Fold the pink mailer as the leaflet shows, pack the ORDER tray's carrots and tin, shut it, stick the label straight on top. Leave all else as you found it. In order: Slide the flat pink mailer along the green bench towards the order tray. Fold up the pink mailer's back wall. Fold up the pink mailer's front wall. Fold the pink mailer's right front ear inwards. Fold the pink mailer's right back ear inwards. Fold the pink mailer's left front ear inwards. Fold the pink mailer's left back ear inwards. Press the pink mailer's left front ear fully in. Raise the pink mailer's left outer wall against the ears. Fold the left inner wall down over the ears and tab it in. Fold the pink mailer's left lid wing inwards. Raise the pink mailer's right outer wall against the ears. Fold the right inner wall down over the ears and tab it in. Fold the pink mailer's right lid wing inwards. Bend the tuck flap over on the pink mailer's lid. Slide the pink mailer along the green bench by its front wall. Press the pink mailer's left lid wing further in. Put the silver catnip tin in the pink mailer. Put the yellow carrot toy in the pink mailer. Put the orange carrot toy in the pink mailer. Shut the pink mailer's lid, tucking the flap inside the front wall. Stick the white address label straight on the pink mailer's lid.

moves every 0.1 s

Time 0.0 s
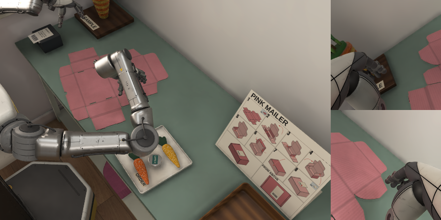C553 R462788504500600500573500568104t509490633i525612635m507613635r489613631e482759411 L387763585500600500427500432104t509510633i525388635m506387635r489387631e285743578

R500499499 L500499499
R500498499 L500498499
R499495499e500496501 L500494499e502497500
R499490499e500491500 L499489498e502491500
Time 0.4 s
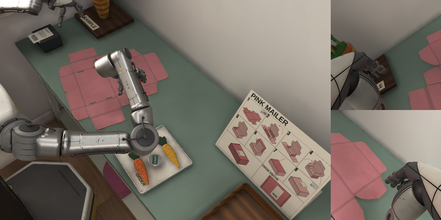C553 R462787504500600500573500568104t509490633i525612635m507613635r489613631e482758411 L387761586500600500427500432104t509510633i525388635m506387635r489387631e285743578

R499485498e500487500 L499485498e502487500
R499481498e500484501 L499481498e503485501
R500477499e500481501 L500477499e504482501
R500475500e500478501 L500475499e503479501
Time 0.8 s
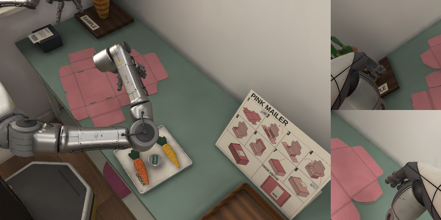C553 R462778504500600500573500568104t509490633i525612635m507613635r489613631e482751411 L387752585500600500427500432104t509510633i525388635m506387635r489387631e285735578

R500476499e500478501 L500476499e502478501
R500479499e500481501 L499479499e502481501
R500481499e500483501 L499481499e502484501
R499483499e499485500 L500483499e502485501
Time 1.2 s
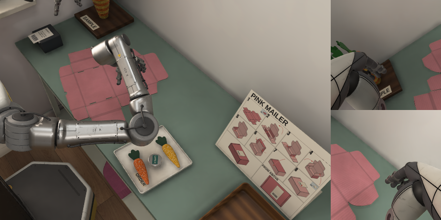C553 R462769504500600500573500568104t509490633i525612635m507613635r489613631e482742412 L387744586500600500427500432104t509510633i525388635m506387635r489387631e285726578

R499481499e499482500 L500480498e503483501
R500477499e500479500 L500477498e502480501
R500477498e500479500 L499477498e502479501
R499479498e500480500 L499479499e502481500
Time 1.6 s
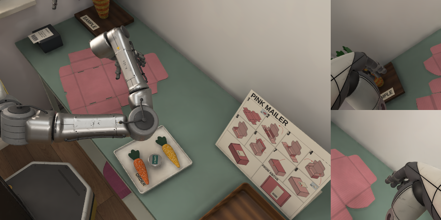C553 R462760504500600500573500568104t509490633i525612635m507613635r489613631e482733411 L387735585500600500427500432104t509510633i525388635m506387635r489387631e285717578

R499478499e500480501 L500478499e503481501
R500479500e500481501 L500479499e503481501
R500480499e500482501 L499480499e502482501
R500482498e500484500 L499482499e502484500
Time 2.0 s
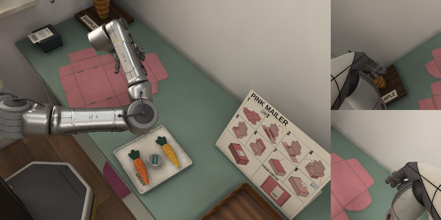C553 R462752504500600500573500568104t509490633i525612635m507613635r489613631e482724412 L387726586500600500427500432104t509510633i525388635m506387635r489387631e285709578

R500483499e500485500 L500483498e502485501
R499483499e499484501 L500482498e503484501
R499479499e500480501 L500478499e503481501
R500478499e500480500 L499478499e503481501
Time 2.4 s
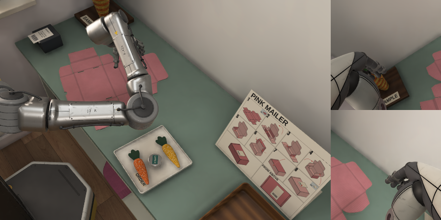C553 R462744504500600500573500568104t509490633i525612635m507613635r489613631e482717412 L387718586500600500427500432104t509510633i525388635m506387635r489387631e285701578

R500479498e500481500 L499479498e502482501
R499480498e500482500 L500480498e503482501
R499480499e500482501 L500480499e503482501
R500481499e500483501 L499481499e503482501
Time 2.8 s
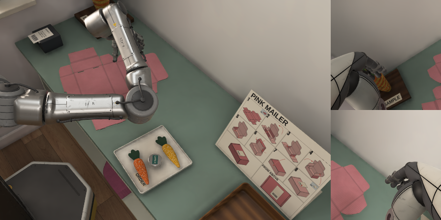C553 R462735504500600500573500568104t509490633i525612635m507613635r489613631e482708411 L387710586500600500427500432104t509510633i525388635m506387635r489387631e285692578

R500483499e500484501 L499482498e502485501
R500483499e500485500 L500483498e503486501
R499482499e499484500 L500481499e503484501
R499481498e499482500 L499480499e502482500
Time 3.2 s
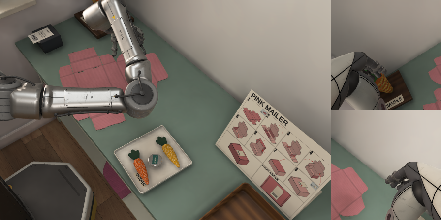C553 R462728504500600500573500568104t509490633i525612635m507613635r489613631e482701411 L387702586500600500427500432104t509510633i525388635m506387635r489387631e285685578

R499483498e499482499 L499483498e501482500
R500487498e499487500 L499487498e502486501
R500492499e500493500 L500492499e503493501
L500496499
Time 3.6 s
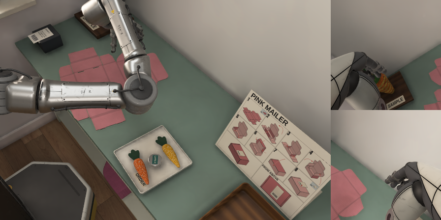C553 R462724504500600500573500568104t509490633i525612635m507613635r489613631e482695411 L387698585500600500427500432104t509510633i525388635m506387635r489387631e285679578

hold
hold
hold
hold
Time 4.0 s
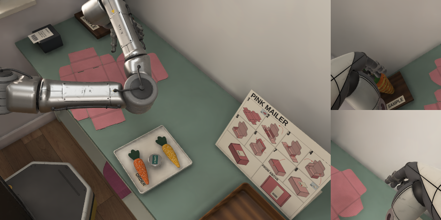C553 R462724504500600500573500568104t509490633i525612635m507613635r489613631e482695411 L387698585500600500427500432104t509510633i525388635m506387635r489387631e285679578

L501501499
L505510499499500498500
L512525499498500494500e500518499
L518542498496501491500e498527498
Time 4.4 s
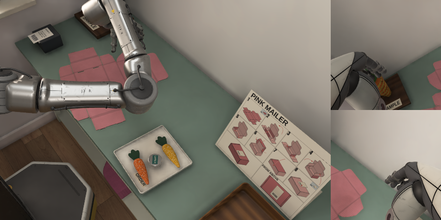C553 R462723504500600500573500568104t509490633i525612635m507613635r489613631e482694411 L391705585506600497427502432104t509510633i525388635m506387635r489387631e285682578

L521558494495502488500e496536496
L521570486493503486500e491547492
L518575476492505484500e487551487
L511577464491507484500e482551483
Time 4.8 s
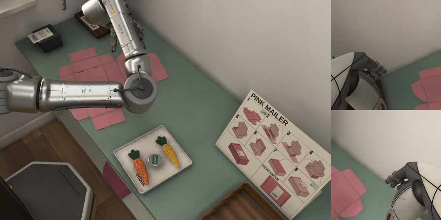C553 R462724504500600500573500568104t509490633i525612635m507613635r489613631e482694411 L401736578525596486424510436104t509510633i525388635m506387635r489387631e281699574

L503575453489508484500e479550479
L496565446488509485500e478545476
L492553444488509487500e479538476
L489541448490508489500e482530478
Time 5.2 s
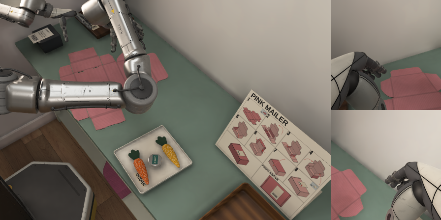C553 R462723504500600500573500568104t509490633i525612635m507613635r489613631e482694411 L400761556540585467419516443104t509510633i525388635m506387635r489387631e271718565

L490528459492506492500e486522483
L493515475494504496500e493512491
L497506489e498503498
Le501499501
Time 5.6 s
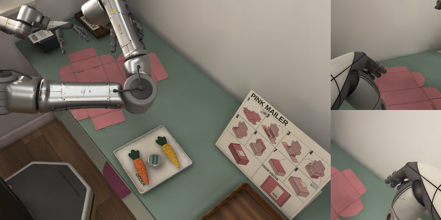C553 R462723504500600500573500568104t509490633i525612635m507613635r489613631e482695411 L398767546543581460417517446104t509510633i525388635m506387635r489387631e267724560

L500499499500500500500
hold
R499499498
R497501498501500501500
R494505497501500504500e500504496
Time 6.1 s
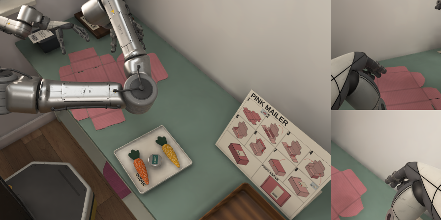C553 R462724504499600500573500568104t509490633i525612635m507613635r489613631e482695411 L398767546543581460417517446104t509510633i525388635m506387635r489387631e267724559

R488511494502499509500e500505490
R480516491503499514500e500507485
R472520488504501520500e500511479
R465521485505502526500e499513473
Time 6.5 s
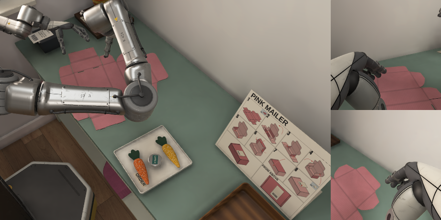C553 R453731501480598504572512569104t509490633i525612635m507613635r489613631e482698405 L398767546543581460417517446104t509510633i525388635m506387635r489387631e267724560

R459519482505504532500e497516469
R453515478505508538500e496515463
R450507477505512543500e494514459
R450496480504517549500e492514457
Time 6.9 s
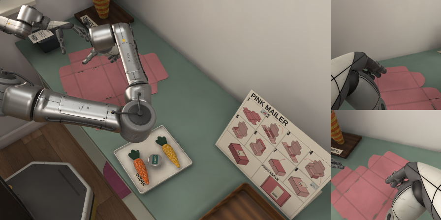C553 R431736494434574515564544563104t509490633i525612635m507613635r489613631e481704390 L398767546543581460417517446104t509510633i525388635m506387635r489387631e267724560

R454482489502523555500e490515462
R460468500500528561500e489518470
R471457513498531565500e489522480
R487451522495533570500e489524489
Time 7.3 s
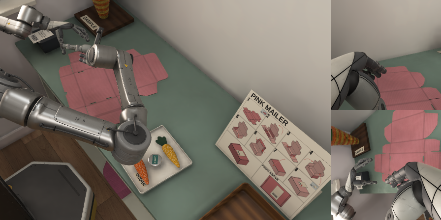C553 R413721495413502548527586544104t509490633i525612635m506613635r489613631e477710377 L398767546543581460417517446104t509510633i525388635m506387635r489387631e267724560

R504453526492533574500e488528494
R521462525488533578500
R535477522485531580500
R544496518484529582500
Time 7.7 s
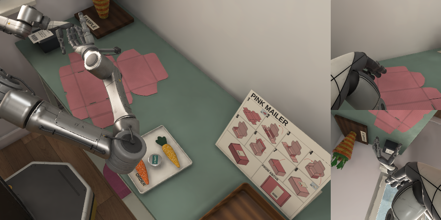C553 R424703507481448584445576534104t509490633i525612635m506613635r489613631e472721376 L398767546543581460417517446104t509510633i525388635m506387635r489387631e267724560

R547517512483528581500
R544535506483527579500e482530499
R537551500483527576500e482528500
R528562493484527573500e482526500
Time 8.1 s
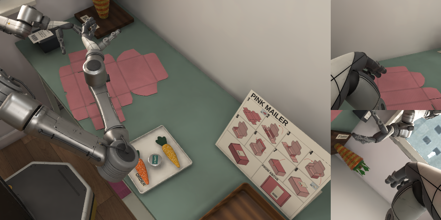C553 R446718511555498583417497555104t509490633i525612635m506613635r489613631e465733375 L398767546543581460417517446104t509510633i525388635m506387635r489387631e267724560

R517568487484528568500e482524499
R506570481485528562500e482522499
R496568477485528555500e484519500
R489563475485527548500e486517501
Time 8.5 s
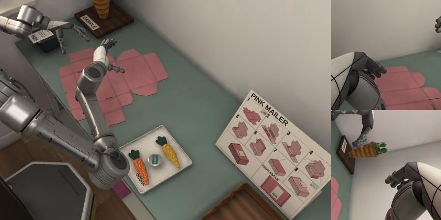C553 R450750503551569552471457586104t509490633i525612635m506613635r489613631e457742374 L398767546543581460417517446104t509510633i525388635m506387635r489387631e267724560

R484554475486524541500e487514501
R481546475487522534500e489512501
R481537477487519527500e491510502
R484529480489516521500e493508502
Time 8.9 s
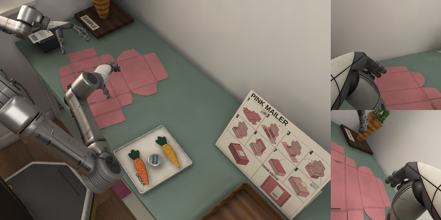C553 R441772492519595523521473594104t509490633i525612635m506613635r489613631e452747373 L398767546543581460417517446104t509510633i525388635m506387635r489387631e267724560

R487520484492512515500e495505501
R490513489494508510500e497503501
R495506494
R498501497499501501500
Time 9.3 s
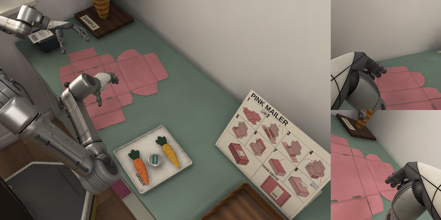C553 R437779486505599513537486592104t509490633i525612635m506613635r489613631e450749373 L398767546543581460417517446104t509510633i525388635m506387635r489387631e267724560

R500499499
hold
hold
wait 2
R499499498
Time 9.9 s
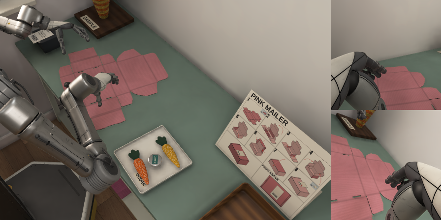C553 R437779486505599513537486592104t509490633i525612635m506613635r489613631e450749373 L398767546543581460417517446104t509510633i525388635m506387635r489387631e267724560

hold
hold
R500499499
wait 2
B495498493
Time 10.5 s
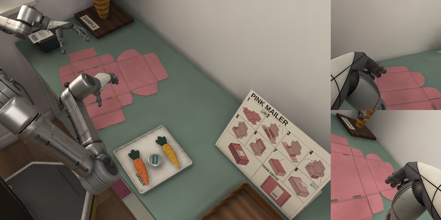C553 R437779486505599513537486592104t509490633i525612635m506613635r489613631e450749373 L398767546543581460417517446104t509510633i525388635m506387635r489387631e267724560

B485495478
B472491461
B462488447
B455486438
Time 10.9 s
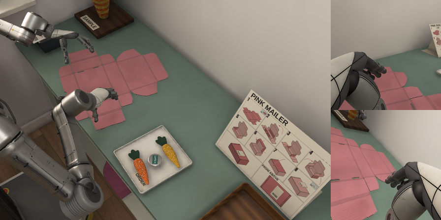C553 R437779460507599512548486586104t509490633i525612635m506613635r489613631e438749351 L406767525537581454411517457104t509510633i525388635m506387635r489387631e275724556

B452485434
B454486436
B460488444
B468490455
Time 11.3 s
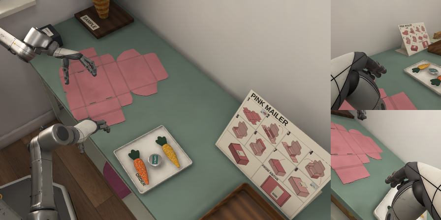C553 R431779423509599511563486576104t509490633i525612635m506613635r489613631e411749315 L412767493529581449405517474104t509510633i525388635m506387635r489387631e290724547

B480493472
B492497488
hold
hold
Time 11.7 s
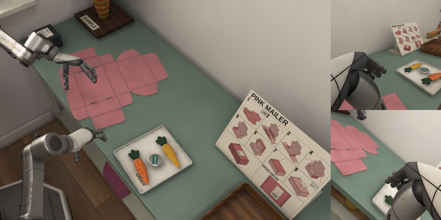C553 R429779418509599510566486574104t509490633i525612635m506613635r489613631e403749306 L413767487527581447404517477104t509510633i525388635m506387635r489387631e294724544

hold
hold
hold
hold
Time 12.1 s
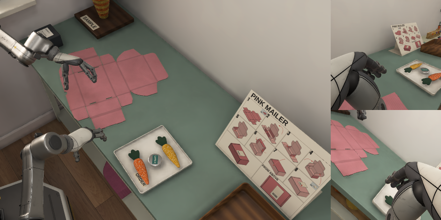C553 R429779417509599510566486574104t509490633i525612635m506613635r489613631e403749306 L412767487527581448404517477104t509510633i525388635m506387635r489387631e294724544

hold
hold
hold
Ri500501500
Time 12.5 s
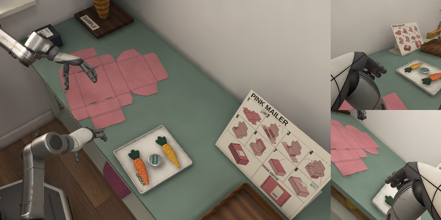C553 R429779418509599510566486574104t509490633i525612635m506613635r489613631e403749307 L413767487527581447404517477104t509510633i525388635m506387635r489387631e294724544

Rt502515504i501507497m500504500r500501500
Rt507547504i502524488m500515497r499510497
Rt514582492i503535478m499532492r497518493
Rt518593470i503536473m498540482r494534482
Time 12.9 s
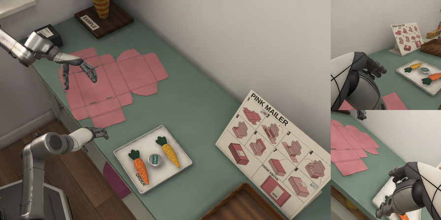C553 R429779418509599510566486574071t519551635i527639621m506638631r487627627e403749307 L413767487527581447404517477104t509510633i525388635m506387635r489387631e294724544

Rt515570464m498534479r494530480
Ri501510489r496518486
Ri501503496m500509491r498508492
Rt501504495r499505495
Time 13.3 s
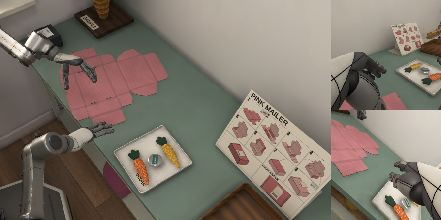C553 R429779418509599510566486574040t530603603i529654606m505664612r482653609e403749307 L413767487527581447404517477104t509510633i525388635m506387635r489387631e294724544

R498500501 L500500501
R494502510 L504503510501498501500
R490505522499499501500r500501499 L508507520502495502500
R485508534498498502500 L513512531502492504500
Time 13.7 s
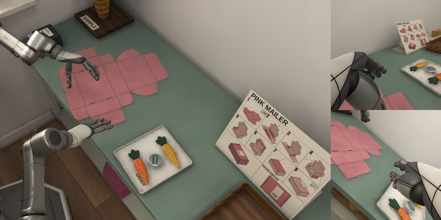C553 R426781424508599509565488575039t530604601i529655605m505665610r481657605e403752312 L415769494527582450405515473104t509510633i525388635m506387635r489387631e295724544

R481510542497498502500 L516515539503491505500
R480510545498499501500e504515550 L517515542503491505500
R480510545498499501500e502512550 L517515542503490505500
R480510544498498502500e499511549 L516515540504490504500
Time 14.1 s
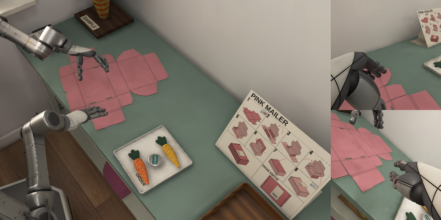C553 R418786444505600505564493576039t530604601i529655605m505665610r481657605e404759333 L423777512527586457409509460104t509510633i525388635m506387635r489387631e300722545

R480510543498498502500e497509548 L516515540504490504500
R480510543498498502500e496506547 L517515540504490505500
R480510544498498502500e495504547 L518515540504490505500
R481510544499498502500e494502546 L518516540504490505500
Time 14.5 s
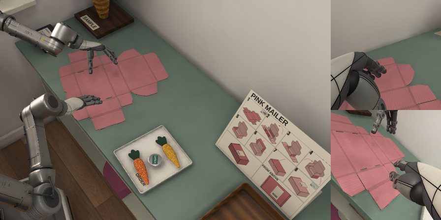C553 R409791463502600501562498579039t530604601i529655605m505665610r481657605e402762354 L430784531526590465415504448104t509510633i525388635m506387635r489387631e307723545

R481510543499498502500e492500545 L517515540504490505500
R480510543499498502500e490497545 L517514540504490505500
R480510543498499501500e489495545 L517515540504490505500
R481510544498499501500e488493545 L518515540504491504500
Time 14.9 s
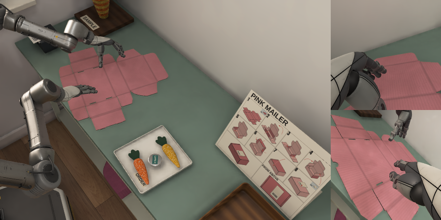C553 R401796482500600497560502580039t530604601i529655605m505665610r481657605e398761374 L438792549524593472423501436104t509510633i525388635m506387635r489387631e318724544

R481510544499498502500e490489545 L518517538504491504500
R480510544499498502500e502480545 L518524531504493504500
R482512542499498502500e510471545 L517528522503495502500
R489518535e510471539 L514528512502497501500
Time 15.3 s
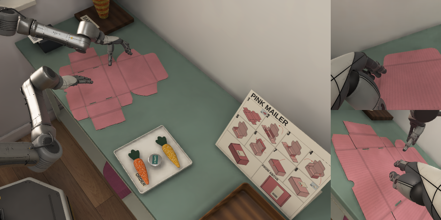C553 R392801501497600494557507582039t530604601i529655605m505665610r481657605e397753394 L445803562522595477429499430104t509510633i525388635m506387635r489387631e331727539

R497524526500500501500e507475530 L510522505
R503527514501500501500e508481520 L504512500
R507523505e508486511
R506513499e506492504
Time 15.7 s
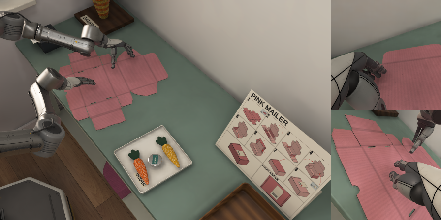C553 R394812507496600494557507582039t530604601i529655605m505665610r481657605e400744403 L447808564522595478429500429104t509510633i525388635m506387635r489387631e337730535

R502504498
L500499498
hold
R500501499 L500500498
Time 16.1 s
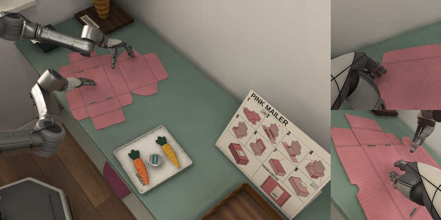C553 R394813507496600494557507582039t530604601i529655605m505665610r481657605e401743403 L448808563522595478429500429104t509510633i525388635m506387635r489387631e337730535

R500508499e500496504 L499506498
R500514498e501494507 L499512498
R500514498e501494507 L499512498
R500511499e499496506 L500508499
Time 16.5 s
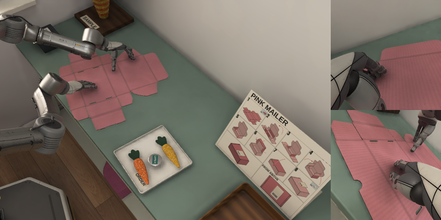C553 R394818507496600495557507582040t530604601i529655605m504666609r481657605e402742405 L448812563522595478429500429104t509510633i525388635m506387635r489387631e338732533

R499508499m500499501e499496505 L499505498
R500507498m501499502e499497505
R501506497m501499502e500498503 L499504497
R501504496 L498504496
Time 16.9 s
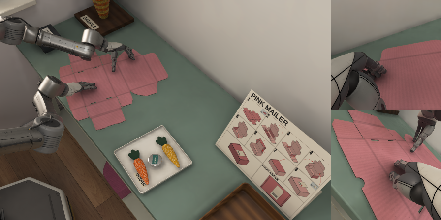C553 R394820507498600497558504582042t530604601i530655604m504669605r481657605e402741405 L447812563523595480430502429104t509510633i525388635m507386635r489386631e339733531

R500503492498499502500i499500500m501496506 L496504493
R499502488497498502500m501495507 L493504491498499501500
R498502484497498502500m501493509r499499501 L490503488m500504501r499503501
R497502480498498502500m500491511 L488503485498498501500r499505502
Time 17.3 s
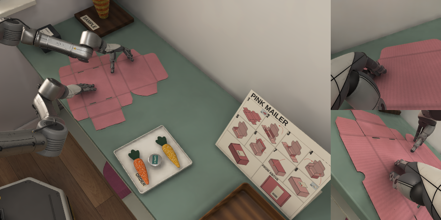C553 R393820503498600496555505583043t530604601i529656603m507671603r481658603e405742402 L445813561523595480431502428104t509510633i525388635m507383634r489383630e335735532

R495502476498498502500i499498502m499490511 L486503482m499507502r499506502
R495502473498498502500m498490512r499497503 L485503480498497502500r499507502
R495502472498498502500i500498502m497489512e508508479 L485503480498497502500m499507501r499507502
R495502471498498502500i500498502m497490511e508507478 L484504479498497501500m498506501r499507502
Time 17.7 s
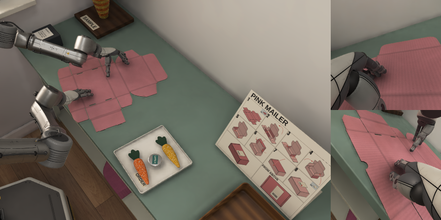C553 R392820493497600496551504586042t530604601i529655604m506670605r481657604e409744393 L440812553524595481434502425104t509510633i525388635m507387635r489385631e327739532

R495503469498498501500i500498502m497490512r500497503e510504479 L483504478498497501500m498506501
R495503468497498501500m497490511e511503479 L482504478498496502500r499507502
R495502468497498502500i500498502m497489512e510502478 L482504477497496502500m499505501
R495503469498497502500m497487514r500497503e510501478 L482503477497497501500
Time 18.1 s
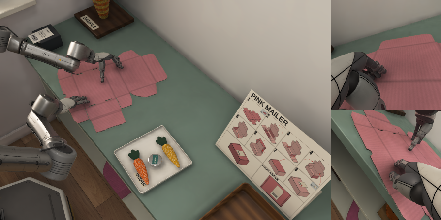C553 R390820481498600496547504588041t530604601i529654605m506669605r481656605e414746383 L434812545526595483438503422104t509510633i525388635m506388635r489386631e319743530

R494503469i500498503m497488513r500497504 L482504478498497501500
R494503470497498502500i500499502m497488513r500498503 L482504479498497502500r499505501e488505498
R495503472497497502500m498487514 L483503479497496502500e490504498
R497504473497497501500i500499501m498487514 L485503480497496502500
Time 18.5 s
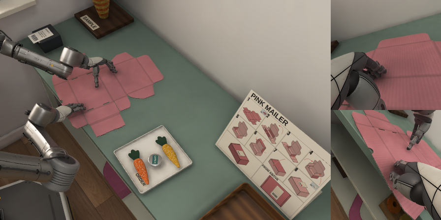C553 R388820470498600497543504590040t530604601i529654606m504668606r481656606e418746374 L427812537527595484442502419104t509510633i525388635m506387635r488385631e312746529

R497504475497497501500m498486515 L486504482498496502500r499507501
R497504478497497502500m499485515r500499501 L487504484498496502500
R497503482i500499500m499484516 L489504486
R496503485497501502500i500500499m500483517 L491504488498500501500r499507502
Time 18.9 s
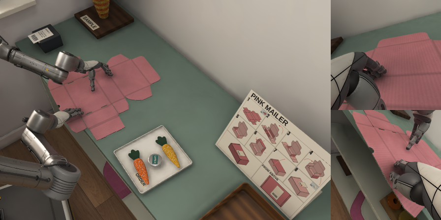C553 R387820463499600497539504592040t530604601i529653606m504668607r481656606e420746367 L423813532527595485445503417104t509510633i525388635m506387636r489386631e309749526

R497504489i500501499m500483517 L493503491
R498504491m500483517 L495503494r499507502
Rm500482517
R499504495m500482518r500500499 L498501496
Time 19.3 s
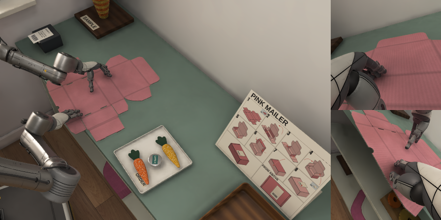C553 R387820462499600497540504592040t530604601i529655605m504668608r481655606e420747365 L422812531527595485444503417104t509510633i525388635m506386636r489386631e307749526

R500503499m500481518 L501493498r499508502
R500504501498501501500m500481518r500501499 L503484504m500506500
R500509500502501499500e496504499 L500480522m501500499r500500501e502482517
R500514498506500498500 L496482538m501496499r501495499e497476522
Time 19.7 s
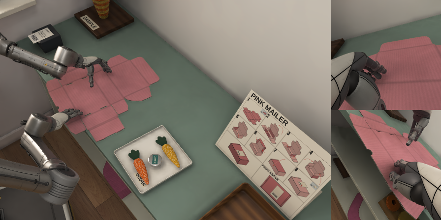C553 R387820463501600503540497592038t530604601i529655605m504664612r481656605e418748364 L422807537526595483444501417104t509510633i525388635m506391635r488392633e307746529

R500516498507500497500 L493483545r501494499
R499515498506501498500m501485513 L492484544499500500500m500497500
R499510497503500499500m501486512 L492486539498500498500r500498499
R500507497499500501500 L492490531497501495500
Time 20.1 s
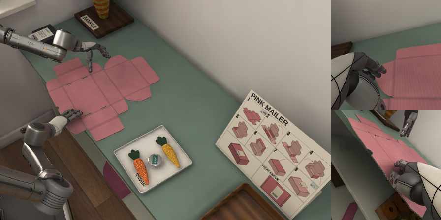C553 R387824464506599514539484591037t531605599i529655605m503663613r481656605e413754358 L419801554528594481444500417104t509510633i525388635m507387635r489387631e304736537

Rt500500501m502488511 L492495521494501491500
L492500512491501488500
Rt500500501m502488511 L492502508490502486500
Rt499497503m502489511 L491503508490502486500
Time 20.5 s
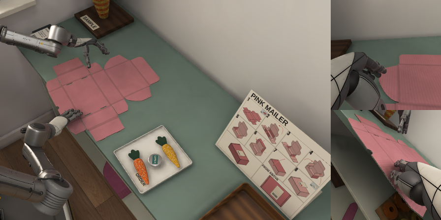C553 R387824464506599514540484590036t531607598i529655605m504664612r481656605e413754358 L417801560543584468441499419104t509510633i525388635m507387635r489387631e297735538

Rt499498503m502489510 L492503507490501486500
Rt498494507 L493502507489501486500
Rt499496505m502490509 L492503507489502486500
L492503507490502486500
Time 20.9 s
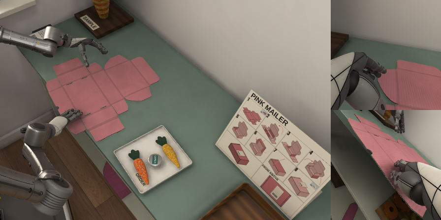C553 R387824464506599515540484590036t531606599i529655605m504663612r481656605e413754358 L414802563558568454439499421104t509510633i525388635m507387635r489387631e293734538

Rt499498502m502491509 L492503507490501486500
Rt499496504m502491509 L493503507490501486500
Rt499495505m502492508 L494502506492501489500
L496500504494501492500
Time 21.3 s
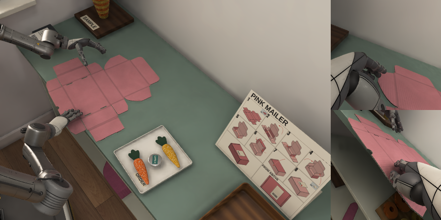C553 R387824464506599514540484590037t531606599i529655605m504664612r481656605e413754358 L412802566568549446437500422104t509510633i525388635m507387635r489387631e296731540

Rm502492508 Le506503499
Rt498495507 L499499499
Rt498494507m502493507
Rt499495507 L499499499
Rt499496505
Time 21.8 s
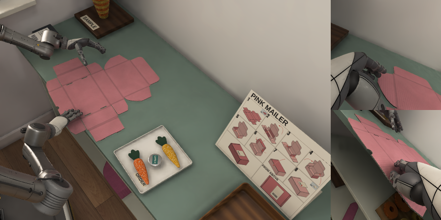C553 R387824464506599514540485590037t531606599i529655605m504664612r481656605e413754358 L411802566569547445437500422104t509510633i525388635m507387635r489387631e297731540

Rt499497504m502494506
Rt499495506 L500499498
L500499497
Rm502494506
Rt498494507
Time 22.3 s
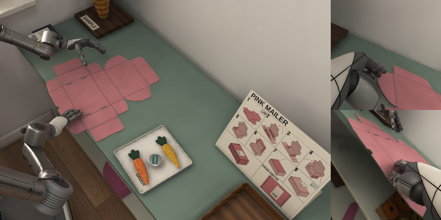C553 R387824464506599514540485590037t531606599i529655605m505664611r481656605e413754358 L411803565568547445437500422104t509510633i525388635m507387635r489387631e296732540

Rm503495505
hold
R500500498 L499498501502500500500
R500495498t498493508m502495505 L499498503505501501500
R505485497495501502500t499494506m502496505 L499497505509502503500
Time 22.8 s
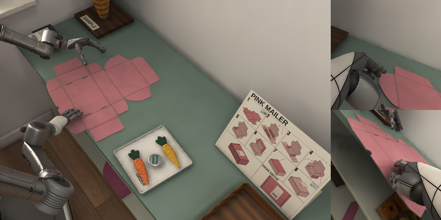C553 R387822463505599512541487590040t530603603i529655605m506662613r481656605e414753358 L411803567567551446436503423104t509510633i525388635m507387635r489387631e296732540

R514475497494503503500t499495506e521480507 L499496507512502505500
R527473497492505504500t500501500m499502498e526474508 L499496508513502506500
R537480496490507506500t501504496m498504495e526472508 L499496508513502506500
R542486496489509507500t501505495m498504495e525471508 L499497508513502505500
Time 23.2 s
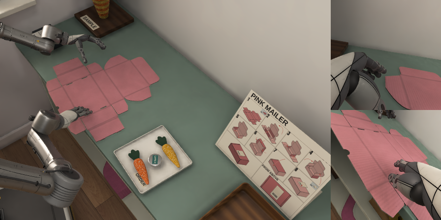C553 R400813462498600500549501587040t530602604i529655605m505664612r481656605e423744360 L411802571561566455433511426104t509510633i525388635m507387635r489387631e295730541

R544486496489510506500m499503497e523471510 L499497508514503505500
R544486497489510506500e521471511 L499497507514503506500
R545487498489509506500t500501499e519470512 L499497508513502506500
R545488499490509506500e517471514 L499500506512502505500
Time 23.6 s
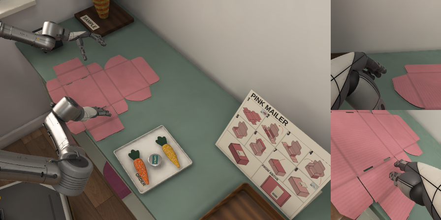C553 R419808461487598485560520578039t530604602i529655605m505666610r481656605e432732364 L410802576553578468429520432104t509510633i525388635m507387635r489387631e294730541

R545488499490509506500 L499504504510502504500
R534497499492507505500 L499510502506501502500
R520509499495504503500 L500515501503500501500
R507514499 L500515499
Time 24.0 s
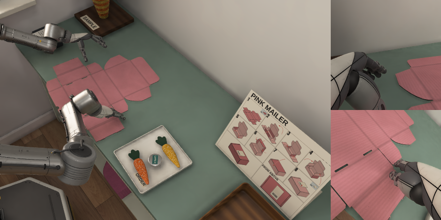C553 R431809460479595476564532570039t530605601i529655605m505666610r481656605e436724369 L410808577550582473428523435104t509510633i525388635m507387635r489387631e296733539

R501512499 L500511498
R499507496 L498505497
R498503493m500501499 L498502493
R498501490 L497501489
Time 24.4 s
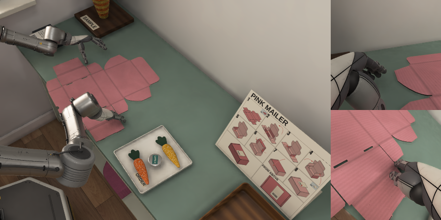C553 R431811459479595476564531570040t530605601i529655605m506668608r481656605e435727368 L410810576550582473428522435104t509509633i525388635m507387635r489387631e297735538

R498500488m499500500 L496501487
R499500488 L494501485500499499500
R500500488500498500500 L493501485500498499500t500502499
R502500487500497500500m499499501 L491501484500497499500t500503499
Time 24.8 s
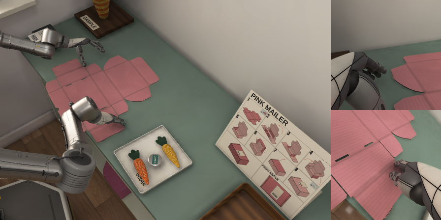C553 R431812454480595476563531571040t530605601i529655605m505668607r481656605e436727364 L408810571550582474429522433104t509508634i525388635m507387635r489387631e292738535

R502499486500497501500 L489501481500497499500
R502499484499497501500m499498502 L487502479501496500500t499505499
R502499482499496500500m499497503e505493488 L487502477501496499500
R502499481500496500500m499496504e505493487 L486502476500496499500t499505498
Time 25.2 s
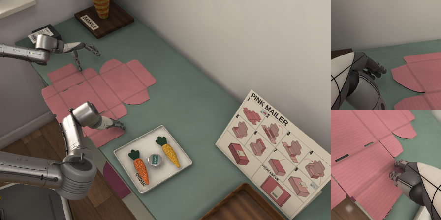C553 R432811447481595475559531574040t530605601i529655605m505667608r481656605e437725358 L403810563552583477432523430104t509508634i525388635m507387635r489387631e283746527

R503499482500497500500m499495505 L486501475500496499500t499505498
R503500482500497500500 L486501476500496499500
R502500483500497501500m499496504 L487501478500496499500t499504499
R501500485499497501500m499497503 L489501480500496500500
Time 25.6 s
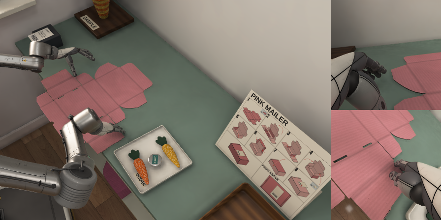C553 R433811441483595474555531578039t530605601i529655605m505665610r481656605e439723351 L397810554553582480437522426104t509509633i525388635m507387635r489387631e276753516

R502500488499497500500 L490501482501497500500
R501500491 L493501487501498499500t499505498
R500500493500499501500 L495501491
Rm499498503 L497501494500499499500
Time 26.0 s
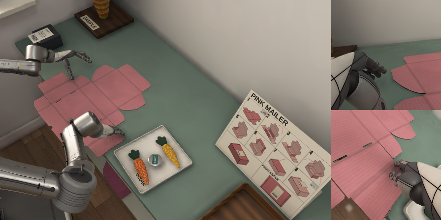C553 R434811437483595474553531579039t530605601i529655605m505665610r481656605e439722348 L395810550553582481439523424104t509511633i525388635m507387635r489387631e272756510

L498501496
Rm499497504
hold
hold
R501496499 L500497499t500503499
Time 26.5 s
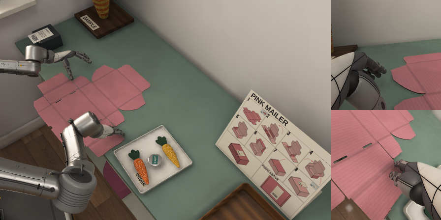C553 R434811437483595474553531579039t530605601i529655605m505665611r481656605e439722348 L395810550554582481439523424104t509511633i525388635m507387635r489387631e272757509

R501491500m499498503 L500492501
R496485503500500500500 L502484505498500498500
R486482507502499499500m500502498 L505478508494501497500t500498501
R475487511504497498500m501502497e499502506 L510483511490501495500t500497501
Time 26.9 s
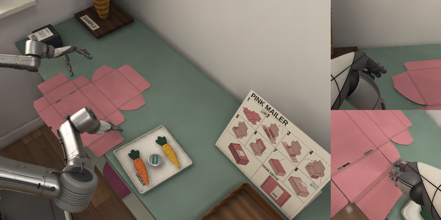C553 R431805440484596476552529580038t530605601i529655605m504664613r481656605e440720348 L397803552556579476439520423104t508512632i525388635m507387635r489387631e271753514

R465498514505496497500m501502497 L514493515486502493500
R460506516506496497500 L516499518484502491500
R460509517506496497500 L516500519484502491500
R460508518506496496500 L517500517484502492500
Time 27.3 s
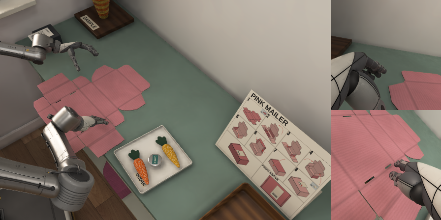C553 R414808447491598483548520585039t530605601i529655605m505665610r481656605e435729351 L404803559564563457438509422104t509510633i525388635m507387635r489387631e279743528

R459508517507496496500e483525514 L517500517484502492500
R459509517507496497500 L514500516486501493500
R460509518507496497500 L510499513490501494500
R460508518507496497500 L506499507494501497500
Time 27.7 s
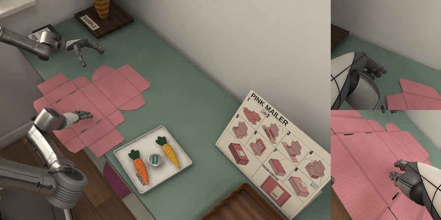C553 R397812456496600493544508589039t530605601i529655605m505665610r481656605e427740357 L410803565569547445437501422104t509511633i525388635m507387635r489387631e294732540

R460508517506496497500e478522516 L502498502498500499500
R469514514507496496500e479521511
R481523508509498496500e478522499
R491525503509499497500e480520492
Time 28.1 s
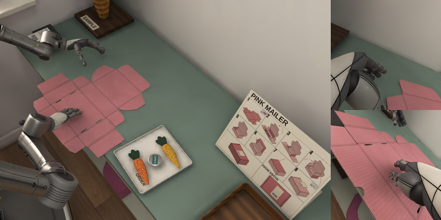C553 R386819462502600503540496591039t530605601i529655605m505665610r481656605e417750361 L410803566569546445437501422104t509511633i525388635m507387635r489387631e296731540

R497521499507499497500e485514491
R500515498505500498500 L500499498
R500510499503500499500
R501507499
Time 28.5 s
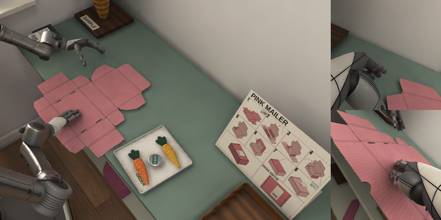C553 R386824462506599512539487591037t531607598i529655605m504668607r481656605e412755357 L410803565569547445437501422104t509511633i525388635m507387635r489387631e296731540

R501505499m500497503
Rm501497504
hold
Rt499496505
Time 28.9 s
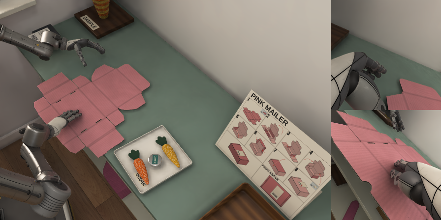C553 R386824463506599513539486591037t531608597i529655605m504668608r481656605e411755357 L411803565569547445437501422104t509511633i525388635m507387635r489387631e296731540

Rm501496505
Rt499495506
L499498500
Rm501496505
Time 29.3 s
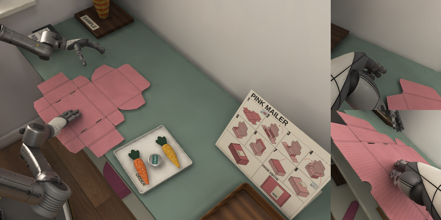C553 R386824463506599513539486591037t531607598i529655605m504667608r481656605e411755357 L410802566569547445437501422104t509511633i525388635m507387635r489387631e296731540

Rt498494506
Rt498494507
Rt498492508m501497504
R501505499498500500500
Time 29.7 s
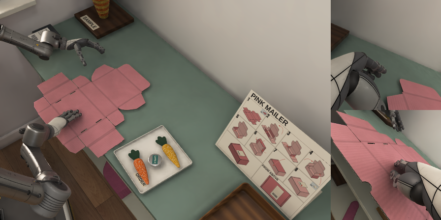C553 R386824463506599513539485591038t531606598i529655605m504667609r481656605e411755357 L410802566569547445437501422104t509511633i525388635m507387635r489387631e296731540

R502509499501500498500t498493508
R503513500504500495500t498493509m501495505
R503514500504500494500t498495508
R504514500504500493500t497490512m502495505
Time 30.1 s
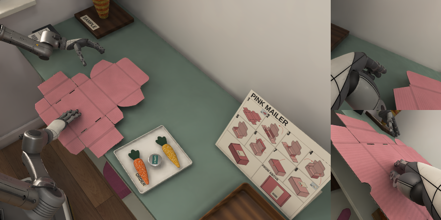C553 R387827464515596523537473589038t531606599i529655605m504667609r481656605e406759354 L410802566569547445437501422104t509511633i525388635m507387635r489387631e296731540

R504514501504500493500t498493508m502494505e490507501
R504513501504501493500t498492509m502494506e491505503
R504512500502501494500e493504504
R504510500500500496500t498493508m501495505e495503504
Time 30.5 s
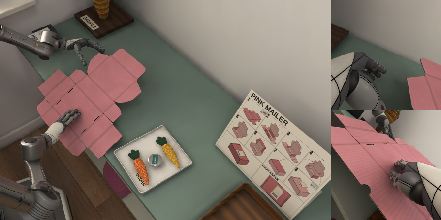C553 R388830465526591533534460585039t531606600i529655605m505667608r481657605e401762353 L410802566569547445437501422104t509511633i525388635m507387635r489387631e296731540

R504508499499500498500t498492508
R503506499t498492509
Rm501496505
R502505499496500502500t498492510
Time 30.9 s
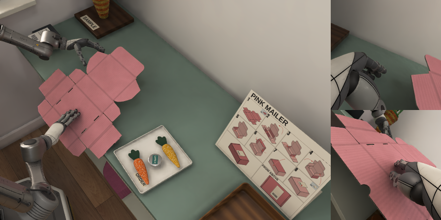C553 R388830465528590534533458584039t531605600i529655605m505667607r481657605e400763353 L410802566569547445437501422104t509511633i525388635m507387635r489387631e296731540

Rt498492509
R503505498m502494507r501499501
Rt498491509m502494508 L501500498
R503505499r501499502 L504501494499500499500
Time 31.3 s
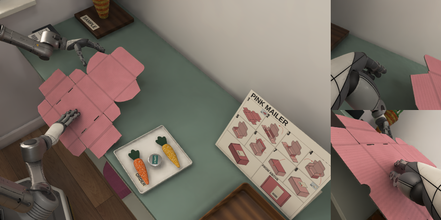C553 R388830465527590534533458584039t531605600i529655605m505667608r481657604e400763352 L411803565569546445437501422104t509511633i525388635m507387635r489387631e296731540

Rm502492509 L508502490498500498500
Rm502491509 L512504486498500498500
Rt498493509r501498502 L515506482497500498500
Rm502491509r501497503 L516507481497500497500
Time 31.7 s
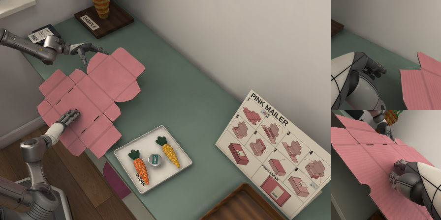C553 R388830465527590535533457584040t530604601i529655605m504666609r481656606e400763352 L416805559571542443437500422104t509511633i525388635m507387635r489387631e299735538

Rt498494508 L515506482498500497500
Rt498493508r500500499 L513505485498500497500
R503505498494501502500m502491509r500500499 L509503489
R502502497491501505500t498492508m502491510 L505501493499500499500
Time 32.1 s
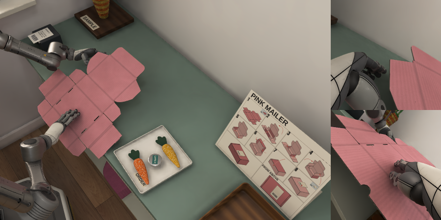C553 R388830465527590533533459585039t531605601i529655605m504666609r481656605e400763353 L421807553572538442437500422104t509511633i525388635m507387635r489387631e303740534

R501500496488501509500
R501500496486501510500
R501500497486501509500t498492509
R501502497487501508500t498491510r500499502
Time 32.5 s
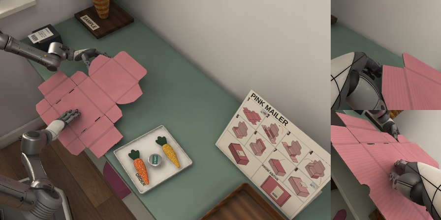C553 R387827464517596522538473589040t530604601i529655605m504667608r481656605e404761353 L421807553572537442437500422104t509510633i525388635m507387635r489387631e303741534

R501502497486501508500e517488516
R502503497485500509500
R502503497484500510500m502488513r500500501 Lt500499500
R502504497483501510500
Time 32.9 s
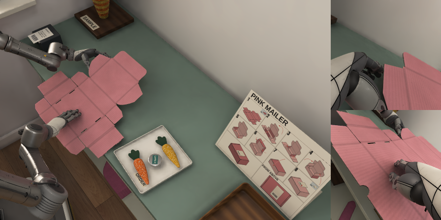C553 R386824463509599512540486591043t530603602i529655605m504669606r481658604e409757356 L421807553572537442437500422104t509510633i525388635m507387635r489387631e303741534

R502505498482501510500t498494507r500500501
R503506499481500511500t499495505m502485515r500497503
R503507499480500511500t499496504m502484516r500496504 Lt500501500
R503510498483500509500t500499501m503484517r500495505
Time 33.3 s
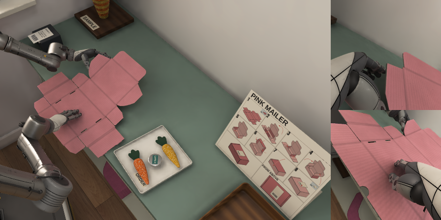C553 R385821462501600501541499591044t530602603i529655604m505669606r481657605e413754361 L421807553572537442437500422104t509511633i525388635m507387635r489387631e304741534

R503513498486499507500t500501500m503484517r500499501
Rt500502499m502483517r500499500 Lt500498500
Rt500501499m502482519r499498501
Rt500501498r500494505 Lt500497500
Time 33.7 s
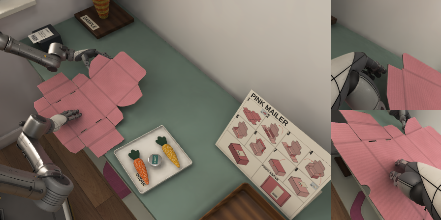C553 R385822462499600500541500591042t531606600i529657602m504671603r481659602e413753361 L421807553573537442437501422104t509510633i525388635m507387635r489387631e304741533

Ri500498503m503478523r500494505 Lt500498500
Ri500497504m503480521r500495504 Lt500497501
Ri501496505m503479522r500496502 Lt500497501
Ri501497504m503478523r500495505
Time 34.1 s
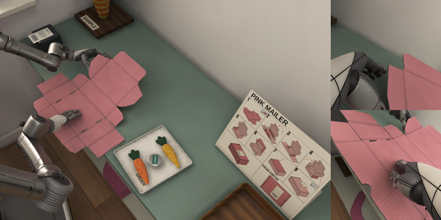C553 R385822462499600500541500591042t531607598i529657602m504672602r481659600e413753361 L421807553573537442437501422104t509508633i525388635m507387635r489387631e303741534

Rt500500501i501496504m503477524r500494506
Rt500501500m503476524r500495507 L501497499
Ri501496504m503475525r500495507 L503495497
Rt500499500i501495506m503473525r500494507 L504492493499500502500
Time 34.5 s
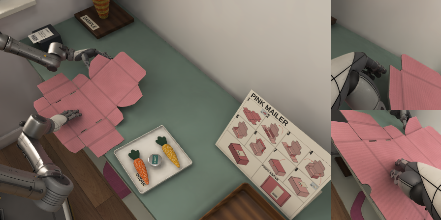C553 R385822462499600500541500591040t531608597i529657602m504671603r481658602e413753361 L422806552572537442437500422104t509508633i525388635m507387635r489387631e303741534

Rt500501498m503472526r500494507 L504490489
Rt500498502i501495506m504471526r500494508 L504487484499503501500
Rt499497504i501494507 L505485479500508500500t500499500
Rm504470527r501494508 L505484477500512501500
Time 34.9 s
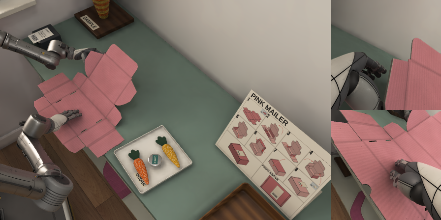C553 R385822462499600500542500591040t531606599i528656603m504670604r480658603e413753361 L423800546567538436431500428101t510505634i525388635m507387635r489387631e301738536

Rt500499501i501493507m504470527r501493508 L501485476501515502500
Rt500499502 L498486476502516503500
Ri501493507m504470526 L495488478502516503500
Ri501493508r501492508 L493488478502516503500
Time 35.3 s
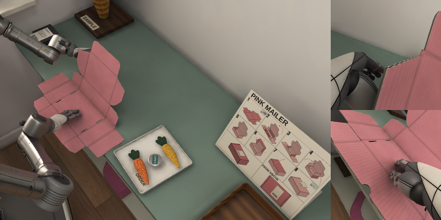C553 R385821462499600500542500591040t531606599i529655604m504670605r481658604e413753361 L421795535549542423416500446101t510504634i525388635m507387635r489387631e306726544

Rt499497503m504471526 L492489478503517503500
L490491478504517502500
Rt499497504 L489493479504516502500
R504515498491498503500t499498503r501492508e506491515 L487497479504514502500
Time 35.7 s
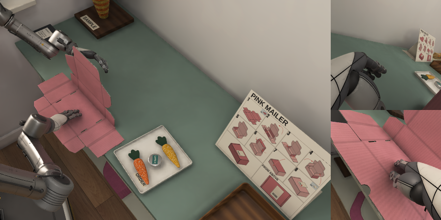C553 R385821462500600501542500591040t531605600i529655605m504669606r481657605e413753361 L416792526528548417405500468099t510502634i525388635m507387635r489387631e311716548

R503516498494498501500r501492509 L486499480506510503500
R503516497497498500500t499497504m504472525r501492509 L486504482508505503500
R502516497498499500500m504472524 L485509485508501502500
R501517496499499501500m504473522r500496504 L486512488508499501500
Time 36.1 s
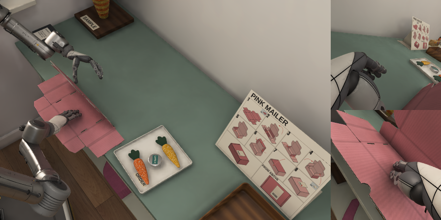C553 R386823464506599511540487591035t531606599i530651609m505664612r481652610e411756358 L410795519521558421404499473098t510502634i525388635m507387635r489387631e308712550

R500518496501499500500m504475520r500496504 L488513489509498500500
R500518496501500500500i500498502m504476519r500497503 L491514491510496500500
R500516496500500501500t498494507m504477518 L492514493512494500500
R500514495i500499501m504478517r500500499 L492514494513493500500
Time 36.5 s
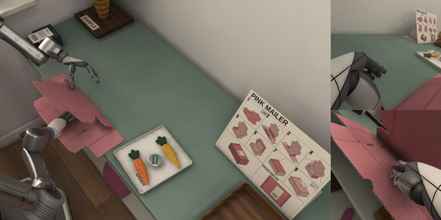C553 R387826464510597521539477589032t532609596i530651609m505663614r482652610e406760353 L406801517525570433405503468099t510503634i525388635m506387635r489387631e299718547

R499512495495500502500t498492509i499500500m503479517r500501499 L491514495513492500500
Rt498491511m503480516 L492514496511492500500
Rt497490512i499501499m503480516r500501500 L493517496509493500500
Rt498491511i499501499m503480516r499501499 L495519496506495499500t499506499
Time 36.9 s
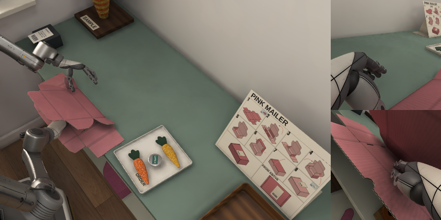C553 R387826464510597521539476589033t532609595i529652608m505663613r482654609e405760353 L404803517529578445408506460093t511497635i525388635m506387635r489387631e288728541

Rt497489513i499502498m503481516r499500500 L496520496t499507499
Rt497488514i500502498r499499500 L497519496t499509499
Rt496487515i500502498m502481516r499500499 Lt498514498
Rt496486516m502482515r499501498
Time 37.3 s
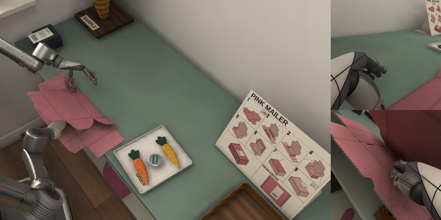C553 R387826464509597521539477589034t532609595i529655605m506664612r481654608e405760353 L403805517529579447409506459085t512488635i525388635m507387635r489387631e287730539

Rt496485517r499502497 Lt497517499
Rt496484517m502483515r500502498 L499511495t497517499
Rt496483518 L499507495t498513500
Rt496484518m502484514 L501502496497502497500t497517499
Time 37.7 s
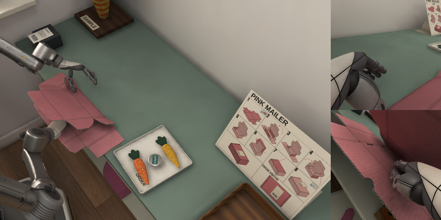C553 R387826464509597521540477589035t531608595i529655605m505664612r481656605e405760352 L403805517529579446409506459084t512488635i525388635m507387635r489387631e287730539

Rt496484518 L504496497493505497500t498515499
Rt496484519m501484514 L507491497489507497500
Rt496485517m501485514 L508488499486509497500t498515498
Rt496485516m501485514 L509484504485508498500t498512498
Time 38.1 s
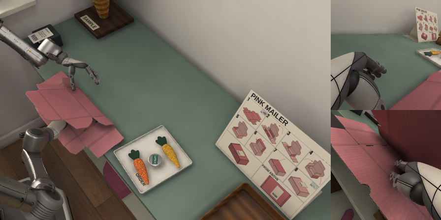C553 R386826464510597522539476589040t530604601i529655605m505666610r481656605e405760352 L406801516524567430405503470097t510501635i525388635m507387635r489387631e297720546

Rt496486514m502484514 L511482509486505500500
Rt496486513 L513482512488503500500
Rt497488512 L514483513490503498500
Rt497489511 L514487513492501498500t500503499
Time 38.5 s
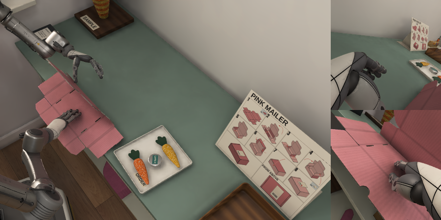C553 R386826464510597522539476589042t530602603i529655605m505666610r481656605e405760352 L412793521521554419403499474102t509505634i525388635m507387635r489387631e310711550

L513493513493499498500t499504499
Rt498491509 L510497512494496498500t499504500
Rt498493508 L508500513495492499500
Rt498494507 L506502511497491499500
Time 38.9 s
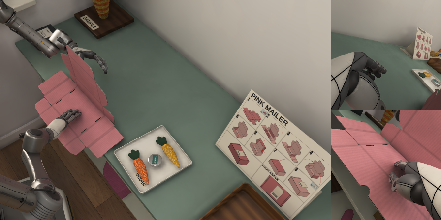C553 R386826464510597522539476589042t530602602i529655605m505666609r481657605e405760352 L416792527529546416406499467104t509510633i525388635m507387635r489387631e314713549

Rt499495506m502483516 L505502509498492499500
Rt499496505r501500501 L504501508499493499500
Rt499497504 L503502507499494500500
Rt499498503m502482517 L503503507499494500500
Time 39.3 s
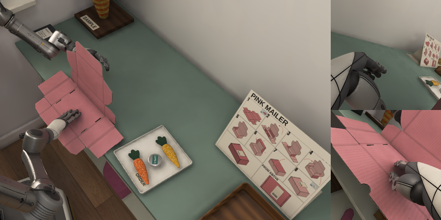C553 R386826464510597522539476589041t530604600i529655605m505667609r481657605e405760352 L418792531537544418409499458104t509510633i525388635m507387635r489387631e312716548

Rt500499503r501497503 L504503508499493499500
Rt500499502r501496504 L503502505
Rt499497505m502481517r500497502 L501500501500498500500
Rt499496504r500501499
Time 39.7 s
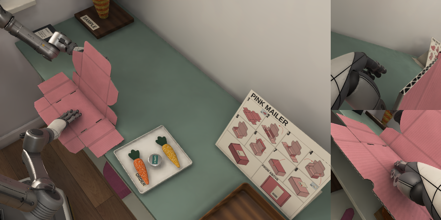C553 R386826464510597521539477589035t532609595i529655605m505666610r481655606e405760352 L420793533542543420412499453104t509509633i525388635m507387635r489387631e310718547

Rt499496505r500501499 Lt500501500
hold
hold
Rt499497506
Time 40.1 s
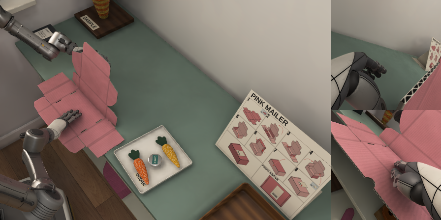C553 R386826464510597521539477589035t532609594i529655605m505666610r481656605e405760352 L420793533542544420412499453104t509510633i525388635m507387635r489387631e310718547

Rt499496506 L499499496501502500500
Rt499497505 L498497491502505500500
Rt499497505 L496495486502509500500
L493494481503513500500t500501500
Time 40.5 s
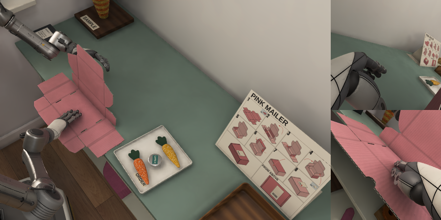C553 R386827464510597521539477589033t532611593i529655605m505666610r481656605e405760352 L418792529534546418408500462104t509510633i525388635m507387635r489387631e312716548

Rt499496506 L490495479504514501500
Rt498492509 L487498479506511502500t500502499
Rt498491510 L485502481507507503500
Rt498491511 L485507484508503503500
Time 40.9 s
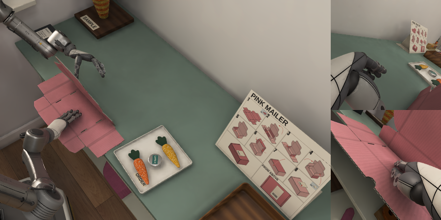C553 R386826464510597521539477589034t532610593i529655605m505665610r481656605e405760352 L412793520521554419403500475104t509510633i525388635m507387635r489387631e312711550

L486511487508500502500
Rt498492511 L488512489508498500500
Rt498493510m502483516 L490513491509497500500
L491514492511495500500
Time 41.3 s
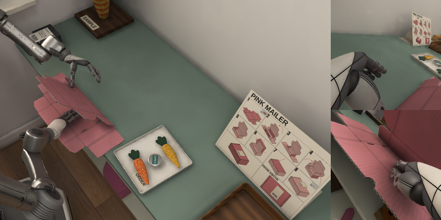C553 R386826464510597521539477589034t532610594i529655605m505665610r481656605e405760352 L408799517523565427404502472104t509510633i525388635m507387635r489387631e305714549

L492515493513493500500
Rt498493509 L492514494513492500500
L492513495512492500500
Rt498491510 L492516496510493499500t500500499
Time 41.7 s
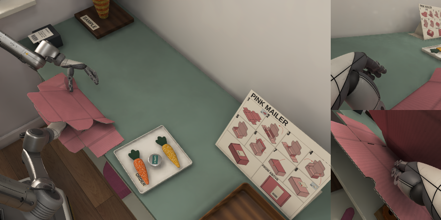C553 R386826464510597521539477589034t532610593i529655605m505666610r481656605e405760353 L405802516528576441407506464104t509510633i525388635m506387635r489387631e291725543

Rt497491511 L493519497507494499500
Rt497489513m502483516 L494523497504496498500t500501499
Rt497490513 L497524496t500503500
Rt497489513m502483515 L498522495t499504500
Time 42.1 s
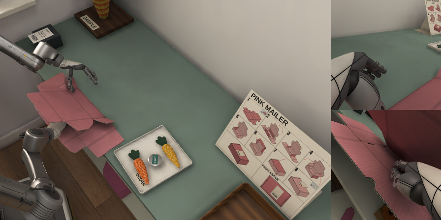C553 R386826464510597521539477589035t532609594i529655605m505666610r481656605e405760353 L404805517528580446409505459094t511498634i525388635m506387635r489387631e288729540

Rt497491512m502484515 Lt499507500
Rt497490512m502484515 L498519493502500495500
Rm502483515
Rt497491512m502483515 Lt499509499
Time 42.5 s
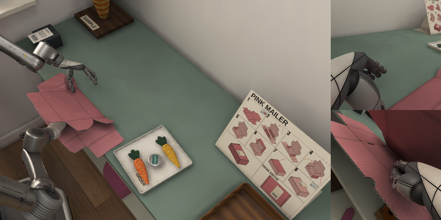C553 R386826464510597521539477589035t532608593i529655605m505665610r481656605e405760353 L404805517527580446409504460091t511495635i525388635m507387635r489387631e288729540

Rt497491513
Rt497491512
Rt498493510m502484514 L498515492t498510500
Rt498494508 L498511492
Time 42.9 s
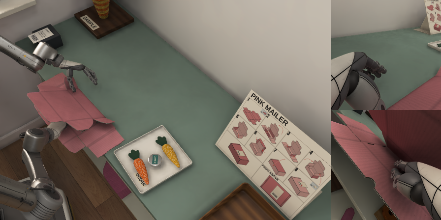C553 R386826464510597521539477589035t532609594i529655605m505665610r481656605e405760353 L403805517528580447408505460088t512491635i525388635m507387635r489387631e288729540

L500507493499500495500t498511499
Rt498495508 L504501494495503495500t498515497
Rt499495507m502484515 L507495494491506495500t498516497
Rt499496507 L509489496488508496500
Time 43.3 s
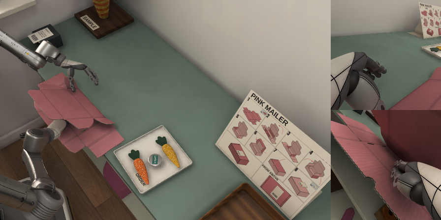C553 R386827464509597521539477589034t532610593i529655605m505666610r481657605e405760352 L405803516526574438406505466095t510499635i525388635m507387635r489387631e292725543

Rt499497506 L509485501486508497500t499509498
Rt499496506 L510483507485506499500t499505499
L511482510486505500500
Rt498493508 L513482512489504499500
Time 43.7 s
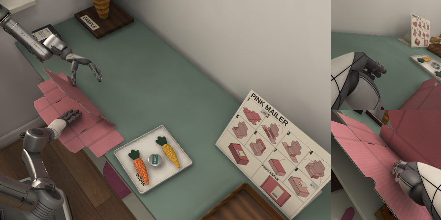C553 R386826464510597521539477589033t532611592i529655605m505666610r481657605e405760352 L410796518521559422403500474101t510505633i525388635m507387635r489387631e309711550

Rt498491510i500499500 L513484512491502498500
Rt498492510i500499500 L513489512492500498500t500502500
Rt498491511i500500499 L512495512494497498500t500503500
Rt498493510m502483516 L510499512495494498500t499504500
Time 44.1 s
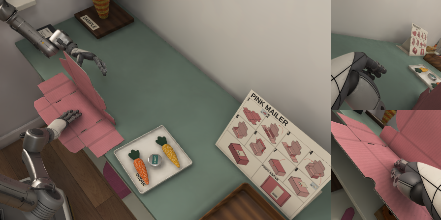C553 R386826464510597521539477589034t532609593i529655604m505666610r481657605e405760352 L415792524524549416404500473104t509507633i525388635m507387635r489387631e316709550

Rt498492511i500501500 L506501512496491499500
Rt498493510 L505501510498491499500t500502500
L504502509499493499500
Rm502484515 L504502507499494500500
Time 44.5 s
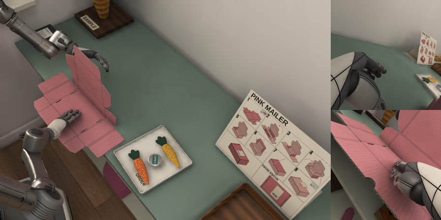C553 R386826464510597521539477589034t532610594i529655604m505665610r481657605e405760352 L418792529534546418407500462104t509510633i525388635m507387635r489387631e314713549

Rt498492510 L504502507499494500500
Rt498491511 L504502507499493499500
Ri500500499 L503502506499494499500
hold
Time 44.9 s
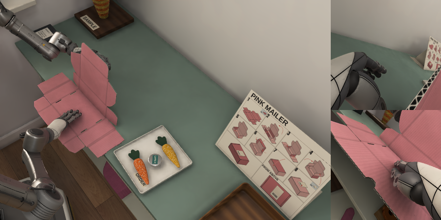C553 R386826464510597521539477589034t532609594i529655605m505666610r481657605e405760352 L420793532541544420411500454104t509510633i525388635m507387635r489387631e312716548

Rt497491512i500499500 L501499500500499500500
Rt498492511 L500500499
Rt497491511
Rt498492510i500501500
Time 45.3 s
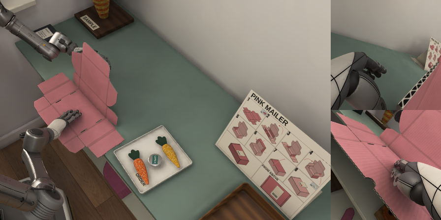C553 R386826464510597521539477589034t532609594i529654605m505666610r481657605e405760352 L420793532541544420411500454104t509510633i525388635m507387635r489387631e312716548

Rt498491511 L499499499
L497497495501503500500
Rt498493510 L494495489501508501500
Rt498492510 L491494483503512501500t500501500
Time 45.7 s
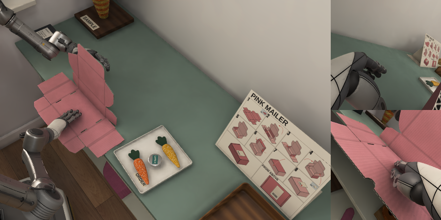C553 R386826464510597521539477589035t532609594i529655604m505666610r481657605e405760352 L418792529535545418408500461104t509509633i525388635m507387635r489387631e313714549

Rt498494509 L489495479504515502500
Rt498493509 L487498478506512502500
Rt498494508m502484515 L486502481507507502500t500502499
L485506484508503502500t500502499
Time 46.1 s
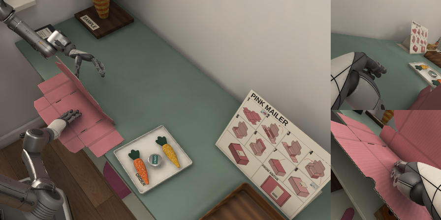C553 R386826464510597521539477589035t532610593i529655604m505666610r481657605e405760352 L412793521522554419403500474104t509509633i525388635m506387635r489387631e314709550

Rt498494509 L486510487508500502500
Rt498493509 L488512489508498501500t500503499
Rt498494508 L490513490509498500500
L492514492510496500500
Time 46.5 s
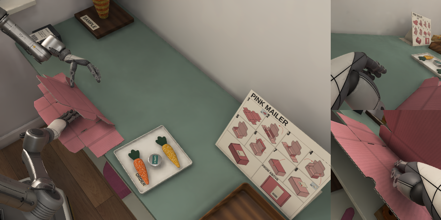C553 R386826464510597521539477589035t532609593i529655604m505666610r481657605e405760352 L407799517523564427404502472104t509511632i525388635m506387635r489387631e306712550

Rt498495508 L493514494511493500500
Rt498494508 L492513495512492500500t500501500
Rt499496507m502484514 L491511495512492500500
Rt498494508 L492513496510493500500
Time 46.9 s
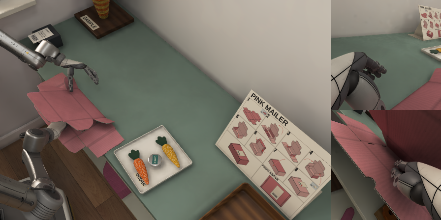C553 R386826464510597521539477589034t532610593i529655604m505666610r481657605e405760352 L405802516528576441407506463104t509509633i525388635m506387635r489387631e291725543

Rt499495507 L493516496508494500500t500501499
Rt498494508 L494520496505496499500
Rm502483516 L495523497
L497523497502499496500
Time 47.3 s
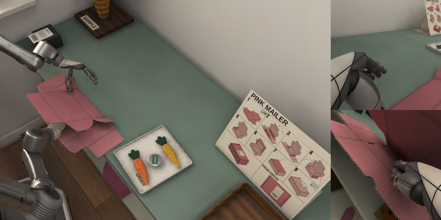C553 R386827464510597520539478589034t532610592i529655604m505666609r481657605e405760353 L404804517527579446409504460100t510504633i525388635m506387635r489387631e288729540

L498522496t499505499
Lt500503499
Lt500501500
hold
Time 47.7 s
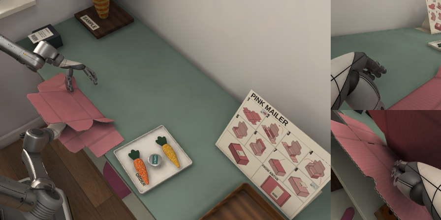C553 R386827464510597521539477589034t532610592i529655604m505666609r481657605e405760353 L404804517526580446409503459097t510501633i525388635m506387635r489387631e288729540

Rt498493509
hold
Rm502482517
Rt498494509
Rt498493509 Lt499506500
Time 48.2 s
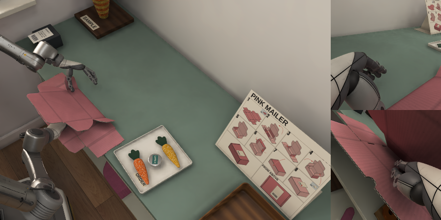C553 R386826464510597521539477589035t532610593i529655604m505666610r481657605e405760353 L403805517527580446409504460095t511498634i525388635m507387635r489387631e288729540

Rt498495508 Lt499505500
Rt498494508
Rt499496507 Lt499507499
Rt498494508 Lt499507499
Rt499495507
Rt498494508
Rt498495508
Rt498494508m501481517
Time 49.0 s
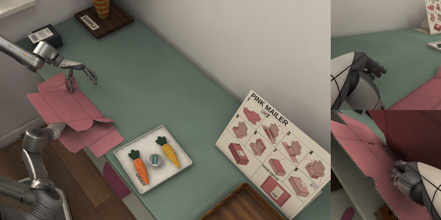C553 R386826464510597521539477589034t532611593i529655604m505666610r481657605e405760353 L404805517527580446409504460094t511498634i525388635m507387635r489387631e288729540

Rt498495508
Rt498494508
hold
hold
Lt499506500
Rt498493509 Lt499508499
Lt499507499
Lt499508499
Lt499507499
hold
hold
Rm502482516
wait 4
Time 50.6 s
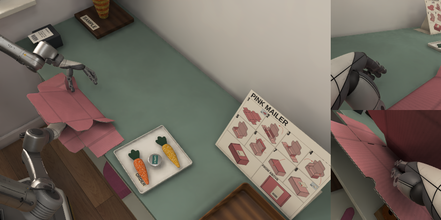C553 R386826464510597521539477589034t532610593i529655604m505665610r481657605e405760353 L404805517527580446409504460094t511498634i525388635m507387635r489387631e288729540

L500507493
Rt498494508 L501498493
L501495492
L498495492
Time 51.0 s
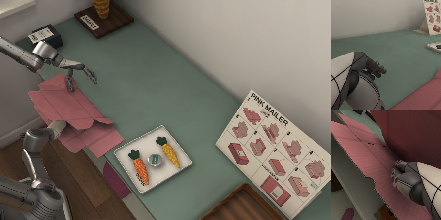C553 R386826464510597521539477589034t532609593i529655604m505665611r481657605e405760352 L404803516529580447409506460095t510499635i525388635m507387635r489387631e285731539

L495502492t499507499
Rt499495507 L494511492
Rm502483515 L494516492
Rt499496507 L493521491
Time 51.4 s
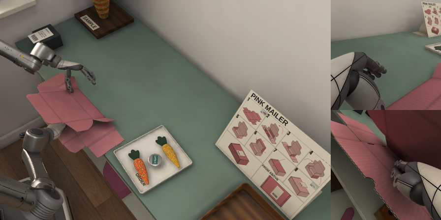C553 R386826464510597521539477589035t532609593i529655604m505665610r481657605e405760353 L402803515530579447409508460092t511496635i525388635m506387635r489387631e283732537

L494523491
Rt499496506 L495524491t498510499
Rt498492509 L497524491
Rt498491510 Lt498512499
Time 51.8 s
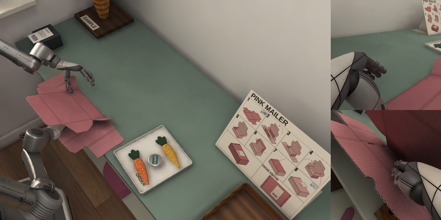C553 R386826464510597520539477589034t532610593i529655604m505666610r481657605e405760353 L401804515528580446408505460087t512491635i525388635m506387635r489387631e284731538

Rt498493509
hold
Rt498495508
hold
R501508497
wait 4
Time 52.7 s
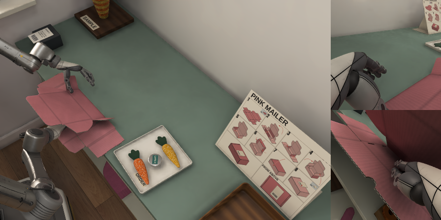C553 R386826464510597521539477589034t532610593i529655604m505666610r481657605e405760353 L401804515527580446408504460086t512490635i525388635m506387635r489387631e284730539

hold
Rt498493509
Rm502483516
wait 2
Rt498494509
hold
Rt498494508
Rt498493509
hold
Rt498494509
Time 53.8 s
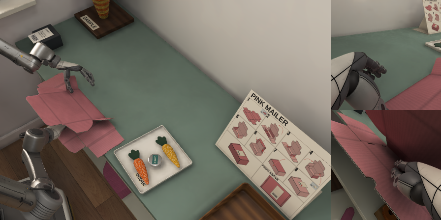C553 R386826464510597521539477589034t532610593i529655604m505666610r481657605e405760353 L401804515527580446408504460086t512490635i525388635m507387635r489387631e284730539

hold
hold
hold
Rt498492510
hold
Rt498491511
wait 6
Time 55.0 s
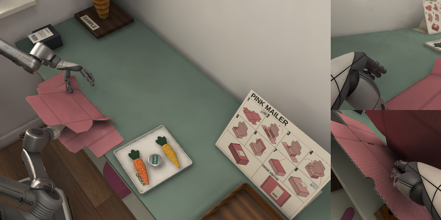C553 R386826464510597521539477589035t532610593i529655604m505665610r481657605e405760353 L401804515527580446408504460086t512490635i525388635m507387635r489387631e284730539

hold
hold
Rm502483515
Rt498493510
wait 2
Rt498491511
hold
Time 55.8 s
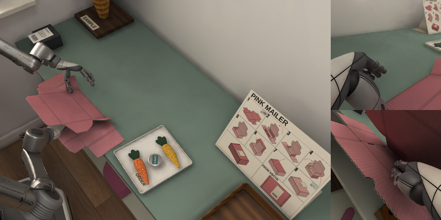C553 R386826464510597521539477589034t532610594i529655604m505665610r481657605e405760353 L401804515527580446408504460086t512490635i525388635m507387635r489387631e284730539

hold
Rt497491512
hold
Rm502484514
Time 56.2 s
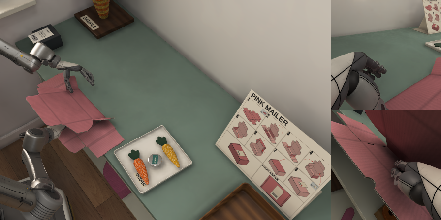C553 R386826464510597521539477589034t532610594i529655604m505665611r481657605e405760353 L401804515527580446408504460086t512490635i525388635m506387635r489387631e284730539

Rt497489513
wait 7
Rt497490512
hold
Rt497491512m502485515
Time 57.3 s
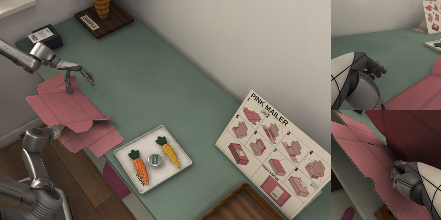C553 R386826464510597521539477589035t532609594i529655604m505665610r481657605e405760353 L401804515527580446408504460086t512490635i525388635m507387635r489387631e284730539

hold
Rt498492511m502485514
Rm502486513
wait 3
Rt498492511
hold
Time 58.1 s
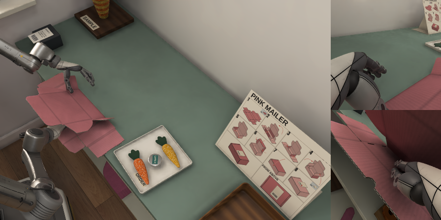C553 R386826464510597521539477589034t532610594i529655604m505666610r481657605e405760353 L401804515527580446408504460086t512490635i525388635m506387635r489387631e284730539

hold
Rt497490512
hold
Rt497489513
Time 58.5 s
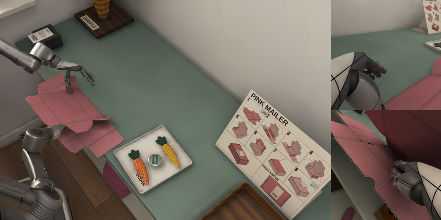C553 R386826464510597521539477589035t532609594i529655604m505666610r481657605e405760353 L401804515527580446408504460086t512490635i525388635m507387635r489387631e284730539

hold
hold
Rt497491512
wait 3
Rm502486513
Rt497491511
hold
Rm503486512
Rt498492511
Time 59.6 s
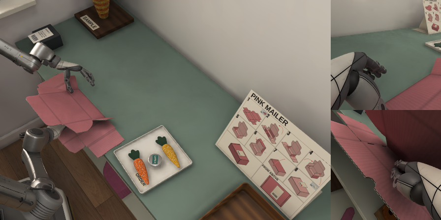C553 R386826464510597520539477589035t532609593i529655604m505665610r481657605e405760353 L401804515527580446408504460086t512490635i525388635m506387635r489387631e284730539

Rt498493510
R501503497m502485514 L501519493
R501496497t498493510m502486513e511493505 L503515496
R502492494t498494508 L504513497
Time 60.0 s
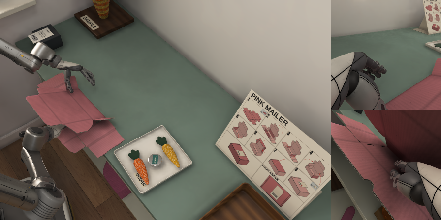C553 R386824463509598519539479590036t531606599i529655604m506661614r481657605e407759353 L402804515527580446408504460090t511493635i525388635m506387635r489387631e285730539

R503492489t499496505 Lt498512498
R512494478498499501500m500492508 Lt498511498
R523497464498498501500t500500501m499495505e520483467
R532500455499497501500t500501499m498496504e522478458 Lt499509499
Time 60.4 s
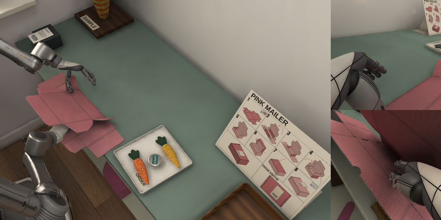C553 R393822453508598517537481591036t530603603i529655604m508655620r481657605e412755345 L402804515528579446409505460092t511496635i525388635m507387635r489387631e285731538

R534501453499497501500m497496503e519476455 L498514495501499496500t498510499
R536500456499496500500m496498502e517475457 L498514495t499508499
R539500459499494500500m496500501e517472461 Lt499509499
R543500463500493501500m496501499e515471465
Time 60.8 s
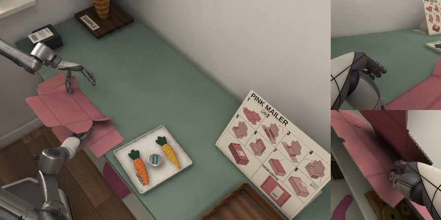C553 R408822435507598518529481594035t530604601i529655604m506656620r481657605e420744327 L402805515529579446409506460093t511496635i525388635m507387635r489387631e284732538

R547500467501492501500m496502498e512472469
R548499478502490500500m497503497
R548498493503488500500m500509491 Lt499508499
R544497508504487500500m502508492
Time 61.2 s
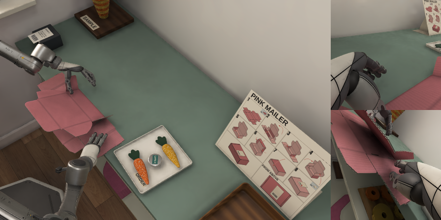C553 R428821429503597522513477597038t530604601i529655604m503662614r481657605e424735318 L402805515529579447409506460094t511498635i525388635m507387635r489387631e284733537

R537496520505487500500
R522496526504490500500m501502498 Lt499508498
R507496526503492500500
R498494522502495499500
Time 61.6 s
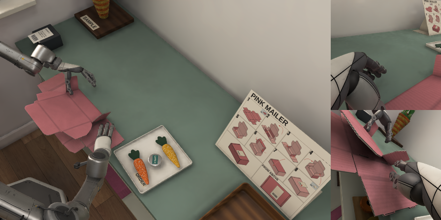C553 R436820438499596527500473596040t530604601i529655604m505666610r481657605e426737327 L402806515530579447409507459096t510500634i525388635m507387635r489387631e283734536

R497492514 Lt499506499
R497491509 L498506497
R497492508 L498507497
R496493508 L498509497
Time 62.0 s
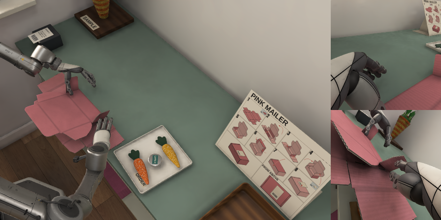C553 R435816444500596528498472596040t530604601i529655604m505666610r481657605e429734331 L402807514530579447409507459096t510499634i525388635m507387635r489387631e283735536

R495494507 L498511497
R495496505 L498512496t499505500
R495498504 L497513496
R496499502i501501499 L497515496
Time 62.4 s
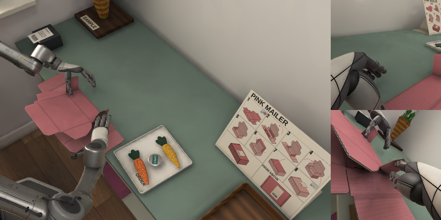C553 R433815446500596528498472596040t530604601i527655605m505666610r481657605e430733332 L402806515529579446409506459094t511498635i525388635m507387635r489387631e284733536

Lt499508499
Ri502501499 L498516495
Ri503501499
hold
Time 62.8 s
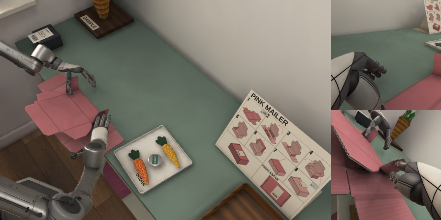C553 R433815446500596528498472596040t530604601i528655605m505666610r481657605e430733333 L402807515528579446409505459094t511498635i525388635m507387635r489387631e284733537

hold
hold
Ri503500498
Ri503500498
Ri503501497
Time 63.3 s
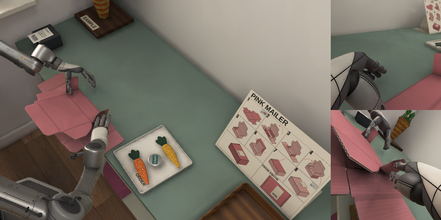C553 R432815446500596528498472596039t530604601i529653607m505666610r481657605e430733332 L402807515528579446409505459094t511497635i525388635m507387635r489387631e285733537

Ri503502496
Ri502502495
Ri502503494
Ri502504493
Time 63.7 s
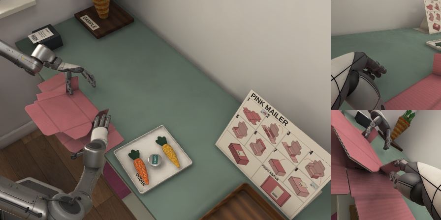C553 R432815446500596528498472596039t530604601i530654604m505666610r481657605e430733332 L402807515528579446409505459094t511497635i525388635m507387635r489387631e285733537

Ri502504493
R500499501i502505492
Ri501505492
Ri501501499
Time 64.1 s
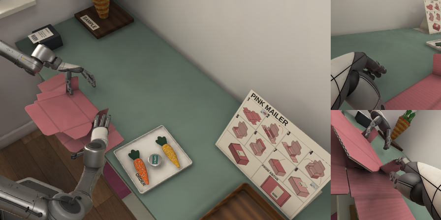C553 R433815446500596528498472596041t530604601i530658598m505666610r481657605e430733333 L402807515528579446409505459094t511498635i525388635m507387635r489387631e285733537

hold
Ri500499503
hold
Ri500499503
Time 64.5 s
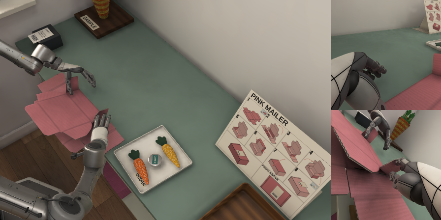C553 R433815446500596528498472596041t530604601i529657601m505666610r481657605e430733332 L402807515528579446409505459094t511497635i525388635m507387635r489387631e285733537

hold
Ri501499502
hold
hold
Ri501499501
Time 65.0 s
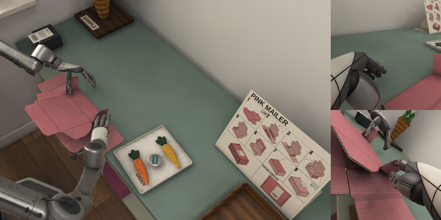C553 R433815446500596528498472596040t530604601i529656603m505666610r481657605e430733332 L402807515528579446409505459094t511497635i525388635m507387635r489387631e285733537

Ri501499501
Ri501499501
Ri501499502
hold
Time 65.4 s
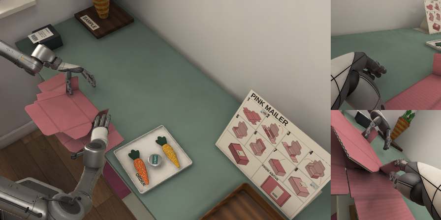C553 R433815446500596528498472596040t530604601i529654605m505666610r481657605e430733332 L402807515528579446409505459094t511497635i525388635m507387635r489387631e285733537

Ri501500501
hold
Ri501499500
R498500500i501497503
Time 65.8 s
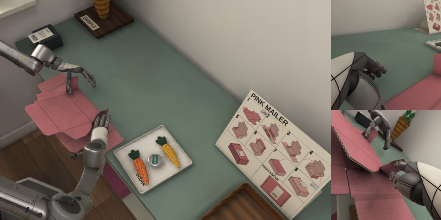C553 R433815446500596528498472596039t530604601i528653607m505666610r481657605e430733332 L402807515528579446409505459094t511497635i525388635m507387635r489387631e285733537

R495500499500500500500i501499501 L498518495
R494500499i502503497 L497521495
R494501500i502502497 L497523494
R494501501i502502497 L496524494
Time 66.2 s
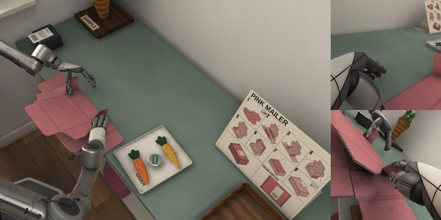C553 R430815446500596528499472596039t530604601i528653607m505666610r481657605e430734332 L402807515527579446409504459094t511498635i525388635m507387635r489387631e285732538

Ri503502497
R500501500i504504495 L497521495
R505503496 L499516495
R509505493 L500511497
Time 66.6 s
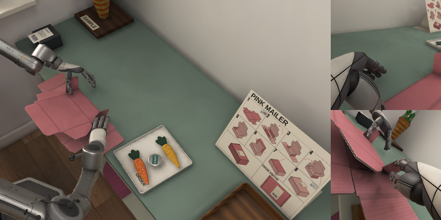C553 R431816444500596528499472596040t530604601i530656603m505666610r481657605e429734331 L402807515527580446409503459093t511497635i525388635m507387635r489387631e286732538

R512507490i502502497 L502505498
R509509484499502500500i499500501 L504499500
R499510473498506500500i498499502 L503496501
R486509467497511500500i498498503 L502495501500501496500
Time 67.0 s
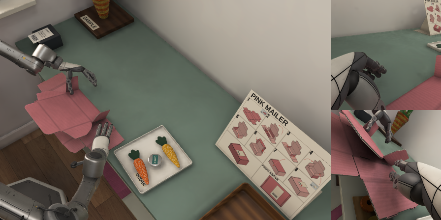C553 R433820436501596526505474596040t530604601i530656603m504666610r481657605e426736325 L403806515530579447409506459099t510503634i525388635m507387635r489387631e284734537

R470506472496513500500 L501496500500501497500
R459504483495514500500e497499491 L500499499
R456503496495513500500e499504505
R456502509497511500500e497512516 L500501499
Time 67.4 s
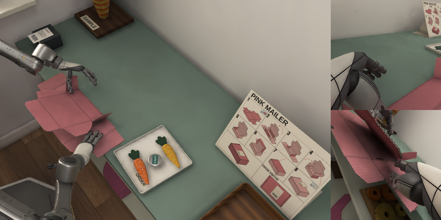C553 R417822430505598519524480595040t530604601i529655604m505666610r481657605e423737320 L403805516531579446409508460100t510503634i525388635m506387635r489387631e284733537

R457502520498509500500e493519525 L500500500499500499500
R460502528498508500500e490523532 L501499500498501499500t500502499
R464501533499506500500e489524536 L501499500498502499500
R467500536500504500500e488523539 L501499500
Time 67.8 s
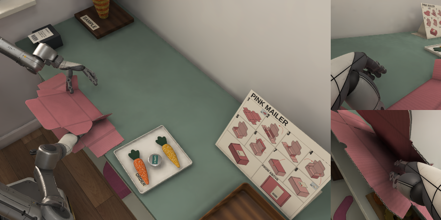C553 R400822443507598517535482592040t530604601i529655604m505666610r481657605e419746332 L404805516530577444408508461101t510505633i525388635m507387635r489387631e286731538

R470500539500503500500e487521541
R472500540500503500500e484519542
R472500540500503500500e482517542
R476502534500502500500e482514536
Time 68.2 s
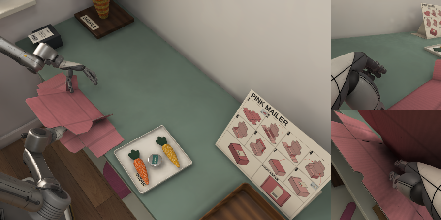C553 R388823460507598516539482590040t530604601i529655604m505666610r481657605e412755350 L404804516530577444408508461101t510505633i525388635m507387635r489387631e286731539

R487508518500501499500e487510520
R497512503e492506506
R500514497t500500501e495504500 Lt500501500
R501513498t499498503m500501498 L501499498499501500500
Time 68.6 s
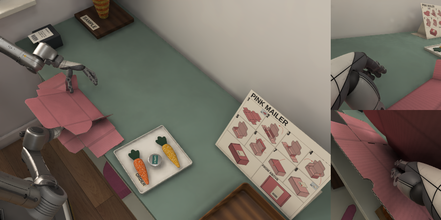C553 R386826463509598518539480590036t532610593i529656604m505669607r481657604e408758354 L404804516530577444408507461101t510505633i525388635m507387635r489387631e287731539

R501510498t499496506i500500499 L503498499495503499500
Rm500498502 L506496500492505499500t500501500
Rt498494509i500499501m500496505 L508491502490507499500
R501506498t498493510r499497503 L508486504488508499500
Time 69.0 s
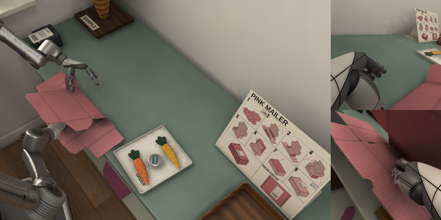C553 R386827463509598520539478589036t532611593i529656603m505670605r481658603e407759354 L407801515526568432405504469102t509506633i525388635m507387635r489387631e297720546

Rt497489513i500498502m500495506r499497504 L508483508487506500500t500502500
R501506498496500502500t497489514i500498503m500495506r499496504 L510482510488505501500t500503500
Rt497489513m500494507 L512482511490504500500t499504500
Rt497488514i500498502m500494507 L513485512491502498500
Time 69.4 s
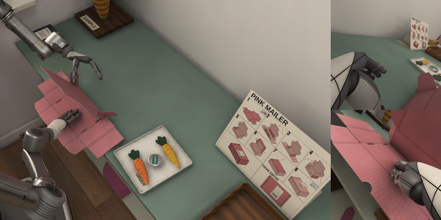C553 R386826464510597520539477589037t531608597i529655605m504668606r481657604e407759354 L411794520521556420403500475104t509510633i525388635m507387635r489387631e313707551

Rt496487514i500499501r500496504 L513490512492500498500
Rt496486515i500499501m500494507 L512495512493498499500
Rt497488513m501494508r500496505 L510499512495494499500
Rm501493508r500497504 L507501512496491499500
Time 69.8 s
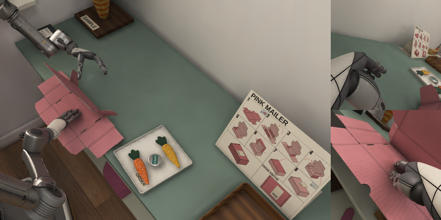C553 R386826464510597521539477589039t531606599i529654605m504668607r480657604e406759354 L416792525525548416404500471104t509510633i525388635m507387635r489387631e318708550

Rt497489512m501492509 L505501510498491499500
Rt497488512i500501499m501492509r501496505 L505501508499493499500
Rt497488513m501491510 L504502507499494499500
L504502507499494499500
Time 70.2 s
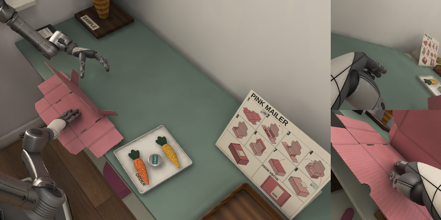C553 R386826464510597521539477589039t531605599i529655605m504667608r481656605e406759353 L418792530536545418408500460104t509510633i525388635m507387635r489387631e316711549

Rt497488513m501491510 L504502507499493500500
Rt497489512m501490510 L503502506499494500500
Rm501490511
L500500500500499500500
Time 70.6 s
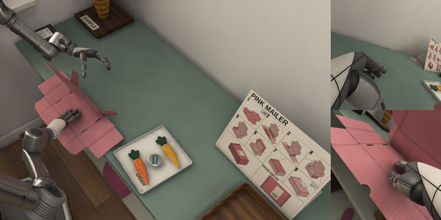C553 R386826464510597521539476589039t531605600i529655605m504667609r481656606e406759353 L420793532541544420411500454104t509510633i525388635m507387635r489387631e314714549

Rt497488512r501497503
Rm502490511
R502508496493500503500t497489511 L500497503t500498501i500503501m500503500r500503500
R501504496490500505500t497489512m502490510 L499491512t501494501i500506501m500506500r500507500
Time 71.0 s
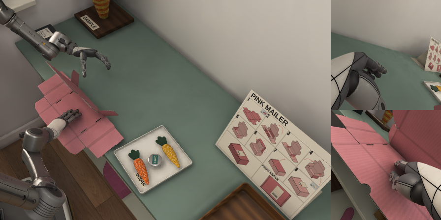C553 R386826464510598520539478589040t531604599i529655605m505667609r481656606e407759354 L420792533542544420411500454103t509509633i525389635m506389635r489389631e314713549

R501500496487500506500m502491510 L492488520502499501500t501491500i500509500m500509500r500510500
R501496495485500507500m502490510 L476490525505498503500t502490500i500510500m500510500r500511500
R501494495484500507500t498492510m502489510 L463493528508498504500t502490500i500509499m500511500r500510500
R500494496485500506500t498493508m501489510r501499501 L457495528509498504500t502490500i500510500m500511500r500510500
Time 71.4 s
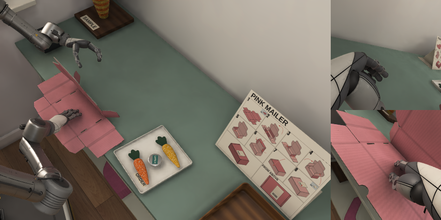C553 R386821463503600505540494591041t530603603i529655605m505665610r482654608e412754359 L408789545541552425413500451078t511496634i525402635m506402635r489402631e307706552

R500496496487500505500r500501500 L456495525509499504500t502490500i500510500m500511500r500506500
R500499495491500504500t499494506m501489510r500502498 L456495520509500505500t500493500i500503500m500502500r500505500
Rt499497504m501489511r499502498 L457495512509502504500t500501500m500501500r500501500
Rt500500501m500490511 L458496499509506503500t500499500i500502500m500502500r500504500
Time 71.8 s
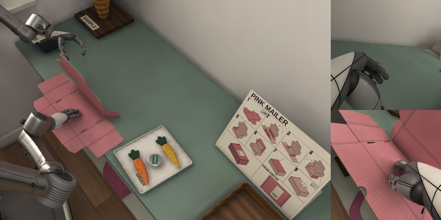C553 R386820463500600499540501591043t529601605i529655605m505666609r482655608e416751362 L389788553537564433412501452066t512490634i525408635m506408635r489408631e294696553

R500503496r500499501 L459497487509511503500t500495500m500502500
R500500496t500500499m500489511r499503496e506494506 L460498476509514503500t501478497i499512499m500506499
R500494497t501503497 L461498469508516502500t500499500i500501500m500502500
R500487497t501504496r499503496 L461498467508518502500i500499500
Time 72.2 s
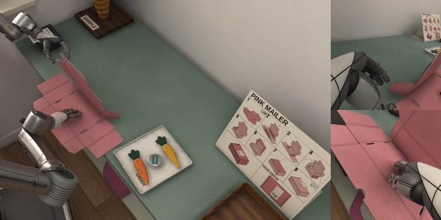C553 R386818462499600497540503591040t530602604i529655605m505661615r481655608e417750363 L372788543521574436404503472050t514480633i524414635m506412635r489411631e285687553

R500482497r500500499 L460498466508518502500t498510501
R500480498m500500501 L460498466508517502500
R494482494m499508493r500500499 L463498467508517502500
R479488482501500500500m499509491r500504494e499502493 L470499468509517501500
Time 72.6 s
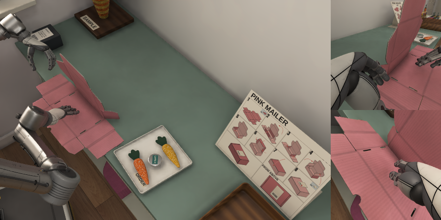C553 R384810460499600496541504591037t530605601i529655605m505661615r481651612e419748363 L355788530504583444400502497058t512487634i524412635m506412635r489411631e279678552

R468496474504500498500 L480499471510515500500
R466507476510500495500m500503496 L493499474512513498500
R467515481514500493500 L504501477513512496500
R467519484516500493500e467525474 L513502480514511495500
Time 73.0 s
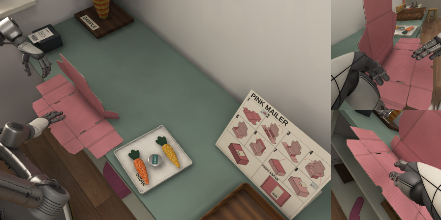C553 R370813452506599512541486590039t530605601i529655605m504666610r481653610e411756353 L353789520498592460401505516058t512487634i524412635m506412635r489411631e276676551

R466521486517500493500e466523477 L518502481515510495500
R462524488517499493500e462523481 L519502481515510494500
R459527490516499493500e461522488 L518502481515510494500
R461528492514499494500e463518496 L518502482515509494500
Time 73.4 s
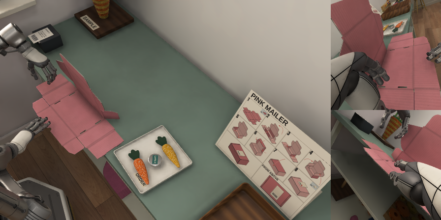C553 R355823448517592535537461584039t530605601i529655605m505666610r481653610e395766345 L361790514501598482406507532059t512487634i524412635m506412635r489411631e275684551

R469531494511500495500e469514502 L518502483515509493500
R484533498 L518502483515509493500e500531496
R497532500 L519502482515509493500
R505528502500499501500 L519502481515510494500
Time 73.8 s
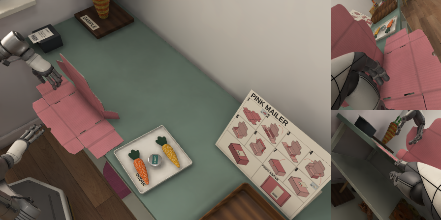C553 R349837448520589542536454581039t530605601i529655605m505666610r481653610e385770347 L370791508510599504412507546059t512487634i524412635m506412635r489411631e275697549

R508521505 L518503481515510494500
R512510509 L518503482516509494500
R514502511 L519505483514509494500
R512498510 L522509485511509495500
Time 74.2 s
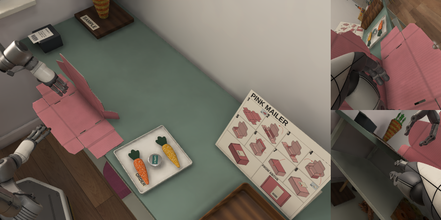C553 R354841453519589542536454581039t530605601i529655605m505666610r481653610e386770350 L379794501520595523420502559059t512487634i524412635m506412635r489411631e281709548

R508498507 L526515489508509497500
L532522494503508499500
R501499500 L534527497499507501500
L529528501498505502500
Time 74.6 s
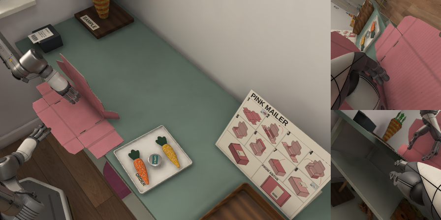C553 R356841454519589542536454581039t530605601i529655605m505666610r481653610e387770351 L393804500523594524427500568059t512487634i524412635m506412635r489411631e295719547

L521525503498503502500
L512519503498501502500
L505512501498500502500
hold
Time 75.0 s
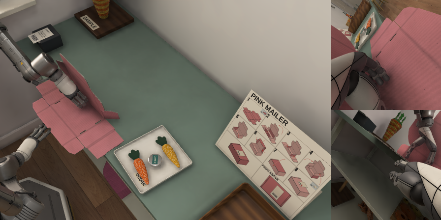C553 R356841454519589542536454581039t530605601i529655605m505666610r481653610e387770351 L398812501520596521428500569059t512487634i524412635m506412635r489411631e303722546

L499500500
hold
hold
L500500499499500501500
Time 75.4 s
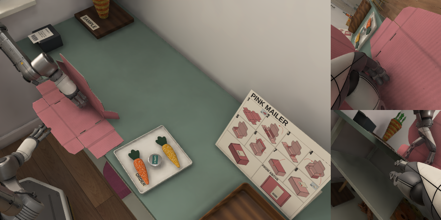C553 R356841454519589542536454581039t530605601i529655605m505666610r481653610e387770351 L397812501520596521428500569059t512487634i524412635m506412635r489411631e303722546

L501503500495500505500
L501505500491500508500
L501508501491500509500i501499500
L500510501493500508500
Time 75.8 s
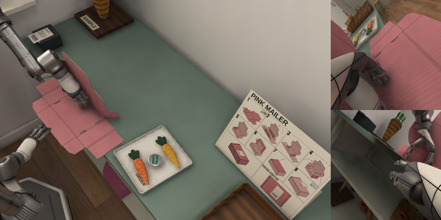C553 R356841454519589542536454581039t530605601i529655605m505666610r481653610e387770351 L398813501511599509428502570058t512487634i523414635m506412635r489411631e311715548

L498512500496500506500i502497501
L497513500498500504500i503496501
Li503495501
Li503494501
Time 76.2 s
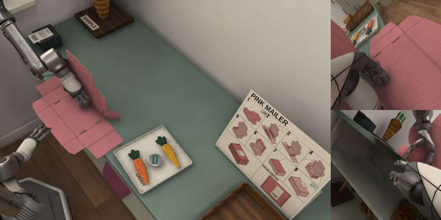C553 R356841454519589542536454581039t530605601i529655605m505666610r481653610e387770351 L398813501507600506428501569058t512487634i524414635m506412635r489411631e316711549

hold
Lt500499501i503493502
R500496499e504498501 Li504493502
R500486497501500500500e508497497
R501478497 L496514499t500499500i504492501
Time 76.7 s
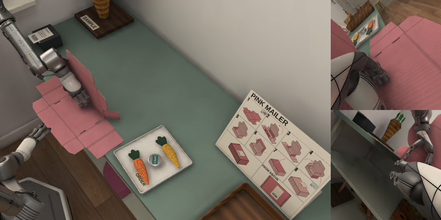C553 R356838453519589542536454581039t530605601i529655605m505665610r481653610e388769351 L398813501508600505428502569057t512486634i524414636m506412635r489411631e316711549

R501477498 Li504491500
R502478501
R504477503 Li505491500
R507478506m500505495e511495501 L497514498i505491500
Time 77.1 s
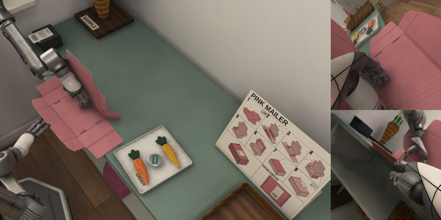C553 R357829454518589542536454581037t530605601i529655605m505661615r481653610e391768349 L398813501507600506428502569057t513486634i524413635m506412635r489411631e316711550

R511479509e513494505 L498514499i505491501
R514481512m499506493r499505494e513493506 L499514500i504491501
R516482513498500501500m499506494r499506492 L500514501
R518483513496500502500m499507493r498506491 L500514501i502491501
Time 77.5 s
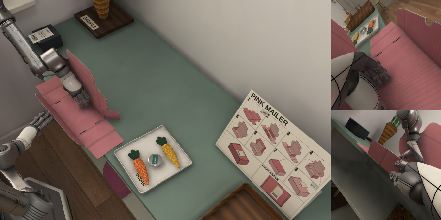C553 R362822458518590540536456582037t530605601i529655605m505661615r482652611e397765351 L399813501508600505428502569058t512487634i527413635m506412635r489411631e317711550

R518484513494500502500m499508491r498506491 L500514502
R519487514492500503500r498505492 L501514502
R519491514491500504500m498506492r499505492e517489516 L502514503i500490500
R519494514492501504500m498506492r499505491e517488518 L502514503
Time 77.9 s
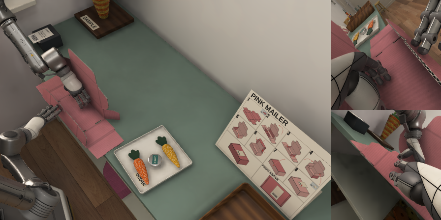C553 R368816463513594530537467587040t530605601i529655605m505667609r482654609e403761356 L399813502507600504428502570058t512487634i528413636m506412635r489411631e318710550

R517497512492501504500e514490517 Lt500500501
R514499510492500503500m500500499r498506489 Li498491500
R511504507492500503500m501497503r497506491
R508507505493500503500m500497504r499503497 Li497493500
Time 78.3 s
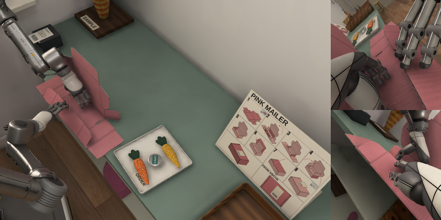C553 R374816466509598520539478590042t530605601i529655605m505670604r480659599e408757362 L400813502507600505429501570060t512487634i528409635m506412635r489411631e319709550

R505509503494500503500m500496505r500501500 Li496494500
R505511502494501503500m499495506r501496507 Li496495500
R504513502m499493509r501495508 Lt500496500i498503501m500501500
R504514502r501493510 Lt501490499i499508500m500503500
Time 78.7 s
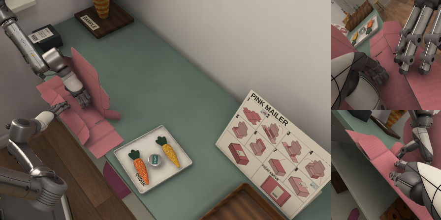C553 R374818467509598518539480590043t530605601i529655605m506673600r481662598e408757363 L400813501507600506429501570062t512488635i525408635m506412635r489411631e320709550

R503513502m498491512r500493509 Lt501482497i499512499m500505499
R503512501493500504500m498489513r500492511 Lt502476496i499515499m500506499
Rm498489514r500491511 Lt501479497i499514499m500503499
R503509501m499487515 Lt500490499i499511500m500499500
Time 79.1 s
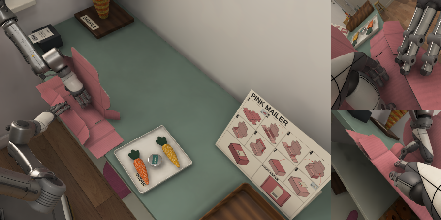C553 R374818467510598519539478590043t530605601i529655605m505672601r480662599e407758362 L400813501508600505429502570040t515471632i525411634m506418634r489411631e319710549

R503505500493501504500m499487516r501489513 Lt498505501i499506500m500497500
R502501500495501504500m499486516 Lt497509502i499505501m500497501
R499498498499500502500m499486515r501490511 Lt497511502i500504501m500497501
R495498495502500501500m498485516e500500494 Lt497512503i500503501
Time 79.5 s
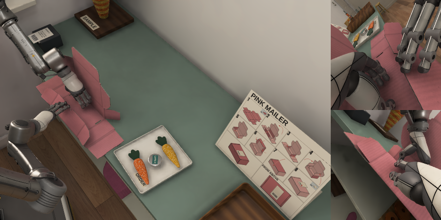C553 R374816467511597522538476589040t530605601i529655605m505666609r481656606e407758361 L400813501508600504429503570041t515470632i525412635m506414635r489411631e319710549

R489500490505501499500m498486514r500493507e494505489 Lt497513502i500502500
R486502488507501498500m499489511r500499501 Lt497514502m500499500
R485505487507500498500m499491508r500505495 Li499501501
R486508489506500498500m500496503r500506493 Lt497515502i499501501
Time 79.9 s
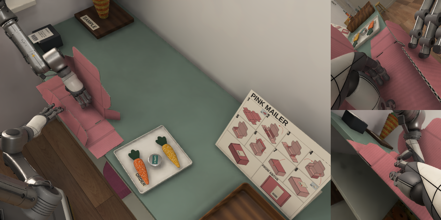C553 R369816463515593533537464586033t530605601i529655605m504653623r481652611e403762355 L400813501508600504429503570042t515471632i525412635m506413635r489411631e319710549

R488510492506500498500m500501500r500505495
R489510493505500498500m500507494r500503497
R491510494504500498500m501510491e492504496 Lm500499500
R492509495504500498500m501508491r499501499
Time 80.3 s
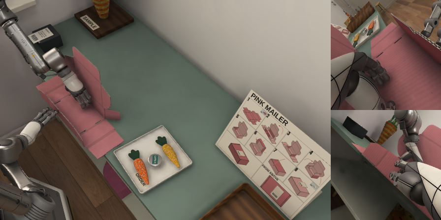C553 R364820460518590540536456582035t530605601i529655605m504657619r481657605e398765351 L400813501508600504429503570044t515473632i525412635m506412635r489411631e319710549

R493509495503500499500m501507493r499500500
R494506490m500505494
R497499477r500500499
R499493466r500499500e508495472
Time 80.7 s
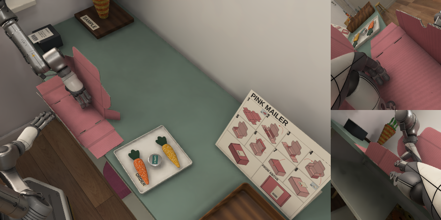C553 R362822456519588543536453581039t530605601i529655605m505665611r481657605e396765346 L400813501508600504429503570045t515473632i525412635m506412635r489411631e319710549

R499492461e509493469
R499493467e507493473 Lt498513502
R500496482500500500500
hold
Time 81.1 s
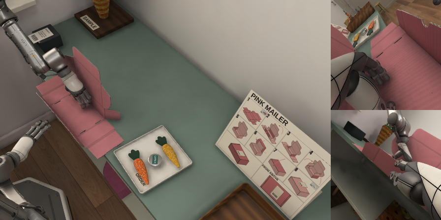C553 R362818441519588543536453581039t530605601i529655605m505665610r481656605e399763336 L401813501508600504429503570045t515473632i525412635m506412635r489411631e319710549

hold
hold
hold
R500501501
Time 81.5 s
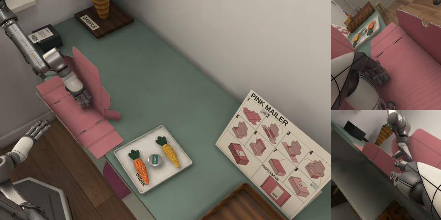C553 R362818441519588543536453581039t530605601i529655605m505665610r481656605e399763336 L401813501508600504429503570045t515473632i525412635m506412635r489411631e319710549

R500501502
hold
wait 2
Rt500499501i500499501
Rt496483515i499492509m500495505r501499502
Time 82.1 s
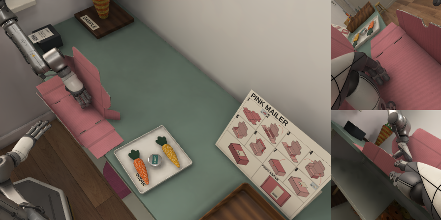C553 R362819442519588543536453581040t530604602i529654605m505665610r481656605e399763336 L401813501508600504429503570045t515473632i525412635m506412635r489411631e319710549

Rt489449533i498478521m501481516r503491510
Rt483413533i497469524m502466521r505478518
Rt483404516i497470519m502458518r506472519
Rt489433501i498478511m501470510r505475514
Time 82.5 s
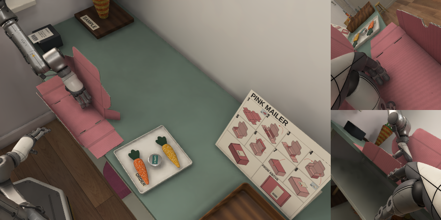C553 R362819442519588543536453581095t512511637i525621632m507624633r487631625e399763336 L401813501508600504429503570045t515473632i525412635m506412635r489411631e319710549

Rm500482503r503482508
Rt498488497r501486505
hold
R500501500
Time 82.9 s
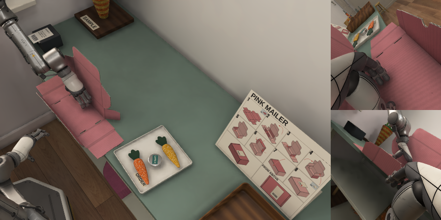C553 R362819442519588543536453581104t509490633i525613635m506613635r489614631e399763336 L401813501508600504429503570045t515473632i525412635m506412635r489411631e319710549

R500503500499500503500
R501507499498501508500e495501490
R503511498496502515500e490502480
R505513496496503522500e486502473
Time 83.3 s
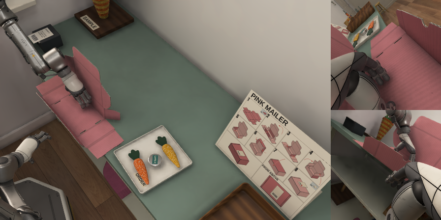C553 R362823441505592539544463582104t509490633i525613635m506613635r488614631e397763332 L400813501508600504429503570045t515473632i525412635m506412635r489411631e319710549

R507512492498503527500e483500466
R509507489500504532500e480498461
R513499486504505534500e478496458
R518490483508507534500e475493456
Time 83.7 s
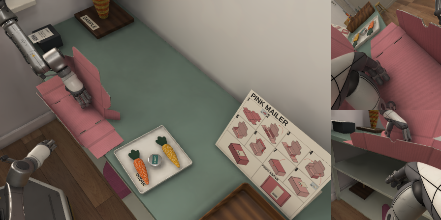C553 R365825437469586540559485579104t509490633i525613635m506613635r488614631e389762316 L400813501508600504429503570045t515473632i525412635m506412635r489411631e319710549

R523481480511508532500e474491457
R527474477514508528500e475489460
R529471476515508523500e476489464
R528471477515507518500
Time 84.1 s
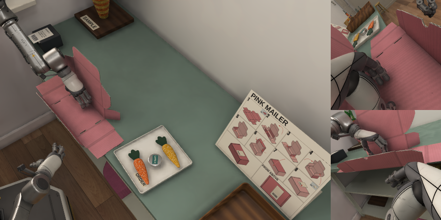C553 R377811427442554560572499570104t509490633i525613635m506613635r488614631e380757299 L401813501508600504429503570045t515474632i525412635m506412635r489411631e319710549

R523475480513505513500
R516482486509504509500
R508490494
R502497499501501501500
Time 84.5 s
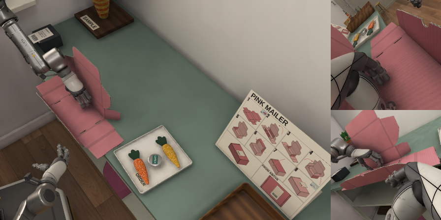C553 R383804421439541568575500566104t509490633i525613635m506613635r488614631e375754293 L401813501508600504429503570045t515474632i525412635m506412635r489411631e319710549

hold
hold
hold
hold
R502501502t500503501i500498501m500497501r500498500
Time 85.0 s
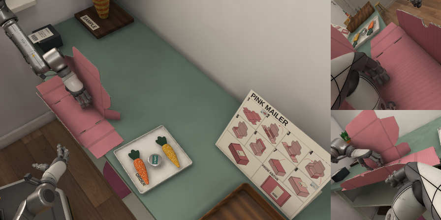C553 R383804421440541568575500566104t509490633i525613635m506613635r488613631e375754293 L401813501508600504429503570045t515474632i525412635m506412635r489411631e319710549

R504501503t501507501i500495501m500494501r500495500
R507501505t502510501i500491501m500491501r500492500
R509501506t502511500i500491500m500490500r500490500
R510500506t502509500m500489500r500489500
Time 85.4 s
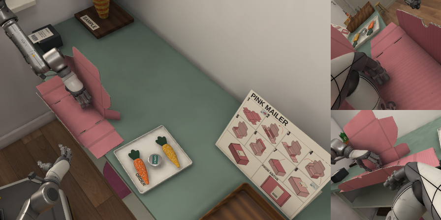C553 R386805423439541568575500566083t511502634i524601636m506602636r489603631e377755294 L401813501508600504429503570045t515474632i525412635m506412635r489411631e319710549

R509500505t502509500i500495499m500489500r500489500
R509501505t502509500i500493500m500489500r500490500
R509501505t502510500i500491500m500489500r500490500
R509501506t502510500i500490500m500490500r500489500
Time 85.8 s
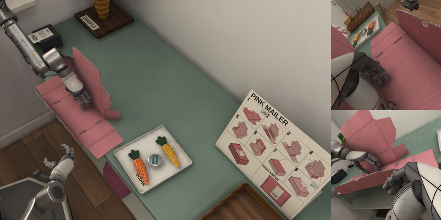C553 R390805425439541568575500566061t512513634i524592636m506588636r489590631e381755296 L401813501508600504429503570045t515474632i525412635m506412635r489411631e319710549

R510501506t500503500i500491500m500495500r500495500
R510501505t500502500i500496500m500496500r500496500
R509501505t500502500i500496500r500498500
R509500506i500499499m500498499
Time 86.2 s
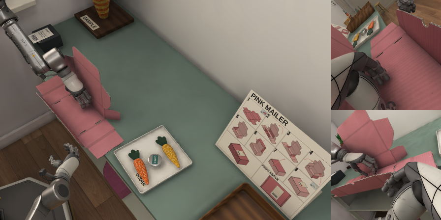C553 R394805427439541568575500566050t513517634i524585636m506583636r489584632e384755299 L401813501508600504429503570045t515474632i525412635m506412635r489411631e319710549

R510500506500500500500t500509499i500494499m500497499
R511502504503500503500t500501500i500498500m500501500
R513503504505500505500m500501500
R513502511
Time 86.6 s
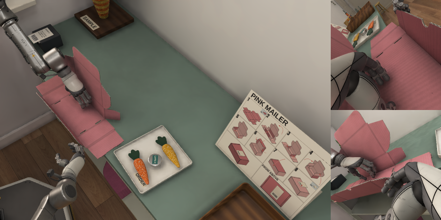C553 R399806429438535570575500566047t513520634i524582636m506583635r489584632e387756302 L401813501508600504429503570045t515474632i525412635m506412635r489411631e319710549

R512500520501500501500
R514500519
R516500514
R515500513
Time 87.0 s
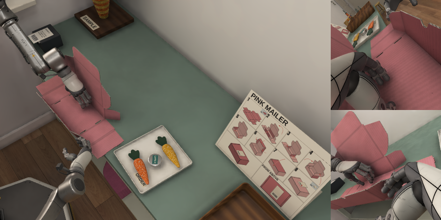C553 R405806436437534570575500567047t513519634i524583636m506582635r489584632e392757309 L401813501508600504429503570045t515474632i525412635m506412635r489411631e319710549

R513500514
R511500516
R508499519m500502501
R504500520i501501500
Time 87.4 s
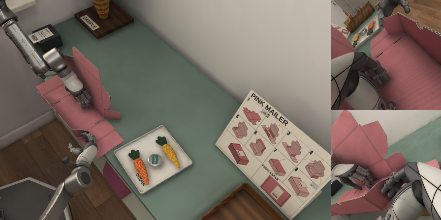C553 R410806443437534570575500567047t513519634i524581635m506583636r489584632e396758315 L401813501508600504429503570045t515474632i525412635m506412635r489411631e319710549

R501500521i501502500m501500500
R497500521i501503500m500499500
R494500519t500502500i500501500m500498500r500498500
R491500517t500503500i500498500m500499500r500497500
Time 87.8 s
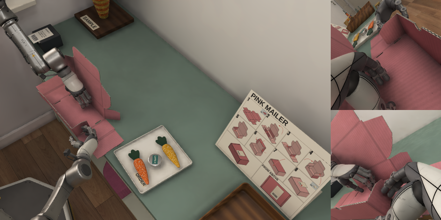C553 R408806451437534570575500567046t513520634i525581635m506582636r489583632e398760322 L401813501508600504429503570045t515474632i525412635m506412635r489411631e319710549

R489500515t501508499i500495500m500498499r500495500
R487500513t501514498i499492499m500496499
R488500511t501514497i499492499m500495499r500495500
R489500509t501515497i499491498m500494499r500494500
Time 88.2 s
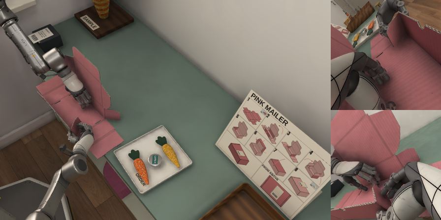C553 R404806456437534570575500566028t516531632i524574635m507578635r489577632e395762325 L401813501508600504429503570045t515474632i525412635m506412635r489411631e319710549

R491499509t500513497i500492498m500495499
R492499508t500512497i500491498m500495499
R492499508t499509498i500492499m500496500r500496500
R492499508t499507499i500493499m500496500
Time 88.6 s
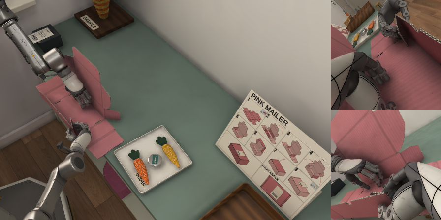C553 R401806458437534570575500566012t517540631i524565633m507572634r489572632e394763327 L401813501508600504429503570045t515474632i525412635m506412635r489411631e319710549

R493499507t498506499i500494499m500496500r500496500
R494499505t498507498i500496499m500496499r500496500
R494499504t498507498i500496499m500496499r500496500
R493499504t497507499m500497500r500497500
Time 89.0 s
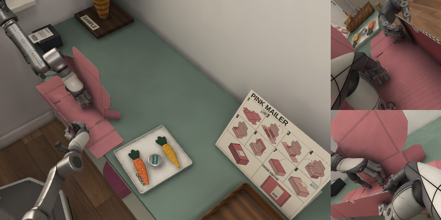C553 R399806459438534570575500566006t518543630i524563633m507567633r489567632e393764327 L401813501508600504429503570046t515474632i525413635m506412635r489411631e319710549

R493499505t497506498
R492499506t497507498i499495499m500499500r500498500
R492499506t497507498m500498500r500498500
R491499505t497507498i499494499
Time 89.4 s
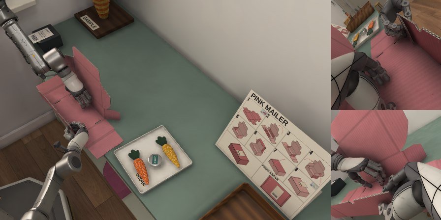C553 R398806459438534570575500566004t518543631i524562633m507565633r489565632e392765327 L401813501508600504429503570046t515475633i525413635m506412635r489411631e319710549

R491499505t497507498r500496498
Rt496508498r500495498
Rt496509497i500495499m500498499
Rt496509497r500497499
Rt496510497
Rt496509497
Rt495510497
Rt496507498i500496500
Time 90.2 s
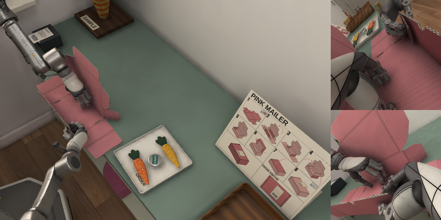C553 R397806459438534570575500566004t517542631i524561633m507565633r489565632e391765327 L401813501508600505429502570046t514476633i525414635m506412635r489412631e319710550

R493499504t499502499i500499500m500499500r500499500
R492499503t500499500i500501500m500501500r500501500
hold
Ri500502500m500501500r500500499
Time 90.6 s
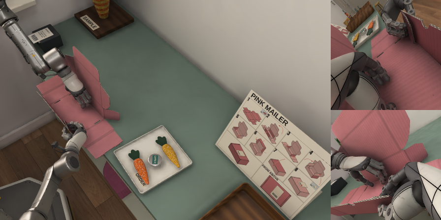C553 R396806459438534570575500566007t517540632i524562633m507566633r489567632e390765326 L401813501508600504429502570046t514475633i525414635m506412635r489412631e319710550

R497500504t500500499i500502500m500502500r500501500
R499500503t500498500i500504500m500504500r500503500
R501500502t498491501i500509501m500508501r500507500
R503500500t497483502i500513502m500511502r500512500
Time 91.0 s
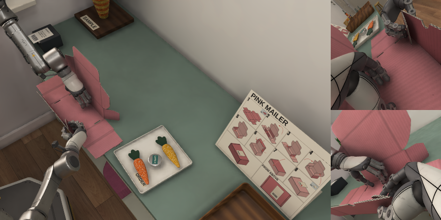C553 R396806459437534570575500567019t516535632i524569634m507572634r489572631e391765327 L400813501508600504429502570046t514475633i525413635m506412635r489411631e319710550

R505500497t497481502i500515502m500513502r500511500
R508500495t498487501i500511501m500509501r500513500
R510500494m500505500r500506500
R511500492r500502500
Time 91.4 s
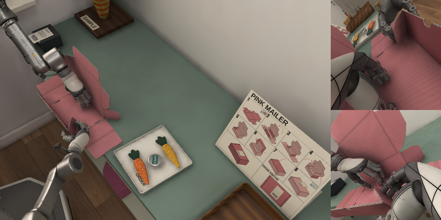C553 R400806457437534570575500567047t513519634i525582635m507583635r489585631e393764326 L400813501508600504429502570046t514475633i525413635m506412635r489411631e319710550

R513500490i500501500
R516500487
R518500484
R522500482499501499500
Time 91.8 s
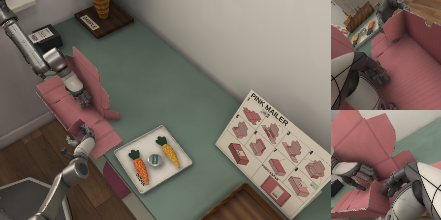C553 R407806450438534570575500566048t513518634i525583635m507583635r489584631e396761322 L400813501508600504429502570046t514475633i525413635m506412635r489411631e319710550

R532497481495502495500
R541494482490503492500
R545493485488504491500
R545493491488505491500
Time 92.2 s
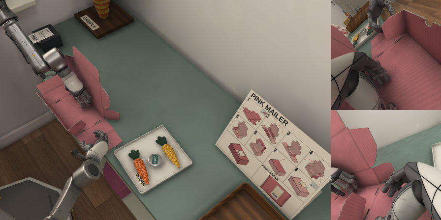C553 R425805443446551567578500562048t513518634i525583635m507583635r489584631e407751316 L401813501508600504429502570046t514475633i525414635m506412635r489411631e319710550

R541495507491504493500
R540498523494502495500
R538499532495501496500
R538499534495502496500
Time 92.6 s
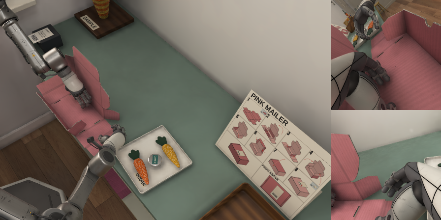C553 R443804452452560564580500560048t513518634i525583635m507583635r489584631e420744326 L401813501508600504429502570046t514475633i525414635m506412635r489411631e319710550

R537499534496502497500
R537500534496502497500
R537500534496503497500
R537499534496503497500
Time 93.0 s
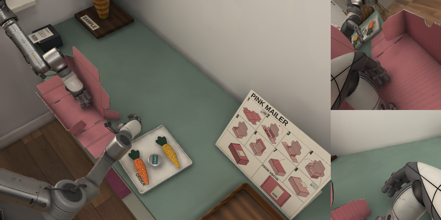C553 R459804467456565562582500557048t513518634i525583635m507583635r489584631e429738345 L401813501508600504429502570046t514475633i525414635m506412635r489411631e319710550

R534499534495502497500
R528500535496502497500
R506503535497502497500
R482505532
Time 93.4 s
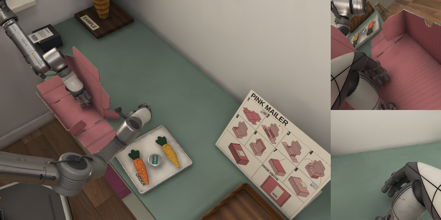C553 R466805482459569560583500556048t513518634i525583635m507583635r489584631e431734366 L400813501508600504429502570046t514475633i525413635m506412635r489411631e319710550

R463504514
R456502495
R469500483
R478501483t498489502e498506477
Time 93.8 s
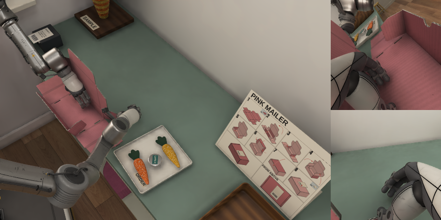C553 R455805478461570560584500555031t516535631i525583635m507583635r489584631e428738358 L400813501508600505429502571047t514476633i525414635m506412635r491413631e319710550

R480501487t497480503
R477501490t496476503
R474501493t496475502
R473502496t497481500
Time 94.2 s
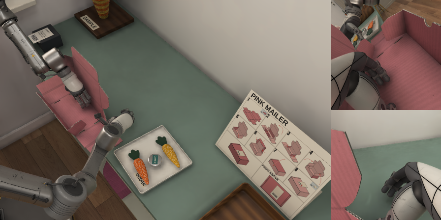C553 R447805473460569560583500556055t512512634i525583635m507583635r489584631e428739350 L400813501508600505429503570047t514476633i525414635m506412635r489412631e318710550

R481502494502502501500
R482501493504503503500t500497500
R481502495506503504500t500501500
R481502499508504505500t501503500
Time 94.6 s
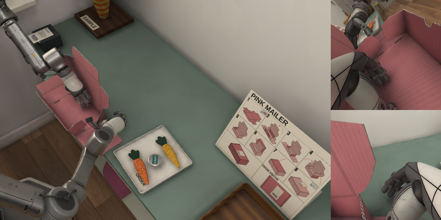C553 R439806470459564566585500553057t512510634i525583635m507583635r489584631e421747344 L400813501508600505429502570047t514476633i525414635m506412635r489411631e319710550

R481502503510505506500t501505500
R482502507510505506500t500499500i500498500m500498500r500498500
R481502514510505505500t500503500i500497500m500497500r500497500
R481502521509505505500t501506500i500496500m500496500r500495500
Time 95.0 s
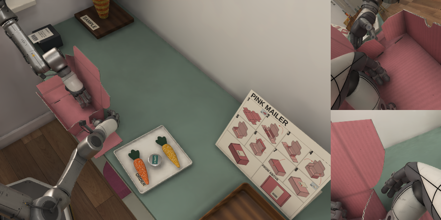C553 R432806475460550577589500546051t512513634i525581635m507581635r489582631e405760344 L400813501508600505429502570047t514476633i525414635m506412635r489411631e319710550

R485502520509504504500t502510500i500496500m500496500r500496500
R490502515508504504500t500503500i500498500m500499500r500495500
R493502510507504503500t500508499i500494499m500497499r500496500
R494502508507504503500t501512498i500492498m500495499r500495500
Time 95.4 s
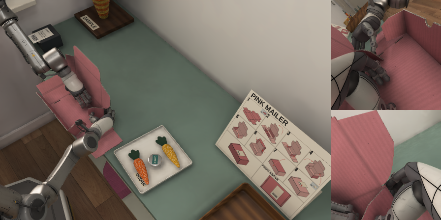C553 R428806481462539584591500541038t514522634i525575635m507577635r489576631e390768351 L400813501508600504429502570047t514476633i525414635m506412635r489411631e319710550

R495501507t501517497i499489498m500493499r500496500
R496500506502501501500t500507499i500497500m500497500r500496500
R498500505t499501500i500499500m500498500r500496500
R498500505t499500500i500497500m500497500r500494500
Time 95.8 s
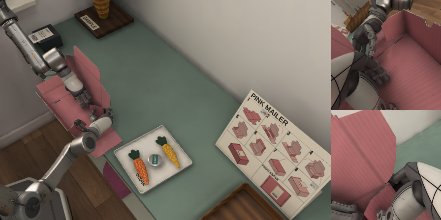C553 R426806483462535586592500540024t515530633i524570634m507572634r489571631e385770354 L400813501508600504429502570047t514476633i525414635m506412635r489411631e319710550

R499499505t499499500i500498500m500498500
R499500505t499500500m500498500r500496500
R499500504t499502500i500498500m500498500r500497500
R500500504t500503500i500497500
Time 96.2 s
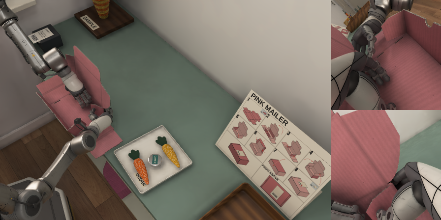C553 R426806484463536586592500540021t515531632i524568634m507569634r489567631e384770356 L400813501508600504429502570047t514476633i525414635m506412635r489411631e319710550

Rt500505500i500496500m500497500r500498500
R501500503t500504500r500498500
R501500503t499501500m500498500r500497500
R502500503t499501500i500498500m500498500r500497500
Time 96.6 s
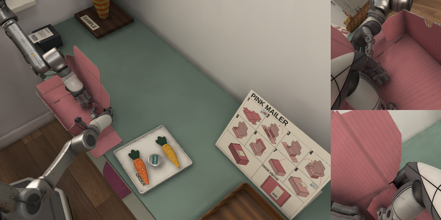C553 R426806486462536586592500540014t516534633i524564634m507566634r489563632e385770357 L400813501508600504429502570047t514476633i525414635m506412635r489411631e319710550

Rt499501500m500498500r500497500
Rt500502500m500498500
Rt500503500i500499500m500498500r500498500
Rt500503500i500499500
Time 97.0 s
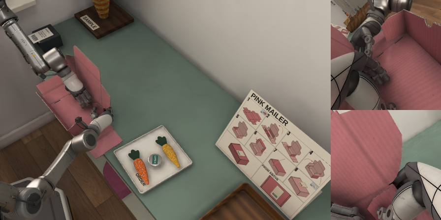C553 R427806486463536586592500540012t516535633i524562634m507564634r489561632e385770358 L400813501508600504429502570047t514476633i525414635m506412635r489411631e319710550

Rt500503499i500498500m500498500r500498500 L500500500500500500500
Rt500504499i500497500m500498500
Rt500506499i500497500m500498500r500498499
Rt500507499i500497499m500498500r500498499
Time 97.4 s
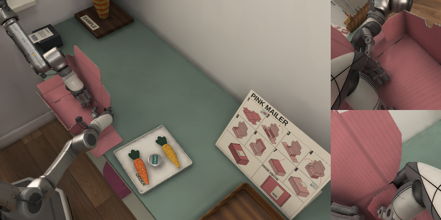C553 R427806486462536586592500540008t516536633i524560635m507562634r489560632e385770357 L401813502508600504429502570055t513483634i525412636m506412635r489411631e319709550

Rt500508498i499496499m500497500r500497499
Rt500509497i499494498m500497499
R499499498t500506498i500496499m500498499r500498499
R496499496t500501500i500499500m500501500r500500499
R494498495t500499500i500501500r500501500
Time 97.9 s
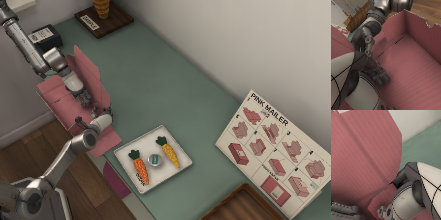C553 R426806486463536586592500540007t516537633i525560635m507561634r489561632e384770356 L401813501508600505429502570055t513484634i525412636m506412635r489411631e319710550

R494498495i500501500m500502500r500501500
R495498496t500498500i500501499r500501500
R496499496i500500499m500501499
R496499496t499496500i500502499m500503499r500502499
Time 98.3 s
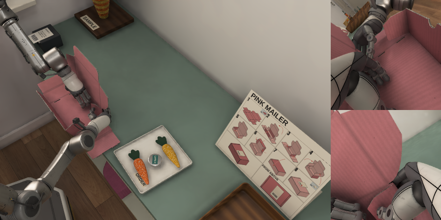C553 R424806484463536586592500540013t516535633i525564635m507564635r488564633e383771355 L400813501508600505429502571056t513484634i525413636m506412635r490412631e319710550

R496499495t498490501i500509500m500510500r500505498
R498499493t497485501i500514500m499514500r501512499
R500499491t497482500i499517499m499517499r501517498
R502500490t497484499i499515499m500511500r501514498
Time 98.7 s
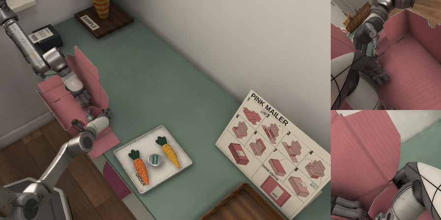C553 R424806482463536586592500540041t514521634i525578635m506579635r489577631e383771352 L401813501508600505429502571056t513484634i525413636m506412635r490411631e319709550

R503500490t499494500i500506500m500504501r500509499
R505499490499500499500t500500501i501500501r499502501
R508499487497498498500i501497501r499499501
R511498485494497497500t500503500
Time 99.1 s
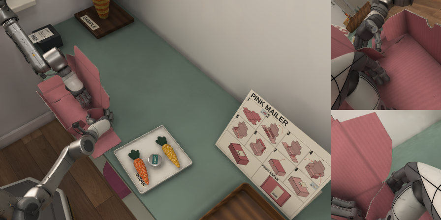C553 R426806478462538584591500541053t513515634i525584635m506583636r489585631e386770348 L401813501508600505429502571055t513484634i525413636m506412635r489411631e319710550

R516498484491495496500r500500501
R517497485490495495500t500503500r500499500
R511498490r500499500
R503499496498499499500
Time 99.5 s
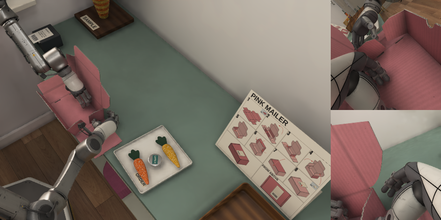C553 R432806472460550577589500546049t513518634i525583635m506583636r489584631e401762341 L401813501508600505429502570056t513484634i525413636m506412635r489412631e319710550

hold
hold
hold
hold
R500498499
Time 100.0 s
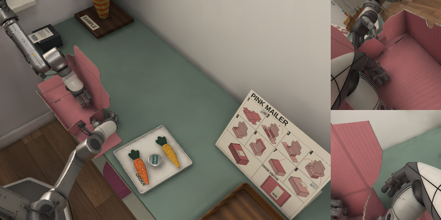C553 R432806472460550577589500546048t513518634i525583635m506583636r489584631e402762341 L401813501508600505429502570055t513484634i525413636m506412635r489411631e319710550

R500498498
hold
hold
R503496491498499499500 L499498499
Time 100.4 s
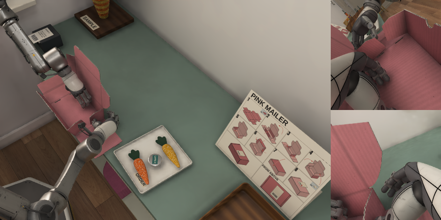C553 R432805471460550577589500546048t513518634i525583635m506583636r489584631e402762341 L401813501508600505429502570056t513484634i525413636m506412635r489411631e319710550

R507492483495498498500t499496500i500504500m500504500r500504500 L500495500t500502500i500499500
R511488475493498497500t499493500i500507500m500507500r500508500 L504495503t499503500i500498500m500498500r500498500
R510486471491497496500t498490500i500510500m500510500r500510500 L507496504t499504500i500496500m500497500r500497500
R501483476490495495500t498489500i500511500m500511500r500511500 L505496503m500497500
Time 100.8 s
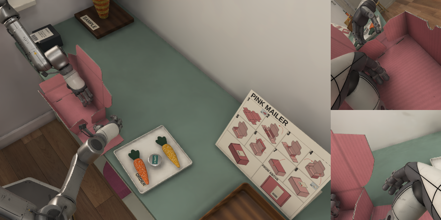C553 R436801461461561569587500549065t512510635i525592636m506592636r488592631e414752332 L403811503508600504429502570062t512488634i525410636m506410635r489409631e321707550

R491481483489494494500t498489500i500511500m500511500r500511500e539457489 L501494500r499498500
R481480489489494494500t498489499i500511500m500511500r500511500e537457497 L495487497
R475479493488494494500t498489499i500511500m500511500r500511500e535458505 L491477493t500501500
R472479495488494494500t498489499i500510500m500511500r500510500e532460511 L488464491
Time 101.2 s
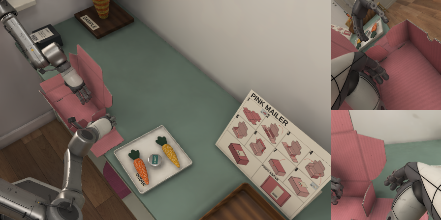C553 R428793456462575555583501556094t510496634i525607636m506606636r488607632e428735329 L401804501508600504429502570064t512489634i525409636m506409635r488408631e318704551

R472479495488493494500t499492499i499505500m500508499r500508500 L486457490500499500500t500498500i500501500m500502500r500502500
R472479495488493494500i499504499 L483468493498494497500t501495500i500505500m500505500r500505500
R472481496488494494500 L480484497495488494500
R472485500489495492500t500499500m500501500 L477493500494485493500t501496500i500505500m500505500r500505500
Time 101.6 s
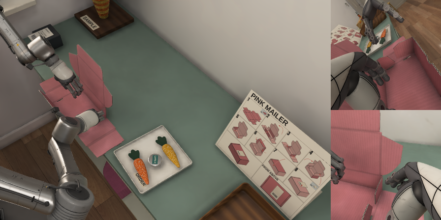C553 R417785453466586538579504562104t509490633i524610636m506612635r488613632e438721335 L394792499513599502421509561056t513485634i525413636m506413635r488412631e304702553

R472489505490496491500e512485533 L477495501495485493500t501496500i500505500m500504500r500505500
R474495509492498489500e506495539 L477495501495485492500i500502500m500501500
R476500512493500487500i501503499e500505542 L478495501495485492500t501484498i500509499m500504499
R476501513494501487500e496509544 L477495501495484493500t500499500i500501500m500501500
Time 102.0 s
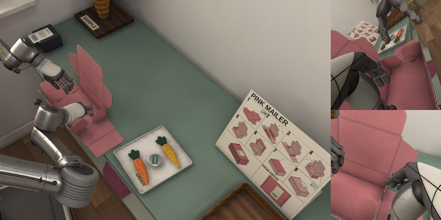C553 R407784457481594527578497563104t509490633i525610636m506613635r488613632e441719350 L385790500523597498412522541041t514476633i525420635m506417635r488417631e280713546

R475502514494501487500 L477495500495484493500t500493499i500505499m500504499
R475503514494500487500 L477494500495484492500t499507501i500497501m500499501
R476502514494500486500 L477495500496484492500i500497500
R477502513494501486500e484510546 L478495500496485492500
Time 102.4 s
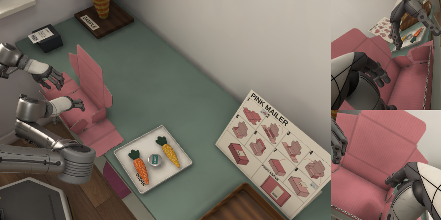C553 R398786463501598519577487563104t509490633i525610636m506613635r488613632e436724369 L376787500534594498408534518047t513480634i525418635m506417636r488417631e257724531

R478502512495501487500e483508544 L478495500496485493500
R481503510496501489500e483507537 L481497500496487494500
R486502507497500492500 L486498500497490495500
R493500503498500496500 L492499499499494498500
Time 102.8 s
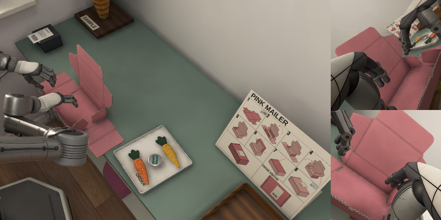C553 R391787467515598514575480563104t509490633i525610636m506613635r488613632e429727384 L369785501542591499409542501048t513481634i525417635m506417636r488417631e241732513

hold
hold
R500500500
hold
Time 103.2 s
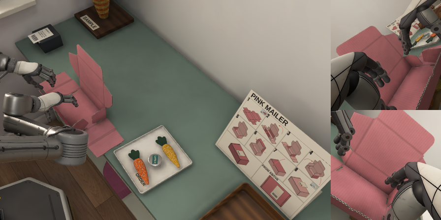C553 R391787467515598513575480563104t509490633i525610636m506613635r488613632e429727386 L369785501542591500409542500048t513481634i525417635m506417636r488417631e240733511

R499501499 L498499499499500499500
R501508500501501499500 L496499499496499499500
R504519502501501498500 L492500498492498500500
R506532504502500497500e491512502 L488501498487497500500
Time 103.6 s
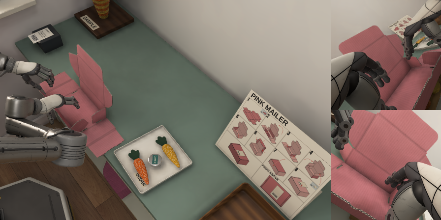C553 R393793468517597514575478562104t509490633i525610636m506613635r488613632e427730385 L366785500542590492409542494048t513481634i525417635m506417636r488417631e239732510

R508541506503500496500e489515502 L485502498483495499500
R508542506504500496500e486517501 L483502498482495499500
R507539504503500497500e486516500 L483502497482495499500
R505534503502500498500e488514501 L483502497482495500500
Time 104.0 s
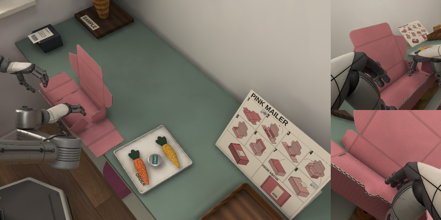C553 R396811471523596518574471561104t509490633i525610636m506613635r488613632e422736386 L360786499545585472411539476048t513481634i525417635m506417636r488417631e233728506

R504528502e490512501 L483502498482495500500
R502519501e493508500 L483503498482495499500
R500510500500500501500t500501500i500501500m500498500r500499500e496504500 L484503497482495499500
R501503500497500504500t500504501r500495500e502498501 L484503497482496499500
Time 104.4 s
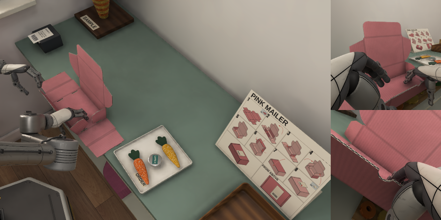C553 R397818472522596518574472561104t509491633i525611635m506613635r488612632e418740386 L353787497549574453414532460048t513481634i525417635m506417636r488417631e228724504

R503499501494500507500t500514503i500494502m500495501r500494500 L483503497482496500500
R504498502493500509500t500530504i499485504m500490502 L484505498481495500500
R505498503492500511500t501542501i499477504m500487502 L486508499481495500500
R505499502491500511500t500534499e509486504 L488514501482495499500
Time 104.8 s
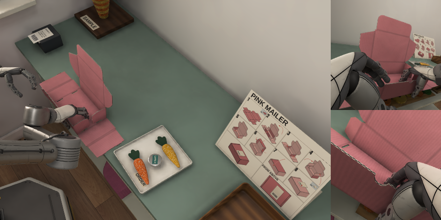C553 R398815473512599509577485563068t513520637i524603638m506607635r488607632e422736387 L346789496553558438417519447048t513481634i525417635m506417636r488417631e227720505

R505500502490500512500t499523496i499480502m501488501r500498500e509485505 L490520503482495499500
R505500502490500512500t499520495i499481501r500497500e508486505 L492526505482496500500
R506502502490500513500t499522495e508486505 L495530506483496500500
R505506501491500511500t499523495i499481500m501489501r500497500e505490505 L497527506485496500500
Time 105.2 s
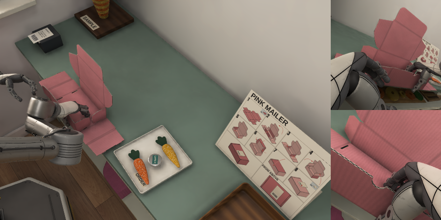C553 R399812474502600504577496563068t513517637i524600638m505603635r488604632e425731388 L343800498559539429422505438048t513481634i525417635m506417636r488417631e231724508

Rt500525494i499481499m501489500r500497500e502495504 L499521505489497501500
Rt500526494r500497500 L500511503495499501500
Rt500526495
Rt499521497i500486501m501493501 L501500500500500500500
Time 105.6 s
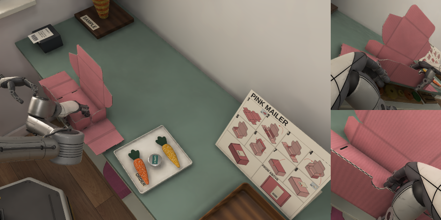C553 R399812475502600504578496563069t513515636i524599636m505602634r489601631e425731388 L342804499560534427423500437048t513481634i525417635m506417636r488417631e235727510

R501510498t499512498i500491501m501496501
Rt498504499i500495501m501498501
Rt498499499i500498500m501499501
Rt498496499i501500500m501500501
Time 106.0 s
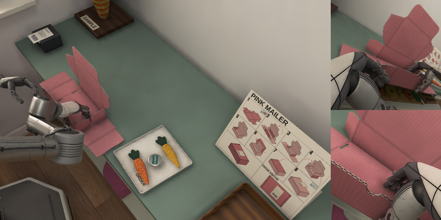C553 R400813475501600502578498563072t512511635i524599636m506601635r489601631e425731388 L343804499560534427423500437048t513481634i525417635m506417636r488417631e235727510

Rt499499499i500497500m501497501r500498500 L501499499
Rt499499499i500499500r500495500 L502500499
Rt499498499r500494500
Ri500498499m500497500r500495500
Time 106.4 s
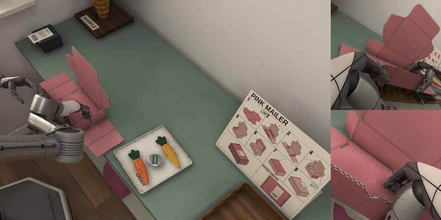C553 R400813475499600500578501563074t512509634i524598636m506600635r489596631e426730389 L343804499560534427423500437048t513481634i525417635m506417636r488417631e235728510

Rr500497500
Rr500498500
R499508497m500496501r500497500
R499510497r500498500
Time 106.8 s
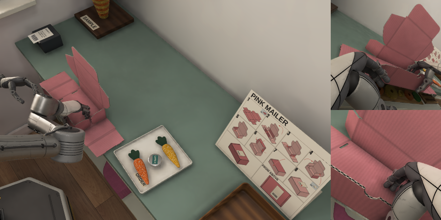C553 R400813475499600499577501563075t512508634i524598635m506600634r489592631e426729389 L343804499560534427423500437048t513481634i525417635m506417636r488417631e235728510

R498513496t500499500
R498514496
R498515496
R499515496
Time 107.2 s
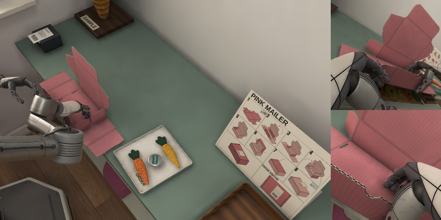C553 R400813475500600501578500563076t511507634i524598635m506600634r489592631e425730389 L343804499560534427423501437048t513481634i525417635m506417636r488417631e235728510

hold
R499515496
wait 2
R499516496 L504502503500500501500
L508504506
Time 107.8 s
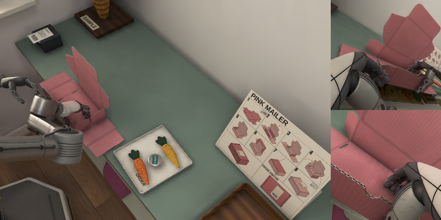C553 R400813475500600501578499563075t511507634i524598635m506599634r489592631e425731388 L344805500560534427423500437048t513481634i525417635m506417636r488417631e235728510

R499517496 L516504507
L522502508
L521500511
L517499514
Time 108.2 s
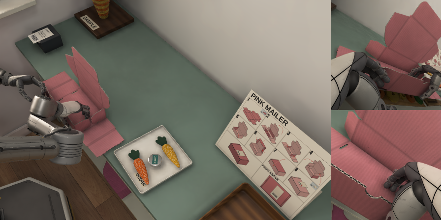C553 R400813475501600502578498563075t511507634i524597634m506599634r489592631e425731388 L352806504560534427423500437048t513481634i525417635m506417636r488417631e241731513

L516500514
L517500511m500500499
L519500508
L519500505
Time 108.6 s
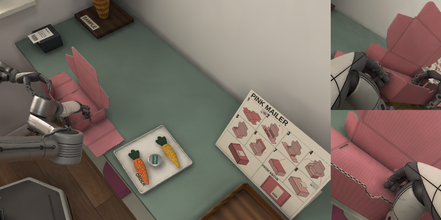C553 R400813475501600502578498563075t511507634i524597634m505599634r489592631e425731388 L359806508560534427423500437047t513481634i525417635m506419635r488417631e246733517

L520500502m500498500
L520500499
Rt499495500i501504501m501503502r500511500 L520500495m500499501
L519500491t500498500i501500501m500501501r500501500
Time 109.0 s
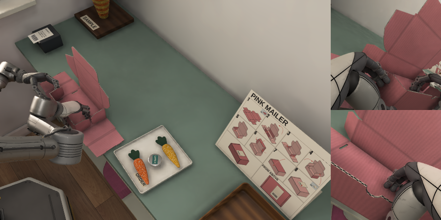C553 R400813475501600502578498563078t511504634i524597635m505599634r489598632e425731388 L367806507560534427423500437047t513481634i524419635m506417635r488417631e250737517

L515500489m500500501r500502500
Ri501503501m501500502r500501500 L513500487t501492499i500503500m500502500r500505500
Rt500498500i501505501m501502502r500500499 L511500487t501485498i499507499m500504499
Rr500500499 L507500492t502479495i499511497m500507498
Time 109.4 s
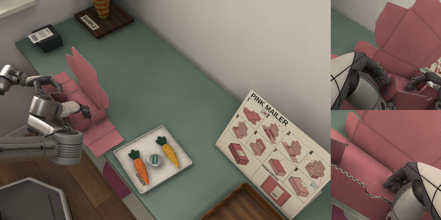C553 R400813475501600502578498563082t510501634i524598636m505600634r489602631e425731388 L372806502560534427423500437034t515471633i524423635m506420635r488421631e252741514

Ri502506500m502503502r500501500 Lt501483496i499510498m500507498
R500517497i502507499 Lt499507502i501497501m500501501
Lt498511502i501493502
Ri502507499m502502502 L502501501t498512502i501492502
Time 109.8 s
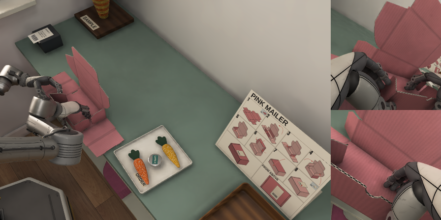C553 R400813475501600502578498563084t510500634i524599636m506602634r489603631e425731388 L372806502560534427423500436037t514476634i525423635m506423635r488422631e252741514

Lt499506500i501496501
Ri502508499m502502503 Lt500499500
hold
R501517498494499506500i502509499
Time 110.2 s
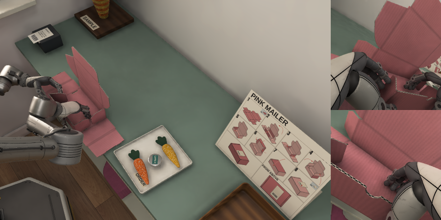C553 R400814475502600501578498563087t510500634i526606635m506601633r489603631e425731388 L372806502560534427423500436040t514477634i526420636m506422636r488422631e252741514

Ri500502500m502503504 L501500500i500501500
Ri499497501
Ri498495501m502505505 L503500496t500498499i499503499m500501499r500503500
R499516496i498494500m502506505 L507501490t501493499i499506499m500502500
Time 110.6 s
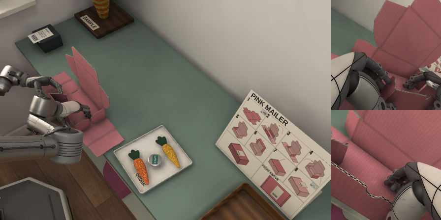C553 R400813475502600501578498563086t510500634i526606635m506600634r489603631e425731389 L372806501560534427423500436037t514475634i525421636m506423635r488423631e252742514

L509501488t501492499i499507499m500503500r500506500
Ri499495500m502507505 L507500489t500494499m500502500
Rt500501500i500496501m502508505 L505500492t500495499i500503499m500502499r500504500
L504500493t500496499i500502499m500502499r500503500
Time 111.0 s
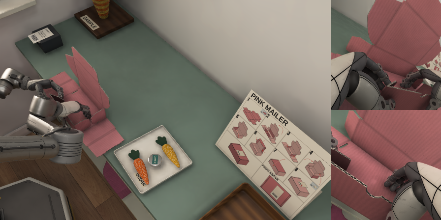C553 R400813475502600501578498563084t510500634i524601635m506600634r489603631e425731389 L374806497560534427423500436024t516468633i524429634m506426635r488429631e252744511

L504500494t500497500i500501500
Rm503508504 L504500495t500497500m500502500
L503500495t500497499i500501500m500502500r500501500
L502501495t500496499i500503500m500502500
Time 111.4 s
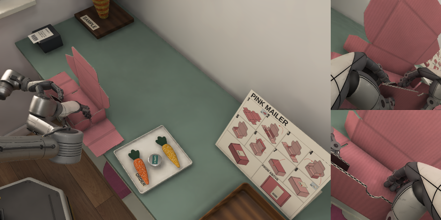C553 R400813475502600501578498563083t510501634i525601636m506600635r489603631e425731389 L375806495560534427423500436019t516465632i524430634m506428634r488431631e252746509

Ri500499500 L502501495t500495499m500502500
Rm502509504 L501500496t500495499i500503500m500502500r500502500
L501500496t499495499i500503500m500503500
L501500496t499495498i500503499r500502500
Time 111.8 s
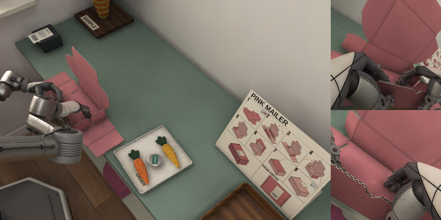C553 R400813475502600501578498563083t510501634i525601636m506600635r489603631e424731389 L375806493560534427423500437011t517460632i524434634m506431634r488433631e252746508

Lt499495498i500503499m500502499
Ri501500500m503509504 L501501499t499494498i500503499m500502499
Rm503510504 Lt499495499
Rt500499500 L501500500t499494499i499505499m500502500r500502500
Ri500501500 Lt499493498i499506499m500502500
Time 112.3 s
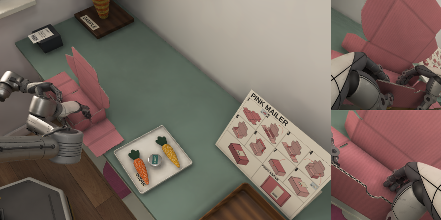C553 R400813475502600501578498563084t510500634i525601636m507600635r489603631e424731389 L375806492560534427423500436007t517457631i524435634m506434634r488434631e252746508

Lt499492498m500502500
Rt500500499 Lt499491497i500508498m500503499r500502500
Rm502510503 L501501499t499495499i500504499m500501500r500501500
L499501498t500500499i500499500m500499500r500499500
Rm502511503 Lt500501500
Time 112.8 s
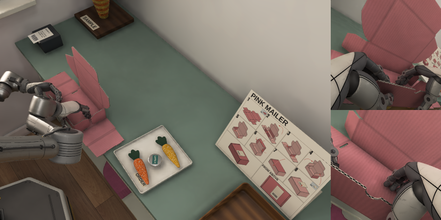C553 R400813475502600501578498563085t510500633i525602636m506601635r489603631e424731389 L374806492560534427423500436007t517458631i524434634m506434634r488434631e251746507

Li499499500m500498500r500498500
Rt500501501 Lt500501500i500499500
L502501501t500502500m500498500r500498500
Ri499500500 L502501502t499506500i500495500m500495500r500495500
L501501504t498513502i500488501m500491501r500489500
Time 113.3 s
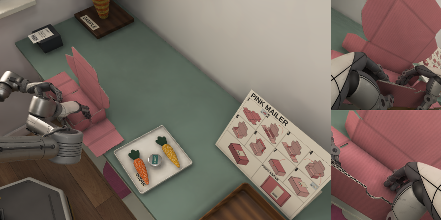C553 R400813475502600501578498563086t510500634i525602636m506601634r489603631e424731389 L374806493560534427423500437016t517462632i524430634m506429634r488430631e251746508

L499500506t497517502i500482500m500488501r500489500
L498500507t497516502i501482500m500490501r500489500
L497501509i501489500r500493500
L496501512t499505500i500500501m500497500
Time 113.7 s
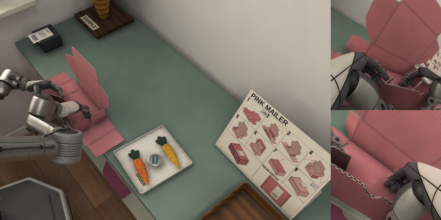C553 R400813475502600501578498563085t510500634i524602635m506601634r489603631e424731389 L373806495560534427423500436048t514479634i525411635m506418635r488418631e251744510

Rm503509504 L494501514i500505500
L492500516t500501500
Rt500501500 L489501519i500503500
Ri501500500 L487501523t500501500
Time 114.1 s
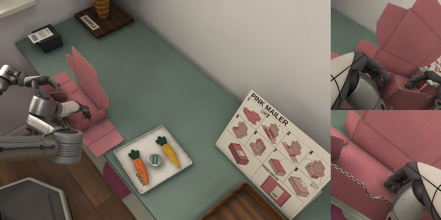C553 R400813475502600501578498563085t510500634i524602635m506601635r489603631e424731389 L368806503560534427423500437048t513481634i525416635m506417635r488417631e251740514

L486499530503499503500
L486495539508497507500
L489493543511496510500
Rm503510503 L493493544512496511500
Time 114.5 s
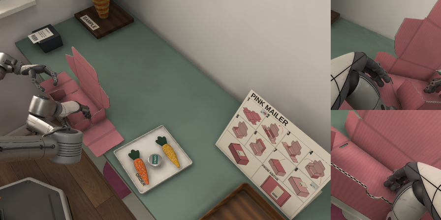C553 R400813475502600501578498563084t510501634i525602636m506601635r489603631e424731389 L362804521558549435426500433048t513481634i525417635m506417635r488417631e247731520

L504495541510496509500
Rm503510503 L521497536507497506500
L534500533504497504500
L540501532504497504500
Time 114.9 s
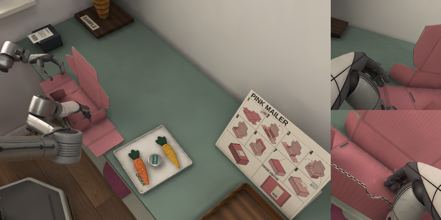C553 R400813475502600501578498563085t510501634i525602635m506601634r489603631e424731389 L371804536556559442429500430048t513481634i525417635m506417635r488417631e253728526

L541500532504498504500
L540500531503498504500
Ri499500500 L539500531503498504500
L539500531504498504500
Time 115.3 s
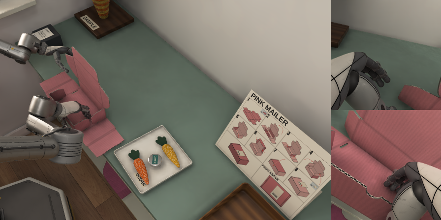C553 R400813475502600501578498563085t510501634i525602635m506601634r489603631e424731389 L388804550554565447430499428048t513481634i525417635m506417635r488417631e269728535

L540500530504498503500
Rt500500501 L539501527504498503500
L535502511503498503500
L530504486
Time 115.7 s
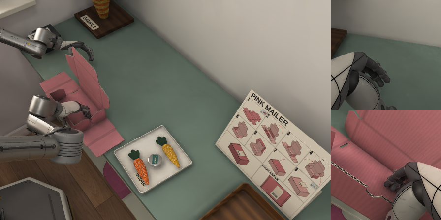C553 R400813475502600501578498563085t510500634i525602636m506600634r489603631e424731389 L403805558553569450432499427048t513481634i525417635m506417635r488417631e286728540

L517505467
L499503459
R499516497t500500499 L486501467
L482501479
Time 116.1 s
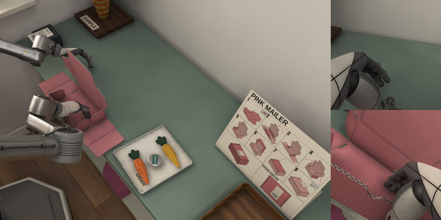C553 R400813475502600501578498563083t510500634i524600636m506599635r489603631e425731389 L402806547552570451432499426030t517463631i525417635m506417635r488417631e281737533

L483501484t497519503
Ri501502499m504513503 L484500482t495526504
L486500479t495530504
R499516496i501503500m504513503 L490500475t495532502
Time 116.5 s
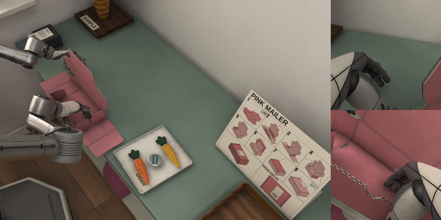C553 R400813475502600501578498563086t510500634i525602635m507602634r489603631e425731389 L394805541552569450432500427053t512486635i525417635m506417635r488417631e273737530

Ri500501500m504511503 L489501482500498499500t497516499
R500515498 L489501485498498498500t499507499
Ri500499500 L491503484496497496500t500502500
R500516498m502509503 L495502482494496493500t500498500
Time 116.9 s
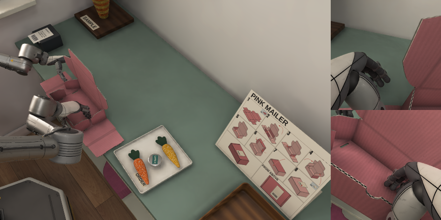C553 R400813475502600500578498563086t510500634i525602635m507602634r489603631e425731389 L390806533557565450434500425061t511494634i525417635m506417635r488417631e266743522

Rt500501500 L498502481493495492500t501495500
Rm502509503 L501502482493495492500t501493500
Rm502508504 L508503481493495492500t500498500i500503500m500503500r500503500
L516503478493496491500t501496500
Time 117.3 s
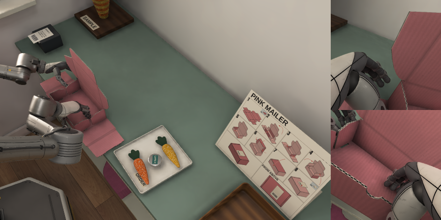C553 R400813475502600501578498563085t510501634i525602635m506602634r489603631e424731389 L392806525568552448440500420054t512489634i525418635m506418635r488418631e263752509

L518502479494496492500t501493500i500505500m500505500r500505500
L515502485495496493500t502490500
Rm503508504 L511502490495496493500t502489500i500505500m500504500r500505500
L508502493495496493500t500498500i500501500m500501500
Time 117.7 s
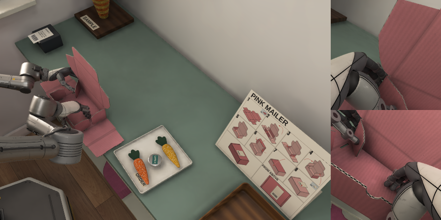C553 R400813475502600501578498563085t510500634i525602635m506602635r489603631e424731389 L398806519576540449444500417038t514478634i525423635m506423635r488423631e267761498

L507502495497497495500t500495499i500505499m500503500r500505500
Rt500500501 L506502495t501488498i499509498m500505499r500502500
L506501496t501482496i499512497m500507498r500503499
L505501497t501485497r500503499
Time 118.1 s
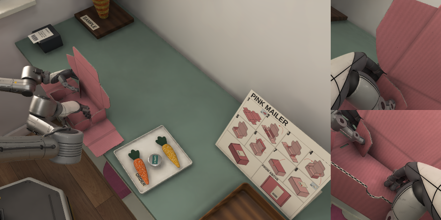C553 R400813475502600501578498563086t510500634i525602635m506601635r489603631e424731389 L400806517579536450446500416021t516467632i524431634m506428634r488426631e269764493

L505500497t500488497i500510498m500506499
L505500497t499492498i500508499
L505500498t498493498i499508499m500505500
L504500499t498494499i499507499m500505500r500501500
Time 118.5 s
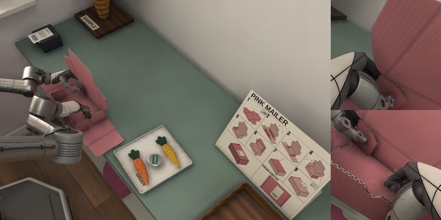C553 R400813475502600501578498563085t510500634i525602635m506601635r489603631e425731389 L402806517579536450446500416009t517460631i524437633m506434633r488428631e270765493

Rt500501499 L504500499t498494499i499507499m500505500
L504500499t497494498i500507498m500505499
L505500499t497493498i500507498m500505499r500501500
L505500499t497492497i500507498
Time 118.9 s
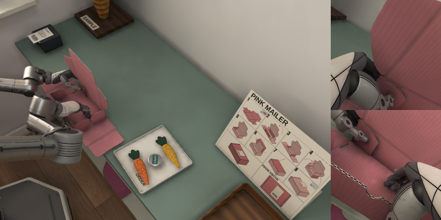C553 R400813475502600501578498563085t510501633i525602635m506601635r489603631e425731389 L402806517579536450446500416005t517460631i524440633m506437633r488429631e271765493

L505500499t497492498
Lt497491497r500501500
Lt497490497m500503499
Rt500499500 Lt497490497i499507498m500504499
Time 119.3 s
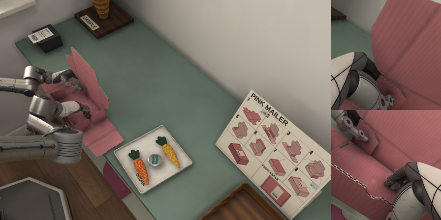C553 R400813475502600501578498563085t510501633i525602635m506601635r489603631e425731389 L403806518579536450446500416005t517460632i525440633m506438633r488430630e271765493

Lt496490497r500501500
Lt496491497
Lt496490497m500505499
L503501496t498495498i499504499m500502499
Rt500500501 L502501494t500499500i500499500m500500499
Rm503509503 L501500492t500501500m500499500r500499500
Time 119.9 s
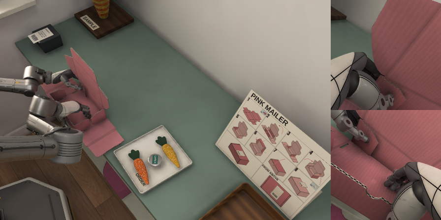C553 R400813475502600501578498563086t510499633i525602635m506601635r489603631e425731389 L402806517579536450446500416005t517460632i524439634m507437634r488431630e271765493

L501500492r500498500
Rt500501500 L500501493t500502500i500500499m500501500r500498500
L499501494499500500500t500502500i500500499m500501499r500498500
Rt500501500 L498501494t499507501i500497500m500498499r500495500
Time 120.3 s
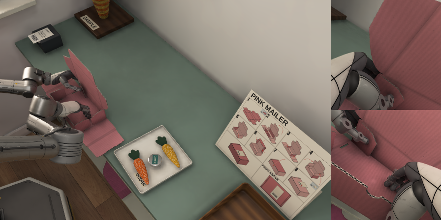C553 R400813475502600501578498563086t510500634i525602635m506601635r489603631e425731389 L402806516579536450446500416011t517461631i525434634m507432635r488427631e270765491

Rt500501500 L497500495t497515502i500490500m499492499r500491500
L495500497t496522502i500485500m499488499r500487500
L494501500t496524501i499483500m499486500r500487500
L493502504t497519500i499490500m500489500r500493500
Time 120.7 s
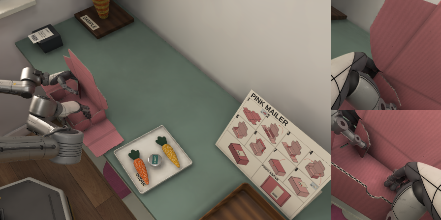C553 R400813475502600501578498563085t510500634i525602635m507602635r489603631e424731389 L400805515579536450446500416045t514480634i525419635m506419634r488414631e268765491

L491502505t498514500i500498501m500497501r500499500
Rm503508504 L489502508501501501500t499509499m500502500r500503500
L488502510503502503500t499505499r500504500
L487501515505503506500t500502499i500501500m500502500
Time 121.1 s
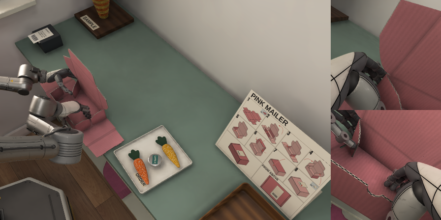C553 R400813475502600501578498563085t510500634i525602635m507602635r489603631e424731389 L395806518576539449445499417060t512492633i525416636m506416635r488414631e265761496

L487499520507504509500t500498500r500503500
L490499519506504508500t500498501m500499501
L495499510t500493501i500504499m500501500
Lt501485500i499508499m500504500
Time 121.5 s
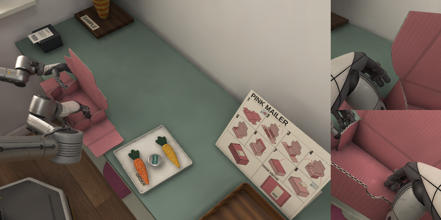C553 R400813475502600501578498563085t510500634i525602635m507601635r489603631e424731389 L391806525569550449441499419057t512490634i525418635m506416635r488416631e262754506

L501500500t501496500i500499500m500501500
Lt500497500
Rt500500499 Lt500500501
L501501500t500498500
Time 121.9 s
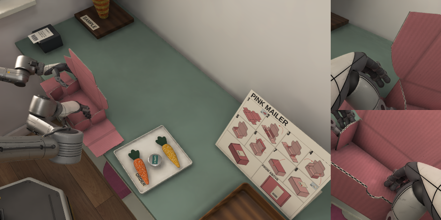C553 R400813475502600501578498563085t510501634i525602635m507601635r489603631e424731389 L391806525569550449441500419049t513483634i525417635m506417635r488417631e262754506

L502502500
Rt500499500
hold
hold
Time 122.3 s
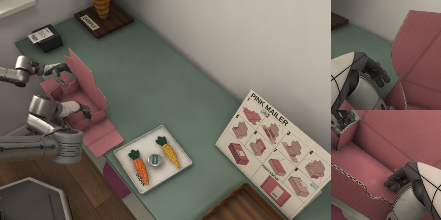C553 R400813475502600501578498563086t510500633i525602635m507601635r489603631e424731389 L391806524569550449441500419048t513481634i525417635m506417635r488417631e262754506

Rm502509503 L492500506499502498500
Rt500500501 L482498512497505496500
L472498514495507494500e489468532
Rt500501501 L466498509494508494500e488468528
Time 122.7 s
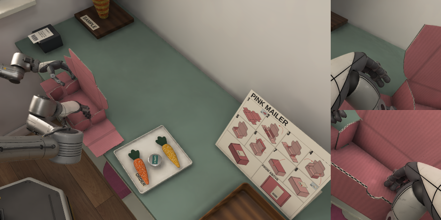C553 R400813475502600501578498563087t510499634i525602635m506602635r489603631e424731389 L382805528569543441435500424048t513481634i525417635m506417635r488417631e259746514

L463500495495509495500
L463501482496509497500
Rt500501500m503508504 L464502476497509498500
Rt500501500 L467502474497509498500
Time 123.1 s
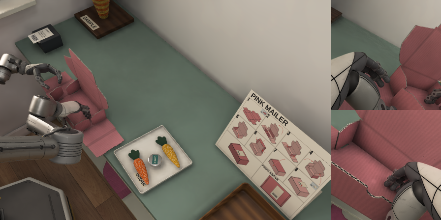C553 R400813475502600501578498563086t510500634i525602635m506602635r489603631e425731389 L365805520562537431426500433048t513481634i525417635m506417635r488417631e252736519

L479504469498507498500
L494505465499504499500
L507504475
Rt500501499m503508503 L515501489
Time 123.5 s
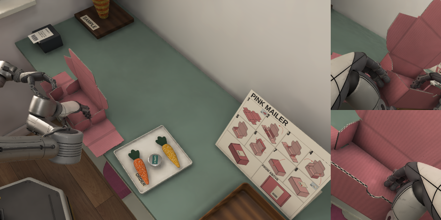C553 R400813475502600501578498563085t510500634i525602635m506602635r489603631e425731389 L363806509559535427422500437048t513481634i525417635m506417635r488417631e248736516

Rm503508503 L518501495
L519501493t500498500i500502500m500502500r500501500
L516501489t500497500m500501500r500503500
Rt500499500 L513500487t501490498i500505499m500503499r500505500
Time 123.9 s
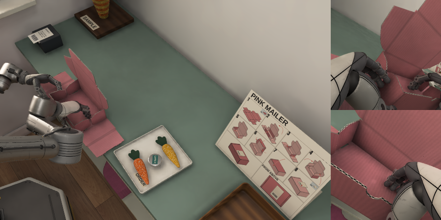C553 R400813475502600501578498563084t511501633i525602635m506602635r489603631e424731389 L370806505559535427422500437044t514479634i525419635m506418635r488418631e252740515

L511500487t501482497i499510499m500505499
L509500488t501482496i499510498m500506498r500505500
L508500489t501482496i499511498m500506499
L508500490t500485496m500505499
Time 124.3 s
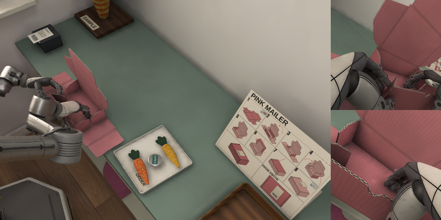C553 R400813475502600501578498563085t510500633i525602635m506602635r489603631e424731389 L372806500559535427422500437021t516465631i524430633m506425634r488424631e252743512

L509499490t500484496i500508499m500506500r500502500
Rm504508503 L510499490t500486496m500505499r500505500
L510500491t500486496i500506498m500505499r500506500
L510499491t500486496i499505498m500504499r500505500
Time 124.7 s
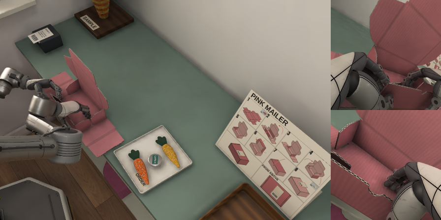C553 R400813475502600501578498563086t510500633i525602635m506603635r489603631e425731389 L373806497559535427422500437009t517460630i524436632m506432633r488429631e252745510

L511499491t500487497m500503500
L510499492t500488497i500503500r500502500
L510499492t500488496i500503500m500502500r500502500
L510499491t500488497m500502500r500503500
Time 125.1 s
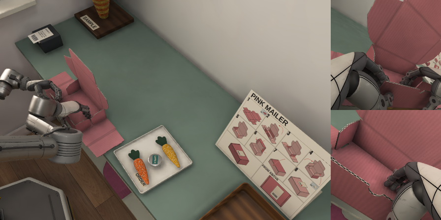C553 R400813475502600500578498562086t510500633i525602635m506603635r489603631e425731389 L373806496559535427422500437004t518457629i524439632m506435633r489432631e252745509

L509499491t500488497i500504500m500502500
Rm505507503 L509499490t500488497
L509499489t500488497i500505499m500502500r500502500
L509499489t500488496i499506498
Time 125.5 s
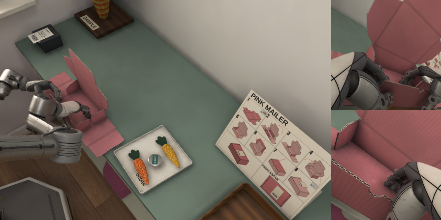C553 R400813475502600500578498562085t510500633i525602635m506602635r489603631e425731389 L373806495559535428423500437002t518456630i524438633m506437633r489435631e251746508

Rm505507504 Lt500488496
Lt500488496
L510499491t500488497
Lt500488496
Lt500488496
Lt500488496
Lt500491497i500505499
L509498490499501499500t500497499i500502500
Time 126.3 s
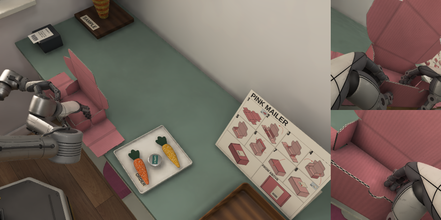C553 R400813475502600500578498562085t510500633i525602635m506601635r489603631e425731389 L373806495559535428423500437002t518456630i523437633m506437633r489436631e251746507

Rm505508503 L508496489499502498500t500501500i500499500m500499500
Lr500499500
Li500498500m500498500r500498500
L503500500t500499499m500498500
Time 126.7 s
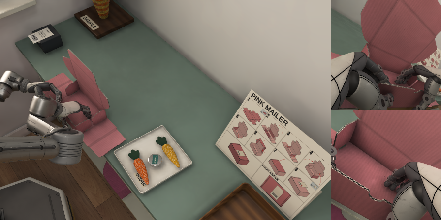C553 R400813474502600501578498562086t510500633i525602635m507603635r489603631e425731389 L375805492559534426422501438006t517459631i523436632m506436633r489435631e252746507

L503500502t500501499i500496500m500497500r500496500
L502500504t498509501i501490501m500491501r500491500
Rm503505503 L501500505t497517503i501482503m500487502r500489500
L499501507t496523503i501478502m500486502r500488500
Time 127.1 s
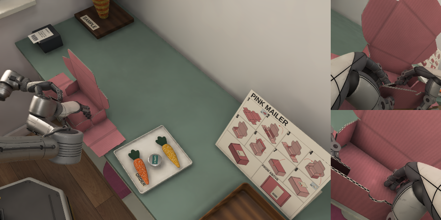C553 R400813474502600501578498562086t510500633i525602635m507603635r489603631e424731389 L375805493559533426422501438025t516468632i524426634m506427634r488426631e252746508

L497501508t497515502i501481501r500491500
Rt500500501 L495501511t499506501i501495501m500495501r500494500
Rm503504504 L494501513i500504500
L493500515i500508500
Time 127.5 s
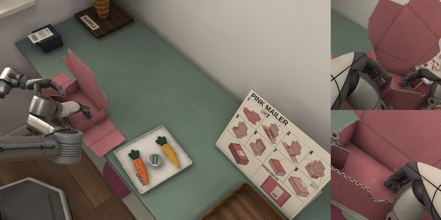C553 R400813475502600501578498562087t510500634i525602635m507603635r489603631e424731389 L372805498559533426422501438051t513482634i525412636m506417636r488417631e252743511

L492500518
L488501522
L486501523
Rm503503504 L484498521503504501500
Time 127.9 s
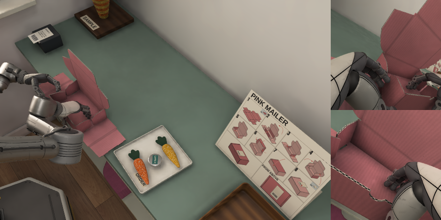C553 R400813475502600501578498563086t510500634i525602635m506603635r489603631e424731389 L367805506559534426422501438048t513482634i525417635m506417636r488417631e251738516

L483495517506509502500
L482493515507512502500
L484493514506511502500
Rt500501499m504503504 L491496509504507501500
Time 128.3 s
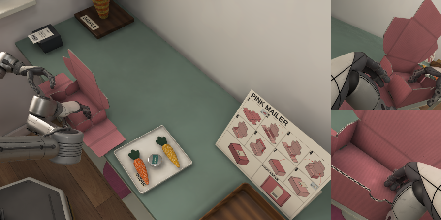C553 R400813475502600501578498563086t510500634i525602635m506603635r489603631e425731389 L359803513547542422413504450048t513482634i525417635m506417636r488417631e252726527

L498499503
hold
hold
hold
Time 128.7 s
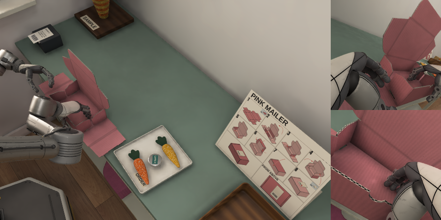C553 R400813475502600501578498563085t510501633i525602635m506603635r489603631e425731389 L358803514545543422412504452048t513482634i525417635m506417636r488417631e253725528

L500499503501503500500t500501500i500498500m500498500r500498500
Rt500500501m504503504 L499498505503508500500t499505500i500495500m500494500r500495500
L499498508506512499500t499508500i500492500m500491500r500491500
L499497510507514498500t498510500i500490500m500490500r500490500
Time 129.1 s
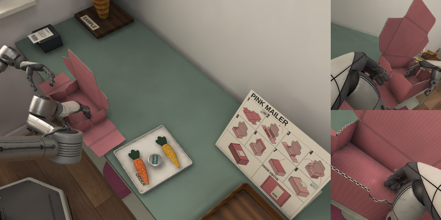C553 R400813475503600501578498562086t510500634i525602635m506603635r489603631e425731389 L357802516535548419407508464061t512487634i525411635m506410636r488410631e257722533

L498496510508514498500t498510500i500490500m500491500r500490500
L497496509508514498500
Rm504503504 L496497508509513496500
L497497507510510494500
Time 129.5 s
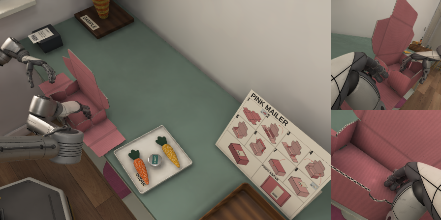C553 R400813475503600501578497562086t510500634i525602635m506602635r489603631e425731389 L354801520522557421403517485077t511496634i525403635m506403636r488402631e263717538

L497497506511508493500
L496497504511506492500
L496498503512504490500
L496498502512503489500e486504491
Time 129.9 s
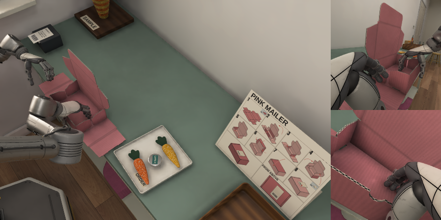C553 R400813475502600501578497562086t510500634i525602635m507602635r489603631e425731389 L353800522524567430405531497077t511496634i525402635m506403636r488402631e262716538

L495499501512503489500
Rt500501499m504503503 L494499500513503489500
L495499500513503488500
L495500501512502488500
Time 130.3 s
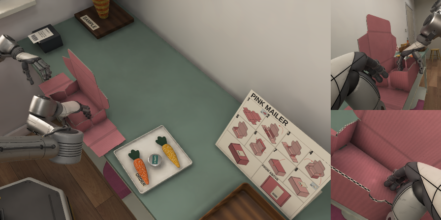C553 R400813475502600501578498562085t511501633i525602635m507603635r489603631e425731389 L350800523534575443412547509077t511496634i525402635m506403636r488402631e255717534

L494501501512502489500
Rt500499500 L494501500512503489500
L495501500512503488500
Rt500499501m503502504 L494502500512502488500
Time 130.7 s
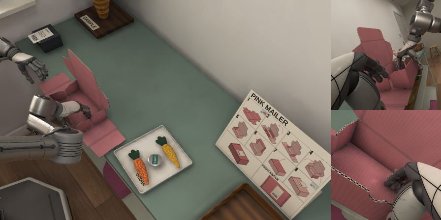C553 R400813475502600501578498562086t510500633i525602635m507603635r489603631e425731389 L348800523546577456422559522077t511496634i525402635m506403636r488402631e250720529

L494503500512502489500
L494503500512503489500
L495503500510502491500
Rt500501500 L497504500507501493500
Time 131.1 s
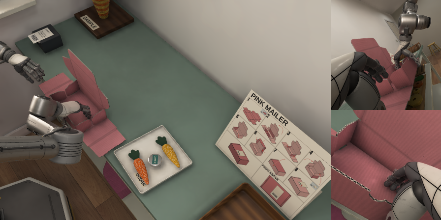C553 R400813475502600501578498563087t510499634i525602635m506603635r489603631e425731389 L346801524556576467432565534077t511496634i525402635m506403636r488402631e246724524

L503512500504501496500
Rt500501500 L508522499
L514528499
Rm503501504 L518527499
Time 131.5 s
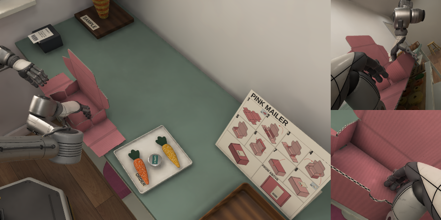C553 R400813475502600501578498563086t510500634i525602635m506603635r489603631e425731389 L350810523558575468434566536077t511496634i525402635m506403636r488402631e250732521

L520516500
L519505501
L512495501
L505488500
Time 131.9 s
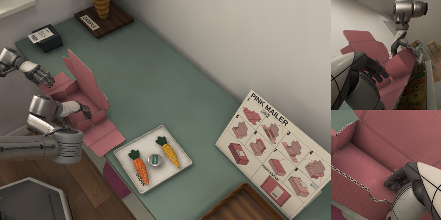C553 R400813475502600501578498563086t510500634i525602635m506602635r489603631e425731389 L355812524557575468434566536080t511499634i525402635m506403636r488402631e255736522

Rt500501500m504501504 L503474501499497498500t501497500
L503461501496494496500t501496500
L506455497495492496500t501496500
L508456493495491495500
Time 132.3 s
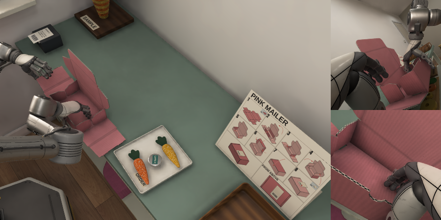C553 R400813475502600501578498563085t510501634i525602635m507602635r489603631e425731389 L357795523564571470434570526076t511495634i525402635m506403636r488402631e248730521

L512461489495491495500t500498500
L513470487495492495500
L503496498496494496500
L492524511497495497500
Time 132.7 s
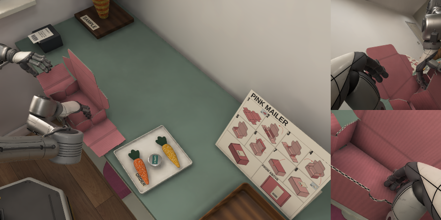C553 R400813475502600501578498563085t510501634i525602635m507603635r489603631e425731389 L360788521571565473436576515076t511495634i525402635m506403636r488402631e242730515

Rt500499500 L491538517498496497500
Rm503501504 L496539517498497498500
L506527517498498499500
L516513518499498499500t500500501
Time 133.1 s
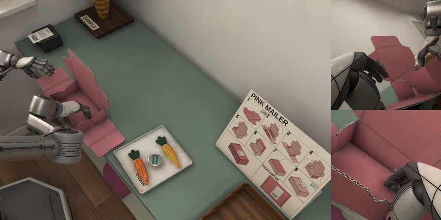C553 R400813475502600501578498562086t510500634i525602635m507602635r489603631e425731389 L360801528574562474438578510075t511494634i525402635m506403636r488402631e248739512

L521503520499497499500t500501500
L521495519498495499500
L516479511496492497500
Rm503501504 L511466500494489494500t500499500i500502500m500502500r500502500
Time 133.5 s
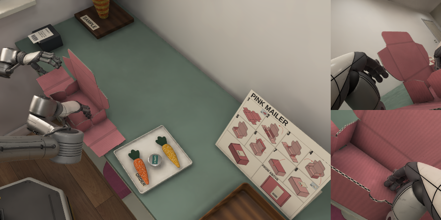C553 R400813475502600501578498562086t510500634i525602635m506602635r489603631e425731389 L367795535579557478441581500077t511496634i525402635m506403636r488402631e253743513

Rt500501500 L511462490493487493500t500497500m500501499r500505500
L514464483492486492500t500488500i500506500m500503499r500506500
L517470478491485491500t501476499i499512500m500506499
L519478476491485491500t501473498i499514500m500507500
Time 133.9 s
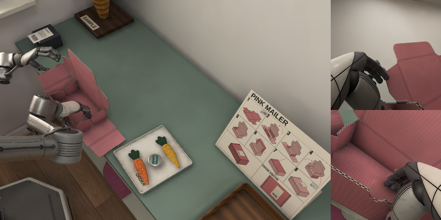C553 R400813475502600501578498563085t510500634i525602635m506602635r489603631e425731389 L374780528588545489453586479056t513482634i524412635m506408635r488407631e246750497

L519489476492485492500t501471495i499515499m500507499
L518498476492485492500t499508500i501498500m500500501r500502500
L518506477492486491500m500501501r500504500
Rm504501504 L515513481492487492500t497516502i501494501m500502501r500505500
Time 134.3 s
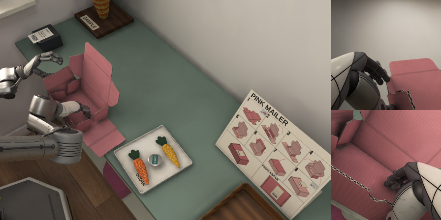C553 R400813475502600501578498563085t510500634i525602635m506603635r489603631e425731389 L380780519594534504470587460052t513481633i525414635m506411635r488410631e253763470

L510520487494490494500t498512501i500498500m500502500r500503500
L505523493496494497500t499509500
L502525498t499507500
L501525499500500500500t499506500i500499500m500499500r500499500
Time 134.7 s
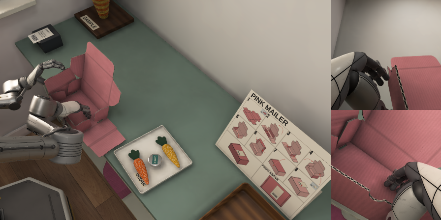C553 R400813475502600501578498563086t510500634i525602635m507603635r489603631e424731389 L382788517595530510478586454061t512488634i525408635m506413635r488412631e261768458

Rt500499500 L501522498504503502500i500502500
L503518498507504505500t499503500i499503500m500501500r500500501
Rm503499503 L503512499505503505500t501491499i498513500m500503499r500504500
L503509500502502503500t501489500i498516501
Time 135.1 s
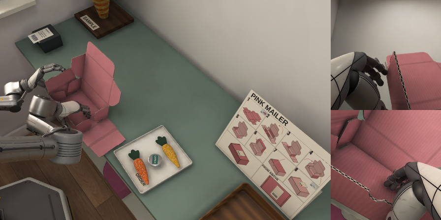C553 R400813475502600501578498563087t510500634i525602635m507603635r489603631e424731389 L381792516594531509474589461066t513486634i527394634m506414635r488414631e261768462

Lt501491500
R498517497 Lt500496500
Rt500501500 L502505501498500502500t499498499
Rm503498504 L499501504493498499500t499498499
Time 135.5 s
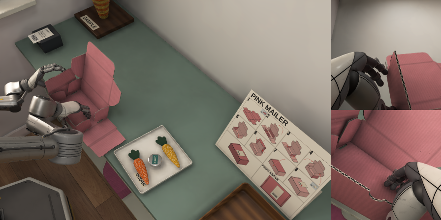C553 R400813475502600501578497563087t510500634i525602635m507604635r489603631e424731389 L381792516595531509475588460060t513481634i527396634m506415634r488416631e261768462

R499517498 L497495508490497497500t499499500
Rm503497504 L497485511496501501500t499499500
L497477511504506507500t499499500
L495481512507508508500t500497500i499507500m500499501r500495500
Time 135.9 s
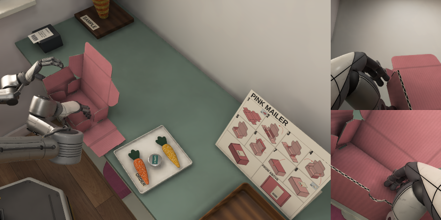C553 R400813475503600501578497563086t510500634i525602635m507603635r489603631e424731389 L379784520594534506471587459051t513481634i525412635m506415634r488416631e257766464

Rm503497504 L492489512506508506500t499499500
L492493512504508504500t499507500i500499500m500497501
L492495512504508504500t499505500i501500500m501500500r500502500
L491499513505508505500t499504500m500501500
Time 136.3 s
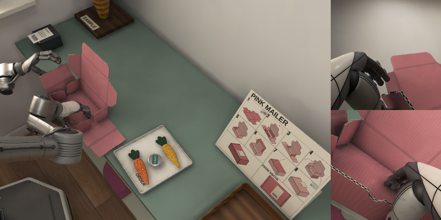C553 R400813475503600501578497563086t510500634i525602635m507602635r489603631e424731389 L375782525591540497461587469056t513486634i525414635m507413635r488412631e250759479

L491503513505509505500i500501500
L490505513504509505500t500499500
L490504513503507505500t500498500i500502500m500502500r500501500
L491495513498500507500t501495500i500505500m500505500r500505500
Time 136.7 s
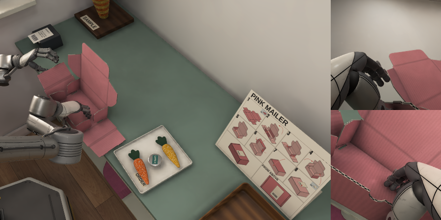C553 R400813475503600501578497562086t510500634i525602635m507602635r489603631e424731389 L370783530587548490451585478054t513485634i525415635m506416635r488414631e246751494

L492485512493493509500t501495500i500505500
L493482509490490510500t501495500i500505500m500505500r500505500
L496482505489489510500t501495500i500504500r500504500
L501484502490489509500t501496500
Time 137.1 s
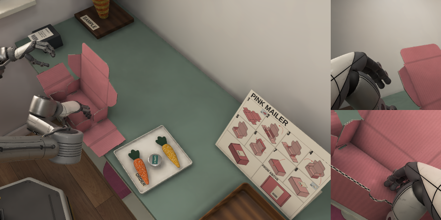C553 R400813475503600501578497563086t510500634i525602635m507602635r489603631e424731389 L367776534581559494444572459042t514479634i525422635m506421635r489421631e239747490

L504485499490489509500t500498500
L506486497489489510500t501490498i499506499m500504499
L506486497489489510500t500499500i500499500m500501500
L506486497490489510500i500498500
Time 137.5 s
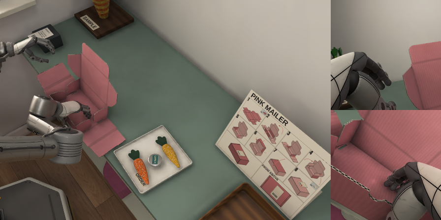C553 R400813475503600501578497563086t510500634i525602635m507602635r489603631e424731389 L369770532572569496443556439034t515474633i525424635m506423635r489422631e240751482

L507487497490489510500
L508487498490489510500i500499500m500499500
Rm502498503 L509488498490490510500
L512489499490490510500e526513513
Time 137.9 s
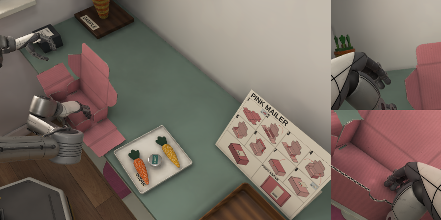C553 R400813475503600501578497563086t510500634i525602635m506602635r489603631e424731389 L372765531563578495447537423039t514477634i525422635m506422635r489422631e248758480

L515491499489489510500
Rm503498504 L518492500489489510500
L520492501489490511500
L522492501490490511500
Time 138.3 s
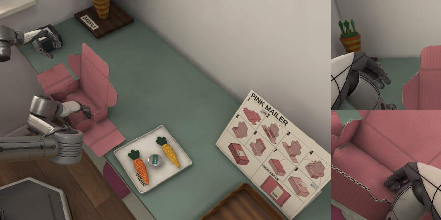C553 R400813475502600501578498563086t510500634i525602635m506602634r489603631e424731389 L379761531552585490457516411039t514477634i525422635m506422635r489422631e265764489

L522492501490489511500
Rm503498505 L522492501490489511500
L521493500490490510500
L517494500491492508500
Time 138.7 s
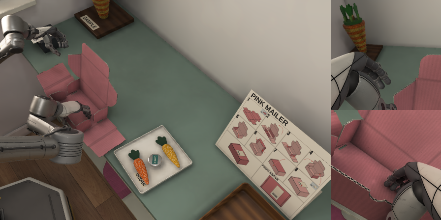C553 R401813475502600501578497563085t510500634i525602635m506602635r489603631e424731389 L388758531542590485471497404039t514477634i525422635m506422635r489422631e288767499

L513495501493494507500
L507497501
hold
hold
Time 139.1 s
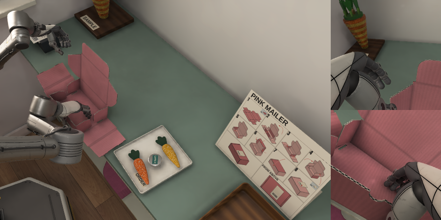C553 R401813475503600501578497563085t510500634i525602635m506602635r489603631e424731389 L390757531538591482475492404039t514477634i525422635m506422635r489422631e298766502

Rm503499504 L500500500500500500500
hold
Rm503499504 L506503504498499502500
L515507510494498505500
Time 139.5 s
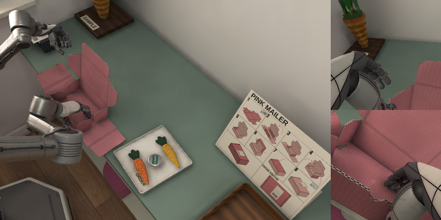C553 R400813475503600501578497563085t510500634i525602635m506602635r489603631e424731389 L391758532536591480476489404039t514477634i525422635m506422635r489422631e299766503

L518513509493498505500t500497500i500503500m500503500r500503500e521496509
L515520502496499503500i500501500m500501500r500504500
L510523496t501487498i500506499m500503499r500505500
Rm503500504 L507523494t500499500i500502500m500502500r500501500
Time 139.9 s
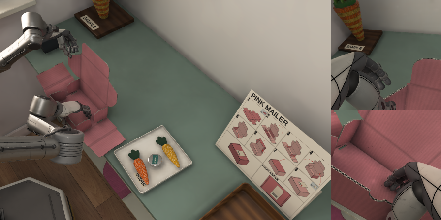C553 R401813475503600501578497563085t510500634i525602635m506602635r489603631e424731389 L397766532533591476477483404028t515470633i525426635m506425635r489426631e304766503

L506518495t500498500i500504500m500504500r500503500
L505512497t500500501i500503501m500504501r500505500
Rm503500505 L503507498i500504500m500504500
Lt500497500i500505500m500505500r500505500
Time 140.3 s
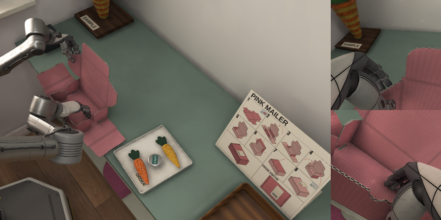C553 R401813475503600501578497563085t510500634i525602635m506602635r489603631e424731389 L399771531533591476477483404023t515469634i525430635m506429635r489431631e303767500

Lt501496500i500505500m500505500r500505500
Li500504500m500505500r500505500
L500500501t501497500i500505500m500505500r500505500
Lt501497500i500505500m500505500r500505500
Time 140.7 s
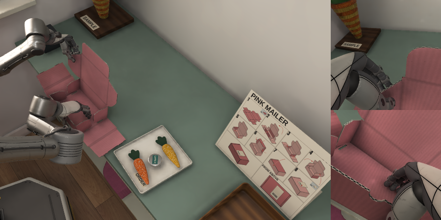C553 R400813475503600501578497563085t510500634i525602635m506602635r489603631e424731389 L399771531533591476477483404013t516465634i525435635m506436635r489437631e303767500

Rm503501504 Lt501497500i500505500m500505500r500505500
Lt501496500i500505500m500505500r500505500
L499500500500504499500t501496500i500505500m500505500r500505500
L498500501501512496500i500505500m500505500r500504500
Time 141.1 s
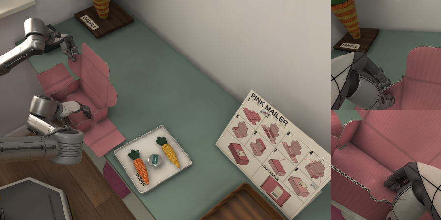C553 R400813475503600501578497563085t510500634i525602635m507602635r489603631e424731389 L399771531533591475473484405003t517461634i525441636m506442635r489443631e303767501

L497501501501517494500t501496501i500505500m500504500
L496501501501519494500t500497499i500503499m500501499r500502500
L497500501501519494500t502482493i498510495m500504497r500504500
L498501501502519494500t504469485i496517491m500508495
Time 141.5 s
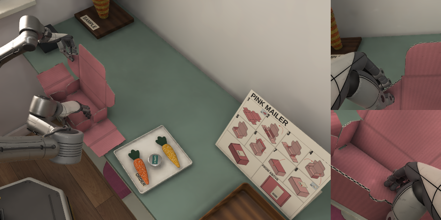C553 R400813475503600501578497563085t510500634i525602635m506602635r489603631e424731389 L397771531533589468450488414000t517459634i525443636m506444635r489446631e292765504

L498500501502519493500t504464481i495521489m500510495
L497500501502519493500t504466482r500507497e477487514
Rm503502503 L498500501502518494500t504466482i495522489m499510495
L498500500502518494500t504466482m498510495
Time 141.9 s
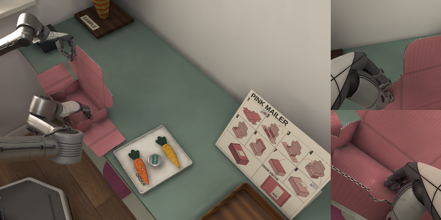C553 R400813475503600501578497563086t510500634i525602635m506602635r489603631e424731389 L396771531531587462425497434000t517457633i525443635m508446634r488449631e283760510

L498500500502519494500t504466482
L498499501502518495500t504466482
L499499501502517496500t504466482i495523489
Rm503501504 L499500501502516496500t504466482
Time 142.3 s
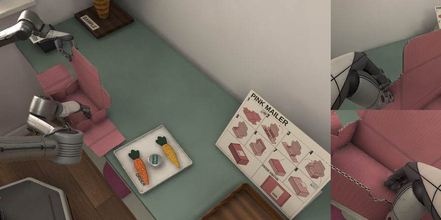C553 R400813475502600501578497563086t510500634i525602635m507602635r489603631e424731389 L395771530526586457411505456000t517457633i525443636m507446634r488449631e278754516

L500500501501516497500t504466482
L501500502501516498500t504466482i496524488
L503500503500516499500t504466482
L504500504500516499500t504466482
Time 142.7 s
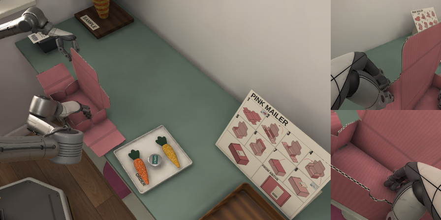C553 R400813475502600501578497563086t510500634i525602635m507602635r489603631e424731389 L396771530518586452403508478000t517457633i524442636m507446634r488450631e279747524

L505500504500516500500t504466482
L505500504500516500500t503466482
L505501504500516500500t503466482
L505501503500516500500t503466482
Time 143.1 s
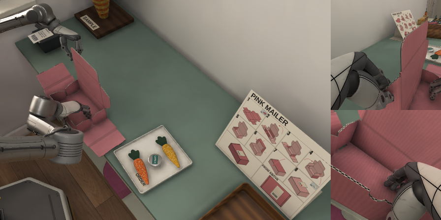C553 R400813475502600501578497563086t510500634i525602635m507602635r489603631e424731389 L398771531507586449400509500000t517457633i524442636m507446634r488450631e286742531

L504500503500513500500t503466482i496525487r501503499
Rt500500501m503501505 Lt503466482
Lt503466482
Lt503466482
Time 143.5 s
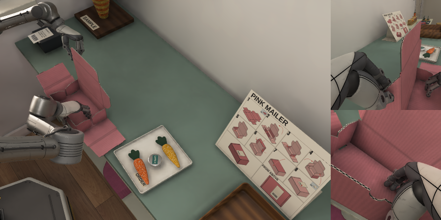C553 R400813475503600501578497563086t510500634i525602635m507602635r489603631e424731389 L399771531503586448401509508000t517457633i525442636m507446634r489450631e290740533

Rt500501500 Lt503466482r500503498
L499500502500498501500t503466482
L498500501500493502500t503466482
Rm503501504 L497500501500488503500t503466482
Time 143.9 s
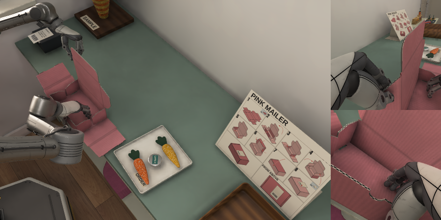C553 R400813475503600501578497563085t510500634i525602635m507602636r489603631e424731389 L398771531506586449400507501000t517457633i525443636m507446634r489450631e289741532

Rt500500499 L497500501500487503500t503466482
L497500500500487503500t503466482
L497500500500487503500t503466482
L497500500500487503500t503466482i495523488
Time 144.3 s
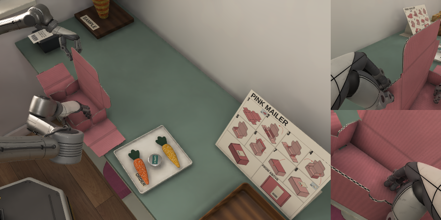C553 R400813475503600501578497563085t510500633i525602635m507602635r489603631e424731389 L397771531512586450402503481000t517458633i525443636m507446634r489449631e283742530

Rm503502503 L497500500500487502500t503466482
L497499500500487502500t503466482
L498500499499487503500t503466482
L498500499499488503500t503466482m499509495e498511488
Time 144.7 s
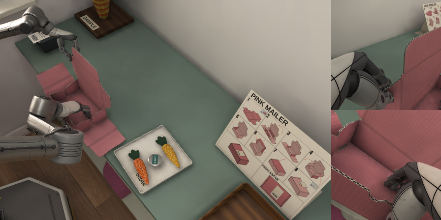C553 R400813475503600501578497563086t510500633i525602635m506602635r489603631e424731389 L396771530519586452407499462000t517458633i525444635m507446634r489449631e280746526

R498516496 L498499499499488503500t503466482
L499499499499491502500t501482493i497512495m499504498r500503499
Rt500501501 L500499500500496501500t500499500i499500500m501500500r500501500
L500500500t500501500i500499500m500499500r500499500
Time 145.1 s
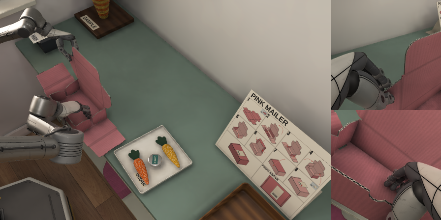C553 R400813475502600501578498563086t510500634i525602635m507603635r489603631e424731389 L396771530522586454412497453000t517460634i525443636m507445635r489448632e279749522

L500500500
Lt500500499i500499499m500499499r500499500
Li500499500m500499500r500498500
Lt499504500i500495500m500495500r500495500
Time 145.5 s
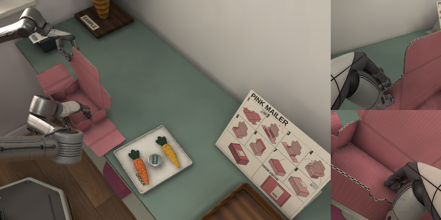C553 R400813475502600501578498563085t510501634i525602635m507603635r489603631e424731389 L396771530522586454412497453002t517461633i525441636m507443634r489446632e279749522

Rm502501504 Lt499508500i500490500m500490501r500493499
Lt498511501i500489500m500487501r500481501
Rt500500499 Lt498511500i500489500m500486501r500486500
Lt499508500i500492500m500490500r500485500
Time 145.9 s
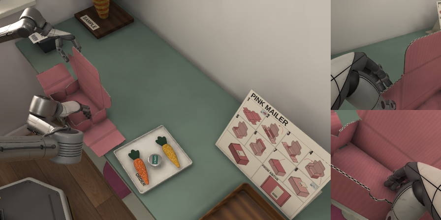C553 R400813475502600501578498563085t510501634i525602635m506603635r489603631e425731389 L396771530522586454412497453028t515473634i525428636m507428635r489430632e279749522

Rm503500504 Lt499504500m500494500
Rt500499500 Lt500501500
Li500499500
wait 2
Rm502500505
hold
Rt500501501
hold
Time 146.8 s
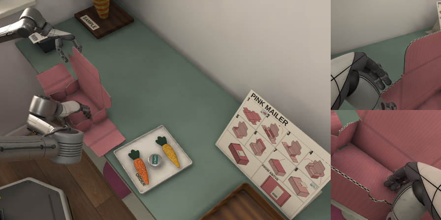C553 R400813475502600501578497563086t510499634i525602635m506602636r489603631e425731389 L396771530522586454412497453034t514475634i525424635m507424635r489423631e279749522

L499495503
Rt500501500 L497486508
L494478512501500499500
L491475515502501497500
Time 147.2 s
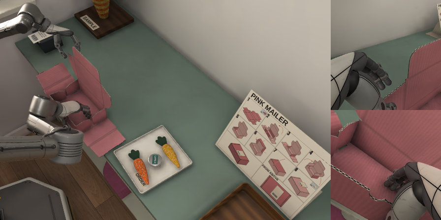C553 R400813475503600501578497563085t510500634i525602635m506602636r489603631e425731389 L394765533522586455412498453034t514475634i525424635m507424635r489423631e278746525

Rt500501500m503500504 L488481514503502494500t499503500i500496500m500496500r500497500
L487493510505503490500t499507500i500493500m500492500r500493500
Rm503501503 L486503506507504487500t498510500i500490500m500490500r500490500
L484507505508504486500t498511500i500489500m500489500r500489500
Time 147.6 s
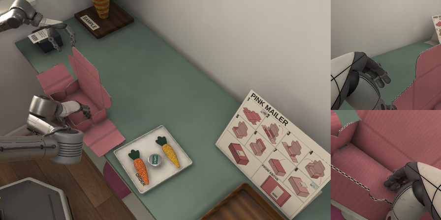C553 R400813475503600501578497563085t510501634i525602635m507602636r489603631e425731389 L389761538532586460411514457047t513481634i525417636m507417635r489417631e269745522

L484508505509504485500t498511500i500489500m500489500r500489500
Rt500500499 L484509504508504485500t498511500i500489500m500489500r500489500
L483510505508504486500
L483510504508504486500
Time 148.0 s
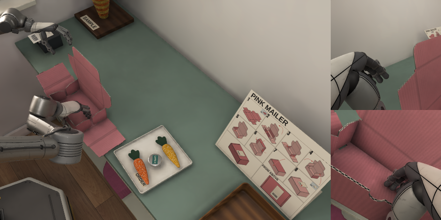C553 R400813475502600501578498563085t511501633i525602635m507603635r489603631e425731389 L382764541548582469414538466074t511494634i525404636m507404635r489403631e257746513

Rt500499500 L483510505508504485500e479499484
L483511505508504485500e484502483
L483511505508504486500e490508480
Rm502499504 L482511504509505486500
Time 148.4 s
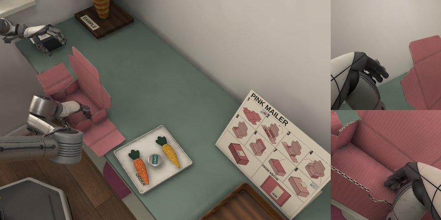C553 R400813475502600501578498563086t510500633i525602635m507603635r489603631e425731389 L375768543564573475423560477076t511495634i525403636m507403635r489402631e250747505

L482512504509505486500
L482512504508505486500
Rt500501501 L484514503508505487500
L486519500507504488500
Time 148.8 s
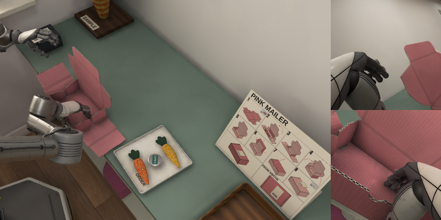C553 R400813475502600501578498563086t510500633i525602635m506603635r489603631e425731389 L367773545577561479437577490076t511496634i525403636m507403635r489402631e254757493

L491527494505503492500
L496535487502502496500
L500536485
L501531487500501500500
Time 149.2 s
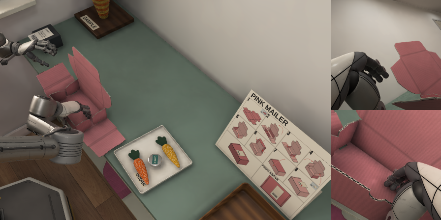C553 R400813475502600501578498563086t510500634i525602635m506603635r489603631e425731389 L364786541582554480444583495076t511496634i525403636m507403635r489402631e261764484

L501521491e504503495
L501510496
Rm502498504
hold
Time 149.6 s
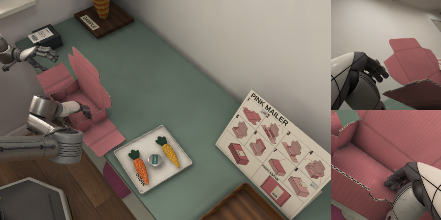C553 R400813475502600501578498563086t510500634i525602635m506603635r489603631e425731389 L364791538581555480444583496076t511496634i525403636m507403635r489402631e262765483

Rt500500499
L506496495499498499500t500498500i500501500m500501500r500501500
L515488485498496497500t500493500i499503500m500502500
Rm503498504 L518482480496493496500t500498500i500502500r500502500
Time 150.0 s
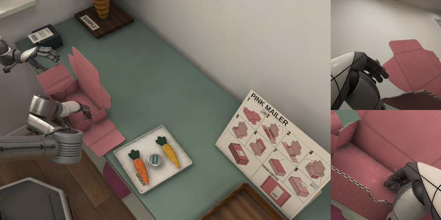C553 R400813475502600501578498563086t510500633i525602635m506602635r489603631e425731389 L368788535583552482446584492071t512492634i525405636m507404635r489403631e262766480

L516478482495492496500t500493500i500504500m500503500
L514479482494491495500t500500499i500501500m500501500
L516482480494489493500t500498500i500501500m500501500r500503500e500505468
Rt500501501 L516487480494489493500t500488500i500507500m500504500r500507500e498503472
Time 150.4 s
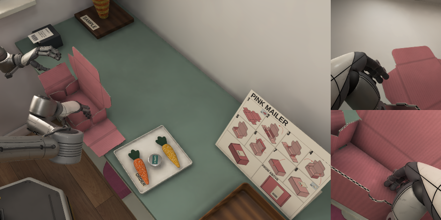C553 R400813475502600501578498563086t510500633i525602635m507602635r489603631e425731389 L375779527589544491455586477067t512490634i525407636m507406635r489406631e261768467

L513495483494491494500t502474497i499515499m500509499r500507500e498501480
L510500487494492494500t503464492i499521497m500513498r500503500e500501484
L509502489494493495500t499508500i500497500m500501500e502501485
L509505488493492494500t496521502i501491501m500498501r500501500e510505475
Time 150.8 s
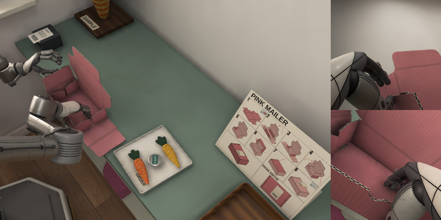C553 R400813475502600501578498563085t510501634i525602635m507603635r489603631e425731389 L379778521593536498466587464039t515471632i524418635m507414635r489410631e261768460

L510511486491489492500t495529503e523508459
L509517488491489493500t497517500i500498500
Rm502497504 L506520492494493495500t498510500r500501500
L503522497498496498500t499505500e513504489
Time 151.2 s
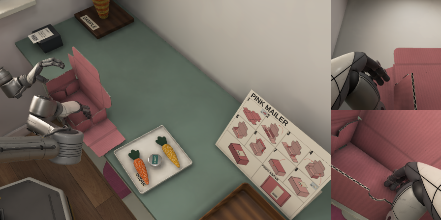C553 R400813475502600501578498563085t510501634i525602635m507603635r489603631e424731389 L382785517596527508480585452065t511494634i525413635m507412635r489412631e271771444

Rt500500499 L500524500t500501500e504502501
R498517497 L500522500504501503500t500497500i500503500m500502500r500503500
L502517498509503506500t500499500i500499500m500499500r500499500
R498517497t500499500m502497503 L503510497510504506500m500499500
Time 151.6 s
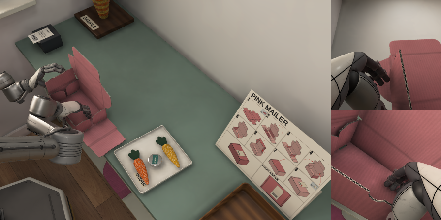C553 R400813475502600501578497563085t510501633i525602635m507602635r489603631e424731389 L382793516595532508474588459058t512488634i525414635m507413635r489413631e272772445

Lt500497500
hold
Rt500500501
hold
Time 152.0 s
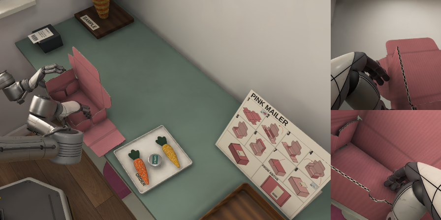C553 R400813475502600501578498563087t510499634i525602635m506603635r489603631e424731389 L382794516594533508473588462058t513486634i525412635m507412635r489411631e272772447

Rm502497504 L501500501501500501500
Rt500501500 L501500500502500502500
L502499499505502504500t500501500i501499500m500499500r500499500
Rt500501500 L504499498510505507500
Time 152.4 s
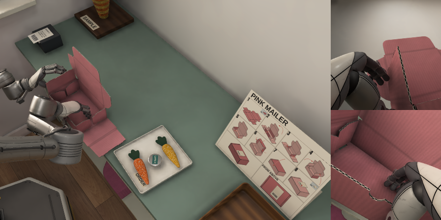C553 R400813475502600501578498563086t510500634i525602635m506603635r489603631e424731389 L382793516593536508468589468058t513486634i525412635m507412635r489411631e271771448

Rt500501500 L506499498514507508500i501499500e484496526
L507499497515507508500e480494534
L506499497515507509500e484494529
Rm502496505 L506500497516507509500
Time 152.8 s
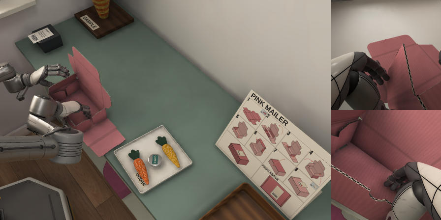C553 R400813475502600501578498563085t510500634i525602635m506602635r489603631e424731389 L384793515588546508454589492059t512487634i525411635m507411635r489410631e264769459

L507501496516507509500
L507502496515507509500
L507502497515507509500m500501500r500501500
Rm502497504 L507503498515507509500i500501501
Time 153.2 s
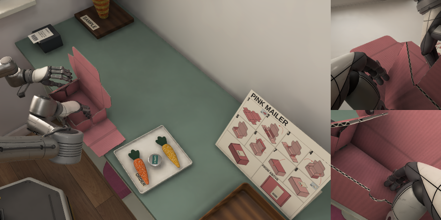C553 R400813475502600501578497563085t510500634i525602635m506602635r489603631e424731389 L387794513583555511444581517059t512487634i525411635m507411635r489411631e260767469

L507503497516507509500
L507504497516507509500
L507504498516506510500t500499500i501501500e493487536
L506504498515506510500e495486536
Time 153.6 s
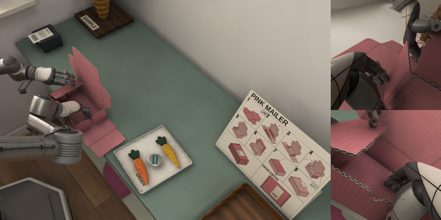C553 R400813475502600501578497563085t510500634i525602635m506602635r489603631e424731389 L389796513576563518436566541058t512487634i525412636m507412635r489411631e257762483

L505505498515507509500i501500499
Rm503497504 L505505498515507509500
L505506498514506509500i501501499
L505508499513505508500
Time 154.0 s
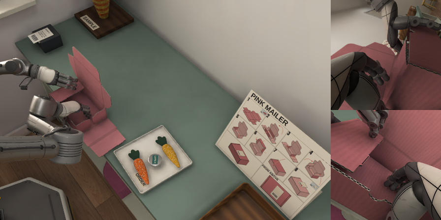C553 R400813475503600501578497563085t510500634i525602635m506602635r489603631e424731389 L391798512569568524434547559058t513486634i525412635m507412635r489411631e258760491

L504509499512504507500t500498500i500501500m500501500r500501500
L503509500512504507500t500493500i500503501m500502500r500505500
L503509500512505507500t500492499i500503500m500503499r500506500
L502509501512505507500t500494499i500503500
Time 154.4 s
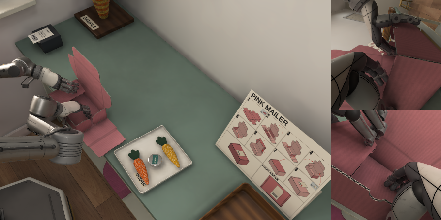C553 R400813475503600501578497563085t510500634i525602635m507602635r489603631e424731389 L392802512565569532435528570050t513481634i525415635m507414635r489416631e262762491

L502510501511504508500t500494500i500504500m500503500r500505500
Rt500500499 L502512502508503510500t500496500i500504500
L502512502505501511500t499496500i500504500m500503500r500503500
L501511502503500509500t500494499i500504500m500504500r500503500e512507495
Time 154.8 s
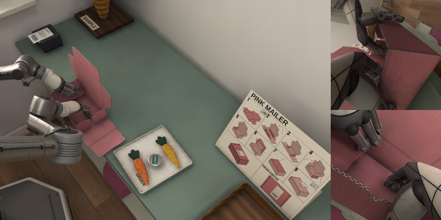C553 R400813475503600501578497563085t510501633i525602635m507602635r489603631e424731389 L391806513556574538435511575041t514477634i524421635m507417635r489420631e266764490

L501509503501500508500t499494499m500504500r500503500e510505499
Rt500500501 L501509503499500508500t499492499i501502500m500504500r500503500e510503504
L501509503499501509500t499492499i501502500m500504500r500503500e511502505
L500509503500501509500t499491499i501504500r500503500e511502504
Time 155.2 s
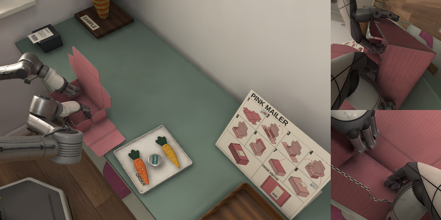C553 R400813475503600501578497563086t510500634i525602635m507602635r489603631e424731389 L391809514548579538435503576031t515471633i524425634m507423635r489424631e270765491

R497517496t500498500i500501500m502499503r500501500 L500508502501500507500t498491498i500504500m500504499r500503500e508502503
Rm502500504 L499505502t498491498i500505500m500504499r500503500
R496517495t499496500i500503501m502501504r500503500 L498503502t498490498i500504500m500504500r500503500
Rt500498500i500502500m502502504r500502500 L498503503t498490498i500506499m500503500
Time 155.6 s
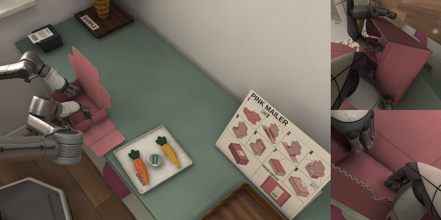C553 R400813475502600501578497563091t510497634i525605636m507604635r489605631e424731389 L390809515544581539434500576023t516467633i524427635m507427634r489428631e271765492

L498504503t498489497i500508498m500504499r500503500
R497517496 L498504503t497489497i500511498m500504499r500503500
L497504504t497488497i499513497m500504499
Rm502500504 L497504504t497488496m500504499
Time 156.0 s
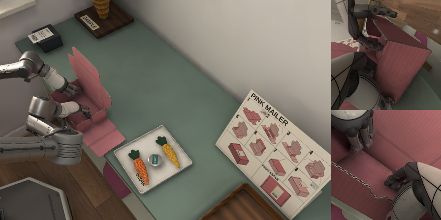C553 R400813474502600501578497563092t510497634i525605635m507606635r489605631e424731389 L390809516545581538435500576021t516464632i525426635m507428635r489431631e271765493

L497504504t496488496i499515496m500505498
L497504504t496487496i499516496
L497504504t496487495m500506498
Lt496486495i499517495
Lt496485495m499507498
Lt495485495i498518495
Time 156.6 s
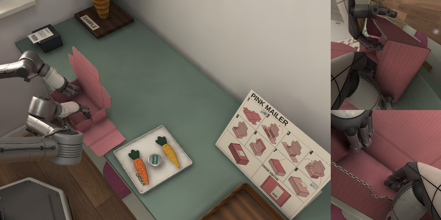C553 R400813474503600501578497563092t510497634i525605635m507606635r489605631e424731389 L390809516545581538435501576019t517463632i525426635m507428634r489431631e270764493

Lt495484494i498519495
Lt495483493i498519494m500508497
Lt495482493i498520494
L497503504499500500500t495481493i498521494
L497502504497499498500t495480492i498521493m500509497
L496500505495499497500t495479492i498522493
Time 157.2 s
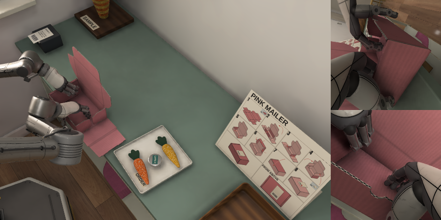C553 R400813474503600501578497563092t510497634i525605635m507606635r489605631e424731389 L390809516546581536434503575019t517462632i525426635m507428635r489431632e270764494

L496499505495500496500t495479491i498523492m499510496r500506498
L496498505495500496500t494479490
L496497504496499497500t495476490i497526491m499514495r500507498
L496497504497499497500t494476490
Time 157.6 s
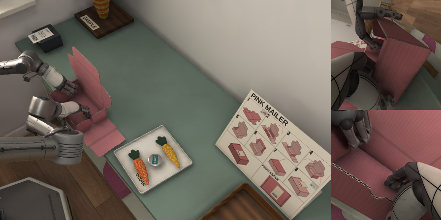C553 R400813474503600501578497563091t510497634i525605635m507605635r489605631e424731389 L389809517550581531435512575015t517460631i526429635m507429635r489431631e267762496

Rm502500503 Lt494476490m499514495r500507498
Lt494475489i496521492r500507498
Lt493477490m499511496r500507498
Lt493477489i497515494m500510496r500507498
Rm502501504 Lt493477489i497516494
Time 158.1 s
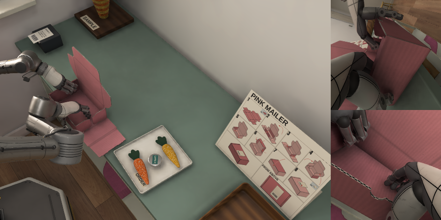C553 R400813474502600501578497563091t510497634i525605635m506605635r489605631e424731389 L389809517551580530435513575004t518457631i526438633m506436634r489434631e267762497

L499497501t492476489m500511496r500507497
L499499500502499500500t492476489
L499501500506499500500t492475488i496517493
L499504499510499500500t492474488m499511495
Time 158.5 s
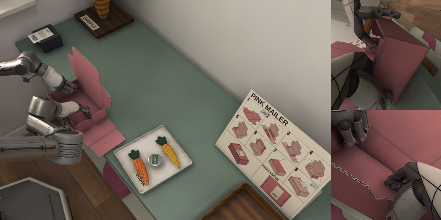C553 R400813474502600501578497563092t510497634i525605635m506605635r489605631e424731389 L389809517551579535435508575003t518457632i525438634m507436634r489435631e267762495

L499507499511499500500t492474488r500506498
L498509499510499498500t492474488
Rm502500504 L497511500509499495500t492474487
L497513501507499493500t492473487
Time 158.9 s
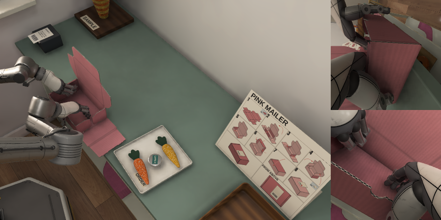C553 R399813474502600501578497563092t510497634i525605635m506606635r489605631e424731389 L389810517554570547434501575003t517458632i524438634m506437634r489437630e266765488

L497514502506500494500t503469485i498517493m500509497r500503499
Rm502499504 L497514502504500496500t503469485
L498515502503500497500t503469485i497517493m500509496
Rm502498504 L498516503503500497500t503469484
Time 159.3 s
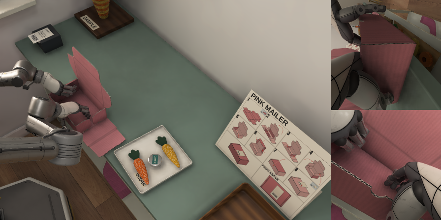C553 R399813474502600501578497563093t510497634i525605635m507607635r489605631e424731389 L389810517558564551434501575003t517457632i525438634m507437635r489436631e264765485

Rm502497504 Lt503469484
Lt503469484
Lt503469485
Rm501496504 Lt503469485
Lt503469485
Rm501495504 Lt503469484
L498516503t503469484
L498517503t503469484
Rm501494503 L498518503t503469484
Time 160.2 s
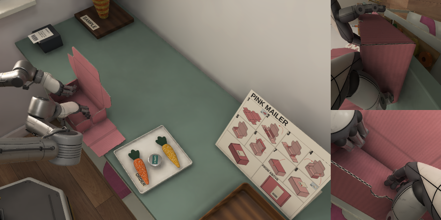C553 R399813474503600501578497563092t510497634i525605635m507607635r489605631e424731389 L389810517558564551434501575003t517457632i524438634m507437635r489436631e264765485

Lt503469484
Lt503469484
Rm501493504 Lt503469484
Lt503469484
Lt503469484
Lt503469484
Rm501492504 Lt503469484
Lt503469484
Lt503469484
Rm501491503 Lt503469484
L498514502501500499500t501484494i499509497m499505498r500502499
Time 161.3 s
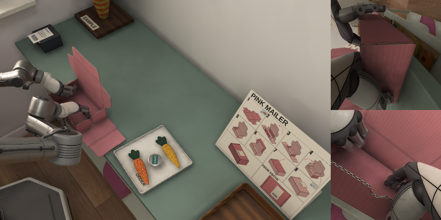C553 R399813474502600501577497563092t510497634i525605635m507607635r489605631e424731389 L389810517558564551434501575003t517457632i524438634m507437635r489436631e264765485

L498508500500499502500t500501500i500501500m500501500r500501500
Rm501491504 L498504499499499503500i500499500m500499500r500499500
L498503499
L498502500t500500499i500499500m500499500r500498500
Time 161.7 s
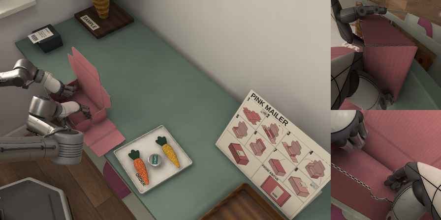C553 R400813475502600501578497563091t510497634i525605635m506604634r489605631e424731389 L388810516554568550433499574007t517459632i524436634m507435635r489435631e265766483

L497500499m500499500r500498500
L497497498t499505500i500496500m500495499r500495500
Rm501494505 L496493497t498511501i501489500m500490499r500492500
L494485495t497514502i501483500m500488500r500489500
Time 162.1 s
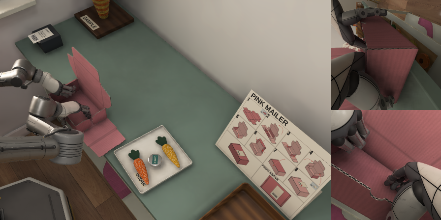C553 R400813475502600501578497563091t510497634i525605635m506604635r489605631e424731389 L387808515555567550433499574017t516464632i524431634m507430635r489430631e263765483

Rm502494505 L491475492t497515502i501485501m500489501r500488501
Rm502495504 L490469490t498512501i500490501m500491500r500490501e489497491
L490468489i500497501m500495500r500494500
L491472490
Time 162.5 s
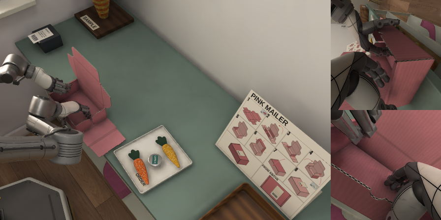C553 R400813475502600501578497563091t510497634i525605635m506605635r489605631e424731389 L383796511555567550433499574047t514480634i525415635m507418635r489417632e258764480

L492477493i500502500
Rm502495504 L495486496t500501500
L499494499
hold
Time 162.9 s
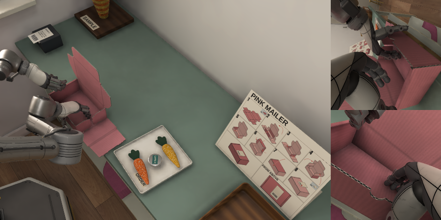C553 R400813474503600501578497563091t510497634i525605635m506605635r489605631e424731389 L380789509555567550433499574048t513481634i525417635m507417635r489416631e256763479

Rm502496504
hold
hold
L500501501499499500500
L499502502496497501500e499500500
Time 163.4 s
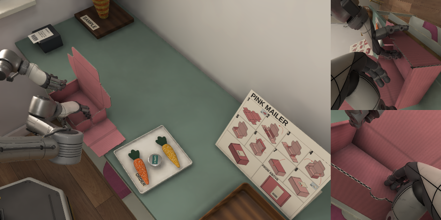C553 R400813474503600501578497563091t510497634i525605635m506605635r489605631e424731389 L380789509554567550432500573048t513481634i525417635m507417635r489416631e256763479

Rm502497503 L497503503493494501500e497498503
L496504505491492501500e495495507
L495505506488490501500e493494509
Rm502497504 L494505508486487500500e492492510
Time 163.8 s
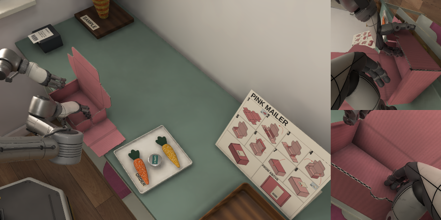C553 R400813474503600501578497563091t510497634i525605635m506605635r489605631e424731389 L378791511547576546423510563048t513481634i525417635m507417635r489416631e254761482

L493505509484485500500e491491512
L492504509481484500500e490489514
L492504509479483499500e490488515
L493503510478482499500e490487515
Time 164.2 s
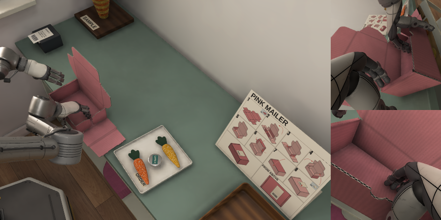C553 R400813474503600501578497563092t510497634i525605635m506605635r489605631e424731389 L373793515538587532410525537048t513481634i525417635m507417635r489416631e250756488

L493502510477481499500e490486516
L493501510475480498500e489484517
L493500509474480497500e489484517
L494498509474481497500e490483517
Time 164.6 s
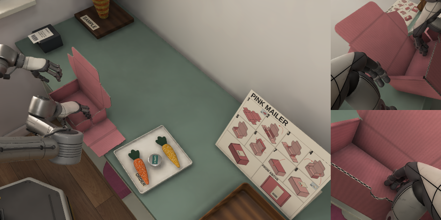C553 R400813474503600501578497563092t510497634i525605635m506605635r489605631e424731389 L370793518535593508406535498048t513481634i525417635m507417635r489416631e245750495

L495497510474481497500e491482517
L496496510474481496500e492482516
L496495510474482496500e492482516
Rm503497505 L496493509474483496500e493482515
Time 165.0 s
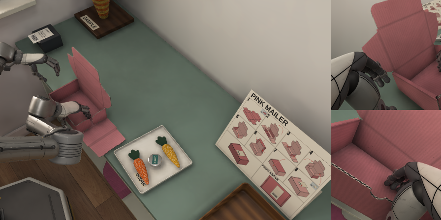C553 R400813474503600501578497563092t510497634i525605635m506605635r489605631e424731389 L368791521541589483414532460048t513481634i525417635m507417635r489416631e242742503

L497492509475484496500e494483514
L498493509477486497500e495484513
Rm503498504 L498493508478487497500e496485513
L498493507480488497500e496485511
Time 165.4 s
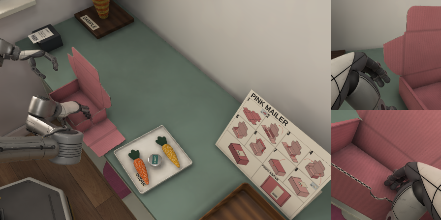C553 R400813474503600501578497563091t510497634i525605635m507605636r489605631e424731389 L367787524551578463426517434048t513481634i525417635m507417635r489416631e239734509

L499494507482490498500e497487509
L499494506485492498500e498489508
L499495505487493498500e498491507
L499497504490494499500e499493505
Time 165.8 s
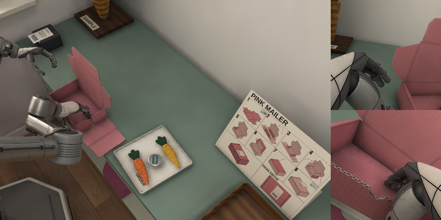C553 R400813474503600501578497563091t510497634i525605635m507605636r489605631e424731389 L366784526558567454435504424048t513481634i525417635m507417635r489416631e238729513

L500498503493496500500e500495503
Rm502498503 L501499501496498500500
hold
hold
hold
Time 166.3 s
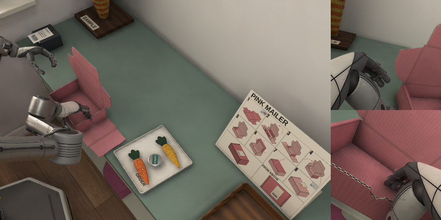C553 R400813474503600501578497563092t510497634i525605635m506605635r489605631e424731389 L366783526560564452437500422048t513481634i525417635m507417635r489416631e238728513

L510500508
L519500517
L529501526
Rm503498504 L536501533
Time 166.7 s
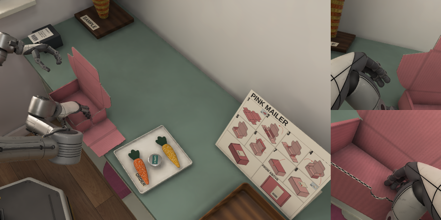C553 R400813474503600501578497563092t510497634i525605635m506606635r489605631e424731389 L373783533560564452437500422048t513481634i525417635m507417635r489416631e245728520

L539500535
L539499535
L538499531
L538499524
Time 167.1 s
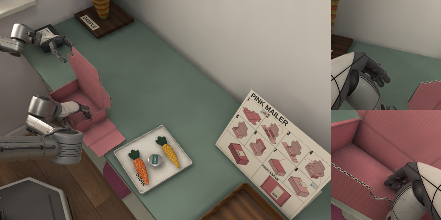C553 R400813474503600501578497563091t510497634i525605635m507605635r489605631e424731389 L389783547560564451437500422048t513481634i525417635m507417635r489416631e262727532

L539499503
L534499483
L515499475e506518491
L495499478e490509490
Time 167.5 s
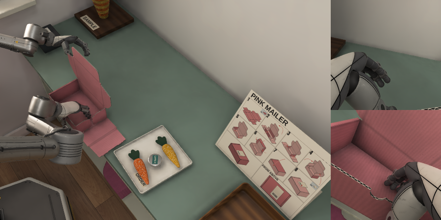C553 R400813474503600501578497563091t510497634i525605635m507605635r489605631e424731389 L402783544560564452437500422048t513481634i525417635m507417635r489416631e272732533

L483501484e482505489
L482501488e481502490
Rm502499504 L484500488e483501491
Rm502500504 L487500486e485503490
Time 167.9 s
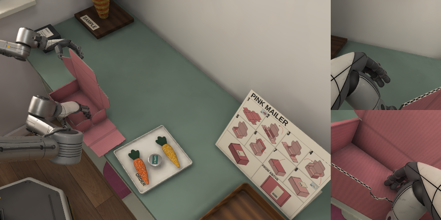C553 R400813474503600501578497563091t510497634i525605635m507605635r489605631e424731389 L395783538560565452437500422047t513481634i525417635m507417635r489416631e264734529

L489500483499500499500
L491501482
L494502481498500498500
L498501480497500497500t500502500
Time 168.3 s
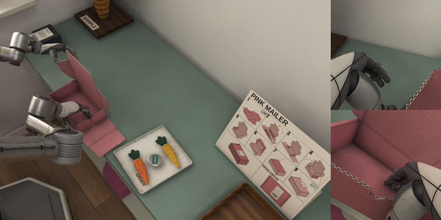C553 R400813474503600501578497563091t510497634i525605635m506605635r489605631e424731389 L391783530561563452438500422046t514479634i525417635m507417635r489416631e259738523

L502500481497499497500
L506500481497499497500t500501501i500502500m500502500r500501500
L515501480497499497500t500499500m500501500r500503500
L521501481498499497500t500492499i500505499m500503499r500505500
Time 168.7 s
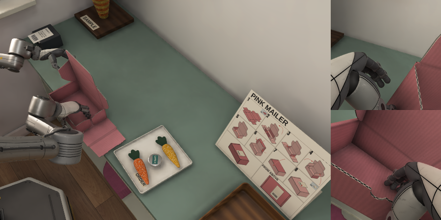C553 R400813474503600501578497563092t510497634i525605635m506605635r489605631e424731389 L393783523565558450439500421044t514479634i525419635m507418635r489417631e259745516

L520501486498499498500t501483497i500510498m500505499
L515501490498499498500t501483496i499510498m500505499r500505500
L510501493498499498500t501482495i499510498m500507499
Rm503500503 L509501494498499498500t499495499i500503500m500503500r500504500
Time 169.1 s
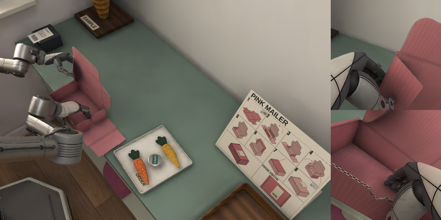C553 R400813474503600501578497563092t510497634i525605635m506605635r489605631e424731389 L399783518567554449440500420019t517462631i524429633m507424634r489423631e264751511

L508500494t499500501m500503500r500505500
L507499494500500499500t498500501i500503500m500502500r500505500
L507499495t498504502i500501501m500502501r500504500
L506500496t498504502i500500501r500503500
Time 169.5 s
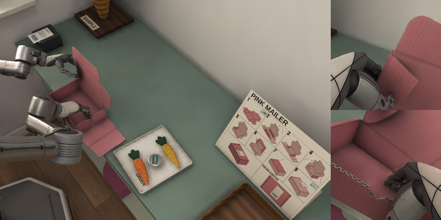C553 R400813474503600501578497563092t510497634i525605635m506605635r489605631e424731389 L402783516568553449440500420015t517460631i524431634m507428634r489429631e266754510

L506500496t499502501i500500501m500501500r500503500
Rm503500504 L505501497t499500501i500502500m500502500r500503500
L505501498t499498500m500503500r500503500
L505500498t499497500i500503499m500503500r500501500
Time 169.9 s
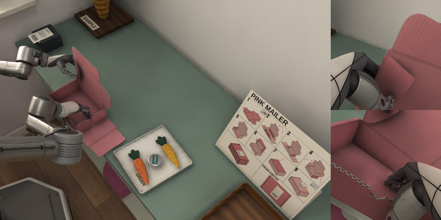C553 R400813474503600501578497563092t510497634i525605635m506606635r489605631e424731389 L403783515568553449440500420015t517462632i524432635m507429635r489431631e267755509

L505500498t500496499i500504499m500503499r500501500
L505500499t500495499i500504499m500503499r500502500
L504500500t500494498i500504499
Rm502500505 L504500501t500494498i500504499m500502500
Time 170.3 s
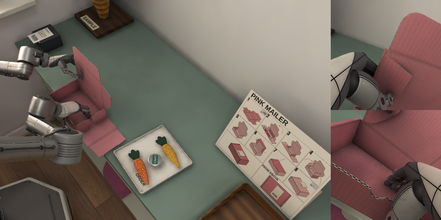C553 R400813474503600501578497563092t510497634i525605635m507605635r489605631e424731389 L405783515568553449440500420007t517458632i524436634m507433634r489433631e268755509

Lt500493498i500504499m500502500r500502499
Lt500495499
L503500501t500498500i500501500m500500499r500501500
Rm503500504 L504500502t500501500i500499500m500499500r500499500
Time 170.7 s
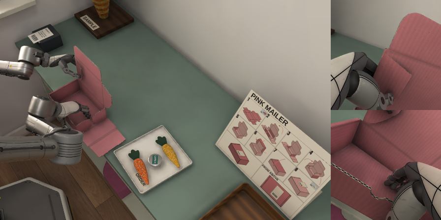C553 R400813474503600501578497563092t510497634i525605635m506605636r489605631e424731389 L405783515568553449440500420006t517458632i525436634m507434634r489434631e269755510

Lm500498500r500498500
Lt500501500i500499500r500498500
Lt500501500i500498500m500498500r500498500
Rm503500503 Lt499503500i500496500m500496500r500496500
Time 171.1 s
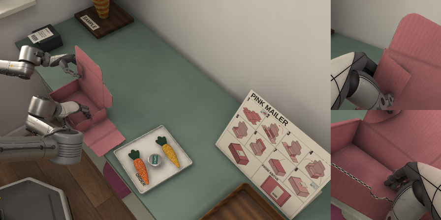C553 R400813474503600501578497563092t510497634i525605635m506605636r489605631e424731389 L406783516568553449440500420009t517459632i525434634m507432634r489432631e269755510

L499501500t498511501i500492501m500492501r500491500
L498501501t497520501i500488501m500489501r500488500
L497501503t496525501i500487501m500489501r500488500
L496501505t496522501r500493500
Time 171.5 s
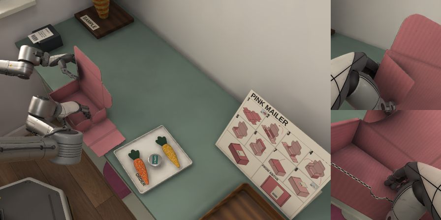C553 R400813474503600501578497563092t510497634i525605635m507605635r489605631e424731389 L405783516568553449440500420033t515473633i525424635m507423635r489421631e268754510

L493501506t497516500
L491500507
L490500509501500501500t499503500m500499500
L488500511501501502500t500498500
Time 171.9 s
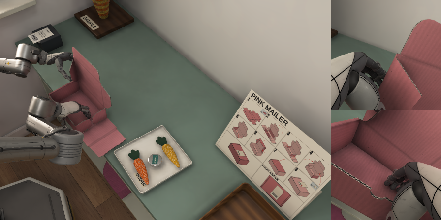C553 R400813474503600501578497563092t510497634i525605635m507605635r489605631e424731389 L400783519568553449440500420059t511493633i525418635m507418635r489417631e265751512

L485500514502501503500t501495501i500499500
Rm502500503 L484499516503501503500t501491501
L490500511t502490501
Lt502489500
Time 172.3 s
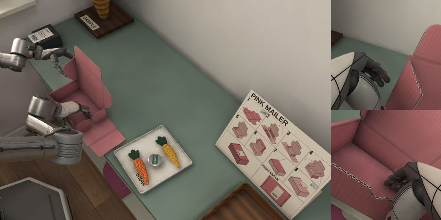C553 R400813474503600501578497563092t510497634i525605635m506606635r489605631e424731389 L394783525565557450439500421054t512488634i525417635m507417635r489417631e260745517

L501500500500500501500t502491500
Lt501492500
L502500500t501493499
Rm503500504
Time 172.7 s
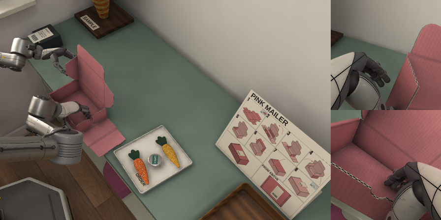C553 R400813474503600501578497563092t510497634i525605635m506606635r489605631e424731389 L394783525565558450439500421049t513482634i525417635m507417635r489417631e260744517

hold
Lt501495500
Lt501496500
R498512497t499497500i500504500m503503504r500504500 L497501505t500500501i500496500m500496500r500496500
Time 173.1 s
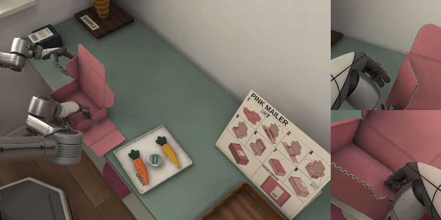C553 R400813474502600501578497563092t510497634i525605635m507606635r489606631e424731389 L394783525564558450439500421047t513480634i525417635m507417635r489417631e260744517

R498506497m503504504 L489502514501501502500t499505500i500493500m500493500r500493500
R499494498e507489501 L480502515503502504500t498510500i500491500m500491500r500490500
R499479499m502504503e512481501 L472501507506504507500t498510499m500493500
R499461500m500502500e515475502 L467498491508506510500
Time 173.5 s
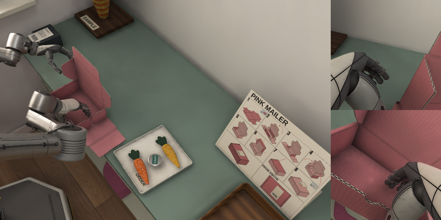C553 R399807475497600498577504563099t509494634i525609635m509610639r488609631e427728389 L384784530557566451435499424066t512490634i525408635m507407635r489407631e255735522

R499449498m498499497e516471502 L465496475509508512500e481464513
R500454493501497500500t500503500i500495500m498499497r500497500e516475496 L467496465509508513500e485468511
R502469487505491498500t501506500i500492500m498496498r500493500e517482483 L469497462510508514500
R504481482509487496500t501509500i500494500m499493499r500490500e517487473 L477499463511508514500
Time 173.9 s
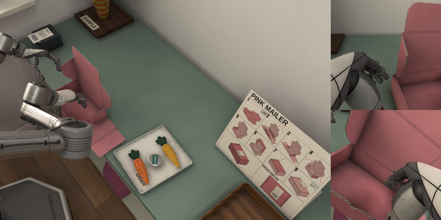C553 R400790471499600502572499570090t510498634i525602635m507607636r489604631e434718386 L370783516538582456428497431068t512492634i525407635m507407635r489406631e247722526

R505485479510485495500t501504500i500495500m500490499r500495500 L489501463512506513500
R506487479510485496500t501504500i500496500m500496500r500496500 L501503464513503511500
R507491479509485497500m500496500 L511504464514502510500
R509495479509485497500t500504500i500498500m500499500 L516504464516501511500
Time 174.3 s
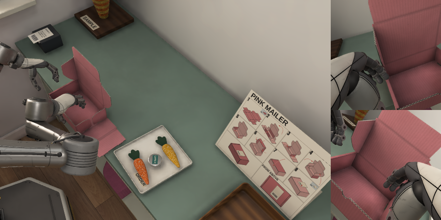C553 R403785463503599517554484583079t511504634i525598635m507600635r489599631e441714370 L371785502522594473425498433068t512492634i525407635m507407635r489406631e254730525

R511499479510485498500t500513501i500493501m500495500e508496456 L517504464516501511500
R512502478510485498500t500501500i500500501m500498500e506497453 L517505464516501510500
R513503477510485498500t500497500i500501500m500499500e502500451 L516506465515501510500
R513503477510484499500t499494499 L515513471513500509500
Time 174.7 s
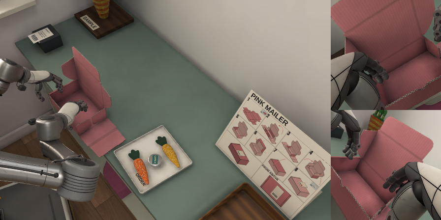C553 R408786455501595532534470589075t511506634i525597636m507597635r489599631e443712351 L377788488507600496425503434068t512492634i525407635m507407635r489406631e276751519

R513503477510484499500 L512525480509500506500e534524483
R513503477509484499500i500501500 L509536491505501504500e516512490
R512503477510484499500 L507541500e505505494
R511504479510485499500 L507538505e501502496
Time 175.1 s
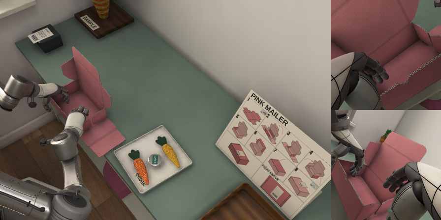C553 R413786447494589545511456589077t511505634i525598636m507597635r489599631e438718328 L381804486502600503425503434068t512492634i525407635m507407635r489406631e285758513

R513510478508486498500 L507530507e501502498
R516515476507487498500e427573458 L506522507e503502499
R518518473508487498500e431563476 L504516504e502501499
R517518473509486499500e448545492 L501511502e502501499
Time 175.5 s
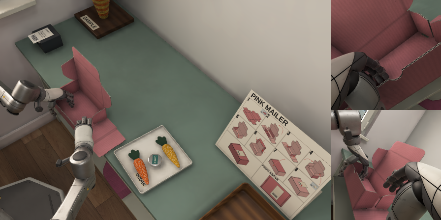C553 R420792437487584552491446584077t511505634i525598636m507597635r489599631e412744310 L384813488502600502425503434068t512492634i525407635m507407635r489406631e285758513

R517520474509485499500e468529503 Le501501499
R516519477509486498500e484517509
R513515482508489498500e495509510 L500501500
R509511487506492499500
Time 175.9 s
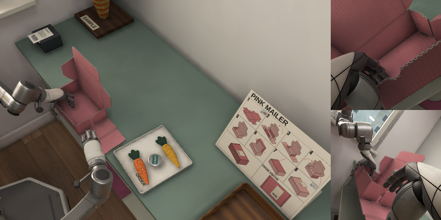C553 R425798428479578559476437574077t511505634i525598636m507597635r489599631e403752312 L384813489503600503425504434068t512492634i525407635m507407635r489406631e285758512

R504505494
R501501499500499500500 Lm500499501
Li500499500
hold
Lm500499501
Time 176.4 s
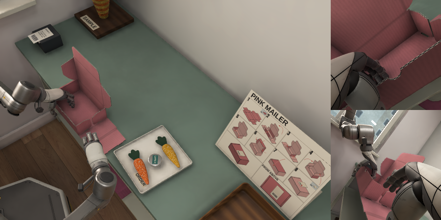C553 R427799427477577560473436572077t511505634i525598636m507597635r489599631e403753313 L384813488503600503425504434068t512492634i525407635m506407635r489406631e286759512

hold
R499500500
hold
R499500501 Lm500498501
hold
R499500500
hold
L499503500m500498501
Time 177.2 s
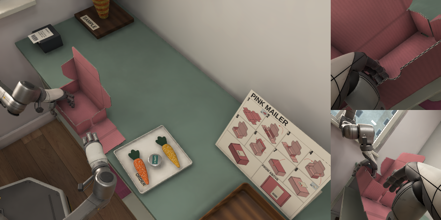C553 R427800427477577560473436572077t511505634i525598636m507597635r489599631e403753313 L384813488503600503425504434068t512492634i525407635m506407635r489406631e286759512

L499506500
L498509499m500497502
L498511499
L498513500
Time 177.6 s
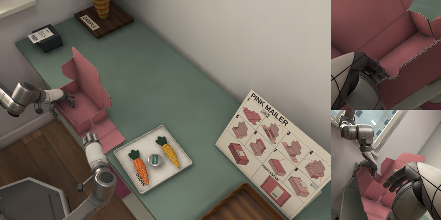C553 R426800427477577560473436572077t511505634i525598636m507597635r489599631e403753314 L384814488505600505425507434068t512492634i524407635m506408634r489406631e285759512

L498514500i501500501
Lm501495503
Li501499501
Lm501494503
hold
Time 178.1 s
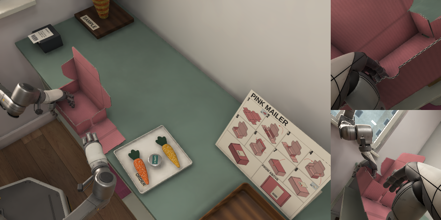C553 R426800427477577560473436572077t511505634i525598636m507597635r489599631e403753314 L384814489506600505425508434067t512492634i524408635m506409635r489406631e285759511

Lm501493503
R501506503 L498515500i501498500
R501514506
R502523509501499500500 Li502498500m502492503
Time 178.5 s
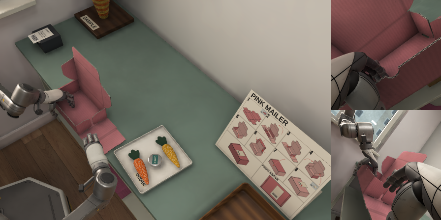C553 R426804428476576560473435571077t511505634i525598636m507597635r489599631e403754316 L384814488507600506425509434068t512492634i524407635m506408634r489406631e285759511

R503530512 L498515500i502498501m502492504
R504526514
R504515516
R504506516 Lm502491503
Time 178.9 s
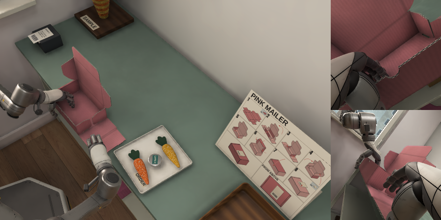C553 R428813434476576561473435571077t511505634i525598636m507597635r489599631e402758326 L384814489507600506425509434068t512492634i525408636m506408635r489406631e285759511

R504502515 Li502497500
R503497511
R502491506 Lm501490504
R501478503502503501500
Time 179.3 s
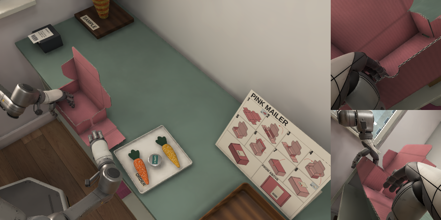C553 R429810437476576561473435571078t511503634i525598636m507597635r489599631e404758329 L384814488507600506425509434068t512492634i525407636m506408635r489406631e285759511

R501464502504506503500
R499457504505507504500 Lm502489504
R496456508506508504500 Li500498500
R491460513506509505500
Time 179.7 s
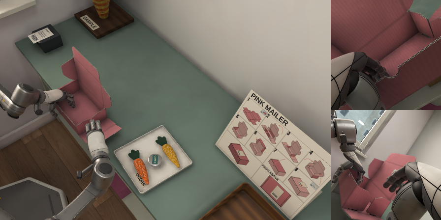C553 R428792440480570569485429568078t511504634i525598636m507597635r489599631e402757321 L384814488506600506425509434069t512492634i526406636m506408635r489406631e285759511

R488465517506508504500t500502501 Li499499499
R495488508505507503500 Lm502488503
R508517494504505503500 Lm502488504
R515536488503504503500 Li500501500
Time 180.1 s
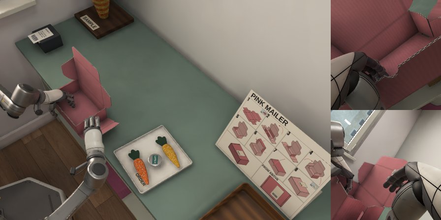C553 R428790441483564575495424564077t511504634i525598636m507598635r489599631e396760319 L384814488506600506425509434069t512492634i525405635m506407634r489406631e285760511

R516541491502503502500t500502500 Lm502488504
R519532502501502501500 Lm503488504
R523517514501502501500t500502499 L498516501i500502500
R526505520501503501500t500500499e509503530
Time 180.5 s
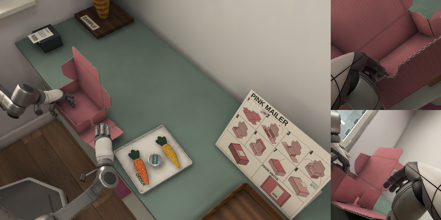C553 R436801443484562577499422562075t511506634i525598636m507598635r489599631e394764328 L384814488506600506425509434069t512492634i525406635m507408634r489406631e285760511

R525499520502504502500t500499500e507502526
R516485517503507503500e499503512 L498516500i499502501
R506469512505511504500t500501500m500499500
R494462512507513506500t500499500i500497500m500497500r500497500
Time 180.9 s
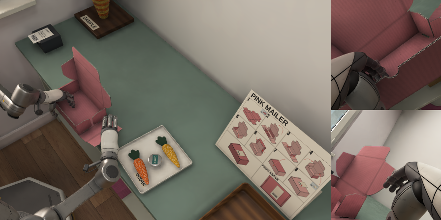C553 R442792449491556582510418557076t511505634i525598636m507597635r489598631e393765334 L384814488507600506425509434068t512492634i525406635m506408635r489406631e285759511

R487462515509514507500t500506500i500498500m500498500r500494500
R483469519510515507500t501517500i499492500m500496500r500495500
R479476523510515507500t502529498i499487500m500493499
R481486520509513506500t501529496i499486499m500493499 Li499503500m503487504
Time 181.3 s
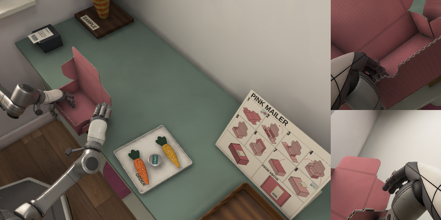C553 R435779458503544590530414541050t514523634i524586636m507591635r489593631e376772337 L384814488507600506425509434069t512492634i525406636m506408635r489406631e285760511

R487495515507510505500t499495500i501500500m500497500r500497500
R490500512506508505500t497483501 L499517500
R490502511506507506500t497483501i501501500m500496500r500492500
R489507512508509507500t498489500i500500499m500498501r500497500
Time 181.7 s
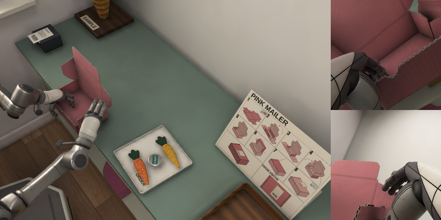C553 R430778462511536593541413528058t512513634i525587635m506587635r489587631e360776347 L384814488507600507425509434068t512492634i525406635m506408635r489406631e285760511

R488513513509511508500i500499500e452501537
R489518511508510507500m500501500e463499530 Li499503500
R494522507505507504500t500499500e480498518
R499524502502504502500e495499507
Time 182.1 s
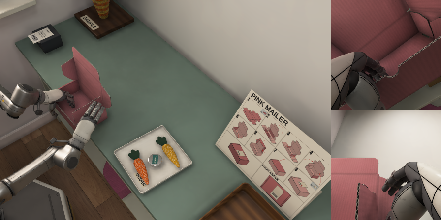C553 R426785465521527594551415513060t512511634i525587636m506587635r489588631e345776358 L384814488507600507425510434068t512492634i525407635m506408635r489406631e285760510

R501524500499502500500t500497500i500501500m500501500r500501500e505500499 Li499503500
R500521501495499496500t500501500e512502491
R498517503492496491500e518502486
R498509503493496492500e515501488 Lm503486504
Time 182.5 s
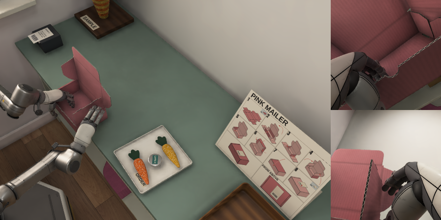C553 R426793465521532592543412521059t512512634i525588636m506588635r489589631e349777356 L384814488507600507425510434068t512492634i524407635m506408635r489406631e285760510

Re507500494
R501501501
Rt500501500
Li500502501
hold
R502501501t500501500
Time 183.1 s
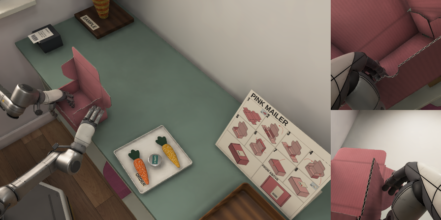C553 R425793466521533592542412522059t512513634i525588636m506588635r489589631e351777354 L384814488507600507425510434068t512492634i524407636m506407635r489406631e285760510

R503502502
Rt500501500 Li500502500m503486503
hold
hold
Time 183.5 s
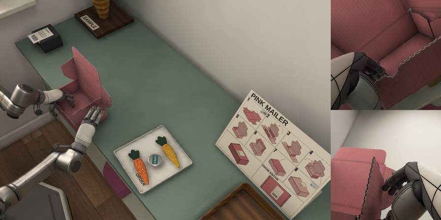C553 R426794466521533592542412522058t512513634i525588636m506588635r489589631e352777354 L384814488507600507425510434068t512492634i524407636m507407635r489406631e285760510

R502500502498500499500
R502500503497499496500t500499500i500501499m500501500r500501500
R500500505494496492500 Li501502500
R499500506491494489500i500501500 Lm503486503
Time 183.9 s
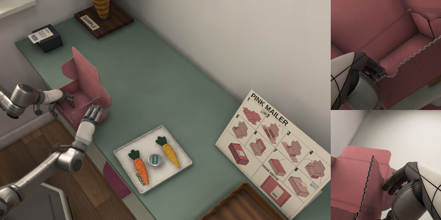C553 R425793467521537590533410530059t512513634i525589635m507589635r489589631e354777353 L384814488507600507425510434068t512492634i525407636m507407635r489406631e285760510

R499499507490493487500
R499500507489493486500
R499501508489493486500
R499502507489493487500i501501500 Lm502485503
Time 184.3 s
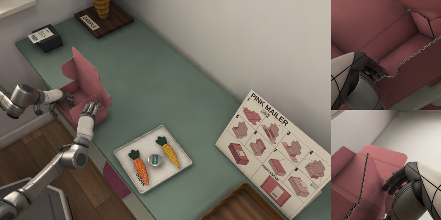C553 R425793469521547586510412546060t512513634i524588635m507589635r489589631e364776348 L384814488507600507426510434068t512492634i525407635m507407635r489406631e285760510

R499502507489493487500
R499502508489493486500t500501500i501500500r500499500 L499517500495501505500
R499503508489493486500m500499500
R499504508489493486500
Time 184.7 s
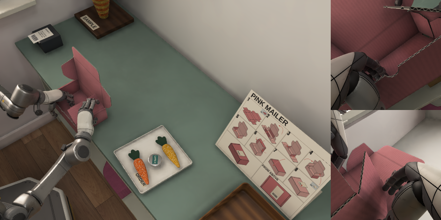C553 R424795472524556580488421559059t512513634i524588635m507589635r489589631e375773345 L384814488507600507426510434069t512492634i525407635m507407635r489406631e285760510

R499504507488493486500
R499504507488493486500t500501500
R500505507489493487500i501499500
R500505507489493487500
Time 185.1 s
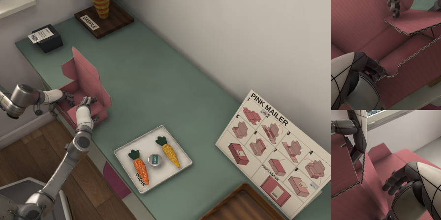C553 R423796474529563572466436569058t513514634i525588635m507588635r489589631e389768342 L384814488507600507426510434069t512492634i525407635m507407635r489406631e285760510

R500505506488493487500
R500506505489494487500t500501500
R500508505490494488500
R500509505490494489500i500499500m500499500r500499500
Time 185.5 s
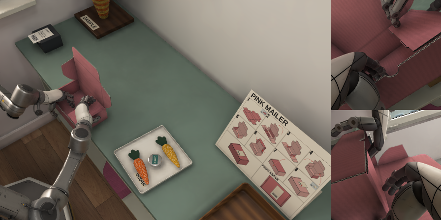C553 R423799476536567565449456574057t513514634i525588635m507588635r489589631e404760343 L384814488507600507426510434069t512492634i525407635m507407635r489406631e285760510

R501509504491495490500t500504500i500497500 Lm502486503
R501509503491495490500t500508499i500496500m500498500r500494500
R501510503491495490500t500507499
R502510503490495490500t500506499i500496500m500497500r500494500
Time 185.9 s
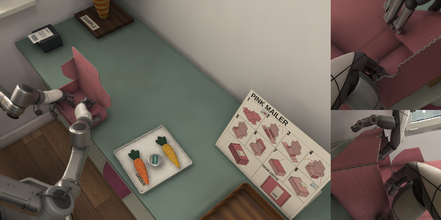C553 R423802476542569559438474574050t513519633i524584635m506586635r489583631e417751347 L384814488507600507426510434069t512492634i525407635m507407635r489406631e285760510

R502511503489496492500t500506500i500495500m500497500r500496500
R503512503488498495500t500507500i500495500m500497500
R503512502490499499500t500508500i500495500m500497500r500497500
R503511501491499501500t500510499i500496500m500496500r500497500 Lm501487504
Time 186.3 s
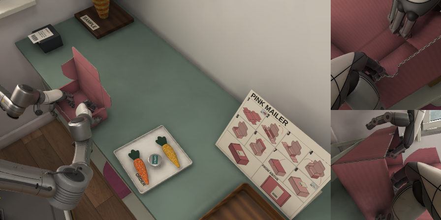C553 R424807476546574550435490575039t514524634i524577635m506582635r489579631e431736356 L384814488507600507426510434069t512492634i525407635m507407634r489406631e285760510

R503510501492499502500t500511498i500496499m500495499r500496500
R503509501492499502500t499511498i500496500m500495499r500496500 Li501503500
R502509502491500502500t499511498i501495500m500495499
R501508502491500501500t498511498i501496500m500496500r500497500
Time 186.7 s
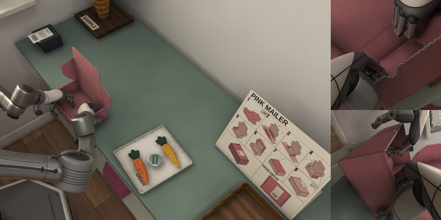C553 R426809475545580541435498576026t515531633i524571634m506576634r489575631e436725364 L384814488507600507426510434068t512492634i525407635m506407635r489406631e285760510

R501507501t498511498i500495500m500496500r500497500
R501505500t498512497i500495499m500496499r500497500 Lm502487504
R502505498t498513497i500493499m500496500r500497500 Li501501501
R503505498501500502500t498513496i500491498m500496499
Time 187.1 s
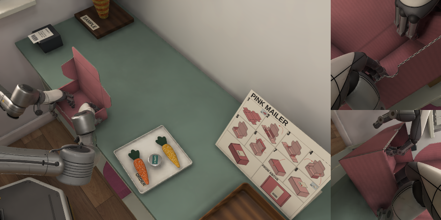C553 R426809475545581539434500575022t516534632i524573634m506572634r489571631e438721367 L384814488507600507426510434068t512492634i525408635m506407635r489406631e285760510

R503504498502500503500t497513496i499488497r500498500
R503504497502500504500t497514496i499486497m500496499r500498500
R504503496503500504500t497514496i499485496m500495499
R505503495504500503500t496514495i499484495
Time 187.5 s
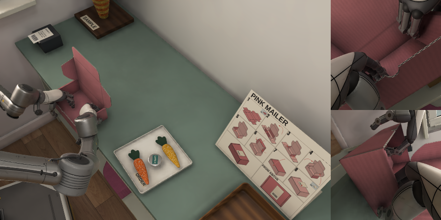C553 R427809474540581543434493575019t517538632i525574635m507572635r489569632e436726362 L384814488507600506425510434068t512492634i526408636m506408635r489406631e285760510

R504502496504501503500t496515495i498482495m500492498r500498500 L498516500
R504502496503501503500t496515495i498480494m499491497r500495498 Li500499500m502486504
R504501496t495515495m499490496r500494498 Lm502486503
Rt495516494i498479493
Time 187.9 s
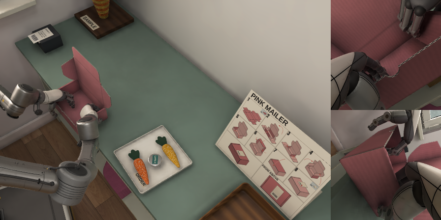C553 R427809473538580546434489575018t517539632i526574635m506572635r489569632e434731357 L384814488507600506425509434068t512492634i526407636m507407635r489406631e285760510

Rt495517494m500489496 Li499500499
Rt495517493i497478493
Rt495518493r500494498 Li499500500
Rt494519492i497477492m499488495
R504501497501501501500t494520492i497476492
R504500496502501502500t494521491r500493498
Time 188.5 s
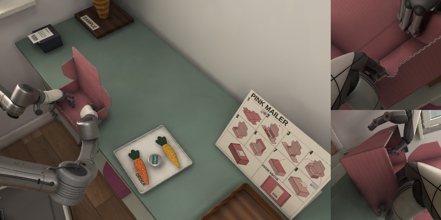C553 R427809473538580546434488574017t517539632i525573635m507572635r489569632e433732357 L384814488507600506425509434068t512492634i525407635m507407634r489406631e285760510

R504498496503501503500t494522491m499487495 Li499499501m501487504
R504497496503501504500t494522490i497475491
R504496496504501504500t494525489i497473490m499485494r500492497
R503496497505501504500t494524489m500486494 Li499499500
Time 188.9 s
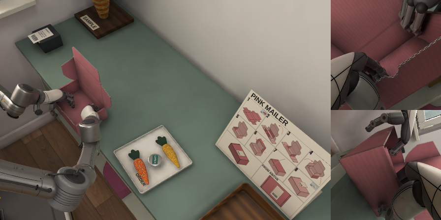C553 R428809473534580549435483574011t517541631i525567635m506568634r489568631e431736353 L384814488507600506425509434068t512492634i525408636m506408635r489406631e285760510

R503495497505501503500t493524490i498479492r500493497
R501495498503501502500t492522490i498485494m500490496r500493498 Li499498500
R502495499t492523490 Lm502486503
R502495500t492523490m499489496
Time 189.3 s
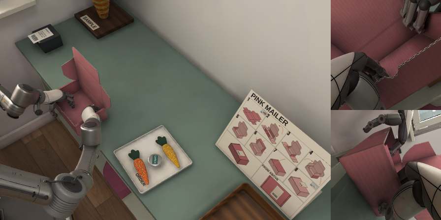C553 R428808472533579551436479574004t518543631i525562634m507565634r489567631e428739351 L384814488507600506425509434068t512492634i524408636m506407635r489406631e285760510

Rt492524489i497484493r500492497 Li500497500m503486503
Rt492525489i497483493m499488495 L498516501
Rt492525488
R502496500501501500500t492525488m499488494
R501498501499501495500t492526488i498483493m499487494
R499500501496501489500t492526488 Li499497500
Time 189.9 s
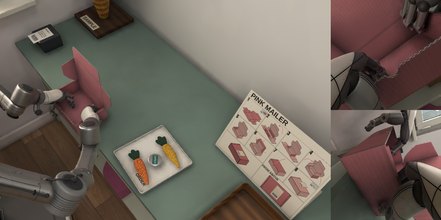C553 R428809472537578550435484574003t517543632i525562634m507564634r489566631e429738352 L384814488507600506425509434069t512492634i525407635m506407635r489406631e285760510

R499503501495502486500t492526488
R499505501495502486500t493527488
R500508499500501488500t493527487r500494498
R501511498504501490500t493527487
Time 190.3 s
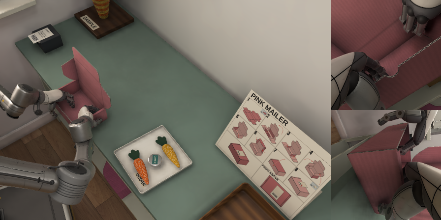C553 R428809473553571547435498576003t517542632i526561634m507562634r489563630e434731357 L384814488507600506425509434069t512492634i525406635m507406635r489406631e285759510

R502512497506501492500t504532484i496483493m499492497r500498500 L499516501
R503513498505500494500t504532484r500497499 Lm502488504
R504514498503500495500t504532484 Lm502489504
R504514499502501496500t504531484r500496498 L500517502
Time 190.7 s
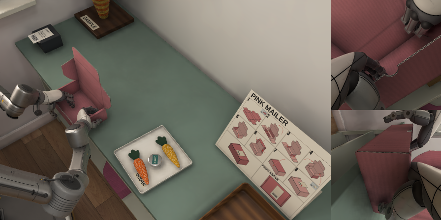C553 R428809472558563551435499576003t517543632i524562634m506563635r489564631e427740353 L384814488507600506425509434070t512492634i524405635m507405635r489406631e285760510

R504514499t504531484i498482492 Li500501500m502490504
R504514499501500498500t503531484
Rt503531484
R504514499t503531484 Li500501500m501490504
Rt503531485 Lm501491504
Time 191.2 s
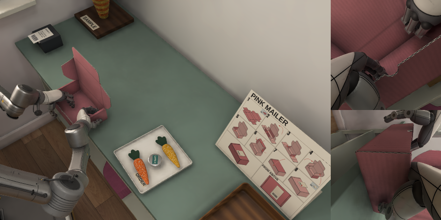C553 R428809472559563551435499576003t518543632i525562634m506563635r489564631e427740352 L384814488507600507425510434070t512492634i525405635m507406635r489406631e285760510

Rt503531485 Li500502500
R503513499t502524489i497486495m500493497r500497499
R502507499500500500500t501508497i499495499m500497499r500499500
R500502499498500501500t500499500i501500500m500500499r500501500 Li500502500m501491504
R499501499i501500500m500500499
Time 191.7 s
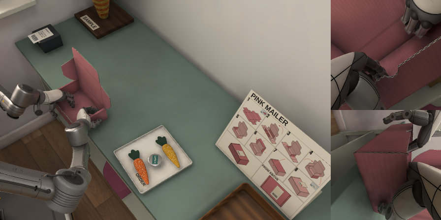C553 R428809472558565549435500576006t517542632i526564634m506565635r489565631e430737354 L385814488507600507425510434068t512492634i524407635m507408635r489406631e285760510

R499501499500500500500t500499500m500500499
R499500498i500500499m500501500r500501500
R499499498t500497500i500502500m500502500r500503500 Li501500500m501489504
R497495498t499491501i500507500m500506500r500507499
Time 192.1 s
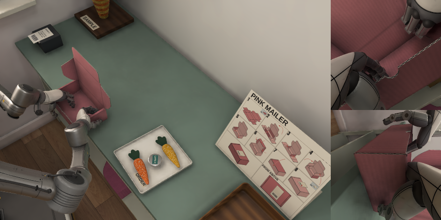C553 R427808471558565549435500576011t517540632i526567635m507568635r489568631e430736353 L385814488507600507425510434068t512492634i524408635m507408634r489406631e285760510

R494489496t498487501i500512500m500511499r500510500
R490475493t497485501i499516500m500512500r500511500 Li501500501
R486464490t498486501i499513501m500511501r500511500
R487462489500501502500t498490501i499507501m500506501r500507500e521463498 Lm501489504
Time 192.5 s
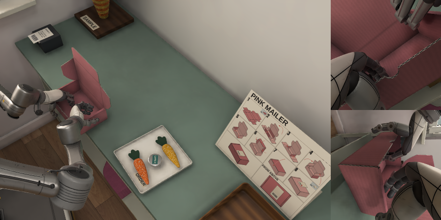C553 R422796467558565550435499576044t514523634i525584635m507581636r489581631e437727352 L385814488507600506425510434068t512492634i525407636m506408635r489406631e285760510

R490468489500502504500i500501500m500503500
R495477491501505507500i500498500 Li501500500m501489504
R500485492501507510500 Li501499500m501488504
R504492492502508513500
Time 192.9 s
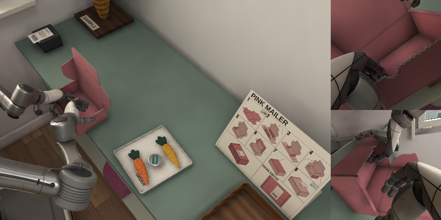C553 R421787463553571546442491581048t513519634i525583635m507583635r489583631e441718348 L385814488507600506425510434068t512492634i525407635m506408635r489406631e285760510

R506496493503509514500
R507498492502510514500
R507498493502510514500
R507498493502510514500
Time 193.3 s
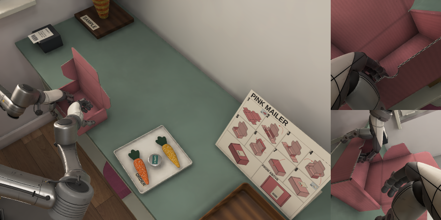C553 R423786459544580541458477588048t513519634i525583635m507583635r489583631e439721340 L385814488507600507425510434068t512492634i525407635m506408635r489406631e285760510

R507497493503509514500 Li502499500
R508497492503509514500
R508498492502510514500 Lm501488504
R507498493502510514500
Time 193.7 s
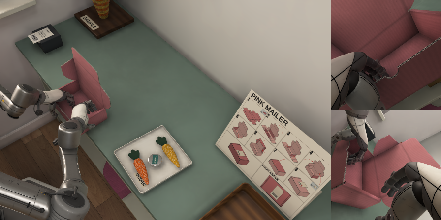C553 R425785455531587539477467592048t513519634i525583635m507583635r489583631e436724333 L385814488507600507425510434069t512492634i526406635m506408635r489406631e285760510

R507498493502510514500
R508498493502510514500 Li500500501
R508498492502510514500e494503486
R507498492503509514500e494503486 Li499500500m501487504
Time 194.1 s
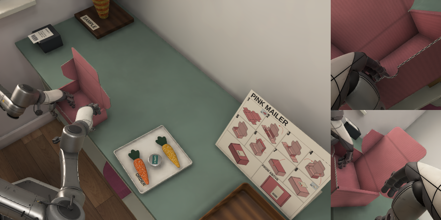C553 R428784451518591538499461592048t513519634i525583635m507583635r489583631e433726327 L385814488507600507425510434069t512492634i526406636m506407635r489406631e285760510

R507498493503509514500e493505487
R508499493502510514500
R507499492502510514500 Li499501500
R506498494502508511500
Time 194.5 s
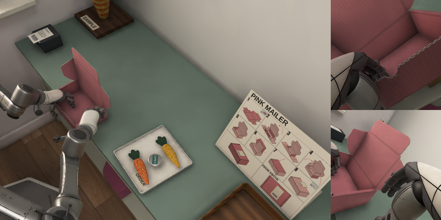C553 R430783447504592540520460590048t513519634i525583635m507583635r489583631e431728321 L385814488507600507425510434069t512492634i525406636m506407635r489406631e285760510

R505499496501506508500
Lm502487504
R501501501500501501500
Li499502500
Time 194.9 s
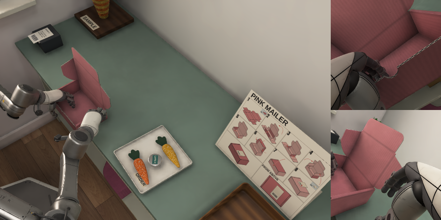C553 R431783446501591541525460588048t513519634i525583635m507583635r489583631e429728319 L385814488507600507425510434069t512492634i525406636m506407635r489406631e285760510

hold
Lm503487504
hold
hold
R500501502
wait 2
R500500501
hold
R503501503500501502500
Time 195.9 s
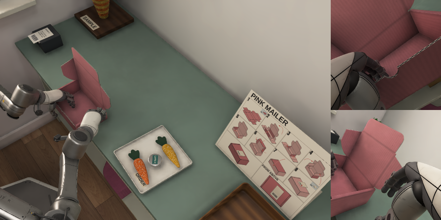C553 R431783446501591541525460588048t513519634i525583635m507583635r489583631e429728319 L385814488507600507425510434069t512492634i525407635m506407635r489406631e285760510

R508501507501503506500
R514501512502506510500 Li500502500
R519501515502508512500
R521501516502510514500 Lm503486504
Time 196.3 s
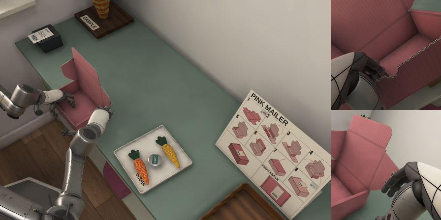C553 R437783451491589544540463584048t513519634i525583635m507583635r489583631e430730322 L385814488507600507425510434068t512492634i525407635m507408635r489406631e285760510

R522501517503510515500
R522501517503510515500
R522501516502510514500
R522501517502510514500
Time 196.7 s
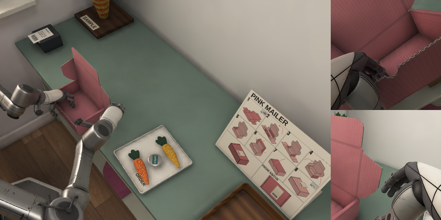C553 R446783458477584549559471576048t513519634i525583635m507583635r489583631e431731329 L385814488507600507426510434068t512492634i525407635m507408635r489406631e285760510

R521502517503511515500
R521502516503511515500 Li499502500m502485503
R522502516503510514500
R522502517503510514500
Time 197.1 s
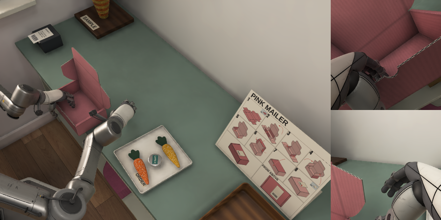C553 R454783465467575557575484564048t513519634i525583635m507583635r489583631e432732336 L385814488507600507425510434069t512492634i525406635m506407634r489406631e285760510

R521502516502510514500e504498518
R519502517502510514500e504498519
R517501518502510513500
R506502524502508510500 Li500503500
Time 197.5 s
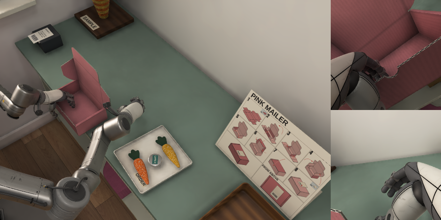C553 R462783473461566565585498553048t513519634i525583635m507583635r489583631e433731345 L385814488507600507425510434069t512492634i525407635m506407634r489406631e285760510

R490500533501504505500
R479500527
R477500508
R480500491 Lm502485504
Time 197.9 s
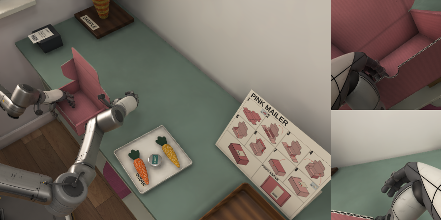C553 R453783480461564566586500551048t513519634i525583635m507583635r489583631e430737351 L385814488507600506425510434068t512492634i525407635m507408634r489406631e285760510

R484500485
R486500485 Li500503501
R485501487e495504484
R483501491500500501500t500498499
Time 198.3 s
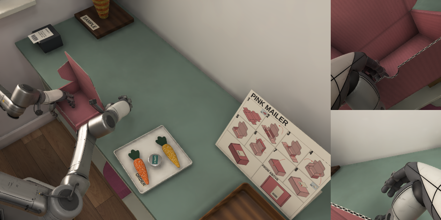C553 R447783474461564566586500551046t514521634i525583635m507583635r489583631e426741343 L385814488507600506425510434068t512492634i525407636m506408635r489406631e285760510

R481501494501500501500
R481501497502500501500
R480501499503501502500t499496500
R481501503503501502500t499495500
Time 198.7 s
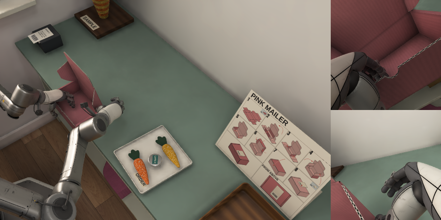C553 R439783472461561568587500550045t514522633i525583635m507583635r489583631e421746339 L385814488507600506426510434068t512492634i525407636m506408635r489406631e285760510

R481501507503501502500t499494501
R482501514503501503500t499497501r500498500
R484501522503501503500t500504500i500496500m500498500
R487500524503500502500t501513498i499492499m500496499r500495500
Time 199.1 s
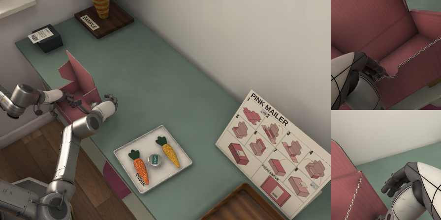C553 R432783478460557572587501549042t514523633i525580635m507582635r489582631e415753343 L385814488507600507426510434069t512492634i525407636m506407635r489406631e285760510

R490501520503501501500t502522495i499487497m500493498
R493502514503501501500t501519496i499488498m500493499r500495500
R495502511503501502500t501517495i499490498m500493499r500495500
R496501510t499509498i500494499m500496500
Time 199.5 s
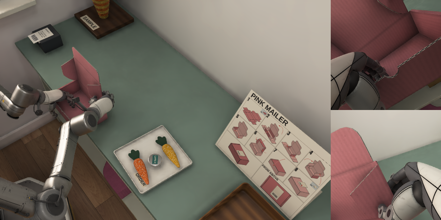C553 R429783483459553574588501548014t517541630i524569633m507573634r489575631e410757348 L385814488507600507426510434069t512492634i525407636m506407635r489406631e285760510

R496500509t499506498i500495499 Li500503500
R496500508t499510497i500490498m500494499r500497500e500501506
R496500508t499510497i499490498m500494499r500494500e500501505
R496500507t499510497i499490498m500494499e499501505
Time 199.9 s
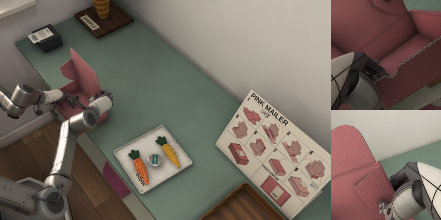C553 R428783485459553574588501547003t518546629i524564633m507568633r489570631e409757350 L385814488507600507426510434069t512492634i525406635m506407635r489406631e285760510

R496499507t499510497i499491498m500495500r500495500e499501505
R496499508t499511496i499490497m500495499r500496499e499501506
R496500508t499512496i499489497m500494499r500495498e499500506 L497516500
R496500508t499512495
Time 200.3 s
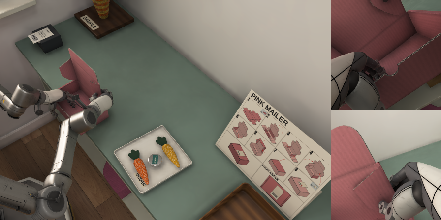C553 R429783486460553575588500547002t518546630i524563633m507566634r489569631e409757351 L385814489507600507426510434070t512492634i524405635m506406635r489406631e285760510

R496500507t498513495m499494498 Li500505500
R496500508t498514495i499489496m499493498r500496499
R496500508t498514495 Lm503487504
Rt498514495i499488496 Li501506500m503488504
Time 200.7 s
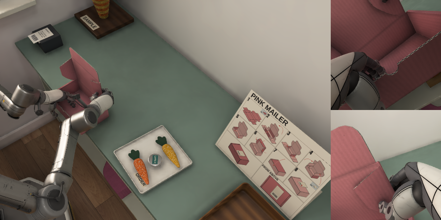C553 R429783487460553575588500547002t518546630i524563634m506566634r489569632e409757352 L385814489507600507426510434070t512492634i525405635m506406635r489406631e285760510

R495500507t498513494
Rt498513494m500493497 Li501506500m503489504
R495500506t497513494r500495498 Li500506500
Rt497513495 Lm503490504
Rt497513495
Rt497513495i499489496r500496499
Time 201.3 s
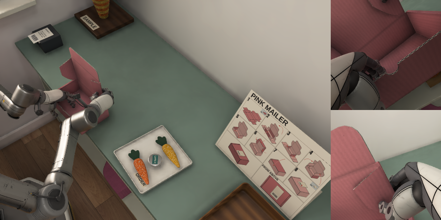C553 R429783487460553575588500547002t518546630i524563634m506566634r489569631e409757352 L385814489507600507426510434069t512492634i525407635m506405635r489406631e285760510

R496500509500498500500t498507497i500494498m500496498r500498499 Lm504491504
R498499516500494500500t500500499i499500500m500499500r500500499
R498499517500494500500t500499500i500501500m500501500r500501500
R497499511 Li499504501m503497504
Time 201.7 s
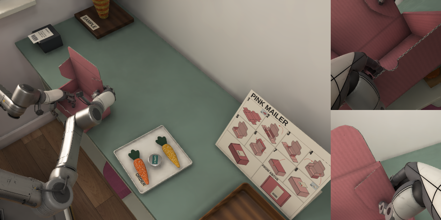C553 R430783491455553572585500552004t518545630i524565634m507567635r489571631e414754355 L385814489507600507426510434072t512492634i525408635m507399636r489406631e285760510

R495498505500499500500t500499501i500501500m500501500r500501500 Lm503500504
R495499503500499500500t500498501m500501500 L496517499m502501503
R497500502t499493501i500504500m500505500r500505500 Lm502503503
R499500500t497483502i500511500m500510500r500508500 Li499504500m502505503
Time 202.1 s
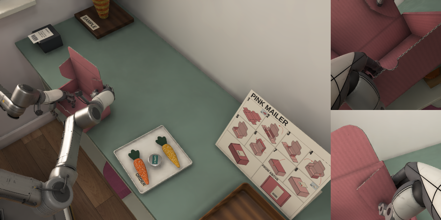C553 R429783491455553572585500553012t517541631i524568634m507571635r489574632e414753356 L385814489508599507426511434072t512492634i525408636m507399636r489406631e285760510

R501500498t496475503i501517501m500512501r500510500 Li499503500m502506503
R504501496t495472502m500510501r500509500 Lm502508502
R505501494t496477501i501507501r500504500 Lm501509502
R506500492t497484500i500501500m500502500 Lm501510502
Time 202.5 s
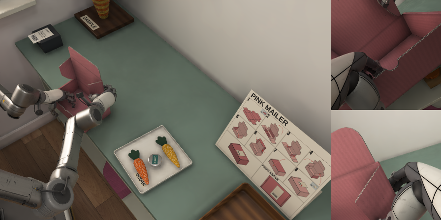C553 R430783490455553572585500553053t512513634i525583635m507582636r489584632e415753354 L385814489508599507426511434071t512492634i525409636m507400636r489406631e285760510

R507500489 Li499501500m501511502
R508500487498499499500t501504500 Lm501512501
R511500485497499498500t502511500 Lm501513501
R514499482497499498500t502512501 Li499500500m501515501
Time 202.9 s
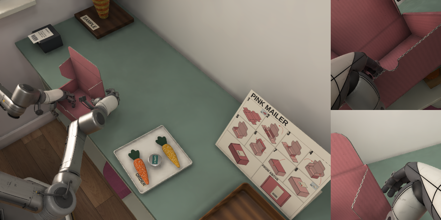C553 R434783483455556570584500554053t512513634i525583635m507583635r489584632e418750349 L385814489508599507425511434070t512492634i525409635m507401636r489406631e285759510

R518495477497499498500t500502500i500497500m500496500r500496500 Li500499500m501515501
R522488471498499498500t500503500i500499500m500499500r500494500e522474474 Lm501516501
R521481473497499496500t501511498i500494499m500496499r500496500 Li500498500m501517500
R513474484495497492500t502523496i499489498m500494498 Li500497500m501518500
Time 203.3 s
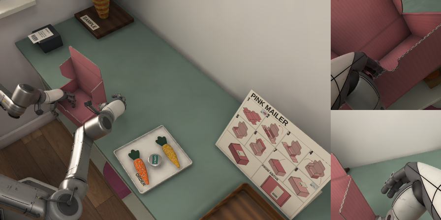C553 R443777472458561567583498555041t514522633i525578635m507580635r489579632e426740339 L385814489508599507425510434070t512492634i525410635m507401635r489406631e285759511

R504471496493495489500t500501500i500498500m500498500 Lm501519500
R500468502491495487500t499496502i500502501m500500501 Li500496500m501520500
R498468504490495486500t499493502 Li500495501m501521500
R498467505491494485500 Lm500522500
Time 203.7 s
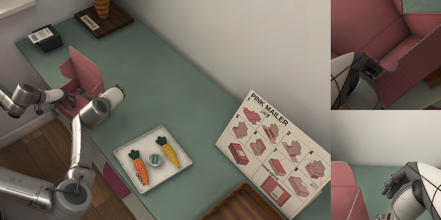C553 R443764472467576555578489562039t514523634i525578635m507578635r489579632e436726339 L385814489508599507425510434070t512492634i525410635m507402635r489406631e285759511

R497468505491494485500e522459513 Li500494501m500523500
R496469507491496485500e520459517 Lm500524499
R494470511491498485500e515465523 Li500493500m500525498
R491472516491500485500 Li500492500m500526498
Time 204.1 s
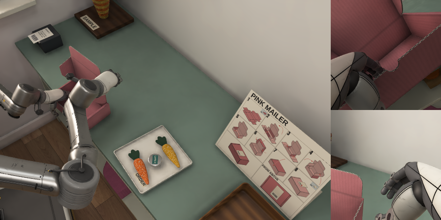C553 R442751475484589543571480567038t514523634i525578635m507578635r489579632e444710346 L385814489508599507425510435069t512492634i524408636m507404635r489406631e285759511

R489476518492501486500 Li500492500m500526498
R490482515493502489500 Li501494500m500523498
R493488510496501493500 Lm500520499
R497495505498500497500 Li501499500m500517500
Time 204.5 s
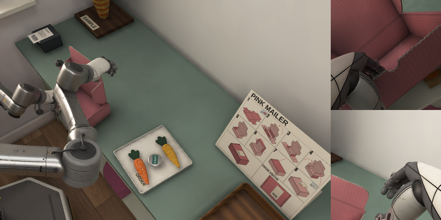C553 R439745480497593536569476568038t514523634i525578635m507578635r489579632e446702358 L385814489507600506425510435067t512492634i525402635m507415633r489406631e285759511

R499499501 Lm500513501
Li500502500m499509502
Li500503500m499505503
Li500504500m499501504
R500500500 Li501505501m500498505
Li501506501m500495505
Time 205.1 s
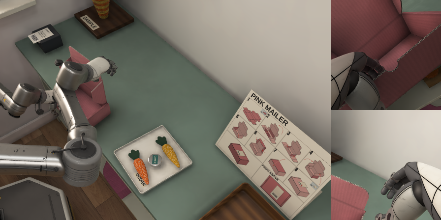C553 R439745480497593536569476568038t514523634i525578635m507578635r489579632e446702359 L385814489507600506425509435065t512492634i525401635m507419633r489406631e285759511

Li501507501m499492506
R499500500 Li501509501m499490506
Li501510500m499487506
Li501511500m499485506
R501501503 Li500511500m499483506
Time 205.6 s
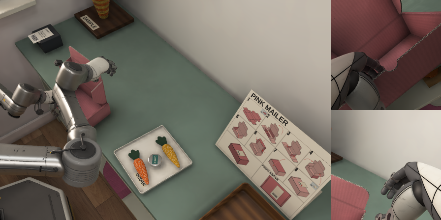C553 R439745480497593536569476568038t514523634i525578635m507578635r489579632e446702358 L385814489507600506425509434065t512492634i525403635m506418633r489406631e285759511

R501503515499497500500 Li500511500m499481506
R499505526499495501500t500502500i500499500m500498500r500498500e499496522 Li500511500m500479506
R492507528499496501500t500501500i501500500m500499500r500497500e497500526 Li500512500m500478505
R485507523t500507499i500497499m500498499r500494500e495506523 Lm500476505
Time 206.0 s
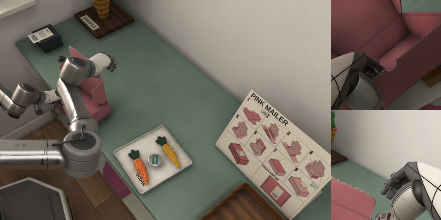C553 R438747488495594535566477572036t514524634i525577635m507577635r489577632e446701366 L385814488507600506425509434065t512492634i526405635m506417633r489406631e285759511

R482506518t500501500i500499500m500498500r500498500e494508520 Lm500475505
R484505515t500503500i500497500m500495500r500497500e495506516 Li499511500m500474504
R488505512t500502501r500495500 Li499511501m500473504
R492503509i500496500m500495500r500494500 Lm500472504
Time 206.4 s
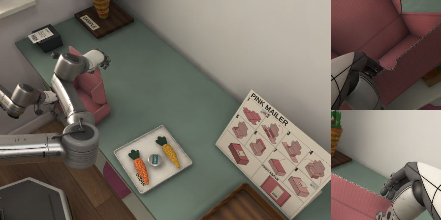C553 R431749494495594535566477572029t515528634i525574635m507573635r489572632e443704374 L385814488507600506425509434065t512492634i525408635m506412634r489406631e285760510

R496502505t501504500i500497500m500495500r500494500 Lm500474503
R498501503t501505500i500496500m500495500r500494500
Ri500497500m500495500r500494500 Li499508500
R500501501t501504500i500496500m500495500r500494500 L497517501m501481501
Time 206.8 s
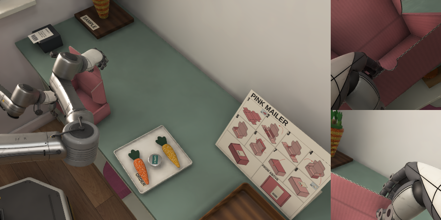C553 R430749496495594535566477572019t516533634i525570635m507567635r489564632e443705375 L385814488508600506425510434070t512492634i525408636m506402635r489406631e284760510

Rt501504500i500496500m500495500r500494500 Lm501485501
Rt501504500m500495500r500494500 Li500507500m501490501
Rt501504500i500496500m500495500r500494500 L495516500i500505501m500506501
R500500500501500499500t501504500i500496500m500495500 Li500504501m500516499
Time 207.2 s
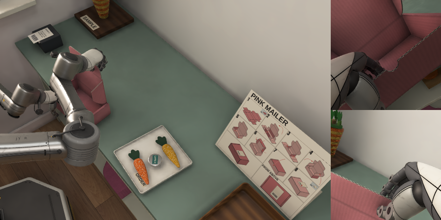C553 R430749496495594535566477572010t516537634i525566635m507560635r489557632e443705375 L385814489508600505425510434076t512492634i525410635m507388636r489406631e284759511

R499500498506500495500t501505500i500496500m500495500 Li500503501m500519499
R497500497511500490500t500503500i500496500m500496500 Lm500520498
R496501496513500488500t500499500i500496501r500500499 Li500502501m500517499
R495502495514500487500i500496500 Li500501501m499515499
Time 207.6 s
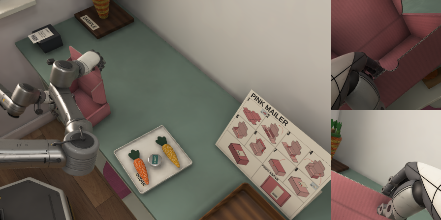C553 R429749495506589546562461568003t517539635i525561636m507556636r489556632e440714371 L385814489508600505425510435068t512492634i525410635m507404634r489406631e284759511

R493503493515500487500i500495500e487535482 Li500501502m499511500
R492504492514500487500t501509498i499496499m500497499r500499500 Li500500501
R491506491513500488500t502519494i498492496m500495497r500498499 Li500500502
R491509491513500489500t503528489i497487494m499493496r500497499 Li500499501m500504501
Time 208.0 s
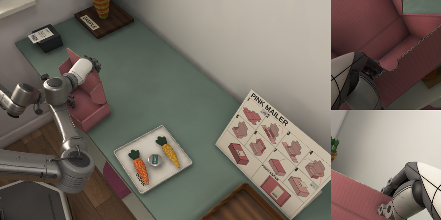C553 R427750492521575563553437557001t517540635i525559636m507555636r489555631e434729364 L385814488508600505425509435065t512492634i525410635m506411634r489406631e284759511

R491511491511499490500t503527489i497486494m499492496r500496498 Lm500503501
R491513491509499492500t502525490m499491495 Li501498501m500502501
R493516493507500494500t502523490i498486494e487518489 Lm500502501
R494519495504500497500t502524490m499491496r500497499 Lm500501501
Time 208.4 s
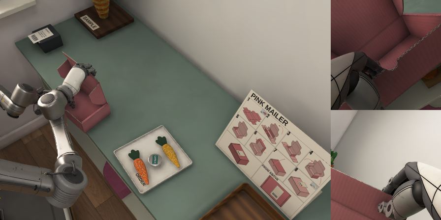C553 R423751488530562573543423547000t517543634i524559635m507556636r488556631e428738358 L385814488508600505425509435066t512492634i525408636m506410635r489406631e284759511

R497521497502500499500t502523490 L497518501i501498500m500501501
R499523499t502517493i498489496m500493497r500497499
R499522499498500502500t500505498i499497499m500497499r500498499 Lm500501502
R498519497t500500499i500502501m501499500r500499500
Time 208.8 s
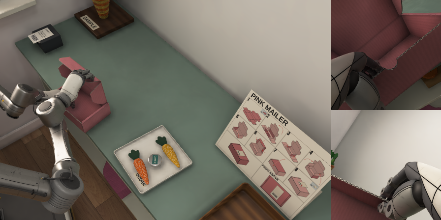C553 R421757486531560574542422546000t517542634i524556634m507557636r488558632e425742356 L385814488508600506425510435067t512492634i525408636m506409634r489406631e284759511

R497518496t500501499i500504501m500501500 Lm500500502
R498519497499500502500m500498499e496505497 Lm500499502
R499519499m500497499r500497499 Li501498500m500498502
R501521501t501503499i500503500m500497499r500497498 Li501498500m500498503
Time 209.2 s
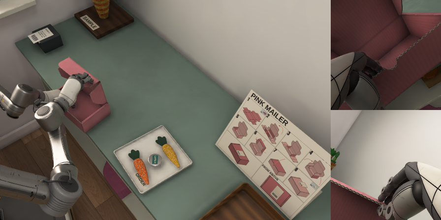C553 R419760483532559574541421546009t516537635i524560635m507564637r488563633e424744354 L385814488508600506425510435067t512492634i525407636m506409634r489406631e284759511

R502522502t500500499i500506500m499501498r500501497
R502522502t501504498i500503500m499497497r500499498 Lm500498503
R502519502t500502498i500504500m499498496r500500497 Li500498500m500497503
R502515502t501503498i501503500m499494497r500495497
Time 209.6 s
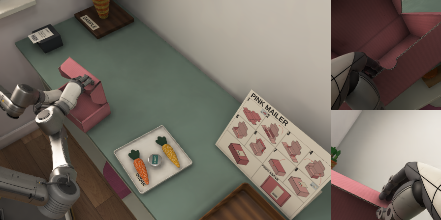C553 R418765483532559574541421545020t516533635i524565635m507573637r489573633e422746353 L385814488508600506425510435068t512492634i525407635m507409634r489406631e285759510

R502513502t500499498i501506500m498495496r500497497 Lm500496504
R502510502t499495498i500508500m498498497r500499497
R502505502t499491498i500510500m498501497r500503498
R502497501t499491499i500508500m499503498r500504499 Lm500495504
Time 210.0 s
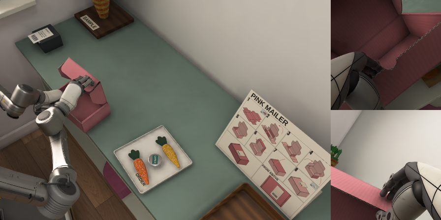C553 R418766483531560574542422546031t515527633i525574635m506575634r489575629e422746353 L385814488507600506425510435067t512492634i525407635m506409634r489406631e285760510

R503489502t499495501m499503500r500504500e507493501 Li500498501
R503485503t500500502e508491503 Lm501493505
R505485505m500500501r500501501e507492504 Li500497501
R506485506499500501500r500500502e507492505 Lm501492504
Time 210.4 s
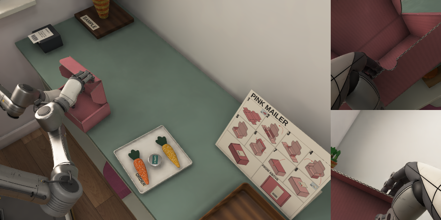C553 R419761483530561573543423547040t514522634i525578635m505579634r489579629e424743354 L385814488507600506425510435067t512492634i525408636m506409635r489406631e285759510

R507487503496500504500m501499501e510489503 Lm501491504
R507489498492500508500e513484500 Li500496500
R506491495490500509500m501500501 L497517501m501490504
R506491495489500509500
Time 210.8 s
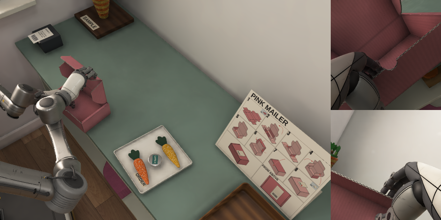C553 R422756483523571567550432554038t514523634i525578635m506578635r489579631e430737354 L385814488507600506425510435067t512492634i525408636m507409635r489406631e285760510

R506491495489500510500 Lm501489504
R506492495490501509500
R505493496492501507500 Li500496499m500488504
R503495497493500505500
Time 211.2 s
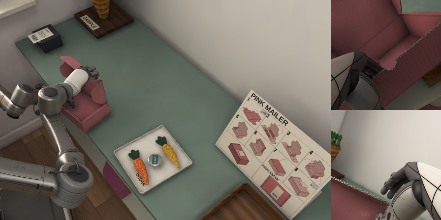C553 R423752480514582556558447562039t514523634i525578635m507578635r489579631e436728355 L385814488507600506425509434068t512492634i525407636m506409635r489406631e285760510

R502498499496500503500
Li500501500m501487504
Li500503500
hold
hold
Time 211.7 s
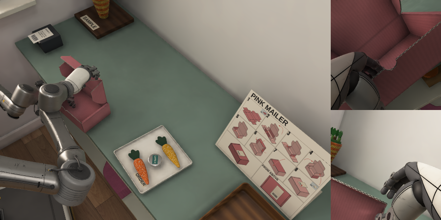C553 R424752479512584553559451564039t514523634i525578635m507578635r489579631e437725355 L385814488507600506425509434068t512492634i525406635m507409634r489406631e285760510

hold
Li500502500m500486504
R501501502 Li500502501
Re502496501
hold
L497516502i500503500
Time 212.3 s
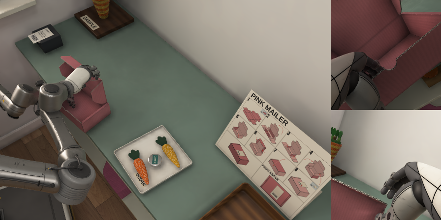C553 R424752480512584553559451564039t514523634i525578635m507578635r489579631e438724355 L385814488507600506425509434068t512492634i525406635m506409634r489406631e285760510

hold
R499500498t499497500i500503500m500503500r500503500 L497511501t501496500m500500502r500504500
R497500494t499493500i500507500m500507500r500507500 L496500501t501494500i500505500m500504501r500505500
R496500489t498490500i500510500m500510500r500510500 L496495500r500505500
R493499483t498489499i500511500m500511500r500511500 L496494499497499503500t501495500i500505500r500505500
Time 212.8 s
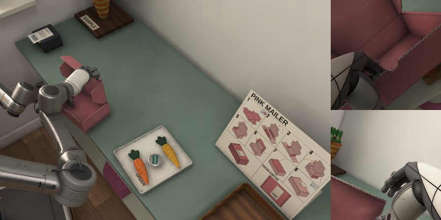C553 R423752477511584553559451564051t513517634i525585635m507585635r489585631e438725353 L384813488504600504425505434060t512487634i525410635m507411635r489411631e285759511

R491498478t498489499i500511500m500511500r500511500 L497494498498498502500t501496500i500505500m500505500r500505500
R491499477t498491500i500509500m500509500r500509500 L497496497t501496500i500505500m500505500r500505500
R493501480500500501500t499494500 L499497498499499501500t501496501i500505500m500505500r500505500e504499502
R494502483 L499497499i500505500m500505500r500505500e504500502
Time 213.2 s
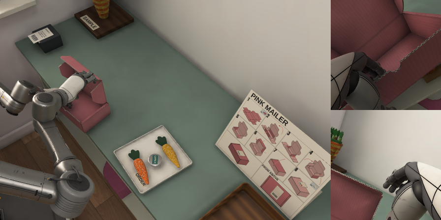C553 R420752469511584553559451564075t511505634i525597635m507597635r489597631e437726345 L383811488502600502426503433049t513482634i525416635m506417635r489417631e285759511

R495504485499501502500 L499497499500499501500t501497500i500505500m500505500r500505500e503501501
R494505486498502503500 L499497498500498501500t501496500i500505500m500505500r500505500
R495506488498502503500e499499493 L499497498t501496500i500505500m500505500r500505500
R497508490498502504500e499500494 L498497499500499500500t501496500i500505500m500505500r500505500
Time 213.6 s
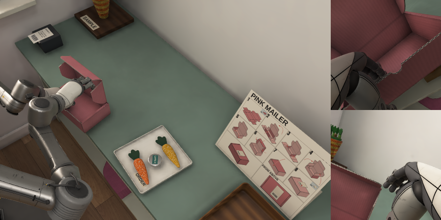C553 R418754463509585551562455564076t511505634i525597635m507597635r489598631e436727341 L383810487501600501427501431039t514478634i525422635m506423635r489423631e286760511

R498509493498502505500e499502496 L499497499500499500500t501496500i500505500m500505500r500505500
R498510495498503506500e498503499 L499497499500498501500t501496500i500505500m500505500r500505500
R499510496498503506500 L499496499t501496500i500505500m500505500r500505500
R500511497497503506500 L499496498499499500500t501496500i500505500m500505500r500505500
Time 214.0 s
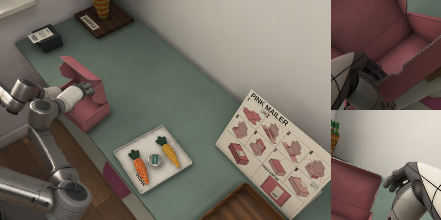C553 R417758460504587549568462562076t511505634i525597635m507597635r489598631e435728340 L383809487500600501429501430028t515473634i525429635m506429635r489429631e286760510

R500511497497504506500 L499497498499499500500t501496500i500505500m500505500r500505500
R499511497497504506500 L498497498500498501500t501496500i500505500m500505500r500505500
R499511497498504506500 L498497498t501496500i500505500m500505500r500505500
R500511497498503506500 L499497498500499500500t501496500i500505500m500505500r500505500
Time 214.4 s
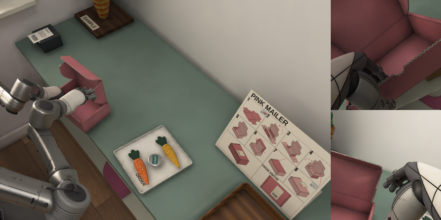C553 R417764459498589545575471560076t511505634i525597635m507597635r489598631e434730340 L382808487499600500430500428017t515468634i525435635m506436635r489436631e287761509

R500511496497503506500 L499497499500499500500t501496500i500505500m500505500r500505500
R500510496497504506500e500500501 L499497499500499501500t501496500i500505500m500505500r500505500
R499510497498504506500e500500501 L499497499500499501500t501496500i500505500m500505500r500505500
R499511497498503506500 L499497498499498500500t501496500i500506500m500505500r500504500
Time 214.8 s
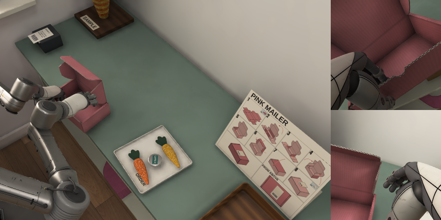C553 R417769458492590542580481556076t511505634i525597635m507597635r489598631e433731340 L382807486498600500432499427006t516463634i525441636m506441636r489442631e287761509

R499511497497503507500 L498497498t501496500
R500511497497504506500 L498497499500499501500t501496500
R500511497497504506500 L500498500500500501500t500497499i499503499m500502499r500502500
R499511497498503506500 L503499502500502500500t501490497i498507498m500504498r500505500
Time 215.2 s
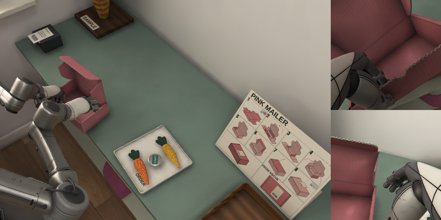C553 R417774457485591538585491553076t511505634i525597635m507597635r489598631e432733340 L382806486498600499433498426001t517461635i525444636m507444636r489444632e287761509

R499511497498503506500 L506499505500505500500t502483494i498510496m500506497
R500511497497504506500 L508499508500506500500t502480493i498511495m499506497r500504498
R500509497497503506500 L509499509500507499500t502479492i498511495m499506497r500504498
R499507497498502505500 L510499509500507499500t502479492
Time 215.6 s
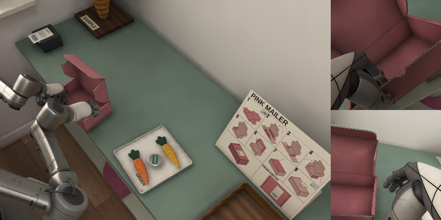C553 R417779456478591536587501549076t511505634i525597635m507597635r489598631e431734340 L385806489498600499427498432000t517460634i525446635m506446635r489447631e289759513

R499505498 L510499508500507500500t502480492r500502499e507490516
R499502499500501501500 L510499508500507500500t502480493r500502499
R500500499 L509499509500508500500t502480492i497512495
L509499508500508500500t502480492
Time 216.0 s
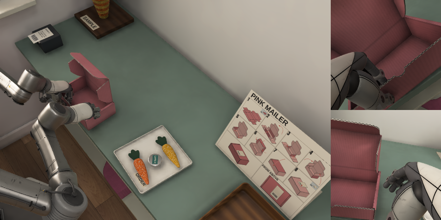C553 R417780456477590536588504547076t511505634i525597635m507597635r489598631e431735340 L389806493498600499421498439000t517460634i525445636m506446635r489447631e291755519

L509499508500507500500t502480492
L510499508499507499500t502480493
L509499507499507499500t501480493
L506499506500505500500t501480493m500505498
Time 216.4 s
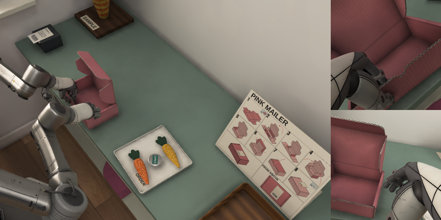C553 R417780456477590536588504547076t511505634i525597635m507597635r489598631e431734340 L394806497498600499414498449000t517460634i526445636m506446635r489447631e293751523

L504499503500503500500t501480492
L502499501t502480492
Lt502480492
Lt501480493i496513495
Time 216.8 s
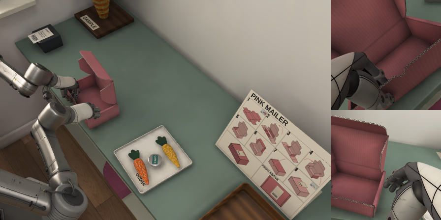C553 R417780456477590536588504547076t511505634i525597635m507597635r489598631e431734340 L395806498498600499412498452000t517460634i526445636m506446636r489447631e294750524

Lt501480493
R499499499 Lt501480493
L499499499t502480492
R498498497 L498498498t502480492
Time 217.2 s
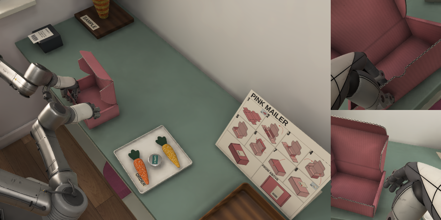C553 R417780455477590536588504547076t511505634i525597635m507597635r489598631e431735340 L395806498498600499413498452000t517460634i526446636m506446636r489447631e294750524

Lt502480492
L498498498t502480492
Lt501480492
Lt501480492
R499499499 Lt501480492
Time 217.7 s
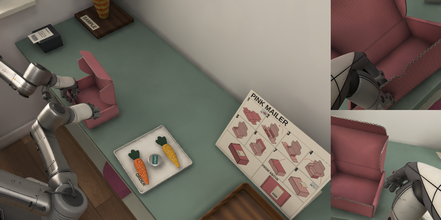C553 R417780455477590536588504547076t511505634i525597635m507597635r489598631e431734339 L395805498498600499413498452000t517460634i526446636m506446636r489447631e293750524

Re503497501 Lt501490497i498506498m500502499r500501499
Lt500499500i500499500m500500501r500499500
Lt500501500m500499500
Lr500499500
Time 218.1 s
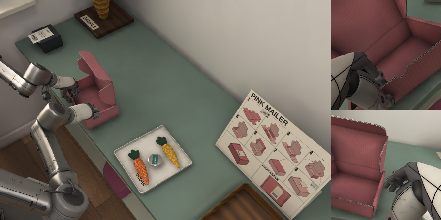C553 R416780455477590536588504547076t511505634i525597635m507597635r489598631e431734340 L395805498498600499413498452001t516463635i526446636m506446636r489447631e293750524

Lt500500499i500498500m500498499r500499500
Li501494502r500498500
Lt500503499i501491500m500495500r500495500
Lt499507499i500484499m500489500r500492500
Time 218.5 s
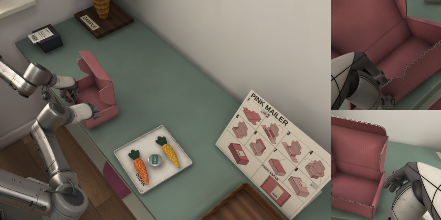C553 R416780455477590536588504547076t511505634i525597635m507597635r489598631e431734340 L395805498498600499412498452007t516465634i526441636m506442635r489443631e293750524

Lt498510500i499487499m500487500r500487500
Lt498510500i499487499m500487500r500485500
Lt498510500i500490500m500488500r500490500
Lt498510500i500490500m500489500r500489500
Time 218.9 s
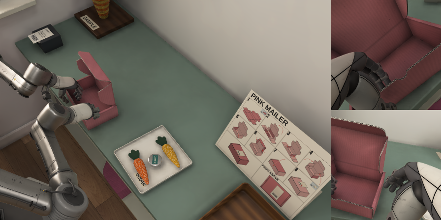C553 R416780455477590536588504547076t511505634i525597635m507597635r489598631e431734340 L395805498498600499412498452036t514477634i525425635m507425635r489428631e293750525

Lt498510500i500491500m500490500r500488500
Lt499506500i500494500
Lt500501500
hold
Lt500497500
hold
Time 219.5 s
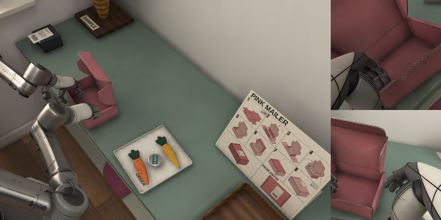C553 R416780455477590536588504547076t511505634i525597635m507597635r489598631e431734340 L395805498498600499412498452049t513483634i525417635m507417635r489416631e293750525

L500497500
L500495500
L499490499
L499484499
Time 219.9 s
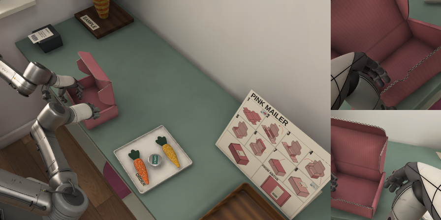C553 R416780455477590536588504547076t511505634i525597635m507597635r489598631e431734340 L395803498498600499412498452048t513481634i525417635m507417635r489416631e293750525

L499474501e504490510
L498464503499500499500e503484515
R497500503498499499500 L494466510494499497500
R493502510495499497500 L489479521489498495500
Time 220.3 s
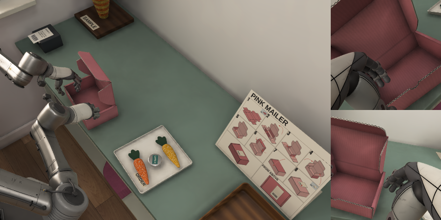C553 R416780455477591534588504548076t511505634i525597635m507597635r489598631e431734341 L394791500500600495413498451048t513481634i525417635m507417635r489416631e292743531

R489505519492498494500 L485489530485497493500
R485507527488496492500 L484493533484497491500
R483508531486496491500e501494561 L483493533484497491500
R483509531486496491500e497492563 L484493533484496491500
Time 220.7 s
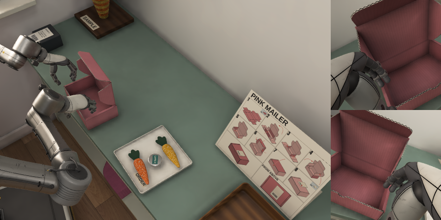C553 R411783466485597518586503551076t511505634i525597635m507597635r489598631e432733361 L388787513512596473414496449048t513481634i525417635m507417635r489416631e274730536

R484510529487496492500e492493558 L487494531484496491500
R486513526488496492500e488495552 L491494529485495491500
R491521521490497494500e486500540 L500495529486494490500
R498531514494498496500e486506524 L511497527488493489500
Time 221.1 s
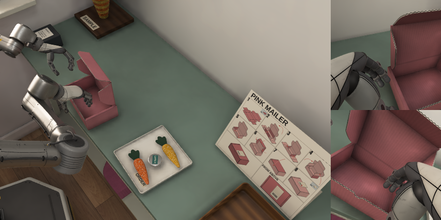C553 R406790477496600500583504555076t511505634i525597635m507597635r489598631e427731383 L385784525527584453417495444048t513481634i525417635m507417635r489416631e264719538

R503537508e487511510 L521498525489492488500
R507537504e488513503 L527499523489491488500
R508533503e489512502 L525500521491491489500
R508528503e491510502 L520500516493492491500
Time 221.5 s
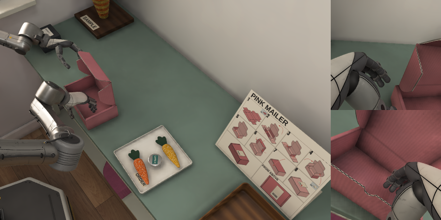C553 R408806480497600497583504556076t511505634i525597635m507597635r489598631e422736386 L396784536547569445424499435048t513481634i525417635m507417635r489416631e268725536

R505520502 L513499510495495494500
R503513501
R501507499
hold
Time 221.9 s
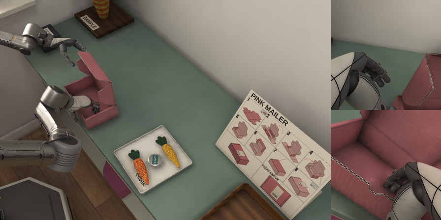C553 R410813481498600498583503556076t511505634i525597635m506597635r489598631e420739386 L400783539553564444427500431048t513481634i525417635m507417635r489416631e270728535

R499502498
hold
Rm500501501
R500503498 L500499499
R499506498
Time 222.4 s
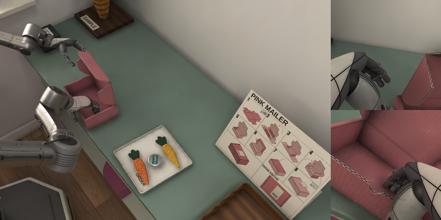C553 R410813481499600499583502556076t511504634i525597635m506596635r489598631e419739386 L400783539553564444427500431048t513481634i525417635m507417635r489416631e270729535

R499509498
R499512498
R499513498m501502501
R499514497m501503502
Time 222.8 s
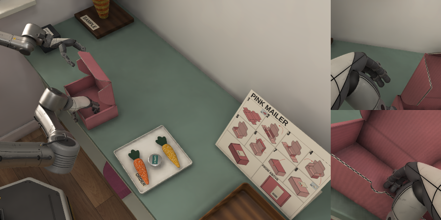C553 R410813482501600501583499556076t511504634i524597635m506596634r489598631e419740386 L399783538553564444427500431048t513481634i525417635m507417635r489416631e271729535

Ri500502501
Rm501504503
hold
Ri501503500
Rm502505502
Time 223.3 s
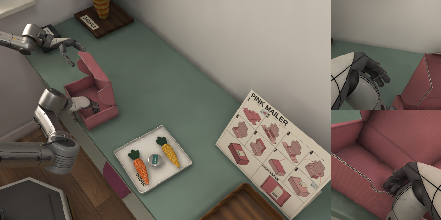C553 R410813482502600501583498556075t511504634i524596636m506596635r489598631e418740386 L399783539553564444427500431048t513481634i525417635m507417635r489416631e271729535

R500514497 L511499499
R500515498m502506502 L528499497499500499500
Ri501504500 L531500495
Rm502506503 L517500493498499498500
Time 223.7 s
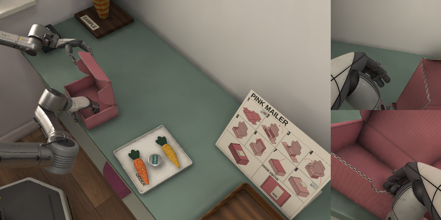C553 R410813482502600502583497555075t511504634i525596635m506596635r489598631e418740386 L408783537553563444427500431048t513481634i525417635m507417635r489416631e278732536

Rm502507503 L504501490497498497500
R499515497 L500501485497499497500
Ri501506500m503508503 L506500481497499498500t500497500i500503500m500503500r500503500
Rm503508503 L516500480497499498500t500493500m500502500
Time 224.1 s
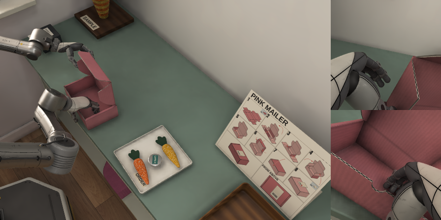C553 R410813482502600501583497555075t511504634i525596636m506596635r489598631e418740386 L410783531556559442428500430047t513481634i525418635m507418635r489417631e278739530

Rm503508503 L519500482498499497500t501486498i499507499m500504499r500505500
Rm503509503 L515501486498499498500t502477495i499512498m500507498
Ri501506500 L510501491498499498500t501479495i499512498m500507498r500505500
L508500493498499498500t501480494i499512498m500508499r500505500
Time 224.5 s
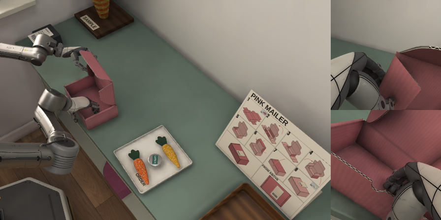C553 R410813481503600501583497555076t511504634i525596636m506596635r489598631e418740386 L416783525559555441429500429020t517462631i524428634m506425634r489422631e282747525

Ri501506499 L507500493t500488496i499510498
Rm503510503 L506500493499500499500t499488496i499512497m500507499r500505500
Ri501507499 L506500493t499489496i500511497m500507499r500506500
Ri499500500 L505499494t499489497m500506499r500506500
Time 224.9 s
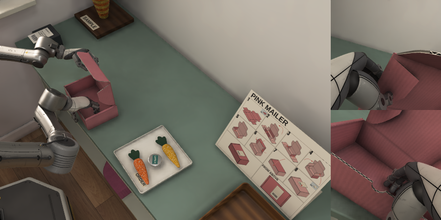C553 R410813482503600501583497555078t511504634i526602635m506595634r489598631e418740386 L418783523561553441430500429004t518454629i523436632m506432633r489429631e283750523

Ri499496500m503512503 L505499494t498491497i500507499m500505500r500505500
Rm503513503 L506499493t498489496i499508498m500505499r500504499
Ri500496500m503513504 L506499493t498489496i499509498m500506499r500505498
Ri500496501m503513504 L507499492t498488496
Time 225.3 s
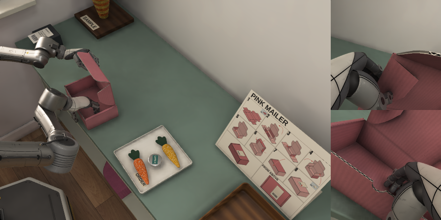C553 R410813482503600501584497555077t511504634i525600635m506596634r489598631e418740386 L419783523561553441430500428003t518454630i524437632m507434633r489431632e284750522

R498515497i500496501 L507499492t498488495m499506498
Ri500495501 L507499492t500486494i499510497m499506498
L507500492t500485494r500504499
Ri500494501 L507500493t500486494
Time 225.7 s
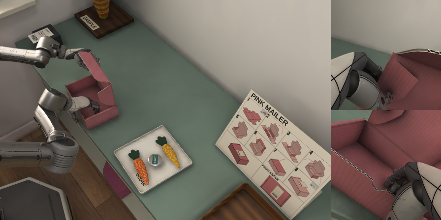C553 R410813482503600501584497555078t511504634i525600635m506597634r489598631e418740386 L420783523561553441430500428002t518454630i524437633m506434634r489431631e285751522

Ri500493501m504512504 Lt500486494
Lt500486494
Ri500492500 Lt500486494
Lt500486494
Ri500493500 Lt500486494
Rm505512503 Lt500486494
Lt500486494
Lt500486494
Rm505513503 L505500493t500493497i500505498m500503499r500502499
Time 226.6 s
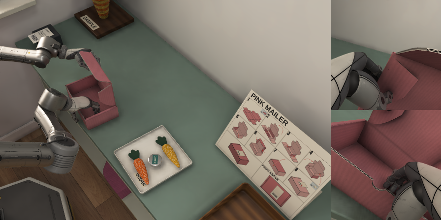C553 R411813482503600501584497554076t511504634i525597635m506597635r489598631e418740386 L421783523561553441430500428002t518454630i524437633m506434634r489431632e286751522

R498516498 L507500494t500501500i500501500m500501500r500501500
L507500494i500499500m500499500r500499500
Lr500499500
Ri499495501 Lt500501501i500499500m500499500r500499500
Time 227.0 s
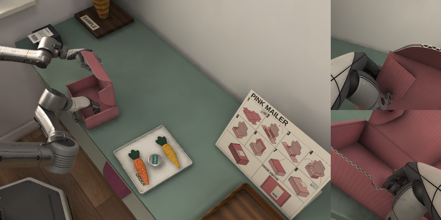C553 R411813481503600501584497554076t511504634i525597635m506597635r489598631e418740386 L422783523561553441430500429005t518454630i524434633m506432634r489429632e287751522

L502500496t500502501m500499500r500499500
Rm505512503 L501500498t499507501i500496500m500495500r500495500
L499501500t497518503i500488501m500490500r500492500
L497501502t495527503i501482501m500488501r500490500
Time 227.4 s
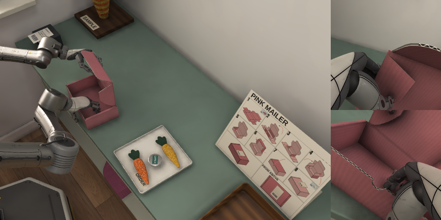C553 R410813482503600502584496555080t511504634i524597636m508604635r489598631e418740386 L422783522560553440430500429024t516466632i524426634m506425634r489423632e287751522

Rm503505503 L496500504t495529502i501486501m500490501r500492500
Ri501496500m502502503 L495500506t496523501i501494501
Rm501500503 L493501507t498515500i500500501
Rm501499503 L491501509501500501500
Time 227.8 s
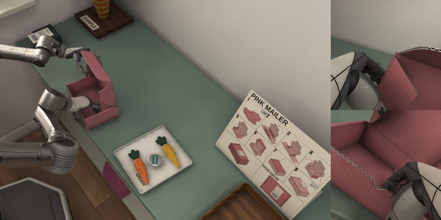C553 R410813482504600502583496555080t511504634i524596635m508605635r489598631e418740387 L419783525560553440430500429060t511493634i525417636m506417635r489417632e284748524

Rm501497503 L490500511t501494500
Rm500496503 L488499514502501502500t502488501
Ri501498501m500495503 L486499518503501503500t502487501
Rm500493503 L488499515503501503500t501493500
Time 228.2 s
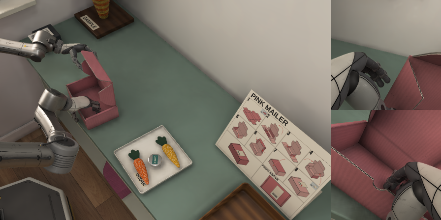C553 R410813482504600502583496555079t511504634i524595636m507604635r489598631e418740387 L413783532558557442429500430049t513483634i525417636m506417635r489417632e280742529

Ri501499500m500492503 L494499507
Ri502500500m500491503
Ri502501500m500490502
Rm500489502
Ri501502500m500488502
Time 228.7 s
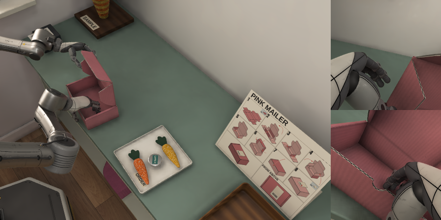C553 R411813482503600502583496556078t511504634i525595636m507604635r489598631e418740386 L412783533557558442429500430048t513481634i525417636m506417635r489417632e279740531

Ri501503500m500486502
Rm500485502 L501501500
Ri501504500m500484502
Ri501505500m499483502
Rm499482501 L501500500
Ri501506500m499481501
R497515495m500480501 L500500501t500502500i500498500m500498500r500498500
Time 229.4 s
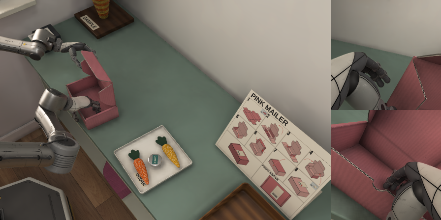C553 R411813482503600502583496556079t511504634i525596636m506603635r489598631e418740386 L412783533557558442429500430048t513481634i525417636m506417635r489417632e280740531

R497509495m500479501 L495500508t499505500i500494500m500494500r500494500
R497502495t500497500i501509499m500481501r500503500 L491500515500502500500t499508500i500491500m500491500r500491500
R496495495i500503500 L491502515503507502500t498510500i500490500m500490500r500490500
R495488495i499500500r500503500 L492502510506511503500t498511500i500489500m500490500r500489499
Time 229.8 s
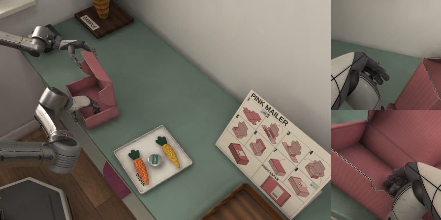C553 R410812481500600499583500556077t511502634i526603635m507589636r489600632e419740386 L410784538554559440426501433064t512489634i525408636m506408635r489408632e280730538

R498478497m500502500e509488502 L493502507507514503500t498511500i500489500m500489500r500489499
R499470497t500502500m500505499r500498500e512484503 L494503506508515504500t498510500i500490500m500490500r500490500e541429536
R498462496t501505500i500496500m500507499r500496500e512483501 L494503509508514505500r500494500e546435528
R498458493t501505500i500495500r500496500e513484499 L493504508508515504500e546446518
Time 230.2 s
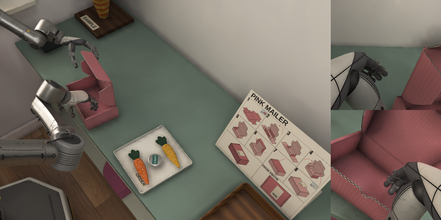C553 R409800480498600498583503556075t511504634i525601635m507590636r489599631e424734385 L407786541538568437413503450090t510502634i525396636m506396635r489395631e294704552

R503465483501501498500t501505500i500495500m500503500r500495500e514487489 L493503508508515504500e542459511
R510476473502501497500i500495500e515492478 L493503505508515505500e537472505
R518485463502502496500t500504500i500499500m500499500e516494467 L493504503508515505500
R522492458503502495500t500501500i500498500m500501500e515496460 L494505503507515504500
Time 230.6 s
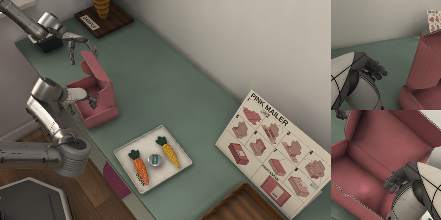C553 R413789471502600501584498554069t512509634i525595635m507593635r489594631e431730376 L404788545520577440404502471091t510503634i525395636m506395635r489395631e308690555

R525495457503502494500e514495457 L495505503506513504500
R527496458502501495500m500501500e512493457 L496503503505509503500
R530497463501500497500i500499500e512489459 L497501501503505502500
R534498468e511485462
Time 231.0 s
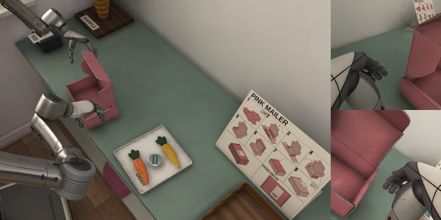C553 R426787454509600505584490553068t512509634i525594635m507594635r489594631e436727357 L402790547509582443401500485091t510503634i525395636m506395635r489395631e315687555

R539498473500499500500e511480466
R543498477499497502500
R545499479498497503500
R545499479498497503500
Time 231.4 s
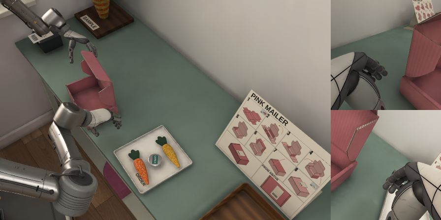C553 R444786444506600503583493556068t512509634i525593635m507594635r489594631e441718343 L402790547508582443401499485091t510503634i525395636m506395635r489395631e315687555

R545498479498497502500e507476478
R544498479499497502500e507475483
R545498479499497502500
R545498478499497502500
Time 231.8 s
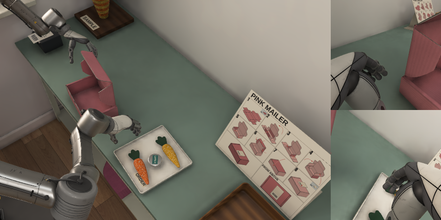C553 R463786435502600501580498560068t512509634i525593635m507594635r489594631e444707334 L402790547508582443401499485091t510503634i525395636m506395635r489395631e315687555

R544499479499497502500 L500499499
R544502479499497502500
R541509480499498502500
R537516482
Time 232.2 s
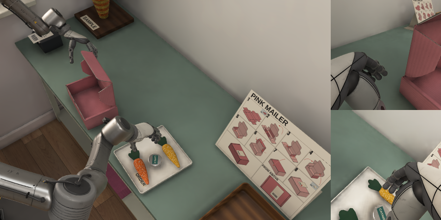C553 R483788427499600499577502564068t512509634i525593635m507594635r489594631e444702330 L402790547508582443401499485091t510503634i525395636m506395635r489395631e315687555

R528518485e500504505
R520516488
R511509494500500499500
hold
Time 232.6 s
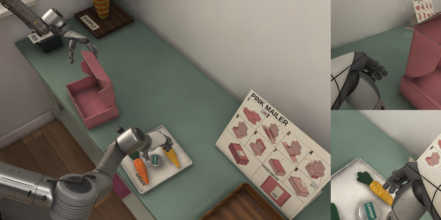C553 R492795422498600499577502564068t512509634i525593635m507594635r489594631e444703332 L402790547508582443401499485091t510503634i525395636m506395635r489395631e315687555

hold
R499499498
hold
hold
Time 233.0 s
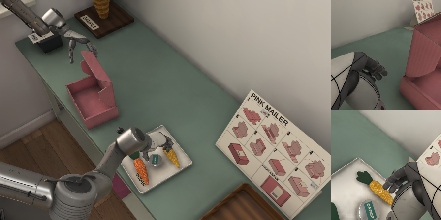C553 R492795422499600499577502564068t512509634i525593635m507594635r489594631e444703332 L402790547508582443401499485091t510503634i525395636m506395635r489395631e315687555

L499498498
hold
L499498498
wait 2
R499501499500504500500t500501500i500499500m500499500r500498500
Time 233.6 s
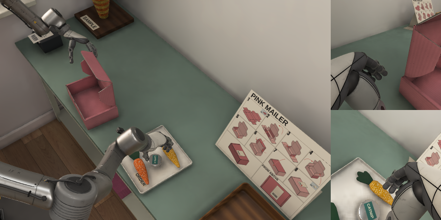C553 R492795422499600499577502564068t512509634i525593635m507594635r489594631e444703332 L402790546508582443401499485091t510503634i525395636m506395635r489395631e315687555

R499502499500508500500
R499503500500513500500r500499500
R499505500500517500500m500499500
R499506499500518499500
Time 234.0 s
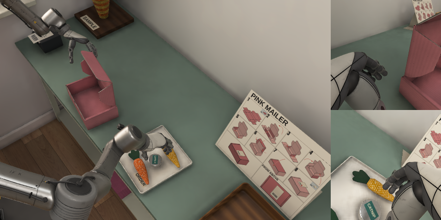C553 R492796422498600499587502549067t512510634i525593635m507593635r489593631e443708333 L402790546508582443401499485091t510503634i525395636m506395635r489395631e315687555

R499505499500518499500
R499505500500518499500
R499505499500518499500e498511514
R499505499500517499500
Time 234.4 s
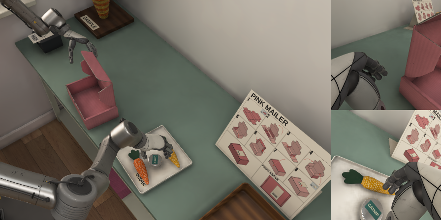C553 R492799422499600499597501523066t512510634i525592635m507592635r489593631e442714337 L402790546508582443401499485091t510503634i525395636m506395635r489395631e315687555

R499505499500517499500
R499505500500518500500
R499505500500518500500
R499507499500517499500
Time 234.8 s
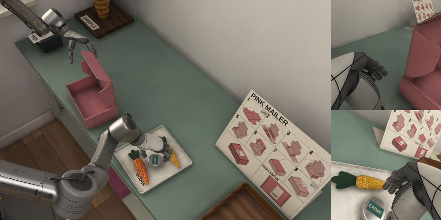C553 R492801423499600500600501497066t512510634i525592635m507592635r489593631e440719343 L402790546508582443401499485091t510503634i525395636m506395635r489395631e315687555

R499510499500515499500e496511518
R499517499500509500500e495511517
R500523499500504500500t500502500i500498500m500498500r500498500e493513514
R499521499t501506500i500495500m500495500r500495500
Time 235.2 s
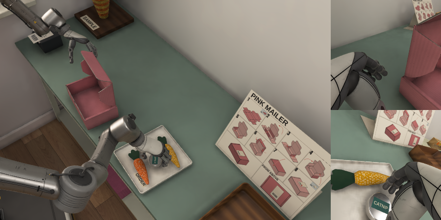C553 R492809423499600500598501481065t512510634i525592635m507592635r489592631e438724349 L402790547508582443401499485091t510503634i525395636m506395635r489395631e315687555

R499512499t501509500i500492500m500492500r500492500
R499505499t502510500i500490500m500490500r500490500
Rt500501500i500499500m500499500r500494500
Rt500506499i500498499m500499499r500497500
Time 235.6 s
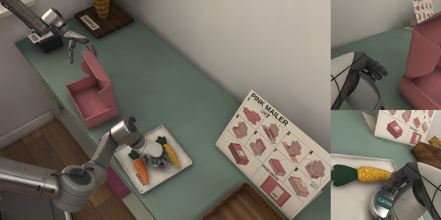C553 R492812423500600500598500481052t513516634i525585636m507585636r489582632e437726350 L402790546508582443401499485091t510503634i525395636m506395635r489395631e315687555

Rt501513498i499495499m500498499
Rt501517498i499492499m500495499
Rt500515498
R499495499t501516498i499489499m500492499r500497500
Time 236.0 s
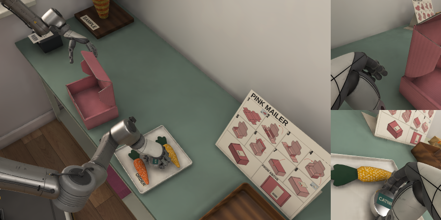C553 R492812423500600500598500481050t513519634i525585635m507586635r489582632e437726350 L402790547508582443401499485091t510503634i525395636m506395635r489395631e315687555

R499491498t500516498
R500485498t500516498
R500480499t501517497
R500474500t501517497
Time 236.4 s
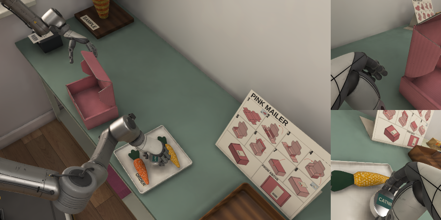C553 R492805423500600500598500481050t513518634i525584635m507585635r489579632e438724348 L402790546508582443401499485091t510503634i525395636m506395635r489395631e315687555

R499473499t501517497e508485497
R499482499t500517497
Rt500517497
Rt500517497
Rt500517497
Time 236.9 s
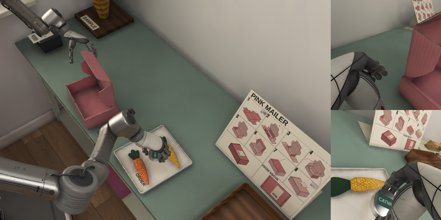C553 R492799423500600500598500481050t513518634i525584635m507585636r489579632e440719346 L402790546508582443401499485091t510503634i525395636m506395635r489395631e315687555

R498497499t500517497
R491490502500497499500t500517497
R483483505500493498500t500517497
R474476510500489498500t500517497
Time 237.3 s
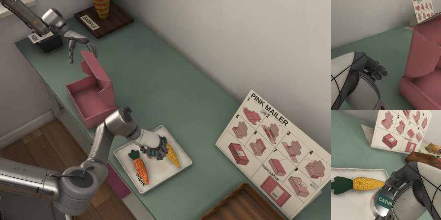C553 R488796424501600500599499486050t513518634i525584635m507585636r489579632e441718344 L402790547508582443401499485091t510503634i525395636m506395635r489395631e315687555

R467472513500487498500t500517497
R462477516501487498500t500517497e503492497
R458486517501487498500t500517497e502496502
R455493519500487498500t500517497e500502506
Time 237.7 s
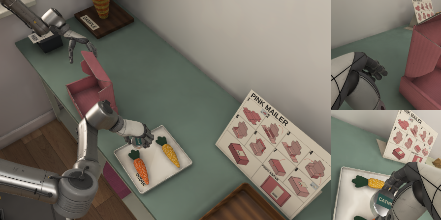C553 R473786431505600501600495505050t513518634i525584635m507585636r489579632e442715342 L402790546508582443401499485091t510503634i525395636m506395635r489395631e315687555

R453497519500487498500t500517497e498507509
R453499519501487498500t500517497e497509511
R453499519501487498500t500517497e497509513
R453498519500487498500t500517497e497509516
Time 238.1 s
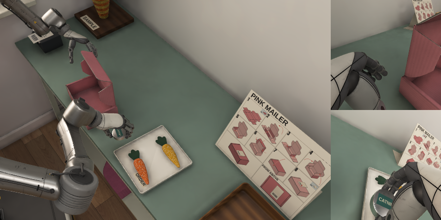C553 R453786440509600503596491525050t513518634i525584635m507585636r489579632e441718346 L402790546508582443401499485091t510503634i525395636m506395635r489395631e315687555

R453498519500487498500t500517497e496509518
R453499519501487498500t500517497e496509519
R454499520501487498500t499517497e495509522
R456499523500489499500t499517497e494510527
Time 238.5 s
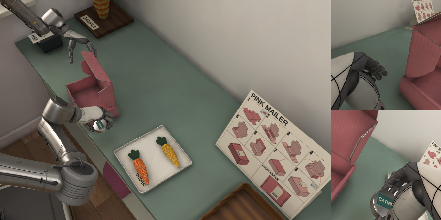C553 R433785449512599506589487543050t513518634i525584635m507585636r489579632e439722354 L402790546508582443401499485091t510503634i525395636m506395635r489395631e315687555

R461499527500491499500t499517497e492510532
R467501533t499517497e490510539
R472502539500498500500t499517497e487509544
R476502543t499517497e484508546
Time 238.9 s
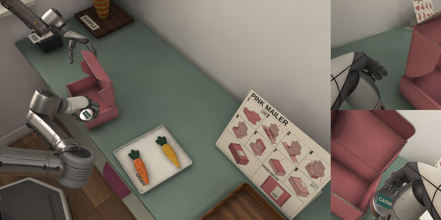C553 R418786463512599506585486550050t513518634i525584635m507585636r489579632e434727370 L402790546508582443401499485091t510503634i525395636m506395635r489395631e315687555

R479502544t499517497e482506545
R485505545500500502500t499517497e481504543
R491506546500500503500t499517497e480501541
R495506547500500503500t499517497e479499541
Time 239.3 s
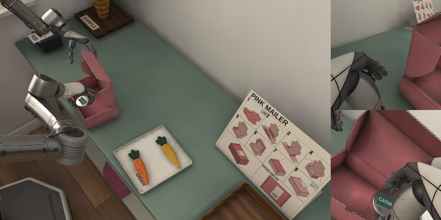C553 R411789483510599505586489550050t513518634i525584635m507585636r489579632e426729389 L402790547508582443401499485091t510503634i525395636m506395635r489395631e315687555

R496507547499500502500t499517497e477497541
R497509547499500503500t499517497e475495541
R497511544499500503500t499517497e477486541
R498521531499500503500t499517497e478491532
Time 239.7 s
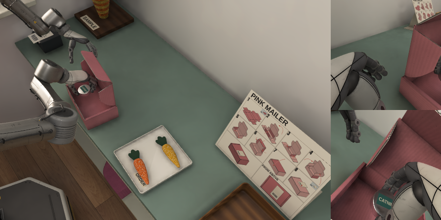C553 R409794504505600502586495551050t513518634i525584635m507585636r489579632e416725407 L402790547508582443401499485091t510503634i525395636m506395635r489395631e315687555

R500530518499500504500t499517497e478504519
R502535507t499517497e479513510
R502534500500500502500t499517497
R501526498t499517497
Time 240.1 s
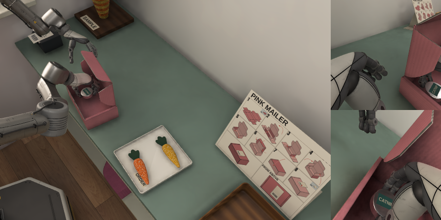C553 R409808509501600499586500551050t513518634i525584635m507585636r489579632e407729413 L402790546508582443401499485091t510503634i525395636m506395635r489395631e315687555

R500517498t499513498i500493499m500495499
R499507498t500504500i500498500m500498500
Rt500499500i500501500m500501500
R501499498r500501500
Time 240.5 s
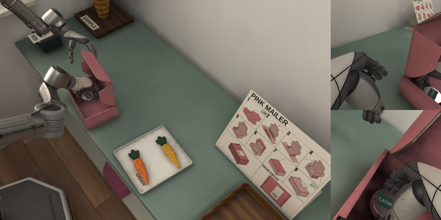C553 R409812509500600500586500551052t513517634i525585635m507586636r489579632e405731413 L402790547508582443401499485091t510503634i525395636m506395635r489395631e315687555

Ri500501500m500501500r500502500
Rt500499500i500501500m500501500
Rt500497500i500503500m500503500r500504500
R499499498t499493500i500506500m500506500r500508500
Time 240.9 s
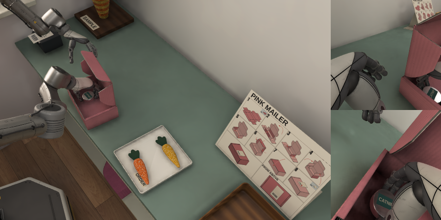C553 R409812509500600500586500551056t513515634i525587635m507588636r489581632e405731413 L402790547508582443401499485091t510503634i525395636m506395635r489395631e315687555

Rt499495500m500504500r500510500
Ri500502500
hold
Rm500499500
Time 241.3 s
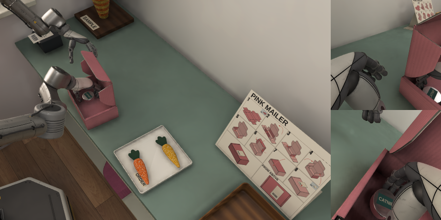C553 R409813509500600500586500551064t512510634i525591635m507591636r489591632e405732413 L402790547508582443401499485091t510503634i525395636m506395635r489395631e315687555

hold
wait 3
R500495499
R500490499
R499483499
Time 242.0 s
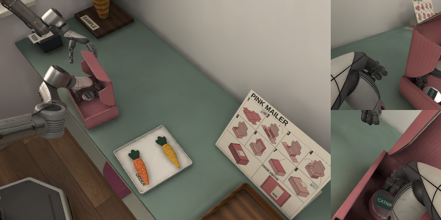C553 R410811509501600500586500551064t512510634i525591635m507591636r489591632e406731412 L402790547508582443401499485091t510503634i525395636m506395635r489395631e315687555

R499475498t500501500i500498500m500498500r500498500e511488501
R500465496501500498500t501505500i500495500m500495500r500495500e516484499
R500459492503500496500i500495500m500495500e520484494
R500467479503500496500t501504500i500495500m500496500r500496500e523490485
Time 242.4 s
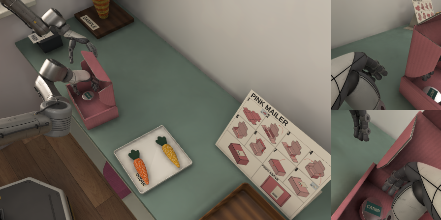C553 R410797508504600502586496551057t513514634i525587635m507587636r489587632e413725410 L402790547508582443401499485091t510503634i525395636m506395635r489395631e315687555

R501480465502500496500i499499500m500499499e525497475
R503489455502500497500t500507499i499496500m500497499e525501467
R503494449501500497500t500502500i500499500m500499500e524503463
R504496448501500498500t500504500i500496500m500498500e522503462
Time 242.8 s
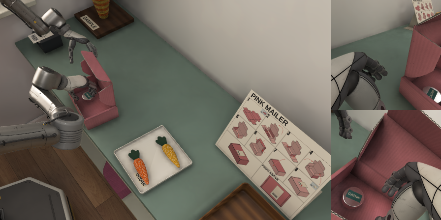C553 R411791490509599506586489551048t513519634i524584635m507584635r489585632e424725396 L402790546508582443401499485091t510503634i525395636m506395635r489395631e315687555

R505497449501500498500t500498500i500501500m500501500e520502461
R509497450500500498500i500501500e519499461
R514497450m500501500e518496459
R520497453e518493458
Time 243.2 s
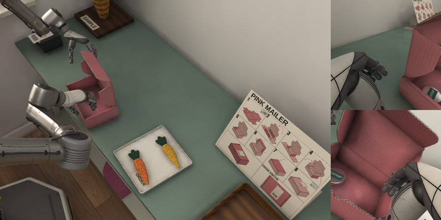C553 R415789470512599507585486550051t513517634i525584635m507585635r489585632e433725378 L402790547508582443401499485091t510503634i525395636m506395635r489395631e315687555

R524498455e517490457
R528498461e515487460
R534497468499501501500e513484463
R540498476499501502500e512480469
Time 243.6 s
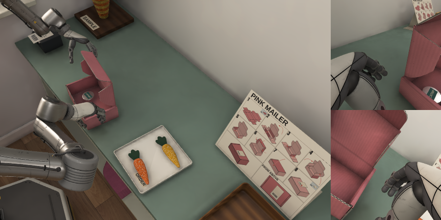C553 R428788453511599507586487550051t513517634i525584635m507585635r489585632e440719360 L402790546508582443401499485091t510503634i525395636m506395635r489395631e315687555

R545498482499500502500e511479474
R548497486499500502500e509480478
R549497487499501502500e508480482
R548497487499501502500e507479485
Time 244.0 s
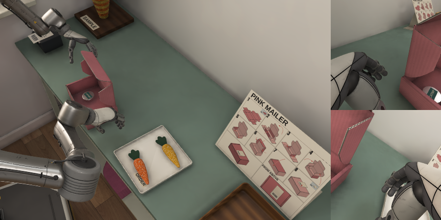C553 R448788447508600505586491550051t513517634i525584635m507585635r489585632e444710350 L402790547508582443401499485091t510503634i525395636m506395635r489395631e315687555

R549497487499500502500
R549496487499500502500
R549497487499501502500
R549497487499501502500e504485498
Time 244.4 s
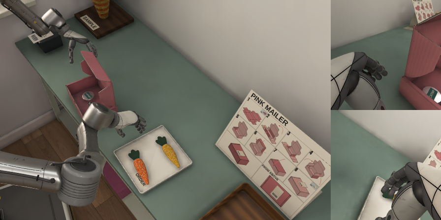C553 R467787443504600503587495550051t513517634i525584635m507585635r489585632e446703345 L402790546508582443401499485091t510503634i525395636m506395635r489395631e315687555

R548497487499500502500
R548498487499500502500
R547501488499500502500
R545508489
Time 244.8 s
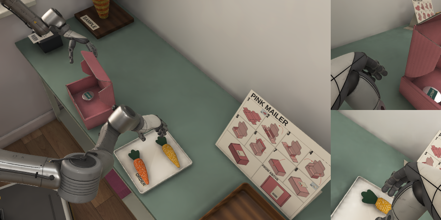C553 R490787437500600500587500550051t513517634i525584635m507585635r489585632e447698345 L402790546508582443401499485091t510503634i525395636m506395635r489395631e315687555

R541515489500501500500e500507517
R532518490
R524514493500500499500
R511509496
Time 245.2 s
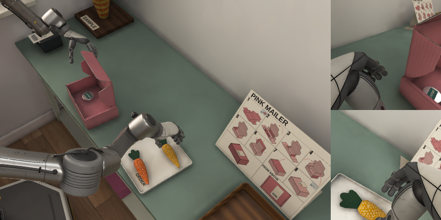C553 R505794434499600500587501550051t513517634i525584635m507585635r489585632e447701350 L402790547508582443401499485091t510503634i525395636m506395635r489395631e315687555

R502502498
hold
hold
R499500499
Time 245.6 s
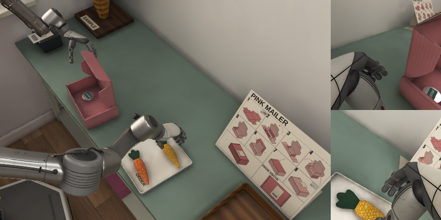C553 R506795433500600500587500550051t513517634i525584635m507585635r489585632e447702351 L402790546508582443401500485091t510503634i525395636m506395635r489395631e315687555

hold
R499504499
R499511499
R499519500
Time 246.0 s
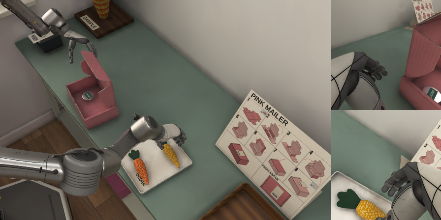C553 R506796434500600500587500550051t513517634i525584635m507585635r489585632e446704352 L402790547508582443401499485091t510503634i525395636m506395635r489395631e315687555

R500526500
R499527500500500499500
R499525498
R499519498t501503500i500497500m500497500r500496500
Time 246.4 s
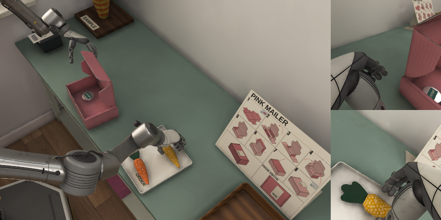C553 R506809434500600500587500550051t513517634i525584635m507585635r489585632e443713356 L402790547508582443401499485091t510503634i525395636m506395635r489395631e315687555

R499513499t501507500i500493500m500493500r500493500
R499508499t502510500i500490500m500490500r500490500
Rt502511500i500489500m500489500r500489500
Rt501509500i500488500m500489500r500489500
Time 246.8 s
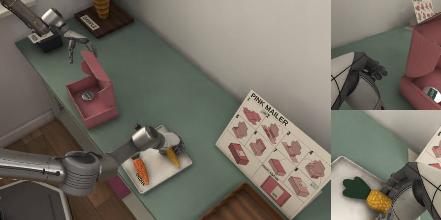C553 R507812434500600500587500550034t514525634i525576636m507575635r489575632e442716357 L402790547508582443401500485091t510503634i525395636m506395635r489395631e315687555

Rt501509501i500491500m500493500r500494500
Rt501509500i500493499m500494499r500494500
Rt500504499m500497499r500494499
Rt501512497i499490498m500494499r500492499
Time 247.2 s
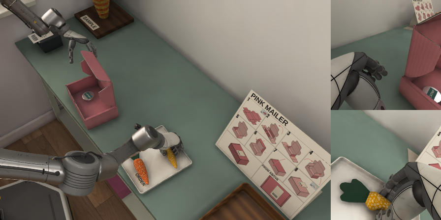C553 R506812434500600500587500550025t515528635i525570636m507569636r489567632e442716357 L402790546508582443401500485091t510503634i525395636m506395635r489395631e315687555

Rt502518495i498487497m500493498
Rt502520494i498487496m500493498r500495500
Rt502518495
Rt501515496i499491497m499495499
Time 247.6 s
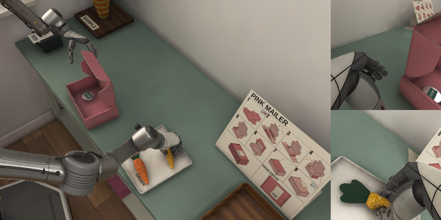C553 R506812434500600500587500550014t516534633i524564635m507565635r489562632e442716357 L402790546508582443401499485091t510503634i525395636m506395635r489395631e315687555

Rt501514496
R499498498t501515496r500498499e501497504
R499495498t501515495i499491497r500497499
R499490498t501515495m500495498
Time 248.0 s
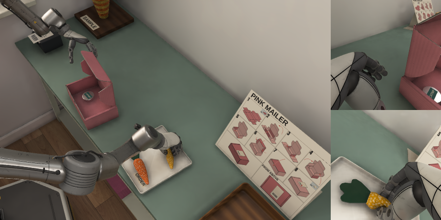C553 R506812434500600500587500550013t516535634i524564635m506564635r489561632e442715357 L402790547508582443401499485091t510503634i525395636m506395635r489395631e315687555

R499482499t501515495i499490497
R499475499t501514496
R499471498t501514496
R499476498t501514496
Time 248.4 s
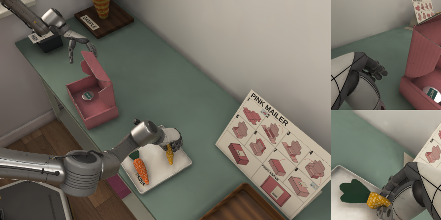C553 R506802434501600500587500549012t516535633i525563635m506564635r489561632e445709353 L402790546508582443401499485091t510503634i525395636m506395635r489395631e315687555

R499488499t501514496i499491497r500498500
Rt501513497i499492498m500496499
Rt501512497i499493498
Rt501511497r500497499
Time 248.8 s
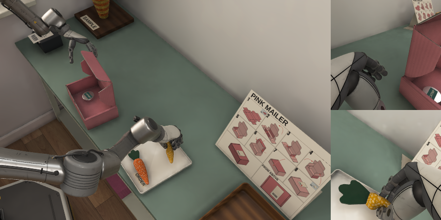C553 R506800434500600500587500550013t516534634i525563636m506564635r489560632e445706352 L402790547508582443401499485091t510503634i525395636m506395635r489395631e315687555

Rt501510498i499493498
R494495499t500506499i499495499m500497500r500497499
R487487501501500499500t500505499i499496499m500498499e503492496
R478478504r500497499
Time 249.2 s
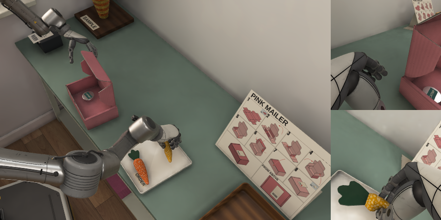C553 R504797434501600500587499550016t515531635i525564636m506563636r488559632e446705351 L402790546508582443401499485091t510503634i525395636m506395635r489395631e315687555

R469472505501500499500t501507499m500498499
R461473507501500498500t501507499i500496499
R457480509501500498500t501507499
R454489510501499499500e499502496
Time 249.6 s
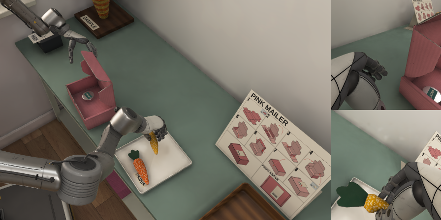C553 R489787438504600502587495549019t515529635i525564636m506563635r488559632e447701344 L402790546508582443401500485091t510503634i525395636m506395635r489395631e315687555

R451495511501499499500e499504501
R450498510501500499500t501507499e498509505
R449499511501500499500e497512507
R450499511501499499500e497513510
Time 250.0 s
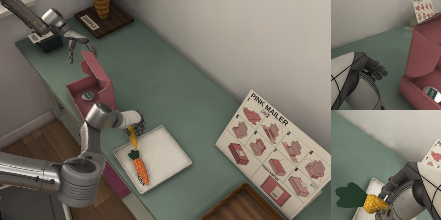C553 R468786443506600504587493549019t515528636i525564636m506563635r488559632e446704345 L402790547508582443401499485091t510503634i525395636m506395635r489395631e315687555

R450499510501499498500r500497500e497514512
R451499510501500498500e496515515
R451499510501500499500e495516517
R450498511501500499500e494517520
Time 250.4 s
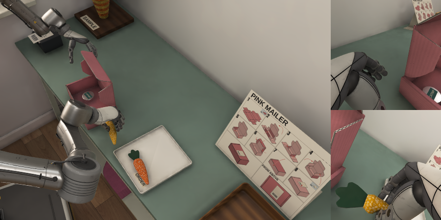C553 R447785448509599505586489550020t515528636i525564636m506563635r488558632e444711350 L402790547508582443401499485091t510503634i525395636m506395635r489395631e315687555

R450498510501500499500e493518523
R452499513501499499500e491518527
R457500518501499499500e490516532
R463500526e488515538
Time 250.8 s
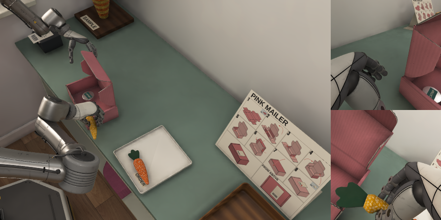C553 R427785454511599507586487550020t515528636i525564636m506563635r488558632e440718361 L402790546508582443401499485091t510503634i525395636m506395635r489395631e315687555

R469501534e486514543
R475502540500500499500e483511546
R479503543e481509546
R487504544501501499500e481506543
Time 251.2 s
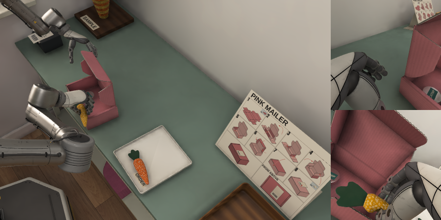C553 R415786471512599507586486550020t515528636i525564636m506563635r488558632e433723380 L402790547508582443401499485091t510503634i525395636m506395635r489395631e315687555

R498506543502503498500e480505539
R506508543503504496500e479504537
R511510542503504495500
R513518536503504495500
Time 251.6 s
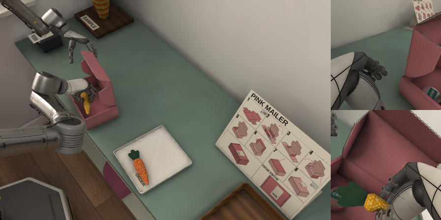C553 R416790490517598508587481545020t515527636i525564636m506563635r488558632e424725396 L402790546508582443401499485091t510503634i525395636m506395635r489395631e315687555

R512528525503504495500
R510535513503504495500e475516515
R508536505503503496500e478516510
R506530501503502497500e482514506
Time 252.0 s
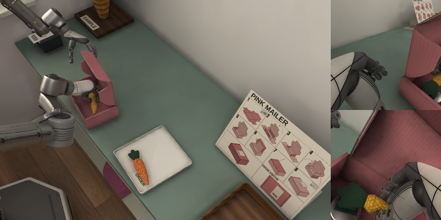C553 R421804499524597510588474539020t515527636i525564636m506563635r488558632e414732404 L402790547508582443401500485091t510503634i525395636m506395635r489395631e315687555

R504521500
R502511499t501507498i500499499m501500500r500501499
R500504498t500501499i500506500m500508501r500509500
Rt499494499i500515500m500515500r500520500
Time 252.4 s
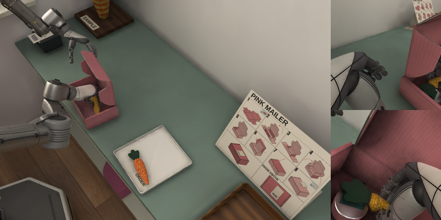C553 R422810499525596511588472538023t515527635i526566636m507566636r488561632e410735404 L402790547508582443401499485091t510503634i525395636m506395635r489395631e315687555

Rt499493499i499515499m499514499r501517499
Rt499494499i499513499m500511499r501512498
Ri499506499r500508499
Rt500499500i500501500r500505500
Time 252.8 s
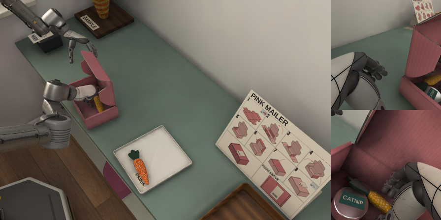C553 R422810499525596511588472538046t514520634i525583635m507581635r489580631e410735404 L402790547508582443401499485091t510503634i525395636m506395635r489395631e315687555

Rt500499500
hold
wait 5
R500496499
R500491499
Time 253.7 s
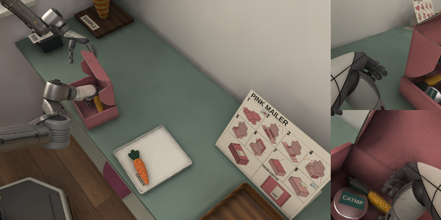C553 R422810499525596511588472538046t513519634i525582635m507582635r489583631e411734404 L402790547508582443401499485091t510503634i525395636m506395635r489395631e315687555

R499483498
R497475497500500501500t500499500i500502500m500502500r500501500
R494465494499498503500t500498500i500503500r500503500e519483496
R491459489497495505500m500502500e525478492
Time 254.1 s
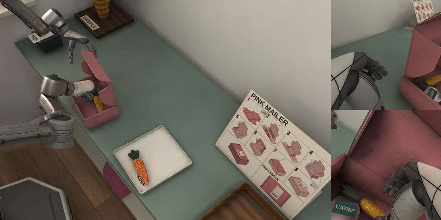C553 R421800498523597511588474539048t513519634i525583635m507584635r489584631e416730402 L402790547508582443401499485091t510503634i525395636m506395635r489395631e315687555

R488468476497495505500e525484482
R487481464497495505500t500499500e523492474
R487491456497495505500e521497468
R490496452497496504500e520499465
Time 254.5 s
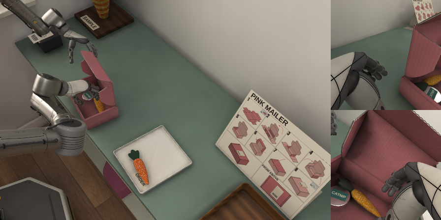C553 R416790487517598509587481546051t513517634i525585635m507585635r489585631e427726391 L402790546508582443401499485091t510503634i525395636m506395635r489395631e315687555

R498498451498497503500e519498462
R507498452498498503500e519495459
R516497452e518492457
R522498454e517490455
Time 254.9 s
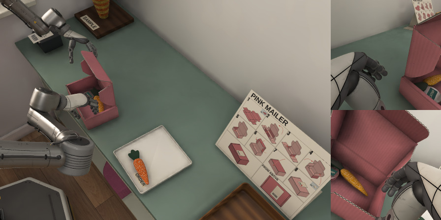C553 R418789464512599507585486550051t513517634i525585635m507585635r489585631e435724373 L402790547508582443401499485091t510503634i525395636m506395635r489395631e315687555

R528498456499501501500e516486456
R532497460499501502500e514483457
R536497464498502503500e512481460
R540497467498503503500e510480463
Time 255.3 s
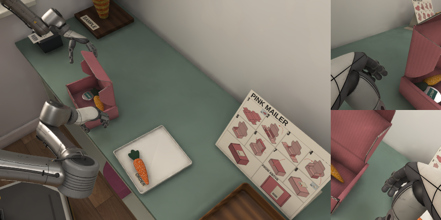C553 R432788447509599506587489549051t513517634i525585635m507585635r489585631e441717354 L402790546508582443401499485091t510503634i525395636m506395635r489395631e315687555

R541497469498503503500e508479466
R542497469498502503500e506478467
R542497469498502503500e504478469
R542497469499503503500e503479471
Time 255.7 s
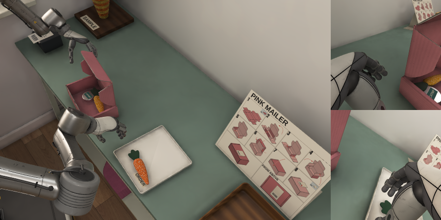C553 R450787434505600502589495546051t513517634i525585635m507585635r489585631e444708339 L402790547508582443401499485091t510503634i525395636m506395635r489395631e315687555

R541496469499503503500e502479475
R540498469498502503500
R539506471499502502500
R535515473499502501500
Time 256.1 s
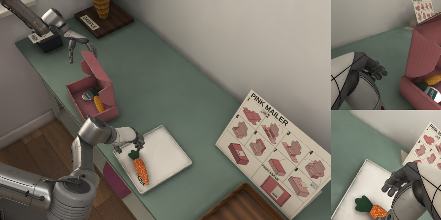C553 R467788422500600500590500543051t513517634i525585635m507585635r489585631e444701328 L402790546508582443401499485091t510503634i525395636m506395635r489395631e315687555

R527518478
R518517484500500500500e498505497
R509510491
hold
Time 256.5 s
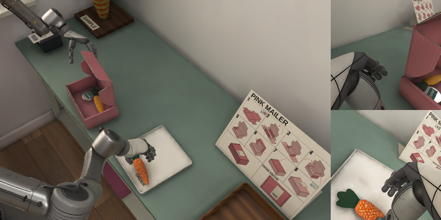C553 R476795415499600500590501543051t513517634i525585635m507585635r489585631e443702326 L402790546508582443401499485091t510503634i525395636m506395635r489395631e315687555

hold
hold
R500508500
R500517500
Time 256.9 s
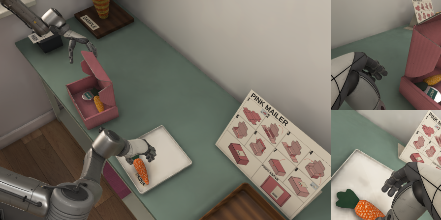C553 R476796415500600500591500543051t513517634i525585635m507585635r489585631e443703326 L402790546508582443401500485091t510503634i525395636m506395635r489395631e315687555

R499524500
R499526500501501499500
R499526499e495520508
R499523499t500502500i500498500m500498500r500498500
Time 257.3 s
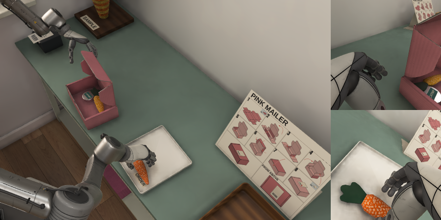C553 R476807415500600500591500542051t513517634i525585635m507585635r489585631e441712328 L402790546508582443401499485091t510503634i525395636m506395635r489395631e315687555

R499516500t501506500i500495500m500495500r500495500
R499510499t501509500i500492500m500491500r500491500
R500504498t502511500i500490500m500490500r500490500
R499501499t502511500i500489500m500489500r500489500
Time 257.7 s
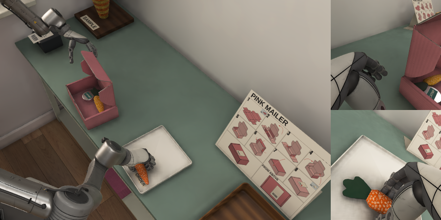C553 R476812415500600500591500542036t514524634i525577635m507576635r489577631e440715329 L402790546508582443401499485091t510503634i525395636m506395635r489395631e315687555

Rt502511500i500488500m500489500r500489500
Rt500505499i500497499m500498499r500494500
Rt501514497i499493498m500496498r500494500
Rt502522494i499489497m500494498r500495500
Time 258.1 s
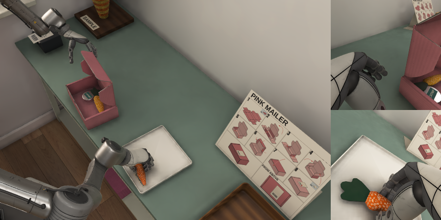C553 R476812415500600500591500542027t515527635i525571635m507570635r489568632e440715329 L402790546508582443401499485091t510503634i525395636m506395635r489395631e315687555

Rt502522494i499488497m500492498
R500500499t502518495
Rt501514496r500498499
Rt501513496
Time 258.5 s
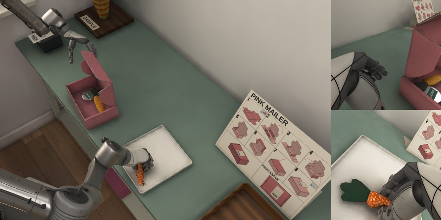C553 R476812415500600500591500542014t516536633i525566635m507566635r489564632e440715329 L402790546508582443401499485091t510503634i525395636m506395635r489395631e315687555

Rt501513496r500498499
Rt501513496r500498500
R499497499t501513496
R499492499t501513496i499492498
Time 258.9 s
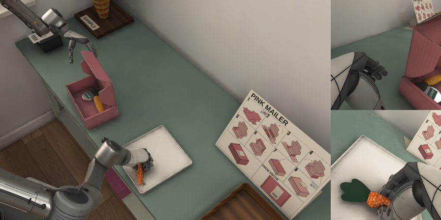C553 R476812415500600500591500542013t516537633i525566635m507566635r489564632e440715329 L402790546508582443401499485091t510503634i525395636m506395635r489395631e315687555

R500485499t501513496
R500479499t501514496m499495499
R499474498t501514496e506480496
R499473499t501514496i499492498r500498499e507479498
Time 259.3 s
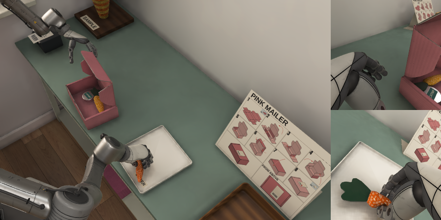C553 R476804415500600500591499542012t516537633i525566635m506566635r489563632e441710327 L402790546508582443401499485091t510503634i525395636m506395635r489395631e315687555

R500482499t501514495i499491497m500495498r500497499
Rt501514495m500494498
Rt501513496
Rt501513496m500495498r500498500
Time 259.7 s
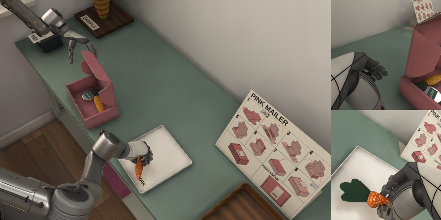C553 R476800415500600500591500542011t516537633i525565635m506565635r489562631e442706327 L402790547508582443401499485091t510503634i525395636m506395635r489395631e315687555

R498497499t501512496i498492498
R492490504500499500500t501512496
R485482509501499499500t501512496i499493498
R476474515501498498500t501512497m500496499
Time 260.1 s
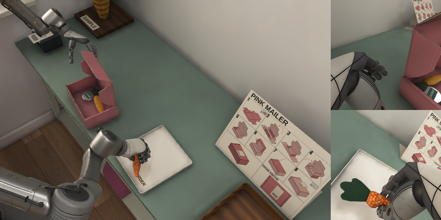C553 R473796418501600501590499543012t516537633i525565635m507565635r489562632e443705327 L402790546508582443401499485091t510503634i525395636m506395635r489395631e315687555

R469470520501498497500t501511497e505492510
R464477525501498497500t501511497i499494498e505498517
R460487527501498498500t501510497r500498499e503507522
R458493529501497498500t501509498i499495499m500497499e501514526
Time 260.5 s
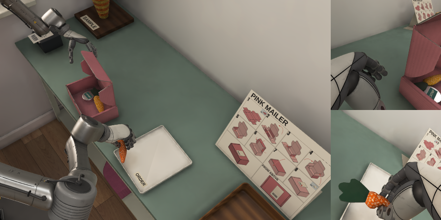C553 R458786428505600503589494545013t516536634i525565635m507565635r489562632e444704332 L402790547508582443401499485091t510503634i525395636m506395635r489395631e315687555

R457497529502497498500t501508498e499518530
R456499529502498498500t501508498i499495499e498519533
R455498530502498497500t501507498i500495499r500498500e497519536
R455497530501497497500t501506499i500496499e495519538
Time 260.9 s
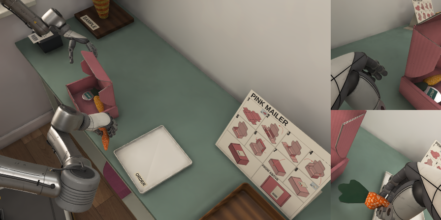C553 R440785441509599506587490548015t516534634i525566636m507565636r489561632e443712346 L402790546508582443401499485091t510503634i525395636m506395635r489395631e315687555

R457498530501497498500t501505499i500497499m500498499e493518539
R460499532501498498500t501505499e490518543
R464500536r500498499e488517546
R469501540501499499500t501506499e485514548
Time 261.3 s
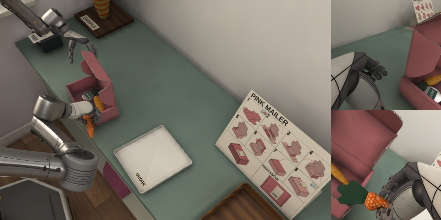C553 R423785456512599507585487550018t515531635i525566636m507565635r489561632e439720364 L402790546508582443401499485091t510503634i525395636m506395635r489395631e315687555

R472502544500499500500t501506499i499497499e483511548
R477504545499499502500e483507547
R483505546497498505500t501506499e483502544
R491508548495496508500m500498500e484497541
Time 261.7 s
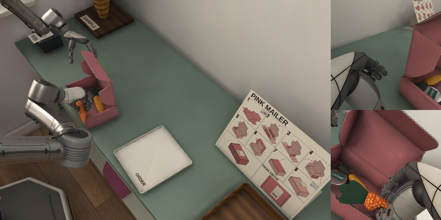C553 R413787476508600504585491552019t515530635i525566636m507565635r488560632e432723384 L402790547508582443401499485091t510503634i525395636m506395635r489395631e315687555

R497513547493495512500e485494538
R501523536492495513500e485498530
R502532524493495513500e485503521
R502537511495495511500e486509513
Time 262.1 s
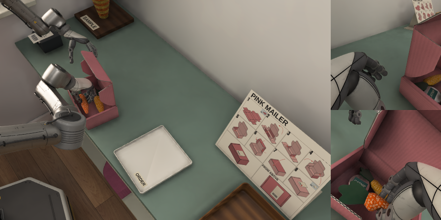C553 R411798492491599492581513558019t515530635i525566636m507565636r488561632e425723398 L402790547508582443401499485091t510503634i525395636m506395635r489395631e315687555

R502537502496496508500e487512507
R502528498
R501517497i500498499m500499499
R501507497501500500500t500503499i500502500m500503500r500504500
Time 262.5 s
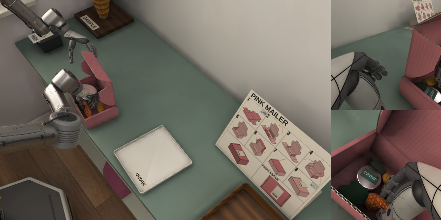C553 R411810493484598487577521560020t515530635i525567636m507565636r488561632e420727400 L402790546508582443401499485091t510503634i525395636m506395635r489395631e315687555

R500502498t499496499i500509500m500511500r500510500
Rt499491499i500513500m500515500r500514500
Rt499492498i500511499m499513499r500511499
Rt499494498m499508499r500514499
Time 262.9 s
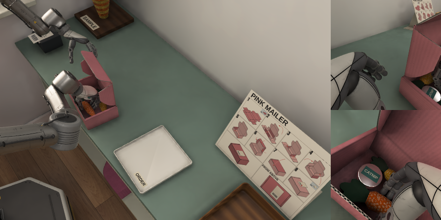C553 R411811493484598488577521560041t514522634i525579636m507579636r488574632e420728400 L402790547508582443401499485091t510503634i525395636m506395635r489395631e315687555

Rt500498500m500503500r500509500
Rr500505500
Rm500499500
Rr500499500
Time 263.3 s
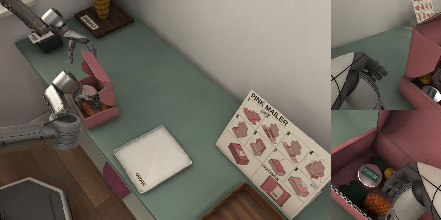C553 R411811493484598488577521560046t513520634i525582635m507582635r488583631e420728400 L402790547508582443401499485091t510503634i525395636m506395635r489395631e315687555

hold
hold
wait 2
R500495499
R500490499
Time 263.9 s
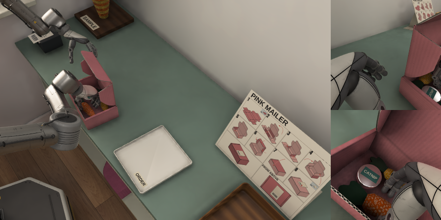C553 R412810493484598488577521560045t513520634i525582635m506581635r488582631e420728400 L402790547508582443401499485091t510503634i525395636m506395635r489395631e315687555

R500483499
R499476498500500499500t500499499i500501500m500502500r500502500
R498464498503503495500e510485499
R496453498507505491500t500499500r500501500e512483498
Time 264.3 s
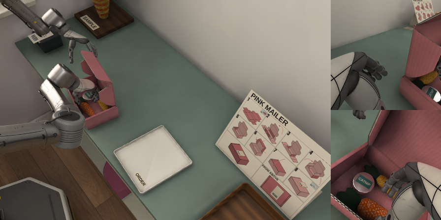C553 R412797493488599492580514559047t513519634i525583635m506583635r488584631e424723399 L402790547508582443401499485091t510503634i525395636m506395635r489395631e315687555

R493449499508505492500e510484499
R490450501507504496500e508485502 L500500498
R489450503506503499500e507484503 L502503499500503499500
R488450504506503500500e505484505 L505506499500508499500
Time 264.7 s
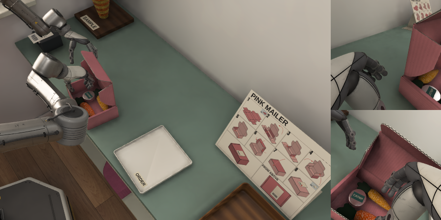C553 R408775494494600503584503555048t513519634i525583635m506583635r488583631e429716398 L402791546507582443401500488091t510503634i525395636m506395635r489395631e316688555

R488450504506503501500e504484506 L510511500500512499500
R489451504506503501500e503484507 L513515500501515500500
R495453508506503500500e502483509 L515516498501516500500
R501456513507502498500e502482509 L517514494500514500500
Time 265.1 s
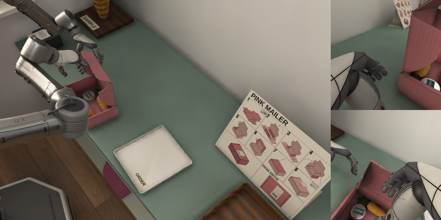C553 R405755498494599513586499551048t513519634i525583635m506583635r488583631e430709400 L408798546495582443401501510091t510503634i525395636m506395635r489395631e330695551

R509459519508500496500e501482510 L517514480500509500500
R516462523508500495500e500481511 L517512467501504500500
R521470525508500493500e499484510 L516511462
R524481525508500492500e498490508 L514509463
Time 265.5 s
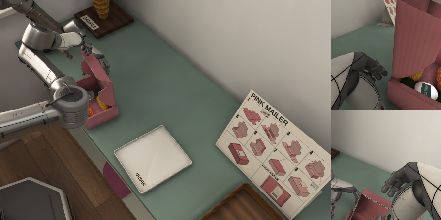C553 R413741509502597524585485550048t513519634i525583635m506583635r488583631e431701404 L415804534491582443401501517091t510503634i525395636m506395635r489395631e339701547

R527496524508499491500e497497506 L506506473
R528509522507499490500 L498502482
R521517515505500492500 L494500489
R510521507504500494500 L495500493
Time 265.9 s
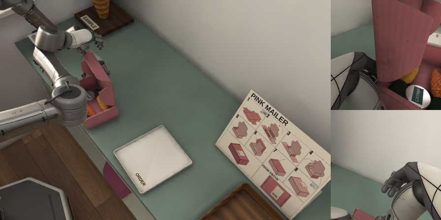C553 R423745518514594531583472549048t513519634i525583635m506583635r488583631e429702406 L415805527491582444401501516091t510503634i525395636m506395635r489395631e338701547

R496519497 L497499496
R485517489
R479516486e497511498
R478518486t500499500
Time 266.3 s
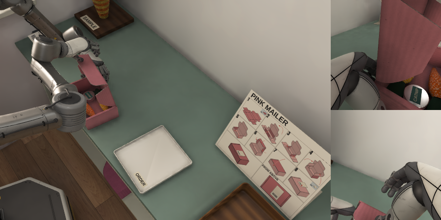C553 R417752514515593533582469549047t514520634i525583635m506583635r488583631e428708405 L415805526491582443401501516091t510503634i525395636m506395635r489395631e338701547

R480519488
R481522488 L499499498
R483524489t500497500
R484526489e493516498 L498499498
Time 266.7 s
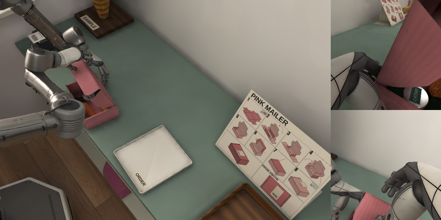C553 R410762510515593533582469548046t514520634i525583635m506583635r488583631e425715403 L415805526491582443401501516091t510503634i525395636m506395635r489395631e338701547

R486525491501500499500t499496500e493514499
R488525492501500498500e492515499
R490525493501500497500e491515500 L499498499
R493525494502500496500e491515500
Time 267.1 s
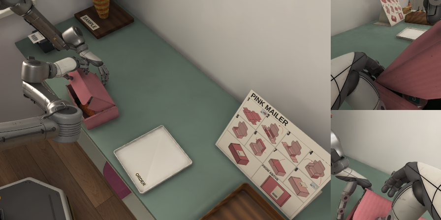C553 R405772507518592535581466548050t513517634i525583635m506583635r488583631e422721403 L414805526491582443401501516091t510503634i525395636m506395635r489395631e337701548

R495522496503500495500e491514500 L498499498
R497519496503500494500t500501501e491513500
R498516497504500494500e491511501
R499514497504501494500 L499499498i500501500
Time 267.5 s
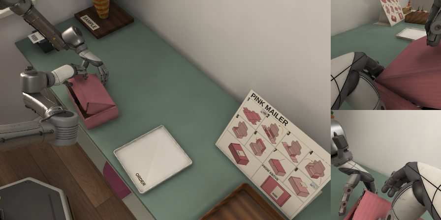C553 R403780506525588539578457546052t513515634i525583635m506583635r488583631e419727403 L414805526491582443401501516091t510503634i524394636m506395635r489395631e337701548

R501509498t501504500 Li501501500
R502504499501500498500t501505500 Li501502500
Rt501506500 Li501502500
Rt501507499 Li501503500
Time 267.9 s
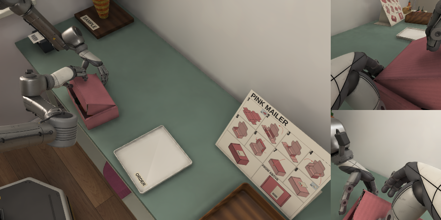C553 R403781506527587541577455546052t513515634i525583635m506583635r488583631e418728403 L414805526491582443401501516092t510503634i524394635m506395635r489395631e337701548

R502501500t501508499
R501506499502500495500
R499511498505500491500t501507500 Li501504501
R498514497505500492500t501507500
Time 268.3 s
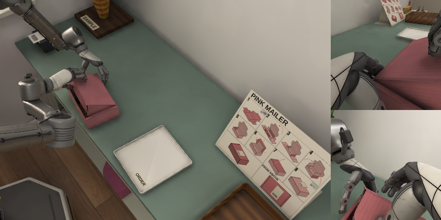C553 R402784506533583544573448544049t513517634i525583635m506583635r488583631e416730403 L414805526491582444401501516092t510503634i524393635m506395635r489395631e337701548

R498514497504500494500e489514498 Li502506501
R499513497503500495500t501507500e488516496 L500499498
R499511497e489516495 L501499499i502508501
R497507495498501503500e494513492 L501499500
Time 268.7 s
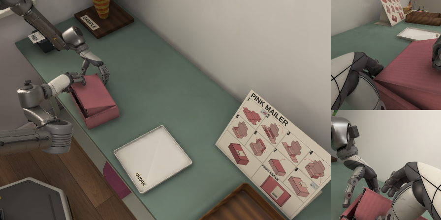C553 R400789505536581546571444543046t514520634i525583635m506583635r488583631e411737401 L415805526491582443401500516091t510503634i525394635m506395635r489395631e337701547

R495503494493501511500e500507492 L502499500i501507502
R496500496491500515500e505499494 L502498500
R498499498491500516500t500502500e507495497 L502498501
R499500498491500516500t500499500m500496500
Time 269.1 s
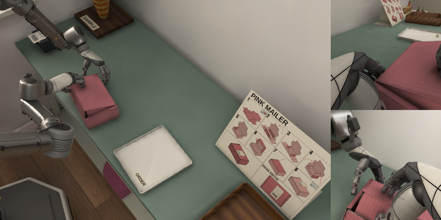C553 R398790503518592535581466548045t514524634i525583635m506586635r488585631e413737398 L416805527491582443401501516089t510503634i526399636m506395635r489395631e339702547

R499501498490500516500t499496500
R499502498491500515500t499495500m500495500 Li500501500
R499503499492500514500m500494499
R499504499493500513500m500494499e504494503 Li499500500
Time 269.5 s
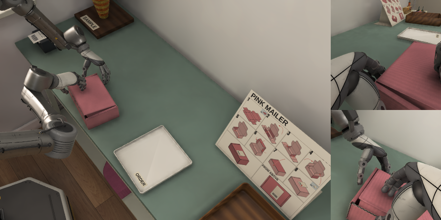C553 R397791502497597522586491551048t513519634i525583635m507584635r488584631e415736398 L416805527491582443401501516089t510503634i526399636m506395635r489395631e339702547

R500504499494500510500m500495499 Li499499500
R500504499497500506500 Li499499499
R499505498499500502500 Li500498499
R499506498
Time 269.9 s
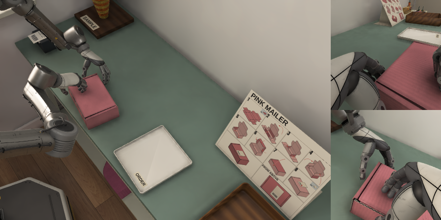C553 R397793502489598518586500551046t513519634i525583635m507580635r489584631e415735398 L416805527491582443401501516090t510503634i525398635m506395635r489395631e339702547

R499505498m500501501 Li500498500
R499504498m500502501
R499504498m500503501r500499500
R500504499m500503500
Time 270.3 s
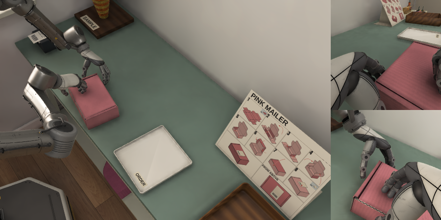C553 R397795502490598518586499551047t513519634i525583635m507580635r489584631e415736398 L416805527491582443401501516091t510503634i525395635m506395635r489395631e339702547

Rm499504501
Rm499505501
Rr500498501
Rm500505501
Rm500506502
R499502498 L500498499t500499500i500502500m500502500r500502500
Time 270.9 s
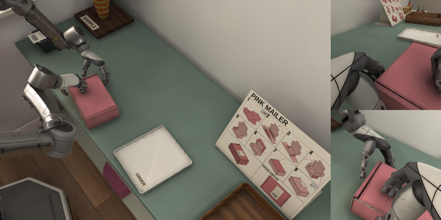C553 R397795502490598518586499551048t513519634i525583635m506582635r489584631e415736398 L416805527491582443401501516091t510503634i525395635m506395635r489395631e339702547

R500499498 L503493501t501496500i500505500m500505500r500506500
R500496499 L506485504t501493500i500508500m500509500r500509500
R501493499m500504501 L504475505t502491500i500510500m500510500r500510500
R500491499m500502500r500501500 L500466505t502490500i500511500m500511500r500510500
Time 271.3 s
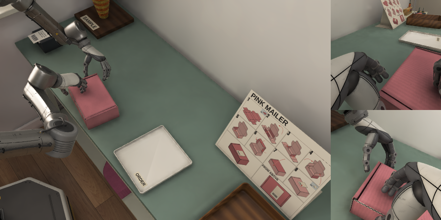C553 R397793502490598518586500551050t513519634i525583635m506587636r489582632e415736398 L418798529491582444401501516072t511494634i525406635m506405635r489405631e339698548

R499487499m500498499 L497461505t502490500i500511500m500511500r500511500
R499483499t500502500i500499500m500497499r500497500e505491503 L496462504t502490500i500511500m500511500r500511500
R501472498t501505500i500496500m500494499r500494500e510486503 L497469503t502490500i500511500m500511500r500511500
R504464497500498499500m500495500e513483501 L498477503t502490500i500511500m500511500r500511500
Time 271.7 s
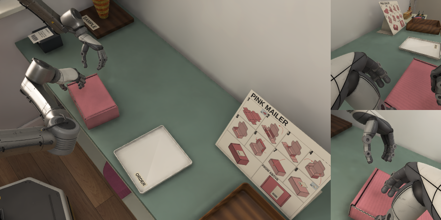C553 R397784502490598518586500551043t514521634i525580635m506582635r489579632e418732398 L417784531491582444401501516046t513482634i525420635m506420635r489419631e335685551

R510470492501493498500t501505500i500496500m500495500r500494500e518484491 L499487501t502491500i500505500m500505500r500505500
R517481487503489496500t501504500i500496500m500495500r500494500e523486480 Lt501492500i500505500m500505500r500505500
R521490482504486495500t501504500i500496500m500495500r500494500e525488472 Lt500493499i500506499m500503499
R523494480504484495500t501504500i500496500m500495500r500494500 Lt500501500i500501500m500501500r500501500
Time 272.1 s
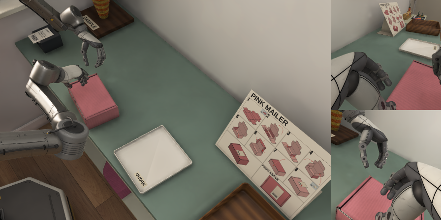C553 R405776497493598520575492565033t515526634i525575635m506576635r489572632e427726391 L417782532491582443401501516029t515472634i525428635m506426635r489425631e334683551

R524495480503484495500t501504500i500496500m500495500r500494500 Lt500500501i500499500m500501500r500501500
R524495480503484494500t501504500i500496500m500495500r500494500 Lt500492498i499504499m500502499
R524496480504484494500t501504500i500496500m500495500r500494500e520484466 Lt502478494i499512497m500506498
R525496480504484495500t501504500i500496500m500495500r500494500 Lt500501500i500499500m500500501
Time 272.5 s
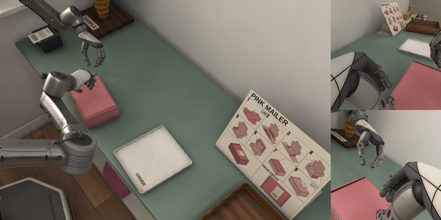C553 R416775489496597524556482581023t515531634i525570635m506570635r489564632e436720376 L416782532491582443401501516012t517460631i524434633m506429634r489426631e334683551

R525495480504484495500t501504500i500496500m500495500r500494499
R524496480504484495500t501504500i500496500m500495500r500494499
R525496480504484495500t501504500i500496500m500495500r500494500
R525495481504484495500t501504500i500496500m500495500
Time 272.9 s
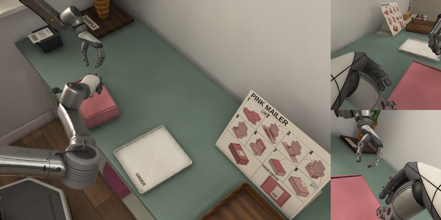C553 R427773481498596528534474591012t516536634i525565635m506563635r489557632e442714361 L417782532491582443401501516030t515472634i525426635m506427636r489426631e334683551

R525495481504484494500t501504500i500496500m500495500
R525496480504484494500t501504500i500496500m500495500
R525496480504484495500t501504500i500496500m500495500
R524496481503485495500t501504500i500496500m500495500
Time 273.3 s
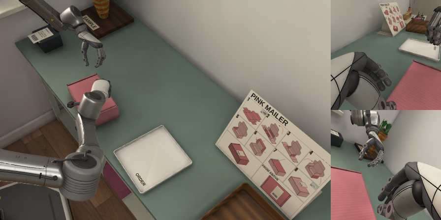C553 R438771473499594533509467594002t517541634i525561635m506557636r489555632e445707350 L417782532491582443401501516030t515472634i525426635m506427636r489426631e334683551

R519496484503488496500t501504500i500495500
R514496488502490497500t501504500i500495500
R508498492t500502499i499498499m500499499
R502499497t501514495i498493497m500496498
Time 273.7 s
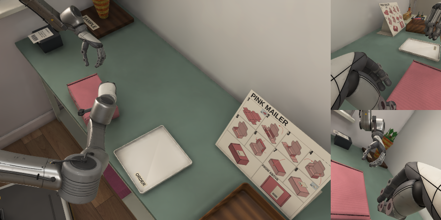C553 R443770469498594535496465593000t518544634i525556635m506554635r489555632e447702346 L417782532491582443401501516030t515472634i525426635m506427636r489426631e334683551

R500500499500500500500t503527487i497486493m500492495
R499499499t504530485i497483492m499491495
Rt502520491i497488495m499494497
Rt502510496i498493497m500498499 L499499500501501499500
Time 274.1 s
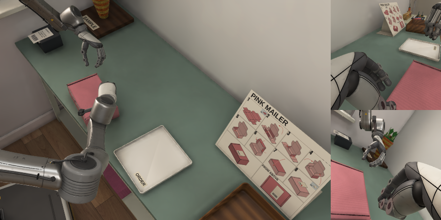C553 R443770469498594535496465593000t518549632i524558635m505551633r489555632e447702346 L417782532491582444401501516030t515472634i525426635m506427636r489426631e334683551

Rt500500499i501497499m501502501 L496501504503502498500
Rt499497500i501499499m501503501 L491503511507503495500
Ri500499500m500502501 L486505519512506492500e483507504
R499499499 L481507527516508490500e476510505
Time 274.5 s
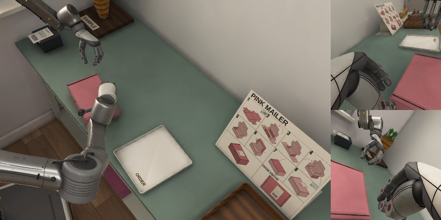C553 R443770469498594535496465593000t518546632i525558635m506552634r489555632e447702346 L413784537494588453403506522030t515473634i525426635m506427636r489426631e329684553

L478511526519509490500e475507504
L474515522521510490500e476505504
L471516520524511490500e473503504
L468515522528514490500e469500503
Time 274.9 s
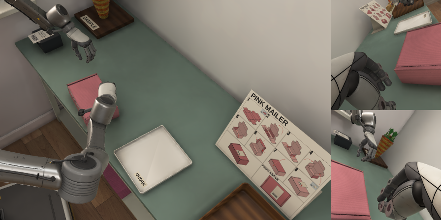C553 R443771469498594535496465594000t518546633i525558636m506553634r489555632e447702346 L403790549504598482408510539030t515473634i525426635m506427636r489426631e317686555

Ri500498499 L465511525531516492500e467497502
L463507527534518493500e466494501
L462504524535520496500e468493500
L462500517535521499500e470492499
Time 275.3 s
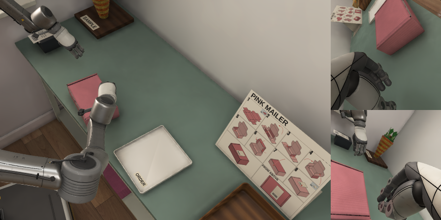C553 R443770469498594535496465593000t518546633i525557635m506553634r489555632e447702346 L386794564516592534425489566030t515473634i525426635m506427636r489426631e301683555

L461497511534521502500e472488499
Rt500501500 L460492508533522505500e474485498
L460488506533524508500e475483497
L461483504532524511500e478483496
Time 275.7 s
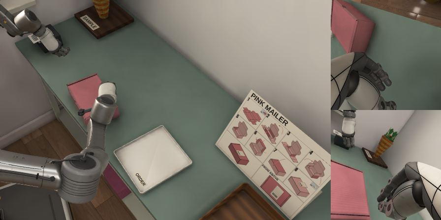C553 R443770469498594535496465593000t518546633i525557635m506553634r489555632e447702346 L370789569528568568453449571030t515473634i525426635m506427636r489426631e288678554

Ri499498499 L463480502530524513500e480485495
Rt500501500 L466477500527523515500e482483495
L468475498525522516500e483485494
Ri499498500 L472474496523521516500e485485494
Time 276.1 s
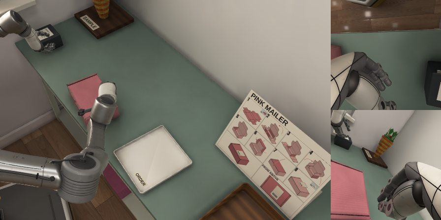C553 R443771469498594535496465593000t518546633i525557635m506553634r489555632e447702346 L356779570541546579490417554030t515473634i525426635m506427636r489426631e279670551

L475476494520519516500e489486495
L479477494517517515500e491488495
L483480493514515513500e492490496
L486484494511512511500e494494496
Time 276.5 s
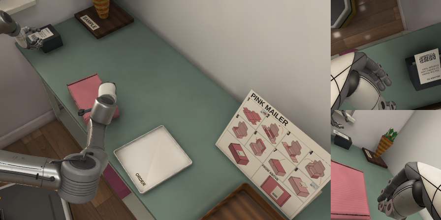C553 R443770469498594535496465593000t518546633i524557636m506553634r489555632e447702346 L348769567552538577520407532030t515473634i525426635m506427636r489426631e274663549

L489487495509509509500
Rt500502500 L493491496506506506500
L497494497503503503500
hold
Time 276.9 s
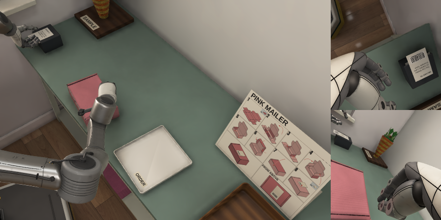C553 R443770469498594535496465593000t518546633i525557636m506554635r489555632e447702346 L346766566555536575530407523030t515473634i525426635m506427636r489426631e272661548

hold
L491504501501499500500m500502499
L482509504501499499500m500501499r500502500
L473513507501499499500t500493499i500502500m500503499
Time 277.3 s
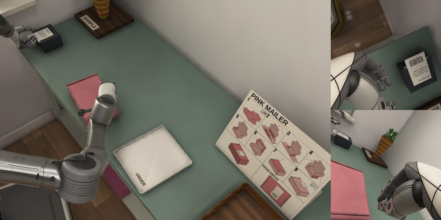C553 R443771469498594535496465593000t518546634i525557636m506554635r489555632e447702346 L341769568554535576529407523029t515473634i525426635m506428635r489427631e271661547

L467516508502499499500t500499500i500500501m500501500r500501500
L464519509502499498500t500498500i500501500m501500500
L465519509502499498500t501490498i500506499m500503500
L464519509501499499500t500500501i500502500m500499501
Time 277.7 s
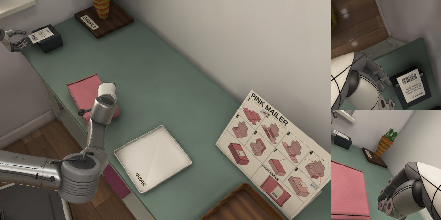C553 R443770469498594535496465593000t518546634i525557636m506554635r489555632e447702346 L326777572554532578526406520019t516465633i525430635m506430635r489428631e269662546

L465518509501499499500
L471514507501499499500t499506501m500498500
L478510505501499499500
L488505502
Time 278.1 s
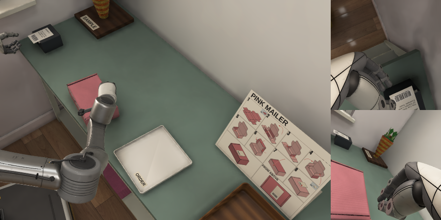C553 R443770469498594535496465593000t518546634i525557636m506554635r489555632e447702346 L315783575553530579524405519025t515470634i525429636m506428635r489428631e268664546

L496501500
hold
hold
L504508505502500499500t500499500i500501500m500501500r500501500
L508518512503500497500
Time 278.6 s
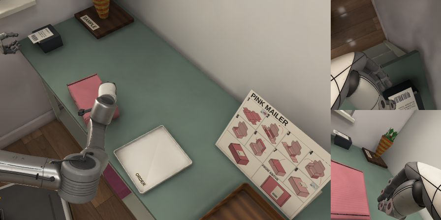C553 R443770469498594535496465593000t518546634i525557636m506554635r489555632e447702346 L315784576554529579524405518025t515470634i525429636m506428635r489428631e268666547

L511527518504500495500
L513531522505499494500
L513525521
L512515518501500498500
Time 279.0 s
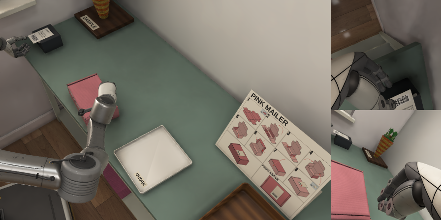C553 R443771470498594535496465594000t518546634i525557636m506554635r489555632e447702346 L321797586555520581517402513024t515470634i525430636m506429635r489428631e271681549

L511506516
L510501513
L508499511
L505499507
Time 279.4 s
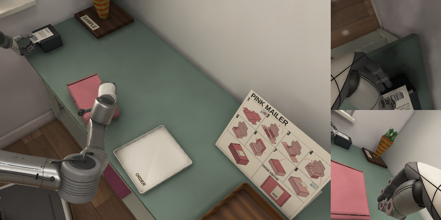C553 R443770469498594535496465593000t518546634i525557636m506554635r489555632e447702346 L325798592555520581516402513024t515470634i525430636m506429635r489428631e272684550

L502499503
hold
L500498499
Lt500498500i500502500m500501500r500501500
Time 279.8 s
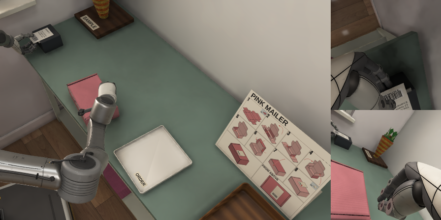C553 R443770469498594535496465593000t518546634i525557636m506554635r489555632e447702346 L326798593555520581516402513024t515469634i525430636m506429635r489429631e273684550

Lt501495500i500506500m500504500r500505500
Lm500504500
Lt501496500i500506500m500505500r500505500
Lt501496500i500506500m500505500r500505500
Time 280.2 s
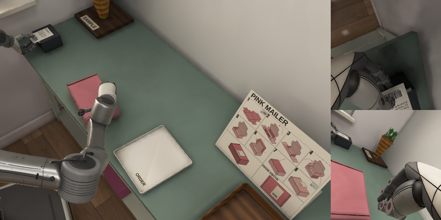C553 R443770469498594535496465594000t518546634i525557636m506554635r489555632e447702346 L326798593555520581516402513014t516465634i525436636m506433635r489433631e273684550

Lt501496500i500506500m500505500r500505500
Lt501496500i500506499m500505500r500505500
Lt501496500i500506499m500505500r500505500
Lt501496500i500504500m500505500r500505500
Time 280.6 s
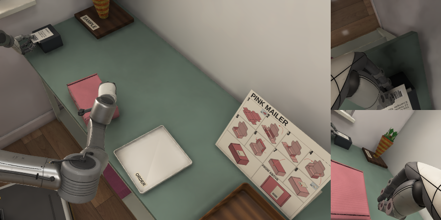C553 R443770469498594535496465593000t518546634i525557636m506554635r489555632e447702346 L326798593555520581516402513001t517460634i525444635m506441635r489441631e273684550

Lt501496500m500505500r500505500
Lt500496498i499502499m500500499r500505500
Lt501486495i498507497m500502498r500504500
Lt502478490i497512494m500503497
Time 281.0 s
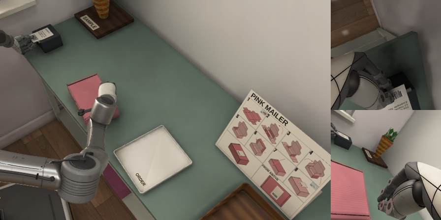C553 R443770469498594535496465594000t518546634i525557636m506554635r489555632e447702346 L326798593555520581516402513000t517458634i525444636m506444634r489446631e273684550

Lt502477490i497514494m500505498
Lt502477490i497515493r500501500
Lt502479491m500505498
Lt501479491
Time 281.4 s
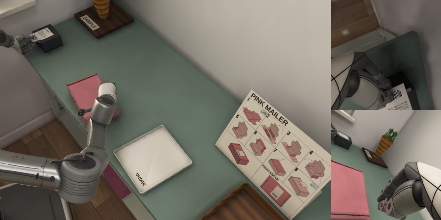C553 R443770469498594535496465594000t518546634i525557636m506554635r489555632e447702346 L326798593555520581516402513000t518456633i524444635m507444634r489447632e273684550

Lt501479491i498515493r500502500
Lt501479491
Lt501479491r500504498
Lt501479491i496514494
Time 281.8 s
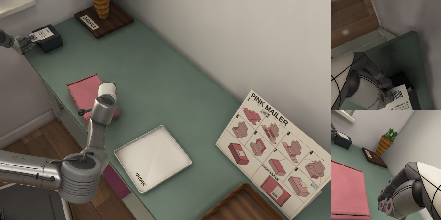C553 R443770469498594535496465594000t518546634i525557636m506554635r489555632e447702346 L326798593555520581516402513000t518456633i526445635m507445634r489447632e273684550

Lt501478491
Lt501479491r500504498
Lt501479491
Lt501479491
Lt501479491
Lt501479491
Lt501479491m499505497r500505498
Lt501479491
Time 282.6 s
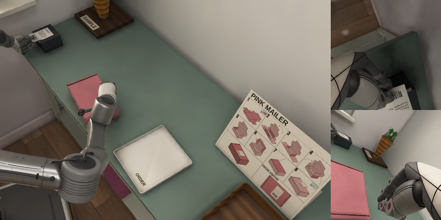C553 R443770469498594535496465594000t518546634i525557636m506554635r489555632e447702346 L326799593555520581516402513000t517456633i526445635m507445634r488448632e273684550

Lt501479491
Lt501479491r501504498
Lt501479491
L498498499t501479491
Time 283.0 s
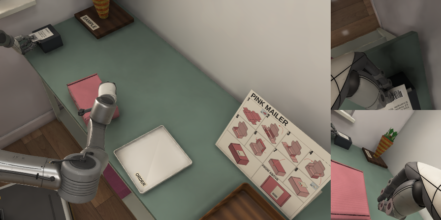C553 R443770469498594535496465594000t518546634i525557636m506554635r489555632e447702346 L326799593555520581516402513000t517456633i526445635m506445633r489448632e273684550

Lt501479491
Lt501479492r500505497
Lt501479492
Lt501479492
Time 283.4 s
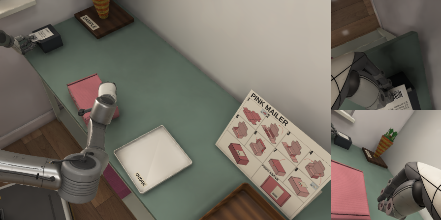C553 R443771469498594535496465594000t518546634i525557636m506554635r489555632e447702346 L326798593555520581516402513000t517456634i526445635m506445633r489447632e273684550

L498497499t500480492i496513494
L497494498t500481492m500504498
L496491497t500482492i497513494
L493487494t500483493
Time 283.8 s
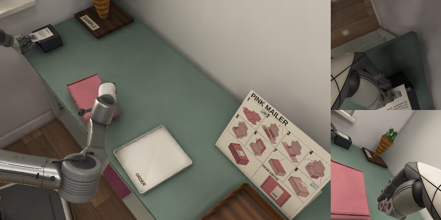C553 R443771470498594535496465594000t518546634i525557636m506554635r489555632e447702346 L325797593555520581517402513000t517456634i524445635m506444634r489444633e272683550

L489477490499500503500t500483493i498512495r500510495
L486466484494500508500t500483493i497510495r499500500
L492460480492500511500t500483493r500498501
L504460476492500511500t500483493
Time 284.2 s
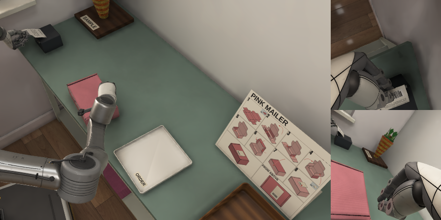C553 R443770469498594535496465593000t518546634i525557636m506554635r489555632e447702346 L321785587552531579526405520000t517456634i524445635m507444634r489451629e270667548

L516465473492500510500t499484493m499506497
L525472472493501508500t499484494
L532480473495502506500t499484494
L537488475497503505500t499484494
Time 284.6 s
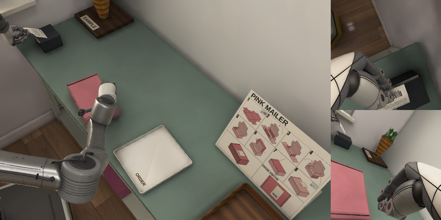C553 R443770469498594535496465593000t518546634i525557636m506554635r489555632e447702346 L330774576549545575538412529000t517456634i524445635m506444634r489450630e269658546

L542493477498503504500t499484494
L544495478498503503500t499484494
L544496478498504502500t499484494e525520512
L544496478499504502500t499484494e529521512
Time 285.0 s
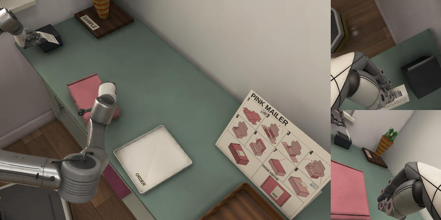C553 R443770469498594535496465594000t518546634i525557636m506554635r489555632e447702346 L349772567550551570544415530000t517456634i524445635m506444634r489450630e277665550

L544495477499504503500t499484494i498510496e531523511
L543496477498503503500t498484494
L542495476498503503500t498484494
L539495472498503503500t498484494
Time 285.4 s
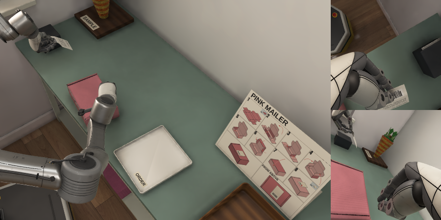C553 R443770469498594535496465594000t518546634i525557636m506554635r489555632e447702346 L368771557551555566550418529000t517456634i524445635m506444634r489450630e291675554

L534496468498502503500t498484494
L531496463498501503500t498484494m500506497
L528496460498500503500t498484494
L526496458498500503500t498484494
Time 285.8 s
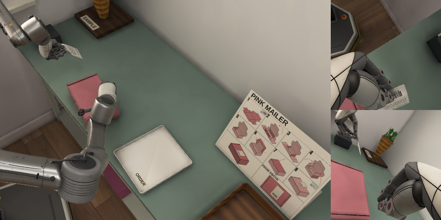C553 R443770469498594535496465594000t518546634i525557636m506554635r489555632e447702346 L382769542550560563554422531000t517456634i524445635m506444634r489450630e307683555

L525496457498500503500t498484494
L525496457498500503500t497484494e549516492
L525497457498500503500t497484494e551513489
L525497457498500504500t497484494
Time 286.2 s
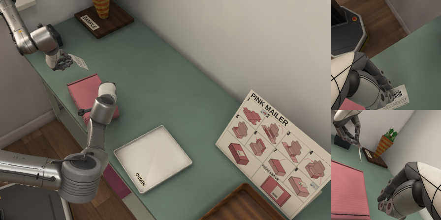C553 R443770469498594535496465594000t518546634i525557636m506554635r489555632e447702346 L393769524547564561558425533000t517456634i524445635m506444634r489450630e327690553

L525496457498500504500t497485494
L526496457498500503500t497485494
L526496457498500503500t497485494
L525497457498500504500t497485494
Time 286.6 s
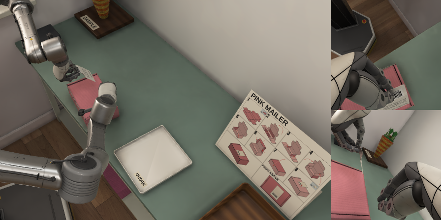C553 R443771469498594535496465594000t518546634i525557636m506554635r489555632e447702346 L405767505543568559562430535000t517456634i524445635m506444634r489450630e347695545

L522497461498500503500t497485494
L518497469498500502500t497485494m500507496
L511497480t496485494
L504498491t496485494
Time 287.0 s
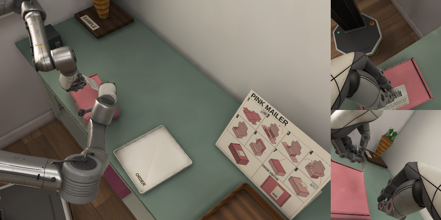C553 R443771469498594535496465593000t518546634i525557636m506554635r489555632e447702346 L413767492540571558564433537000t517457634i524445635m506444634r489450630e361697537

L499499498500500500500t496484494
Lt496484494
Lt496484494
Lt496485494
L499500500t496485494
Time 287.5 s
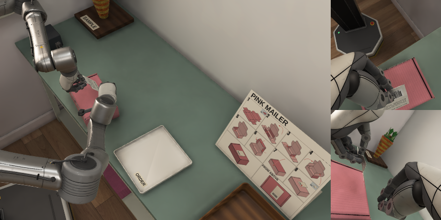C553 R443770469498594535496465593000t518546634i525557636m506554635r489555632e447702346 L413767491540571558565433537000t517457634i524445635m506445633r489450630e361697536

L499501500t496485494
Lt496485494
Lt496485494
L499499500t496485494
Lt496485494i498509496
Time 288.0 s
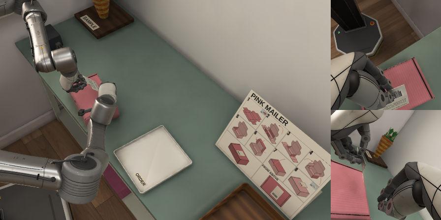C553 R443770469498594535496465593000t518546634i525557636m506554635r489555632e447702346 L413767492540571558565433537000t517457634i524445635m506445633r489450630e361697536

L500500500t496485494
L503505500499500500500t495485494
L507512500499499499500t495485494
L509517501499499499500t495485494
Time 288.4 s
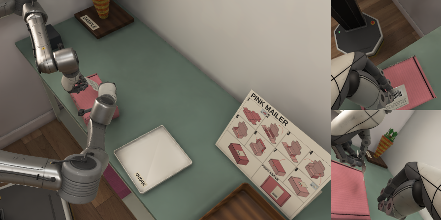C553 R443770469498594535496465593000t518546634i525557636m506554635r489555632e447702346 L414770492540571558564433538000t517457634i524445635m506445633r489450630e361699536

L509518501498500499500t495485494
L505514500499500499500t495485494i499509496
L500510499t495485494
L495508497501500497500t495485494
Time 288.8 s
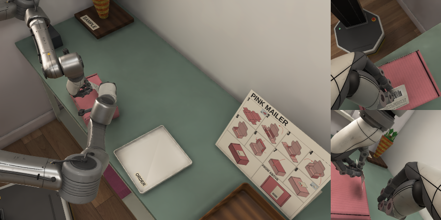C553 R443770469498594535496465593000t518546634i525557636m506554635r489555632e447702346 L417777492541572557563433539000t517457634i525445635m506445633r489450630e361703534

R498500500 L492508495503500495500t495484494i498508497
R494504506501497500500 L490510494504500493500t495484494
R490508514501494500500 L489511494504500492500t495484494
R485514521501492500500 L489512494504500492500t495485494i498509496
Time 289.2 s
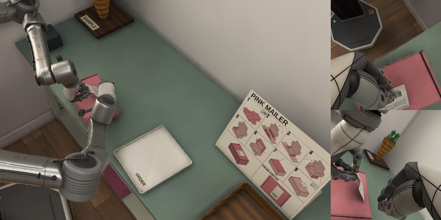C553 R441772472496593536492464593000t518546634i525557636m506554635r489555632e446703350 L414781490547565560557426536000t517457634i524445635m506445633r489450630e359708534

R482518527501490499500 L490514494505500492500t495485494
R480519528501488499500 L491515495504500492500t495485494
R480518528501489500500 L492515496503501493500t495484494
R481520527501492500500 L494513497503501496500t495484494
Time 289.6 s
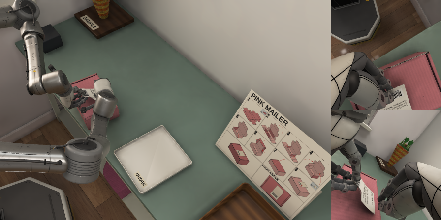C553 R433781484491593536477463590000t518546634i525557636m506554635r489555632e444708364 L411787489554555564548418531000t517457634i524445635m506445633r489450630e357715533

R482522526501495500500 L496511497502500498500t495485494
R485519520500497500500 L499509498t495485494
R489514514 L500508499500500499500t495485494
R494507507 L499504499t495484494
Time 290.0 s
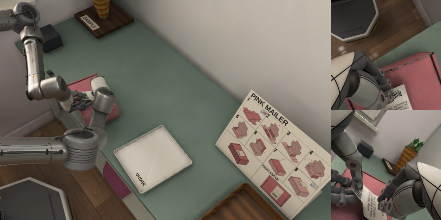C553 R427789494489593536472463588000t518546634i525557636m506554635r489555632e439714376 L410792488555553565546416529000t517457634i524445635m506445633r489450630e357718531

Lt495484494
Lt495484494
Lt495485494
R499500499 Lt495484494
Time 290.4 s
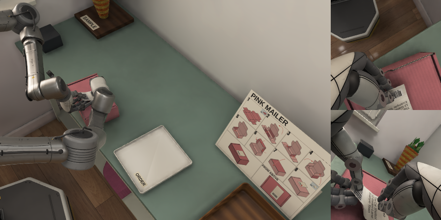C553 R426790494489593536472462588000t518546634i525557636m506554635r489555632e439715376 L410792488555553565546416529000t517457634i524445635m506445633r489450630e356718531

R497507501 Lt495484494
R496513502 Lt495484494
R496513501 Lt495484494
R498508500 Lt495484494
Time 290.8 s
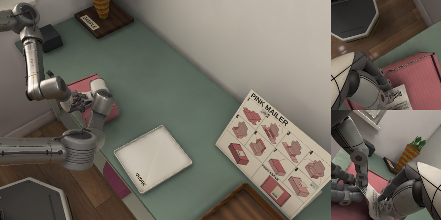C553 R425794495489593536473462588000t518547633i525558636m506554635r489555632e437719378 L410792488555553565546416529000t517457634i524445635m506445633r489450630e356718531

R498506499t501506498i499494498m500498499 Lt495484494m499507496
Rt502519492i497486494m500493497 Lt495484494i499508497
Rt504531483i496478489m499489494 Lt495484494
Rt504531482i496477488 Lt495484494
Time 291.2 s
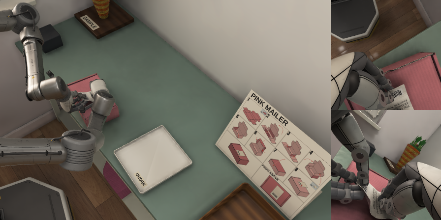C553 R425795495489593536473462588000t519552632i524559636m506551634r489555632e436719378 L410792488555553565546416529000t517457634i524445635m506445633r489450630e356718531

Rt503529483 Lt495484494
R499502499t503527483m501494497r500496500 Lt495484494
R499504498t503526485i496476489m501497499r500501500 Lt495484494
R499505498t503526484i496476488r500501500 Lt495484494
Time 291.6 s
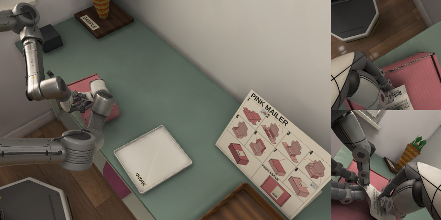C553 R425795495489592536472462588000t519554631i525560636m506545630r489553632e436720378 L410792488555553565546416529000t517457634i525445635m506445633r489450630e356718531

Rt503526484i495475488 Lt495484494
Rt503527484 Lt495484494
R499506498t503526484 Lt495484494
Rt503526485 Lt495484494
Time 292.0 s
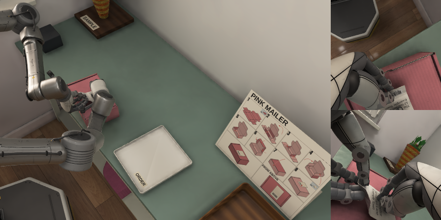C553 R425795496489592537473462588000t520555630i527560636m506545630r489555632e436720378 L410792488555553565546416529000t517457634i525445635m506444633r489450630e356718531

Rt502522487i493478490m500501501 Lt495484494
Rt503514492i495483493m500503502 Lt495484494
Rt501505496i495488496m500505503 Lt495484494
Rt499497500i496494498m500507504 L499499499t495484494
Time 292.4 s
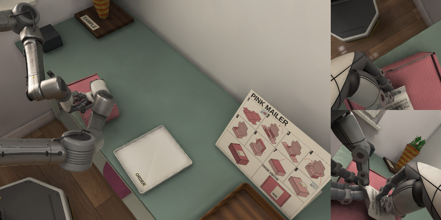C553 R425795496488592537473462588000t520555630i528559636m506546630r489555632e436720378 L410792488555553565546416529000t517457634i525445635m506444633r489450630e356718531

Rt498491502i497497500m501508505 Lt494484494
Lt494484494
Lt494484494
L500500500t494484494
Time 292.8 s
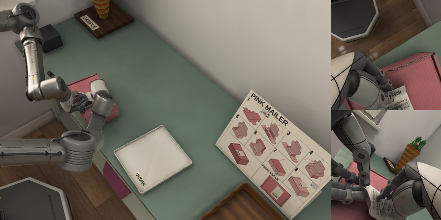C553 R425795495488592537473462588000t519551630i526559637m506547631r489555632e436720378 L410792488555553565546416529000t517457634i525445635m506444633r489450630e356718531

Ri499498499m500507504 Lt494484494
Lt494483494
Ri500498499 Lt494483494
Lt495484494
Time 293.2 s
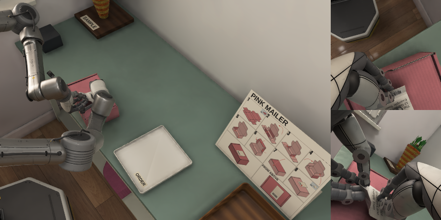C553 R425795495489592536472462588000t519551630i526560637m506547631r489555632e436720378 L410792488555553565546416529000t517457634i525445635m506444633r489450630e356719531

Rt502509496i498489495m500503502 Lt497493497i499504498m500504498
Rt505521489i495481491m500499500 Lt500501500i500500499m500501500
Rt506527485i494477489m500497499 Li500499500m500499500r500499500
Li500499500
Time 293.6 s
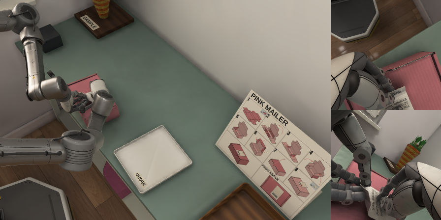C553 R425796496489592537473462588000t520555629i527559636m506547630r489555632e436720378 L410792488555553565546416530000t517459634i525444635m506444634r489450630e356718531

L499499499t500500499i500499500m500498499r500498500
Ri495476489 Lt500501500i500498500m500498500r500498500
Rt505522488i496476489m500496500r500496500 Lt499505499i500494500m500493500r500493500
R499506498t501520490i496477490m500499501r500500499 Lt499507500i500490500m500488501r500488501
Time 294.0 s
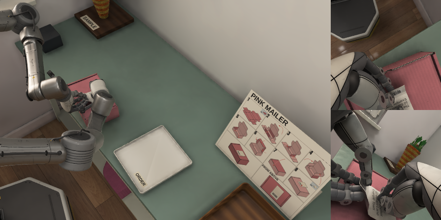C553 R425796496489592536472462588000t520556629i526561636m506546630r489555632e436720378 L410792488555553565546416530001t517460634i525443635m506443633r489448630e356718531

Rt503514492i496481492m500501501 Lt499505500m501486502r500487501
Rt502507496i498485495m500504503r500502500 Lm501484504r500490501
Rt500499499i500489497m500506504 Lm501484504
Rt498489502i498496499m501507505 Lm501484503
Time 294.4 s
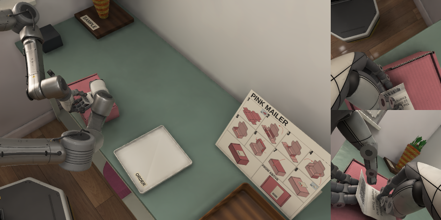C553 R425796496489592537472462588000t520555630i527561637m506547630r489555631e435721378 L411791488555553565546416530014t516466634i525433635m506438633r489434631e356718531

R500506498m501505505r500496500 L498502499m501484504
L498501499m500484504r499499501
Rt499494502i499496499 L498501499m500484504
Rm500507505r500503500 L498501499m500485503
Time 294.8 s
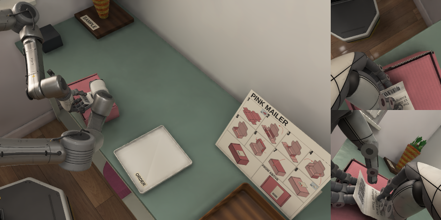C553 R425796496489592537472462588000t519550630i526560637m506546630r489551631e435720378 L410791488555553564546416530016t516466634i525433635m507434634r488432632e356718532

Rt500500501i499494498m500506504 L498500499m500485503
Rt500502500i498493497 Lm500486503
Rt501503500i498492497
Rt501504500i498491497m501505504 Li500501500
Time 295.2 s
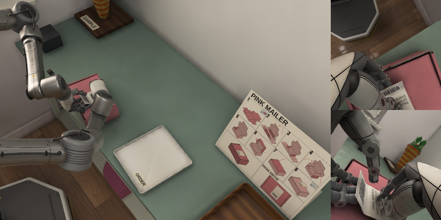C553 R425796496489592537472462588000t519551630i526560636m506547630r489555632e435720378 L411790488555553565546416530018t516466634i525433635m506430635r488432632e356717532

Rt501505499i498490496 L496502497m500489503
Rt501506498i497490496m500504503 L495502496
Rt501506498i497489496 L493502496m500490502
Rt500508498i496488495m500503503 L491502495m500491502
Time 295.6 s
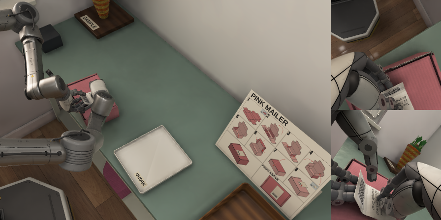C553 R425796495489592536472462588000t519553630i526560636m506547630r489555632e436720378 L409790488555553565546416530018t516466634i525434635m506430636r488432632e356718532

Rt500509497i497487495 L488502493
Rt500510496 L484502491t500502500i500498500m501490502r501499500
Rt500510495i497485494m500501502 L476500493t499505500i500494500m501485501r501495500
Rt500511495i496485494 L467497498500501501500t499508500i500491500m501482501r500492500
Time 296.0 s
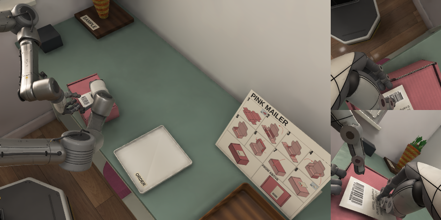C553 R425796495489592536472462588000t519554631i526560637m506548630r489555632e436720378 L403790485555553565546416530024t516468634i525431635m507423637r489431632e354720532

Rt500512494i496484493 L468492513499501501500t498510500i500490500m500488499r500490500
Rt501513494 L475489531498502502500t498511500i500489500m499497498r500489500
R500507499t501514494i496483493m500501502 L481489542498502502500m499503498
Rt501515493i495483493m500500502 L483488545498502502500m500504499
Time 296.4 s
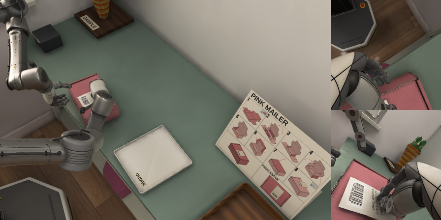C553 R425796496489592536472462588000t519554631i527560636m506547630r489555632e435721378 L391786496556556562549418530047t514480634i525419635m506414635r489418632e341712542

Rt501516492i495482492 L483488545497503502500m500503500
R500506498t501516492i495481492 L483488545497503502500
Rt503512493i496483493m501501502 L483488545498502503500
Rt501504498i497488496m501504504 L484488545498502503500
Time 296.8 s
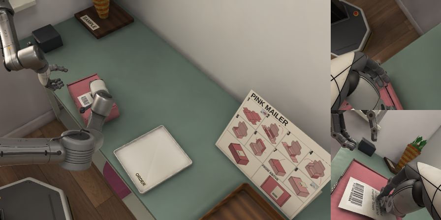C553 R425796496489593536472462588000t520555631i526561637m506546630r489555632e436720378 L384782515556560557553421532048t513481634i525417635m506417635r489417632e322696553

Rt499495501i499493498m501506505 L486489539498503502500
Rt499492502i499496499m501507505 L488490530498502501500
Rt500500499i498492497m500505504 L492493519499501501500
Rt503514493i496484493m500501502
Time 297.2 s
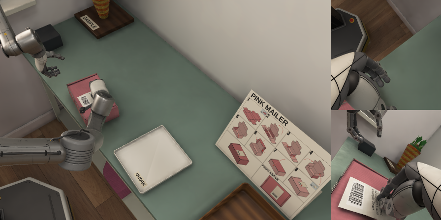C553 R425796496489593536472462588000t519552630i526560637m506547630r489555632e436720378 L378778529556563553555423533048t513481634i525417635m506417635r489417632e309684555

Rt505524487i495478490m500498501
Rt505524486i495478489m500498500
Rt505524486i495477489
Rt505524486i498474488
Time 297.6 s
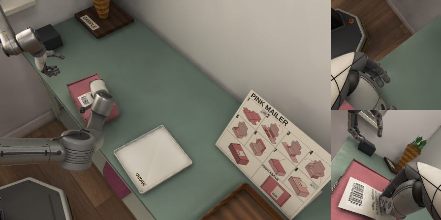C553 R425796496489593536472462588000t520555629i523561637m506546629r489555632e435720378 L379778529556563553555423532048t513481634i525417635m506417635r489417632e309684555

Rt502525486
Rt502524486i495474488
Rt502524486 L501500499
Rt503516491i497479491m500500502
Rt502507495i497484494m500503503
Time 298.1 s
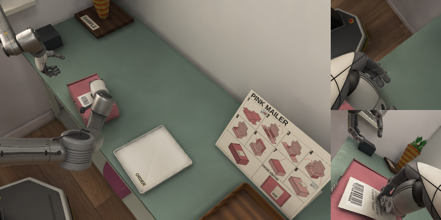C553 R425796496489592536472462588000t520557629i528561637m506546629r489555632e435720378 L379778529556563553555423532048t513481634i525417635m506417635r489417632e309685555

Rt500499499i496490497m500503504r500496500
R500505497t498490503i495497500m501507505r500500499 Lt500502500i500498500m500498500r500498500
R500500498t498490503i497497500m501507505r500501500 Lt499506500i500494500m500494500r500494500
R500494498i499497499r500502500 Lt499508500i500492500m500492500r500492500
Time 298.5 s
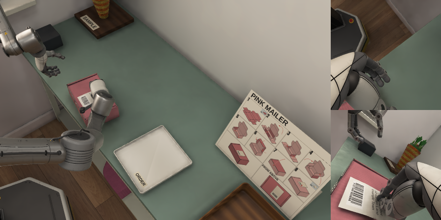C553 R425795495489593536472462588000t519551630i526560637m506547630r489554631e436720378 L379778529556563553555423532052t513483634i525415635m506415635r489415632e309685555

R500486498
R499481498500502500500t499494501i500499499m500506503r500501500
R497486498497508502500t498489502i500504501m500512504r500506500
R497494498494513503500t496479502i501512501m500517503r500515500
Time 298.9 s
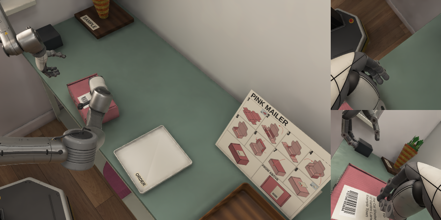C553 R425790495490593535478464591000t518548630i526560637m506551633r489557631e438716376 L379778529556563553556423532064t512489634i525409635m506409635r489409632e309684555

R497499499493515504500t496476502i500517501m500520503r500518501 L499499498
R497500499493516504500i500516500m500514500r500513500
R497500499493517504500t499492501i499507499m500511500r500507500
R497499499493516503500t500498501i499501499
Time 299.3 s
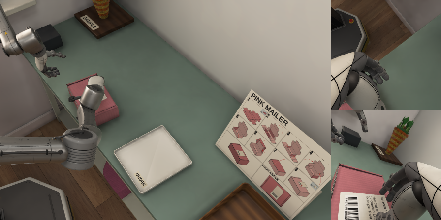C553 R424790495491596528499472596032t515525632i527577637m506571635r489574632e438716376 L379778529556563553556423532064t512489634i525409635m506409635r489409632e309685555

R497499500493516503500
R498499500493516503500t500501500i499499499
R498499500493516504500t500501500
R498499501493516504500
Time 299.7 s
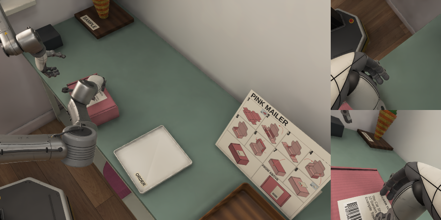C553 R423790495491598518527485595034t514525633i525575636m506575635r489575632e438715379 L379778529556563553556423532064t512489634i525409635m506409635r489409632e309685555

R498499501493516503500t500501501i500499500e497494517
R498499501492516503500t500501501
R499499501492516503500
R499499501493516503500
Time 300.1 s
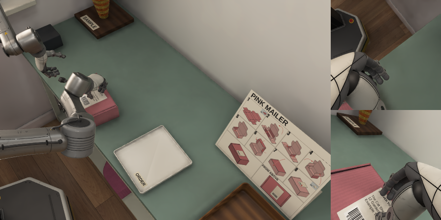C553 R423791495489599509549497587033t515526634i525575636m506575635r489575632e436713386 L379778529556563553556423532064t512489634i525409635m506409635r489409632e309685555

R499499502493516503500
R500499502493516503500
R500499502493516504500
R500501501493514503500
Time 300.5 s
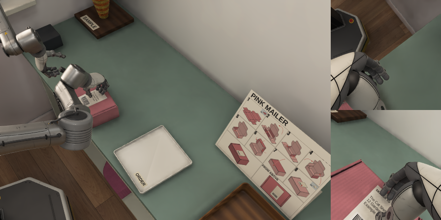C553 R423790496484599502569509572032t515526634i525574636m506575635r489575632e433713392 L379778529556563553556423532064t512489634i525409635m506409635r489409632e309685555

R499507500496508502500
R499511499499503500500e494505507
R500513499
R500511499
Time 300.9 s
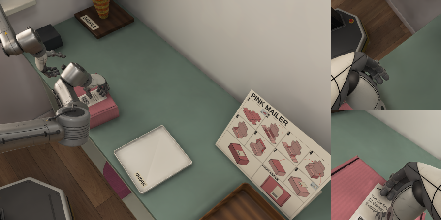C553 R423794497483599500574512566031t515526634i525573636m506573634r489575631e431714396 L379778529556563553555423532064t512489634i525409635m506409635r489409632e309685555

R499509497r500501500
R499505497i500502500m501503502
R499494497i500503500
R496485496m501503503r500502500
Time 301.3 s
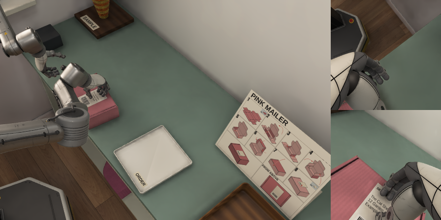C553 R423794497484599500574512566032t515526634i525575635m507575635r489575631e431715395 L379778529556563553556423533064t512489634i525409635m506409635r489409632e310685555

R483487489i500501500m500502501r500501500e505494496
R472496483i500499500m500499500e502501494
R477506486r500499500
R490513493m500499499
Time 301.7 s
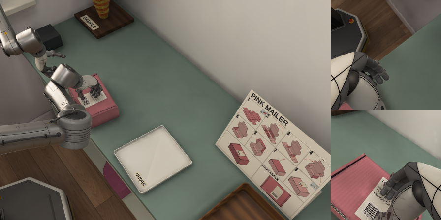C553 R415792492484599500574512566033t515526634i525575635m507575636r489576631e432715393 L379778529556563553555423532064t512489634i525409635m506409635r489409632e309684555

R498515498
R500513499
R499509498
R498504497i500502501m500504503r500502501
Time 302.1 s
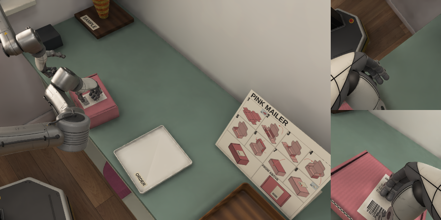C553 R415795492485599501574511566030t515526634i525573635m507572633r489574631e431717393 L379778529556563553555423532064t512489634i525409635m506409635r489409632e310685555

R498494497m500505503
R495485496i500502501r500502501e506488501
R483487490m499503501r500501500
R473496483i500499500m500499500r500500499
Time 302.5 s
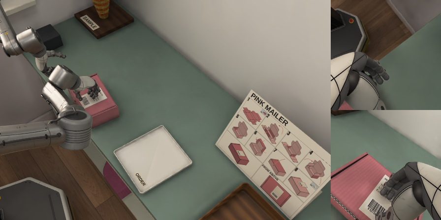C553 R411791490484599500574512566034t515526634i525576636m507577636r489576632e433715392 L379778529556563553556424533064t512489634i525409635m506409635r489409632e309685555

R478506486m500498499r500499500
R490513494
R498515498
R500512499
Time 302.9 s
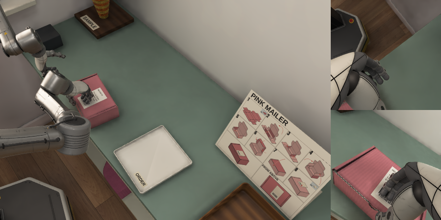C553 R406795487484599500574512566031t515526634i525574635m507573634r489575631e431719391 L379778529556563553555423532064t512489634i525409635m506409635r489409632e309685555

Ri500501500r500501500
R499504497m500504502
R499494497i500503500r500502500e503493502
R500483498m500504503
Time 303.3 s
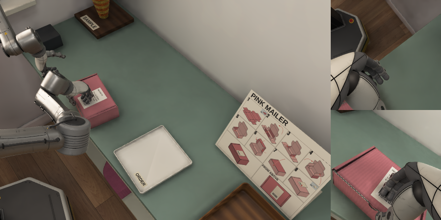C553 R406794487484599500574512566032t515526634i525575635m507574635r489575631e431718391 L379778529556563553556423532064t512489634i525409635m506409635r489409632e310685555

R501473500i500501500
R503471498500498500500t500498500i500502500m500502500r500502500
R510477490503493498500t499495500i500505500m500504499r500505500
R518483482506489496500t499492500i500508500m500507499r500508500e518486471
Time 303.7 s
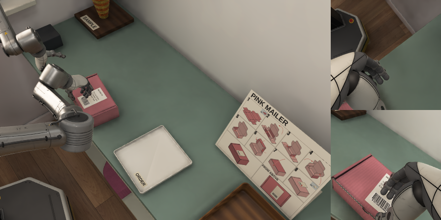C553 R408784486485599501571510569037t514524634i525578635m507578636r489578631e436712388 L379778529556563553555423532064t512489634i525409635m506409635r489409632e309685555

R521486477507486495500t498490499i500510500m500510499r500510500e519486464
R521486477507486495500t498489500i500511501m500511500r500511500e516489462
R520486478507486495500i500507500e514489461
R520487478507486496500e512489461
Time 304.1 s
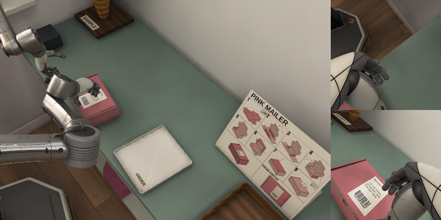C553 R418778477492599509556497583062t512512634i525590636m507590636r489590631e443707372 L379778529556563553556423532064t512489634i525409635m506409635r489409632e309684555

R520487478507486496500e510489460
R521487478508486495500e508489460
R521486478508486495500
R521487478507487496500
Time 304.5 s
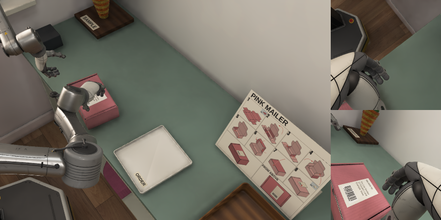C553 R427772469496598519536484592064t512511634i525591635m507591636r489591631e447702355 L379778529556563553556423532064t512489634i525409635m506409635r489409632e309685555

R517489482506489496500
R512492487504492497500
R506496493502496499500
hold
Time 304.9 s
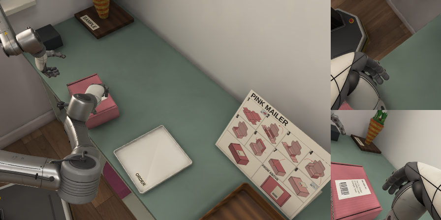C553 R433769463498597525524476594064t512511634i525591635m507591636r489591631e447699345 L379778529556563553555423532064t512489634i525409635m506409635r489409632e309685555

hold
hold
hold
hold
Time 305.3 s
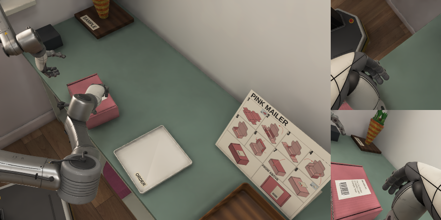C553 R433769463498597525524476594064t512511634i525591635m507591636r489591631e447699345 L379778529556563553556423532064t512489634i525409635m506409635r489409632e309685555

hold
hold
hold
hold
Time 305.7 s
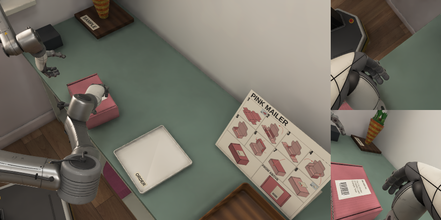C553 R433769463498597525524477594064t512511634i525591635m507591636r489591631e447699345 L379778529556563553556423532064t512489634i525409635m506409635r489409632e309685555

done
